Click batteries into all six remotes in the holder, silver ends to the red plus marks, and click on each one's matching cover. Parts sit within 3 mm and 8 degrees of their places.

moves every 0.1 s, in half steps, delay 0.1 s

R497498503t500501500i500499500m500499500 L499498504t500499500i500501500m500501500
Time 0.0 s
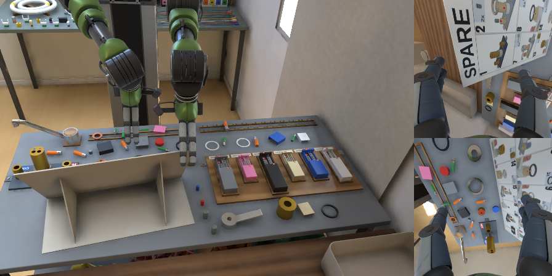C540 R447658446500600500509500400126t500425646i512574647m488574647e404578499 L488651408504588452492548587126t500575645i512426647m488426647e480588506

R493500502500504500500t500509500i500491500m500491500 L497494501498498499500t500491500i500509500m500509500
R488502498498508499500t500512500i500488500m500488500 L494486500498494499500t500488500i500512500m500512500
R466510489498526499500t500511500i500489500m500489500 L483466494494480498500t500489500i500511500m500511500
R438518477496550499500t500510499i500490499m500490499 L466438489489462496500t500489500i500511500m500511500
R403528467496578499500t500511500i500489500m500489500 L439426496482436495500t500489500i500511500m500511500
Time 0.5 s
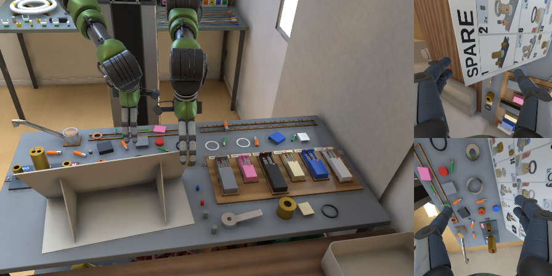C540 R446659445500600500504500400108t500436646i512562647m488562647e402579499 L488649408506587451489549586109t500564646i512438647m488438647e479588506

R373536469496598499500t500511500i500489500m500489500 L411428515478414496500t500489500i500511500m500511500
R353536476496612499500t500512500i500488500m500488500 L390460546478400500500t500489500i500511500m500511500
R343530490496618500500t500511500i500489500m500489500 L382498573481396506500t500489500i500511500m500511500
R340520505497620501500t500511500i500489500m500489500 L387534594485402511500t500489500i500511500m500511500
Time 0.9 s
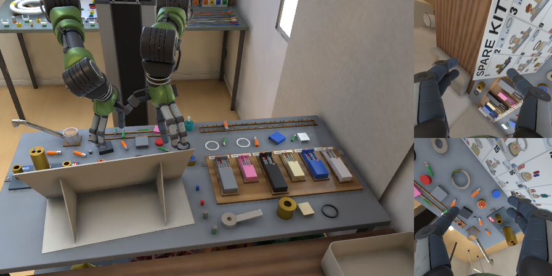C540 R428664439499600498455498411083t500449646i512549647m488549647e387591504 L476638408529581450457558569084t500551646i512450647m488450647e471592511

R340510521499620502500t500511500i500488500m500488500 L395560601487410517500t500489500i500511500m500511500
R343496530499620502500t500512500i500488500m500488500 L406574606490420520500t500489500i500512500m500512500
R347482538500618500500t500512500i500488500m500488500 L412582608494426521500t500488500i500512500m500512500
R358470540501612498500t500512500i500488500m500488500 L418586608495432524500t500488500i500512500m500512500
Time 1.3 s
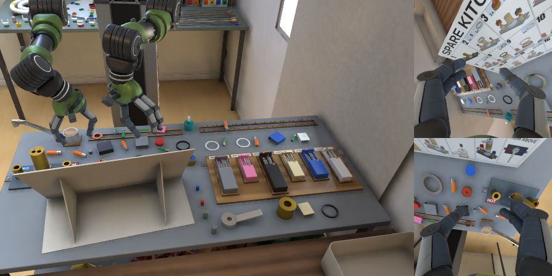C540 R404667440498600498412497453059t500461646i512538647m488538647e371604520 L460644422546580462427558536061t500540646i512461647m488461647e464600523

R376462539501600496500t500513500i500487500m500487500 L420586609495434524500t500487500i500513500m500513500
R407466531501578496500t500506499i500496499m500496499 L422586609496436526500t500495499i500504499m500504499
R441474520500552496500t500517494i500486496m500486496 L424586610496436528500t500483494i500513496m500513496
R470486512501528498500t500505499i500496499m500496499 L423584612497436531500t500496499i500503499m500503499
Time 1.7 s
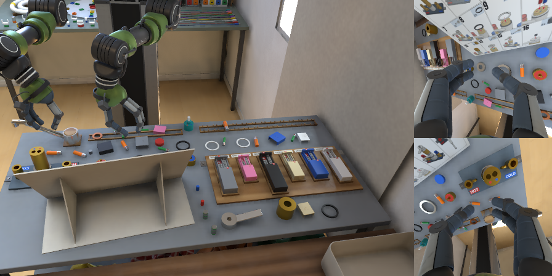C540 R379662447499600500402499519029t500477646i512523647m488523647e364610536 L444660442546586481412547498031t500524646i512476647m488476647e462606535

R489492507500512500500t500514495i500488497m500488497 L423582612497436535500t500486495i500512497m500512497
Rt500495503i500503502m500503502 L421578611498434540500t500504503i500499502m500499502
R501498503t500505499i500496499m500496499 L417574612497432546500t500494498i500505499m500505499
Rt500492503i500505502m500505502 L415562605496434550500t500507503i500496502m500496502
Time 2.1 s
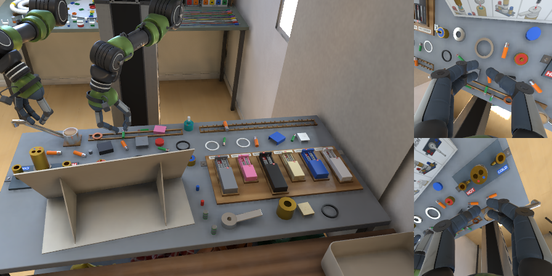C540 R375660448500600501405500531009t500488642i512514645m488514645e363610540 L431675461534594494412530464012t500514642i512485645m488485645e464610549

L420548593498438551500
L434530571498450544500
L455516545499466532500
L476508525499482519500
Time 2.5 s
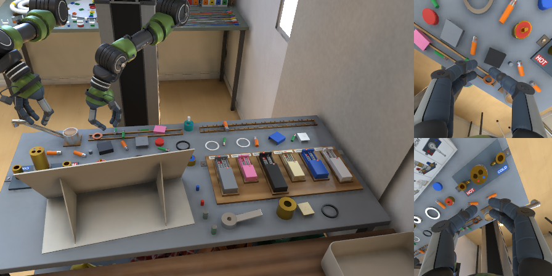C540 R375660448500600501405500531019t500481645i512518646m488518646e363610539 L418683475511599500424509436020t500519645i512482646m488482646e469612561

hold
hold
hold
hold
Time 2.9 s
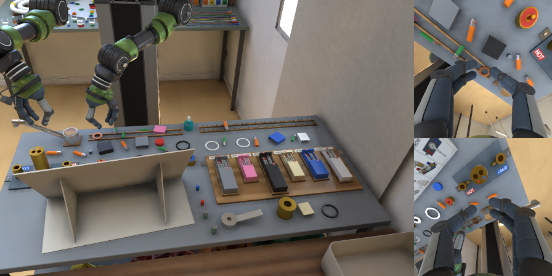C540 R375660448500600501405500531022t500480645i512519646m488519646e363610539 L413685479500600501431500428022t500520645i512481646m488481646e471612564

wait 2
R501498503 L501498503
R500496504
L501498503
hold
R501498503
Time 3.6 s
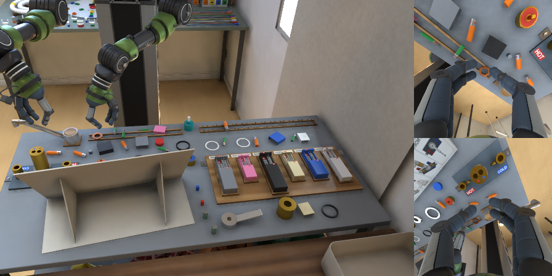C540 R375660448500600501405500531022t500480645i512519646m488519646e363610540 L413685480500600501431500428022t500520645i512481646m488481646e471612564

hold
L501498503
B500501499
B500508495
B501520487
B502534477
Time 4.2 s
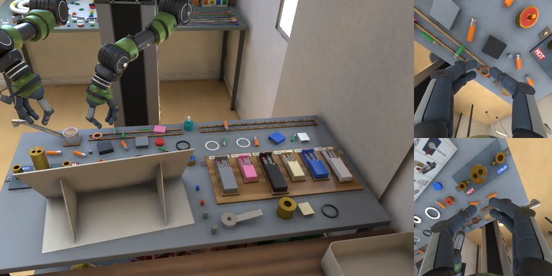C540 R375660448500600501405500532022t500480645i512519646m488519646e364610540 L414685480500600501430500428022t500520645i512481646m488481646e472613564

B503546469
B504555464
B505560461
B505562459
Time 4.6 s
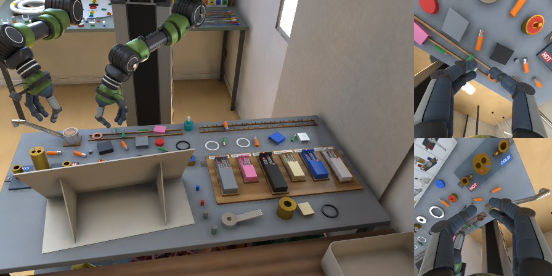C540 R380660452500600501408500538022t500480645i512519646m488519646e379610545 L421685481500600501425501433022t500520645i512481646m488481646e488613560

B505561459
B505557461
B504549466
B503539473
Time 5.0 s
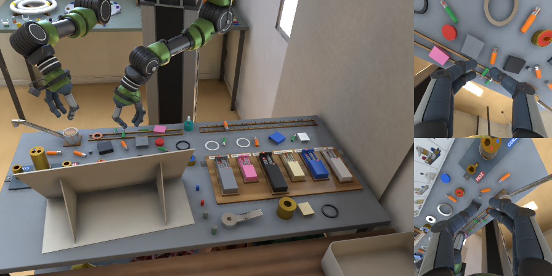C540 R393660457500600501414499550022t500480645i512519646m488519646e400610549 L437685480500600501417500444022t500520645i512481646m488481646e511612551

B502527481
B501514490
hold
hold
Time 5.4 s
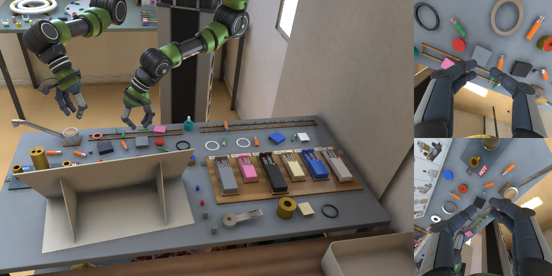C540 R399659459499600501417499555022t500480645i512519646m488519646e411610550 L444685479499600501414500449022t500520645i512481646m488481646e521612545

hold
hold
hold
hold
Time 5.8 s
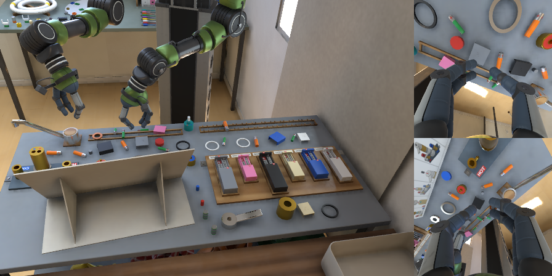C540 R397660459500600501417500555022t500480645i512519646m488519646e410610551 L442685480500600501414500449022t500520645i512481646m488481646e521613545

hold
hold
hold
hold
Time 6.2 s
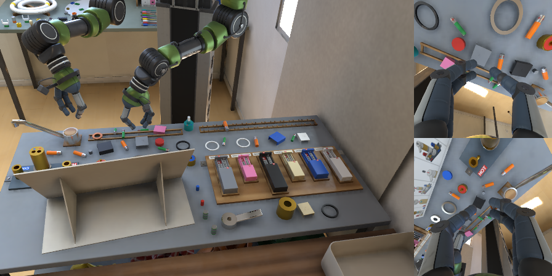C540 R398660459500600501417499555022t500480645i512519646m488519646e411610551 L443685479500600501414500449022t500520645i512481646m488481646e521613545

L492500499
L482502496
L457512488
L437524482498500500500
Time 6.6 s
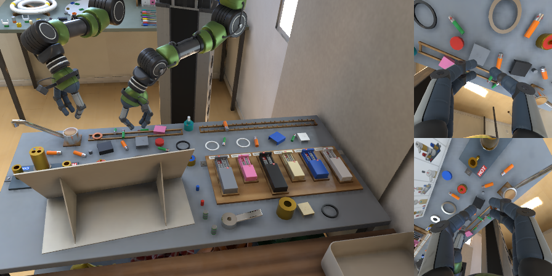C540 R398660459500600501417500555022t500480645i512519646m488519646e411610551 L442685479500600501414500449022t500520645i512481646m488481646e520612545

L433540482
L445550487498498500500
L467544493
L484532497
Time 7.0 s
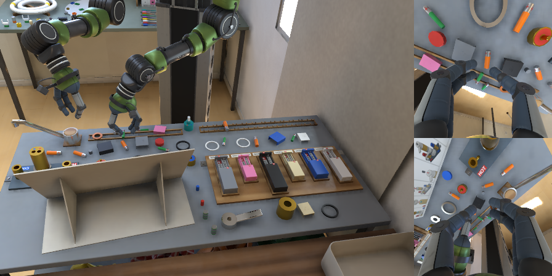C540 R398660459500600501417500555022t500480645i512519646m488519646e411610551 L432691476500600500414501449022t500520645i512481646m488481646e511611538

hold
hold
hold
hold
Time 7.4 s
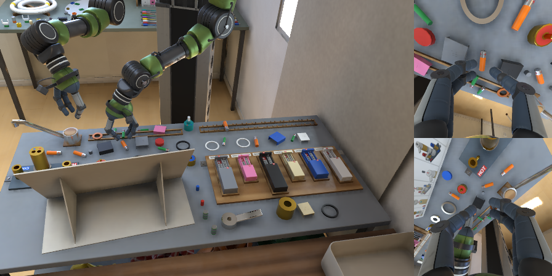C540 R398660459500600501417500555022t500480645i512519646m488519646e411610551 L430695476500600500414500448022t500520645i512481646m488481646e508610536

hold
L502514502
L504528502
L504538502
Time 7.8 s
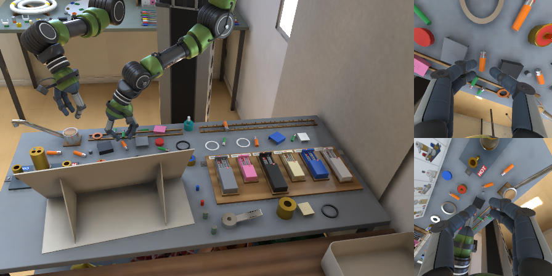C540 R398660459500600501417500555022t500480645i512519646m488519646e411610551 L430696476500600500414500448022t500520645i512481646m488481646e508610536

L504536500
L502526500
hold
hold
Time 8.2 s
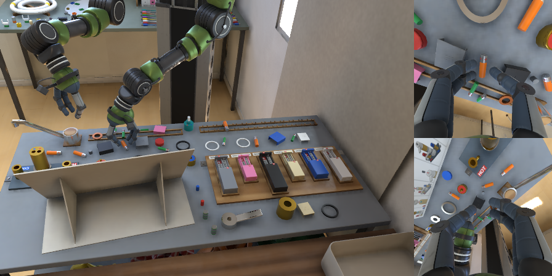C540 R398660459500600501417500555022t500480645i512519646m488519646e411610551 L430702475500600500414500448022t500520645i512481646m488481646e506609534

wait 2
L502500502
L502504502502502502500
L502506502
L502508500
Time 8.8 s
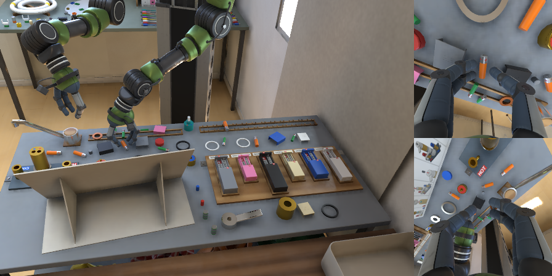C540 R398660459500600501417500555022t500480645i512519646m488519646e411610551 L430703476500600500414500449022t500520645i512481646m488481646e506609534

L502508500
L502508500
L502508502
L502510502
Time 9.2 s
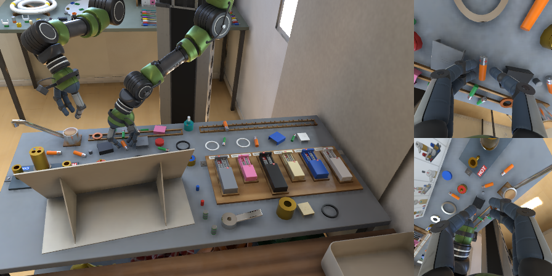C540 R398660459500600501417500555022t500480645i512519646m488519646e411610551 L430704475499600501414500449022t500520645i512481646m488481646e505609533

L502510502
L502508502
L502498502
hold
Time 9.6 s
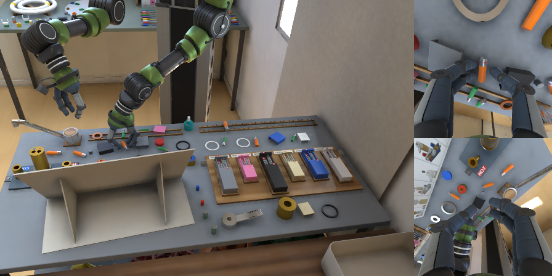C540 R398660459500600501417500555022t500480645i512519646m488519646e411610551 L430705475499600501414500449022t500520645i512481646m488481646e505609532

L504496502
hold
hold
hold
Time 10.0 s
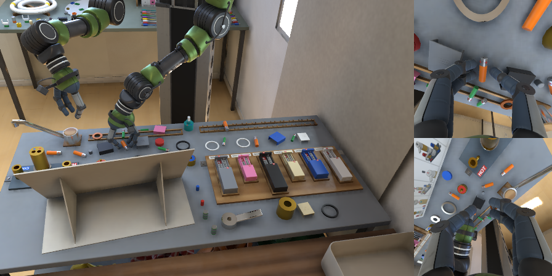C540 R398660459500600501417500555022t500480645i512519646m488519646e411610551 L430705475499600501414500449022t500520645i512481646m488481646e505609533

L502498502498498500500t500495500i500505500m500505500
hold
L502498500498498498500i500505500m500505500
L500498500t500495500i500505500m500505500
Lt500495500i500505500m500505500
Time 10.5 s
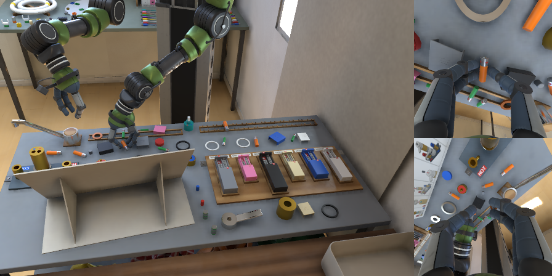C540 R398660459500600501417500555022t500480645i512519646m488519646e411610551 L430705475500600500414500448014t500516645i512485647m488485647e505609533

Lt500495500i500505500m500505500
Lt500498499i500502499m500502499
Lt500496498i500504498m500504498
Lt500492496i500506497m500506497
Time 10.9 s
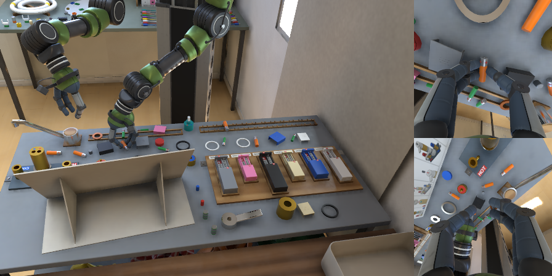C540 R398660459500600501417500555022t500480645i512519646m488519646e411610551 L430705475500600500415500448009t500514646i512487647m488488647e505609533

hold
Lt500491496i500507497m500507497
Lt500492497
L502496502
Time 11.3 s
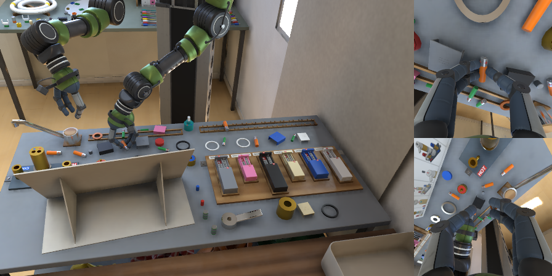C540 R398660459500600501417500555022t500480645i512519646m488519646e411610551 L430705475500600500415500448008t500513645i512488646m488488646e505609533

L502488502
L504470502
L504444502
L514424499
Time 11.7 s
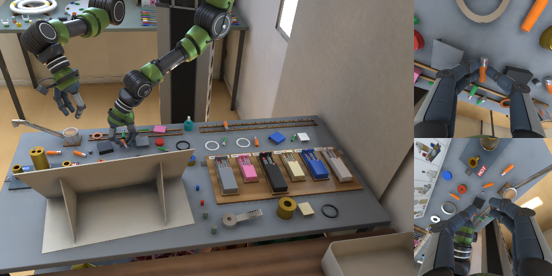C540 R398660459500600501417500555022t500480645i512519646m488519646e411610551 L430702475500600500414500448008t500513645i512488646m488488646e506609533

L534416497500502500500
L569426492500506500500
L608450488500510500500
L638472485500512500500
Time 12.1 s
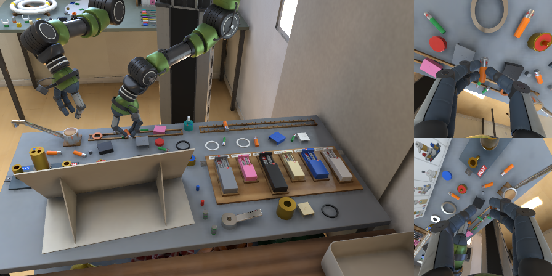C540 R398660459500600501417500555022t500480645i512519646m488519646e411610551 L435691475500600500414500449008t500513645i512488646m488488646e513611538

L656488482500512500500
L662494481500514500500
L664498481500514500500
L666500481500514500500
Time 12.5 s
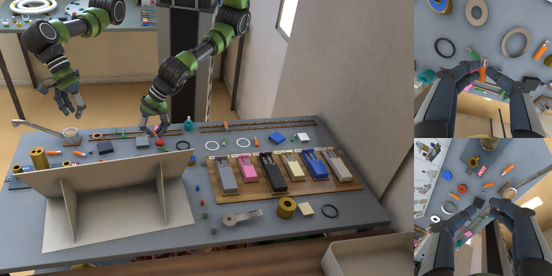C540 R398660459500600501417500555022t500480645i512519646m488519646e411610551 L459687472500600500411500455008t500513645i512488646m488488646e525613548

L666500481500514500500
L666500481500514500500
L666500481500514498500
L666500481500514498500
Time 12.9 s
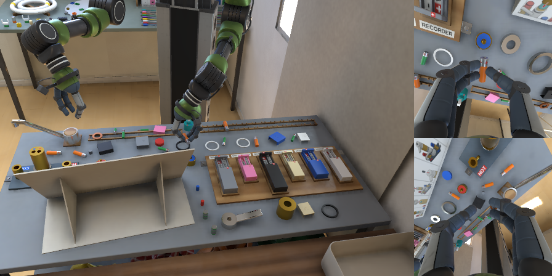C540 R398660459500600501417500555022t500480645i512519646m488519646e411610551 L490687468499600500407499463008t500513645i512488646m488488646e527612556

L667500479500514498500
L667500479500514498500
L669500479500514498500
L669500479500514498500
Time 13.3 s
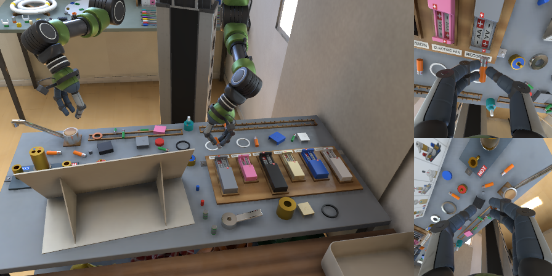C540 R398660459500600501417500555022t500480645i512519646m488519646e411610550 L517687464499600500404499471008t500513645i512488646m488488646e525613554

L669500479500514498500
L665500479502514498500
L660500481502512498500
L638510485502510498500
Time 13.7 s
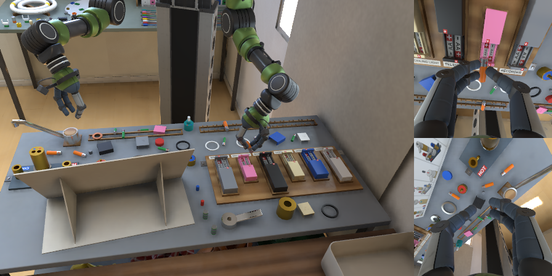C540 R398660459500600501417500555022t500480645i512519646m488519646e411610551 L545688460498600499402498479008t500513645i512488646m488488646e528612543

L605524490500508498500
L567532494500506496500
L534530497
L512520499
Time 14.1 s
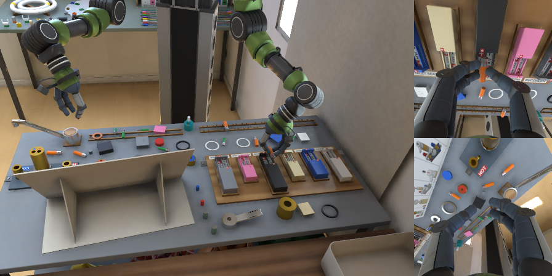C540 R398660459500600501417499555022t500480645i512519646m488519646e411610551 L562692458499600500401499483008t500513645i512488646m488488646e536611533

hold
hold
hold
hold
hold
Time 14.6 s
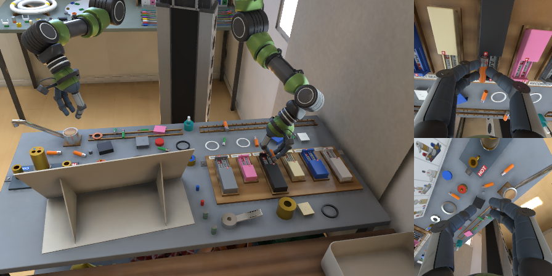C540 R398660459500600501417500555022t500480645i512519646m488519646e411610551 L563694458500600500401500483008t500513645i512488646m488488646e537610531

hold
L498498504
hold
hold
L498498502
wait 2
L498500504
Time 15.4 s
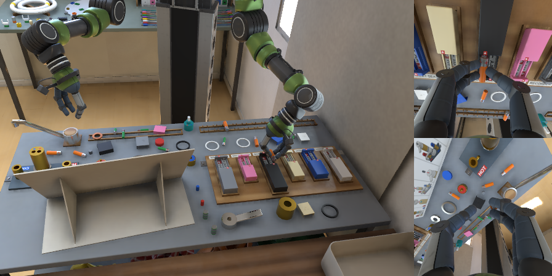C540 R398660459500600501417500555022t500480645i512519646m488519646e411610551 L562694458500600500401500483008t500513645i512488646m488488646e537610531

L495504506
L495508506
L497510506
L500514504
L500516502
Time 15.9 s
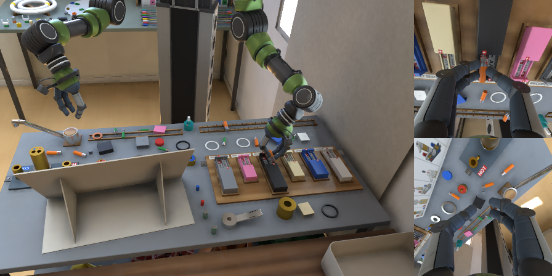C540 R398660459500600501417500555022t500480645i512519646m488519646e411610551 L562695459500600500401500483008t500513645i512488646m488488646e537610531

L500516502
L500514502
L500510502
L500506500t500494498i500505498m500505498
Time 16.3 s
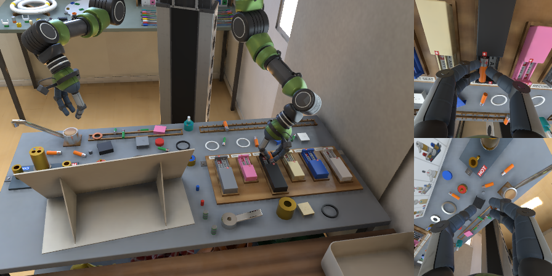C540 R398660459500600501417500555022t500480645i512519646m488519646e411610551 L562698459500600500401500483008t500513645i512488646m488488646e537610531

Lt500498499i500502499m500502499
Lt500501500i500499500m500499500
L500500502t500502500i500498500m500498500
Lt500503500i500497500m500497500
Lt500503500i500497500m500497500
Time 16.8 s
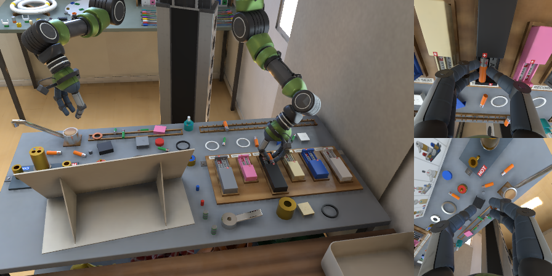C540 R398660459500600501417500555022t500480645i512519646m488519646e411610551 L562699459500600500401500483011t500514645i512487646m488487647e538610530

L500500502t500503500
Li500498500m500498500
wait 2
L500496502m500499500
L498490502500500498500
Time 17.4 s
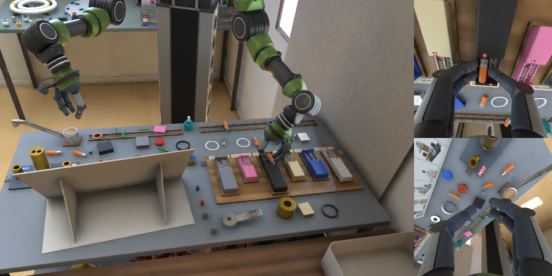C540 R398660459500600501417500555022t500480645i512519646m488519646e411610551 L562699459500600500401500483018t500518645i512483646m488483647e538610530

L498482502501500494500t500497500i500504500m500504500
L498480502501500492500t500496500i500505500m500505500
L498480502501500490500t500496500m500505500
L500484502503500490500t500496500i500505500m500505500
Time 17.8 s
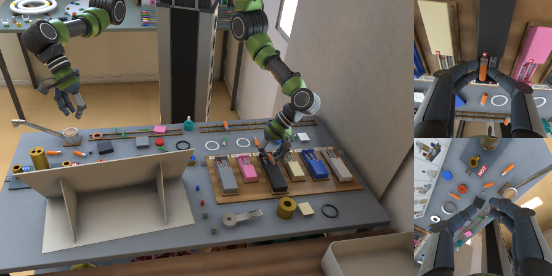C540 R398660459500600501417499555022t500480645i512519646m488519646e411610551 L562697459502600500401502483013t500516645i512485647m488485647e537610531

L500488502503500490500t500496500i500505500m500505500
Lt500496500i500505500m500505500
L500498502t500496500i500505500m500505500
L500502502t500496500i500505500m500505500
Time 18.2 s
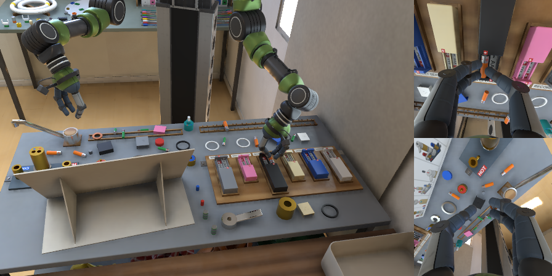C540 R398660459500600501417500555022t500480645i512519646m488519646e411610551 L562695459507600502402508483003t500511645i512491647m488491647e535611533

L500504502t500496500
L500510502t500499500i500501500m500501500
L500516502t500497499i500503499m500504499
L502520502t500494497i500506497m500506497
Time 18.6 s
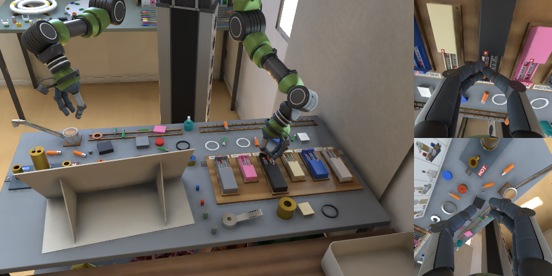C540 R398660459500600501417500555022t500480645i512519646m488519646e411610551 L562696459508600502402508483000t500507645i512495647m488495647e535611532

L502518502t500495498i500505498m500505498
L502516502
hold
hold
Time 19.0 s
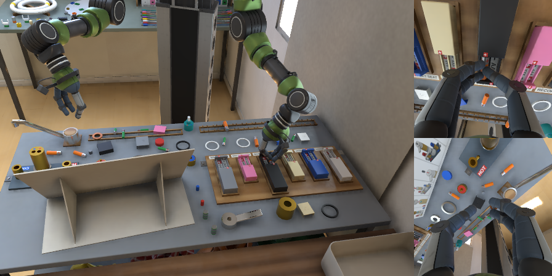C540 R398660459500600501417500555022t500480645i512519646m488519646e411610551 L562698459508600502402508483000t500508645i512495646m488495647e536610531

hold
L500500502t500496498i500503498m500503498
L500494502t500501499i500498499m500498499
L498486502t500507500i500492500m500492500
L498476502t500509501i500490501m500490501
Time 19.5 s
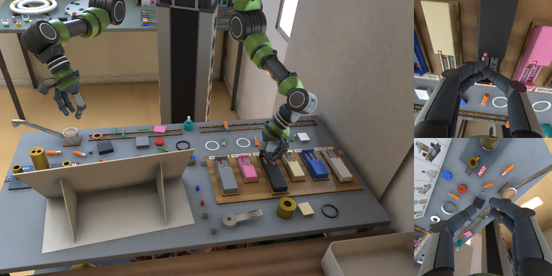C540 R398660459500600501417500555022t500480645i512519646m488519646e411610550 L562698459508600502402508484000t500507644i512495646m488495646e536610532

L491460505500500498500m500491501
L483448512500500496500
L453450528501500492500i500498500
L424462545501500488500t500503500i500496500m500496500
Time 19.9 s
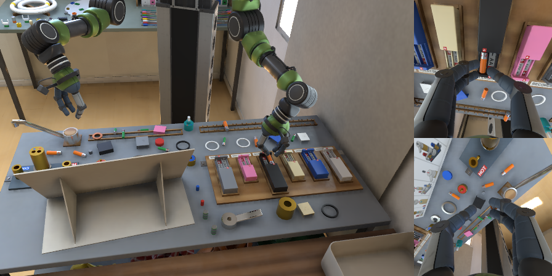C540 R398660459500600501417499555022t500480645i512519646m488519646e411611551 L561692459509600502402509483012t500516645i512486647m488486647e534611534

L390478564503500484500t500503500
L370490578504500482500
L361496594504500480500
L366498606502500478500
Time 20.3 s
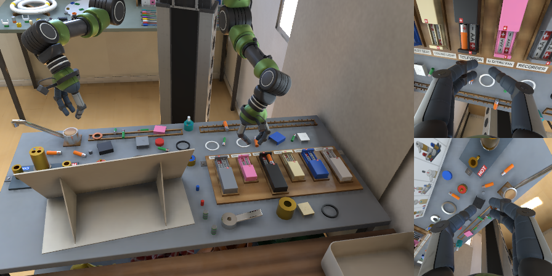C540 R398660459500600501417499555022t500480645i512519646m488519646e411610551 L543688470518598504403519484019t500519645i512482647m488482647e526613549

L386500624502500478500
L409500638502500480500
L439504645504500482500
L463508639503500484500
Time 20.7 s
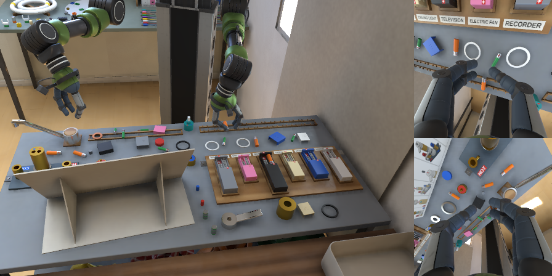C540 R398660459500600501417500555022t500480645i512519646m488519646e411610550 L525687487530595505406530484019t500519645i512482647m488482647e526610572

L482522609503500488500
L491534574501500492500
L496538540500500496500
L498530518
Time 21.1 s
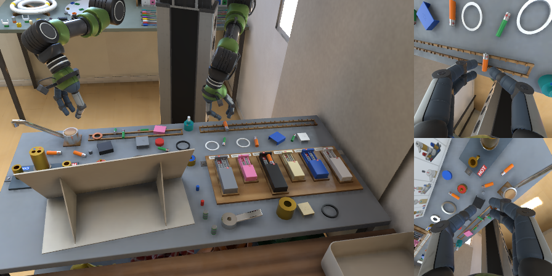C540 R398660459500600501417500555022t500480645i512519646m488519646e411610550 L520691507538592506409538485020t500519645i512482647m488482647e534605586

L499518506
hold
hold
hold
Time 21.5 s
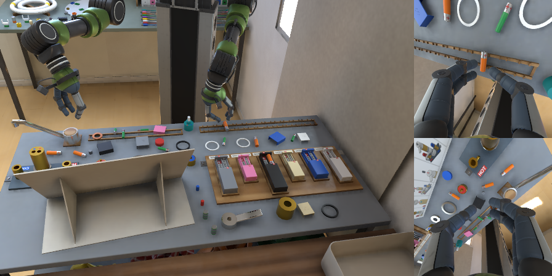C540 R398660459500600501417500555022t500480645i512519646m488519646e411610550 L520694509538592507409539485020t500519645i512482647m488482647e535605586

hold
hold
L506512503
L512526503500500498500
L516536505
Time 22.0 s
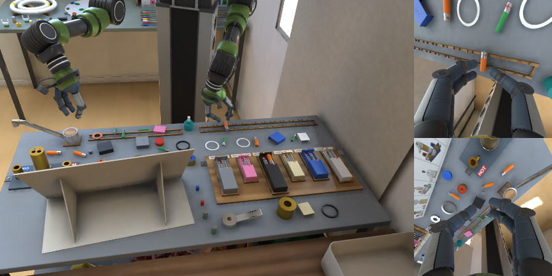C540 R398660459500600501417500555022t500480645i512519646m488519646e411610550 L521695509538592506409538485020t500519645i512482647m488482647e535605586

L518538506
L516534505
L512528503t500496500i500505500m500505500
L508518503t500495500i500506500m500506500
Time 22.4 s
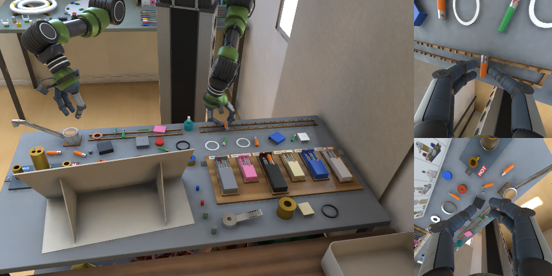C540 R398660459500600501417500555022t500480645i512519646m488519646e411610550 L523701509539592507409539485020t500519645i512482647m488482647e533606585

L506512503t500495500
Lt500495500i500506500m500506500
Lt500501500i500506500m500506500
Lt500499499i500502499m500501499
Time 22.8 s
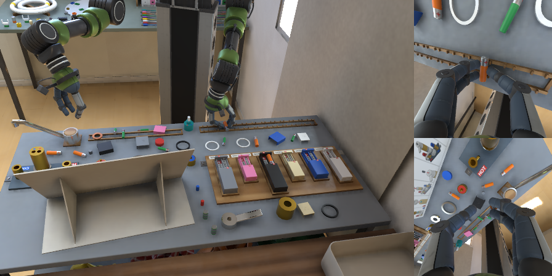C540 R398660459500600501417500555022t500480645i512519646m488519646e411610550 L524703509539592507409539485010t500515646i512488647m488488647e532606584

Lt500495498i500504498m500503498
Lt500491497i500505497m500504497
Lt500490496i500507497m500506497
Lm500506498
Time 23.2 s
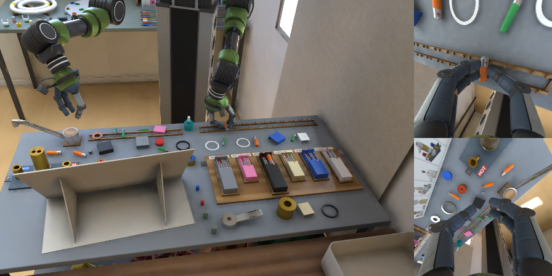C540 R398660459500600501417500555022t500480645i512519646m488519646e411610550 L524703509539592507409539485008t500514645i512489647m488489646e532606584

Lt500491497
hold
hold
L500500502
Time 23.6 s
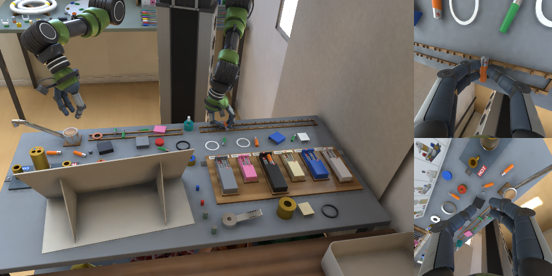C540 R398660459500600501417500555022t500480645i512519646m488519646e411610550 L524703509539592507409539485008t500514645i512489647m488489646e532606584

L498500502
hold
L500498500
L500494500
L500490500
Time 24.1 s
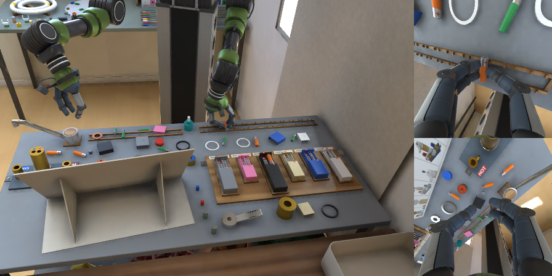C540 R398660459500600501417500555022t500480645i512519646m488519646e411610550 L524703509539592507409539485008t500514645i512488647m488488647e532606584

L500486502
L500478502
L502456500
L509432493504502498500
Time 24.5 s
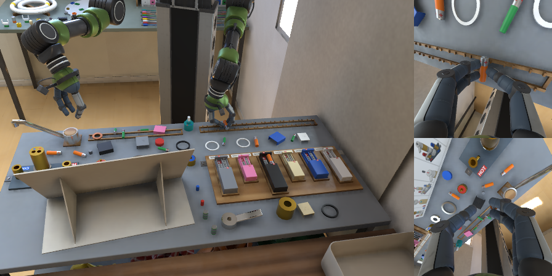C540 R398660459500600501417500555022t500480645i512519646m488519646e411610550 L524701509539592507409539485008t500514645i512488647m488488647e532606585

L531416469511506495500
L558414441519508492500
L582424419523508492500
L599436409522504496500
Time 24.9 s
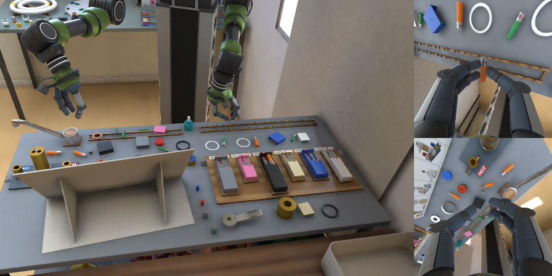C540 R398660459500600501417500555022t500480645i512519646m488519646e411610550 L528689505541591510410542489008t500514645i512488647m488488647e529606584

L613454408520500502500
L623468411515496507500
L630484418509494513500
L634494422504494518500
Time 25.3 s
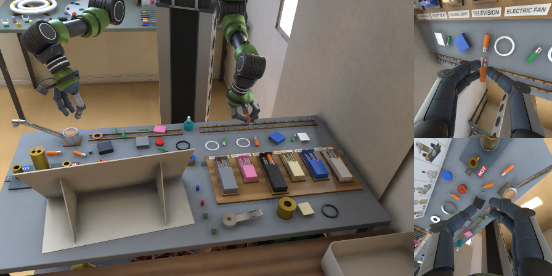C540 R398660459500600501417500555022t500480645i512519646m488519646e411610550 L545681490541589520410542495008t500514645i512488647m488488647e523612564

L639504428498494520500
L641512435494492522500
L644518445488492523500
L645522451483492527500
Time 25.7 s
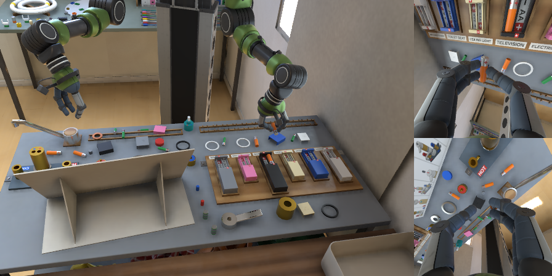C540 R398660459500600501417500555022t500480645i512519646m488519646e411610551 L567681477529593522406532492008t500514645i512488647m488488647e529612543

L644528459479494528500
L640534465475494530500
L621540473473496530500
L596542481473496528500
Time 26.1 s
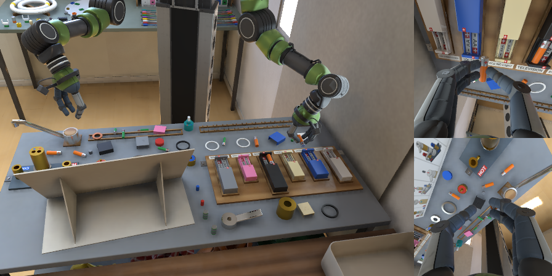C540 R398660459500600501417500555022t500480645i512519646m488519646e411610551 L591686469513598513402515485008t500514645i512488647m488488647e545608527

L557536491480498518500
L526526498
hold
L498504502498500500500
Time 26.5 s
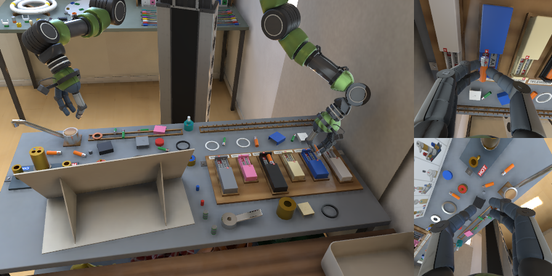C540 R398660459500600501417499555022t500480645i512519646m488519646e411610551 L603693466500600501401500483008t500514645i512488647m488488647e561601520

hold
hold
hold
L496500504
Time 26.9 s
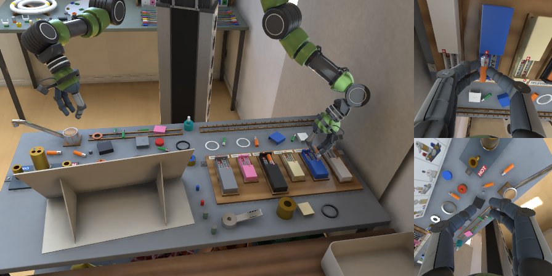C540 R398660459500600501417500555022t500480645i512519646m488519646e411610551 L603694466500600500401500483008t500514645i512488647m488488647e561600519

L494502503
L492506503
L494508503
L496514504
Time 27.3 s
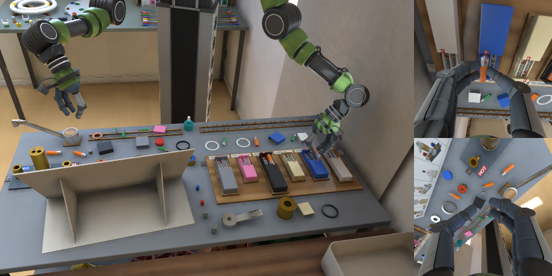C540 R398660459500600501417499555022t500480645i512519646m488519646e411610551 L603694466500600500401500483008t500514645i512488647m488488647e561601520

L498516504
L500516502
L500512502
L500508500
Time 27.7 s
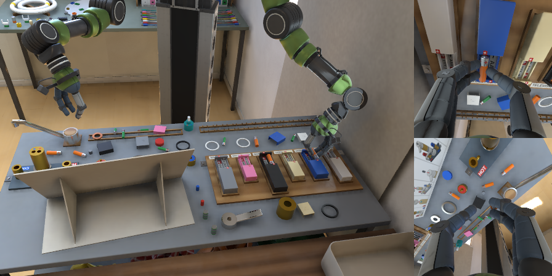C540 R398660459500600501417499555022t500480645i512519646m488519646e411610551 L602697466500600500401500483008t500514645i512488647m488488647e562600519

L498506502t500494498i500506498m500505498
Lt500498499i500502499m500502499
Lt500501500i500499500m500499500
Lt500502500i500498500m500498500
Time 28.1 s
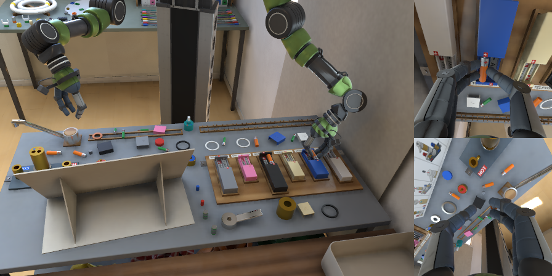C540 R398660459500600501417499555022t500480645i512519646m488519646e411610551 L603699466500600500401500483009t500514645i512488647m488488647e563599518

Lt500503500i500497500m500497500
Lt500503500i500497500m500496500
Lt500503500i500497500m500497500
L500498502t500501500i500497500m500497500
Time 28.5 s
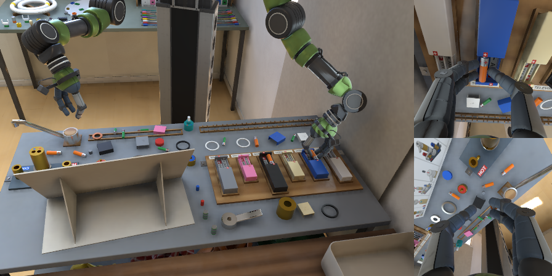C540 R398660459500600501417499555022t500480645i512519646m488519646e411610551 L603699466500600500401500483015t500517645i512485647m488485647e563599517

hold
Lm500499500
L498494502
L498488502500500498500
L498482502501500494500t500496500i500505500m500505500
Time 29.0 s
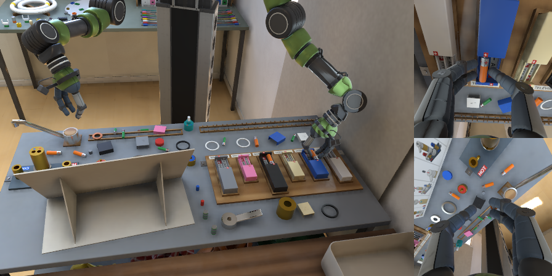C540 R398660459500600501417499555022t500480645i512519646m488519646e411610551 L603699466500600500401500483018t500518645i512483647m488483647e564599517

L498480502501500492500t500495500i500506500
L496480502501500490500i500506500m500506500
L498484502501500490500t500495500i500506500m500506500
L498488502503500490500t500495500i500506500m500506500
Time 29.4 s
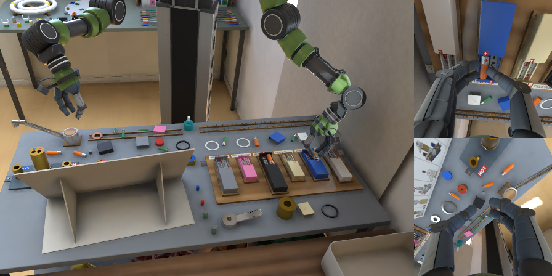C540 R398660459500600501417499555022t500480645i512519646m488519646e411610551 L603696466504600501402504483010t500514645i512487647m488487647e560601520

Lt500495500i500506499m500506499
Lt500495500i500506499m500506499
L500500502500500498500t500497500i500501500m500502500
L498504502t500497499i500503499m500503499
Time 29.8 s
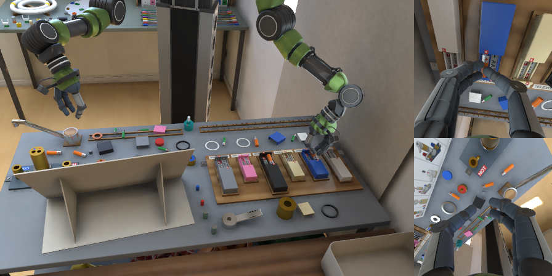C540 R398660459500600501417499555022t500480645i512519646m488519646e411610551 L603695466508600502402508483000t500508645i512494647m488494646e557603521

L498510502t500494497i500506498m500505498
L500516502t500492496i500507497m500507497
L502518502
L502518502t500497499i500503499m500502499
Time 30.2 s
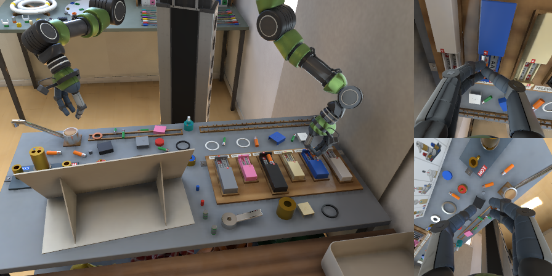C540 R398660459500600501417499555022t500480645i512519646m488519646e411610551 L603696466508600502402508483000t500506644i512496646m488496646e557602521

L502518502
hold
hold
hold
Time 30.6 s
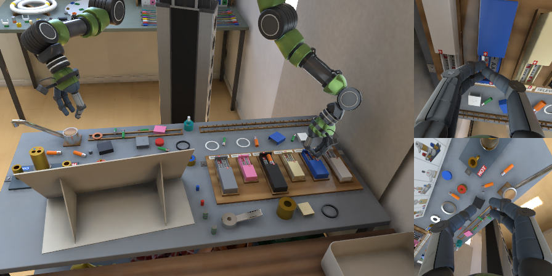C540 R398660459500600501417500555022t500480645i512519646m488519646e411610550 L603698466508600502402508483000t500506644i512497646m488497645e559602520

L500502502
L500494502t500500499i500499500m500499500
L500484502t500506501i500493501m500493501
L498476504t500510501i500489501m500489501
L487462507
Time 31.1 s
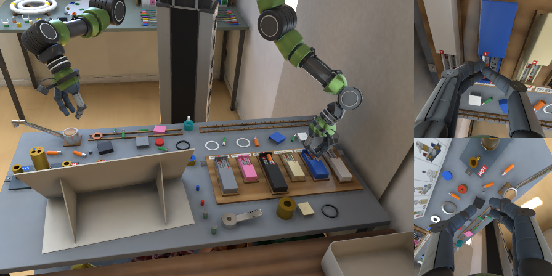C540 R398660459500600501417499555022t500480645i512519646m488519646e411611550 L603697466508600502402508483000t500509645i512493646m488493646e558602520

L475452510
L465458511i500497500
L465472511
L473488510
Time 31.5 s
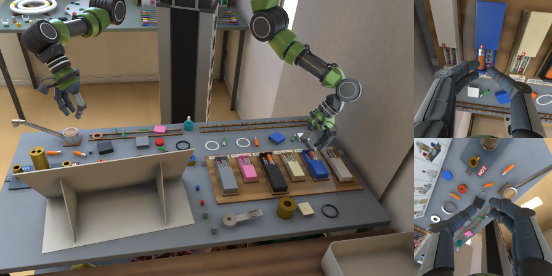C540 R398660459500600501417500555022t500480645i512519646m488519646e411611551 L599690467508600502402509483013t500516645i512486647m488486647e553605525

hold
hold
hold
hold
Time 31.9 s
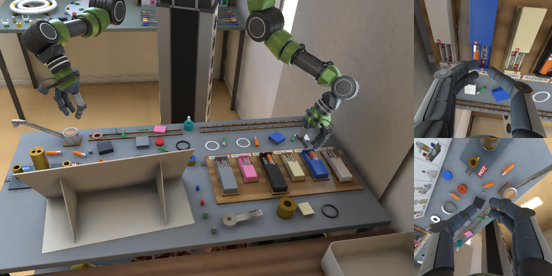C540 R398660459500600501417499555022t500480645i512519646m488519646e411610551 L597689468508600502402509483013t500516645i512485647m488485647e549607527

Lm500499500
Lt500509503i500491503m500491503
Lt500528505i500472505m500472505
Lt500544503i500455503m500458503
Lt500545498i500455498m500451497
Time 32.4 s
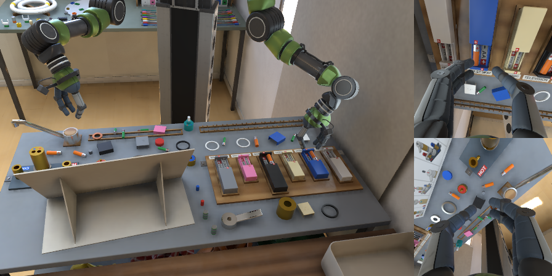C540 R398660459500600501417499555022t500480645i512519646m488519646e411610551 L597689468508600502402508483046t500532650i512469651m488469651e549607527

Lt500535495i500465495m500464495
hold
Li500491497
hold
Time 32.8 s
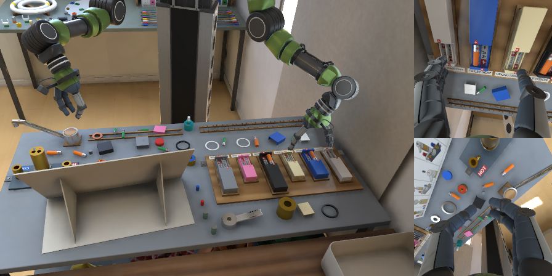C540 R398660459500600501417499555022t500480645i512519646m488519646e411610551 L597689468508600502402508483126t500574646i512428648m488427647e549607527

L498498502t500496499i500503499m500503499
L490498503500502500500t500488500i500511500m500512500
L477496508500506500500i500512500
L442494519500512502500t500489500i500511500m500511500
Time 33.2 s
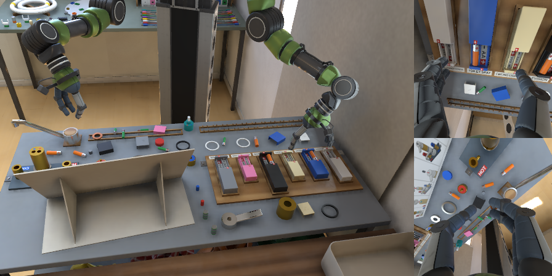C540 R398660459500600501417499555022t500480645i512519646m488519646e411610551 L596689468508600502402508483116t500567646i512434647m488434647e549607527

L403490527500520504500t500489499i500511499m500510499
L364490538500528504500t500489500i500511500m500510500
L341490546501532506500t500489500i500511500m500511500
L331492549501534506500t500488498i500512497m500512498
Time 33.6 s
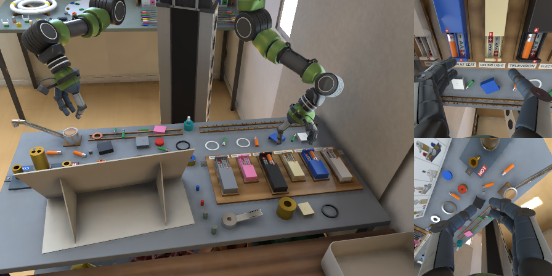C540 R398660459500600501417499555022t500480645i512519646m488519646e411610551 L580688472507600501400507495090t500554646i512448647m488447647e540610534

L327494550501536506500t500489494i500512493m500511495
L327498550499536508500t500488489i500513488m500512489
L327502550499536508500t500487486i500512487m500513486
L333512547499536508500t500488489i500511491m500512489
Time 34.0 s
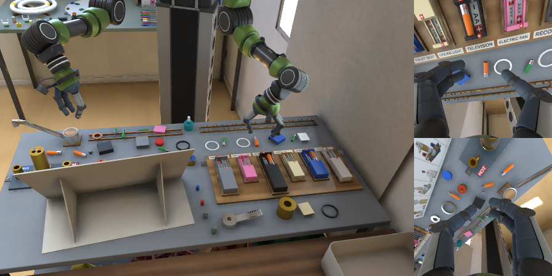C540 R398660459500600501417499555022t500480645i512519646m488519646e411610551 L551687480504600501401504516058t500539638i512464638m488462639e526613549

L345526544499532506500t500489494i500510495m500511494
L378546535499526506500t500490498i500509498m500510498
L415562526499518506500t500494499i500506499m500506499
L452558516t500494500i500505500m500505500
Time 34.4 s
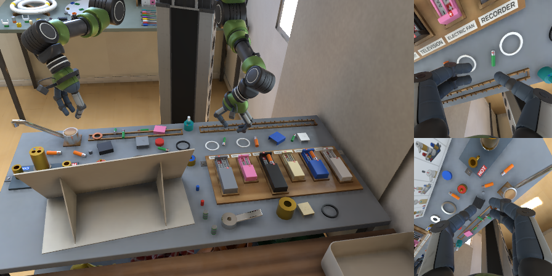C540 R398660459500600501417500555022t500480645i512519646m488519646e411610550 L526692487502600500406501533032t500525630i512476631m488476631e523612561

L477542506t500497500i500502500m500502500
L494522501498502502500t500497499i500502499m500502499
Lt500498500i500503500m500503500
Lt500498499i500501499m500502499
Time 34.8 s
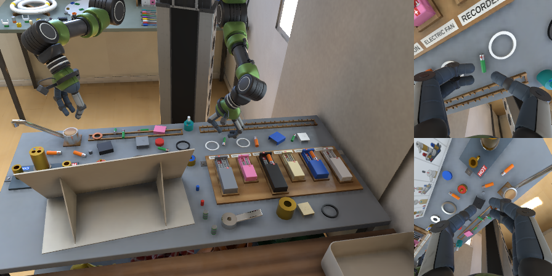C540 R398660459500600501417500555022t500480645i512519646m488519646e411610550 L522699488500600500407500536025t500521629i512479630m488479630e523612561

Lt500496498i500503499m500503499
L500500502t500499500i500501500m500501500
Lt500498499i500502500m500502500
Lt500501501i500500501m500500501
Lt500501501
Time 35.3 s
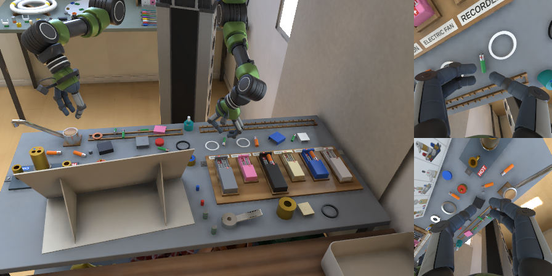C540 R398660459500600501417500555022t500480645i512519646m488519646e411610550 L522699488500600500407500536020t500519628i512482630m488482630e523612561

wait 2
L502514500
L502530500
L502540500
L500540500502500500500
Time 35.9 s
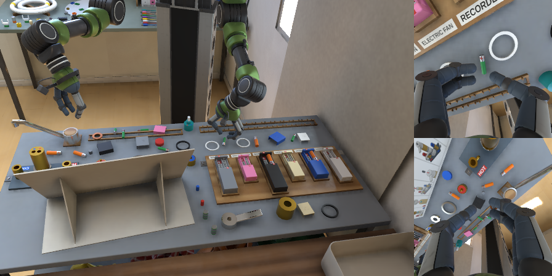C540 R398660459500600501417500555022t500480645i512519646m488519646e411610550 L522701488500600500407500536021t500519629i512481630m488481631e524612560

L500534500
L500528500t500496500i500504500m500504500
L500520502t500495500i500505500m500505500
L500512502t500495500i500505500m500505500
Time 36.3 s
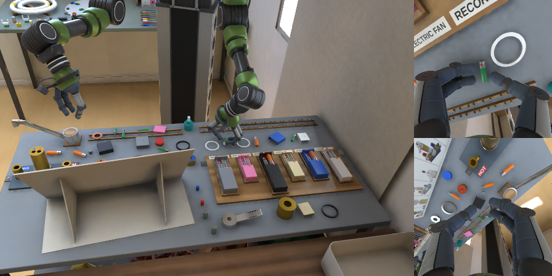C540 R398660459500600501417500555022t500480645i512519646m488519646e411610550 L522708488500600501407500536019t500519629i512482631m488482631e524612556

L500506502t500495500i500505500m500505500
Lt500495500i500505500m500505500
Lt500495500i500505500m500505500
Lt500501500i500499500m500505500
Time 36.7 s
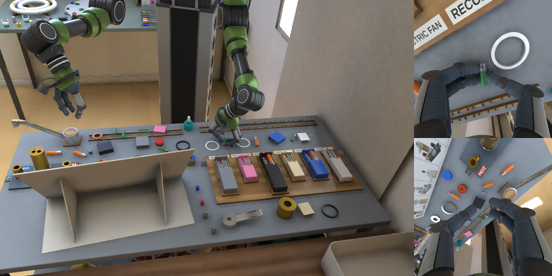C540 R398660459500600501417500555022t500480645i512519646m488519646e411610550 L522709488500600501407500536009t500513629i512487631m488487631e524612555

Lm500505500
Lt500498499i500502499m500501499
Lt500495498i500504499
hold
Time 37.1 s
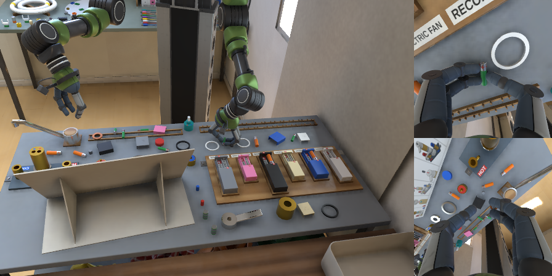C540 R398660459500600501417500555022t500480645i512519646m488519646e411610550 L522709487500600501407500536006t500513630i512487631m488492631e524612555

Lm500501499
hold
L502496502
L502492502
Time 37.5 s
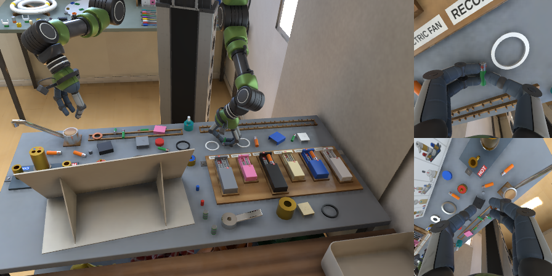C540 R398660459500600501417500555022t500480645i512519646m488519646e411610550 L522709487500600501407500536004t500511629i512488631m488490631e524613555

L502474500
L500448500
L507422491500494500500
L517404473500484500500
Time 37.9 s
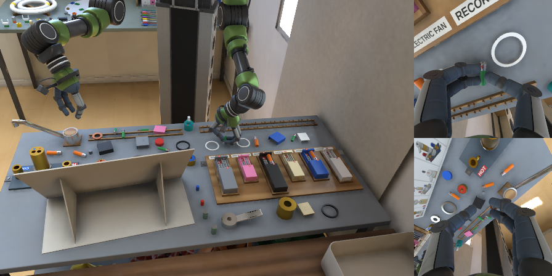C540 R398660459500600501417500555022t500480645i512519646m488519646e411610550 L523706487500600500407500536004t500511629i512488631m488490631e524612557

L535406443498470500500
L557424407498454498500
L573456382500442498500
L580490371500436500500
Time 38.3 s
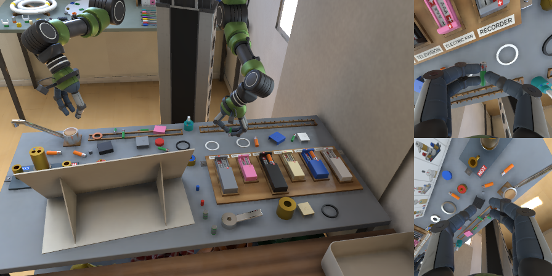C540 R398660459500600501417500555022t500480645i512519646m488519646e411610550 L527691479500600500402500522004t500511629i512488631m488490631e524612556

L573522384500442500500
L556546413498456500500
L535550447498472500500
L516540475
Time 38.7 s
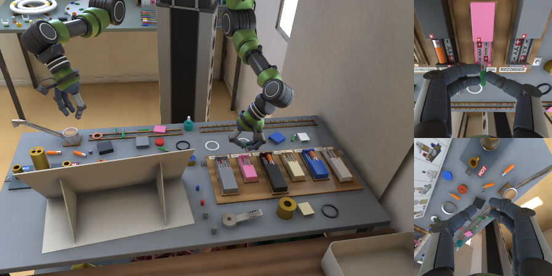C540 R398660459500600501417500555022t500480645i512519646m488519646e411610550 L538691461500600501400500492004t500511629i512488631m488490631e529612540

L505524492498494498500
hold
L500504502
L500500502500500500500
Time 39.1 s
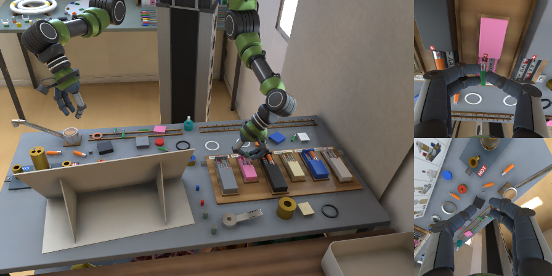C540 R398660459500600501417500555022t500480645i512519646m488519646e411610551 L541698456500600500402500483004t500511629i512488631m488490631e531611535

hold
hold
Lt500498500i500503498
hold
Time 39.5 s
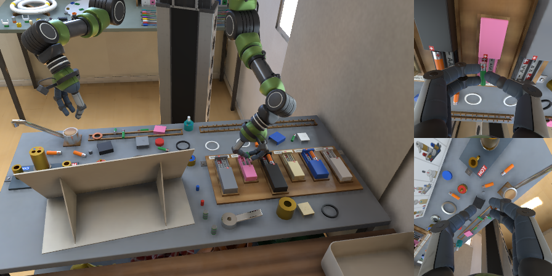C540 R398660459500600501417500555022t500480645i512519646m488519646e411610551 L541698456500600500402500483004t500511629i512488631m488490631e531611535

hold
hold
hold
L496500504500492500500
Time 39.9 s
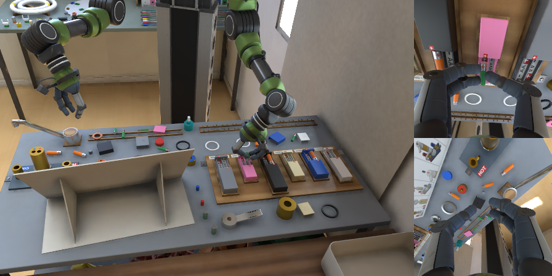C540 R398660459500600501417500555022t500480645i512519646m488519646e411610551 L541698456500600500402500483004t500511630i512489630m488490631e531611535

L494502503500486500500
L494506503
L496508502500492500500
L498514502
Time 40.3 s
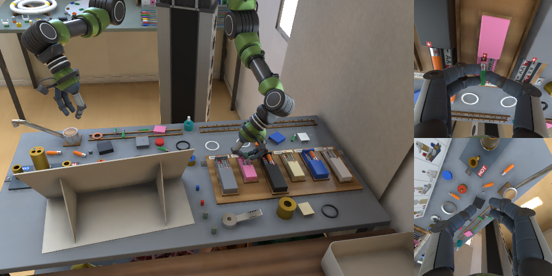C540 R398660459500600501417500555022t500480645i512519646m488519646e411610551 L541699456500600500403501477004t500511630i512489630m488490631e530612536

L500516502
L500518502
L500514502
L500510502
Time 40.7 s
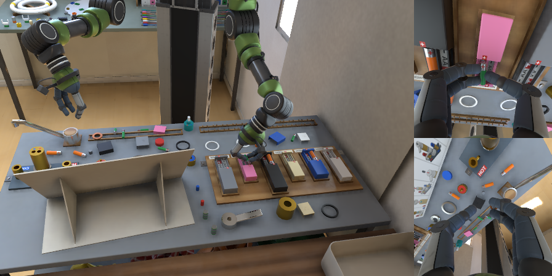C540 R398660459500600501417500555022t500480645i512519646m488519646e411610551 L540702456500600501403501476004t500511630i512489630m488490631e531612535

L500506502i500502499
L500504502t500499500i500501500m500501500
Lt500501500i500499500m500499500
Lt500503500i500498500m500498500
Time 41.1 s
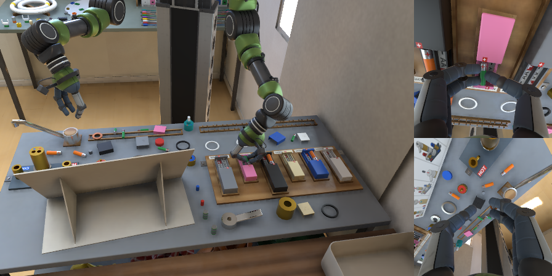C540 R398660459500600501417500555022t500480645i512519646m488519646e411610551 L540703456500600500403501476005t500511630i512489631m488490631e531611535

Lt500504500i500496500m500496500
Lt500505500i500495500m500495500
Lt500506500i500493500m500493500
Lt500505499i500496500
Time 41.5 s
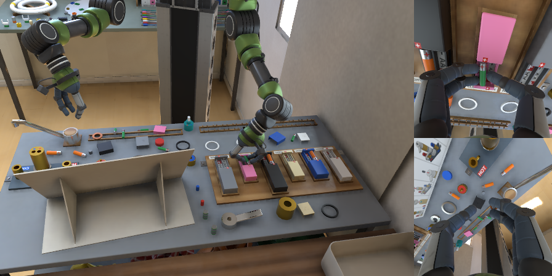C540 R398660459500600501417500555022t500480645i512519646m488519646e411610551 L540703456500600500403501476013t500516630i512485631m488486631e531611535

hold
Lt500503500
Lt500502500
L500498502
L500496502
L498488500500504500500
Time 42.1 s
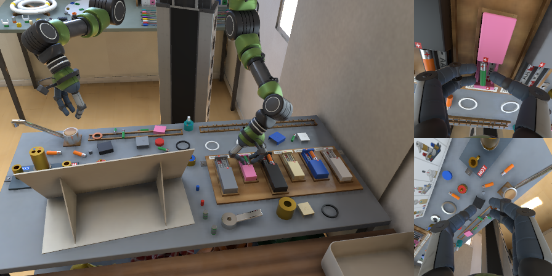C540 R398660459500600501417500555022t500480645i512519646m488519646e411610551 L540703456500600500403500476021t500520629i512482631m488482631e531611535

L496480498500508500500
L488478497498510500500t500499500
L480482498498510502500
L478492500
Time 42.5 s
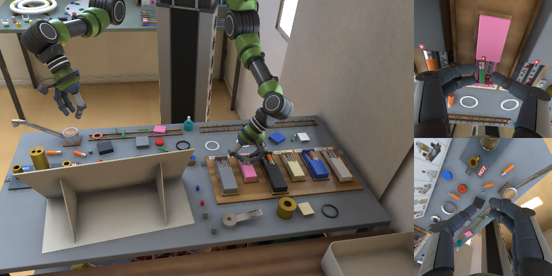C540 R398660459500600501417500555022t500480645i512519646m488519646e411610551 L540701456500600500402501479021t500520629i512482631m488482631e531611535

L484500499
L492508499500502500500
L498516500
L500518502
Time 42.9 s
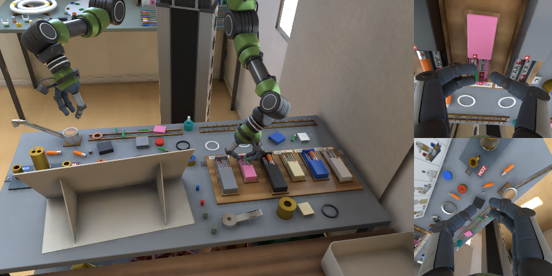C540 R398660459500600501417500555022t500480645i512519646m488519646e411610551 L537700456500600500402500482021t500519629i512482631m488482631e530611535

L500518502
Li500500501
L498516504i500499502
L498514504i500499503m500499504
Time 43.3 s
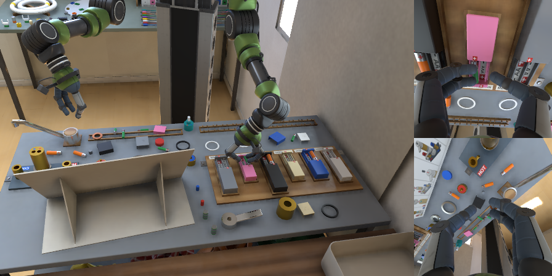C540 R398660460500600500417500555022t500480645i512519646m488519646e411610550 L537702455500600500402500482019t500519629i512483628m488483628e531611534

Lm500498504
Li500498504m500498505
hold
L498516504i500497505m500497506
L498520504m500497506
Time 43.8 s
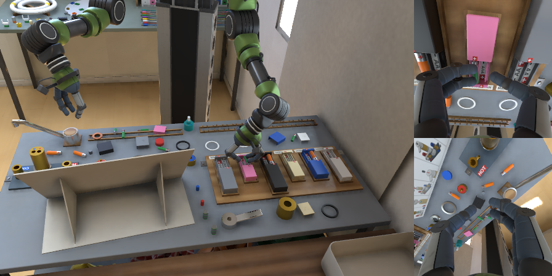C540 R398660459500600501417500555022t500480645i512519646m488519646e411610550 L537702455501600500402501482019t500519629i512483629m488483628e531611534

L498522504i500496505
Lm500496507
hold
Li500495506m500496508
Lm500495508
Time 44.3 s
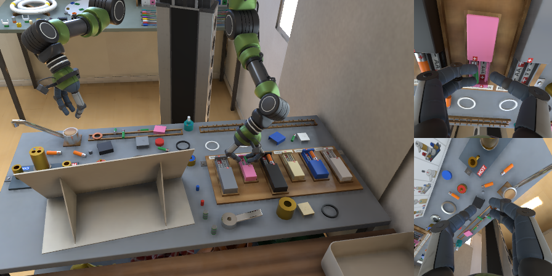C540 R398660460500600500417500555022t500480645i512519646m488519646e411610550 L537702455501600500402501483019t500519629i512484629m488483628e531611533

Li500494506
Li500494506m500494508
L498526504i500493506m500494508
L498530504i500493506m500494509
Lm500494509
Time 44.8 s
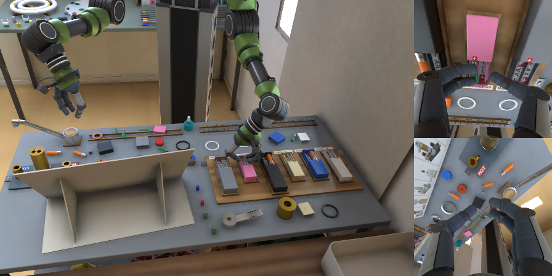C540 R398659460500600500417500555022t500480645i512519646m488519646e411610550 L537702455501600500402501483019t500519629i512483630m488482629e531611533

L498530504
Li500492507m500493510
hold
hold
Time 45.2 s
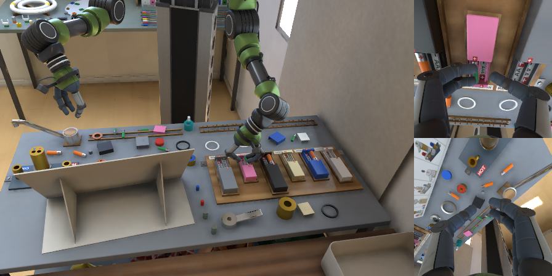C540 R398659460500600500417500555022t500480645i512519646m488519646e411610550 L537702455501600500402501483019t500519629i512483630m488482629e531611533

L498534504i500491507m500492511
L498538504
Li500490507
Lm500492510
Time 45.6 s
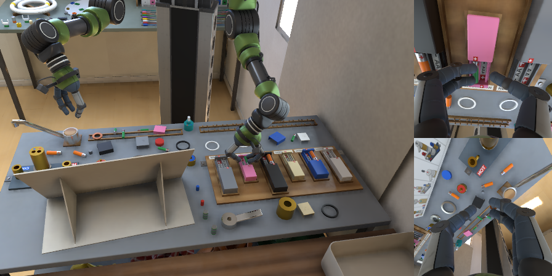C540 R398659460500600500417500555022t500480645i512519646m488519646e411610550 L537702455501600500402501482022t500519629i512482630m488479632e531611533

Lm500495508
Lm500496508
L496532504m500498506
Lm500499505
L498520504m500500505
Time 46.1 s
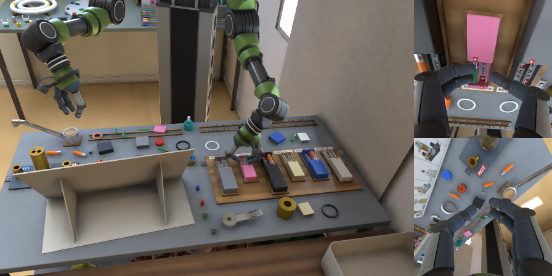C540 R398659460500600500417500555022t500480645i512519646m488519646e411610550 L537703455502600500402502482023t500519629i512481630m488477634e531611533

L500502504m500501504
L500490502i500493508m500502504
L500486502m500503502
L498472504498504502500i500494505m500504499
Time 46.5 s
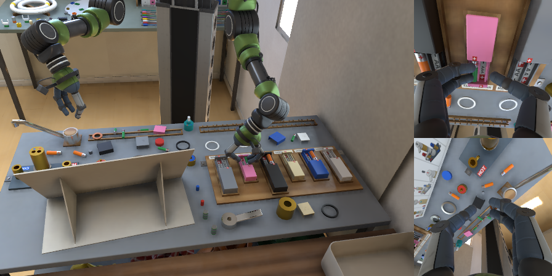C540 R398660459500600501417500555022t500480645i512519646m488519646e411611550 L537702455501600500402501483024t500519629i512480633m488477637e530611534

L491448507498508500500m500505496
L471426513496524498500i500504496m500504495
L442414519493548491500i500506494m500502495
L409424528491576487500t500498500i500495494m500502496
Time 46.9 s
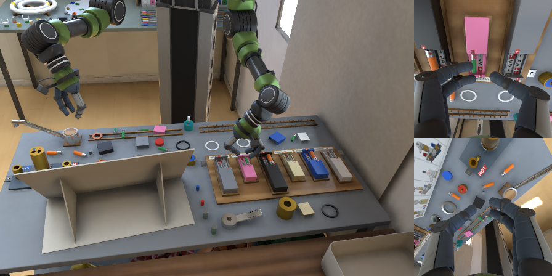C540 R398659459500600501417499555022t500480645i512519646m488519646e411611551 L535693456501600498400501490023t500519629i512477635m488482633e529612537

L383444531489600485500i500501497m500501498
L366466536491614487500t500500501i500504498m500501499
L360484539493622489500t500499499i500508499m500502499
L358494539497624492500t500499500i500505500m500501500
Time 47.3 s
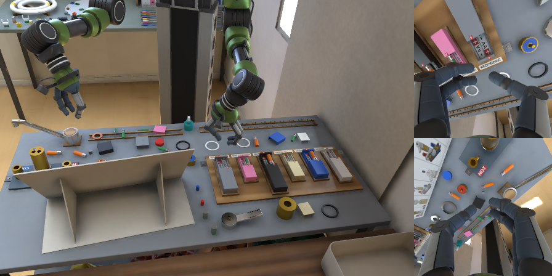C540 R398660459500600501417499555022t500480645i512519646m488519646e411610550 L516684461507599490411511545020t500518629i512479631m488483630e526613544

L358500539499622494500t500498499i500499500m500501500
L356502539500620496500t500500501i500501501m500499501
L358508541496616500500i500501500
L362522538500608502500
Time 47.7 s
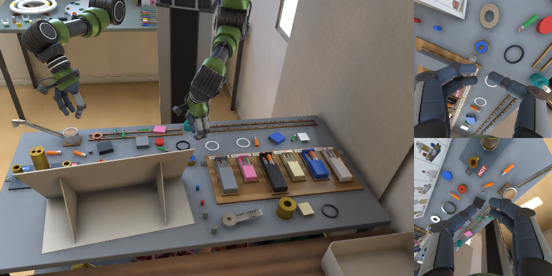C540 R398660459500600501417499555022t500480645i512519646m488519646e411610551 L492684467502599485462515591017t500517629i512482631m488484631e523612542

L372544534508600501500
L393562526518582496500
L422572517527560490500
L455564510525536488500
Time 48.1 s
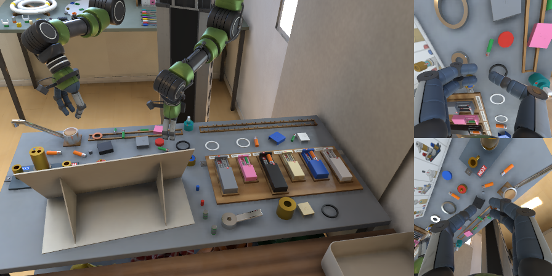C540 R398660459500600501417500555022t500480645i512519646m488519646e411610551 L471691472496599490516510598017t500518630i512483631m488484631e516611533

L479546506517518492500
L495526506
hold
hold
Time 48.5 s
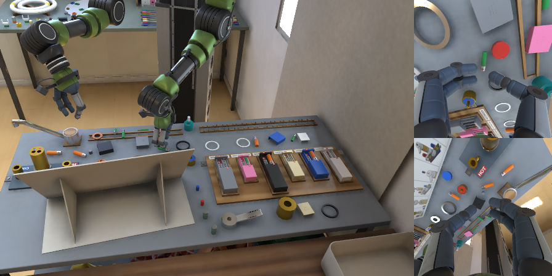C540 R397660459500600501417500555022t500480645i512519646m488519646e411610551 L467699473500600500527500596017t500518630i512483631m488484631e506606521

hold
hold
hold
hold
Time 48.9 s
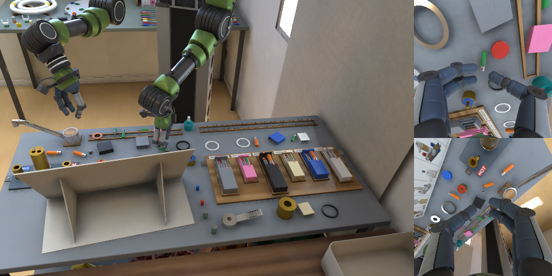C540 R398660459500600501417500555022t500480645i512519646m488519646e411610551 L467699473500600500527500596017t500518630i512483631m488484631e506606521

hold
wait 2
L502500502
hold
hold
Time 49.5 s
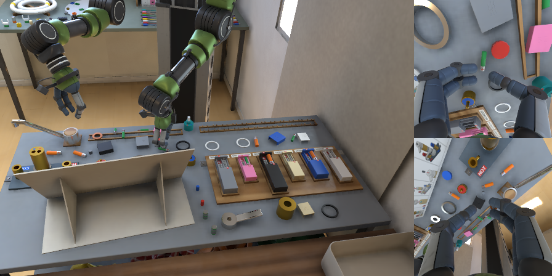C540 R398660459500600501417500555022t500480645i512519646m488519646e411611551 L467699473500600500527500596017t500518630i512483631m488484631e506606521

hold
L502514502
L502528502
L502538502
L500540500
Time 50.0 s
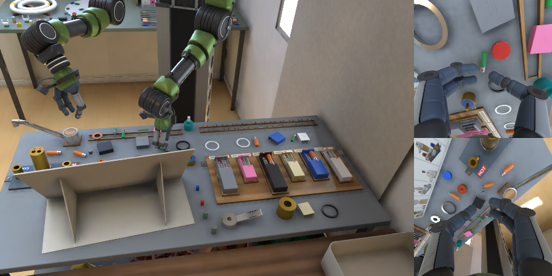C540 R398660459500600501417500555022t500480645i512519646m488519646e411610551 L467701473500600500527500596017t500518630i512483631m488484631e505605520

L500534500
L502528502t500495500i500504500m500505500
L502520502i500505500
L502512502t500495500i500505500m500505500
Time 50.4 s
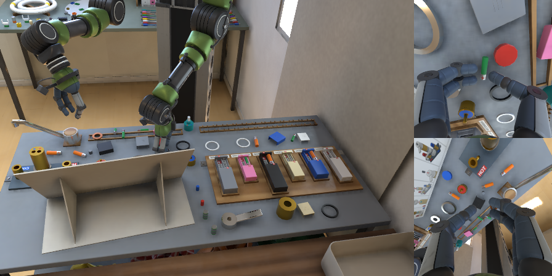C540 R398660459500600501417500555022t500480645i512519646m488519646e411610551 L467708473500600500527500596016t500517630i512484631m488484631e502603515

Lt500495500i500505500m500506500
Lt500495500i500505500m500505500
L502500502t500500499i500505500m500501500
Lt500498499i500501500m500502499
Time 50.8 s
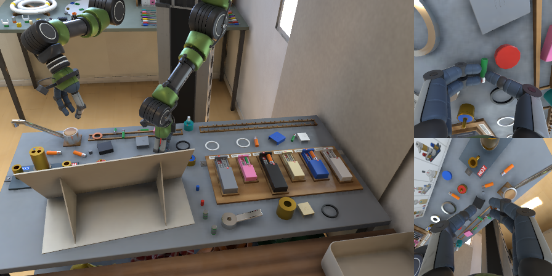C540 R398660459500600501417500555022t500480645i512519646m488519646e411610551 L467709473500600500527500596004t500511630i512489631m488490631e501602514

Lt500496497i500501498m500503497
Lm500503498
hold
hold
L502492502
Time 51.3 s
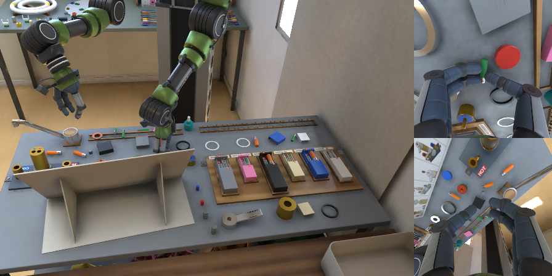C540 R398660459500600501417500555022t500480645i512519646m488519646e411611551 L467709473500600500527500596004t500511629i512489630m488490631e501602514

L502482502
L502454500498500502500
L506430501496500504500
L524416502487500511500
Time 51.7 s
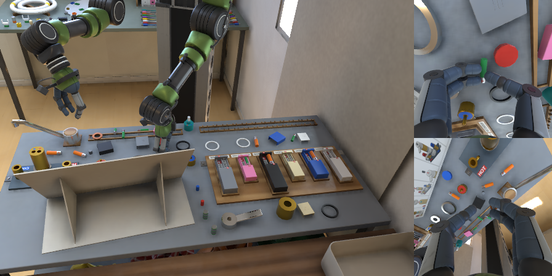C540 R398660459500600501417500555022t500480645i512519646m488519646e411611551 L467707473500600500527500596004t500511629i512489630m488490631e503604516

L544414504476502518500
L572420507470504521500
L610436504468506523500
L642456503470510519500
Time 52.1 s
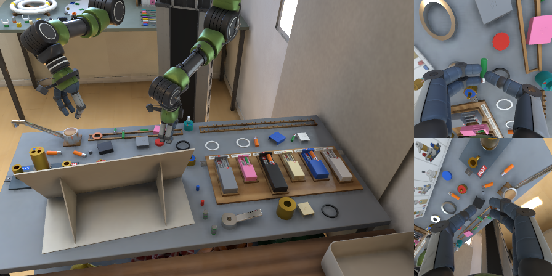C540 R398660459500600501417500555022t500480645i512519646m488519646e411611551 L472693473492599490528512595004t500511629i512489630m488490631e515611532

L665476501473512514500
L673490500477512508500
L675498500482510502500
L675500500488510499500
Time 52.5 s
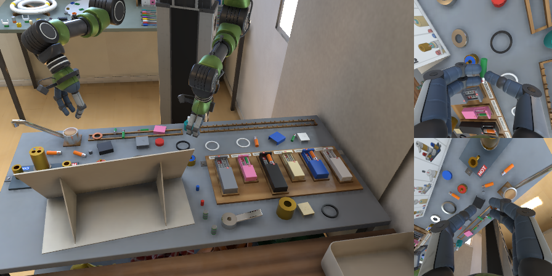C540 R398660459500600501417500555022t500480645i512519646m488519646e411610550 L493688472481595476530528591004t500511629i512489630m488490631e526613551

L675500498494510495500
L675500498500512496500
L675500498505512494500
L677500496509514495500
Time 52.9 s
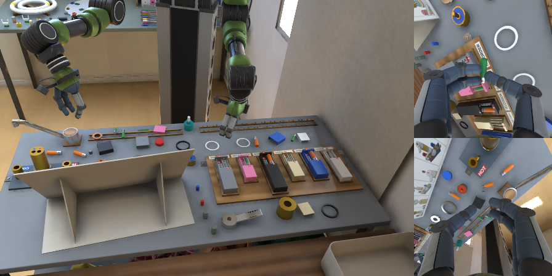C540 R398660459500600501417500555022t500480645i512519646m488519646e411610550 L522687471479594472536534587004t500511629i512489630m488490631e525612556

L677500496509518495500
L679500496511524495500
L677500496509530493500
L677498496509538491500
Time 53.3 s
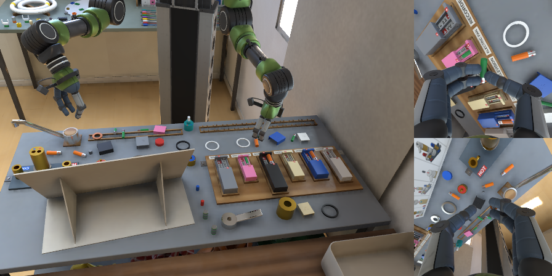C540 R398660459500600501417500555022t500480645i512519646m488519646e411610550 L554688470478595478545530584004t500511629i512489630m488490631e527613547

L677498496507546487500
L677498498507556485500
L677498498506566478500t500498499i500503499
L673502498506574474500
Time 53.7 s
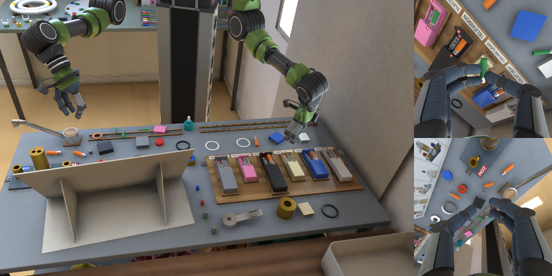C540 R398660459500600501417500555022t500480645i512519646m488519646e411610551 L583688470479597487566524571004t500511629i512489630m488490631e536611534

L667510497507580468500
L651524498507576468500
L619542499505564472500
L580552499502546478500
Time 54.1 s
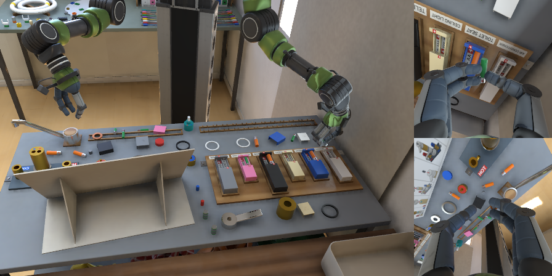C540 R398660459500600501417500555022t500480645i512519646m488519646e411610551 L611690469490599498592510538004t500511629i512490630m488490631e546608526

L542546500501528486500
L518532500
hold
hold
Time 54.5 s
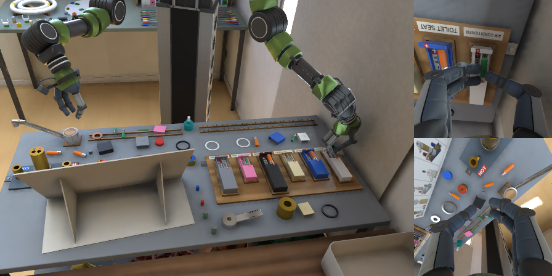C540 R398660459500600501417499555022t500480645i512519646m488519646e411610551 L622697469498600501598501519004t500511629i512490630m488490631e551605523

hold
L500498502
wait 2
L500502504500502500500
L498508504
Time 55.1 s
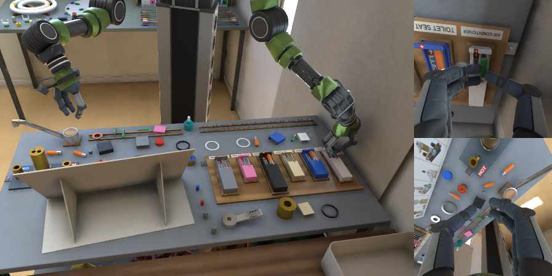C540 R398660459500600501417499555022t500480645i512519646m488519646e411610551 L622698469499600501598500518004t500511629i512490630m488490631e551605522

L498514504
L498518502
L498518502
L500516502
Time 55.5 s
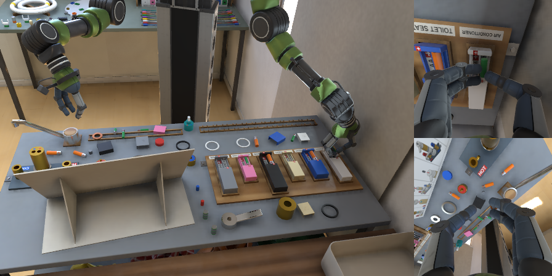C540 R398660459500600501417499555022t500480645i512519646m488519646e411610551 L622700469499600501599501517004t500511629i512490630m488490631e552604522

L500510502
L500506502i500502499m500502499
Lt500499500i500501500m500501500
Lt500501500i500499500m500499500
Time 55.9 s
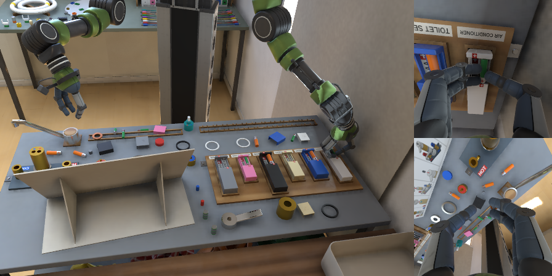C540 R398660459500600501417499555022t500480645i512519646m488519646e411610551 L622703469499600501599501517004t500511629i512490630m488490631e554604520

Lt500502500i500498500m500498500
Lt500503500i500497500m500496500
Lt500504500i500496500m500496500
Lm500496500
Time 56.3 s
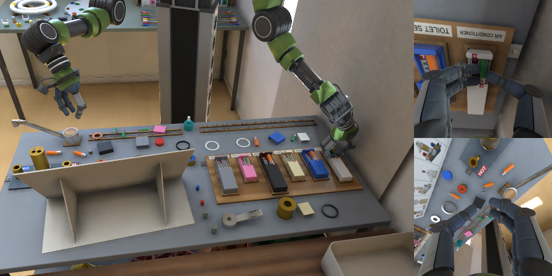C540 R398660459500600501417499555022t500480645i512519646m488519646e411610551 L622703469499600501599501517008t500513630i512488630m488488630e554604520

Lm500497500
L498498502
Lm500498501
L498496502
L497490506
L495482510498500498500m500499500
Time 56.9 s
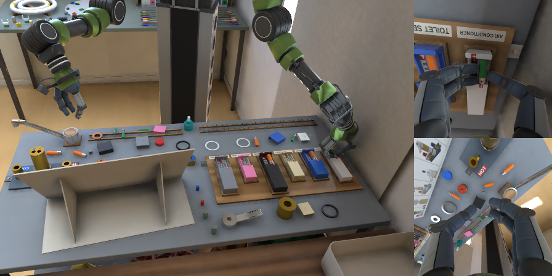C540 R398660459500600501417499555022t500480645i512519646m488519646e411610551 L622703469499600501599501517014t500516630i512485630m488485631e554604520

L487478509
L476480504m500501500
L474488502m500501500
L480498500
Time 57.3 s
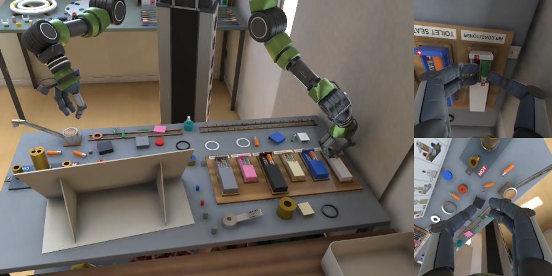C540 R398660459500600501417499555022t500480645i512519646m488519646e411610551 L621701470500600500599500517014t500516630i512485630m488484631e550606524

L490508501
L496514500
L498520500
L498522502
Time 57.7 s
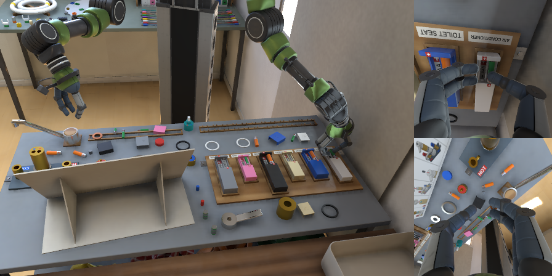C540 R398660459500600501417500555022t500480645i512519646m488519646e411610551 L618701470500600500599500517013t500515629i512485630m488485631e549606524

L498520502t500503502
Lt500505503
Lt500506504
Lt500506505
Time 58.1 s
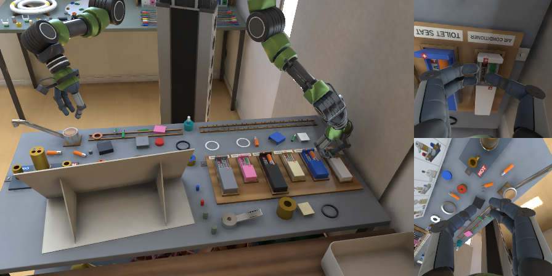C540 R398660459500600501417500555022t500480645i512519646m488519646e411610550 L618703470501600500599499517011t500513627i512485630m488485631e550606523

Lt500507505
Lt500508506
L500506502t500509506
L500498502t500509506
L500494502t500509506
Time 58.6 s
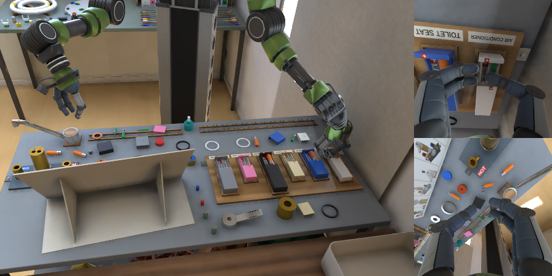C540 R398660459500600501417500555022t500480645i512519646m488519646e411610550 L618703469501600500599499517011t500513628i512485630m488485631e550606523

L502490502t500509505
L502482502t500509504
L498464504
L489448505
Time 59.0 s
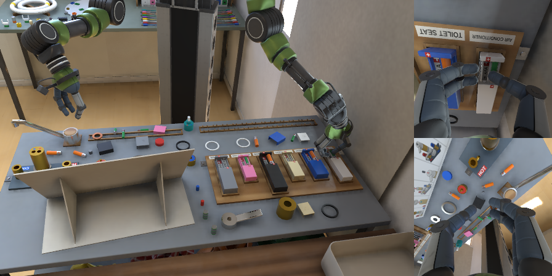C540 R398660459500600501417500555022t500480645i512519646m488519646e411611551 L617701469501600500599499517016t500518631i512485630m488485631e548606524

L473438506t500496498
L463440507t500494497
L465454507t500494497
L476470504
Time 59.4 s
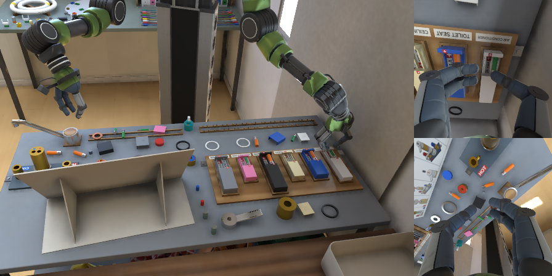C540 R398660459500600501417499555022t500480645i512519646m488519646e411610551 L615693470501600500599499517018t500520632i512485630m488485631e543609529

Lt500498499
hold
hold
hold
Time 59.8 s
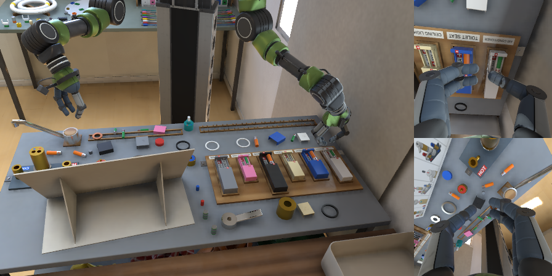C540 R398660459500600501417500555022t500480645i512519646m488519646e411610551 L611689470501600500599500517015t500517630i512485630m488485631e541610531

Lt500505504i500495504m500496504
Lt500521514i500480514m500480514
Lt500542518i500458518m500458518
Lt500549511i500451511m500450511
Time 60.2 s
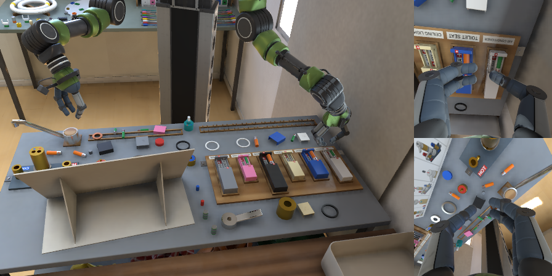C540 R398660459500600501417499555022t500480645i512519646m488519646e411610551 L612689470500600500599500517026t500523635i512479636m488479636e541610531

Li500465503m500465503
Lt500521498i500479498m500478497
Lt500509498i500490498
hold
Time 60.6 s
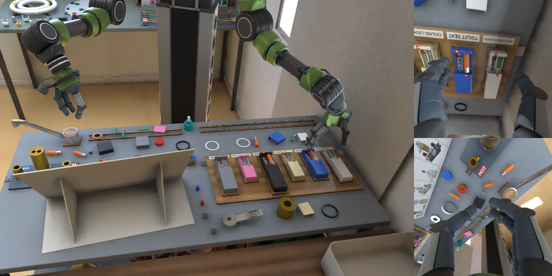C540 R398660459500600501417499555022t500480645i512519646m488519646e411610551 L612689470500600500599500517122t500571647i512432648m488431648e541610531

Lt500499499i500502499m500501499
L494498503t500490500i500511500m500511500
L484498505t500488500i500512500m500512500
L453496508500498502500t500489500i500512500m500511500
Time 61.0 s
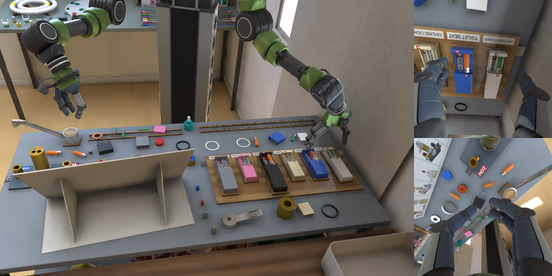C540 R398660459500600501417499555022t500480645i512519646m488519646e411610551 L611689470500600500599500517118t500569646i512434647m488433647e541610531

L419494513500498504500t500489500i500511500m500511500
L382494517497500508500t500489500i500511500m500511500
L356492519497500508500t500489500i500511500m500511500
L339492521497500510500t500489500i500511500m500511500
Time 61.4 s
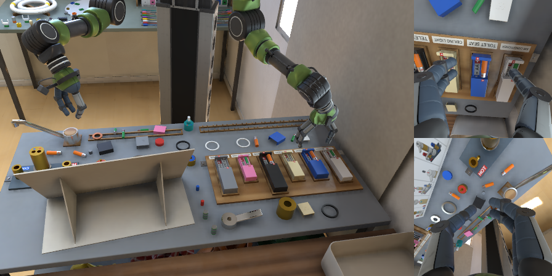C540 R398660459500600501417499555022t500480645i512519646m488519646e411610551 L597689472498600499598502517090t500555646i512448647m488447647e535611537

L333492523499500510500t500489500i500512500m500511500
L333494523499500510500t500489500i500512500m500511500
L333496523499500512500t500489500i500512500m500512500
L333498521499500512500t500489500i500512500m500512500
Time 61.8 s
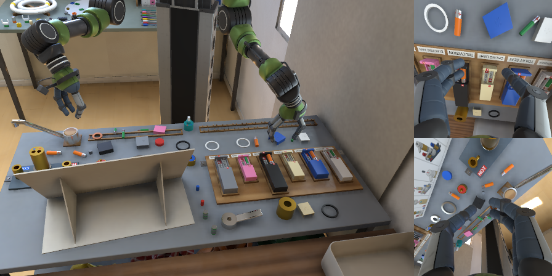C540 R398660459500600501417499555022t500480645i512519646m488519646e411610551 L570687475494600499598507517064t500542646i512461647m488460647e525613550

L333500521499500512500t500488500i500512500m500512500
L333500521499500512500t500488500i500512500m500512500
L331500523499500512500t500487500i500513500m500513500
L331500523497500512500t500490500i500507500
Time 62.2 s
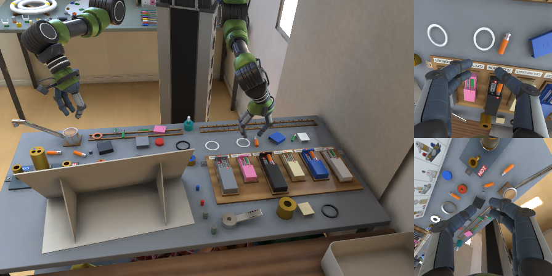C540 R398660459500600501417499555022t500480645i512519646m488519646e411610550 L542687478488599498598512517036t500528646i512475647m488474647e524612560

L331500523497500512500t500495499i500504499m500504499
L333500521499500512500t500497500i500502500m500503500
L333500521499500512500t500497499i500502499m500502499
L331500521499500512500t500495498i500504499m500504499
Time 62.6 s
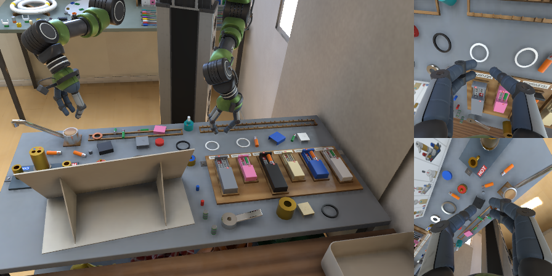C540 R398660459500600501417500555022t500480645i512519646m488519646e411610550 L514687482483598496597518517022t500520646i512481647m488481647e529612563

L331500521499500512500t500499500i500501500m500501500
L329500520499500512500t500497499i500502499m500502499
L331500523499500512500t500501501i500500501m500500501
L329500522499500512500t500499500i500501500m500501500
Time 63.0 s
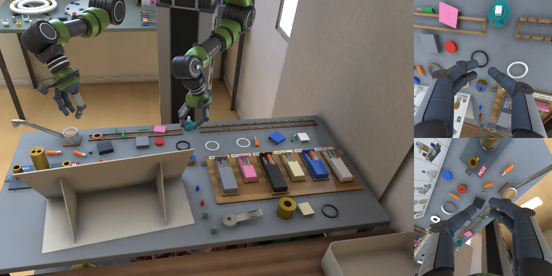C540 R398660459500600501417499555022t500480645i512519646m488519646e411610550 L486687485478597495596523517016t500517645i512484646m488483646e530612556

L329498520501500512500t500498500i500502500m500502500
L329498520501500512500t500500501i500501500m500501500
L331498521499500512500t500497499i500502499m500503499
L338502519499500512500t500501500i500499500m500500501
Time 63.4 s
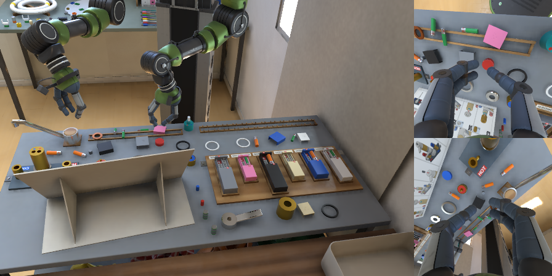C540 R398660459500600501417500555022t500480645i512519646m488519646e411610550 L458688488472596495594528517015t500516645i512485646m488484646e522613546

L348506518499500510500t500501500
L378518515499500508500i500499501m500499501
L417532510499500506500
L455536508
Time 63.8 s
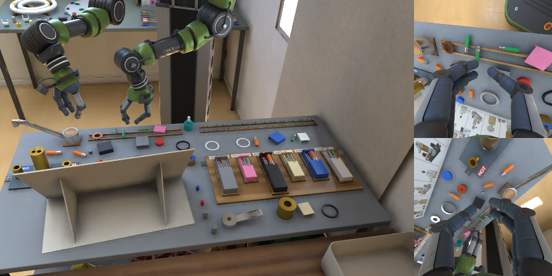C540 R398660459500600501417500555022t500480645i512519646m488519646e411610551 L436689491468595494593532516015t500517645i512484646m488484647e508610538

L480532504
L494518501
hold
L502502500
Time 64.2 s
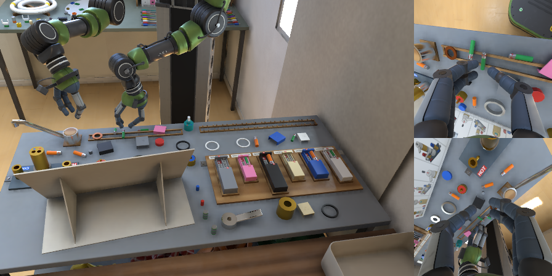C540 R398660459500600501417500555022t500480645i512519646m488519646e411610551 L430694492467594494593534516016t500517645i512484647m488484647e502609535

hold
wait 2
L498512502500502502500
L494526499
L490536499500504500500
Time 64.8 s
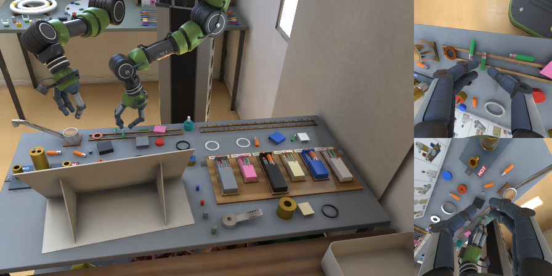C540 R398660459500600501417500555022t500480645i512519646m488519646e411610551 L430695491466594494593534516016t500517645i512484647m488484647e502608535

L488536499
L488532499500502500500
L490526499t500497500i500504500m500505499
L496518502t500496500i500505500m500506499
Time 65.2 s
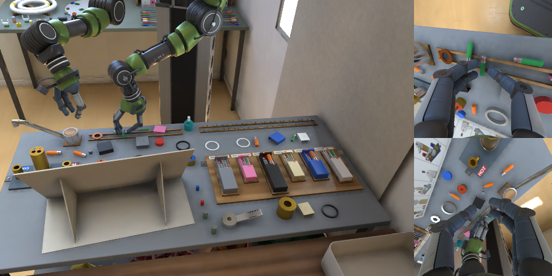C540 R398660459500600501417500555022t500480645i512519646m488519646e411610551 L428701491466594495593534515016t500517645i512484647m488484647e497607532

L498512502i500505500m500506500
Lt500496500i500505500m500505500
Lt500496500i500505500m500505500
Lt500499499i500502499m500501499
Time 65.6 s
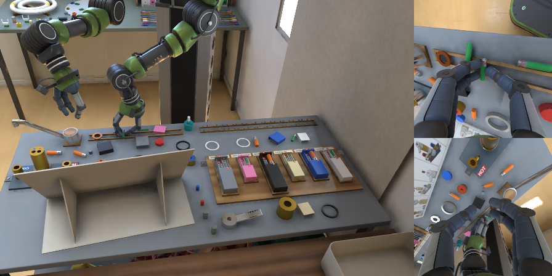C540 R398660459500600501417500555022t500480645i512519646m488519646e411610551 L427704491466594495593534515007t500513645i512489647m488489647e495606531

Lt500496498i500504498m500504498
hold
Lt500495498m500505498
hold
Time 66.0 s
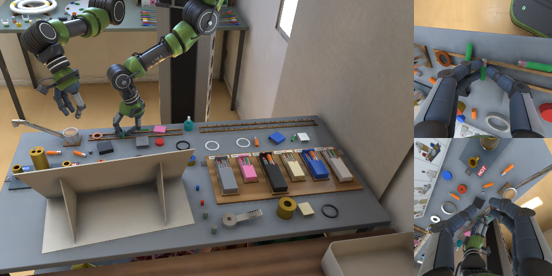C540 R398660459500600501417500555022t500480645i512519646m488519646e411610551 L427704491466594495593534515005t500512645i512490647m488490647e495606531

hold
L502492500
L502482500
L502456500
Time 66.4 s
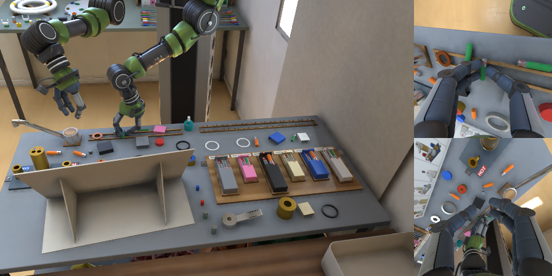C540 R398660459500600501417500555022t500480645i512519646m488519646e411610551 L427704491466594495593534515005t500512645i512490647m488490646e495606531

L508432501
L526418498500500498500
L553422497500500496500
L591444492503500490500
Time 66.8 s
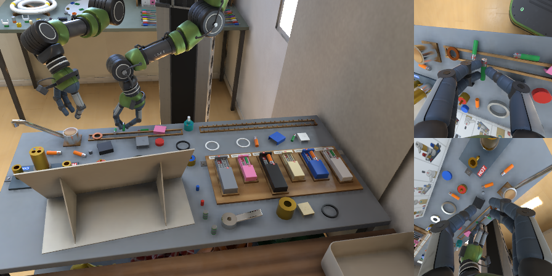C540 R398660459500600501417500555022t500480645i512519646m488519646e411610551 L429693491467594495593534515005t500512645i512490647m488490646e500608534

L626466487503500486500
L652484484503500484500
L664494483501500484500
L668498483502500482500
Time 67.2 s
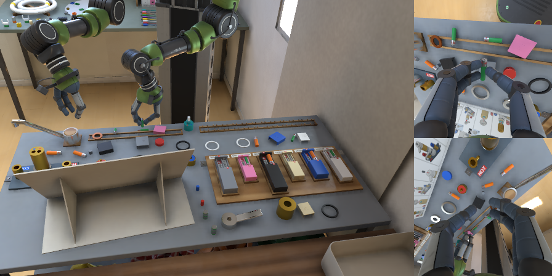C540 R398660459500600501417500555022t500480645i512519646m488519646e411610551 L449687488473596496595527515005t500512645i512490647m488490646e512611539

L668500483502498482500
L668500483504498482500
L666500485504500482500
L666500483502500480500
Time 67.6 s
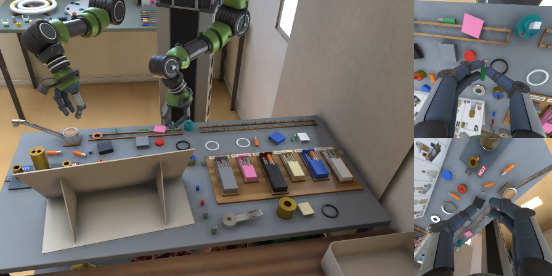C540 R398660459500600501417500555022t500480645i512519646m488519646e411610551 L477687485482598498597518516005t500512645i512490647m488490646e524613547

L668500483502500480500
L668500483502500480500
L668498483502500480500
L668500483502500480500
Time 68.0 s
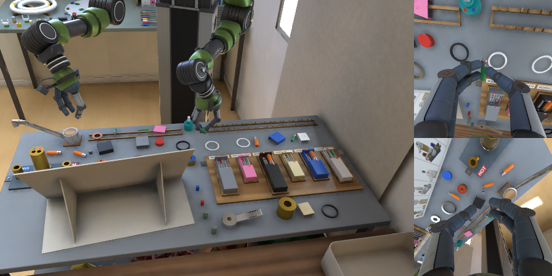C540 R398660459500600501417500555022t500480645i512519646m488519646e411610550 L505688482492600500598508516005t500512645i512490647m488490646e528613555

L668500481502500480500
L668500483502500480500
L668500483502500480500
L668500483502500480500
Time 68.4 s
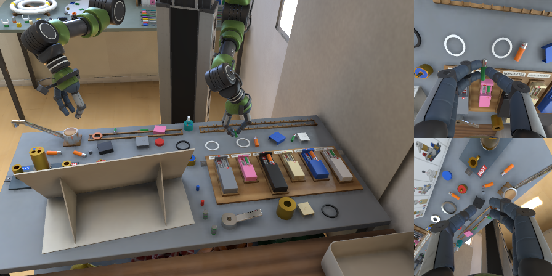C540 R398660459500600501417500555022t500480645i512519646m488519646e411610550 L533687479502600502599498516005t500512645i512490647m488490646e527612558

L668500481502500480500
L668500481502500478500
L670500481502500478500
L670500481502500480500
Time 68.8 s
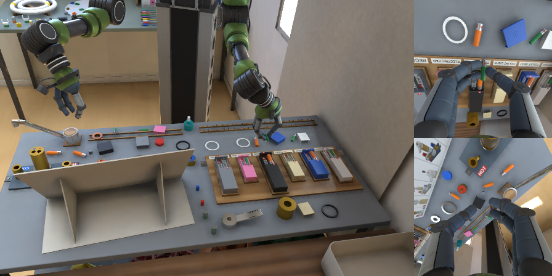C540 R398660459500600501417500555022t500480645i512519646m488519646e411610550 L557688476511599503598489516005t500512645i512490647m488490646e525613555

L670498481502500480500
L668498481502500480500
L668500481502500480500
L662502481502500480500
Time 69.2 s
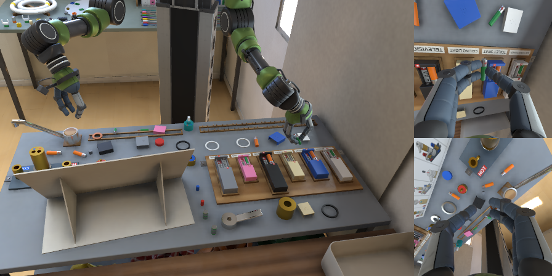C540 R398660459500600501417500555022t500480645i512519646m488519646e411610550 L589688473523597505596477517005t500512645i512490647m488490646e527613545

L652506482502500482500
L622520485501500484500
L589534490
L551536495t500496499i500505498m500504499
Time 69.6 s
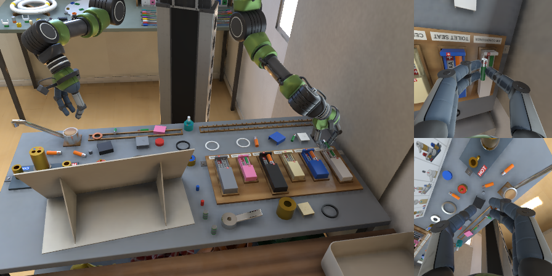C540 R398660459500600501417500555022t500480645i512519646m488519646e411610551 L613690470531595506593468517005t500512645i512490647m488490646e536611533

L524530496498502496500
hold
hold
hold
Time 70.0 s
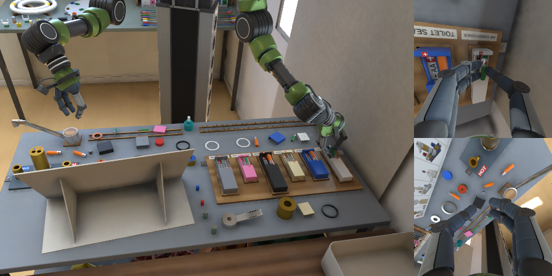C540 R398660459500600501417499555022t500480645i512519646m488519646e411610551 L618695469533594506593466516005t500512645i512490646m488490647e540609528

L498500502500500500500
hold
hold
L498504502498500500500
L496510502
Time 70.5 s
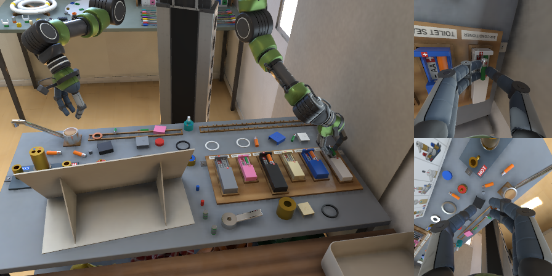C540 R398660459500600501417499555022t500480645i512519646m488519646e411610551 L618695469533594506593466516005t500512645i512490646m488490647e540609528

L496514502498502500500
L498516500
L500514500
L500514502
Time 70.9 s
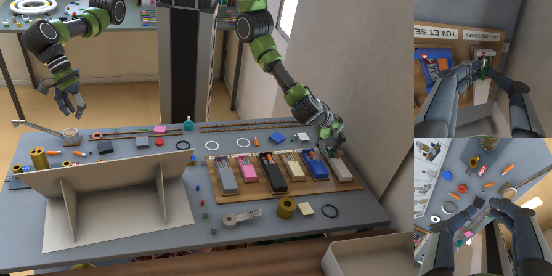C540 R398660459500600501417500555022t500480645i512519646m488519646e411610551 L617697469533594505593466516005t500512645i512490646m488490647e540609527

L500510502
Lt500497499i500503499m500503499
L498504502t500499500i500501500m500501500
Lt500501500i500498501m500498501
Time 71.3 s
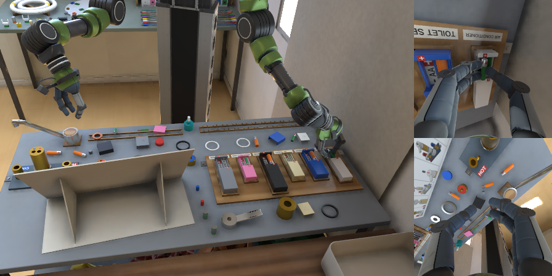C540 R398660459500600501417500555022t500480645i512519646m488519646e411610551 L617699469534594505593466515005t500513645i512491646m488491646e541608526

Lt500502500i500497501m500497501
Lt500502499i500495500m500495500
Lt500502499
Li500494501m500494501
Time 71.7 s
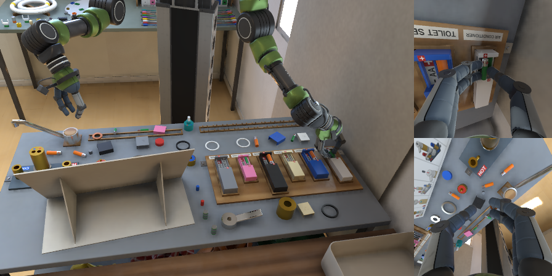C540 R398660459500600501417500555022t500480645i512519646m488519646e411610551 L617699469534594505593466516007t500516646i512491646m488491646e541608526

Lt500499500i500494502m500493502
Lt500499500i500493502
Li500493502m500492502
L500500504498500502500i500492503m500492503
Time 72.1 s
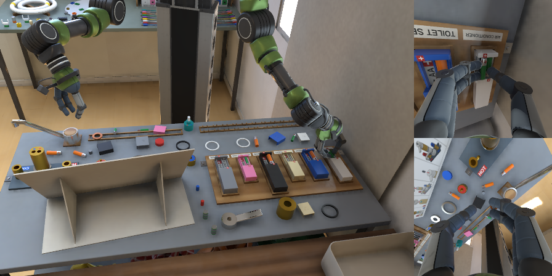C540 R398660459500600501417500555022t500480645i512519646m488519646e411610550 L617699469534594505593466516009t500516645i512489645m488490645e541608526

L502494504497498514500m500492503
L504488504495498530500t500497500i500498502m500499502
L506484505494498542500t500496501i500502501m500503501
L508482501494500548500i500506499m500507499
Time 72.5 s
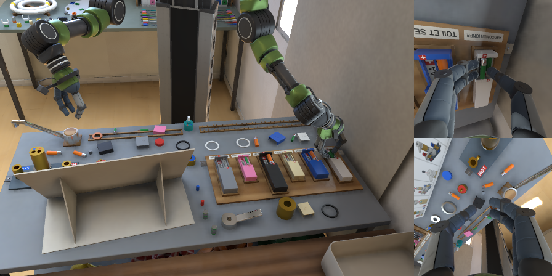C540 R398660459500600501417500555022t500480645i512519646m488519646e411610551 L617699469527596504595472517014t500515645i512484647m488484648e542608527

L508484503494500548500t500496500i500506499m500507499
L508488503494500546500t500494500i500506500m500506500
L506494503495500534500t500494500i500505500m500506500
L504500500496500522500t500495500i500505500
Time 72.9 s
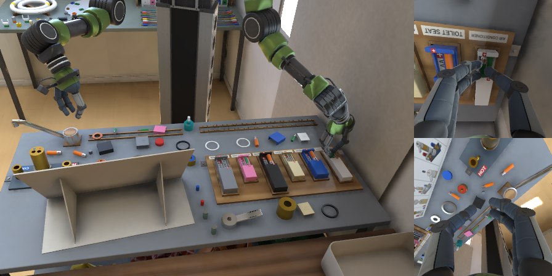C540 R398660459500600501417500555022t500480645i512519646m488519646e411610551 L618696470501600501598499518001t500510646i512491647m488492647e547607526

L500508502t500497499i500502499m500503499
L498514502t500495498i500504499m500505498
L496520504m500504498
L494520503t500495498i500504499m500505498
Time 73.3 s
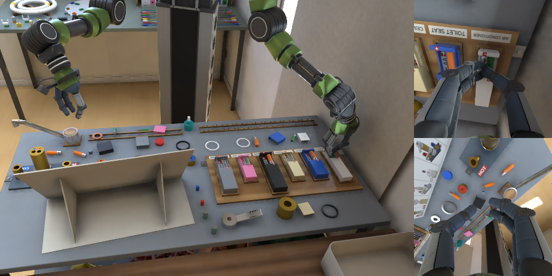C540 R398660459500600501417499555022t500480645i512519646m488519646e411610551 L619697469491600499598509517000t500505645i512494646m488495647e551606524

L494520503
hold
hold
hold
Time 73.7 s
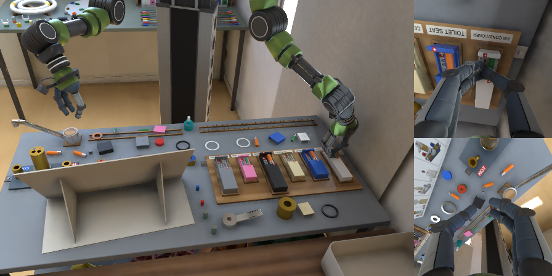C540 R398660459500600501417500555022t500480645i512519646m488519646e411610550 L618699469492600499598508517000t500506645i512495646m488495647e552605523

hold
L498502504
L500494502t500499499i500500499m500502499
L500486502t500505500i500494500m500495500
L500474504t500510500i500490500m500490500
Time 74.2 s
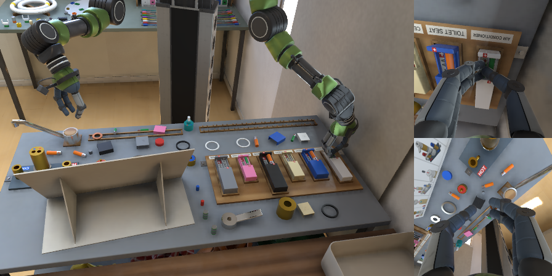C540 R398660459500600501417500555022t500480645i512519646m488519646e411610550 L618699469492600499598509517000t500506645i512495646m488495647e551605523

L493456511
L483440529500500498500
L466444563501502494500t500503500
L447458598501502492500t500504500i500496500m500496500
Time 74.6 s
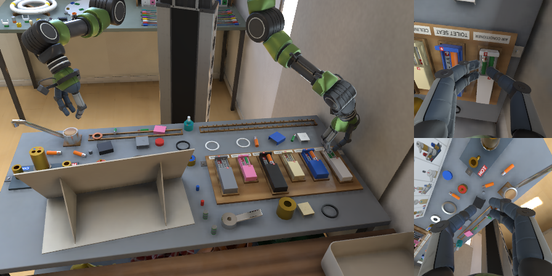C540 R398660459500600501417499555022t500480645i512519646m488519646e411611551 L618693470492600499598508518011t500515645i512486646m488486647e548607527

L432480626501502490500t500512500i500488500m500488500
L427496634501502488500t500515500i500485500m500485500
L439518615503502490500
L456536584t500506500
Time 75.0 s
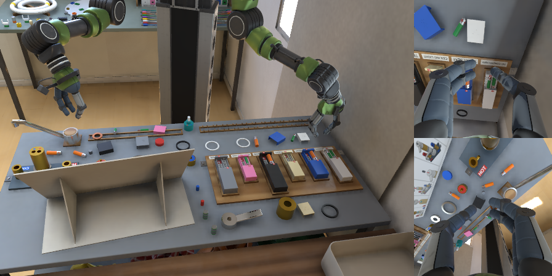C540 R398660459500600501417499555022t500480645i512519646m488519646e411610551 L608688488497600499599503516031t500525645i512477646m488477647e532612544

L476540546502502496500
L488534521
L497520508
hold
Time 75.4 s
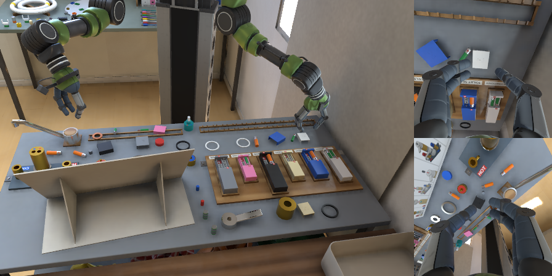C540 R398660459500600501417500555022t500480645i512519646m488519646e411610550 L603693498500600500599500515043t500531645i512470646m488470647e524613551

hold
hold
hold
hold
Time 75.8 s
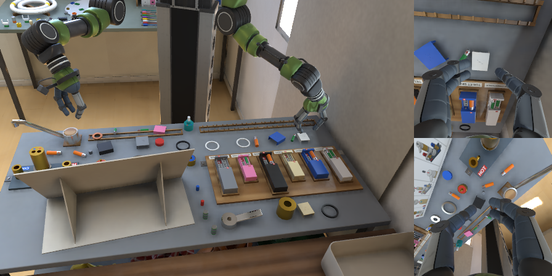C540 R398660459500600501417499555022t500480645i512519646m488519646e411610550 L603695499500600501599500515043t500531645i512470646m488470647e524613551

hold
L498500500
hold
hold
hold
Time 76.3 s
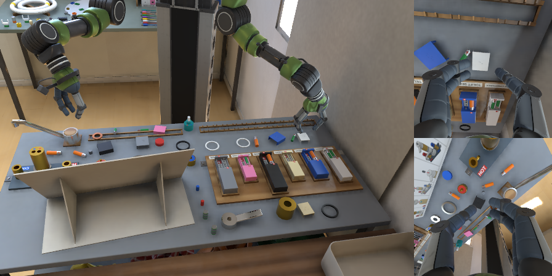C540 R398660459500600501417500555022t500480645i512519646m488519646e411610550 L603695499500600501599500515043t500531645i512470646m488470647e524613551

L496512502
L494526501498500500500
L494534501
L494534501
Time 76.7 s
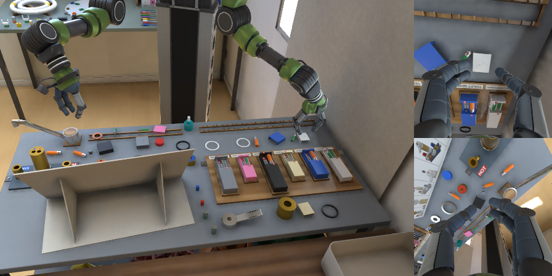C540 R398660459500600501417500555022t500480645i512519646m488519646e411610550 L602698499500600500599500515043t500531645i512470646m488470647e524613551

L496526502
L500520502
L508512503
L514508503
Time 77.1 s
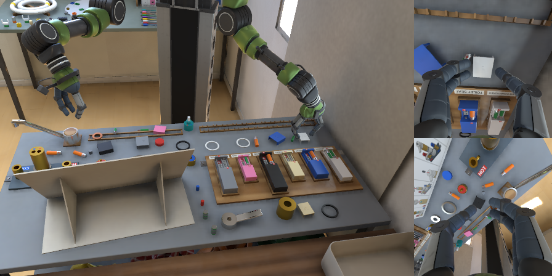C540 R398660459500600501417500555022t500480645i512519646m488519646e411610550 L601702499500600500599500515043t500531645i512470646m488470647e525613550

L518508504
L518508506
L514508505
L508508503
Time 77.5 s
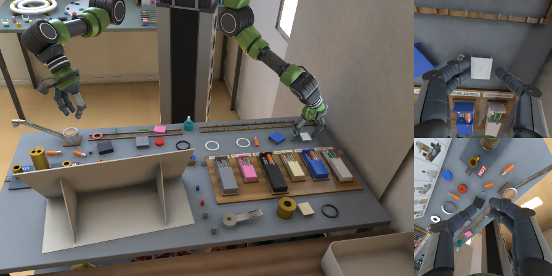C540 R398660459500600501417500555022t500480645i512519646m488519646e411610550 L604704499500600500599500515043t500531645i512470646m488470647e527613548

hold
hold
hold
Lt500496500i500504500m500504500
L500500502t500495500i500505500m500505500
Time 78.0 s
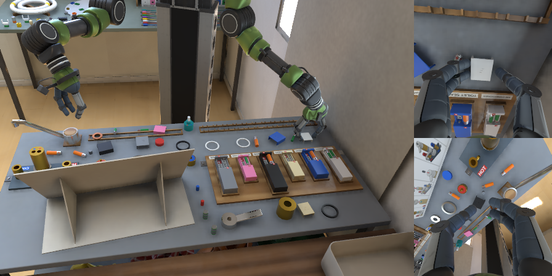C540 R398660459500600501417500555022t500480645i512519646m488519646e411610550 L605705499500600500599500515043t500531645i512470646m488470647e528613547

Lt500495500m500505500
Lt500495500i500505500m500505500
L500500502t500499500i500501500m500501500
Lt500494498i500504499m500505499
Lt500488496i500509498m500509497
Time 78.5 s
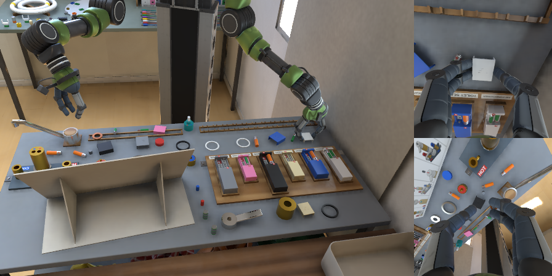C540 R398660459500600501417500555022t500480645i512519646m488519646e411610550 L605705499500600500599500515035t500527646i512474647m488474647e528613547

Lt500485495i500512497m500512496
hold
Lt500486496i500512497m500512497
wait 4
L500494502
L500484502
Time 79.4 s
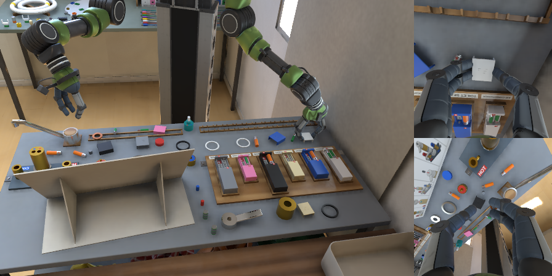C540 R398660459500600501417500555022t500480645i512519646m488519646e411610550 L605705499500600500599500515033t500525645i512475646m488475646e528613547

L500462502
L500440498
L507422485
L517418465500500502500
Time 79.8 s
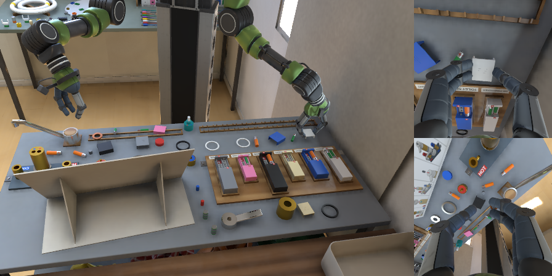C540 R398660459500600501417499555022t500480645i512519646m488519646e411610550 L605698499500600500599500515033t500525645i512475646m488475646e526613549

L534434433
L551456402500498502500
L561478381
L563494379500496500500
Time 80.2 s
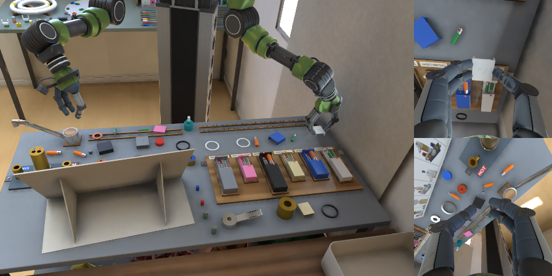C540 R398660459500600501417500555022t500480645i512519646m488519646e411610550 L611688487500600500599500516033t500525645i512475646m488475646e531612544

L551512402
L534524433
L517526465
L507522487498500500500
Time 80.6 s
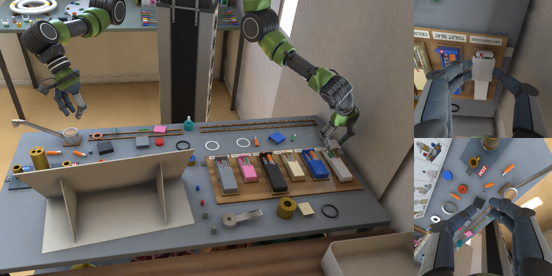C540 R398660459500600501417499555022t500480645i512519646m488519646e411610550 L619690472499600500598500517033t500525645i512475646m488475646e545608529

hold
hold
hold
hold
L498506500t500481493i500516495m500516495
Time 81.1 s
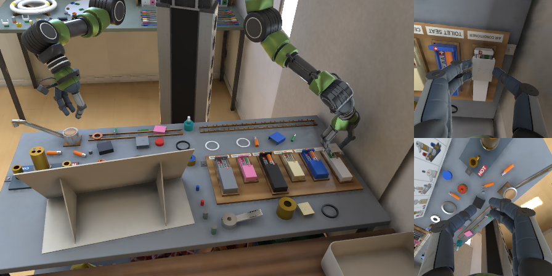C540 R398660459500600501417499555022t500480645i512519646m488519646e411610551 L620693470499600500598501517033t500525645i512475646m488475646e547607526

L500514498t500480493i500517495m500517495
L500518498
L500520500i500517494
L498522502
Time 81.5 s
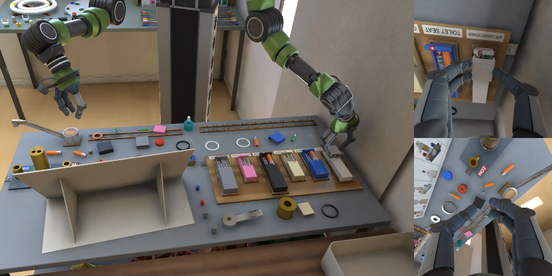C540 R398660459500600501417499555022t500480645i512519646m488519646e411610551 L620695469499600500598501517032t500524645i512475646m488475646e548607525

L498522502
L500524500500500500500
L500528502
L500528502
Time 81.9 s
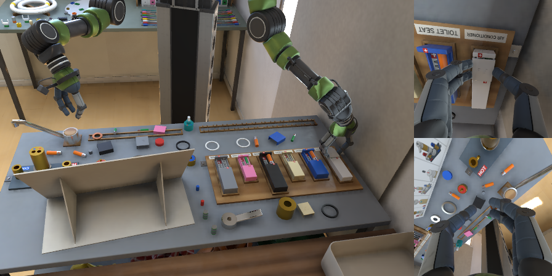C540 R398660459500600501417500555022t500480645i512519646m488519646e411610551 L620700469499600500598501517032t500524645i512475646m488475646e550606524

L498526502
L498526502
hold
hold
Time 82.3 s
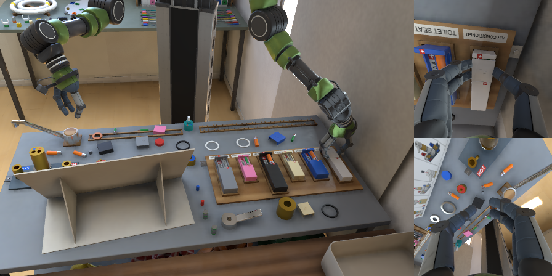C540 R397660460500600500417500555022t500480645i512519646m488519646e411610550 L620701470500600500599500517032t500524644i512475645m488475646e552605522

Lt500480493i500516497
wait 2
L498514502t500490497i500509498m500509498
L498504502t500501500i500501500m500501500
L498502502t500501500i500499500m500499500
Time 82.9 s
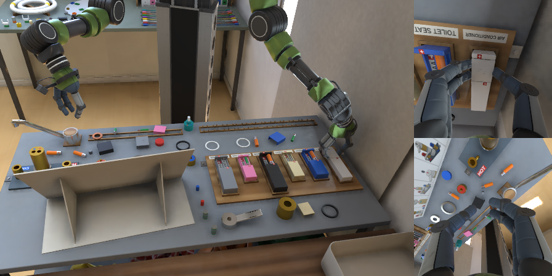C540 R397660460500600500417500555022t500480645i512519646m488519646e411610550 L620701470500600500599501517032t500524644i512475645m488475646e552605522

L500498500t500502500i500497500m500497500
L500490502t500503500i500496500m500496500
L498478504
L489456507t500503500m500497500
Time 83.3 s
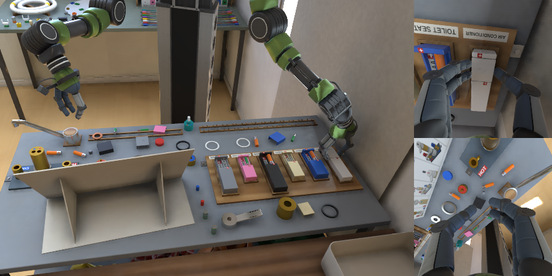C540 R398660459500600501417499555022t500480645i512519646m488519646e411611550 L620701469499600500599501517038t500527644i512472646m488472646e551605523

L477438510500502500500t500503501i500498501
L446434517500504500500t500503501m500498501
L413442526500506500500t500498501i500503501m500503501
L376460537500510500500t500489500i500511500m500511500
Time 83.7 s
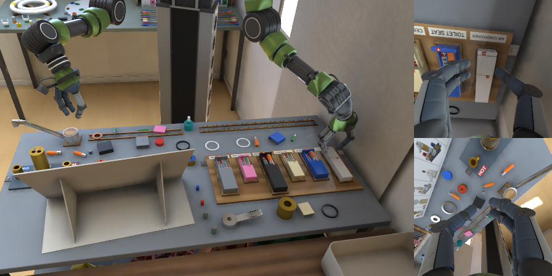C540 R398659459500600501417499555022t500480645i512519646m488519646e411611551 L618694470499600500599501517044t500530645i512470646m488470646e545608528

L353478545500512500500t500492500i500508500m500508500
L339490549500512500500t500495499i500504499m500505499
L335496551500512500500t500498500i500502500m500502500
L335500551500512500500t500496499i500503499m500503499
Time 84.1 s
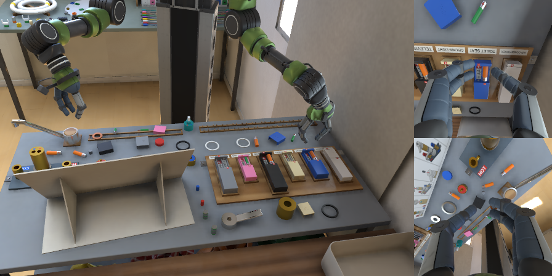C540 R398660459500600501417499555022t500480645i512519646m488519646e411610551 L595688476500600500599500511029t500523645i512477646m488477646e530612544

L339502551500512500500t500489497i500509498m500509498
L349506548500510502500t500500501i500500501m500501500
L363512544500510502500t500494498i500505499m500505499
L396526535500508502500t500504502i500498501m500497501
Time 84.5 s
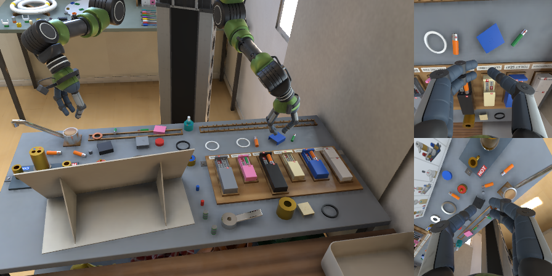C540 R398660459500600501417499555022t500480645i512519646m488519646e411610550 L568688484501600500600499504016t500516643i512482645m488482645e521612562

L430538524m500499501
L463540513
L483532507i500499501
L496518502
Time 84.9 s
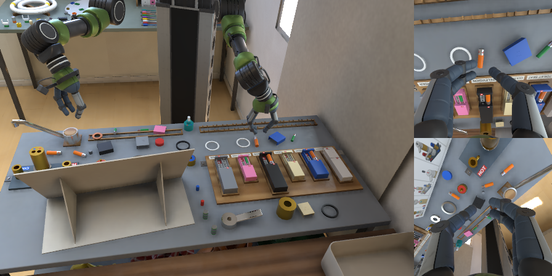C540 R398660459500600501417500555022t500480645i512519646m488519646e411610550 L554693489501600500600499501021t500519645i512481646m488481646e522610570

hold
hold
hold
L500514504
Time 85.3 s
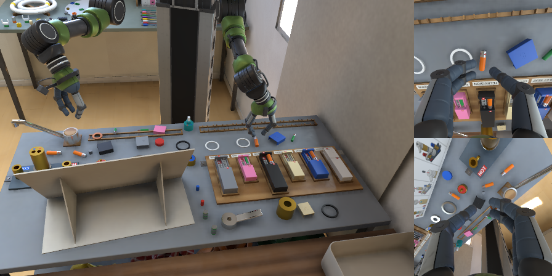C540 R398660459500600501417500555022t500480645i512519646m488519646e411610550 L554695489500600500600500501022t500520645i512480647m488481646e522611569

L500530504500502500500
L502540504
L502540502
L502536502
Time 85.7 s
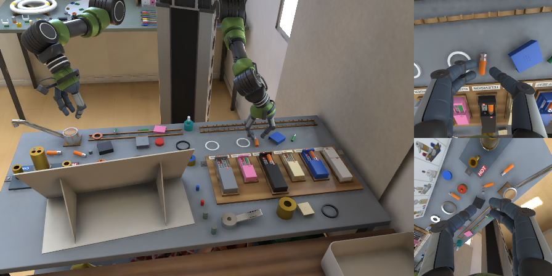C540 R398660459500600501417500555022t500480645i512519646m488519646e411610550 L553700489500600500600500500022t500520645i512480647m488481646e522611568

L500530502t500496500i500505500m500504500
L500520502t500495500i500506500
L500512502i500506500m500505500
L500506502t500495500i500506500m500505500
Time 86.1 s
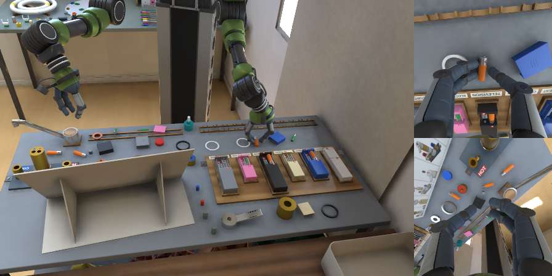C540 R398660459500600501417500555022t500480645i512519646m488519646e411610550 L554704489500600500600500500015t500516645i512485647m488484646e523611566

Lt500495500i500506500m500505500
Lt500495500i500503500m500505500
Lt500499500i500502499m500501500
Lt500496498i500505498m500503499
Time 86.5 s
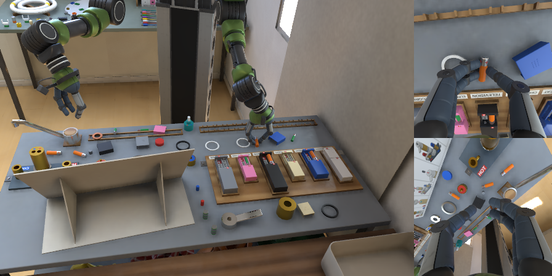C540 R398660459500600501417500555022t500480645i512519646m488519646e411610550 L553705489500600500600500500009t500514646i512488648m488487647e523611566

Lt500492496i500507497m500505497
Lt500491496i500508497m500506497
Lt500491496m500507497
Lt500492497i500509497
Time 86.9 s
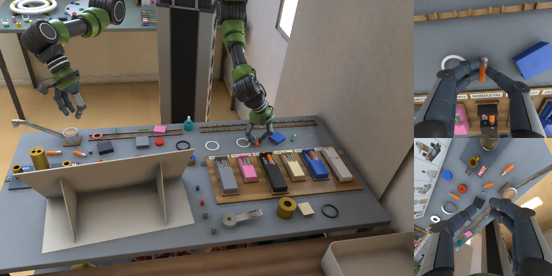C540 R398660459500600501417500555022t500480645i512519646m488519646e411610550 L553705489500600500600500500007t500512645i512488647m488487646e523611566

hold
L500496502
L502490502
L502472502
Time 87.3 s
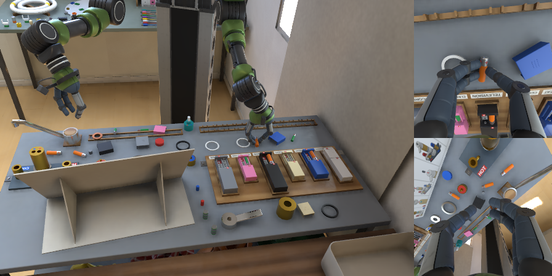C540 R398660459500600501417500555022t500480645i512519646m488519646e411610550 L553705489500600500600500500007t500512645i512488647m488487646e523611566

L502448500
L511426495500500498500
L528416484501498494500
L557426469501494486500
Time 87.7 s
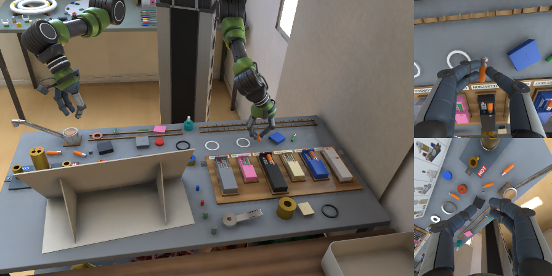C540 R398660459500600501417500555022t500480645i512519646m488519646e411610550 L554696489501600500600499500007t500513645i512488647m488487646e522611568

L591448450502490478500
L618470435503486472500
L636488424503484468500
L642496421503484466500
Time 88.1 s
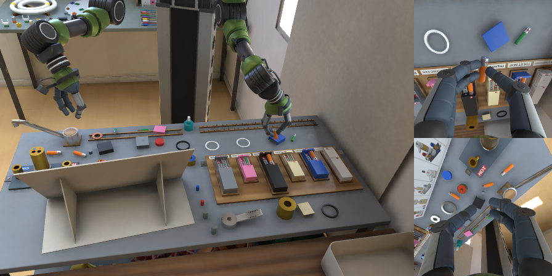C540 R398660459500600501417500555022t500480645i512519646m488519646e411610550 L570688480512599502599488506007t500513645i512488647m488487646e523612561

L638502422503484466500
L618510435503486470500
L589524452500490478500
L555532471499494484500
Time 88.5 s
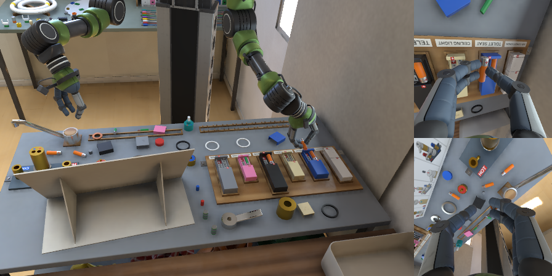C540 R398660459500600501417500555022t500480645i512519646m488519646e411610551 L592689468529595505595470514007t500513645i512488647m488487646e529612541

L527530486
L511520495
L502510500
hold
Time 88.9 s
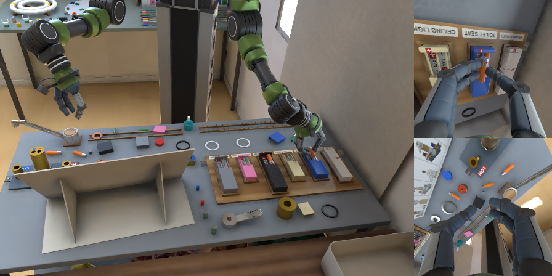C540 R398660459500600501417500555022t500480645i512519646m488519646e411610551 L597693465534594506593466516007t500513645i512488647m488487646e533611532

hold
hold
L498504502500496500500
L498510502502494500500
L498514500
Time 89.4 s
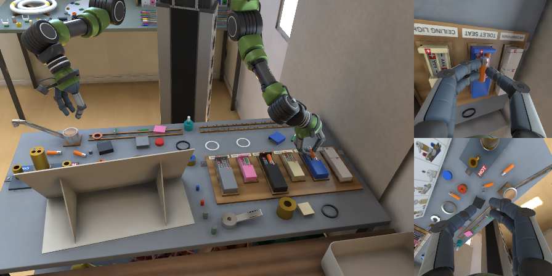C540 R398660459500600501417500555022t500480645i512519646m488519646e411610551 L597694465534594506592465516007t500513645i512488647m488487646e533611532

L500516500
L500516502
L500514502
L500510502
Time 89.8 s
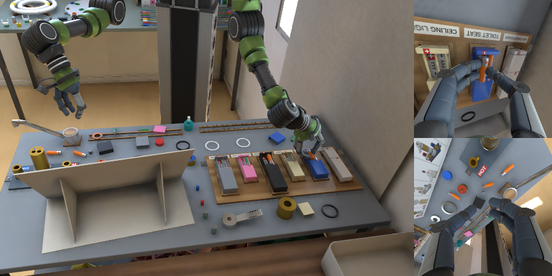C540 R398660459500600501417499555022t500480645i512519646m488519646e411610551 L597697465534594508592465518007t500513645i512488647m488487646e534610529

Lt500494498i500507498m500505499
L500504502t500498499i500502499m500502499
Lt500501500i500499500m500499500
Lt500501500i500497500m500497500
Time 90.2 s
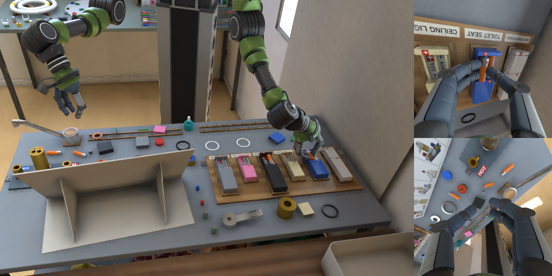C540 R398660459500600501417500555022t500480645i512519646m488519646e411610551 L597698465534594508592465518008t500514646i512489647m488488646e534610528

Lt500502499i500495500m500495500
Lt500503500i500494501m500494501
Li500494501m500494501
Lt500501500i500493502m500493502
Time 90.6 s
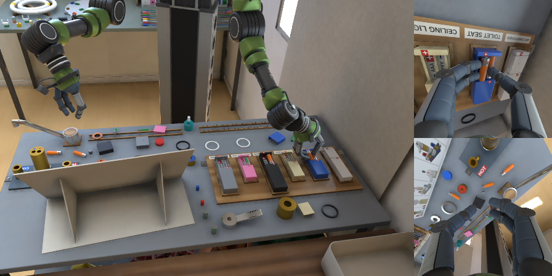C540 R398660459500600501417500555022t500480645i512519646m488519646e411610551 L597698465534594508592465518011t500516645i512488646m488487645e534610528

Li500493502m500493502
Li500492502m500493502
L500500504500500504500i500492503m500492503
L502494504497500516500i500491503
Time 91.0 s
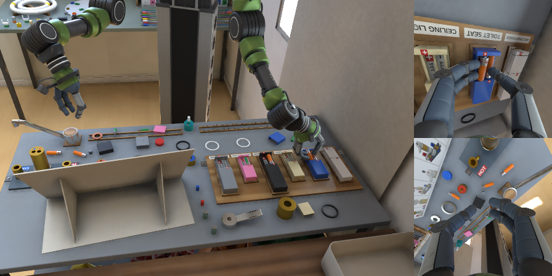C540 R398660459500600501417500555022t500480645i512519646m488519646e411610551 L597698465534594507592465518014t500517645i512487646m488485645e534610528

L504488504493500530500t500496500i500500502m500499502
L506484505492502541500i500505500m500505500
L508480505490502547500t500496500i500509498m500507499
L508484505489504549500t500495500i500508499m500507499
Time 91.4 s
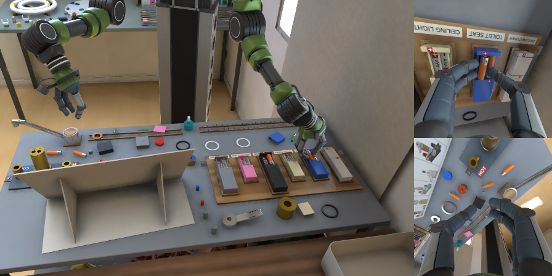C540 R398660459500600501417500555022t500480645i512519646m488519646e411611551 L597697465518598505597482518012t500514645i512486648m488484647e535610530

L508488503490504545500i500507499m500506499
L506492501491502533500t500496500m500506500
L504496500494502520500t500495500i500505500m500505500
L500498500497500510500m500505500
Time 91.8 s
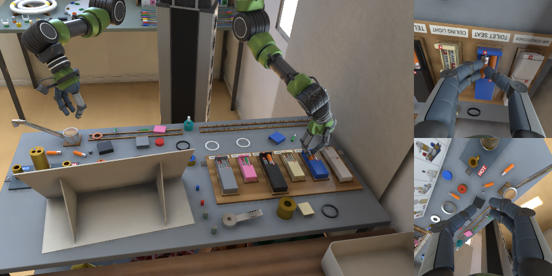C540 R398660459500600501417500555022t500480645i512519646m488519646e411610551 L598695465494600499598506517000t500509645i512493646m488490647e538610531

L500502502t500499500i500501500m500501500
L498508502t500496498i500504498m500504498
L498516504t500493497i500506498m500506498
L498522502t500492496i500507497m500507497
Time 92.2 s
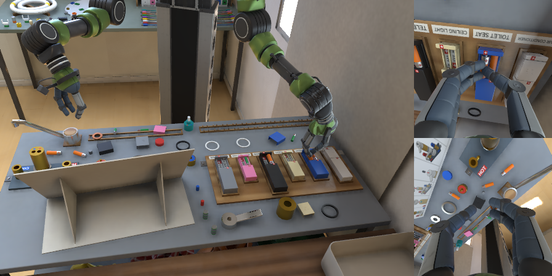C540 R398660459500600501417500555022t500480645i512519646m488519646e411610551 L598696465491600498598509517000t500506645i512496646m488494646e539610530

L496524502t500496498i500504498m500503499
hold
hold
hold
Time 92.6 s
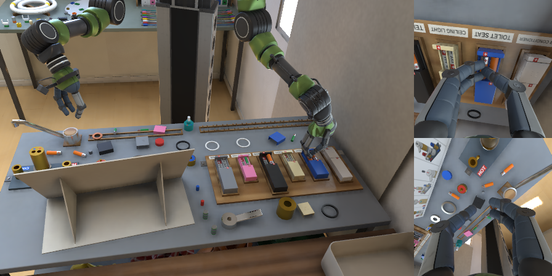C540 R398660460500600501417500555022t500480645i512519646m488519646e411610550 L598698465491600498598509517000t500506644i512495646m488496645e540609529

hold
L498504502t500497499i500503499m500501500
L500494502t500502501i500498500m500496501
L500484502t500508501i500492500m500491501
L500476504t500510501i500490500m500490501
L497460516
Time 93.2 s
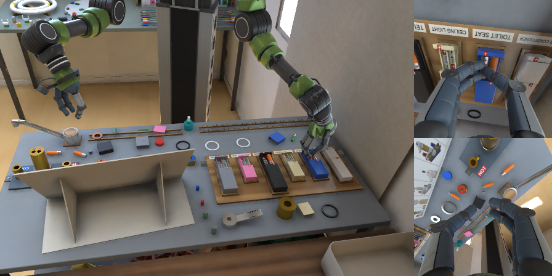C540 R398660459500600501417500555022t500480645i512519646m488519646e411611550 L598697465491600498598509517000t500507645i512495646m488494646e539610530

L493452528
L493458535
L493474537
L496488526
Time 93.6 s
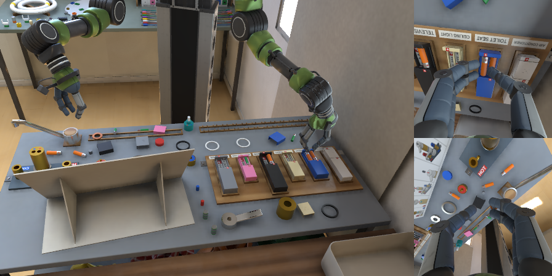C540 R398660459500600501417500555022t500480645i512519646m488519646e411611551 L597691468491600498598509517013t500516645i512486646m488485647e536611534

L497496514
hold
hold
hold
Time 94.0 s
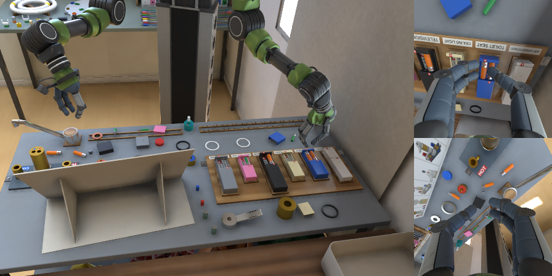C540 R398660459500600501417499555022t500480645i512519646m488519646e411610550 L597689471491600498598509517013t500516645i512485646m488485647e535611537

hold
Lt500503501i500497501m500497501
Lt500517505i500483505m500483505
Lt500535505i500465505m500462505
Lt500547501i500451500m500451500
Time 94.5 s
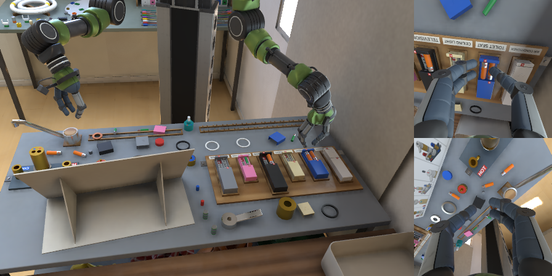C540 R398660459500600501417500555022t500480645i512519646m488519646e411610551 L597689471491600498598509517032t500525649i512476650m488476650e535611537

Lt500542496i500459496m500458495
Lt500528494i500472494m500473494
Li500486496
hold
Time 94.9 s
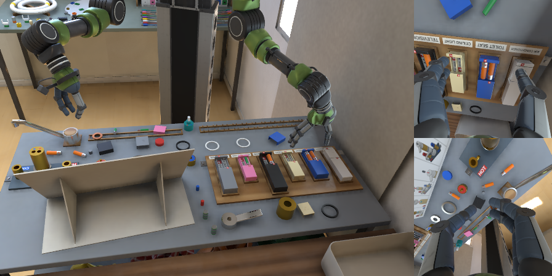C540 R398660459500600501417499555022t500480645i512519646m488519646e411610551 L597689471491600498598509517125t500572646i512430647m488429647e535611537

hold
L499496512500506498500t500491500i500509500m500508500
L496492524500514498500t500487500i500513500m500512500
L491490557499536494500t500488500i500512500m500511500
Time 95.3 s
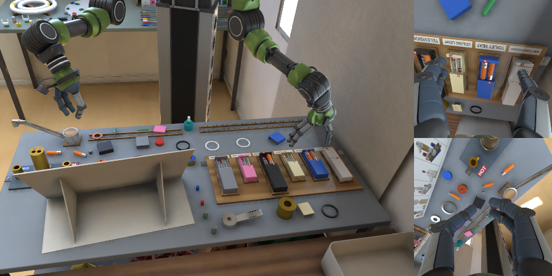C540 R398660459500600501417499555022t500480645i512519646m488519646e411610551 L597689472491600499598509516121t500570646i512432647m488431647e535612537

L486492591497558492500t500489500i500511500m500510500
L479508621497574490500t500488500i500512500m500511500
L478526629497580488500t500488500i500512500m500511500
L482546609499568488500t500489500i500512500m500511500
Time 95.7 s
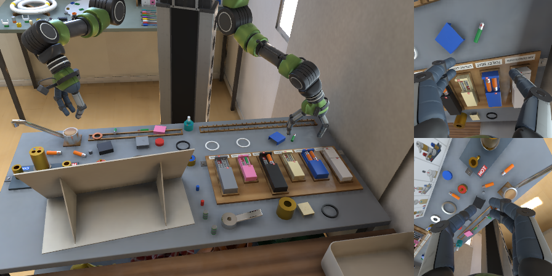C540 R398660459500600501417499555022t500480645i512519646m488519646e411610551 L594689487495600500598505483092t500555646i512447647m488445647e525613550

L487558577501550490500t500488495i500512494m500511498
L494552542501528494500t500488491i500512490m500511494
L498538520t500487485i500513485m500512488
Lt500489488i500511489m500512486
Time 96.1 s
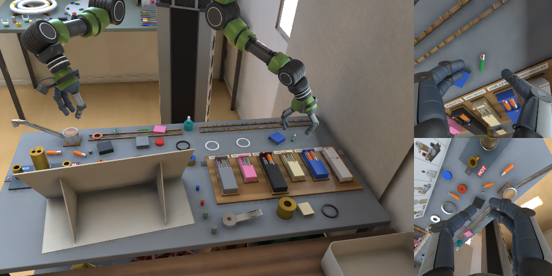C540 R398660459500600501417500555022t500480645i512519646m488519646e411610550 L592698499500600500590500457061t500540640i512463640m488459643e515612559

Lt500489492i500510493m500511489
Lt500490497i500510498m500510495
Lt500490499i500513499m500510498
Lt500489500m500513500
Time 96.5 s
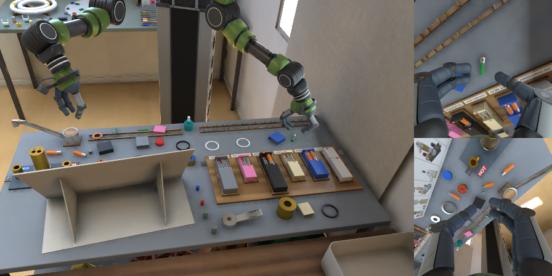C540 R398660459500600501417500555022t500480645i512519646m488519646e411610550 L592699499500600500590500456035t500526630i512476631m488473631e515612558

Lt500495500i500505500m500505500
L500500500t500495500i500503500m500505500
Lt500498499m500501499
Lt500496498i500503499m500503498
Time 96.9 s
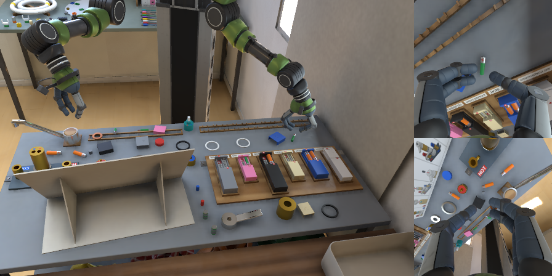C540 R398660459500600501417500555022t500480645i512519646m488519646e411610550 L592699499500600500590500456019t500518629i512483630m488481631e515612558

Lt500499500i500501500m500501500
Lt500498499i500501499m500502499
Lt500500501i500500501m500500501
L500506502t500501501i500499501m500501501
L502522502m500501501
L502534502
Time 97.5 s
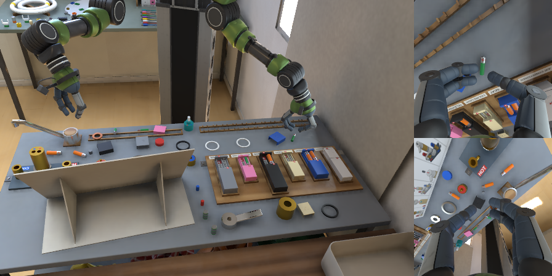C540 R398660459500600501417500555022t500480645i512519646m488519646e411610550 L592700499500600500590500456015t500516629i512485631m488483631e515612558

L502540502
L500538502
L500532500
L500524502t500495500i500505500m500505500
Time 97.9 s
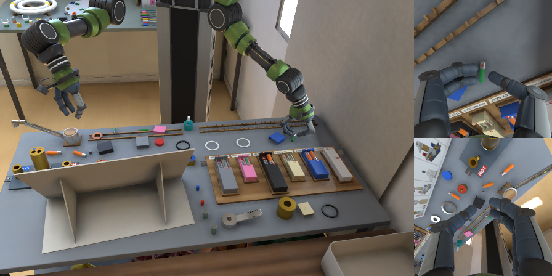C540 R398660459500600501417500555022t500480645i512519646m488519646e411610550 L592706499500600500590500456015t500517630i512484631m488484631e517612557

L500516502
L500510502t500495500i500506500m500505500
Lt500495500i500506500m500505500
Lt500495500i500501500m500501500
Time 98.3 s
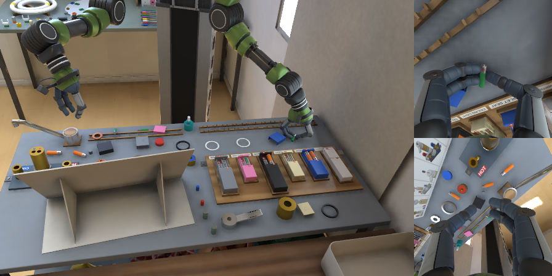C540 R398660459500600501417500555022t500480645i512519646m488519646e411610550 L592709499500600500590500456006t500512630i512489631m488489631e518612556

Lt500499499i500501499m500501499
Lt500498498i500502498m500502498
hold
hold
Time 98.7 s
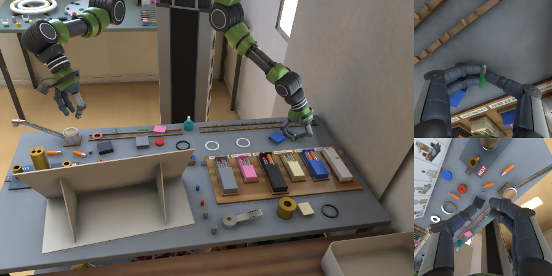C540 R398660459500600501417500555022t500480645i512519646m488519646e411610550 L592709499500600500590500456005t500511629i512489631m488489631e518612556

hold
L500492502
L500482502
L500454500
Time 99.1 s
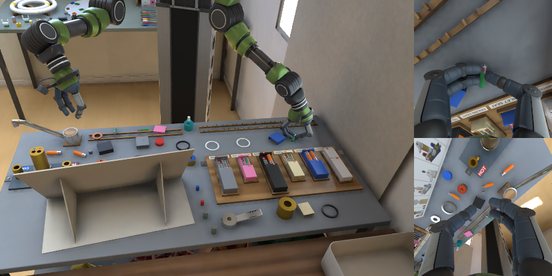C540 R398660459500600501417500555022t500480645i512519646m488519646e411610550 L592709499500600500590500456004t500511629i512489631m488489630e518612556

L496428498500498500500
L477406484500492498500
L453400468501486494500
L419418440501476490500
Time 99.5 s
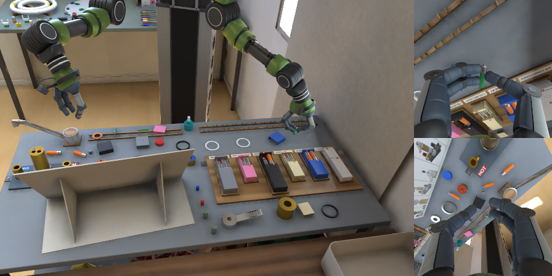C540 R398660459500600501417499555022t500480645i512519646m488519646e411610550 L592699498501600500591500458004t500511629i512489631m488489630e515612559

L393440420501466486500
L374468404500458482500
L365484395498454480500
L361494391496454480500
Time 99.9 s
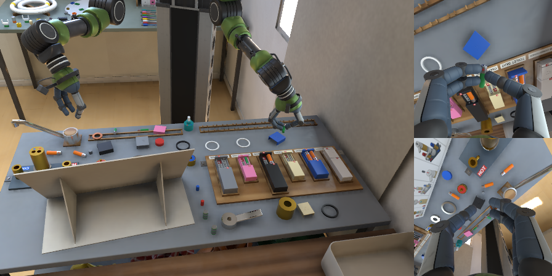C540 R398660459500600501417500555022t500480645i512519646m488519646e411610550 L576688487507600502596494473004t500511629i512489631m488489630e518611565

L359500391496454480500
L361510393494454481500
L368522402493458483500
L393540422495466486500
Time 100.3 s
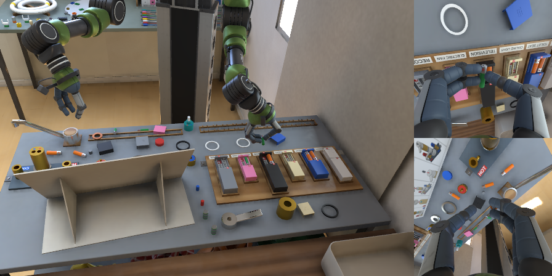C540 R398660459500600501417499555022t500480645i512519646m488519646e411610550 L551689466520598503598480503004t500511629i512489631m488489630e526613550

L421552445497476490500
L455548470498486496500
L479534486
L494520497
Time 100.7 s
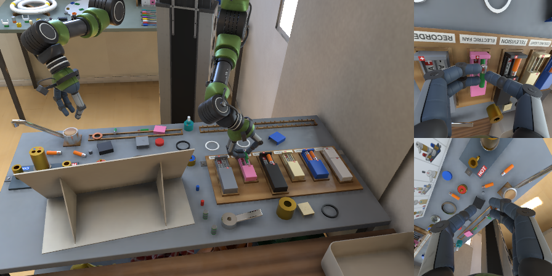C540 R398660459500600501417500555022t500480645i512519646m488519646e411610551 L538696457526596504595474516004t500511629i512489631m488489630e522611530

hold
hold
hold
hold
L500504500500498500500
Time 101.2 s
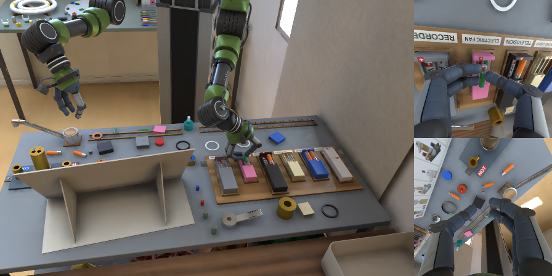C540 R398660459500600501417500555022t500480645i512519646m488519646e411610551 L538698457525597504595474516004t500511629i512489631m488489630e521610528

L500510498
L500516498
L500518500
L500516502
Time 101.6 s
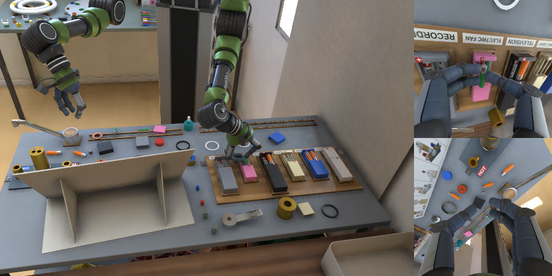C540 R398660459500600501417500555022t500480645i512519646m488519646e411610551 L537700456525597504595474517004t500511629i512489631m488489630e521610526

L500514502
L500510502
Lt500499499m500501500
L500504502i500501500
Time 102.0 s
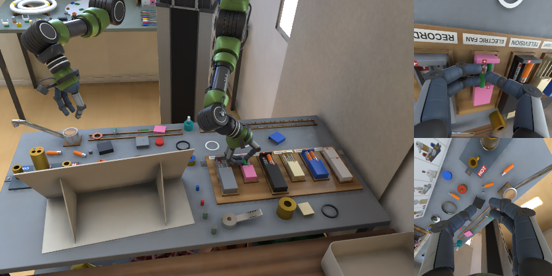C540 R398660459500600501417500555022t500480645i512519646m488519646e411610551 L537702456525597505595474517004t500511629i512489631m488489630e521609524

Lt500501500i500499500m500499500
Lt500502500i500497500m500498500
Lt500503500i500496500m500496500
Lt500503500i500496500m500496500
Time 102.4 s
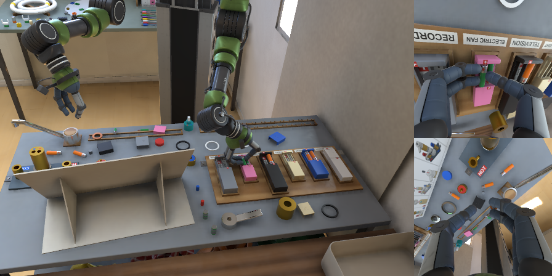C540 R398660459500600501417500555022t500480645i512519646m488519646e411610551 L537703456525597504595474517007t500513629i512488630m488488630e521609524

Lt500503500i500497500
Lt500503500m500497500
Lm500499500
L502498502t500502501
L502496500500498502500t500502501m500501500
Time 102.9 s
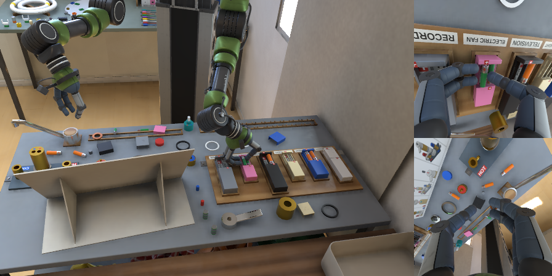C540 R398660459500600501417500555022t500480645i512519646m488519646e411610551 L537703456525597504595474517013t500515629i512485630m488484630e521609524

L502488496497498512500
L505480494496500526500t500501500
L516478497495502536500t500499500
L526484502494502540500t500499500
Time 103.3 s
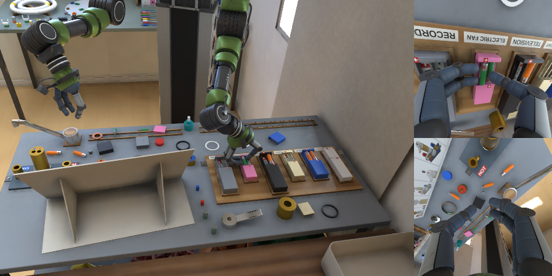C540 R398660459500600501417500555022t500480645i512519646m488519646e411610551 L537702456522597504596478518015t500517629i512485630m488485630e522610526

L526492504493500531500
L518500504
L508510503497500508500
L502516500
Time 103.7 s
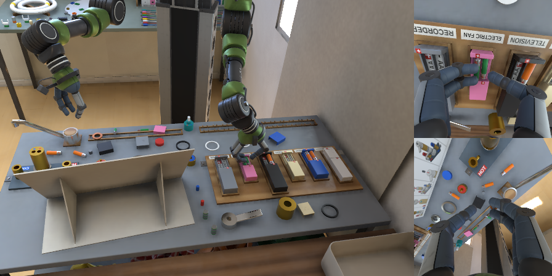C540 R398660459500600501417500555022t500480645i512519646m488519646e411610551 L540700456502600501598498518014t500516629i512485630m488485630e525611532

L500522500
L500522502m500499501
L500520504i500499502
Li500498503m500497503
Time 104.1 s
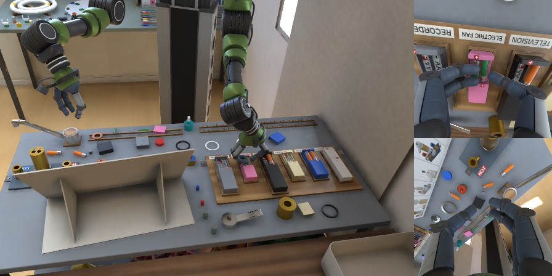C540 R398660459500600501417500555022t500480645i512519646m488519646e411610551 L541702456500600500598500518013t500516629i512486629m488487628e525611531

Li500497504m500497504
Lm500496504
Li500496505m500495505
hold
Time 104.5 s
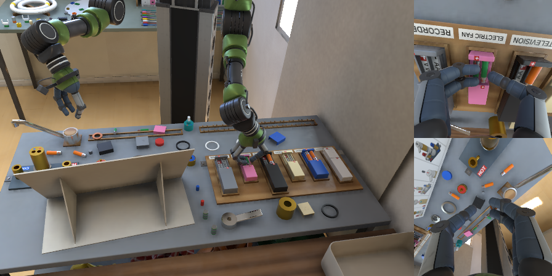C540 R398660459500600501417500555022t500480645i512519646m488519646e411610550 L541703456500600500598500518012t500516629i512487628m488487628e525611531

L502506502i500495505m500494505
L500498502i500495505m500494505
L500492500i500495505m500494505
L498490500i500495505m500494505
L496478502
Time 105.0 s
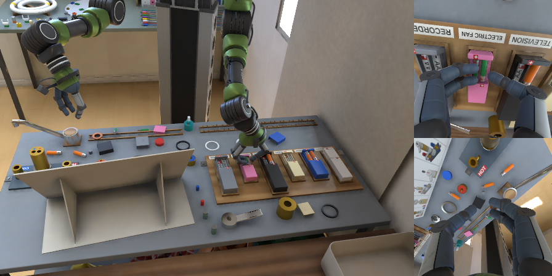C540 R398660459500600501417500555022t500480645i512519646m488519646e411610550 L541702455500600500598500518015t500516629i512484632m488484632e525611531

L493462505i500497502
L487446511i500501498m500501498
L476438518i500503497m500503497
L470446519i500503497m500504497
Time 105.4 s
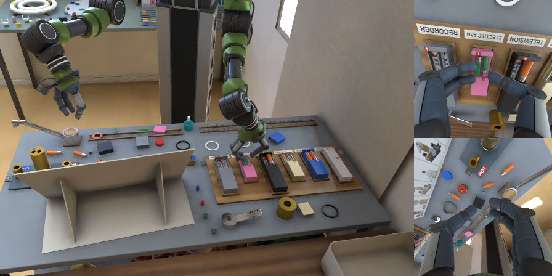C540 R398660459500600501417500555022t500480645i512519646m488519646e411611551 L539696456500600500598500518017t500516629i512482633m488482633e525611534

L474460516i500502498
L483476512
hold
hold
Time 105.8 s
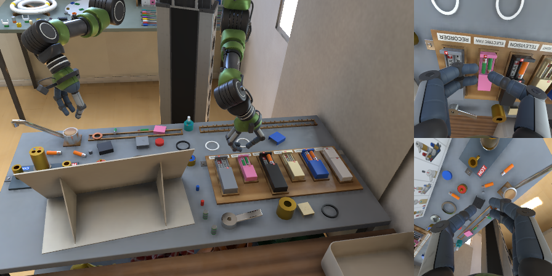C540 R398660459500600501417500555022t500480645i512519646m488519646e411610551 L535689458500600500598500518014t500516629i512485631m488485631e525612539

hold
L500500502
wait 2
Lt500507507i500493506m500493506
Lt500526516i500476515m500476515
Lt500546517i500460517m500460516
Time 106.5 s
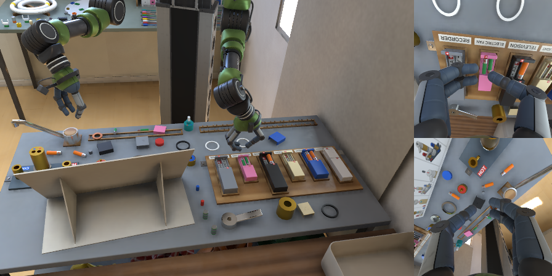C540 R398660459500600501417500555022t500480645i512519646m488519646e411610551 L535689459500600500598500518017t500518631i512484632m488484632e525612539

Lt500547510i500454510m500454510
Lm500467502
Lt500518497i500479498m500479498
Li500490498m500490498
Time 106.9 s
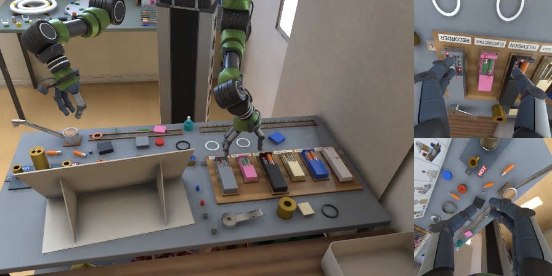C540 R398660459500600501417500555022t500480645i512519646m488519646e411610551 L535689459500600500598500518114t500567648i512436649m488436649e525612539

hold
L500498502t500497499i500503499m500503499
L493498505500504500500t500488500i500511500m500511500
L481498512500512500500t500488500i500511500m500511500
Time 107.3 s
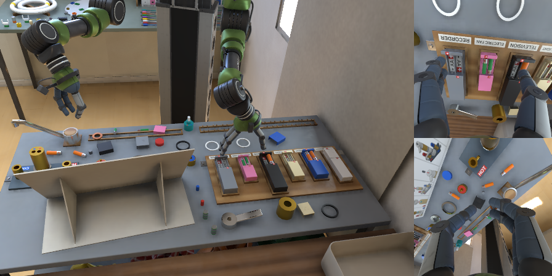C540 R398660459500600501417500555022t500480645i512519646m488519646e411610551 L535689459500600500598500518126t500574645i512428647m488428647e525612539

L451496530500532500500t500488500i500511500m500511500
L419494549500552500500t500489500i500510500m500510500
L386490566500572500500t500488500i500510500m500510500
L366490580500584502500t500488500i500511500m500511500
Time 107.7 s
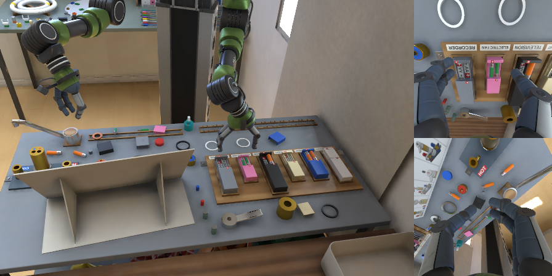C540 R398660459500600501417499555022t500480645i512519646m488519646e411610551 L529689462500600500600500503099t500559646i512442647m488442647e525613545

L354492585500592502500t500489500i500511500m500511500
L351496589500596502500t500488500i500511500m500511500
L349498589500596502500t500488500i500511500m500511500
L349498589502596502500t500488500i500511500m500511500
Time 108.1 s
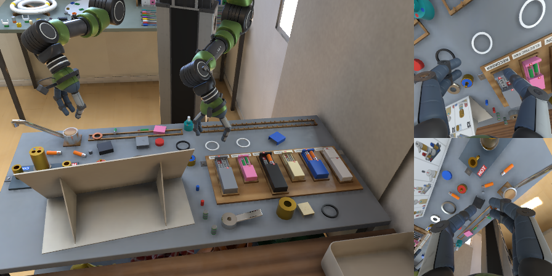C540 R398660459500600501417500555022t500480645i512519646m488519646e411610551 L505687475501600500589499454072t500545646i512455647m488455647e530612557

L347500588502596502500t500495500i500511500m500511500
L347500588502596502500t500495500i500505500m500505500
L354504585502592502500t500499500i500501500m500501500
L366508578502586502500t500495499i500503499m500503499
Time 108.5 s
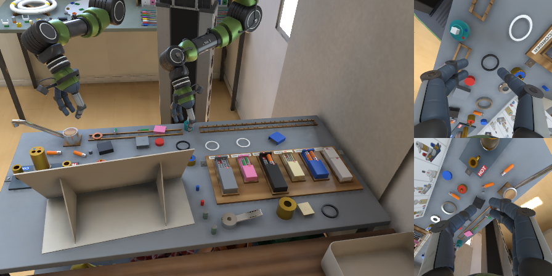C540 R398660459500600501417499555022t500480645i512519646m488519646e411610550 L480687490501600500552499415051t500535646i512467647m488467647e536612557

L396524561502566502500t500499500i500501500m500501500
L428538544502546504500t500496499i500504499m500504499
L462540525502524504500t500500501i500501500m500501500
L483532510t500501500m500501500
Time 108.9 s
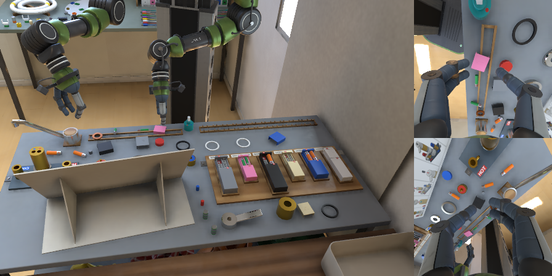C540 R398660459500600501417500555022t500480645i512519646m488519646e411610550 L461691500501600500513499401046t500532645i512468647m488468647e534612553

L496518504500504502500t500501500
hold
hold
hold
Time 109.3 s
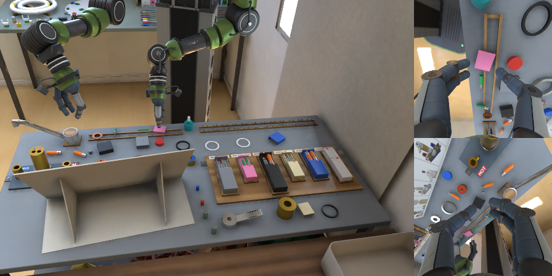C540 R398660459500600501417500555022t500480645i512519646m488519646e411610550 L459695502500600500508500400046t500532645i512469647m488469647e533612553

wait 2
L500514500t500498500i500502500m500502500
L500528498t500493499i500505499m500505499
L500540498t500497500i500502500m500503500
L502540498t500501500m500501500
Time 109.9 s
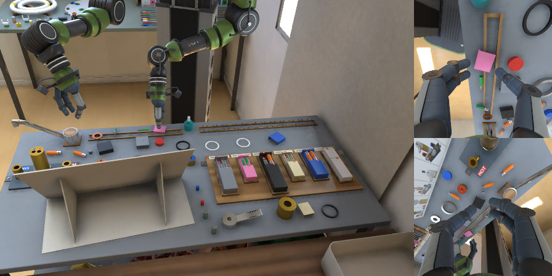C540 R398660459500600501417500555022t500480645i512519646m488519646e411610550 L459697501500600500508500400042t500530645i512471646m488471646e532612552

L502532500m500499501
L502522502i500499500m500499500
L501514508m500499500
L499508514
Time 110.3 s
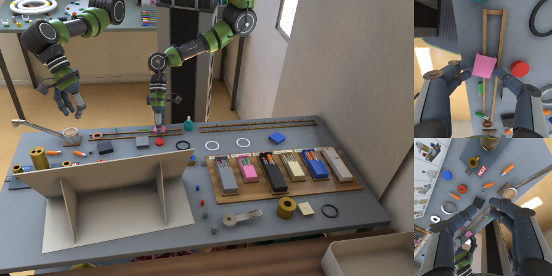C540 R398660459500600501417500555022t500480645i512519646m488519646e411610550 L459703501500600500508500400041t500530645i512471646m488471647e530613551

L501506516
L501506516
L501506512
L501506508
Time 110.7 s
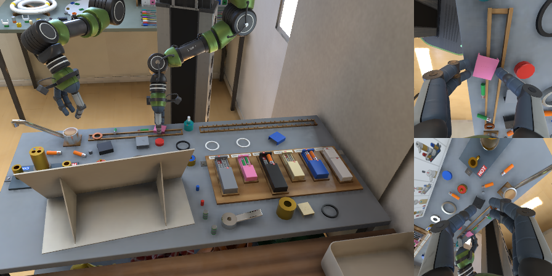C540 R398660459500600501417500555022t500480645i512519646m488519646e411610550 L459704503500600500508500400043t500531645i512471646m488471647e530613551

hold
hold
hold
Lt500496500i500505500m500505500
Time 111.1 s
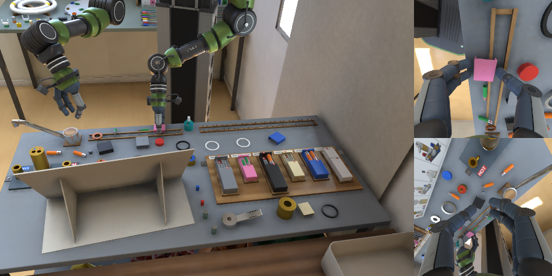C540 R398660459500600501417500555022t500480645i512519646m488519646e411610550 L459705504500600500508500400043t500531645i512471646m488471647e530613551

L500500502
Lt500496500m500505500
Lt500501500i500501500m500505500
Li500499500m500505500
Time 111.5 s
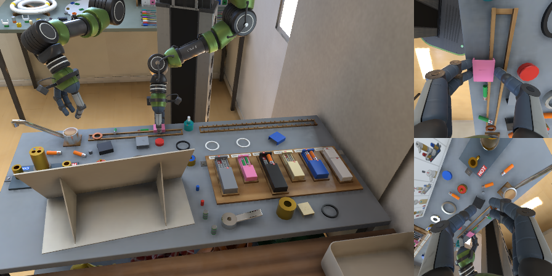C540 R398660459500600501417500555022t500480645i512519646m488519646e411610550 L459705504500600500508500400036t500528645i512474647m488475647e530613551

Lt500498500i500502500m500502500
L502500502t500490498i500506499m500504499
Lt500484496i500511497m500508497
Lt500484495i500511497m500511496
Lt500485495i500512496m500512496
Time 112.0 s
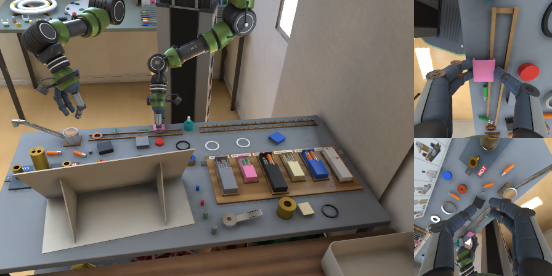C540 R398660459500600501417500555022t500480645i512519646m488519646e411610550 L459705504500600500508500400033t500527645i512475646m488477647e530613551

Li500512497
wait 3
L502492502
L502482502
L502456502
L506434499500498500500
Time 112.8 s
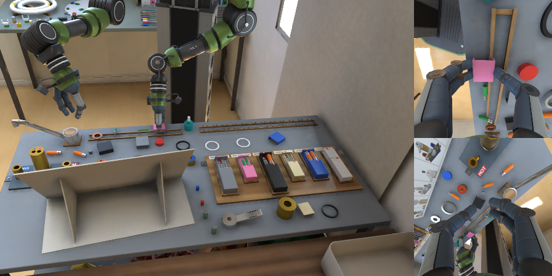C540 R398660459500600501417500555022t500480645i512519646m488519646e411610550 L459704504500600500508500400033t500526645i512475646m488477646e530613551

L521418488500488500500
L545418474500474498500
L578438455502454498500
L608462438500436500500
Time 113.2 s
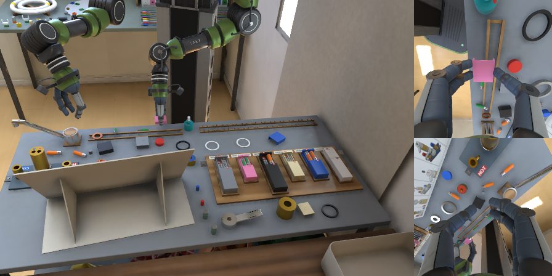C540 R398660459500600501417500555022t500480645i512519646m488519646e411610550 L461694503500600500511500401033t500526645i512475646m488477646e535612554

L632482424500424500500
L642492417500416500500
L646498415500412498500
L649500413498412498500
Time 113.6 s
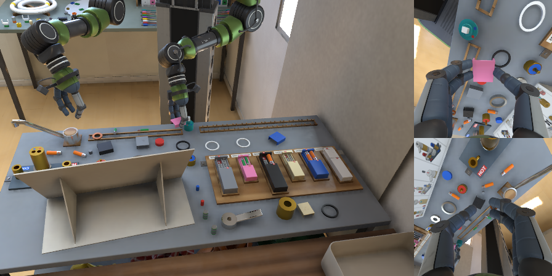C540 R398660459500600501417500555022t500480645i512519646m488519646e411610550 L481687490499600501551501414033t500526645i512475646m488477646e537612559

L647500413498412498500
L649500413498412498500
L649500413500412498500
L649500413500412496500
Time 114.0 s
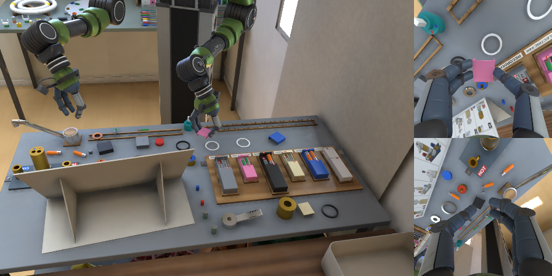C540 R398660459500600501417500555022t500480645i512519646m488519646e411610550 L505687476498600501586502449033t500526645i512475646m488477646e530612559

L644500415500414496500
L634504422498420496500
L608514438498436496500
L578526455498454498500
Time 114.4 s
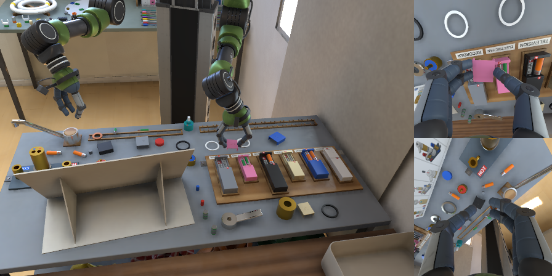C540 R398660459500600501417500555022t500480645i512519646m488519646e411610551 L529688461498600501600502496033t500526645i512475646m488477646e525613545

L546530476500474498500
L521526490
L506516497
hold
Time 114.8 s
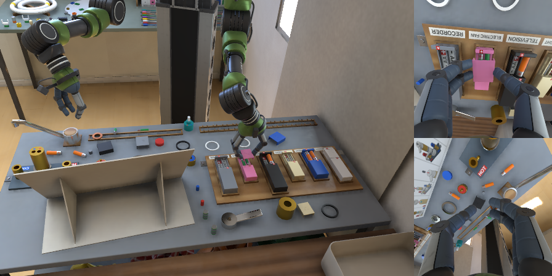C540 R398660459500600501417500555022t500480645i512519646m488519646e411610551 L539692456499600501599501516033t500526645i512475646m488477646e525612535

hold
hold
hold
L500506504498504500500t500481494i500516495m500516495
L499512506498508500500t500480493i500517494m500517494
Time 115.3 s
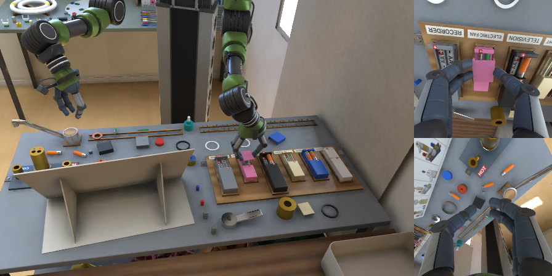C540 R398660459500600501417500555022t500480645i512519646m488519646e411610551 L539693455499600501599500517033t500526645i512475646m488477646e525612535

L499520508500508500500
L499522506
L500522504
L500522500
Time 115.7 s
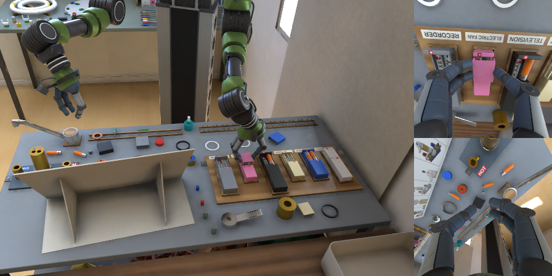C540 R398660459500600501417500555022t500480645i512519646m488519646e411610551 L539696456500600501599500513032t500526645i512476646m488477646e525612535

L500526500
L500528502
L500528502
L500526502
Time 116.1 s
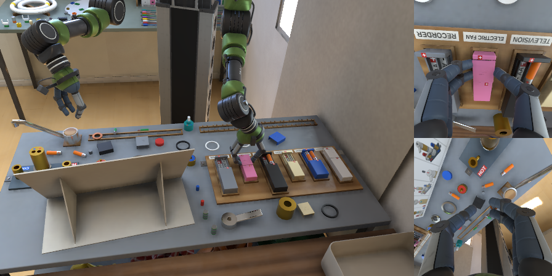C540 R398660459500600501417500555022t500480645i512519646m488519646e411610551 L539700456500600501599500513032t500526644i512476646m488477646e525611533

L500526502
L500524502500500500500
hold
L502522502
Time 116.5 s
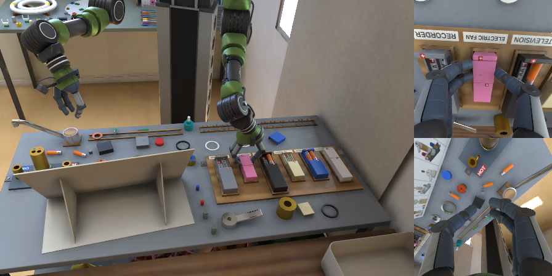C540 R397660460500600500417500555022t500480645i512519646m488519646e411610550 L539701456500600500599500513032t500526644i512477645m488478645e525611532

hold
hold
R506498505 L502512502t500489498i500508499m500508499
R509498515 L500504502t500501500i500501500m500501500
R516500542 L500500502t500501500i500499500m500499500
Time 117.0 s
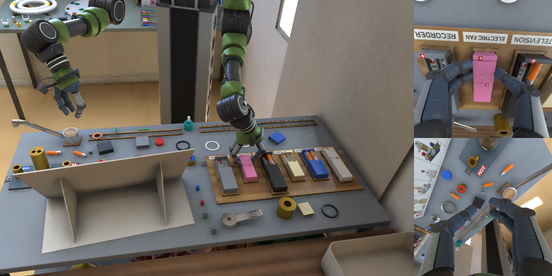C540 R398660460500600500417500555022t500480645i512519646m488519646e411610550 L539701456500600500599500513033t500527644i512476645m488478645e525611532

R524500566 L502498502t500502500i500498500m500498500
R530498589 L502490502t500502500i500497500m500497500
R530498593 L499476506
R523500576 L491454509494496501500
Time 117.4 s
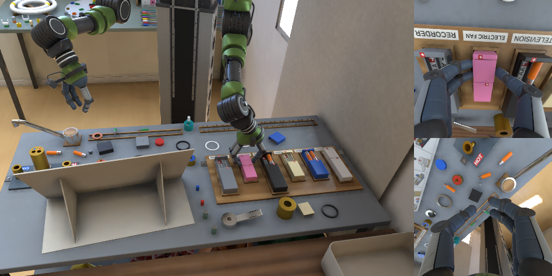C540 R402660470500600500417499555022t500480645i512519646m488519646e414612560 L539700455500600500599500513038t500530644i512474645m488475645e525611533

R516502550 L477432514484488503500i500497500m500495500
R508502525 L444422523465474507500t500501501i500497501m500495501
R503500508500500500500 L410424536447458511500t500498501i500502501m500502501
L377444549436442516500t500490501i500510501m500510501
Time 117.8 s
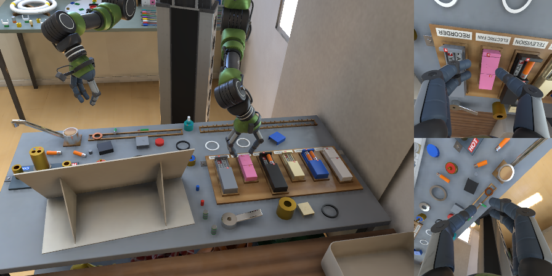C540 R404660478500600500417500555022t500480645i512519646m488519646e417613569 L533690458498599488598504521043t500531645i512471646m488471646e525612541

L356466559434434518500t500489501m500511501
L344484562438430520500t500489500i500510500m500506500
R500500502 L342496564442430521500t500495500i500504500m500505500
L340500562448430521500t500499499i500500501m500502499
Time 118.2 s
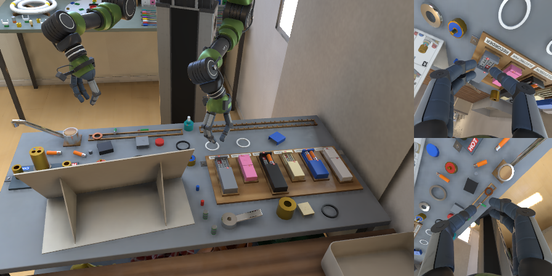C540 R404660479500600500417500555022t500480645i512519646m488519646e417613570 L513684465500590456586523546023t500521646i512481646m488480647e530612559

L340504564452430522500t500495498i500504499m500507498
L338504561452428524500t500498500i500502500m500502500
L336504563451424528500t500494499i500505499m500504499
L334502563453416536500t500488496i500509497m500509497
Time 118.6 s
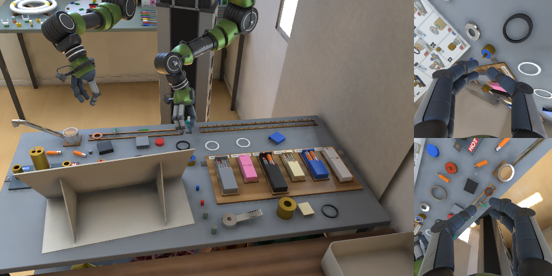C540 R404660478500600500417499555022t500480645i512519646m488519646e417613569 L487684473513574434558548565014t500516644i512484646m488485646e531612554

L338502563456410546500t500501501i500500501m500499501
L361502553465414553500t500505502i500497501
L388500544475422556500
L408500536481430556500
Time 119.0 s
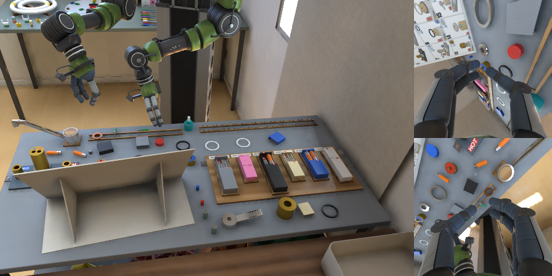C540 R404660478500600500417500555022t500480645i512519646m488519646e417613569 L458684483535560428504576565012t500515645i512486646m488486646e516612545

L417500531485434557500m500499500
L419498529490434563500
L421498527496430570500
L423496527499428576500
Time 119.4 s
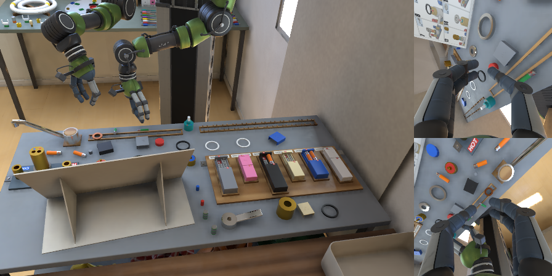C540 R404660478500600500417500555022t500480645i512519646m488519646e417613569 L444684489540567438455574550016t500517645i512484647m488484647e508611543

L425498527501428578500
L429502526507432579500
L434510524513436578500
L438512522517440576500
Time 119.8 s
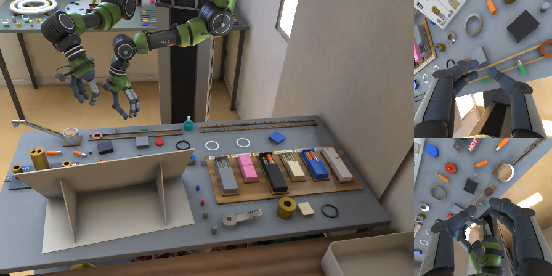C540 R404660478500600500417500555022t500480645i512519646m488519646e417613569 L431684493529584454413543523016t500517645i512484647m488484647e509611544

L440518521519442574500
L448534519520450566500
L456548516519460556500
L473546512513476537500
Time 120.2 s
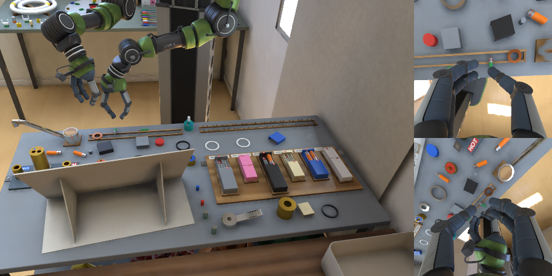C540 R404660478500600500417500555022t500480645i512519646m488519646e417613569 L422688496508594468400508497016t500517645i512484647m488484647e513612545

L487536507506488521500
hold
hold
hold
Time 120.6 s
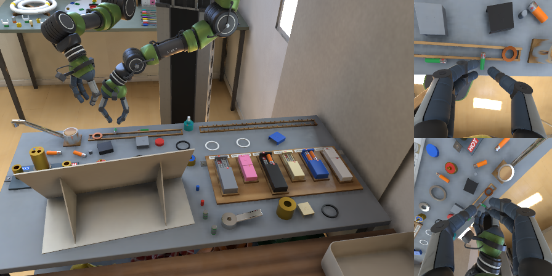C540 R404660478500600500417500555022t500480645i512519646m488519646e417613569 L418695498495596474401492486016t500517645i512484647m488484647e513612544

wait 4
L504500500
hold
hold
hold
L500512498498498500500
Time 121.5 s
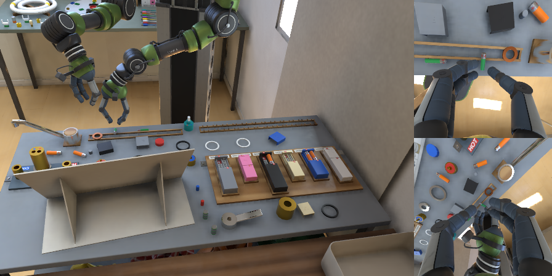C540 R404660478500600500417500555022t500480645i512519646m488519646e417613569 L418695498495596474401491487016t500517645i512484647m488484647e513612545

L498526496496498500500
L499536494494498499500
L499538492
L501534492
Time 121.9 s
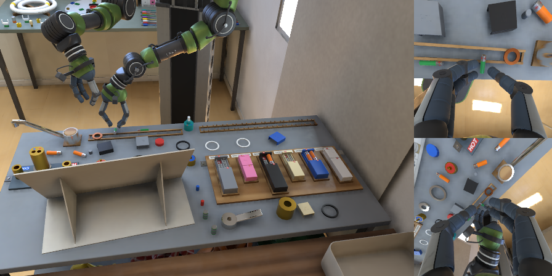C540 R404660478500600500417500555022t500480645i512519646m488519646e417613569 L418699497496596472401492486016t500517645i512484647m488484647e511611544

L501528494t500496500i500504500m500505500
L500518496t500495500i500505500
L500512498t500495500i500505500m500505500
Lt500495500i500505500m500506500
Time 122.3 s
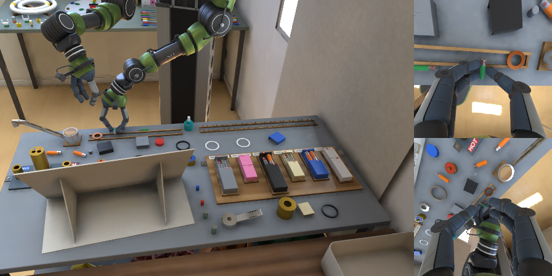C540 R404660478500600500417500555022t500480645i512519646m488519646e417613569 L417704495496596471401491486009t500513645i512487647m488488647e508611542

Lt500497500i500505500m500505500
Lt500498499i500502499m500502499
L502502500t500495498i500504498m500504498
hold
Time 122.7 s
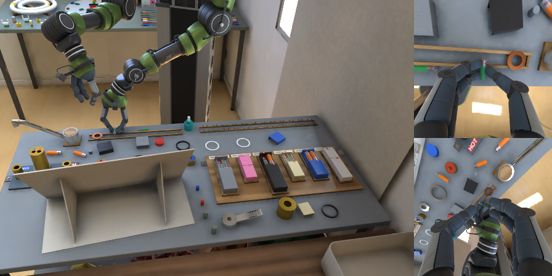C540 R404660478500600500417500555022t500480645i512519646m488519646e417613569 L417704495496596471401491486006t500512646i512489647m488490647e507611542

Lt500495498
Lm500504498
hold
hold
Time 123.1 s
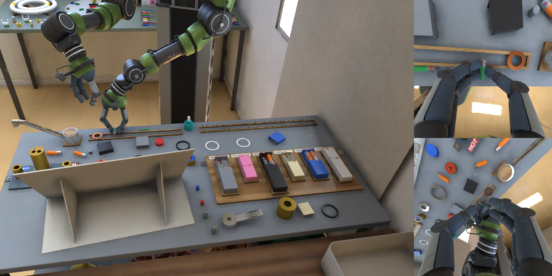C540 R404660478500600500417500555022t500480645i512519646m488519646e417613569 L417704495496596471401491486005t500511645i512489647m488490647e507611542

L502494502
L502482502
L502456500
L508430501
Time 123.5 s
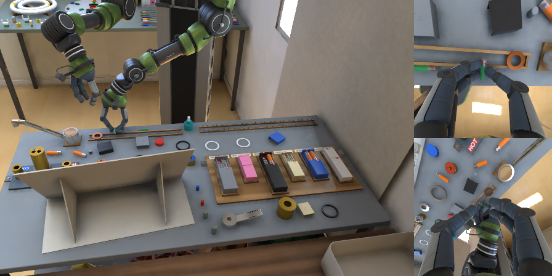C540 R404660478500600500417500555022t500480645i512519646m488519646e417613569 L417703495496596471401491486005t500511645i512489647m488490647e508611542

L528418497
L555420491502500498500
L596444483504500498500
L629466476506498499500
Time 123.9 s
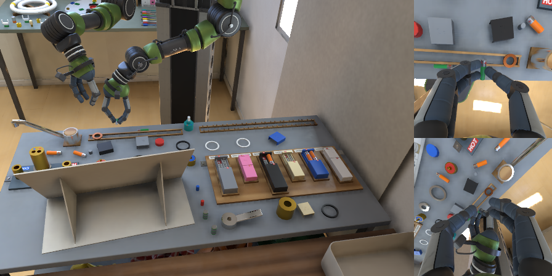C540 R404660478500600500417500555022t500480645i512519646m488519646e417613569 L423690494496596472401492486005t500511645i512489647m488490647e516612545

L653486472508498499500
L663494471508500499500
L668498469508500499500
L670500469508500499500
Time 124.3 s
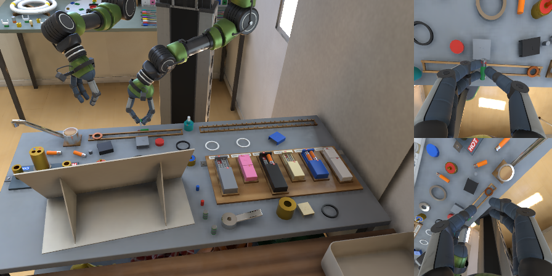C540 R404660478500600500417500555022t500480645i512519646m488519646e417613569 L444687490497597476401493485005t500511645i512489647m488490647e532612554

L668500469508500499500
L668500469508500499500
L668498469506500499500
L668500467506500497500
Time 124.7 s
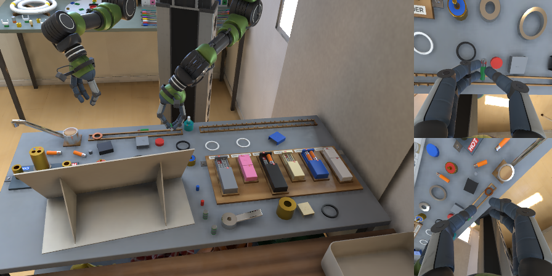C540 R404660478500600500417500555022t500480645i512519646m488519646e417613569 L476687484497598482401494484005t500511645i512489647m488490647e537610567

L668500467506500497500
L668500467508500497500
L670500467508500497500
L672500468510498497500
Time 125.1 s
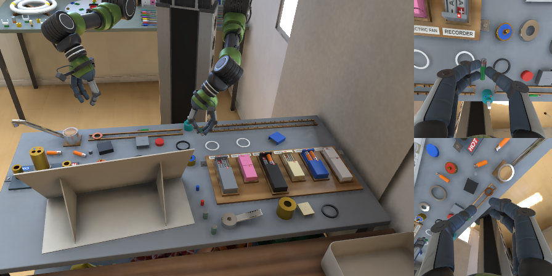C540 R404660478500600500417500555022t500480645i512519646m488519646e417613569 L503687478497599485401495484005t500511645i512489647m488490647e528610573

L672500468511498495500
L674500468511498495500
L674500468511500495500
L674500468510500497500
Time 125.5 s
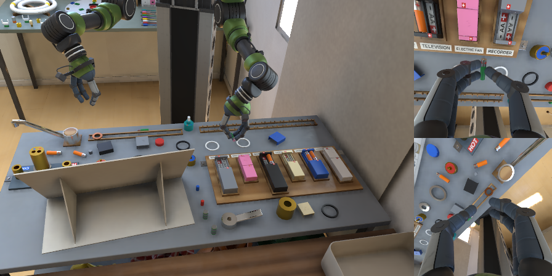C540 R404660478500600500417500555022t500480645i512519646m488519646e417613569 L528687473497599490402496483005t500511645i512489647m488490647e522612562

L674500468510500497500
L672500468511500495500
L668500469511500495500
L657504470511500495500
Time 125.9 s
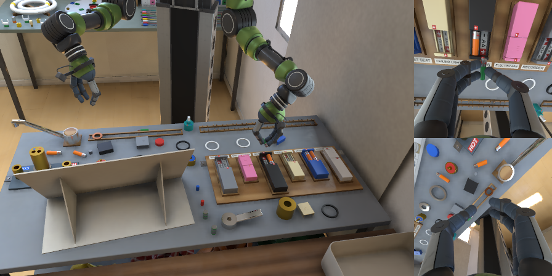C540 R404660478500600500417500555022t500480645i512519646m488519646e417613569 L559688467498600495401497483005t500511645i512489647m488490647e529613545

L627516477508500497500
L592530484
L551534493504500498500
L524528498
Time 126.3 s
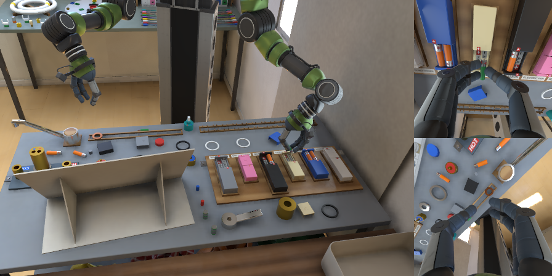C540 R404660478500600500417500555022t500480645i512519646m488519646e417613569 L580691463499600499401499483005t500511645i512489647m488490647e542609530

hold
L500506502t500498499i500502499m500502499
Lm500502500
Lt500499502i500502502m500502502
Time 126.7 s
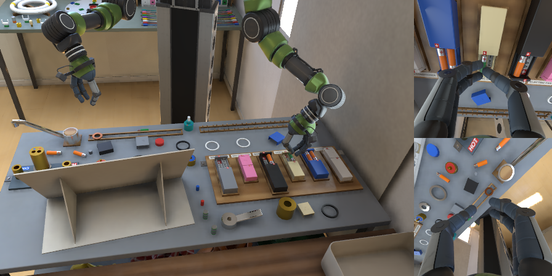C540 R404660478500600500417500555022t500480645i512519646m488519646e417613570 L582694463500600500401500483000t500507644i512492645m488493645e546608527

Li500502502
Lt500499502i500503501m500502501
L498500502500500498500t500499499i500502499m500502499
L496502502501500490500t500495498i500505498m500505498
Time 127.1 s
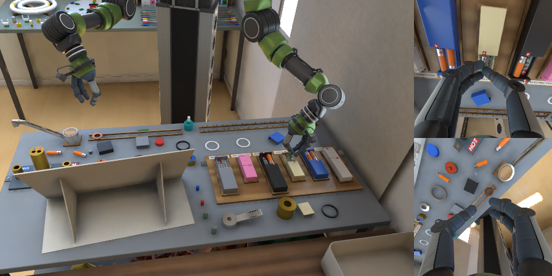C540 R404660478500600500417499555022t500480645i512519646m488519646e417613570 L582694463500600500401500483000t500506646i512494647m488495647e546608527

L496506502501500484500
L496510502501500484500i500503499
L498512502t500498499i500502499m500502499
L498516502i500501499
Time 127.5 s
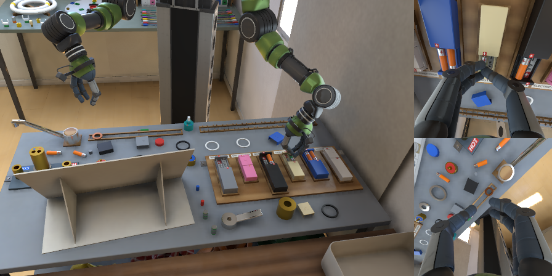C540 R404660478500600500417500555022t500480645i512519646m488519646e417613570 L581696463507600501402507483000t500505645i512496646m488496646e543609528

L500520502500500498500
L502522502
L502522502t500497499m500503499
Lt500495498i500504499m500504499
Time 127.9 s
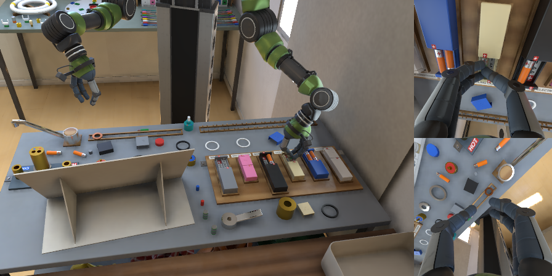C540 R404660478500600500417500555022t500480645i512519646m488519646e417613569 L581698463509600501402509483000t500505645i512495646m488496646e544608527

hold
hold
hold
R494490499500504500500 L500502502t500496499i500503499
R478478496500508500500 L500494502t500499499i500501499m500501499
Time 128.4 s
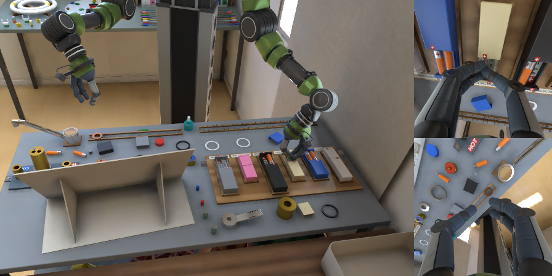C540 R404660479500600500417500555022t500480645i512519646m488519646e417613569 L581699463509600501402509483000t500505645i512496646m488496646e544608527

R443452489500522500500 L500486502t500509500i500490500m500491500
R405428481500536500500 L498476502500502500500t500522500i500479500m500480500
R366414474500550500500 L496462504496516498500t500529501i500472501m500472501
R340418469500560500500 L492450503493534493500t500524501i500475501m500475501
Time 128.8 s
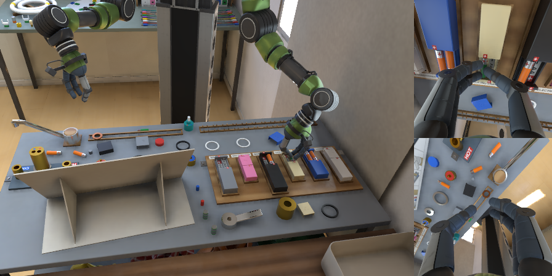C540 R397654476500600500423500564022t500480645i512519646m488519646e416613566 L581697463508600501402509484008t500513645i512488646m488489646e543609528

R326438468500566500500 L482450504487564489500m500484500
R322464466500568502500 L472456501485588485500t500506500
R322484466500568502500 L460466498486606483500
R324494466500566502500 L452472496488612481500
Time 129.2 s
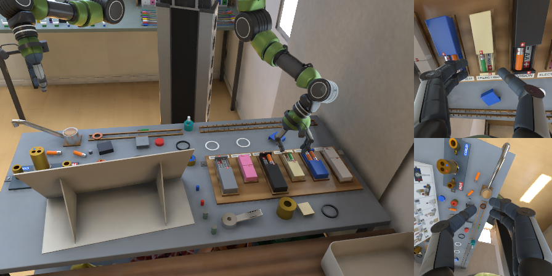C540 R369643471501600500450500587022t500480645i512519646m488519646e407611555 L579690463513599492402514513055t500537646i512464647m488465647e539610532

R338498469500562502500 L444478495492616481500
R356498473500554502500 L438480494494616481500
R397500481500540502500 L432484496498618482500
R435500488498526502500 L426488497499616484500
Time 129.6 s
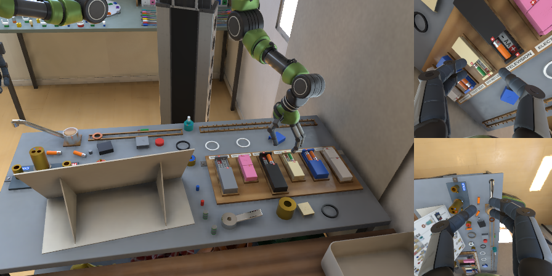C540 R342642465501600501484499599022t500480645i512519646m488519646e395606545 L571686461514596476432527568056t500537646i512463647m488464647e533611536

R470500495 L424490501499616484500
L421492505499616486500
L422492513501618486500
L422490521503618486500
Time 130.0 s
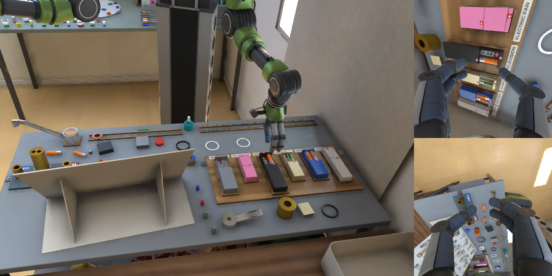C540 R333642463501600500496500600022t500480645i512519646m488519646e391605542 L558684461505595469492531595057t500537646i512463647m488464647e528612542

L425488531503618486500
L428486540503618488500
L433482550505618488500
L440478559505618488500
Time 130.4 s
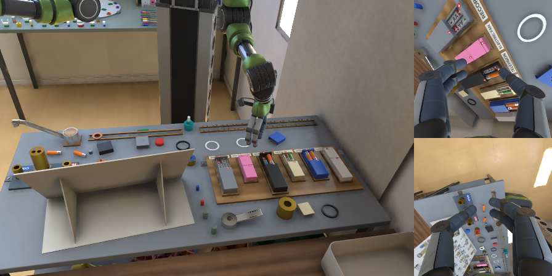C540 R333642463500600500496500600022t500480645i512519646m488519646e391605542 L546682464494596471549528582057t500537646i512463647m488464647e525613551

L449472570507616489500
L459464579507616487500
L468452585507616485500
L477442592507616485500
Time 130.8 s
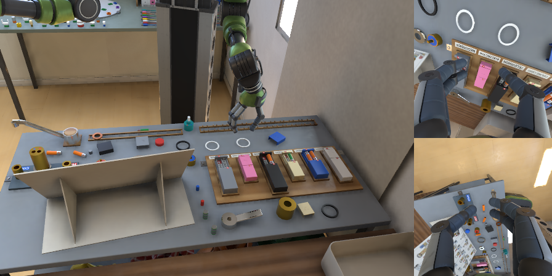C540 R333642463500600500496500600022t500480645i512519646m488519646e391605542 L535678476484597485595520526057t500537646i512463647m488464647e525611566

L489426595506616480500
L501414597504614478500
L508406587502602476500
L513408574500586478500
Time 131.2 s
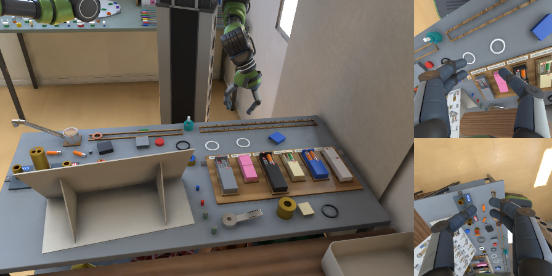C540 R333642463500600500496500600022t500480645i512519646m488519646e391605542 L532666491489599498592509461057t500537646i512463647m488464647e528606585

L511430551499562484500
L509454531499538490500
L505478514
hold
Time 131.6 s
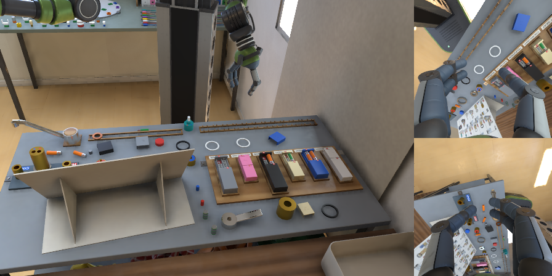C540 R333642463500600500496500600022t500480645i512519646m488519646e391605542 L534654501500600500569500428057t500537646i512463647m488464647e530598599

hold
L502500502
hold
hold
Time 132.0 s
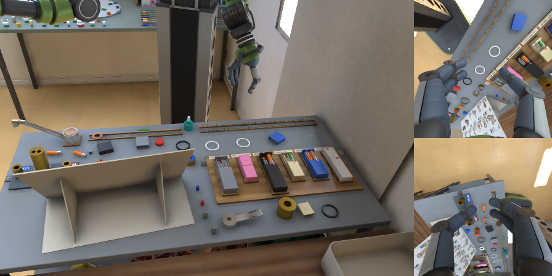C540 R333642463500600500496500600022t500480645i512519646m488519646e391605542 L534653501500600500567500426057t500537646i512463647m488464647e531597601

hold
B500501500
B499508499
B498522498
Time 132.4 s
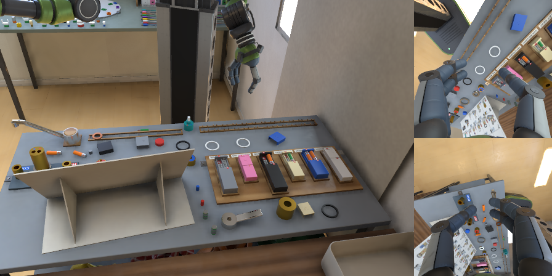C540 R333642463500600500496500600022t500480645i512519646m488519646e391605542 L534653502500600500567500426057t500537646i512463647m488464647e531597601

B497537497
B496549496
B496556495
B496558494
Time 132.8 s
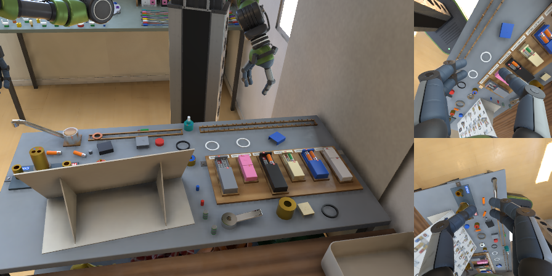C540 R349642463501600500497500600022t500480645i512519646m488519646e405605542 L550653499501600500566500425057t500537646i512463647m488464647e543597599

B496554494
B496546495
B497534497
B499519498
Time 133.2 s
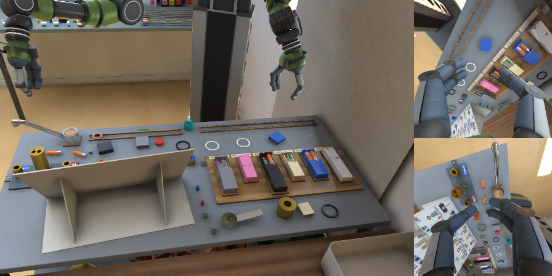C540 R371641462500600500498500600022t500480645i512519646m488519646e427605540 L573653495500600500565500424057t500537646i512463647m488464647e568597595

hold
hold
hold
hold
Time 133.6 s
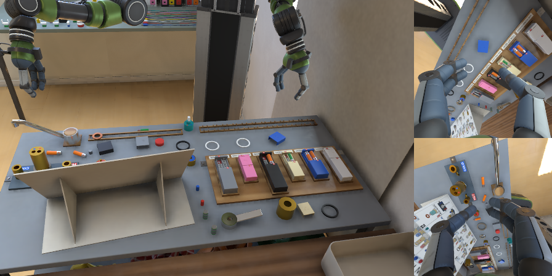C540 R371642462500600500499500600022t500480645i512519646m488519646e431604539 L573653495500600500565500424057t500537646i512463647m488464647e573597594

hold
hold
hold
hold
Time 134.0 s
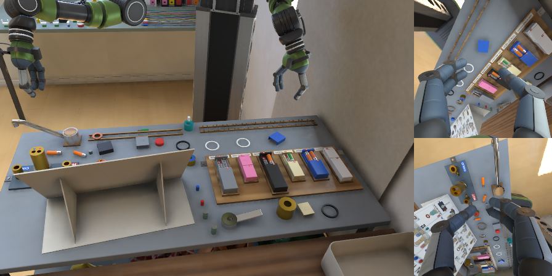C540 R372642462500600500498500600022t500480645i512519646m488519646e431605540 L574653495500600500565500424057t500537646i512463647m488464647e572597594

hold
hold
hold
hold
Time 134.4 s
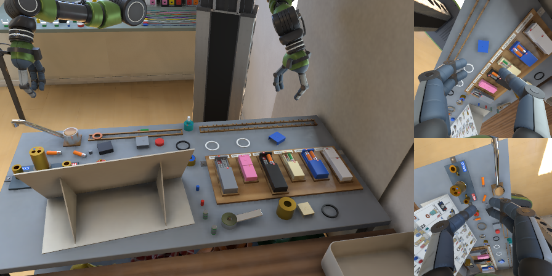C540 R372642462500600500498500600022t500480645i512519646m488519646e431605539 L574653495500600500565500424057t500537646i512463647m488464647e573597594

hold
R504500502 L504502502
R502510502e500512500 L502512502e500512500
R502526502e500526500 L502526502e500528500
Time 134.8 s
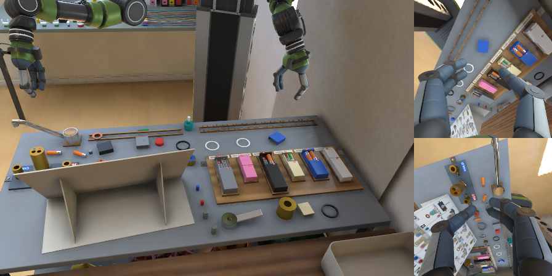C540 R372642462500600500499500600022t500480645i512519646m488519646e431605540 L574653495500600500565500424057t500537646i512463647m488464647e573597594

R502542502e500542500 L500542502e500544500
R502556502e500552500 L502556502e500552500
R502562502e502556500 L502564502e500556500
R502562502e500556500 L502564502e500556500
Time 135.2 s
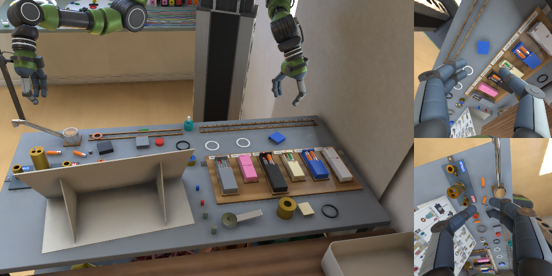C540 R372650462500600500499500600022t500480645i512519646m488519646e432610540 L574660495500600500565500424057t500537646i512463647m488464647e573603594

R502556502e500556500 L502560502e500556500
R502552502e500556500 L502556502e500556500
R502554502e500556500 L502556502e500556500
R502554502e500556500 L502556502e500556500
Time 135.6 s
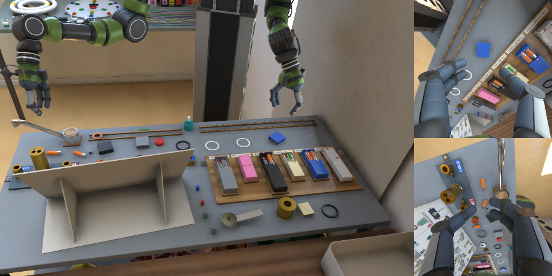C540 R372660462500600500499500600022t500480645i512519646m488519646e432620540 L574671495500600500565500424057t500537646i512463647m488464647e573612594

R502554502e500556500 L502554502e500556500
R502552502e500556500 L502554502e500556500
R502552502e500556500 L502554502e500556500
R502546502e498554500 L502548502e500556500
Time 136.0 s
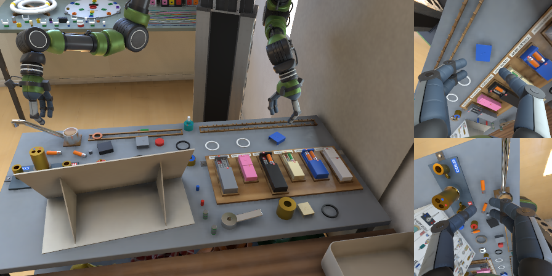C540 R372669462500600500498500600022t500480645i512519646m488519646e432629540 L574680495500600500565500424057t500537646i512463647m488464647e573622594

R502536502e498548498 L502536502e500550500
hold
hold
hold
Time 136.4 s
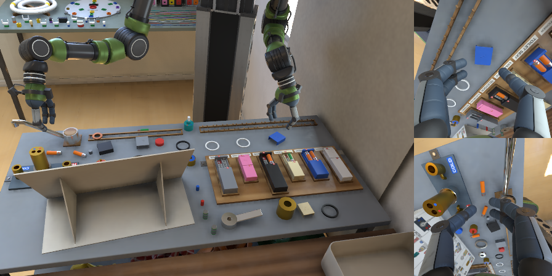C540 R372675462500600500498500600022t500480645i512519646m488519646e432637540 L574685495500600500565500424057t500537646i512463647m488464647e573630594

hold
R502508502
R502518500
R502544500
R502568500
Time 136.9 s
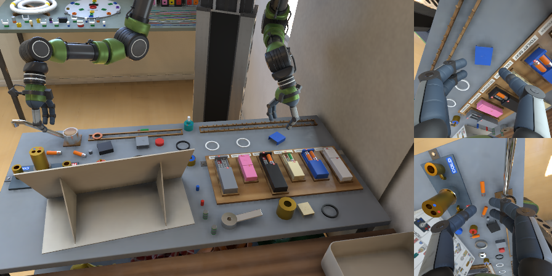C540 R372676462500600500499500600022t500480645i512519646m488519646e432638540 L574686495500600500565500424057t500537646i512463647m488464647e573630594

R502588502
R502590502
R502572502
R502546502
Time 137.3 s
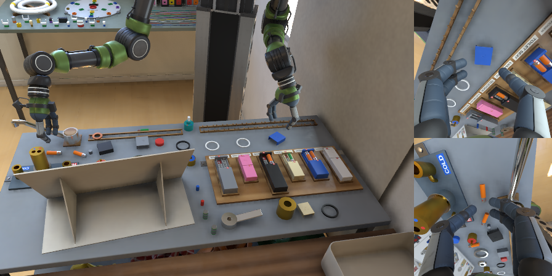C540 R372689462501600500498500600022t500480645i512519646m488519646e433638541 L574686495500600500565500424057t500537646i512463647m488464647e573630594

R502522502
hold
hold
hold
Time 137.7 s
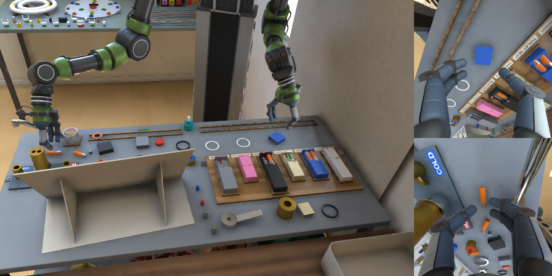C540 R372695462500600500498500600022t500480645i512519646m488519646e433638541 L574686495500600500565500424057t500537646i512463647m488464647e573630594

R502512500
R502526500500498502500
R502536500
R502534500
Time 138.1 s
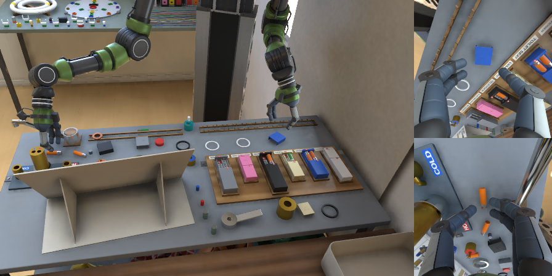C540 R372698462500600500498500600022t500480645i512519646m488519646e433638541 L574686495500600500565500424057t500537646i512463647m488464647e573630594

R502524500
R502510500500500500500
R502502502
hold
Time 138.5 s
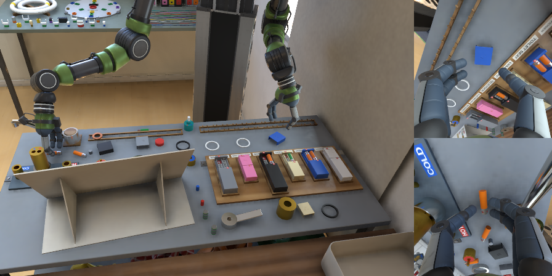C540 R372702462500600500498500600022t500480645i512519646m488519646e433638540 L574686495500600500565500424057t500537646i512463647m488464647e573630594

hold
R500500502
R500502502
R500504502
R500506502
R502508502
R502508502
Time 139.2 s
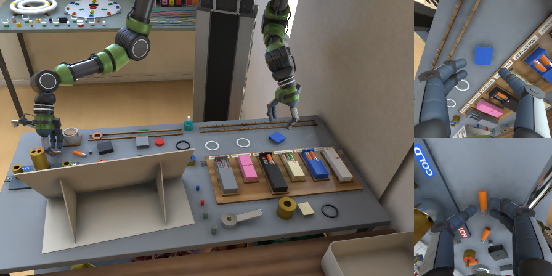C540 R372703462500600500498500600022t500480645i512519646m488519646e433638540 L574686495500600500565500424057t500537646i512463647m488464647e573630594

R502508502
R500508502
R500504502500500500500
hold
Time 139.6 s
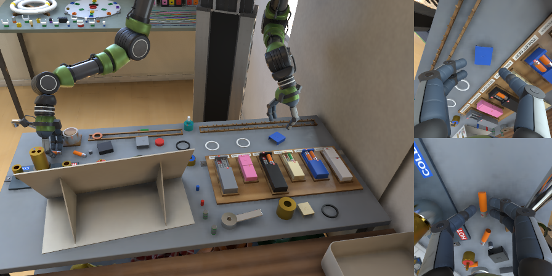C540 R372704462500600500498500600022t500480645i512519646m488519646e432638540 L574686495500600500565500424057t500537646i512463647m488464647e573630594

R502500502
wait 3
Rt500504500i500495500m500495500
R502498500
Rt500504500
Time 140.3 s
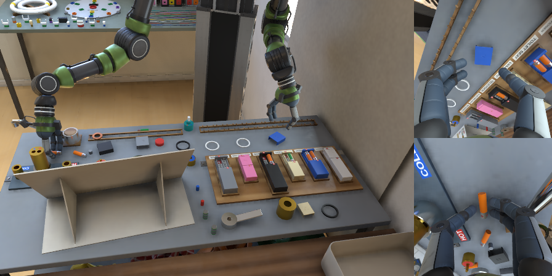C540 R372705462500600500498500600021t500480645i512518647m488518647e432638540 L574686495500600500565500424057t500537646i512463647m488464647e573630594

Rt500504500i500495500m500495500
Rt500504500i500495500m500495500
Rt500504500i500495500m500495500
R502498502t500501499i500499499m500499499
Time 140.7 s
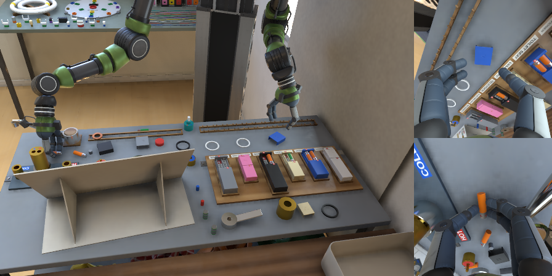C540 R372705462500600500498500600010t500485645i512513647m488513647e432638540 L574686495500600500565500424057t500537646i512463647m488464647e573630594

Rt500504498i500497498m500497498
Rt500508496i500495497m500495497
Ri500494498m500494498
hold
hold
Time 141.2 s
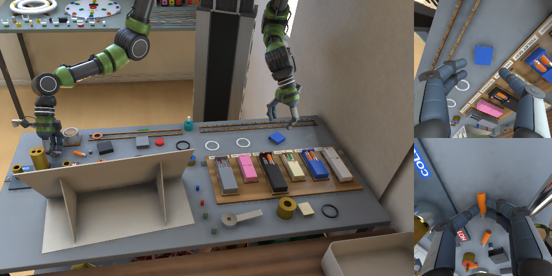C540 R372705462500600500498500600008t500486645i512512646m488512646e432638540 L574686495500600500565500424057t500537646i512463647m488464647e573630594

R502490502
R502480502
R502456502
R506434500500498500500
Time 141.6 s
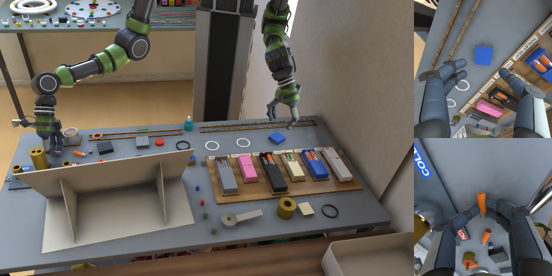C540 R372705462500600500498500600008t500486644i512512646m488512646e432638540 L574686495500600500565500424057t500537646i512463647m488464647e573630594

R524418500500492500500
R548416497500484498500
R586436495500472500500
R619458493500460500500
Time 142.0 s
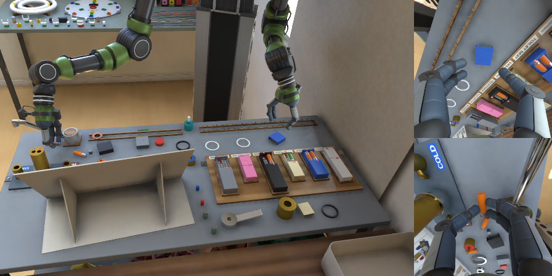C540 R374694462500600500495500600008t500486644i512512646m488512646e434639541 L574686495500600500565500424057t500537646i512463647m488464647e573630594

R647480493500452500500
R659490492500446498500
R665496492500444498500
R665498490500444498500 L500500502
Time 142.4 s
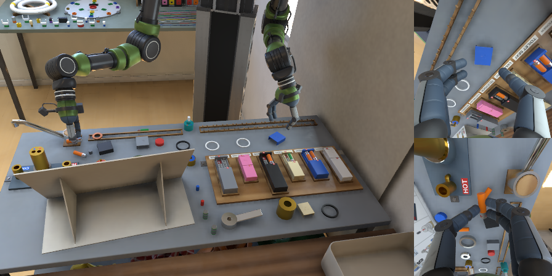C540 R397687460499600500469500595008t500487644i512512646m488512646e443642546 L574686495500600500565500424057t500537646i512463647m488464647e573630594

R665500490500444498500
R665500490500444498500
R667500490500444498500
R667498490500442498500
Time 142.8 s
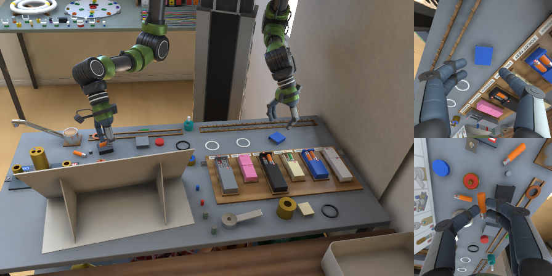C540 R424687458500600500440500580008t500487644i512512646m488512646e451644549 L574686495500600500565500424057t500537646i512463647m488464647e573630594

R667498490500442498500
R665498490500444498500
R665500490500444498500
R665500490500444498500
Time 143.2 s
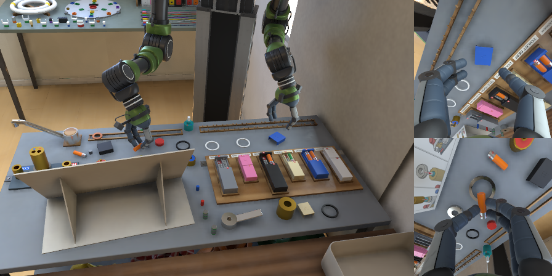C540 R452687456499600500418499557008t500487644i512512646m488512646e455644550 L574686495500600500565500424057t500537646i512463647m488464647e573630594

R665500490500444498500
R665498490500444498500
R665498490500444498500
R665498490500444498500
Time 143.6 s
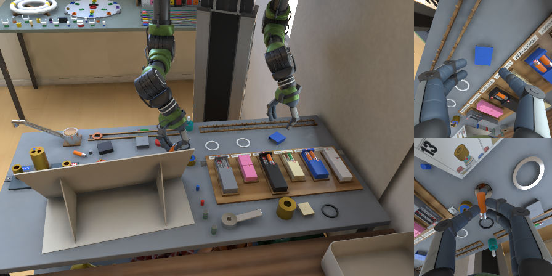C540 R479687455499600501404499527008t500487644i512512646m488512646e459643545 L574686495500600500565500424057t500537646i512463647m488464647e573630594

R659500490500446498500
R647504491500450498500t500506498i500493497m500493497
R617518495500460498500
R580530497498472498500
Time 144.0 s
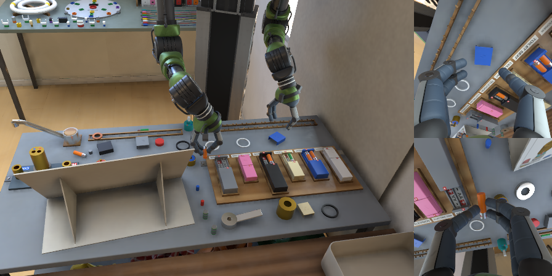C540 R506688453499600501400499496008t500486644i512512646m488512646e467640535 L574686495500600500565500424057t500537646i512463647m488464647e573630594

R544532499498484498500
R520526501
hold
R500506502
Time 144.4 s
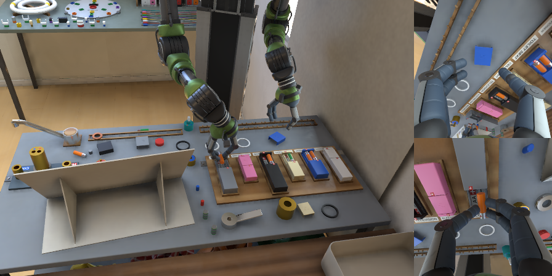C540 R516692452500600500401500483008t500486645i512512646m488512646e471638531 L574686495500600500565500424057t500537646i512463647m488464647e573630594

hold
hold
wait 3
R496498502
hold
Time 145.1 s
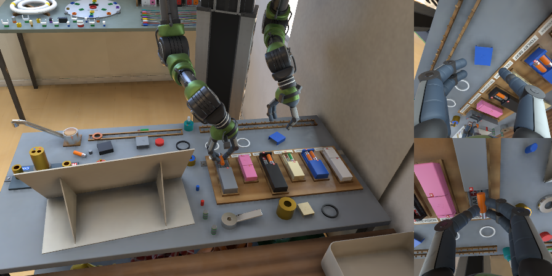C540 R517694452500600500401500483008t500486645i512512646m488512646e471638531 L574686495500600500565500424057t500537646i512463647m488464647e573630594

hold
hold
hold
R500506504
R502514504502500500500
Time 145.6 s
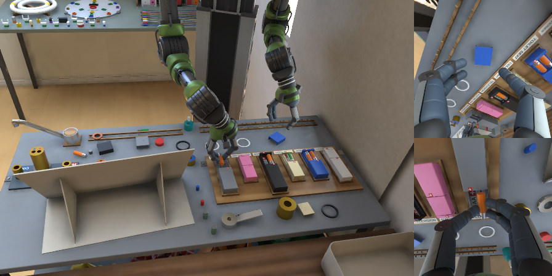C540 R516694452500600500401500483008t500486645i512512646m488512646e471638531 L574686495500600500565500424057t500537646i512463647m488464647e573630594

R502520504
R502518502
R500516502
R500514502
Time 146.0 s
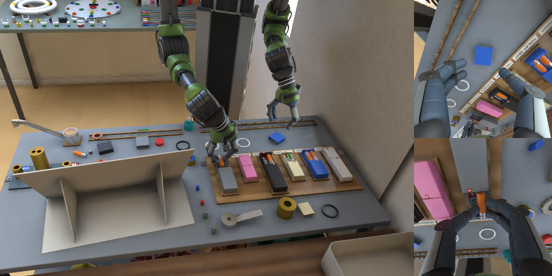C540 R517697452500600501401500483008t500486645i512512646m488512646e471637530 L574686495500600500565500424057t500537646i512463647m488464647e573630594

R500510502
R500506502t500505498i500496498m500496498
Rt500502500i500498500m500499500
Rt500499500i500501500m500501500
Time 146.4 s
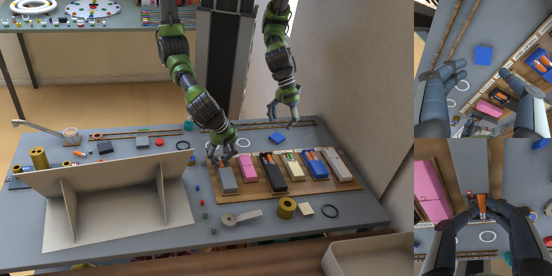C540 R517699452500600501401500483008t500486645i512512646m488512646e471637530 L574686495500600500565500424057t500537646i512463647m488464647e573630594

R498500502t500498500i500502500m500502500
Rt500497500i500503500m500503500
hold
Rt500498500i500502500
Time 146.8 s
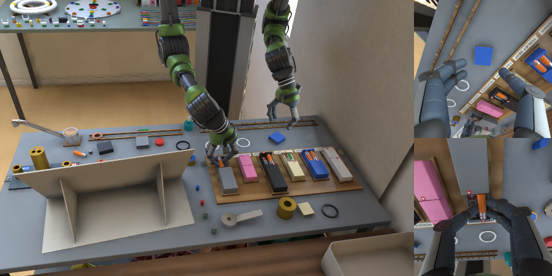C540 R517699452500600501401500483013t500483645i512514646m488514646e471637530 L574686495500600500565500424057t500537646i512463647m488464647e573630594

Ri500502500m500502500
Ri500502500m500502500
Ri500502500m500502500
R500496502t500499500
R502490500498500502500t500499501m500501500
R502484498498500506500t500503501i500496500m500496500
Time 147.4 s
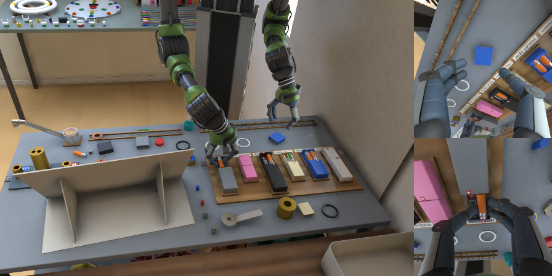C540 R516699452500600501401500483018t500482645i512517646m488517646e471637530 L574686495500600500565500424057t500537646i512463647m488464647e573630594

R504480498498500508500
R504480500497500510500t500505500i500495500m500495500
R504484502497500510500t500506500i500495500m500495500
R502488502497500510500t500506500i500495500m500495500
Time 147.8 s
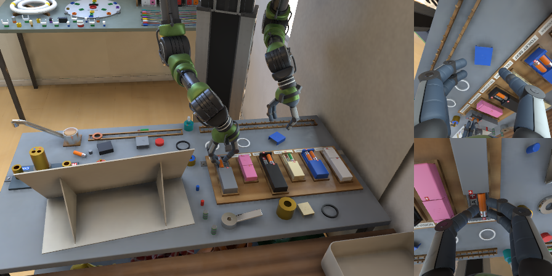C540 R517696452496600500402496483010t500485646i512513647m488513647e472637530 L574686495500600500565500424057t500537646i512463647m488464647e573630594

Rt500506500i500495500m500495500
R500498502t500506500i500495500m500495500
R500500502500500502500i500495500m500495500
R500504502t500503499i500498499m500498499
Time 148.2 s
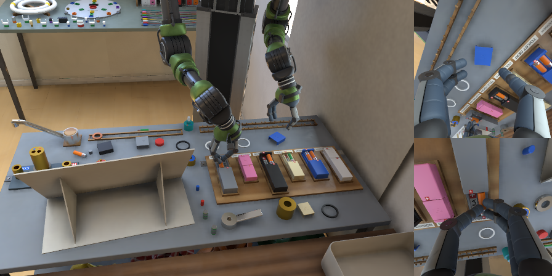C540 R517695452492600499402492483000t500493646i512507647m488508647e473637530 L574686495500600500565500424057t500537646i512463647m488464647e573630594

R500510502t500506497i500496498m500496498
R498516502t500509496i500494497m500494497
R498520502i500494498m500494498
R496524502t500505498i500496499m500496499
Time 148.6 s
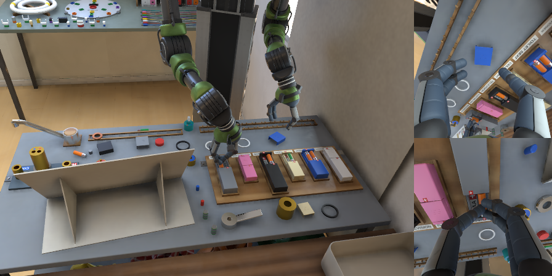C540 R517696452491600499402491483000t500495645i512505646m488505646e473637529 L574686495500600500565500424057t500537646i512463647m488464647e573630594

R496522502
hold
hold
hold
R498504502t500503499i500497499m500497499
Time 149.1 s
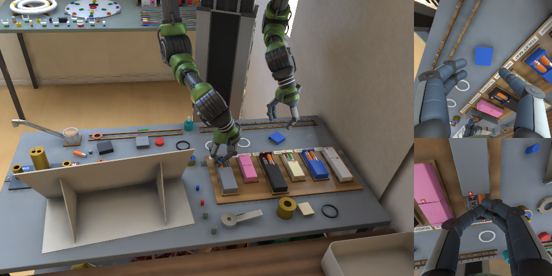C540 R517698451492600499402491483000t500496645i512506646m488506646e473637529 L574686495500600500565500424057t500537646i512463647m488464647e573630594

R500494504t500497500i500502500m500502500
R500486504t500491500i500508500m500507500
R498476504t500489501i500509501m500509501
R492456503498504500500
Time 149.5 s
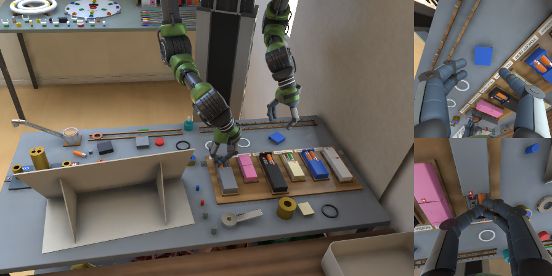C540 R517697452491600499402491483001t500491645i512509646m488509646e473637530 L574686495500600500565500424057t500537646i512463647m488464647e573630594

R478438505498510500500
R445434507498526498500t500498500i500502500m500502500
R409442510498542498500t500497500i500504500m500504500
R373462512496560498500t500494500i500506500m500506500
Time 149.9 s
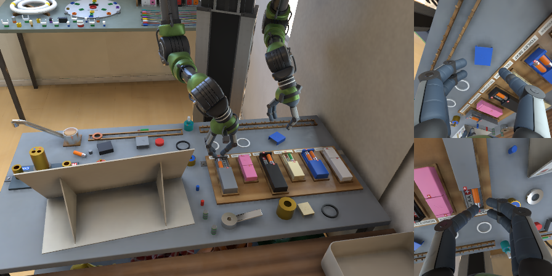C540 R512687452492600499401492492013t500484646i512514647m488514647e471638532 L574686495500600500565500424057t500537646i512463647m488464647e573630594

R351478517494572498500
R337492518494578496500
R335496518494580496500
R333498518496580496500
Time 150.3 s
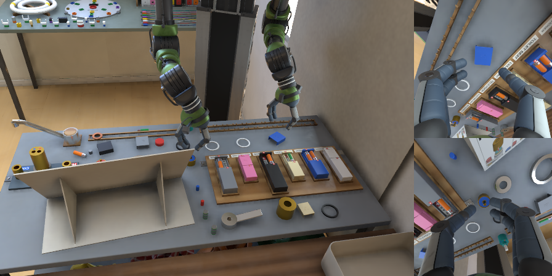C540 R488684454494600499405495532024t500479646i512520647m488520647e463642543 L574686495500600500565500424057t500537646i512463647m488464647e573630594

R333498518496582498500
R333500517496582498500
R333500515496582498500
R333500515498580498500
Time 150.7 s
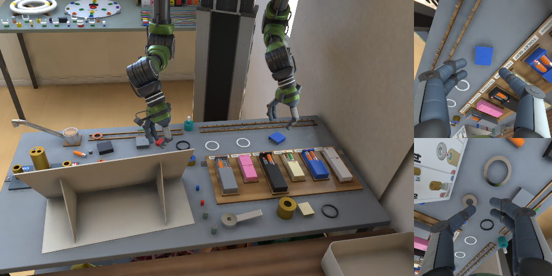C540 R460684457497600499430498572024t500478646i512520647m488520647e458645553 L574686495500600500565500424057t500537646i512463647m488464647e573630594

R333500515498582500500
R333500515498582500500
R333500515498582500500
R333500515498580498500
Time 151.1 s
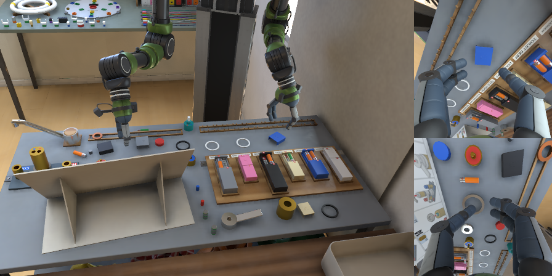C540 R436684459498600500465500594024t500478646i512520647m488520647e456645556 L574686495500600500565500424057t500537646i512463647m488464647e573630594

R335502516500580498500
R343514514500576498500
R357528513500570500500
R389546509500554500500
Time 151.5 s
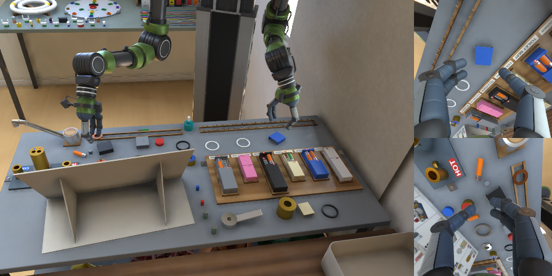C540 R409684461500600500510500599024t500478646i512520647m488520647e451644553 L574686495500600500565500424057t500537646i512463647m488464647e573630594

R423556507500536502500
R460550503500520502500
R484536503
R496518500
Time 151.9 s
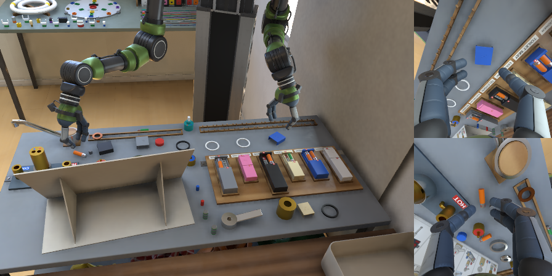C540 R393693463501600500536500593024t500478646i512520647m488520647e448644550 L574686495500600500565500424057t500537646i512463647m488464647e573630594

hold
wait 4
R502498502
R504498502
hold
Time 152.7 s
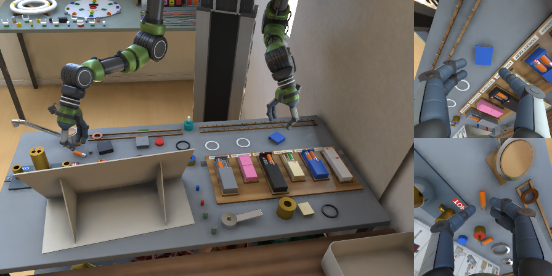C540 R392695463500600500536500593024t500478646i512520647m488520647e448644550 L574686495500600500565500424057t500537646i512463647m488464647e573630594

hold
hold
R500514500500496500500
R500528500502490500500
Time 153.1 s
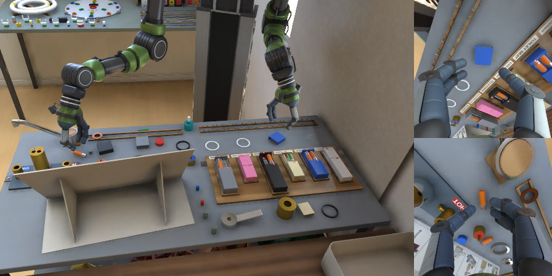C540 R393695463500600500536500593024t500478646i512520647m488520647e448644551 L574686495500600500565500424057t500537646i512463647m488464647e573630594

R500540502502488500500
R500540502500490500500
R502536502500494500500
R502528502t500505500i500495500m500495500
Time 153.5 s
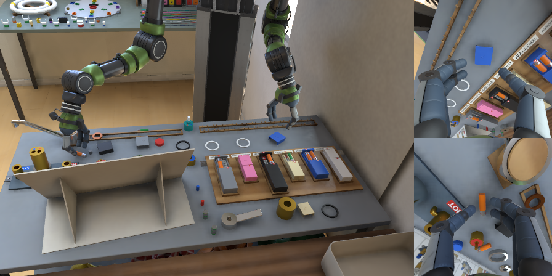C540 R393701463500600501531499595024t500478646i512520647m488520647e447643550 L574686495500600500565500424057t500537646i512463647m488464647e573630594

R502518502t500506500i500494500m500494500
R500512502
Rt500506500i500494500m500494500
Rt500506500i500494500m500494500
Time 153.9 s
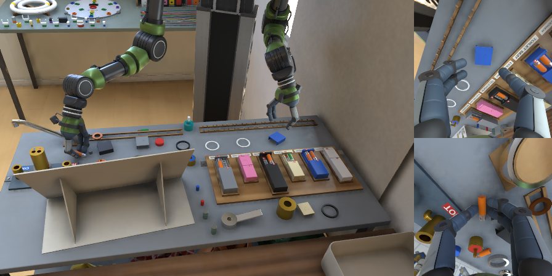C540 R393705463500600501530499595014t500484646i512515647m488515647e447643550 L574686495500600500565500424057t500537646i512463647m488464647e573630594

Rt500503500i500494500m500494500
Rt500502499i500497499m500498499
Rt500506498i500495498m500496498
Rt500509496i500493497m500494497
Rt500511495i500492496m500493497
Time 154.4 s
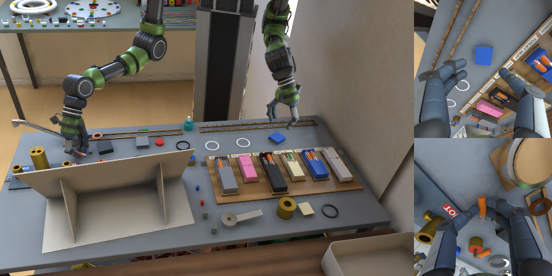C540 R393705463500600501530499595009t500486646i512513648m488512647e447643550 L574686495500600500565500424057t500537646i512463647m488464647e573630594

hold
Rt500509496
hold
R502496500
R502490500
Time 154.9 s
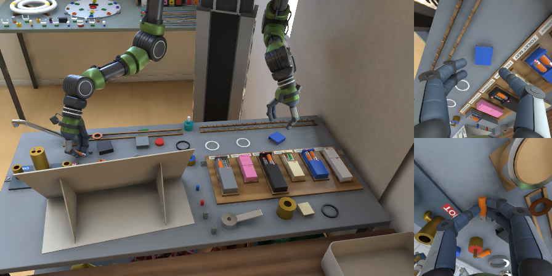C540 R393705463500600501530499595008t500487645i512513647m488512647e447643550 L574686495500600500565500424057t500537646i512463647m488464647e573630594

R502470500
R502442502500498500500
R516416501500494500500
R538402500500486498500
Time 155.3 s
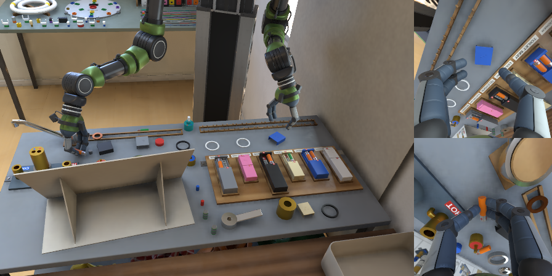C540 R393701462500600501530499595008t500487645i512513647m488512647e447643550 L574686495500600500565500424057t500537646i512463647m488464647e573630594

R574408499500474496500
R610428497501460492500
R640456497501450490500
R659478496499444488500
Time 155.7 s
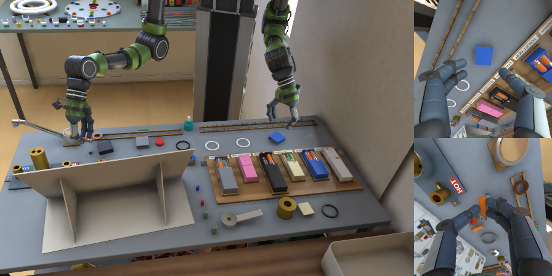C540 R403686462502600501517499598008t500487645i512513647m488512647e450644552 L574686495500600500565500424057t500537646i512463647m488464647e573630594

R667490496499440488500
R669498497497438488500
R671500497497438488500
R671500497495440486500
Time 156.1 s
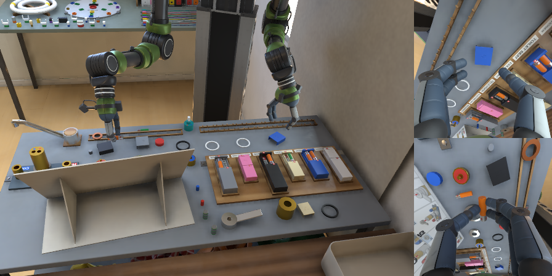C540 R430684461507600502484499599008t500487645i512513647m488512647e454645556 L574686495500600500565500424057t500537646i512463647m488464647e573630594

R671500497495440486500
R669500497493440486500
R671500495493440486500
R671502495493440486500
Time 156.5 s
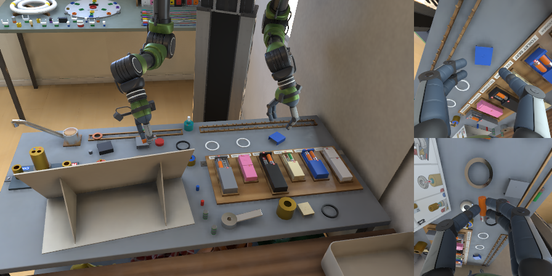C540 R458684460513599502452504587008t500487645i512513647m488512647e457645558 L574686495500600500565500424057t500537646i512463647m488464647e573630594

R671502495491440485500
R671500495489440485500
R671500495489440485500
R671500495489440485500
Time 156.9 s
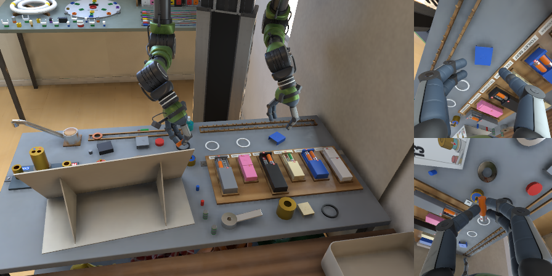C540 R486684459519598503425512565008t500487645i512513647m488512647e459645554 L574686495500600500565500424057t500537646i512463647m488464647e573630594

R671500495487440485500
R671500495487440485500
R671500497485442485500
R671500497485442485500
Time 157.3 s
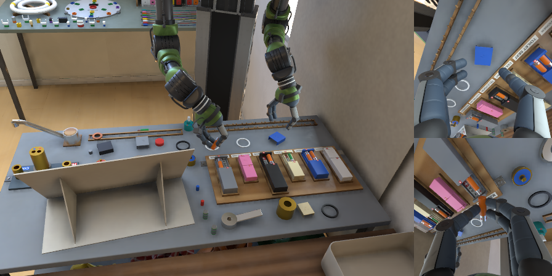C540 R514684458525597504409521535008t500487645i512513647m488512647e464643545 L574686495500600500565500424057t500537646i512463647m488464647e573630594

R667504496485444485500
R661514494485444485500
R639528495487452487500
R606546497489464489500
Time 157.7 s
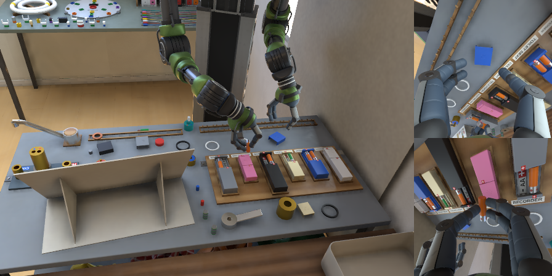C540 R542685457530595506405530502008t500487645i512513647m488512647e473638534 L574686495500600500565500424057t500537646i512463647m488464647e573630594

R568552500493478492500
R534544500
R512526501496496498500
R502512502
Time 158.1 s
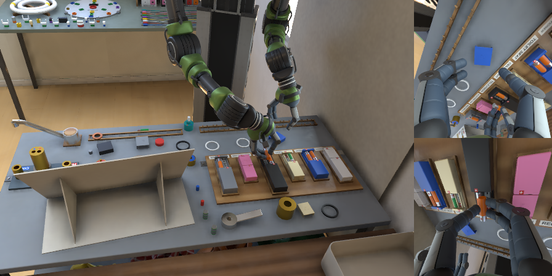C540 R556692457534594506407534484008t500487645i512513647m488512647e481634526 L574686495500600500565500424057t500537646i512463647m488464647e573630594

hold
hold
hold
hold
Rt500508497i500492497m500492496
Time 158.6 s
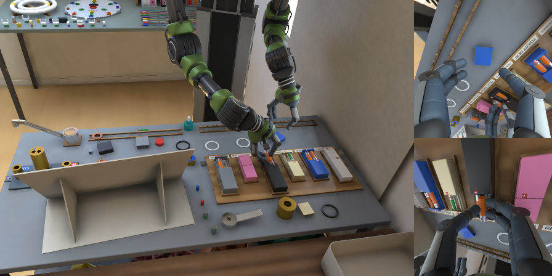C540 R557694457534594506407534484008t500487645i512513647m488512647e481633526 L574686495500600500565500424057t500537646i512463647m488464647e573630594

hold
R498498502
hold
hold
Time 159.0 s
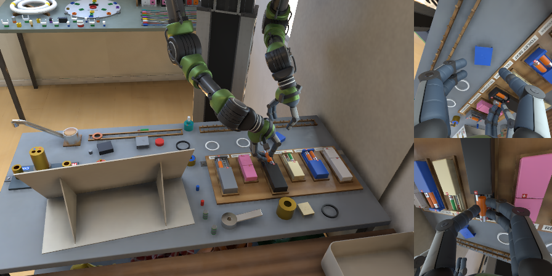C540 R557694457534594506407534484008t500487645i512512647m488511646e481633526 L574686495500600500565500424057t500537646i512463647m488464647e573630594

R498504504500496500500
R498510506500492500500
R498516506
R498516504
R498516504
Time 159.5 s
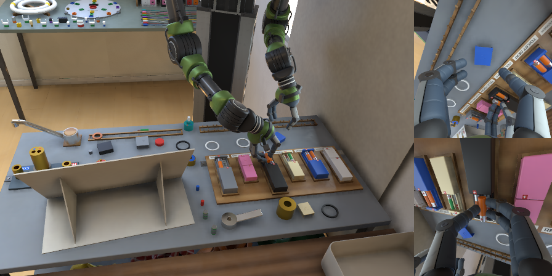C540 R557696457534594507408534481008t500487645i512512647m488511646e481633525 L574686495500600500565500424057t500537646i512463647m488464647e573630594

R498514504
R498510504
R500506502t500506498i500494498m500495498
Rt500502500i500499500m500498500
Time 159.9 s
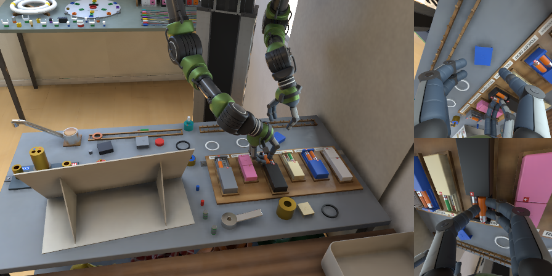C540 R556698457534594507408534480007t500487645i512512646m488511646e481632524 L574686495500600500565500424057t500537646i512463647m488464647e573630594

Rt500499500i500502501m500501500
Rt500499500i500503501m500503500
Rt500498499i500505501m500504500
Rt500498499i500506501m500505500
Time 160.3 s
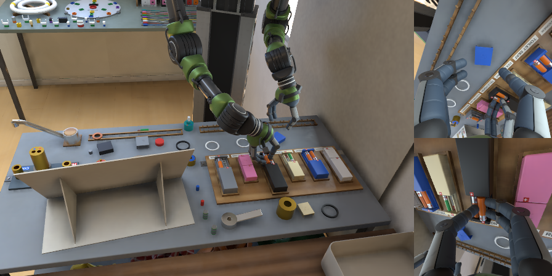C540 R556698457534594507408534480010t500484646i512512646m488511646e482632524 L574686495500600500565500424057t500537646i512463647m488464647e573630594

hold
Ri500507501m500505501
Ri500508502
Ri500508502m500505502
R498502504500500502500i500509503m500506502
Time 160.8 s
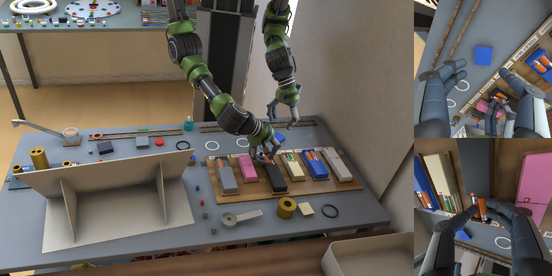C540 R557698457534594507408534480014t500483645i512514645m488514645e482632524 L574686495500600500565500424057t500537646i512463647m488464647e573630594

R497494508497500514500
R501488510496502528500t500503500i500502502m500501502
R505484510493504542500t500504501i500497501m500497501
R508480506491506548500t500504500m500495500
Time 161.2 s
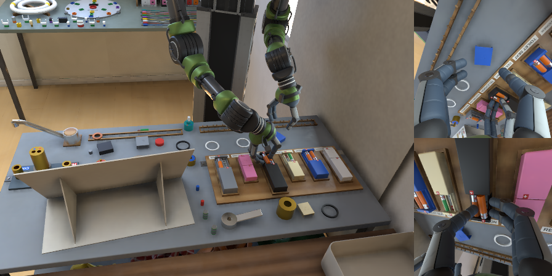C540 R557697458525597506405525480017t500484645i512519647m488517647e482633525 L574686495500600500565500424057t500537646i512463647m488464647e573630594

R510482507489504547500t500505500i500493499m500494499
R508486504491504546500t500505500i500494500m500494500
R506490502494502534500t500505500i500494500m500494500
R502496502495502522500t500505500i500494500m500495500
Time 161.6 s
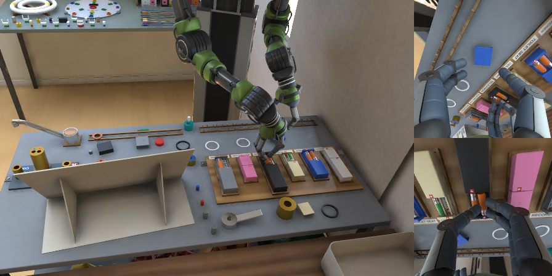C540 R557695459501600501402501482006t500489645i512511647m488512647e489630525 L574686495500600500565500424057t500537646i512463647m488464647e573630594

R500500502t500505500i500494500m500494500
R498504502t500503499i500497499m500497499
R498510502500500500500t500507497i500494497m500494497
R498516502t500508496i500493497m500493497
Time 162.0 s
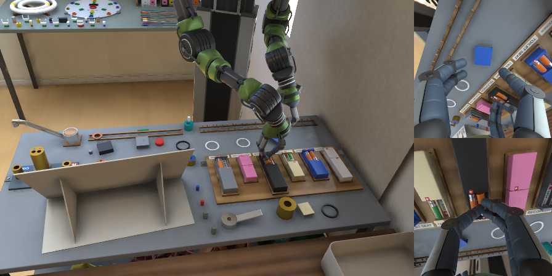C540 R558695459492600499402491483000t500494645i512505647m488505647e492629524 L574686495500600500565500424057t500537646i512463647m488464647e573630594

R496522502t500506498i500495498m500495498
R496524502t500505498i500496498m500497499
hold
R496518504
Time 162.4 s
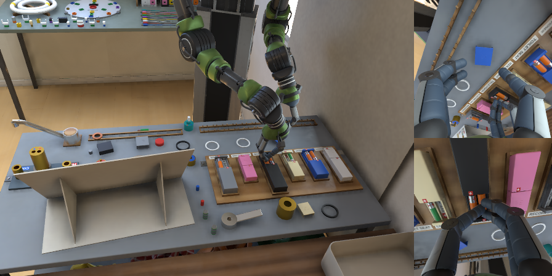C540 R558697458492600499402492483000t500495645i512505646m488504645e492628523 L574686495500600500565500424057t500537646i512463647m488464647e573630594

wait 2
R496504504t500503499i500497499m500498500
R496492504t500497500i500502500m500503501
R498486502t500491500i500508500m500509501
R498476502t500489501i500510501m500511501
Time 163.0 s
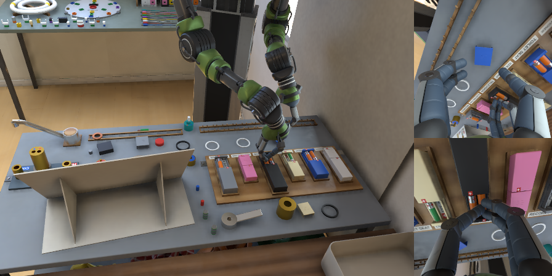C540 R557697459492600499402492483000t500494645i512506646m488505646e492628524 L574686495500600500565500424057t500537646i512463647m488464647e573630594

R492456501496494502500
R480440503492486503500
R450434501481464511500i500502500
R416442501469440518500t500496500i500504500m500504500
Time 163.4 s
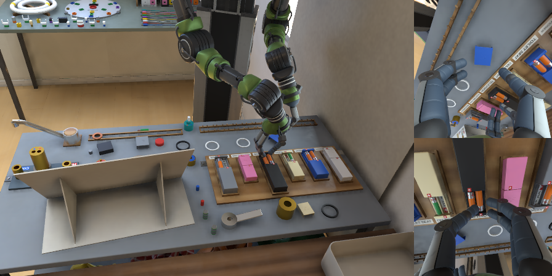C540 R556690458491599496403490478013t500484646i512515647m488515646e491629525 L574686495500600500565500424057t500537646i512463647m488464647e573630594

R382460499458418525500t500488500i500512500m500512500
R356480497454406529500t500480500i500520500m500520500
R342492496456404531500t500475500i500525500m500525500
R336498496460406532500t500477500i500524500m500523500
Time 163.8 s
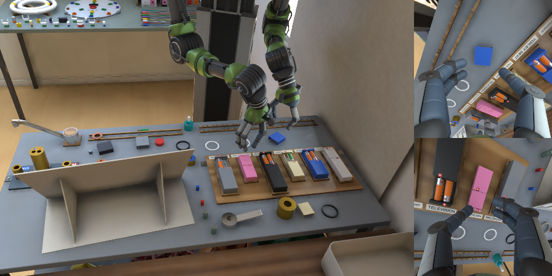C540 R536684457486593467424469443041t500470646i512528647m488528647e483636533 L574686495500600500565500424057t500537646i512463647m488464647e573630594

R334500494466412532500
R332502493470416532500
R332502491474422532500
R334502492478426533500
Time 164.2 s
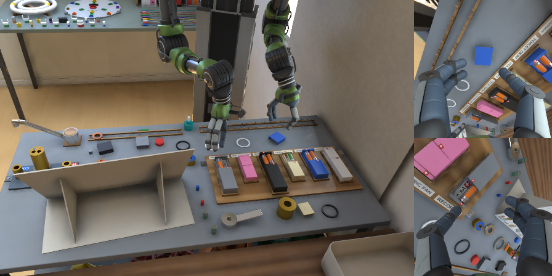C540 R509683455495583444467445423078t500451646i512548647m488547647e469643547 L574686495500600500565500424057t500537646i512463647m488464647e573630594

R334502492484430533500m500501500
R334502492490432533500
R332500489500434534500
R332500487508436535500
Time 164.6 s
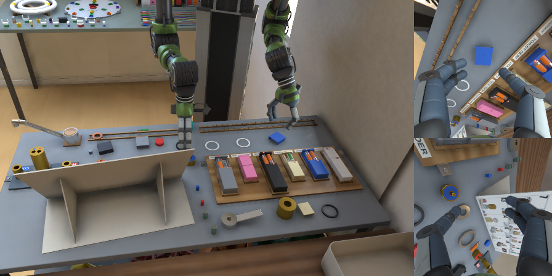C540 R482683453506577436509436424080t500451646i512548647m488548647e461645557 L574686495500600500565500424057t500537646i512463647m488464647e573630594

R333500485518438533500
R335502486526438530500 L500500500
R339506486534440526500
R349514486539444520500
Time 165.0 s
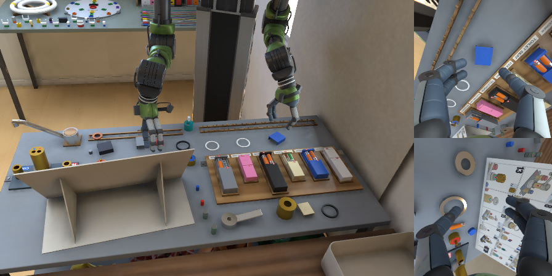C540 R455684451513584448547448428080t500451646i512548647m488548647e459645553 L574686495500600500565500424057t500537646i512463647m488464647e573630594

R376528488541456513500
R410540490540470505500
R448538493532486500500
R474528496524496500500
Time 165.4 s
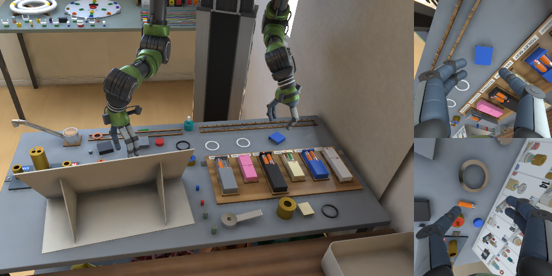C540 R436689449518594472567467433080t500451646i512548647m488548647e454641539 L574686495500600500565500424057t500537646i512463647m488464647e573630594

R492514499
R498506502
R500502502502500500500
hold
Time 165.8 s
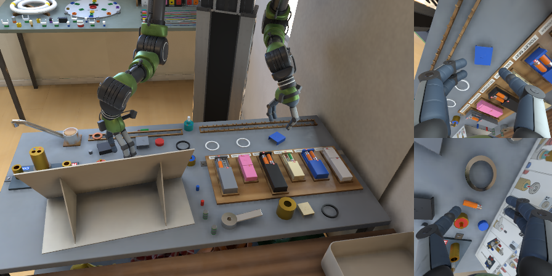C540 R434692449519596480567473431080t500451646i512548647m488548647e452639533 L574686495500600500565500424057t500537646i512463647m488464647e573630594

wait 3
R502498502
hold
hold
R506516502500502500500
R510534501500502498500
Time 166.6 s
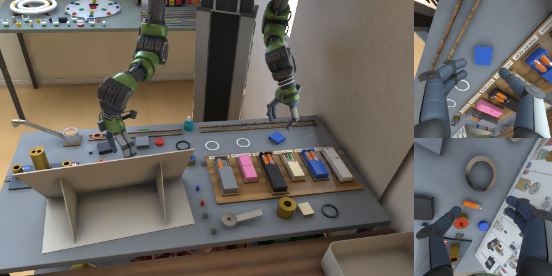C540 R434692449519596480567473431080t500451646i512548647m488548647e452639532 L574686495500600500565500424057t500537646i512463647m488464647e573630594

R508546502
R504546500
R502538502
R502528500
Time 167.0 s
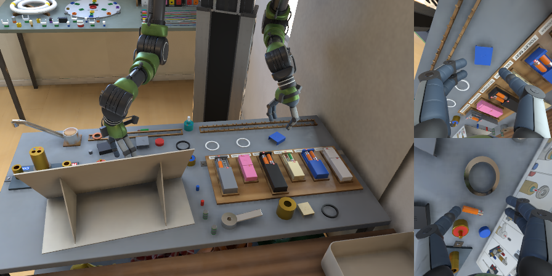C540 R435698449519596480566472430080t500451646i512548647m488548647e452639532 L574686495500600500565500424057t500537646i512463647m488464647e573630594

R502514496
R503506488
R505500478
R508500470
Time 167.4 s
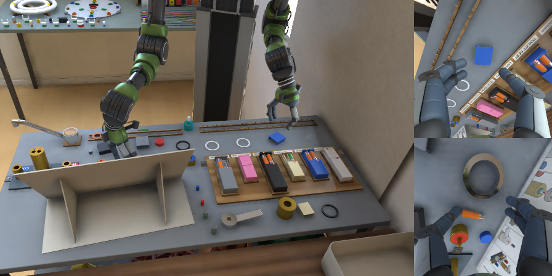C540 R436702448519596480566472430080t500451646i512548647m488548647e452639532 L574686495500600500565500424057t500537646i512463647m488464647e573630594

R508498470
R507498476
R505498486
hold
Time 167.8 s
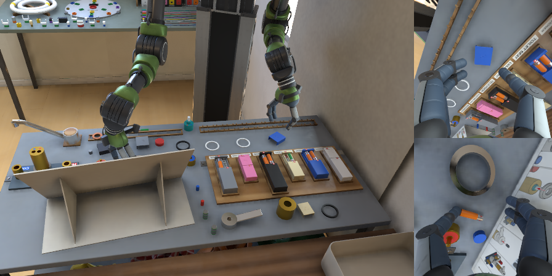C540 R437702443519596480566473430080t500451646i512548647m488548647e452637527 L574686495500600500565500424057t500537646i512463647m488464647e573630594

hold
hold
R498494506
R496488508500498502500
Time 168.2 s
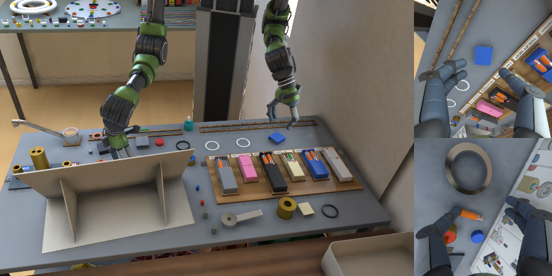C540 R437702442519596480566472430080t500451646i512548647m488548647e452636526 L574686495500600500565500424057t500537646i512463647m488464647e573630594

R495474510
R495464510
R498462508
R498466504
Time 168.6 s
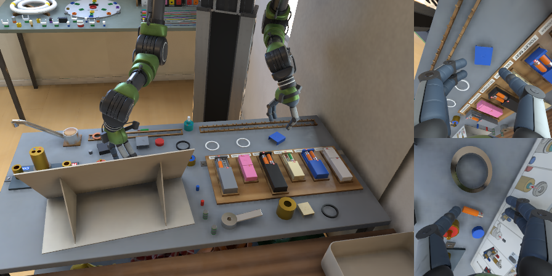C540 R436698444519596480567473431080t500451646i512548647m488548647e452637527 L574686495500600500565500424057t500537646i512463647m488464647e573630594

R500458502496494502500
R498450500492486503500
R494454500492466505500
R490466499497442512500t500504500i500497500m500496500
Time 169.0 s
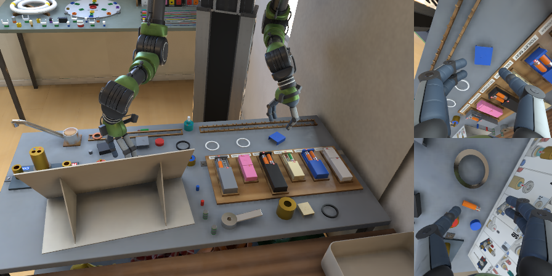C540 R436691444519596479570472435080t500451646i512548647m488548647e452637529 L574686495500600500565500424057t500537646i512463647m488464647e573630594

R484480497501414520500t500511500i500489500m500488500
R482490495504396528500t500511500
R482500493510390535500t500511500i500489500m500488500
R484508493514394539500t500512500i500488500m500488500
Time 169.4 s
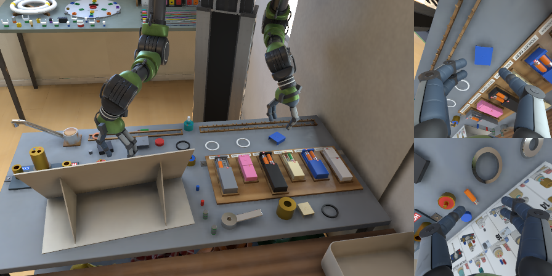C540 R433688443516598488595481476061t500460646i512539647m488538647e453638530 L574686495500600500565500424057t500537646i512463647m488464647e573630594

R488524497514418533500t500512500i500488500m500488500
R492538499510444525500t500513500i500487500m500488500
R496538502505470512500t500503499i500497499m500498499
R498530502t500506499i500495499m500495499
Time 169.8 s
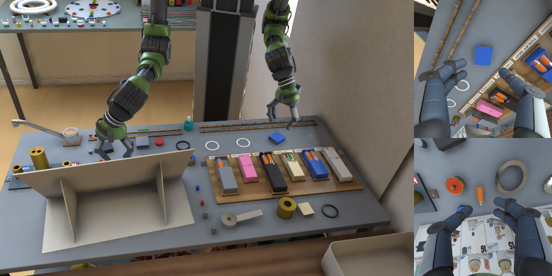C540 R431692442501600499598499520033t500474646i512526647m488524647e455639532 L574686495500600500565500424057t500537646i512463647m488464647e573630594

R500516500500496502500t500501500i500498500m500499500
Rt500505499i500496499m500496499
Rt500502500i500497500m500498500
Rt500502500m500499500
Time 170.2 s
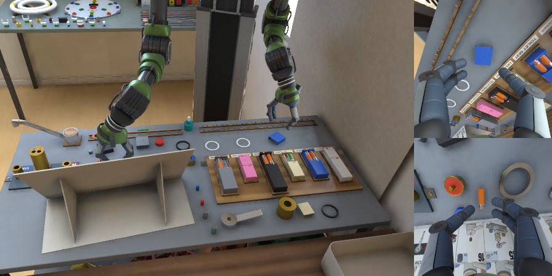C540 R431695442500600500597500524028t500478645i512523646m488522646e456639532 L574686495500600500565500424057t500537646i512463647m488464647e573630594

Rt500504499i500496500m500497500
Rt500501500i500499500m500500501
R498506504500504500500t500499500m500499500
R498522504500508500500t500498501
R496534504500512500500
R496540504500514500500
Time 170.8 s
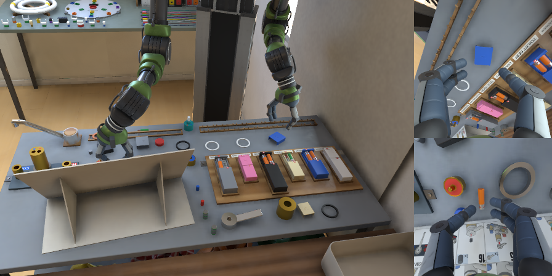C540 R431696442500600500598500522024t500479645i512520646m488521646e456639532 L574686495500600500565500424057t500537646i512463647m488464647e573630594

R496538504500512500500
R498532504
R500524502t500505500i500496500m500496500
R500516502
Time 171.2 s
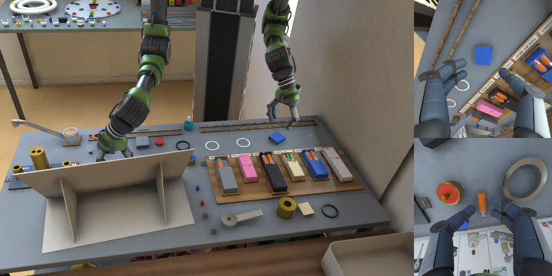C540 R430703443500600500599500515025t500478646i512520646m488520646e455638531 L574686495500600500565500424057t500537646i512463647m488464647e573630594

Rt500505500i500496500
Rt500505500i500496500m500496500
Rt500505500i500496500m500496500
Rt500505500i500496500
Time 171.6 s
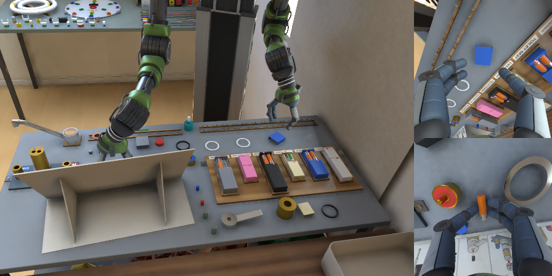C540 R430705443500600500599500515015t500484646i512516646m488516646e455638530 L574686495500600500565500424057t500537646i512463647m488464647e573630594

Rt500505500i500496500m500496500
Rt500501499i500499500m500501500
Rt500504498i500498499m500498499
Rt500507497i500495498m500496498
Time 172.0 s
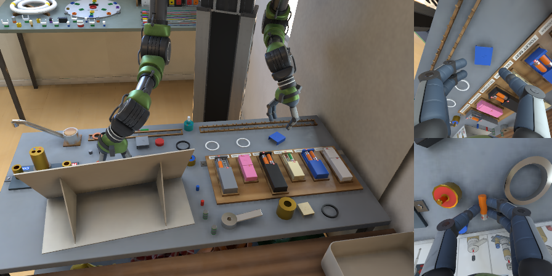C540 R430705443500600500599500515010t500487646i512514647m488514647e455638530 L574686495500600500565500424057t500537646i512463647m488464647e573630594

Rt500509496i500493497m500493497
Rm500494498
Rm500494498
R502492502t500507497
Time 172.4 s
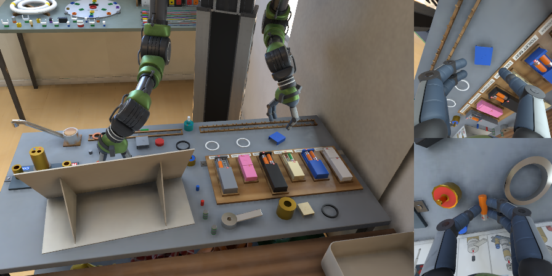C540 R430705443500600500599500515008t500489645i512513646m488514646e455638530 L574686495500600500565500424057t500537646i512463647m488464647e573630594

R502482502m500493498
R502458502
R506434502
R522418503498500500500
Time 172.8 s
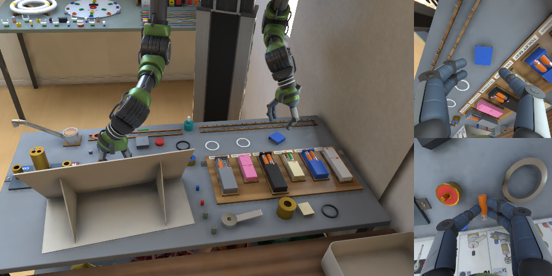C540 R430701443500600500599500515008t500489645i512513646m488513646e455639531 L574686495500600500565500424057t500537646i512463647m488464647e573630594

R548418507496500500500
R587438512494500502500
R623460516494500502500
R649480517494500504500
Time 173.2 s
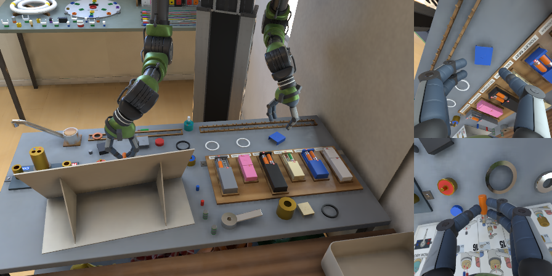C540 R439689443499600497599501515008t500489645i512513646m488513646e458639533 L574686495500600500565500424057t500537646i512463647m488464647e573630594

R661492520492500503500
R667498521492500505500
R667498521494498506500
R669498521494498506500
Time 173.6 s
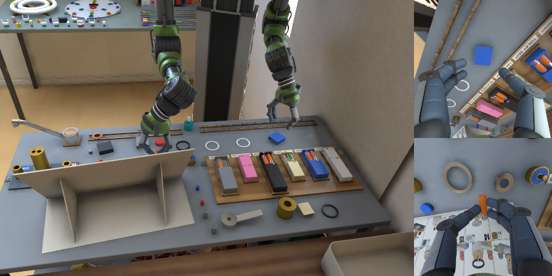C540 R466688446496600493599505515008t500489645i512513646m488513646e465640536 L574686495500600500565500424057t500537646i512463647m488464647e573630594

R669498521496498508500
R669500521495498510500
R667500521497498512500
R663502520499498516500
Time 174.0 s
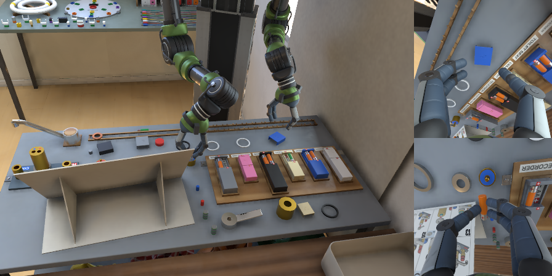C540 R494688449491599490598511516008t500489645i512513646m488513646e475639534 L574686495500600500565500424057t500537646i512463647m488464647e573630594

R651504518503500518500
R621516514507500520500
R586528509511500521500
R548532507509500515500
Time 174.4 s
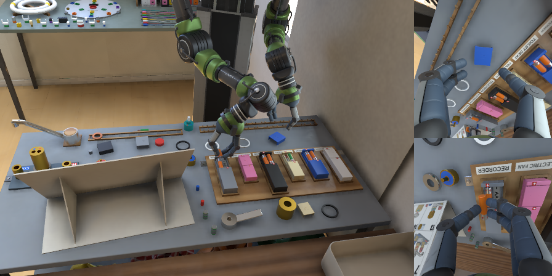C540 R516689451481598491597520516008t500489645i512513646m488513646e490631527 L574686495500600500565500424057t500537646i512463647m488464647e573630594

R520526505
R504516504
hold
hold
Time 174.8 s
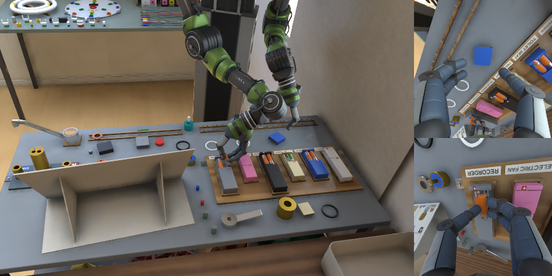C540 R522694452474597495595526517008t500489645i512513646m488513646e498625522 L574686495500600500565500424057t500537646i512463647m488464647e573630594

hold
R498500504t500506498i500493497
R498502506
R498506508500502500500
R498508506
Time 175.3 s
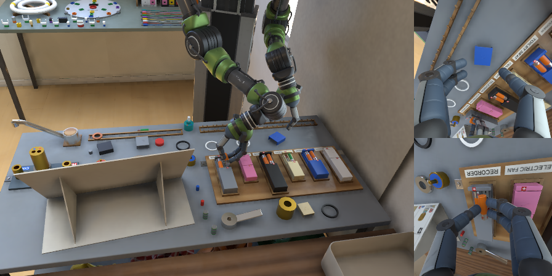C540 R522694452475597495595526517008t500488645i512513646m488513646e498625522 L574686495500600500565500424057t500537646i512463647m488464647e573630594

R498512504
R498514502
R498514502
R498512502
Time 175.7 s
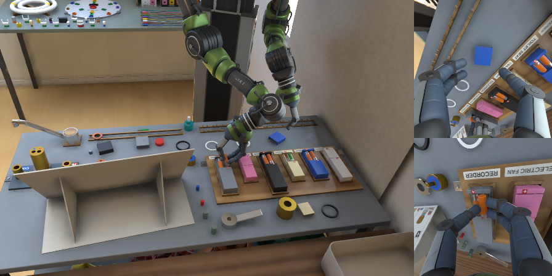C540 R522696453475597495595526516008t500488645i512513646m488513646e498624521 L574686495500600500565500424057t500537646i512463647m488464647e573630594

R498508502
R498506502t500505498i500495498m500495498
Rt500502499i500498499m500498499
R500502502t500499500i500501500m500501500
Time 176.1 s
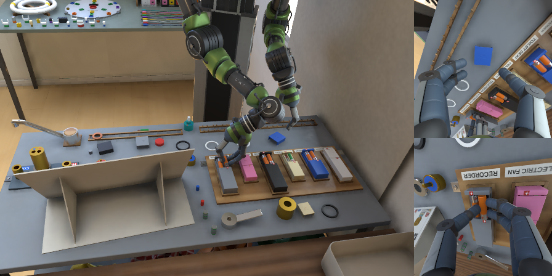C540 R522698453475597495595526516008t500488645i512513646m488513646e498624521 L574686495500600500565500424057t500537646i512463647m488464647e573630594

Rt500498500i500502500m500503500
Rt500497500i500504500m500504500
Rt500497500
Rt500497500i500502500m500501500
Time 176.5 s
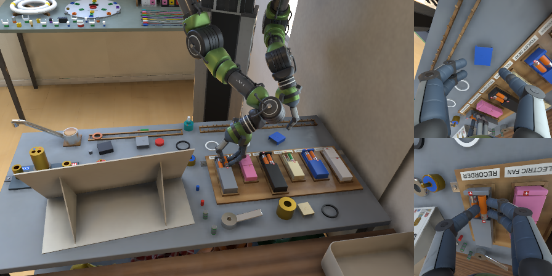C540 R522698453475597495595526516011t500486645i512514646m488515646e499623521 L574686495500600500565500424057t500537646i512463647m488464647e573630594

Rt500497500
hold
R498498502t500496501
R498496502500500498500
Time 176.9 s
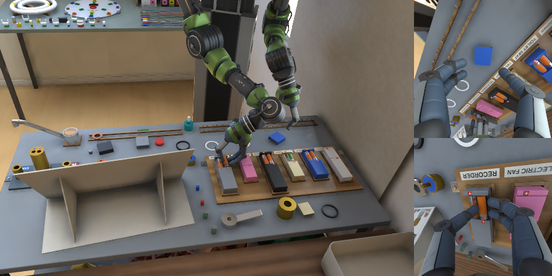C540 R522698453475597495595526516015t500485644i512517646m488516646e499623521 L574686495500600500565500424057t500537646i512463647m488464647e573630594

R496490500503500488500
R494484498505500478500t500502501i500498501m500497501
R492482499506500468500t500504500i500497501
R492482499506500462500t500505500i500496501m500496501
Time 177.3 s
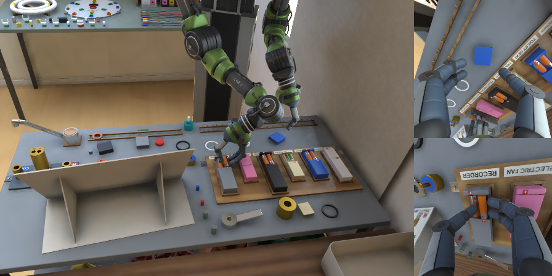C540 R522698453478597496596522516018t500482645i512517646m488516646e496625522 L574686495500600500565500424057t500537646i512463647m488464647e573630594

R494486502507498460500t500506500i500495500m500495500
R494488502506498464500t500505500i500494500m500494500
R496494502506500474500t500505500i500494500m500494500
R498498502503500484500t500506500i500494500m500494500
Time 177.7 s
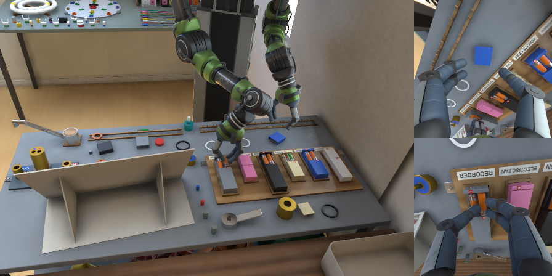C540 R521695452501600500598499517005t500488646i512511647m488511647e488631525 L574686495500600500565500424057t500537646i512463647m488464647e573630594

Rt500503500i500497500m500497500
R500502502500500496500t500504498i500496498m500496498
R500510502t500507496i500494497m500494497
R500516502t500508496i500493497m500492497
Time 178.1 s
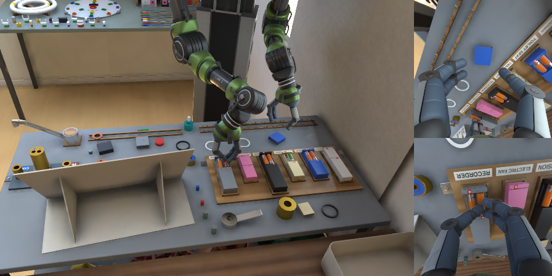C540 R522695452508600502598492517000t500493645i512506647m488506647e486632526 L574686495500600500565500424057t500537646i512463647m488464647e573630594

R500522502t500507497
R502524502t500504499i500497499m500496499
Rt500503499m500497499
R502518502
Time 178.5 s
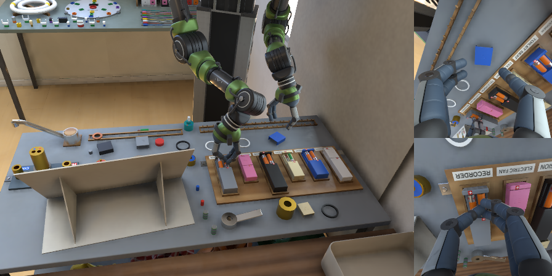C540 R521697452508600502598491517000t500495644i512504646m488504646e486632526 L574686495500600500565500424057t500537646i512463647m488464647e573630594

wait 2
R500504502i500498499
R498494502t500500501i500501500m500501500
R498486502t500494502i500507501m500507501
R498478502t500489502i500510501m500511501
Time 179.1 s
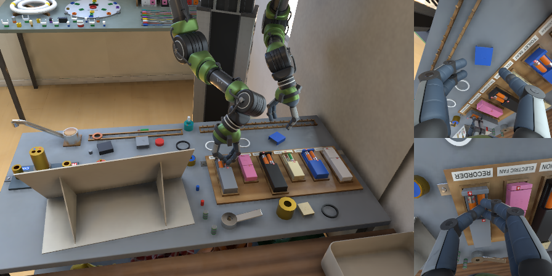C540 R522697452508600502598491517000t500495644i512504646m488504646e486632526 L574686495500600500565500424057t500537646i512463647m488464647e573630594

R494460504t500490501i500509501
R481450509m500506500
R453450519500500502500
R420464531t500497500i500504500m500503500
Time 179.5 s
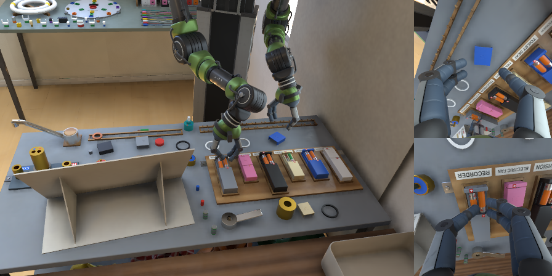C540 R521692453509600502598491517012t500485646i512514647m488514647e485632526 L574686495500600500565500424057t500537646i512463647m488464647e573630594

R385478543500498504500t500489500i500511500m500511500
R362490553500498504500t500481500i500519500m500519500
R348496559500498506500t500483500i500518500m500518500
R342498560500498506500i500512500
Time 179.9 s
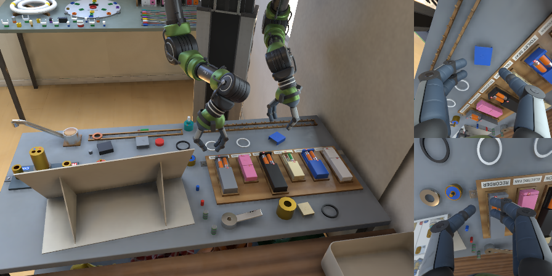C540 R505688458507600502598493518031t500475646i512523647m488523647e476639536 L574686495500600500565500424057t500537646i512463647m488464647e573630594

R342498560498498506500
R342500560498496506500
R342500560500498506500t500499500
R344500560499498508500
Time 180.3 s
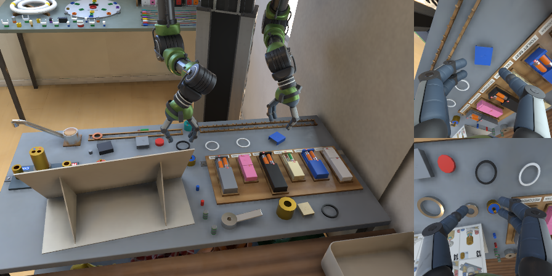C540 R478687468505600501598495519053t500464646i512535647m488535647e464644551 L574686495500600500565500424057t500537646i512463647m488464647e573630594

R354502557
R368510552500498506500
R401524538500498506500
R434538526
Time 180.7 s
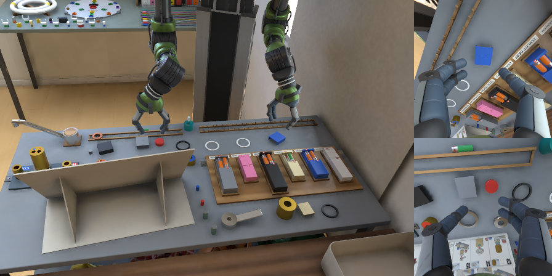C540 R456688476502600501598498520054t500464646i512535647m488535647e459646565 L574686495500600500565500424057t500537646i512463647m488464647e573630594

R465538514
R486530505
R496518502
hold
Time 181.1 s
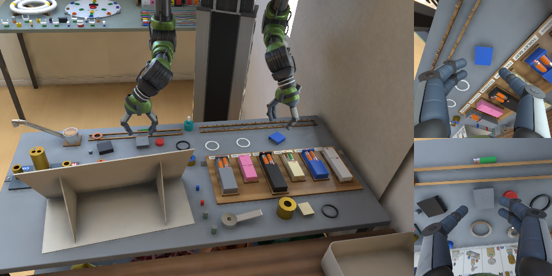C540 R445694480500600501598500521054t500464646i512535647m488535647e459646569 L574686495500600500565500424057t500537646i512463647m488464647e573630594

hold
hold
hold
R502514500
R504528500498500500500
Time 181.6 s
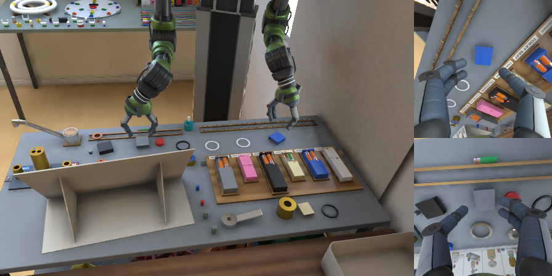C540 R445695480500600501598500521054t500464646i512535647m488535647e459646570 L574686495500600500565500424057t500537646i512463647m488464647e573630594

R504538502
R504540502
R502536502
R502530502t500504500i500495500m500496500
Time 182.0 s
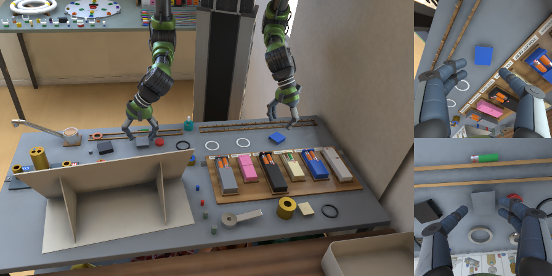C540 R445699480500600500598500521054t500464646i512535647m488535647e458646570 L574686495500600500565500424057t500537646i512463647m488464647e573630594

R500520500t500505500m500495500
R500512500t500505500i500495500m500495500
Rt500506500i500494500m500495500
R500502502t500506500i500494500m500495500
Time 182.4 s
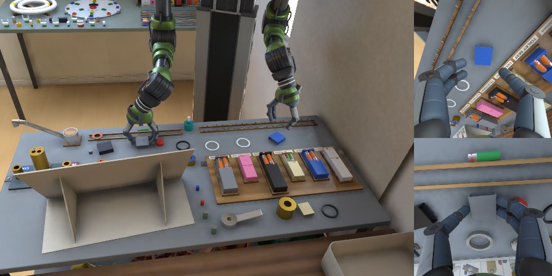C540 R445704480500600500598500521046t500468646i512531647m488531647e458646570 L574686495500600500565500424057t500537646i512463647m488464647e573630594

Rt500501500i500499500m500499500
Rt500506498i500495499m500495499
Rt500512496i500491497m500491497
Rt500517495i500487497m500488497
hold
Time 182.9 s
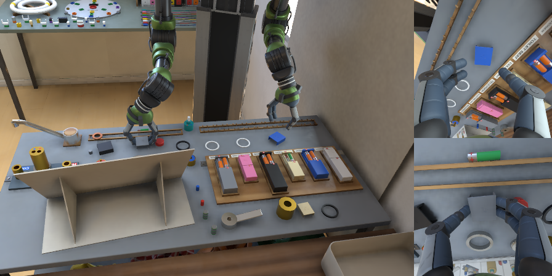C540 R445705481500600500598500521041t500471645i512529647m488529647e458646570 L574686495500600500565500424057t500537646i512463647m488464647e573630594

Ri500487497m500488497
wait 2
R500492500
R500482500
R500456500
R506434498
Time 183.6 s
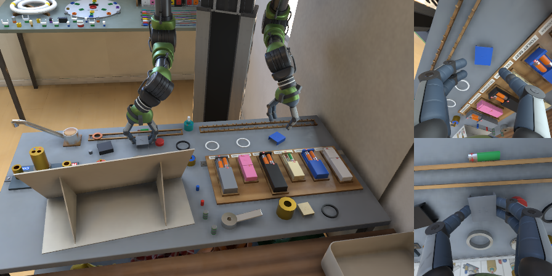C540 R445703480500600500598500521040t500471645i512529647m488529646e458646570 L574686495500600500565500424057t500537646i512463647m488464647e573630594

R523420491
R547422483
R584440469
R617464457
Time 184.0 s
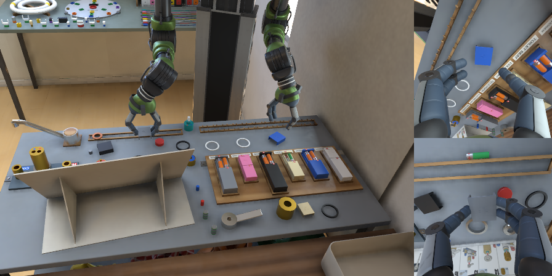C540 R450691479500600500598500521040t500471645i512529647m488529646e458646568 L574686495500600500565500424057t500537646i512463647m488464647e573630594

R642482445500502498500
R654494442
R658498440500502498500
R660498440500502498500
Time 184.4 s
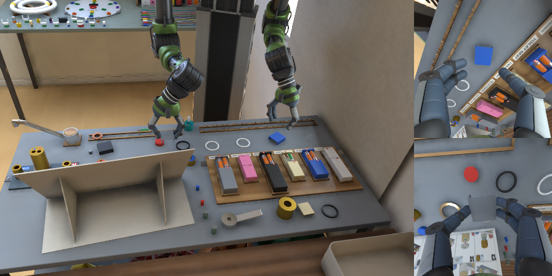C540 R473688470500600500598500520040t500471645i512529647m488529646e462645556 L574686495500600500565500424057t500537646i512463647m488464647e573630594

R660498440
R658498440500504498500
R654498444
R642500447
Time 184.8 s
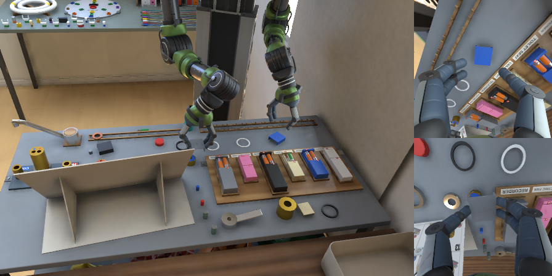C540 R496688461500600500598500519040t500471645i512529647m488529646e473641540 L574686495500600500565500424057t500537646i512463647m488464647e573630594

R613512459
R580522473
R543528487
R518524495
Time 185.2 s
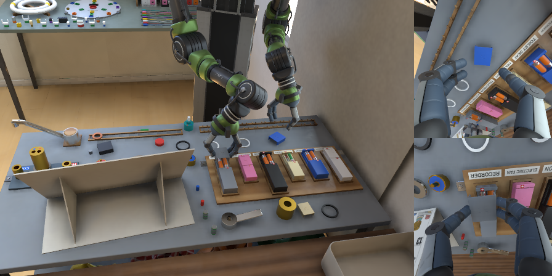C540 R518690452500600500598500518040t500471645i512529647m488529646e486633527 L574686495500600500565500424057t500537646i512463647m488464647e573630594

R504516500
hold
hold
hold
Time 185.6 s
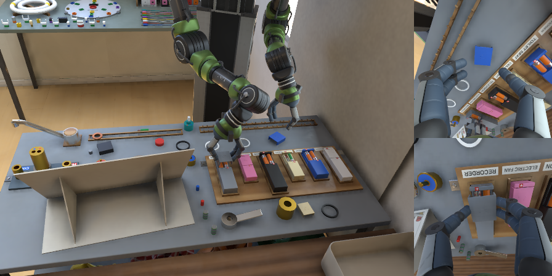C540 R519693452500600500598500518040t500471645i512529647m488529646e487631526 L574686495500600500565500424057t500537646i512463647m488464647e573630594

R498498502
hold
R496498502
R496498502
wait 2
R498498502
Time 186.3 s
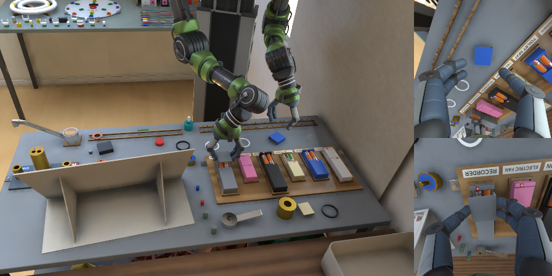C540 R519693452500600500598500518040t500471645i512529647m488529646e487631526 L574686495500600500565500424057t500537646i512463647m488464647e573630594

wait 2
R500504504500504500500t500520494i500483495m500484496
R500510506t500521493i500482494m500483495
R500516506500504500500
R500520504i500482495
R500522502
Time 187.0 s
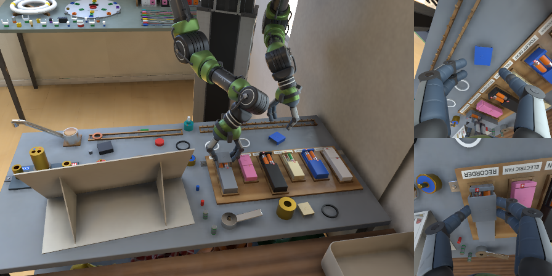C540 R519694452500600500599500516039t500472645i512528646m488529646e487631526 L574686495500600500565500424057t500537646i512463647m488464647e573630594

R500522502
R498526502
R498528504
R498528502
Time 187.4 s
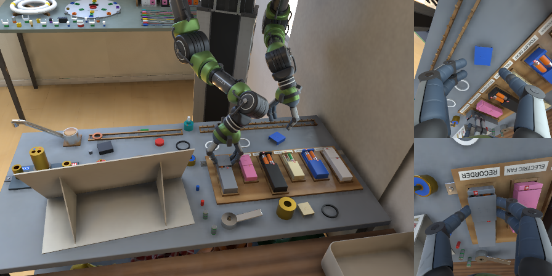C540 R519698452500600500599500516039t500472645i512528646m488529646e488631525 L574686495500600500565500424057t500537646i512463647m488464647e573630594

R498524502
R498524504
R498522504500500500500
hold
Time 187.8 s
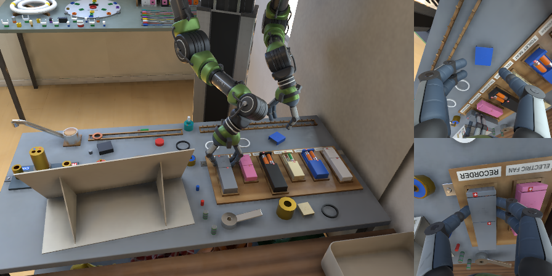C540 R519700452500600499599500516039t500471644i512528646m488528646e488630524 L574686495500600500565500424057t500537646i512463647m488464647e573630594

hold
R498512504t500517496i500488498m500488498 L500506498
R498504502t500506499i500496500m500496500 L500516498
R498500502t500499500i500501500m500501500 L502532498
R498498502t500498500i500502500m500502500 L502546500
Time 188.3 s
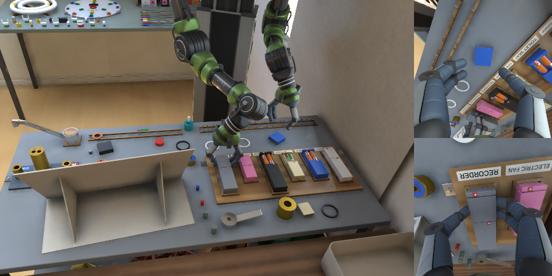C540 R519700452500600499599500516040t500471644i512528646m488528646e488631525 L574686495500600500565500424057t500537646i512463647m488464647e573630594

R498492502t500497500i500503500m500503500 L502544500
R498482504t500496500i500504500m500504500 L500534502
R492458505498500498500t500495500i500505500m500505500
R481434511496498496500t500496501
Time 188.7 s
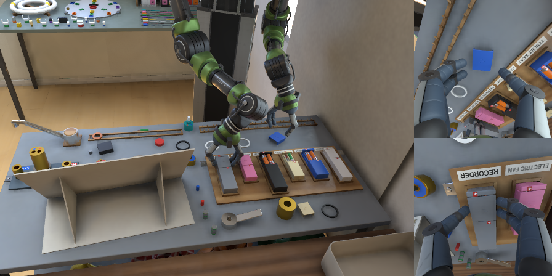C540 R519699452500600500599500516047t500467644i512531646m488531646e488631525 L575694495500600500565500424057t500537646i512463647m488464647e572631594

R454408525493494490500m500503501
R425396541491488485500t500500501m500501501
R392400557489484483500
R367416570491482485500
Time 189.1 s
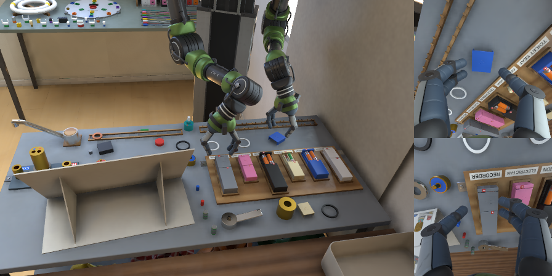C540 R514686455505600496598496519054t500464645i512535646m488536646e481636532 L575695495500600500565500424057t500537646i512463647m488464647e572631594

R355444577493482488500
R351470579497482492500 L500500502
R351488579498484496500
R353496579500488498500
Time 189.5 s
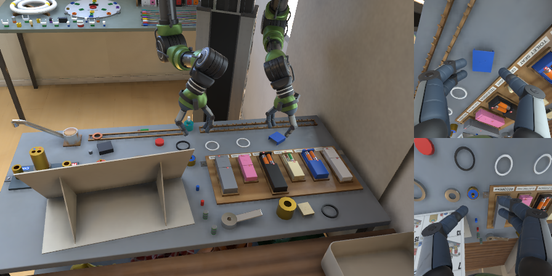C540 R491675466514599493595489529053t500464646i512535646m488535647e466644550 L574695495500600500565500424057t500537646i512463647m488464647e572631594

R355498577500492502500t500499500
R355498577502494502500
R355498577502498504500
R355500577504502504500
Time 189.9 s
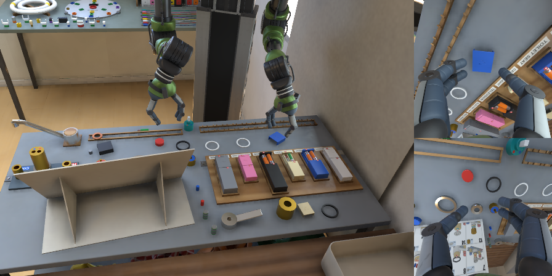C540 R467675478515599494593488535054t500464646i512535646m488535647e458646568 L574695495500600500565500424057t500537646i512463647m488464647e572631594

R355500577504506506500
R355500575503508508500
R355500575505512508500
R355500575505514508500
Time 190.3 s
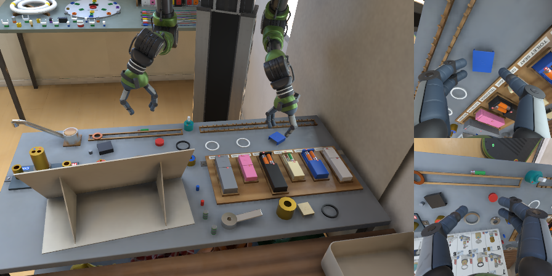C540 R443675491513599495594489533054t500464646i512535646m488535647e460644581 L574695495500600500565500424057t500537646i512463647m488464647e572631594

R355500575505516510500
R355502575503516512500
R355500575503516512500
R357500573505516512500
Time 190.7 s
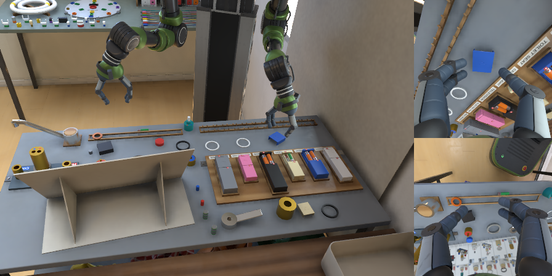C540 R418675503509600497597492525054t500464646i512535646m488535647e467644583 L574695495500600500565500424057t500537646i512463647m488464647e572631594

R369500568505512512500
R386500557505510512500
R419500541
R448500525504504506500
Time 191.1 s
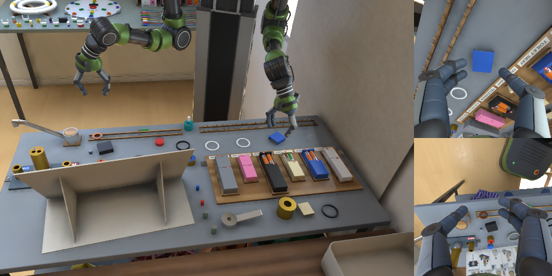C540 R399675514504600498598497518054t500464646i512535646m488535647e470644578 L574695495500600500565500424057t500537646i512463647m488464647e572631594

hold
hold
R498500502
hold
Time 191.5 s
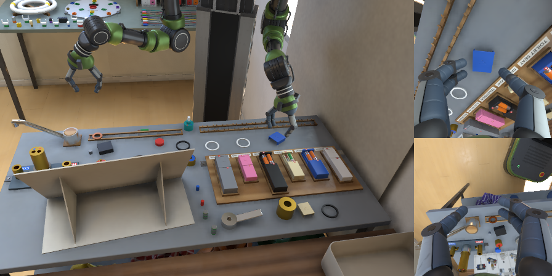C540 R390675518500600500599500516054t500464646i512535646m488535647e469645575 L574695495500600500565500424057t500537646i512463647m488464647e572631594

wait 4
R504500498 L500500500
hold
hold
L500500500
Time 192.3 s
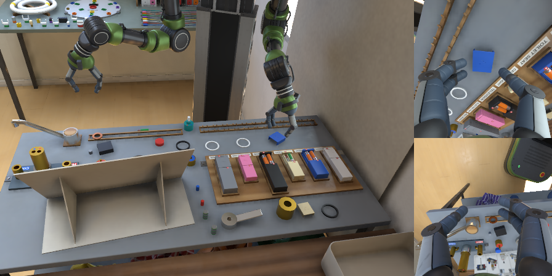C540 R390675518500600500599500516054t500464646i512535646m488535647e469645576 L574695495500600500565500424057t500537646i512463647m488464647e572631594

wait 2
L500514500
L502528502
L502540502
L502542502
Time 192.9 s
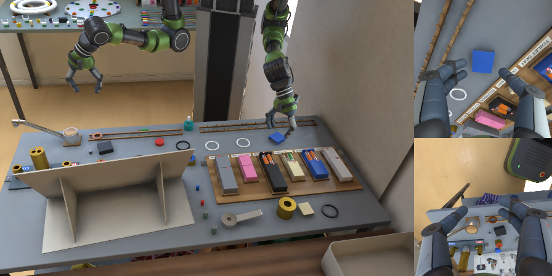C540 R390675518500600500599500516054t500464646i512535646m488535647e469645576 L574697495500600500565500424057t500537646i512463647m488464647e572631593

L500536502
L500530502t500496500i500504500m500504500
L500520500t500495500i500505500m500505500
L502514500t500495500i500505500m500505500
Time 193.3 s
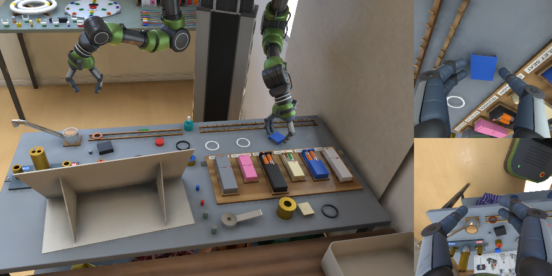C540 R390675518500600500599500516054t500464646i512535646m488535647e469645576 L574703495500600500565500424056t500537646i512464647m488464647e572631593

Lt500495500i500506500m500505500
Lt500495500i500506500m500505500
Lt500495500i500506500m500505500
L500500502t500499500i500501500m500501500
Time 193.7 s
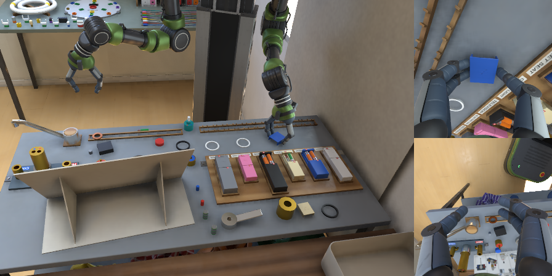C540 R390675518500600500599500516054t500464646i512535646m488535647e469645576 L574705495500600500565500424044t500531646i512470647m488470647e572631592

Lt500494499i500505499m500504499
Lt500488496i500509497m500509497
Lt500483495i500513497m500512497
Li500512497
Li500513497m500513497
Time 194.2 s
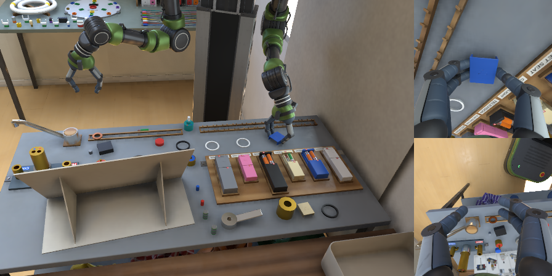C540 R390675518500600500599500516054t500464646i512535646m488535647e469645576 L574705495500600500565500424040t500529645i512471647m488471646e572631592

hold
L500496500
L500490500
L500474500
L500450500
L499430490500494500500
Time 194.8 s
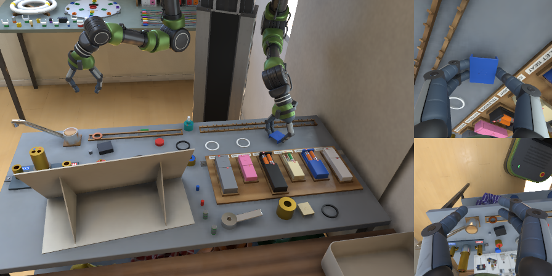C540 R390675518500600500599500516054t500464646i512535646m488535647e469645576 L574703495500600500565500424040t500529645i512471647m488471646e572631593

L494420474500484500500
L494428443500464502500
L496446408500440502500
L525468387500418500500
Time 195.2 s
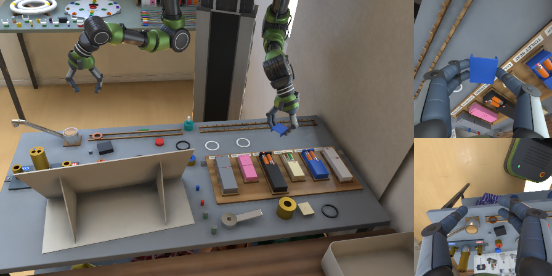C540 R390675518500600500599500516054t500464646i512535646m488535647e469645576 L574690490500600500574500432040t500529645i512471647m488471646e573633589

L567484388500404500500
L608494407502398500500
L629498426500402500500
L620508447500416500500
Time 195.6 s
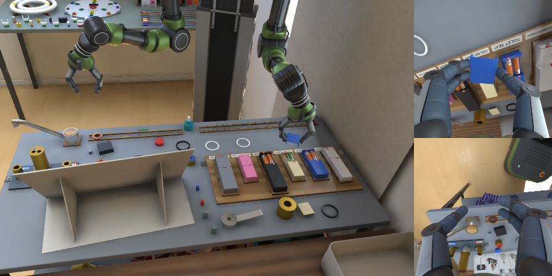C540 R390675518500600500599500516054t500464646i512535646m488535647e469645576 L582688473499600500596501473040t500529645i512471647m488471646e567643564

L592520466500438498500
L557530482500462498500
L528528494
L512520501500492498500
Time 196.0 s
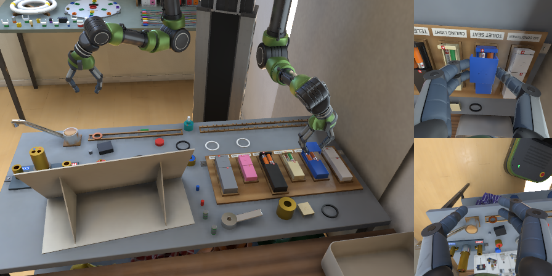C540 R390675518500600500599500516054t500464646i512535646m488535647e469645576 L599690466499600500599501513040t500529645i512471647m488471646e566645548

L504510502
hold
hold
hold
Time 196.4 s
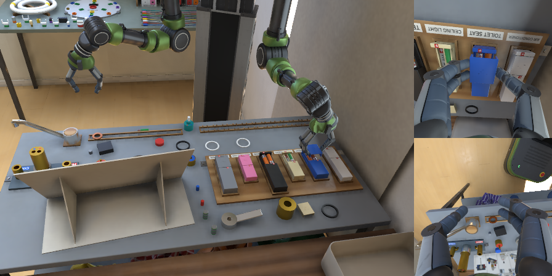C540 R390675518500600500599500516054t500464646i512535646m488535647e469645576 L600693465500600500599500517040t500529645i512471647m488471646e566646547

L500506502t500482495i500515496m500515497
L502512502502502502500t500479493i500518495m500517495
L502518502
L502520500
L500522500500500500500m500518495
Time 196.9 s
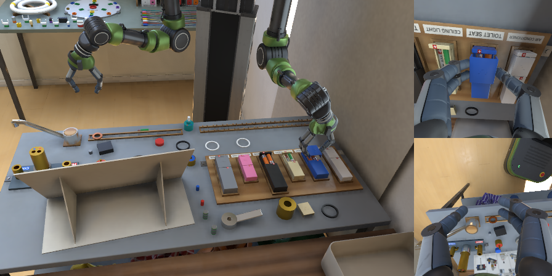C540 R390675518500600500599500516054t500464646i512535646m488535647e469645576 L600694465499600500599501516040t500528645i512472647m488472646e566646547

L500524502
L500526502
L500530502
L500528502
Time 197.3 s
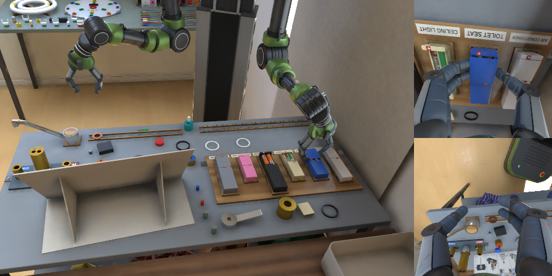C540 R390675518500600500599500516054t500464646i512535646m488535647e469645576 L600699465499600501599501516040t500528645i512472647m488472646e566646547

L500526502
L500526502500500500500
hold
hold
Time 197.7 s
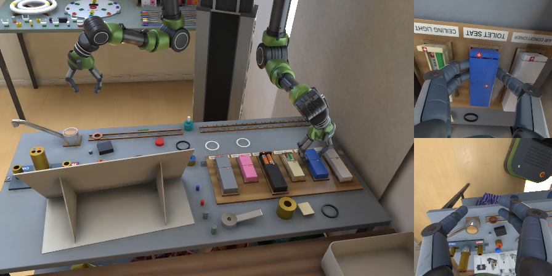C540 R390675518500600500599500516054t500464646i512535646m488535647e469644576 L600700465499600500599501516039t500529644i512472646m488472646e566645546

hold
R510498497t500503500i500499501m500498500 L500512502t500489498i500509499m500509499
R521498491498502500500t500507499i500495500m500495499 L500504502t500501500i500501500m500501500
R551498481496506500500t500503499i500498500m500498499 L500502502t500501500i500499500m500499500
R582498471494508500500t500499500i500499500m500500501 L500498502t500502500i500497500m500497500
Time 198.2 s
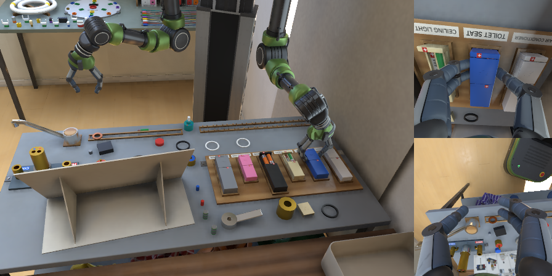C540 R390675518500600500599500516052t500465646i512535646m488534647e469645576 L600700465499600500599501516040t500529644i512472646m488472646e566646547

R617498461492510499500i500502500m500502500 L500490502t500503500i500496500m500496500
R639502455492512498500 L498478502t500505500i500494500m500495500
R651514449490514497500i500501500 L492454505500504500500
R656530448490516497500 L477434509500508500500t500503501m500497501
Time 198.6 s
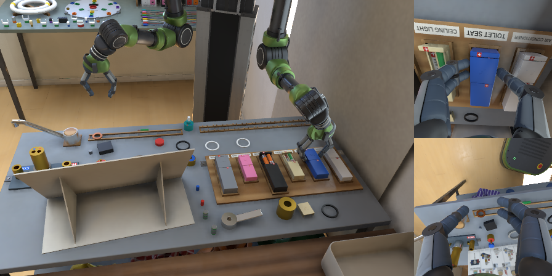C540 R408675512500600496599500510051t500466645i512533646m488534646e471643585 L600699465499600500599501516048t500533644i512468646m488468646e566646547

R653556450490514495500 L445422521500520500500
R641576453490514495500 L410424532500534500500
R615586463492510496500 L375444544500548500500m500499500
R582582475494508496500 L354466553500556500500
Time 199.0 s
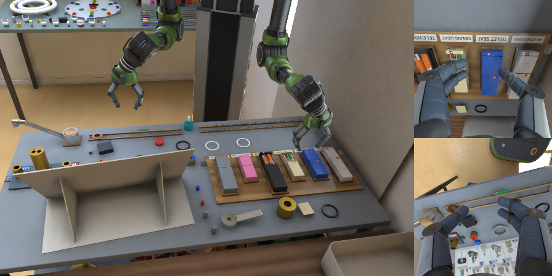C540 R433683503500600491600500502051t500465645i512534646m488534646e462642592 L592688468500600500600500506054t500537645i512465646m488465647e566645551

R547562487 L342484556500560502500
R522540493 L338494558500562502500
R508520499498500498500 L336498558500562502500
L338500558500562502500
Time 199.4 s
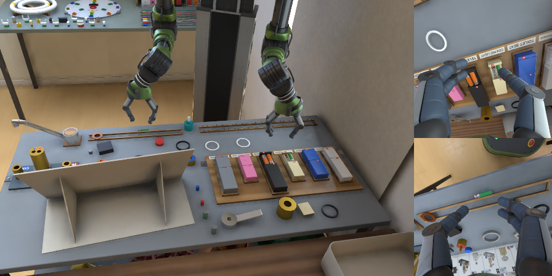C540 R443694499501599489600498498051t500465645i512534646m488534646e458642591 L567684476501600500596499474055t500537645i512465646m488464647e572643562

L350502553500556502500
L371502546500550502500
L406502534502536502500
L440502522502524502500
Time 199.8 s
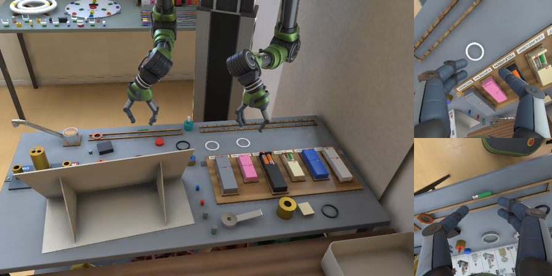C540 R443695499502599488600498498051t500465645i512534646m488534646e458642592 L542684485501600499583499444055t500536645i512465646m488464647e581643560

hold
L488500505
hold
hold
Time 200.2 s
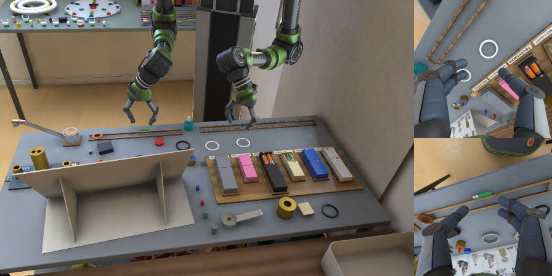C540 R443695499502599488600498498051t500465645i512534646m488534646e458642592 L535684487501600500576499436055t500536645i512465646m488464647e582643558

hold
R500518504
R500534504
R500546504
R500546504
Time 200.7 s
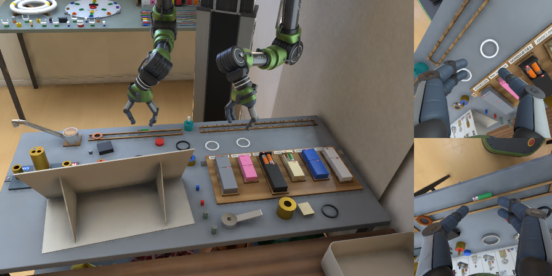C540 R443697499502599488600498499051t500465645i512534646m488534646e458642592 L534684487500600500576500435055t500536645i512465646m488464647e582643558

R500538502498502500500
R500530502
R500518502
R502508502500500500500
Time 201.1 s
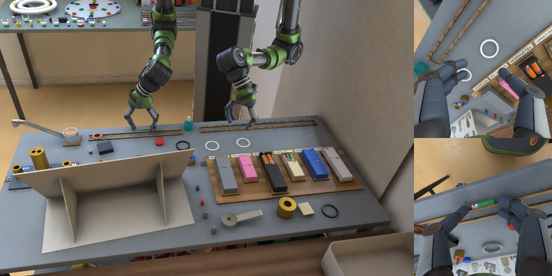C540 R443704499502599488600498498051t500465645i512534646m488534646e458642592 L534684487500600500576500435055t500536645i512465646m488464647e582643558

hold
Rt500504500i500496500m500496500
Rt500505500i500495500
Rm500496500
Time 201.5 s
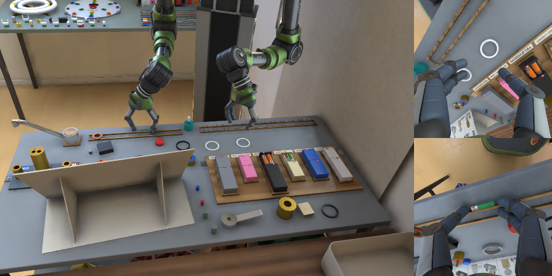C540 R443705500502599488600498498051t500465645i512533646m488534646e458642592 L534684487500600500576500435055t500536645i512465646m488464647e582643558

Rt500505500i500495500m500496500
Rt500505500i500495500m500496500
Rt500501500i500500501m500499500
Rt500503499i500498500m500498500
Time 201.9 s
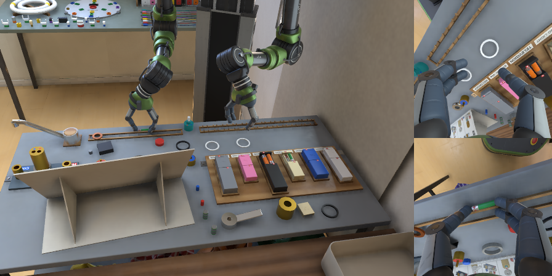C540 R443705500502599488600498498040t500471646i512528646m488528646e458642592 L534684487500600500576500435055t500536645i512465646m488464647e582643558

R500502500t500505499i500496499m500497500
hold
Rt500505499i500495499m500497500
Rt500505499i500494499
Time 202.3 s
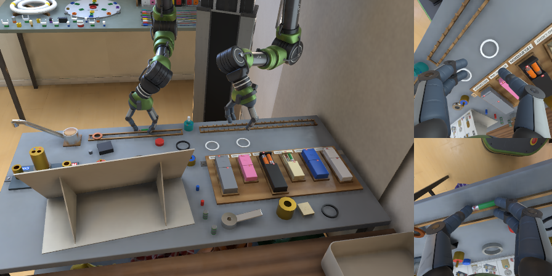C540 R443705500502599488600498498037t500472645i512528646m488525646e458642592 L534684487500600500576500435055t500536645i512465646m488464647e582643558

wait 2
R500490500
R500480500
R498474494
R499478484t500502500i500496500
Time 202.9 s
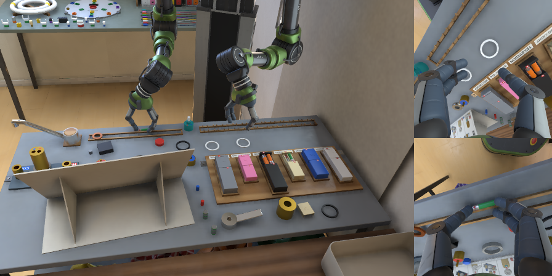C540 R443705500502599488600498498036t500473645i512528646m488524646e458642592 L534684487500600500576500435055t500536645i512465646m488464647e582643558

R496486464t500497501i500502501m500502501
R495494446
R494498443
R496498462i500501500
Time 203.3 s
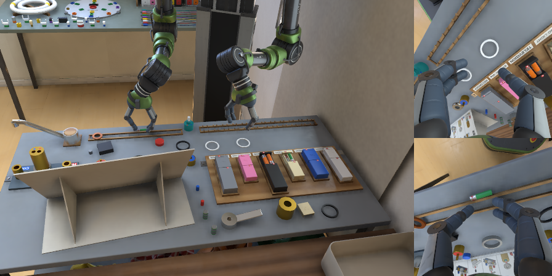C540 R443701495502599488600498498033t500474645i512525646m488525647e458643587 L534684487500600500576500435055t500536645i512465646m488464647e582643558

hold
hold
hold
R503500518500502498500t500494500i500506500m500506500
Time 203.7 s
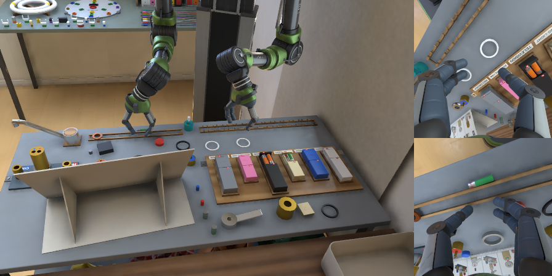C540 R442701490502599488600498498035t500473645i512526647m488526647e459644582 L534684487500600500576500435055t500536645i512465646m488464647e582643558

R506500532500502494500t500492500i500507500m500507500
R503502546
R499504548t500497500
R495508540
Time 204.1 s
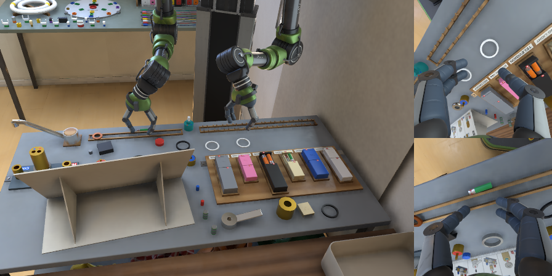C540 R443701494504599488600496497047t500467645i512532647m488532647e459644586 L534684487500600500576500435055t500536645i512465646m488464647e582643558

R496510528
R497514514
R500514506t500504500i500496500m500495499
R500512502t500505500i500495500m500494499
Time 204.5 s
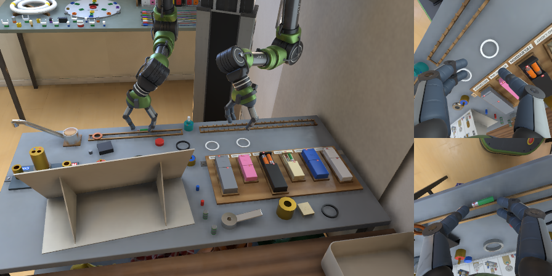C540 R442703499505599488600495497049t500466645i512533647m488533647e459642591 L534684487500600500576500435055t500536645i512465646m488464647e582643558

R500508500t500505500i500495500
Rt500502500i500499500m500499500
R500502498t500503500i500497500m500498500
Rt500503499
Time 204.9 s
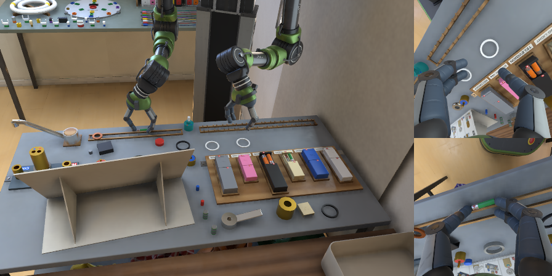C540 R442705499504599488600495497040t500471645i512528647m488527646e459642591 L534684487500600500576500435055t500536645i512465646m488464647e582643558

R502502498m500498500
R502504500t500503499i500497499m500498500
hold
R500504500t500503500
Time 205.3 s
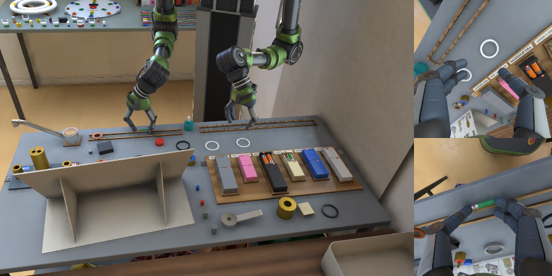C540 R442705499504599488600495497038t500472645i512528647m488526646e459642591 L534684487500600500576500435055t500536645i512465646m488464647e582643558

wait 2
R502500500
R502496500
R500490500
R500486500
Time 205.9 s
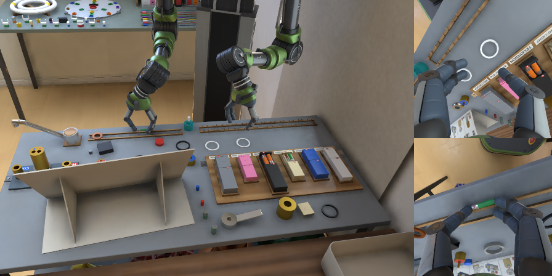C540 R442705499504599488600495497037t500472645i512528646m488525646e459642591 L534684487500600500576500435055t500536645i512465646m488464647e582643558

R500482498i500496500
R502480494m500499500
R501484482t500502500
R500490470t500499500i500500501m500501500
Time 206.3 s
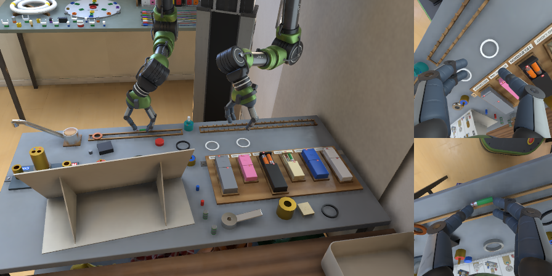C540 R442702498504599488600495497033t500474645i512525646m488525646e459642591 L534684487500600500576500435055t500536645i512465646m488464647e582643558

R499494458
R498498466i500501500
hold
hold
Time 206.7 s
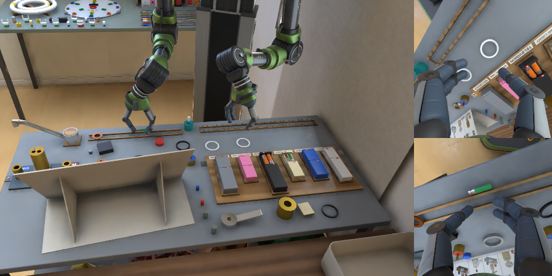C540 R442701492505599488600495497034t500474645i512525647m488525646e459644585 L534684487500600500576500435055t500536645i512465646m488464647e582643558

R500498500
hold
hold
R500492502
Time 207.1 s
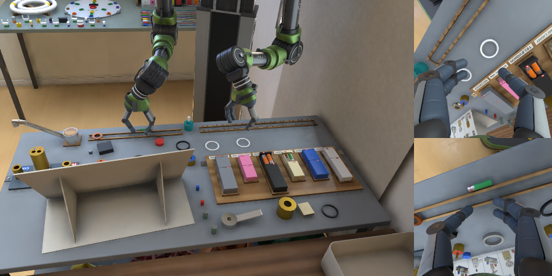C540 R442701491504599488600495497035t500473645i512525646m488525646e459644584 L534684487500600500576500435055t500536645i512465646m488464647e582643558

R498480504 L498500502t500494500i500505501m500506500
R492454505 L492500505500504500500t500488500i500511501m500512500
R477426513 L479498513498512500500t500488500i500512500m500512500
R446400527502502500500 L450498529496526500500t500488500i500512500m500512500
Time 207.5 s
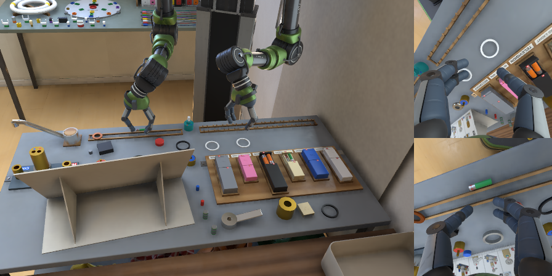C540 R442698492505599488600495497035t500473645i512525646m488525646e459644584 L534684487500600500576500435046t500532645i512469647m488469647e582643557

R413390543504504500500t500493500i500507500m500507500 L419498543494542502500t500497499i500503499m500503499
R382400561506506502500t500490500i500510500m500510500 L388500559494554502500t500499500i500501500m500501500
R365420574508506502500 L367500570494560504500t500499500i500501500m500501500
R362450590508506502500 L355500573494560506500t500490497i500508498m500508498
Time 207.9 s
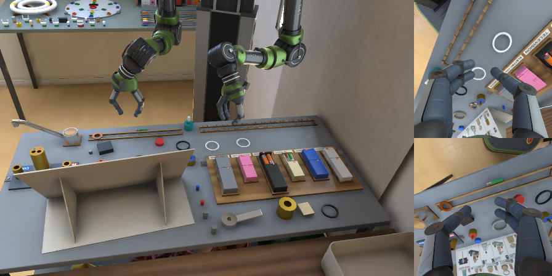C540 R430681497505599489600495495045t500468645i512530647m488530646e463644585 L523684493500600497562498421028t500523645i512477646m488477646e584643554

R365472604508506504500i500502500 L349500571494556506500t500500501i500501500m500501500
R372490616508506504500 L346498562494548508500t500499500i500501500m500501500
R380496625508508504500 L340498552494538508500t500493498i500506499m500506499
R388500629506508504500 L337498538494528506500t500501500i500499500m500499500
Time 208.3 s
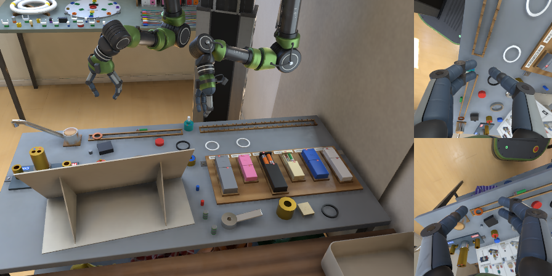C540 R410675511504600493600496492054t500464645i512535646m488535646e470643583 L501684503497600494536495407021t500519645i512481646m488481646e576645545

R391500633506508504500 L334500520494520504500t500493498i500505499m500505499
R393500636508506504500 L334502500494514500500t500503502i500499501m500499501
R397500634508506504500 L337510486496508498500t500495499i500505499m500505499
R408500622508506504500 L343528476497504492500t500504502i500499501m500499501
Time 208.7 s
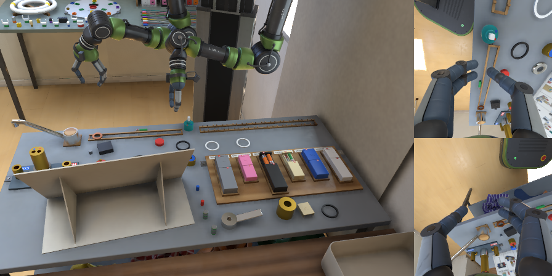C540 R388675535502600496599497487054t500464645i512535646m488535646e476643577 L471684508494599490520491402014t500515644i512484646m488484646e555645542

R423502603 L359548473497502490500t500503501
R447500573504504502500 L393564477497502490500
R469500546 L431566484499502492500
L466552492
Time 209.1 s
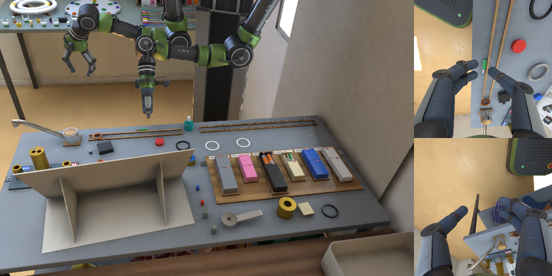C540 R374675552501600499599499485054t500464645i512535646m488535646e472645570 L446691504500599488517488402017t500518645i512483646m488483646e529638539

R497498510502500502500 L488534497500500498500
hold
hold
hold
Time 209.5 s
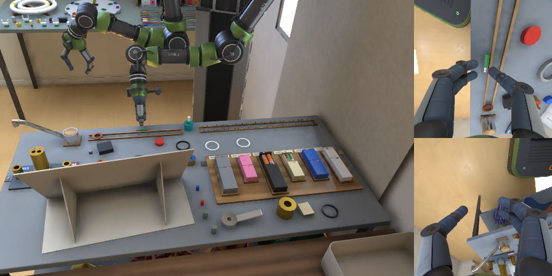C540 R373675555500600500599500484054t500464645i512535646m488535646e471645569 L442698503502599488517488402018t500518645i512483646m488483646e523635538

hold
hold
hold
hold
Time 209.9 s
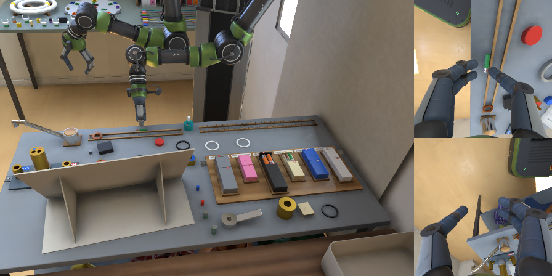C540 R373675555500600500599500484054t500464645i512535646m488535646e471645569 L442698503502599488517488402018t500518645i512483646m488483646e523635538

hold
R504496502 L504498502
hold
hold
R504498500
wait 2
L502510498
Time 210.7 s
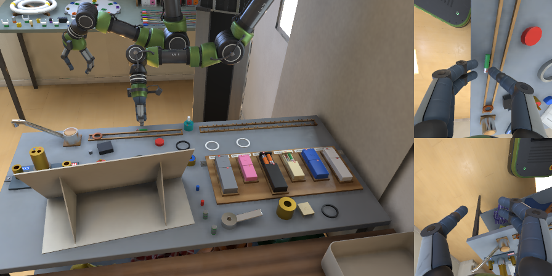C540 R373675555500600500599500484054t500464645i512535646m488535646e471645569 L442698503502599488517488402018t500518645i512483646m488483646e523635538

L502522498
L500528498
R502498502 L502526500
L500520500
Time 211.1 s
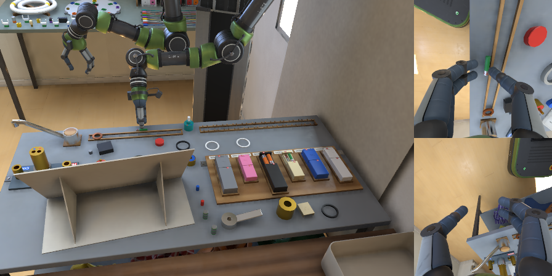C540 R373675555500600500599500484054t500464645i512535646m488535646e471645569 L442702503502599488517488402018t500518645i512483646m488483646e522634537

L502516500
L500508504
L501502508
L501498512
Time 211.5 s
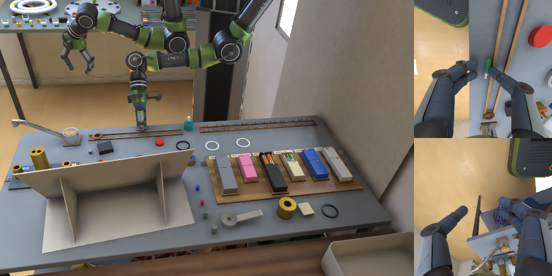C540 R373675555500600500599500484054t500464645i512535646m488535646e471645569 L442704503502599488517488402018t500519645i512483646m488483646e522634537

L501498514
L499498514
L499498514
hold
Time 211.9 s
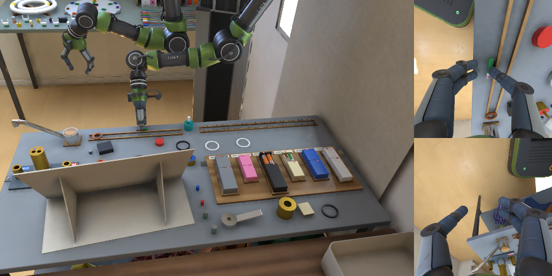C540 R373675555500600500599500484054t500464645i512535646m488535646e471645569 L441704505502599488517488402018t500519645i512483646m488483646e521634538

L502498506
hold
hold
hold
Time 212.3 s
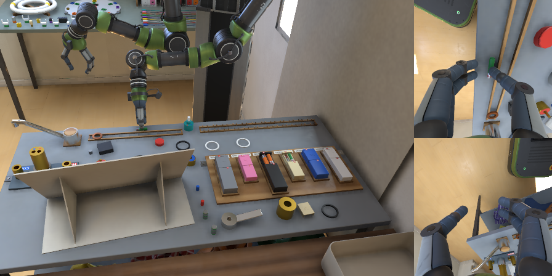C540 R373675555500600500599500484054t500464645i512535646m488535646e471645569 L441704506502599488517488402018t500519645i512483646m488483646e521634538

L502500506500498502500
L501502510
L501502514
L499502516
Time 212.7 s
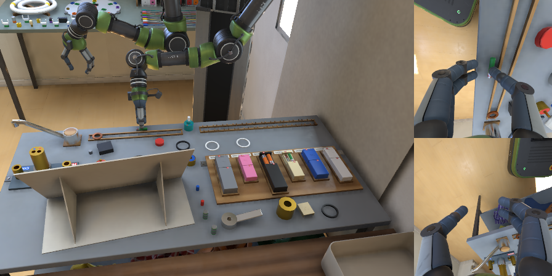C540 R373675555500600500599500484054t500464645i512535646m488535646e471645569 L441704506502599488518488402019t500519646i512483646m488483646e521634539

L499504516t500498500
L501506516
L501508514t500497500
L501510514t500497500
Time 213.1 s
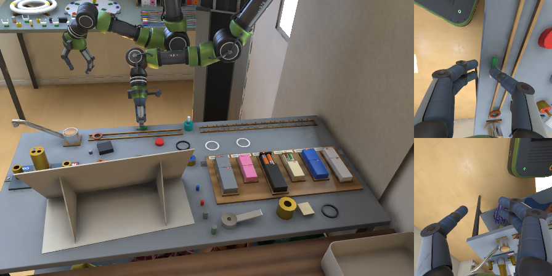C540 R373675555500600500599500484054t500464645i512535646m488535646e471645569 L441704509501599487518487402018t500519645i512483646m488483646e521634539

L501508512
L501504510t500501501
L502502506t500502501
L502502504t500502500
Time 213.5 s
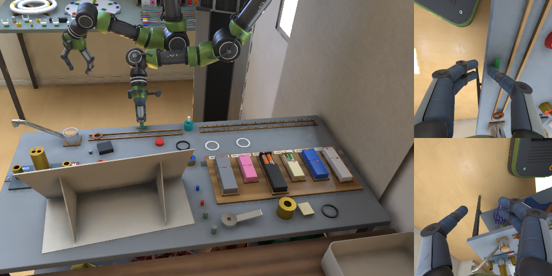C540 R373675555500600500599500484054t500464645i512535646m488535646e471645569 L440705511502599488518488402016t500516645i512483646m488483646e521634540

Lt500503500
hold
hold
Lt500502501
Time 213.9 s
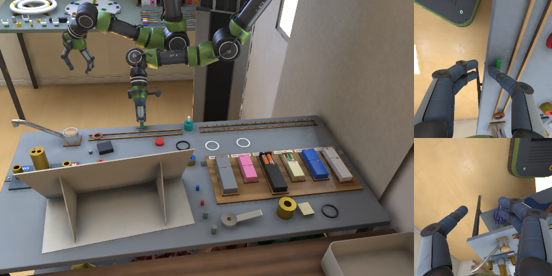C540 R373675555500600500599500484054t500464645i512535646m488535646e471645569 L440705511502599488518488402018t500518645i512483646m488483646e521634540

Lt500502501
L502498500
L502496500
L502490498502500500500t500498500i500502500m500501500
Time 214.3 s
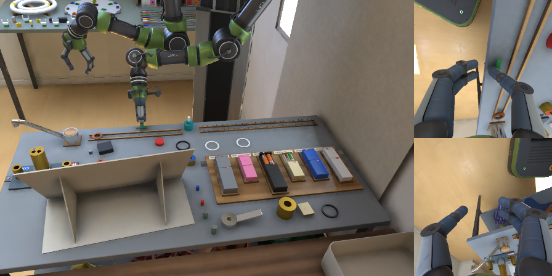C540 R373675555500600500599500484054t500464645i512535646m488535646e471645569 L440705511502599488518488402018t500518646i512483646m488483646e521634540

L504486496504500500500t500492497i500506498m500506498
L505482490508500501500t500485494i500511496m500511496
L505482478514500503500t500484493i500512496m500513496
L506486468516500503500t500505503i500497502m500497502
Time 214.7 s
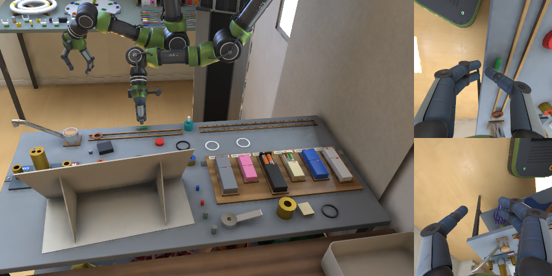C540 R373675555500600500599500484054t500464645i512535646m488535646e471645569 L441703510502600491518491402001t500509642i512490644m488490644e521634540

L508492464516500503500t500510505
L508496470512502501500
hold
L503498492
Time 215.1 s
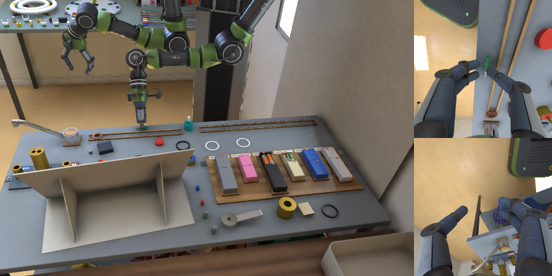C540 R373675555500600500599500484054t500464645i512535646m488535646e471645569 L442702505501600499517499402012t500515646i512486647m488486647e523635536

L502498498
hold
hold
L500504506500498502500
L497508510
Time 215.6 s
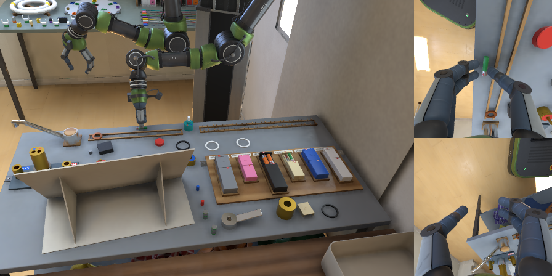C540 R373675555500600500599500484054t500464645i512535646m488535646e471645569 L442702504501600500517500401013t500516646i512485647m488485647e523635536

L497512512500498502500
L499510508
L499506508
L499500510
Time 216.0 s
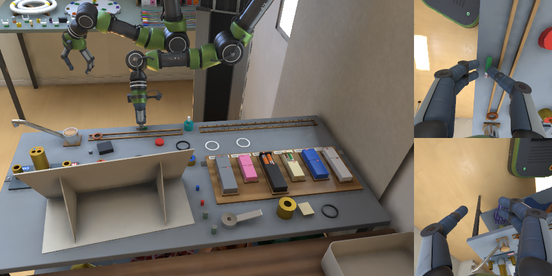C540 R373675555500600500599500484054t500464645i512535646m488535646e471645569 L441704505500600500518500402013t500516646i512485647m488485647e522634536

L499500514
L499500516
L499500516
L499500514
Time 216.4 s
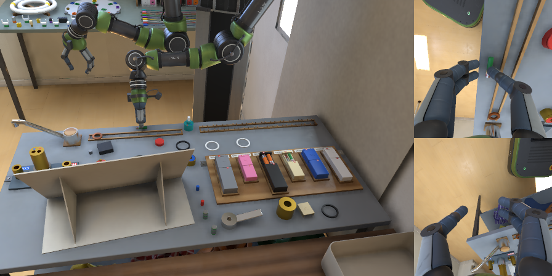C540 R373675555500600500599500484054t500464645i512535646m488535646e471645569 L441704507500600500518500402014t500517646i512485647m488485647e522634537

L501502512t500499499
Lt500498499
hold
hold
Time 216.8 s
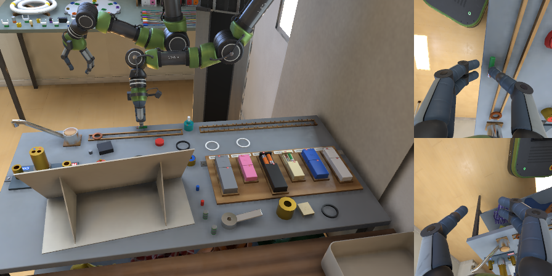C540 R373675555500600500599500484054t500464645i512535646m488535646e471645569 L440703508500600499518499402015t500518645i512485647m488485647e522634537

Lt500498500
hold
Lt500498500
hold
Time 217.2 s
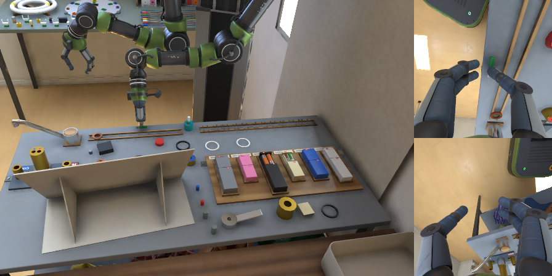C540 R373675555500600500599500484054t500464645i512535646m488535646e471645569 L440703509500600499518499402014t500516645i512485647m488485647e522634537

hold
hold
Lt500501501
Lt500502501
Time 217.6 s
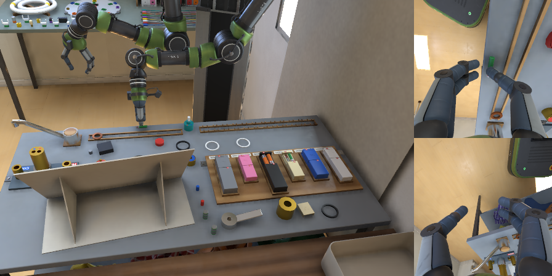C540 R373675555500600500599500484054t500464645i512535646m488535646e471645569 L440703509500600500518500402011t500514645i512485647m488485647e522634537

hold
Lt500503502
Lt500504502
hold
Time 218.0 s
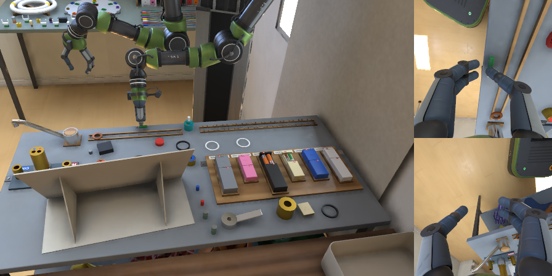C540 R373675555500600500599500484054t500464645i512535646m488535646e471645569 L440703509500600500518500402011t500514645i512485647m488485647e522634537

L502502500t500504502
L502502498t500504502
L504500498
L504498498t500503501
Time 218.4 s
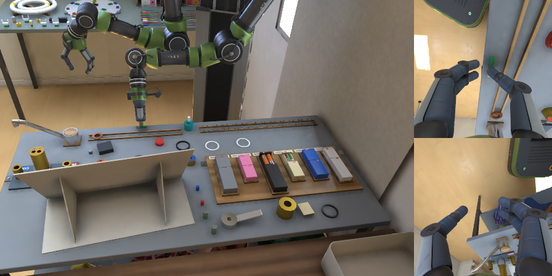C540 R373675555500600500599500484054t500464645i512535646m488535646e471645569 L440703509500600500518500402013t500516646i512485647m488485647e522634537

L504494498
L504488496498500500500t500500499
L502482492492498499500t500498499
L505482488486498497500
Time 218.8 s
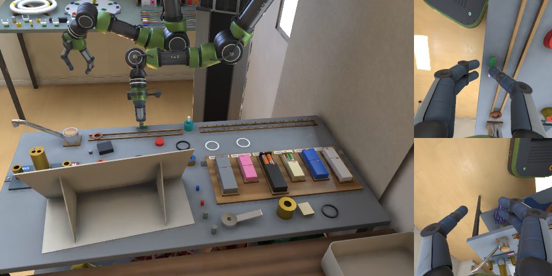C540 R373675555500600500599500484054t500464645i512535646m488535646e471645569 L440702508500600500518500402016t500519647i512485647m488485647e522634537

L505482484482500497500t500498499
L505488486484500497500
L502492492
hold
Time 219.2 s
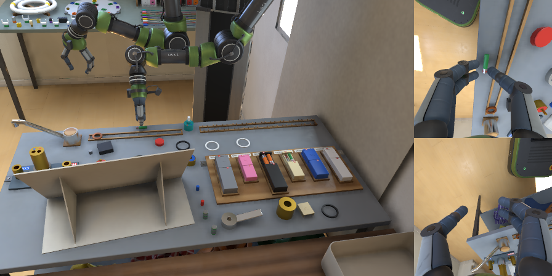C540 R373675555500600500599500484054t500464645i512535646m488535646e471645569 L441700506501600491518491402014t500516645i512485647m488485647e522634538

hold
hold
Lt500501500i500499500m500499500
Lt500510504i500490503m500490503
Lt500527506i500473505m500473505
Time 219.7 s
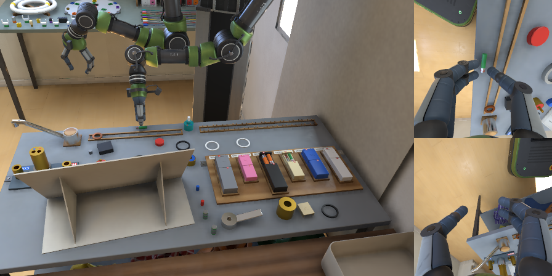C540 R373675555500600500599500484054t500464645i512535646m488535646e471645569 L441699505502599490519489402015t500517645i512485647m488485647e522634538

Lt500547502i500456503m500452502
Lt500548497i500455499m500452498
Li500465495m500466495
Lt500517495i500480495m500483495
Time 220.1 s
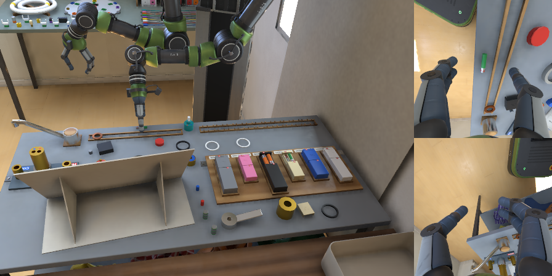C540 R373675555500600500599500484054t500464645i512535646m488535646e471645569 L441699505502599490519489402109t500565649i512440651m488437650e522634538

Lt500506498
hold
L502498500t500495500i500504500m500504500
L504500494496502500500t500488500i500511500m500512500
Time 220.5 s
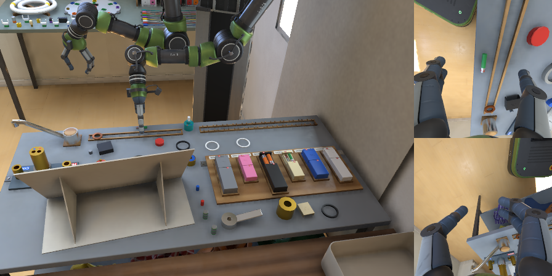C540 R373675555500600500599500484054t500464645i512535646m488535646e471645569 L441699505502599490519489402126t500575646i512426647m488427647e522634538

L505500490494502498500m500512500
L504500492494502498500t500490499i500509499m500510499
L502500496t500490499i500509499m500510499
Lt500489500i500510500m500511500
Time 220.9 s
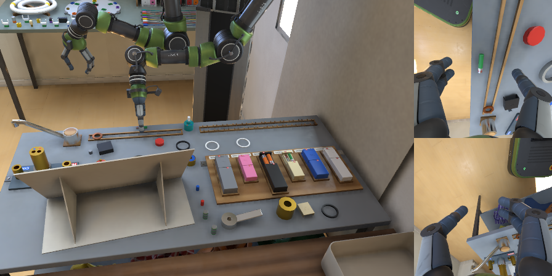C540 R373675555500600500599500484054t500464645i512535646m488535646e471645569 L441699504503599487518487402104t500561646i512439647m488441647e522634538

L502502500t500488500i500511500m500512500
Lt500488498i500511500m500513497
L502502500t500488494i500511497m500512493
L502504502t500487488i500511492m500513486
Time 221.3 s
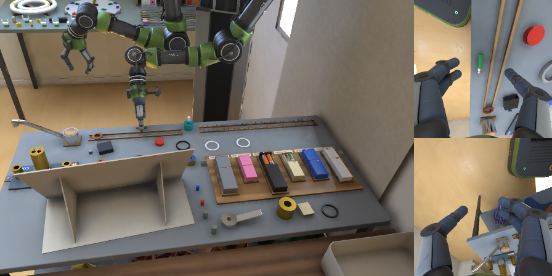C540 R373675555500600500599500484054t500464645i512535646m488535646e471645569 L441700503503599487517486402075t500546645i512452647m488456645e522634538

L502504502t500487486i500512486m500512487
L502504502t500489490i500512487m500511491
L502504502t500489494i500511491m500510496
L502506500t500490498i500510496m500510499
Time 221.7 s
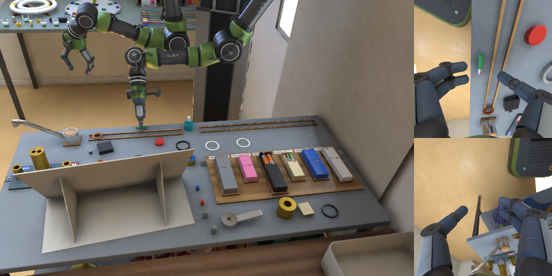C540 R373675555500600500599500484054t500464645i512535646m488535646e471645569 L441701503503599487517486402044t500531631i512468633m488471631e521634538

L502506500t500488500i500509499m500511500
L502506500t500495500i500511500m500505500
L502506502t500495500i500505500m500505500
L502508502i500505500
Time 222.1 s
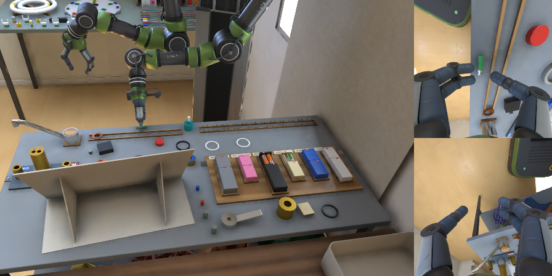C540 R373675555500600500599500484054t500464645i512535646m488535646e471645569 L441702503503599487517486402024t500520630i512478631m488481631e521634538

L504508502t500497498i500500499m500502499
Lt500493497i500504498m500505498
Lt500499500i500502500m500501500
L502500500
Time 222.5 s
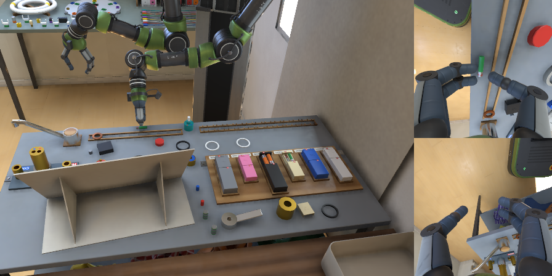C540 R373675555500600500599500484054t500464645i512535646m488535646e471645569 L441703504503599487517486402014t500515628i512483630m488485630e521634538

Lm500498501
hold
hold
L502506502
L502516504502500502500
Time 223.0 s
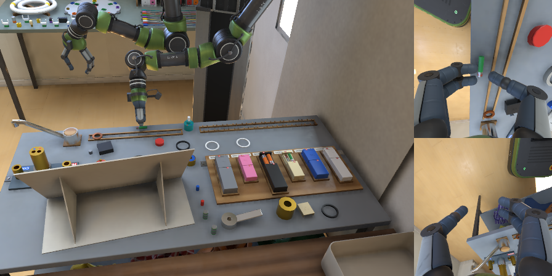C540 R373675555500600500599500484054t500464645i512535646m488535646e471645569 L441703503503599487517486402016t500517629i512484631m488484630e521634538

L502524506
L502526504
L502522504
L500516502
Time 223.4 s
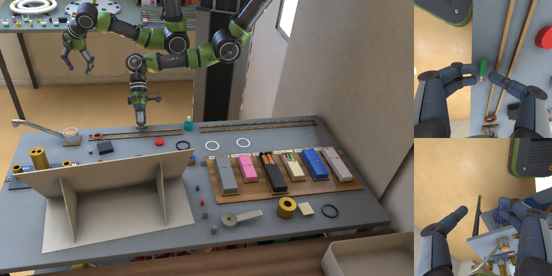C540 R373675555500600500599500484054t500464645i512535646m488535646e471645569 L441707504502599488518487402016t500517629i512484631m488483631e520633538

L502510502
hold
hold
Li500501500m500501500
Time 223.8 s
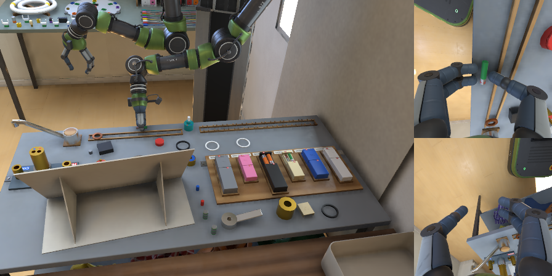C540 R373675555500600500599500484054t500464645i512535646m488535646e471645569 L441709504502599488518487402016t500517629i512484631m488483631e520633538

Lt500495500i500505500m500505500
hold
L500500502i500505500m500505500
Lt500495500i500505500m500505500
Lt500500501i500505500m500505500
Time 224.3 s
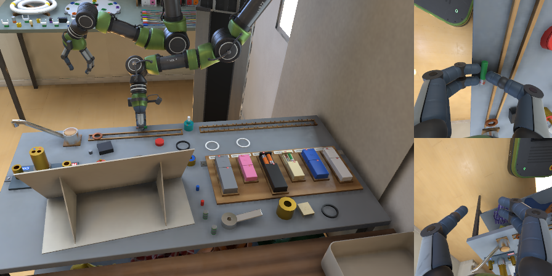C540 R373675555500600500599500484054t500464645i512535646m488535646e471645569 L441709504502599488518487402007t500512629i512489631m488488631e520633538

Lt500501500i500502500m500505500
L502500500t500498499i500501499m500501499
Lt500496498
Lt500495498
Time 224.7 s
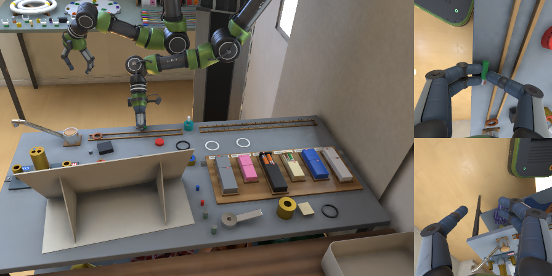C540 R373675555500600500599500484054t500464645i512535646m488535646e471645569 L441709504502599488518487402005t500513630i512491631m488491631e519633538

Li500502499m500501499
Lm500502499
hold
L502500502
hold
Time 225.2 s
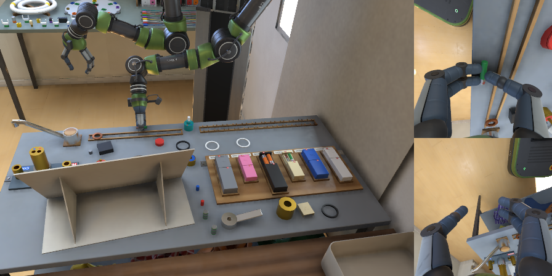C540 R373675555500600500599500484054t500464645i512535646m488535646e471645569 L441709504502599488518487402004t500511629i512490631m488490631e520633538

hold
L502494502
L502490502
L502484500
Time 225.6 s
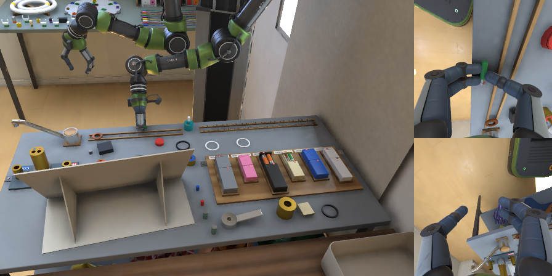C540 R373675555500600500599500484054t500464645i512535646m488535646e471645569 L441709504502599488518487402004t500511629i512490631m488490631e520633538

L502478500
L504456500
L508432501502496504500
L522406495503486514500
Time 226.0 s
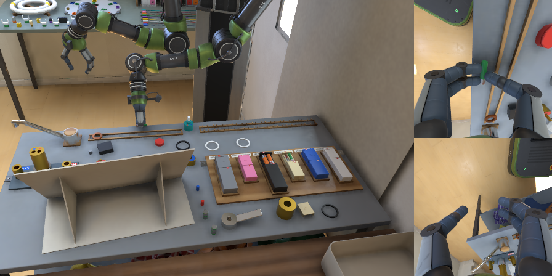C540 R373675555500600500599500484054t500464645i512535646m488535646e471645569 L441706504502599488518487402004t500511629i512490631m488490631e521634538

L541396491506474526500
L571404482509454543500
L598424474515434555500
L618454469516420561500
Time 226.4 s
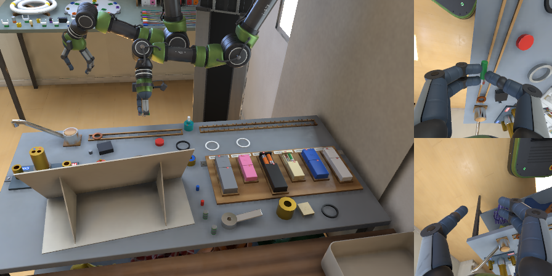C540 R373675555500600500599500484054t500464645i512535646m488535646e471645569 L446690503490599490531494405004t500511629i512490631m488490631e531639538

L626476466518412561500
L628492466519408555500
L626498468519404551500
L626500468517404545500
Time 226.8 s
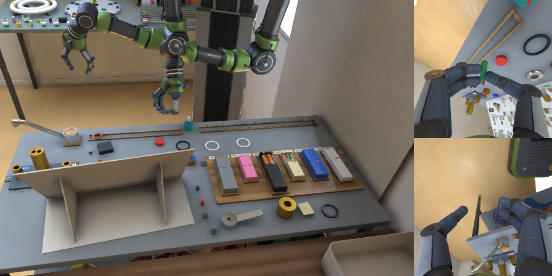C540 R373675555500600500599500484054t500464645i512535646m488535646e471645569 L465684497461591488569520431004t500511629i512490631m488490631e556645540

L624500468517402541500
L624500468516400537500
L622500470516398535500
L622500470516396531500
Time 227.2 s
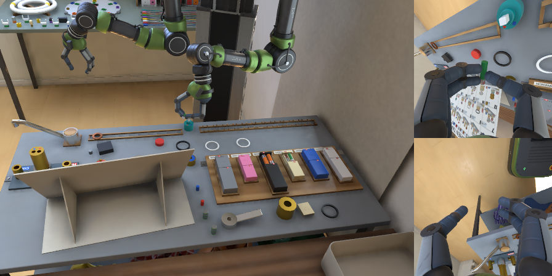C540 R373675555500600500599500484054t500464645i512535646m488535646e471645569 L485684491450582472587546480004t500511629i512490631m488490631e574645547

L620500469514394529500
L620500469514392527500
L620500468514388527500
L618500467514384527500
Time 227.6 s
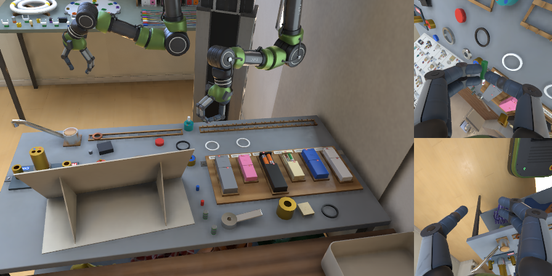C540 R373675555500600500599500484054t500464645i512535646m488535646e471645569 L505684485460577451572560534004t500511629i512490631m488490631e585643556

L616500467514382525500
L616500467515378523500
L616498465515376523500
L617498463515372523500
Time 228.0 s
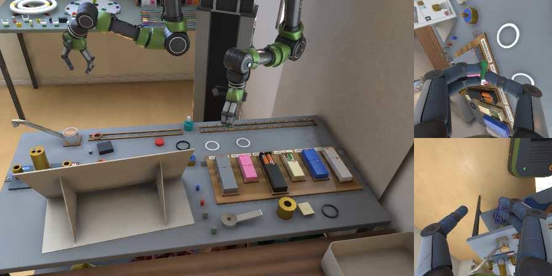C540 R373675555500600500599500484054t500464645i512535646m488535646e471645569 L525684479486578439524563574004t500511629i512490631m488490631e585641564

L617498463514370525500
L617498461514368525500
L619498461516366525500
L619500459518366525500
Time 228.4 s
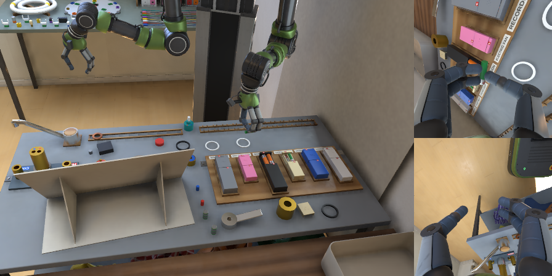C540 R373675555500600500599500484054t500464645i512535646m488535646e471645569 L546684473518584448458554573004t500511629i512490631m488490631e577642567

L621504460520366525500
L617522461522372525500
L610540465524382526500
L590560472521406521500
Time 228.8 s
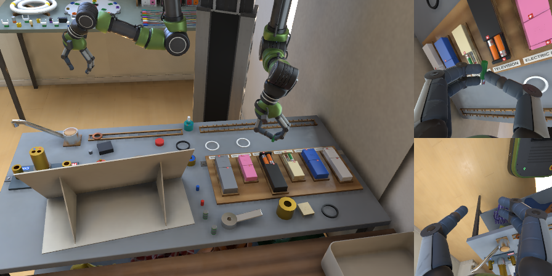C540 R373675555500600500599500484054t500464645i512535646m488535646e471645569 L566685466533592480411537525004t500511629i512490631m488490631e567644557

L565566480513432517500
L537556490507462508500
L516538497
hold
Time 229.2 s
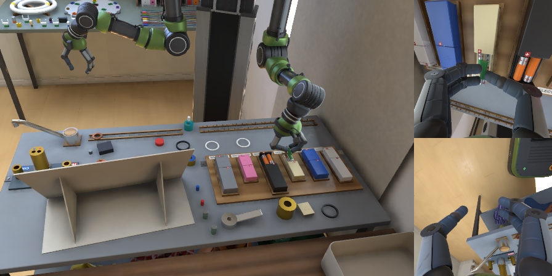C540 R373675555500600500599500484054t500464645i512535646m488535646e471645569 L578695463526596504405526486004t500511629i512490631m488490631e566645548

hold
L500502502498500500500
hold
hold
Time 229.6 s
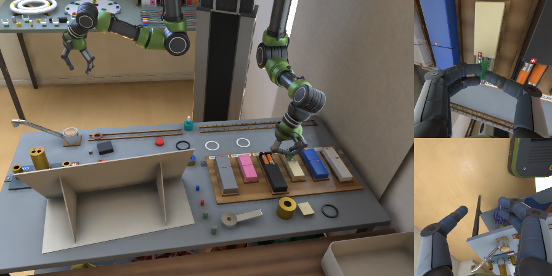C540 R373675555500600500599500484054t500464645i512535646m488535646e471645569 L578698463526596505405526484004t500511629i512490631m488490631e566645548

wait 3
L500500502
hold
hold
L498504502
L498510502
L498514502
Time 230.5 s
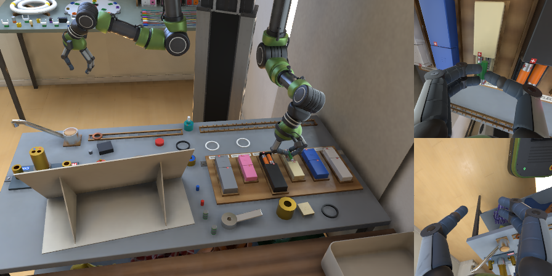C540 R373675555500600500599500484054t500464645i512535646m488535646e471645569 L578698463526597504405526484004t500511629i512490631m488490631e566645548

L500516502
L500516502
L502514502
L502512502
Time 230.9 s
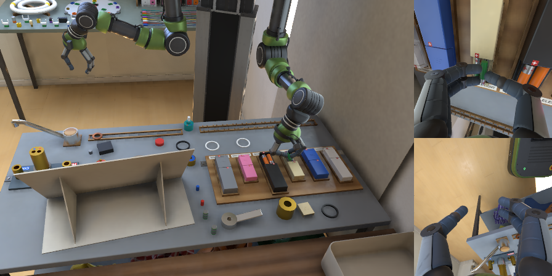C540 R373675555500600500599500484054t500464645i512535646m488535646e471645569 L578701463526597504405526484004t500511629i512490631m488490631e566645548

Lt500498499i500502499
L500504502t500499500i500501500m500501500
Lt500501500i500499500m500499500
Lt500503500i500498500m500498500
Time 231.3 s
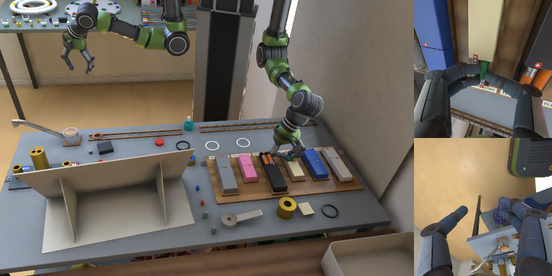C540 R373675555500600500599500484054t500464645i512535646m488535646e471645569 L578702463526597504405526484004t500511629i512490631m488490631e566645548

L500500502502500500500t500504500i500496500m500496500
Lt500505501m500496500
Li500497500
L502500500
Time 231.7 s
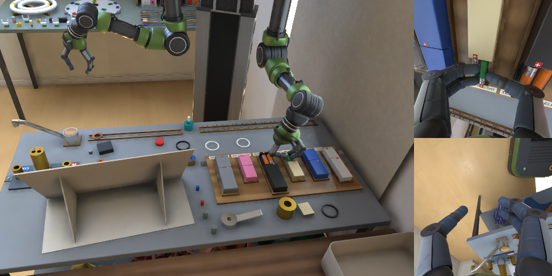C540 R373675555500600500599500484054t500464645i512535646m488535646e471645569 L578703463526596505405526484010t500514629i512487631m488486631e566645548

Lt500501500
hold
L500496502498500502500
L500492500497500514500
L496490500494500526500
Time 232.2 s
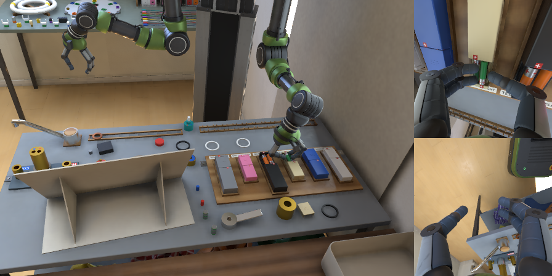C540 R373675555500600500599500484054t500464645i512535646m488535646e471645569 L578703463526596505405526484014t500516630i512485631m488485631e566645548

L488486497494500538500
L480484497493500540500
L480488497494500532500
L486498499497500520500
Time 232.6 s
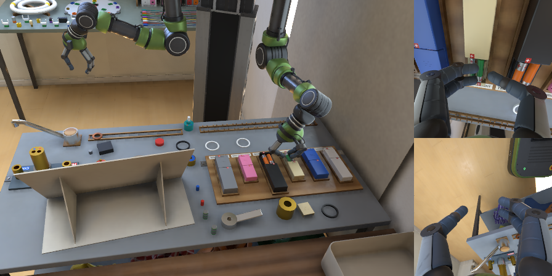C540 R373675555500600500599500484054t500464645i512535646m488535646e471645569 L576701462508600502402509483014t500516630i512485631m488485631e565645547

L492508499
L498516502
L500522502
L500524502i500499500
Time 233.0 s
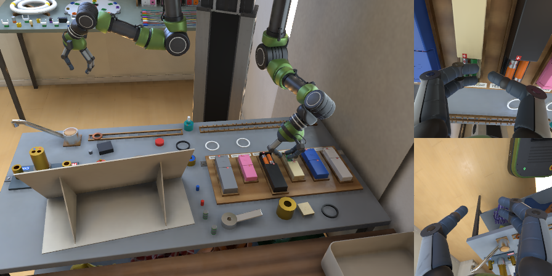C540 R373675555500600500599500484054t500464645i512535646m488535646e471645569 L574701462500600500401500483014t500516630i512485630m488485630e565645547

L502522502i500498501
Li500497502
Li500496503m500497503
Lm500496504
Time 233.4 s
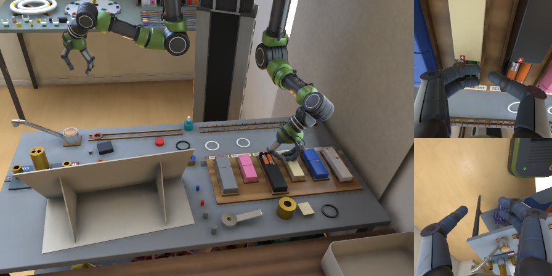C540 R373675555500600500599500484054t500464645i512535646m488535646e471645569 L574703462500600500401500483012t500516630i512488628m488487628e565645547

Li500495504m500495504
Li500494505m500495505
L502506502m500494505
L500498502i500493506m500494506
L500494502i500493506m500493506
L500490502i500493505
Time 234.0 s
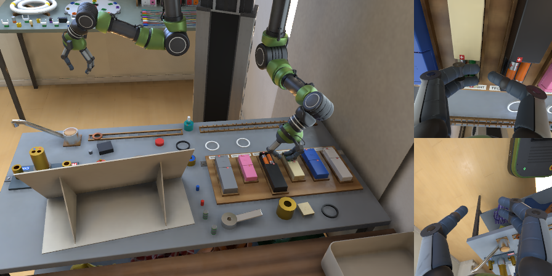C540 R373675555500600500599500484054t500464645i512535646m488535646e471645569 L573702462500600500401500483014t500516630i512486631m488485631e565646547

L502480500i500494503
L504462498
L505446488i500500499m500501499
L506438474i500504497m500503497
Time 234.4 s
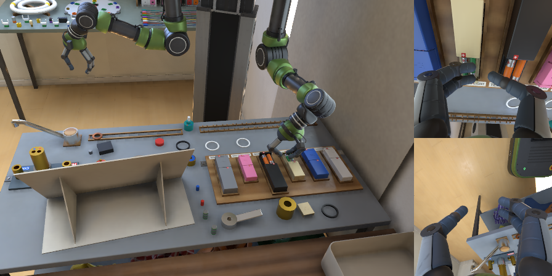C540 R373675555500600500599500484054t500464645i512535646m488535646e471645569 L574698461500600500401500483019t500516630i512480634m488481634e565646547

L506444468m500504497
L506460472
L505476480i500502499m500502499
Lm500501499
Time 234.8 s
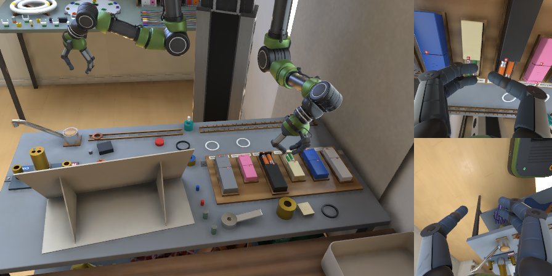C540 R373675555500600500599500484054t500464645i512535646m488535646e471645569 L574691457500600500401500483015t500516630i512484631m488484631e567646542

hold
hold
hold
Lt500502502i500498502m500498502
Lt500515512i500486511m500486511
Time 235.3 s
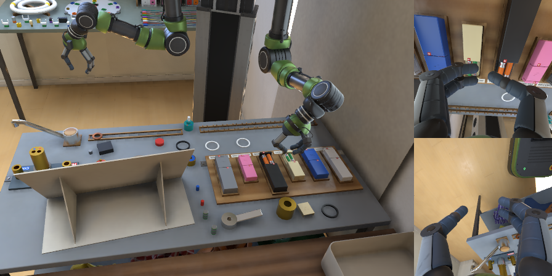C540 R373675555500600500599500484054t500464645i512535646m488535646e471645569 L575689456500600501401500483014t500516630i512485631m488485631e567646540

Lt500536518i500464517m500464518
Lt500550514i500452514m500452514
Lt500543505i500457505m500456505
hold
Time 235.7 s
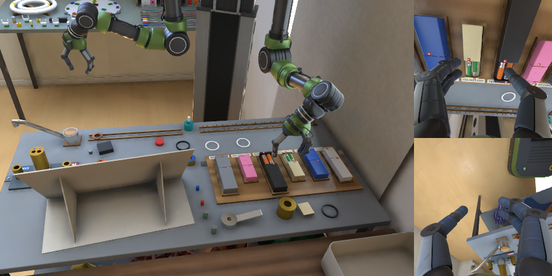C540 R373675555500600500599500484054t500464645i512535646m488535646e471645569 L575689456500600501401500483095t500557648i512445649m488445649e567646540

Lt500511497i500488497m500487497
Lm500495499
Li500497499
L502498498t500492500i500508500m500508500
L504496492498504498500t500488500i500512500m500513500
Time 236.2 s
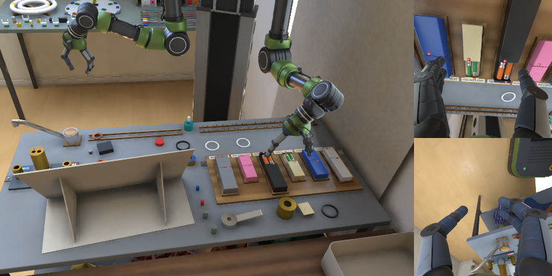C540 R373675555500600500599500484054t500464645i512535646m488535646e471645569 L575689456500600501401500483126t500575645i512427646m488425647e567646540

L514494469498510494500t500488500i500512500
L526490440497520488500t500489499i500511499m500510499
L538490404497530482500t500489500i500511500m500511500
L550492375496538476500t500488500i500511500m500511500
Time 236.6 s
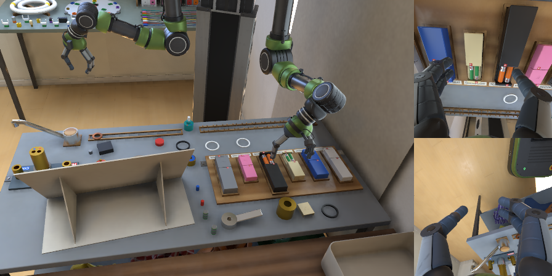C540 R373675555500600500599500484054t500464645i512535646m488535646e471645569 L576689451503600500401503488104t500561646i512441647m488440647e569645535

L557494357496544472500t500497500i500502500m500501500
L557496353498544470500t500495500i500504500m500503500
L550500371500540472500t500499500i500501500m500499500
L538510402499530478500t500496500i500503500m500504500
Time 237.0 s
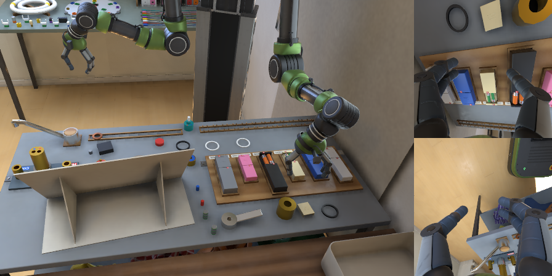C540 R373675555500600500599500484054t500464645i512535646m488535646e471645569 L586688429517598496402517511087t500552646i512449647m488447647e574640513

L526518440499520486500t500498500m500503500
L514522469t500498500i500502500m500501500
L507516488t500495500i500504500m500503500
L502510498500502498500t500500499i500501500m500502500
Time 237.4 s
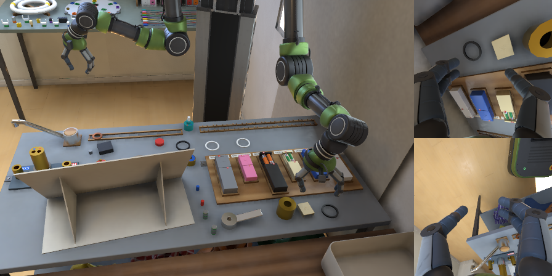C540 R373675555500600500599500484054t500464645i512535646m488535646e471645569 L591691415526596493407527524081t500549646i512451647m488450647e576635500

Lt500501500
hold
hold
hold
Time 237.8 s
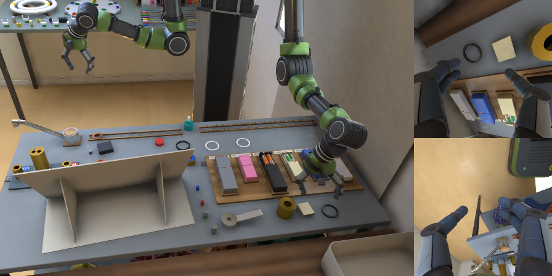C540 R373675555500600500599500484054t500464645i512535646m488535646e471645569 L591692415527596493407528525080t500549645i512453647m488451647e576634499

L500516502
L500532502
L500544502
L500544500
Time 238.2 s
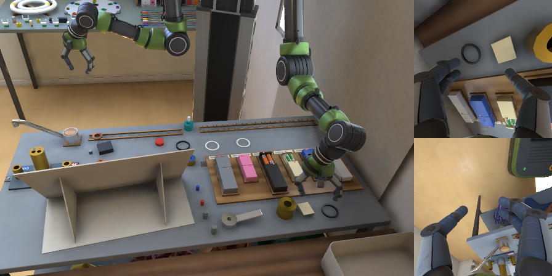C540 R373675555500600500599500484054t500464645i512535646m488535646e471645569 L591694415527596493407528525080t500549645i512453647m488451647e576634499

L500536500
L500526500
L500514496
L503506490
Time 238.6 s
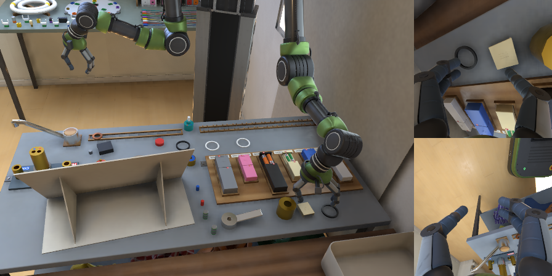C540 R373675555500600500599500484054t500464645i512535646m488535646e471645569 L591701415527596493407528525080t500549645i512453647m488451647e576634498

L505502480
L508500470
L510498465
L510498463
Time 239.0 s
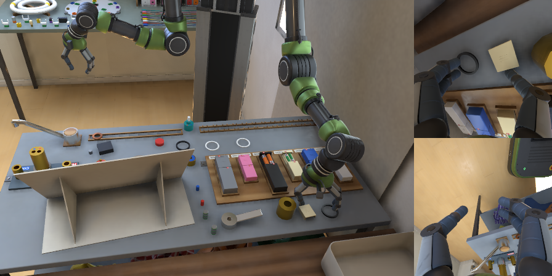C540 R373675555500600500599500484054t500464645i512535646m488535646e471645569 L592702412527596493407528525080t500549645i512453647m488451647e576632495

L510498469
L507498478
L505498488
hold
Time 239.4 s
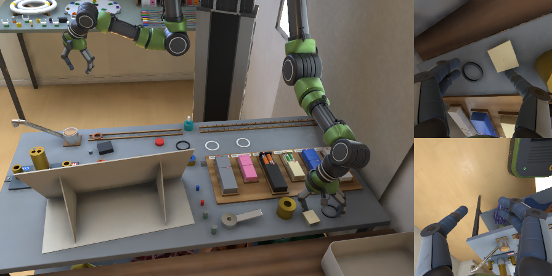C540 R373675555500600500599500484054t500464645i512535646m488535646e471645569 L594702406527596493407528525080t500549645i512453647m488451647e578628489

hold
hold
L498492506
L497486510
L497474512
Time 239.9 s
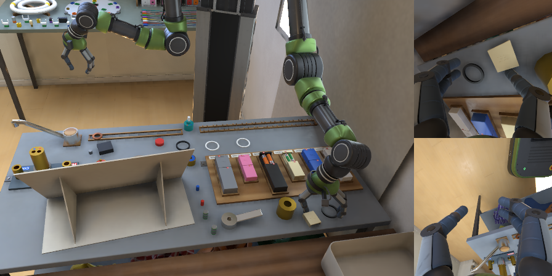C540 R373675555500600500599500484054t500464645i512535646m488535646e471645569 L594702405527596493407528525080t500549645i512453647m488451647e578627488

L497462510
L498462506
L498466504
L500468502
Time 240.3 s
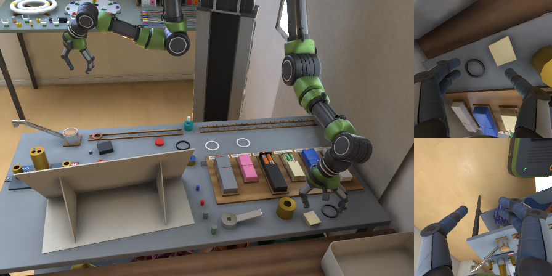C540 R373675555500600500599500484054t500464645i512535646m488535646e471645569 L594697407527596493407528525080t500549645i512453647m488451647e578629490

L500466502498498502500
L496472498498492506500
L490482495497482512500
L481490485499462522500
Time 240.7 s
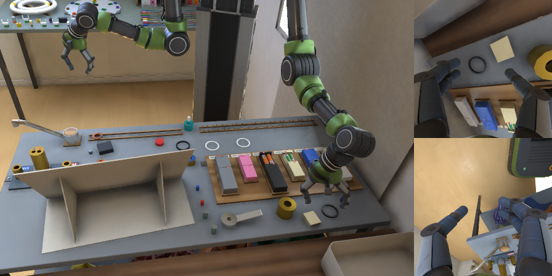C540 R373675555500600500599500484054t500464645i512535646m488535646e471645569 L593692406526596492407527524080t500549645i512453647m488451647e578629491

L471496478498444530500t500496500i500504500m500504500
L466498474500434536500t500488500i500512500m500512500
L466500474502434536500t500488500i500512500
L473506480502448528500t500488500i500511500m500512500
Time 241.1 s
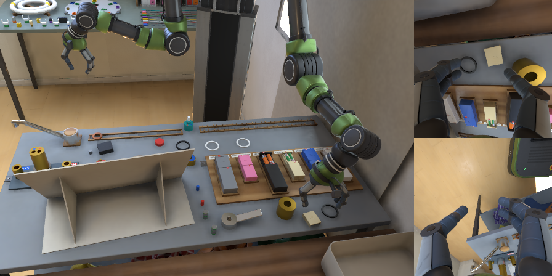C540 R373675555500600500599500484054t500464645i512535646m488535646e471645569 L590691404515599496401515503076t500547646i512454647m488453647e579628489

L483516489501466518500t500497500i500502500m500502500
L492522498t500495499i500504499m500504499
L498520500t500499500i500501500m500501500
Lt500495500i500504500m500504500
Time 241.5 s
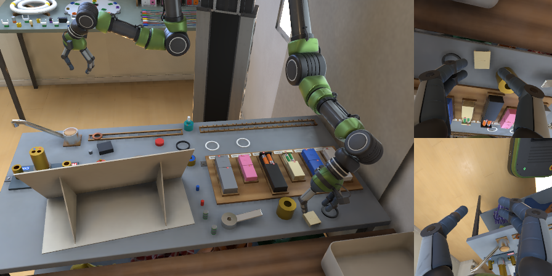C540 R373675555500600500599500484054t500464645i512535646m488535646e471645569 L585693400500600500403500474053t500535645i512465646m488464647e581627488

L500504502t500499500i500501500m500502500
Lt500497500i500503500m500503500
Lt500501500i500500501m500501500
Li500500501
Li500499500
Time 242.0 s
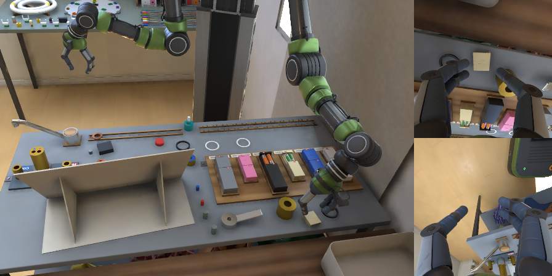C540 R373675555500600500599500484054t500464645i512535646m488535646e471645569 L585695400500600499404500474047t500532645i512468647m488468647e581627488

L500508502500498500500t500501500
L502522502500494500500
L504534502500490500500
L504538502500490500500
L502536502500492500500
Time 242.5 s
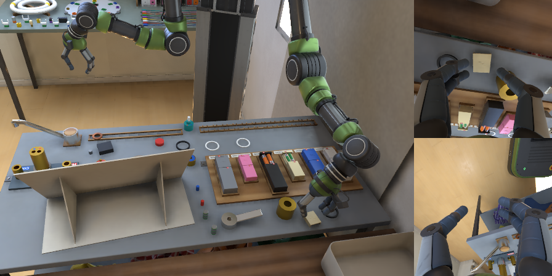C540 R373675555500600500599500484054t500464645i512535646m488535646e471645569 L585697401500600500404500472048t500533645i512467647m488468647e581627488

L502532502
L500524502t500495500i500505500m500505500
L500516502
Lt500495500i500505500m500505500
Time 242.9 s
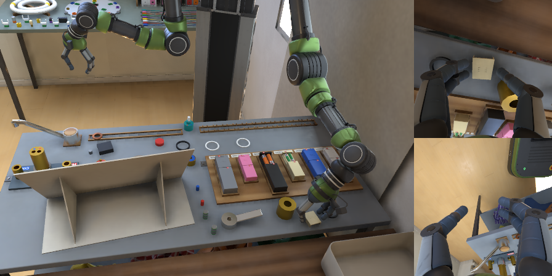C540 R373675555500600500599500484054t500464645i512535646m488535646e471645569 L586704401500600500405500468047t500533645i512468647m488469647e581626487

L500502502t500495500i500505500m500505500
Lt500495500i500505500m500505500
Lt500495500i500505500m500505500
Lt500498499i500502499m500502499
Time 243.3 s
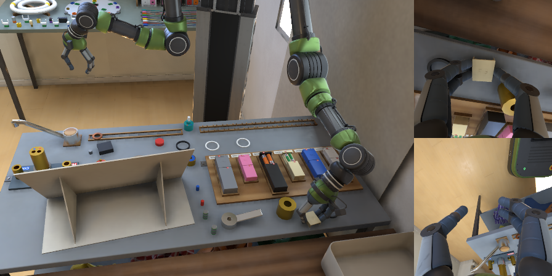C540 R373675555500600500599500484054t500464645i512535646m488535646e471645569 L586705401500600500405500468035t500527646i512474647m488475647e581626487

Lt500492497i500506498m500506498
Lt500486495i500510497m500510497
Lt500485495i500511497m500512497
Li500512497
hold
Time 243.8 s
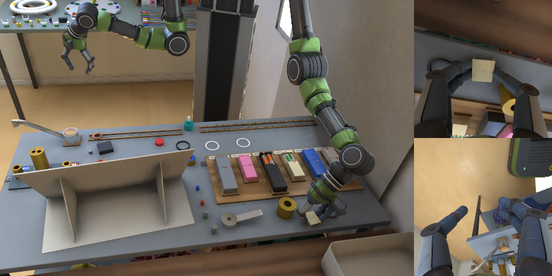C540 R373675555500600500599500484054t500464645i512535646m488535646e471645569 L586705401500600500405500468033t500525644i512475646m488475646e581626487

hold
L500492502
L500482502
L500458502
L500436506
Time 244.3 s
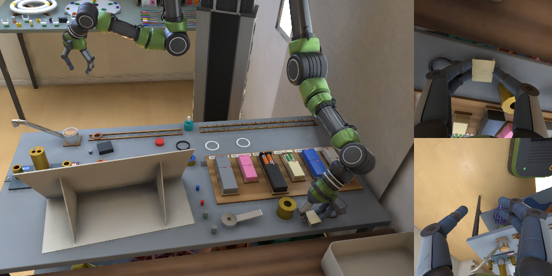C540 R373675555500600500599500484054t500464645i512535646m488535646e471645569 L586704401500600500405500468033t500525644i512475646m488475646e581626487

L498420524
L495418548502502500500
L491434586502506500500
L488456620502510500500
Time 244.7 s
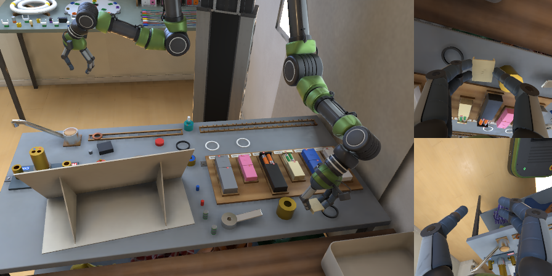C540 R373675555500600500599500484054t500464645i512535646m488535646e471645569 L585691405500600500405500468033t500525644i512475646m488475646e580630493

L485478649500512500500
L484492663500512500500
L483498671502512500500
R500500502 L483500671502512500500
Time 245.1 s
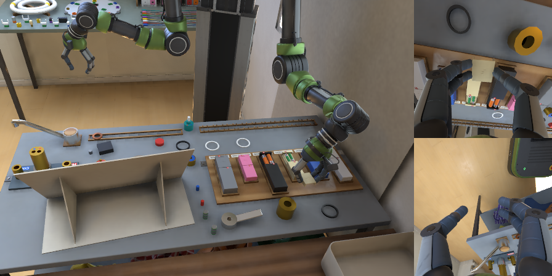C540 R373675555500600500599500484054t500464645i512535646m488535646e471645569 L583687428500600499403500474033t500525644i512475646m488475646e576640512

L484502663502512500500
L484506651502512500500
L486518619
L491528584502506500500
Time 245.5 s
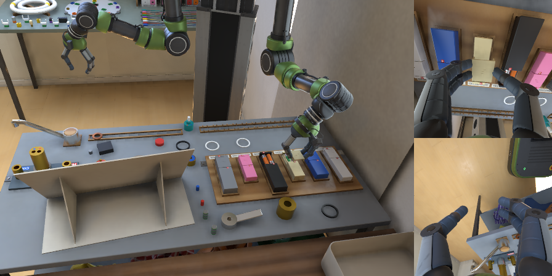C540 R373675555500600500599500484054t500464645i512535646m488535646e471645569 L580688455500600499402500481033t500525644i512475646m488475646e569645536

L495532548
L499528522
hold
hold
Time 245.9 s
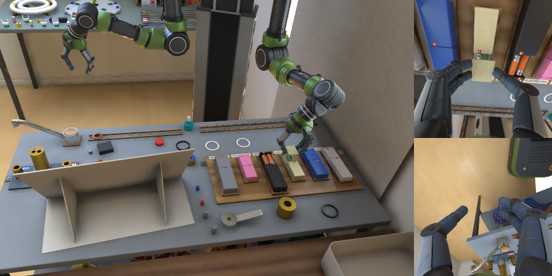C540 R373675555500600500599500484054t500464645i512535646m488535646e471645569 L579693463500600500401500483033t500525644i512475646m488475646e565646546

hold
hold
L504502502500502500500t500484495i500514496m500514496
L506506500t500481494i500516495m500517495
L506510500502502498500i500517495
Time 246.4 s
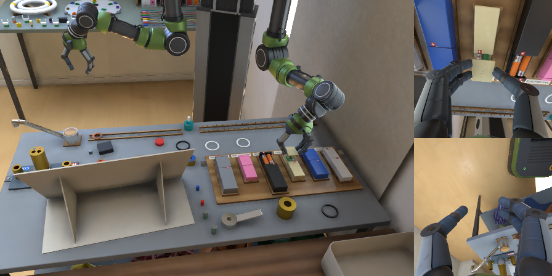C540 R373675555500600500599500484054t500464645i512535646m488535646e471645569 L580693463500600500401500483032t500525644i512475646m488475646e565646546

L504512500
L500516502
L500520502
L500522502
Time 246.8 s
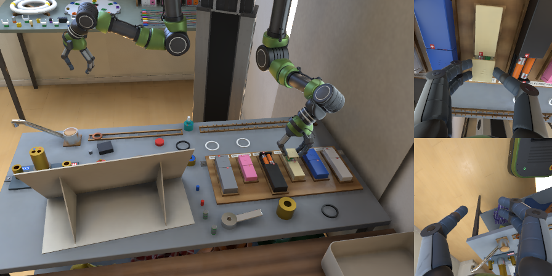C540 R373675555500600500599500484054t500464645i512535646m488535646e471645569 L580695463501600501401501484032t500525644i512475646m488475646e566646545

L500522502
L500526502
L500530502
L500528502498500500500
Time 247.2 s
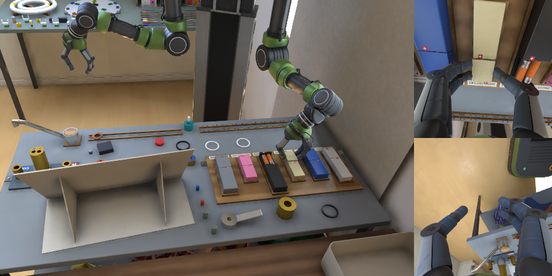C540 R373675555500600500599500484054t500464645i512535646m488535646e471645569 L580699463501600501401501484032t500525644i512475646m488475646e566646545

L502526502
L502528502t500480492i500516495
hold
hold
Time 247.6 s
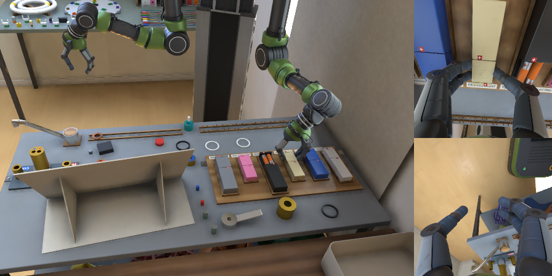C540 R373675556500600500599500484054t500464645i512535646m488535646e471645569 L580701463502600500401501484032t500525644i512476646m488476646e566645545

hold
hold
R504498494496506500500 L502514502t500490498i500508499m500508499
R507498488488516497500 L502504502t500500501i500500501m500501500
R514498475469542490500 L502502502t500501500i500499500m500499500
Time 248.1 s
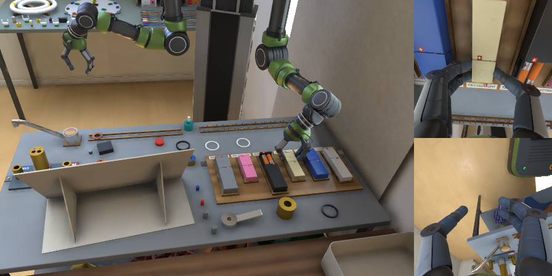C540 R373675556500600499599500483054t500464645i512535646m488535646e471645569 L580701463502600500401502484032t500525643i512476645m488476645e566646546

R518498461451566485500 L500498502t500502500i500498500m500498500
R521498455443576480500 L500490502t500502500i500497500m500497500
R519500457447576481500 L502478500i500498500
R518500461453570479500 L507450490500496500500t500501500
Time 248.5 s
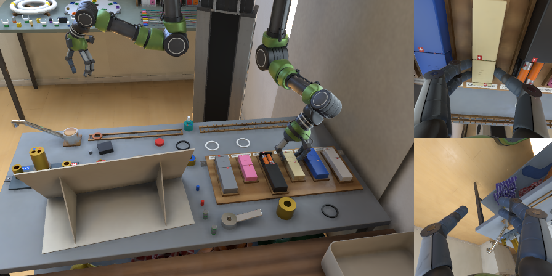C540 R376675548503596472586483452054t500464645i512535646m488535646e470645568 L580700463501600501401501484038t500528644i512473646m488473646e565646546

R521502459455570479500 L514422473500486502500i500498500m500498500
R525502447450584473500 L532398436500468502500t500502500i500498500m500498500
R532502434442602466500 L550388403500450502500t500503501i500498501m500497501
R537502422442612460500 L562400378498438500500i500498501
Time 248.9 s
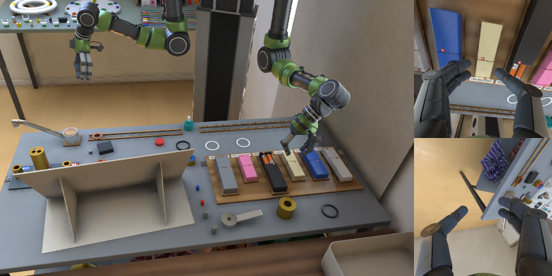C540 R379675540497584446555457428054t500464645i512535646m488535646e472645568 L583688456501600501404501473041t500529644i512471646m488471646e567646542

R539502416447614457500 L562422376498436502500t500502501
R537500416455608457500 L548454403498448502500i500499500
R537500416463602458500 L532476438498466500500
R537500416468596460500 L516490471498482500500
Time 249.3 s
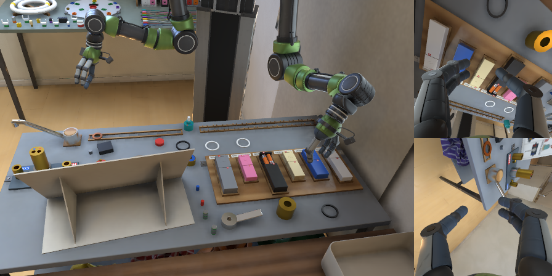C540 R385675527477570432500431428054t500464645i512535646m488535646e479643571 L592676439500600500416500445045t500532645i512469647m488469647e574644525

R537500414472590460500
R539500414474588460500 Lt500501500
R540500412478586461500
R542500412480586461500
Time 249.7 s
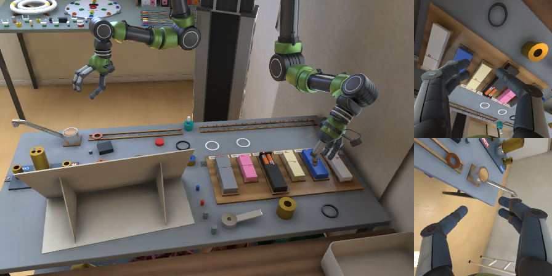C540 R391675511455567441446427458054t500464645i512535646m488535646e480642578 L594675435500600500421499439046t500532645i512469647m488469647e575643522

R542498410483586459500
R544498411483590455500
R544496413483592451500
R546496413483598445500
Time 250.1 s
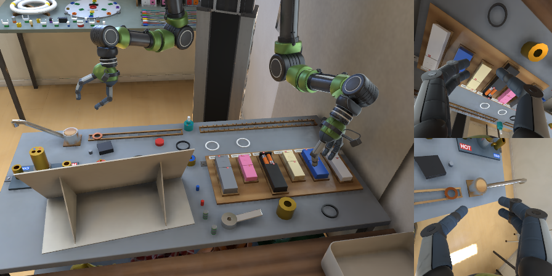C540 R398675496446574460419441500054t500464645i512535646m488535646e472644580 L594675435500600500421499439046t500533645i512469647m488469647e575643522

R545498415486602439500
R547508415490606431500
R547522417495608424500
R547548423499604422500
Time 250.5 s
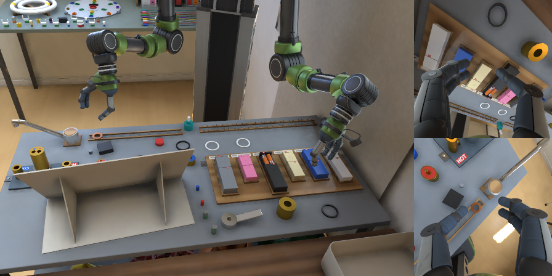C540 R406676482458589484420472553054t500464645i512535646m488535646e462645571 L594675435500600500421499439046t500533645i512469647m488469647e575643522

R540570432503598424500
R531584450504576438500
R520582467503552458500
R511562485502528476500
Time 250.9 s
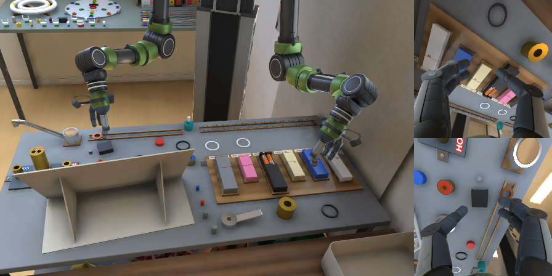C540 R413688471493600499452497588054t500464645i512535646m488535646e455645560 L594675435500600500421500439046t500533645i512469647m488469647e575643522

R506540496
hold
hold
hold
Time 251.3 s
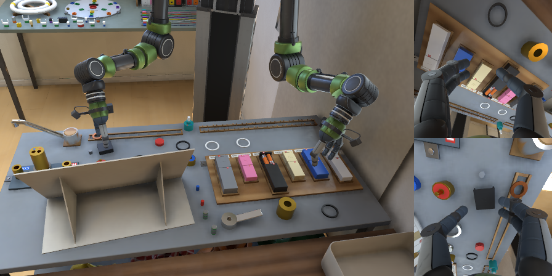C540 R414694470500600500459500591054t500464645i512535646m488535646e454645559 L594675435500600500421499439046t500533645i512469647m488469647e575643522

hold
hold
hold
R498500502
R496500502
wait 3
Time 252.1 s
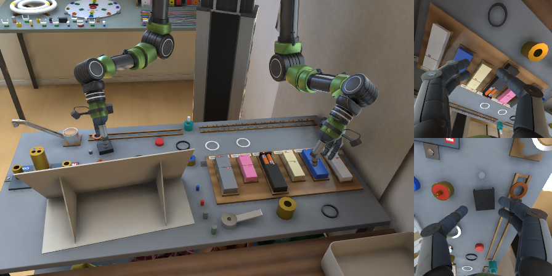C540 R414695470500600500459500591054t500464645i512535646m488535646e454645559 L594675435500600500421499439046t500533645i512469647m488469647e575643522

hold
R500514504
R500528504
R500540504
R500542504
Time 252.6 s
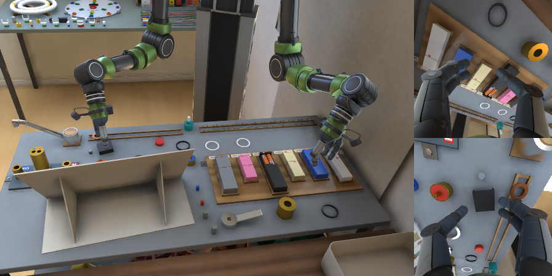C540 R414697470500600500459500591054t500464645i512535646m488535646e454645559 L594675435500600500421499439046t500533645i512469647m488469647e575643522

R500536504
R500530504t500504500i500496500m500496500
R502520502i500495500
R500512502t500505500m500496500
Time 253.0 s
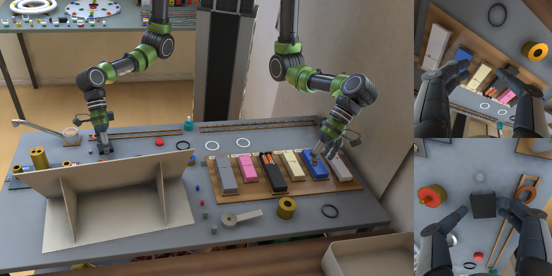C540 R414703471500600500459500591053t500464645i512535646m488535646e454645559 L594675435500600500421499439046t500533645i512469647m488469647e575643522

R500506502t500504500i500495500m500496500
R500502502t500504500i500495500m500496500
Rt500504500i500495500m500496500
Rt500500501i500499500m500501500
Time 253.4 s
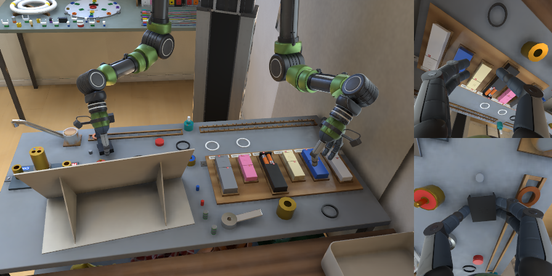C540 R414705471500600500459500591043t500469645i512529647m488530646e454645559 L594675435500600500421499439046t500533645i512469647m488469647e575643522

Rt500505499i500496499m500497500
Rt500511497i500492498m500492499
Rt500516495i500488497m500488497
hold
Ri500487497m500488497
hold
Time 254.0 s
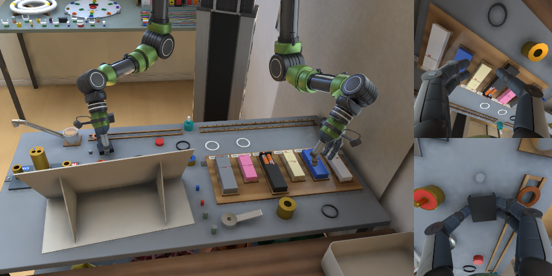C540 R414705471500600500459500591040t500471645i512529647m488529646e454645559 L594675435500600500421499439046t500533645i512469647m488469647e575643522

R500496502
R500490502
R500470502
R502446502
R514426501500498500500
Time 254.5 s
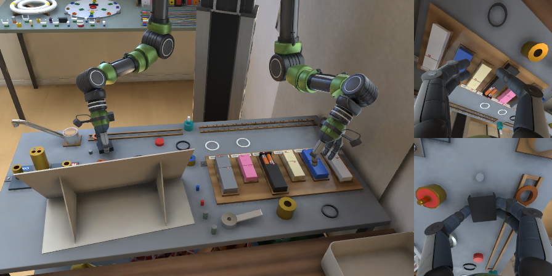C540 R414702471500600500459500591040t500471645i512529647m488529646e454645559 L594675435500600500421499439046t500533645i512469647m488469647e575643522

R534418498500492500500
R566428496500484500500
R603450492500472500500
R635472490500464500500
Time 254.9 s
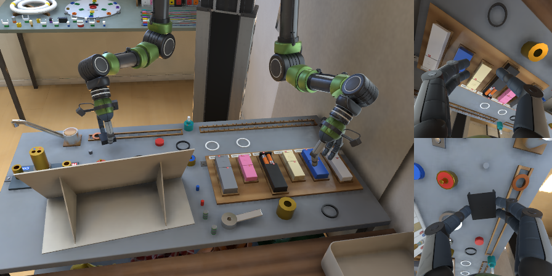C540 R420690470500600500454500589040t500471645i512529647m488529646e455645560 L594675435500600500421500439046t500533645i512469647m488469647e575643522

R653488490500460500500
R663496490500458498500
R665498490500458498500
R667500490500456498500
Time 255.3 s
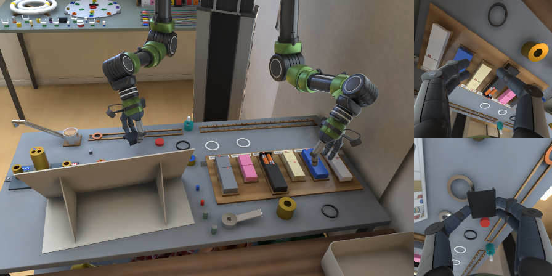C540 R445687468499600500435499576040t500471645i512529647m488529646e458646563 L594675435500600500421500439046t500533645i512469647m488469647e575643522

R667500489500456498500
R667500488500456498500
R667500488500456498500
R667500488500458498500
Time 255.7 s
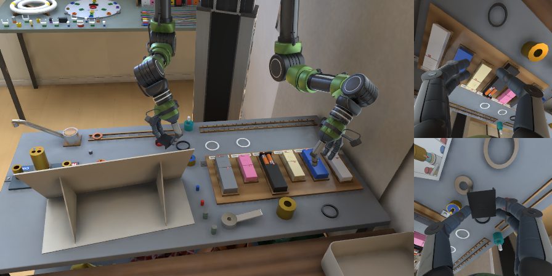C540 R473688466499600500418499558040t500471645i512529647m488529646e459645562 L594675435500600500421500439046t500533645i512469647m488469647e575643522

R667498486500458498500
R667498486500456498500
R667498488500456498500
R667500488500456498500
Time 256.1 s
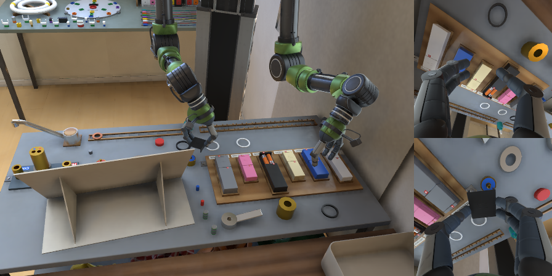C540 R501688463498600500407498536040t500471645i512529647m488529646e462645553 L594675435500600500421500439046t500533645i512469647m488469647e575643522

R667500488500456496500
R667498488500456496500
R667498486500456498500
R663498488500458498500
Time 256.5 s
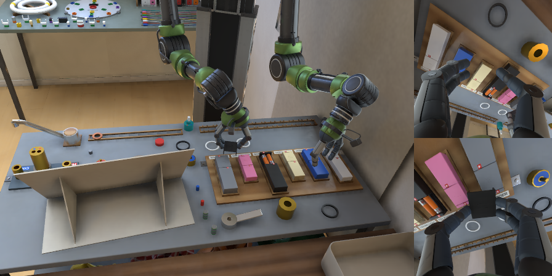C540 R525688461499600500401499514040t500471645i512529647m488529646e471641541 L594675435500600500421500439046t500533645i512469647m488469647e575643522

R657498488500460498500
R633506492498466498500
R601518494498474498500
R562526498500484498500
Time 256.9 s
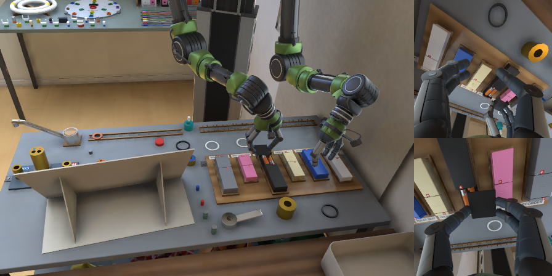C540 R554689459499600500401499489040t500471645i512529647m488529646e485634529 L594675435500600500421499439046t500533645i512469647m488469647e575643522

R530526500500492498500
R510518501
hold
hold
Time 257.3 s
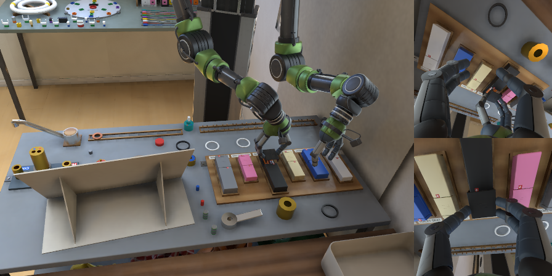C540 R560693459499600500401499484040t500471645i512529647m488529646e490630525 L594675435500600500421499439046t500533645i512469647m488469647e575643522

hold
R499502512500498502500t500516496i500484496m500485496
R499506520502498504500t500519494i500482495m500483495
R499508520t500520494
R499510512i500482495
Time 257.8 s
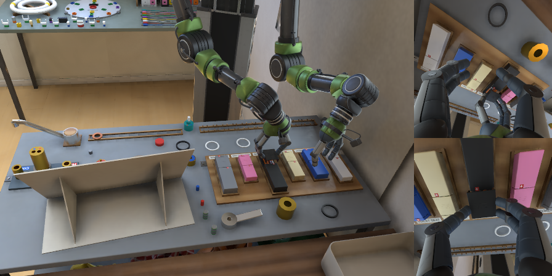C540 R560693460498600501401499483040t500471645i512528646m488529646e490630525 L594675435500600500421499439046t500533645i512469647m488469647e575643522

R500514506
R498518504
R498520502
R498524502
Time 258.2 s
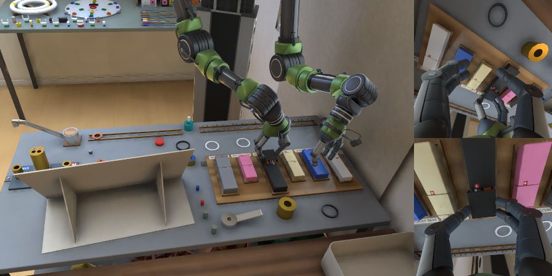C540 R560696461498600501402498483040t500471645i512528646m488528646e491630525 L594675435500600500421499439046t500533645i512469647m488469647e575643522

R498528504
R498530504
R500528504
R500532504
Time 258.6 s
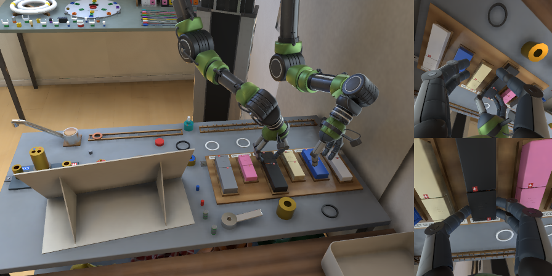C540 R560699461498600501401498483039t500472644i512528646m488529646e491629525 L594675435500600500421499439046t500533645i512469647m488469647e575643522

hold
R498528504
hold
hold
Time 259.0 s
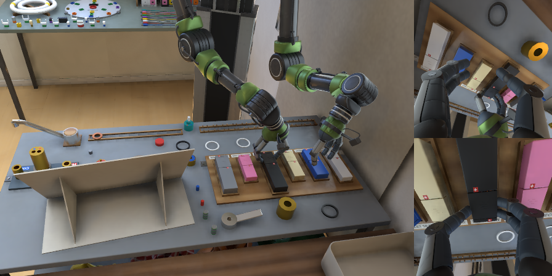C540 R560700461498600500401498483039t500473643i512530646m488530645e492629524 L593675435500600499421499439046t500533645i512469647m488469647e575643522

R498516504t500509498i500490499m500491499
R498506502t500499500i500499500m500499500
R498502502t500498500i500501500m500501500
R498498502t500497500i500502500m500502500
R498490502t500497500i500503500m500503500
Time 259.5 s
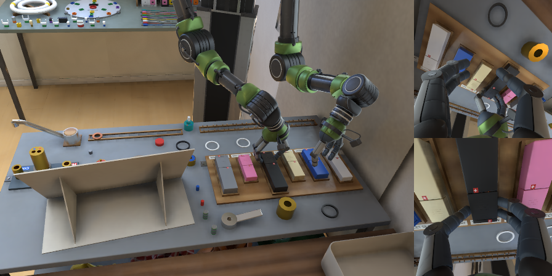C540 R560701461497600501402497483043t500471644i512532646m488532645e492629524 L594675435500600500421499439046t500533645i512469647m488469647e575643522

R498480504t500497500i500503500m500503500
R497464508m500503500
R495444518t500496501m500501500
R493420542t500496502m500501501
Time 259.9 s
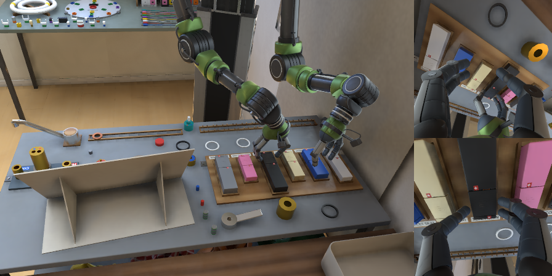C540 R560698461498600501402498483049t500468644i512534646m488534645e491630525 L594675435500600500421499439046t500533645i512469647m488469647e575643522

R488402569t500496502i500501501
R481396605
R476398629
R476416633t500499500
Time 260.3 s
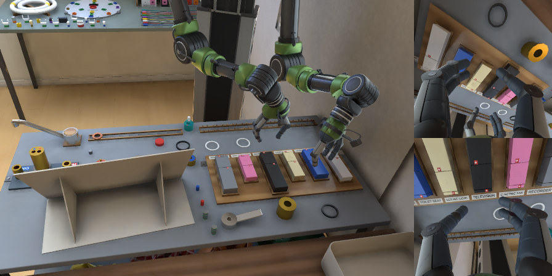C540 R559684470498600501402498483054t500464646i512535647m488536646e487635533 L594675435500600500421499439046t500533645i512469647m488469647e575643522

R476438619
R483464585
R489484553
R496494526
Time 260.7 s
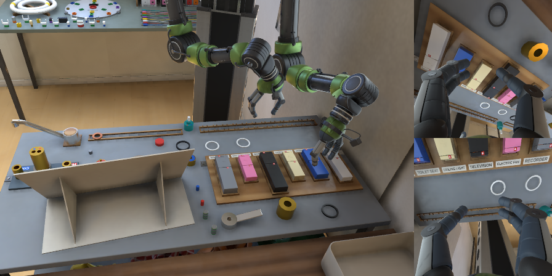C540 R555672491498600500401498483055t500463646i512536647m488536646e480641545 L594675435500600500421499439046t500533645i512469647m488469647e575643522

hold
hold
hold
hold
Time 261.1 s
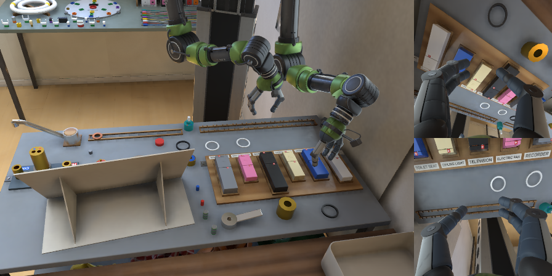C540 R555671493498600501402498483055t500463646i512536647m488536646e479641547 L594675435500600500421499439046t500533645i512469647m488469647e575643522

hold
hold
hold
hold
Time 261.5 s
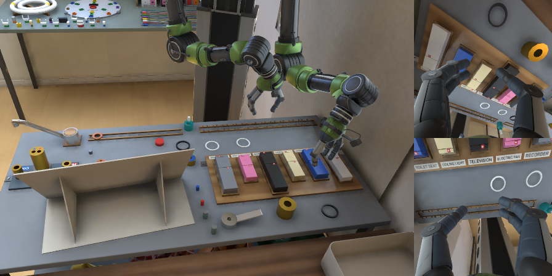C540 R555671493498600501402498483055t500463646i512536647m488536646e479641547 L594675435500600500421499439046t500533645i512469647m488469647e575643522

hold
hold
hold
hold
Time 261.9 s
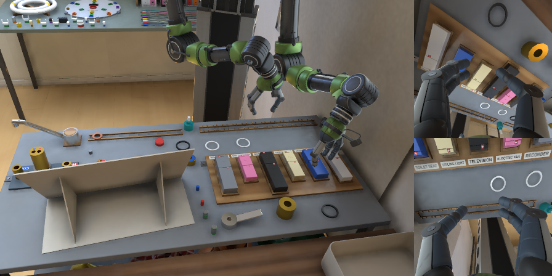C540 R555671493498600501402498483055t500463646i512536647m488536646e479641547 L594675435500600500421499439046t500533645i512469647m488469647e575643522

done
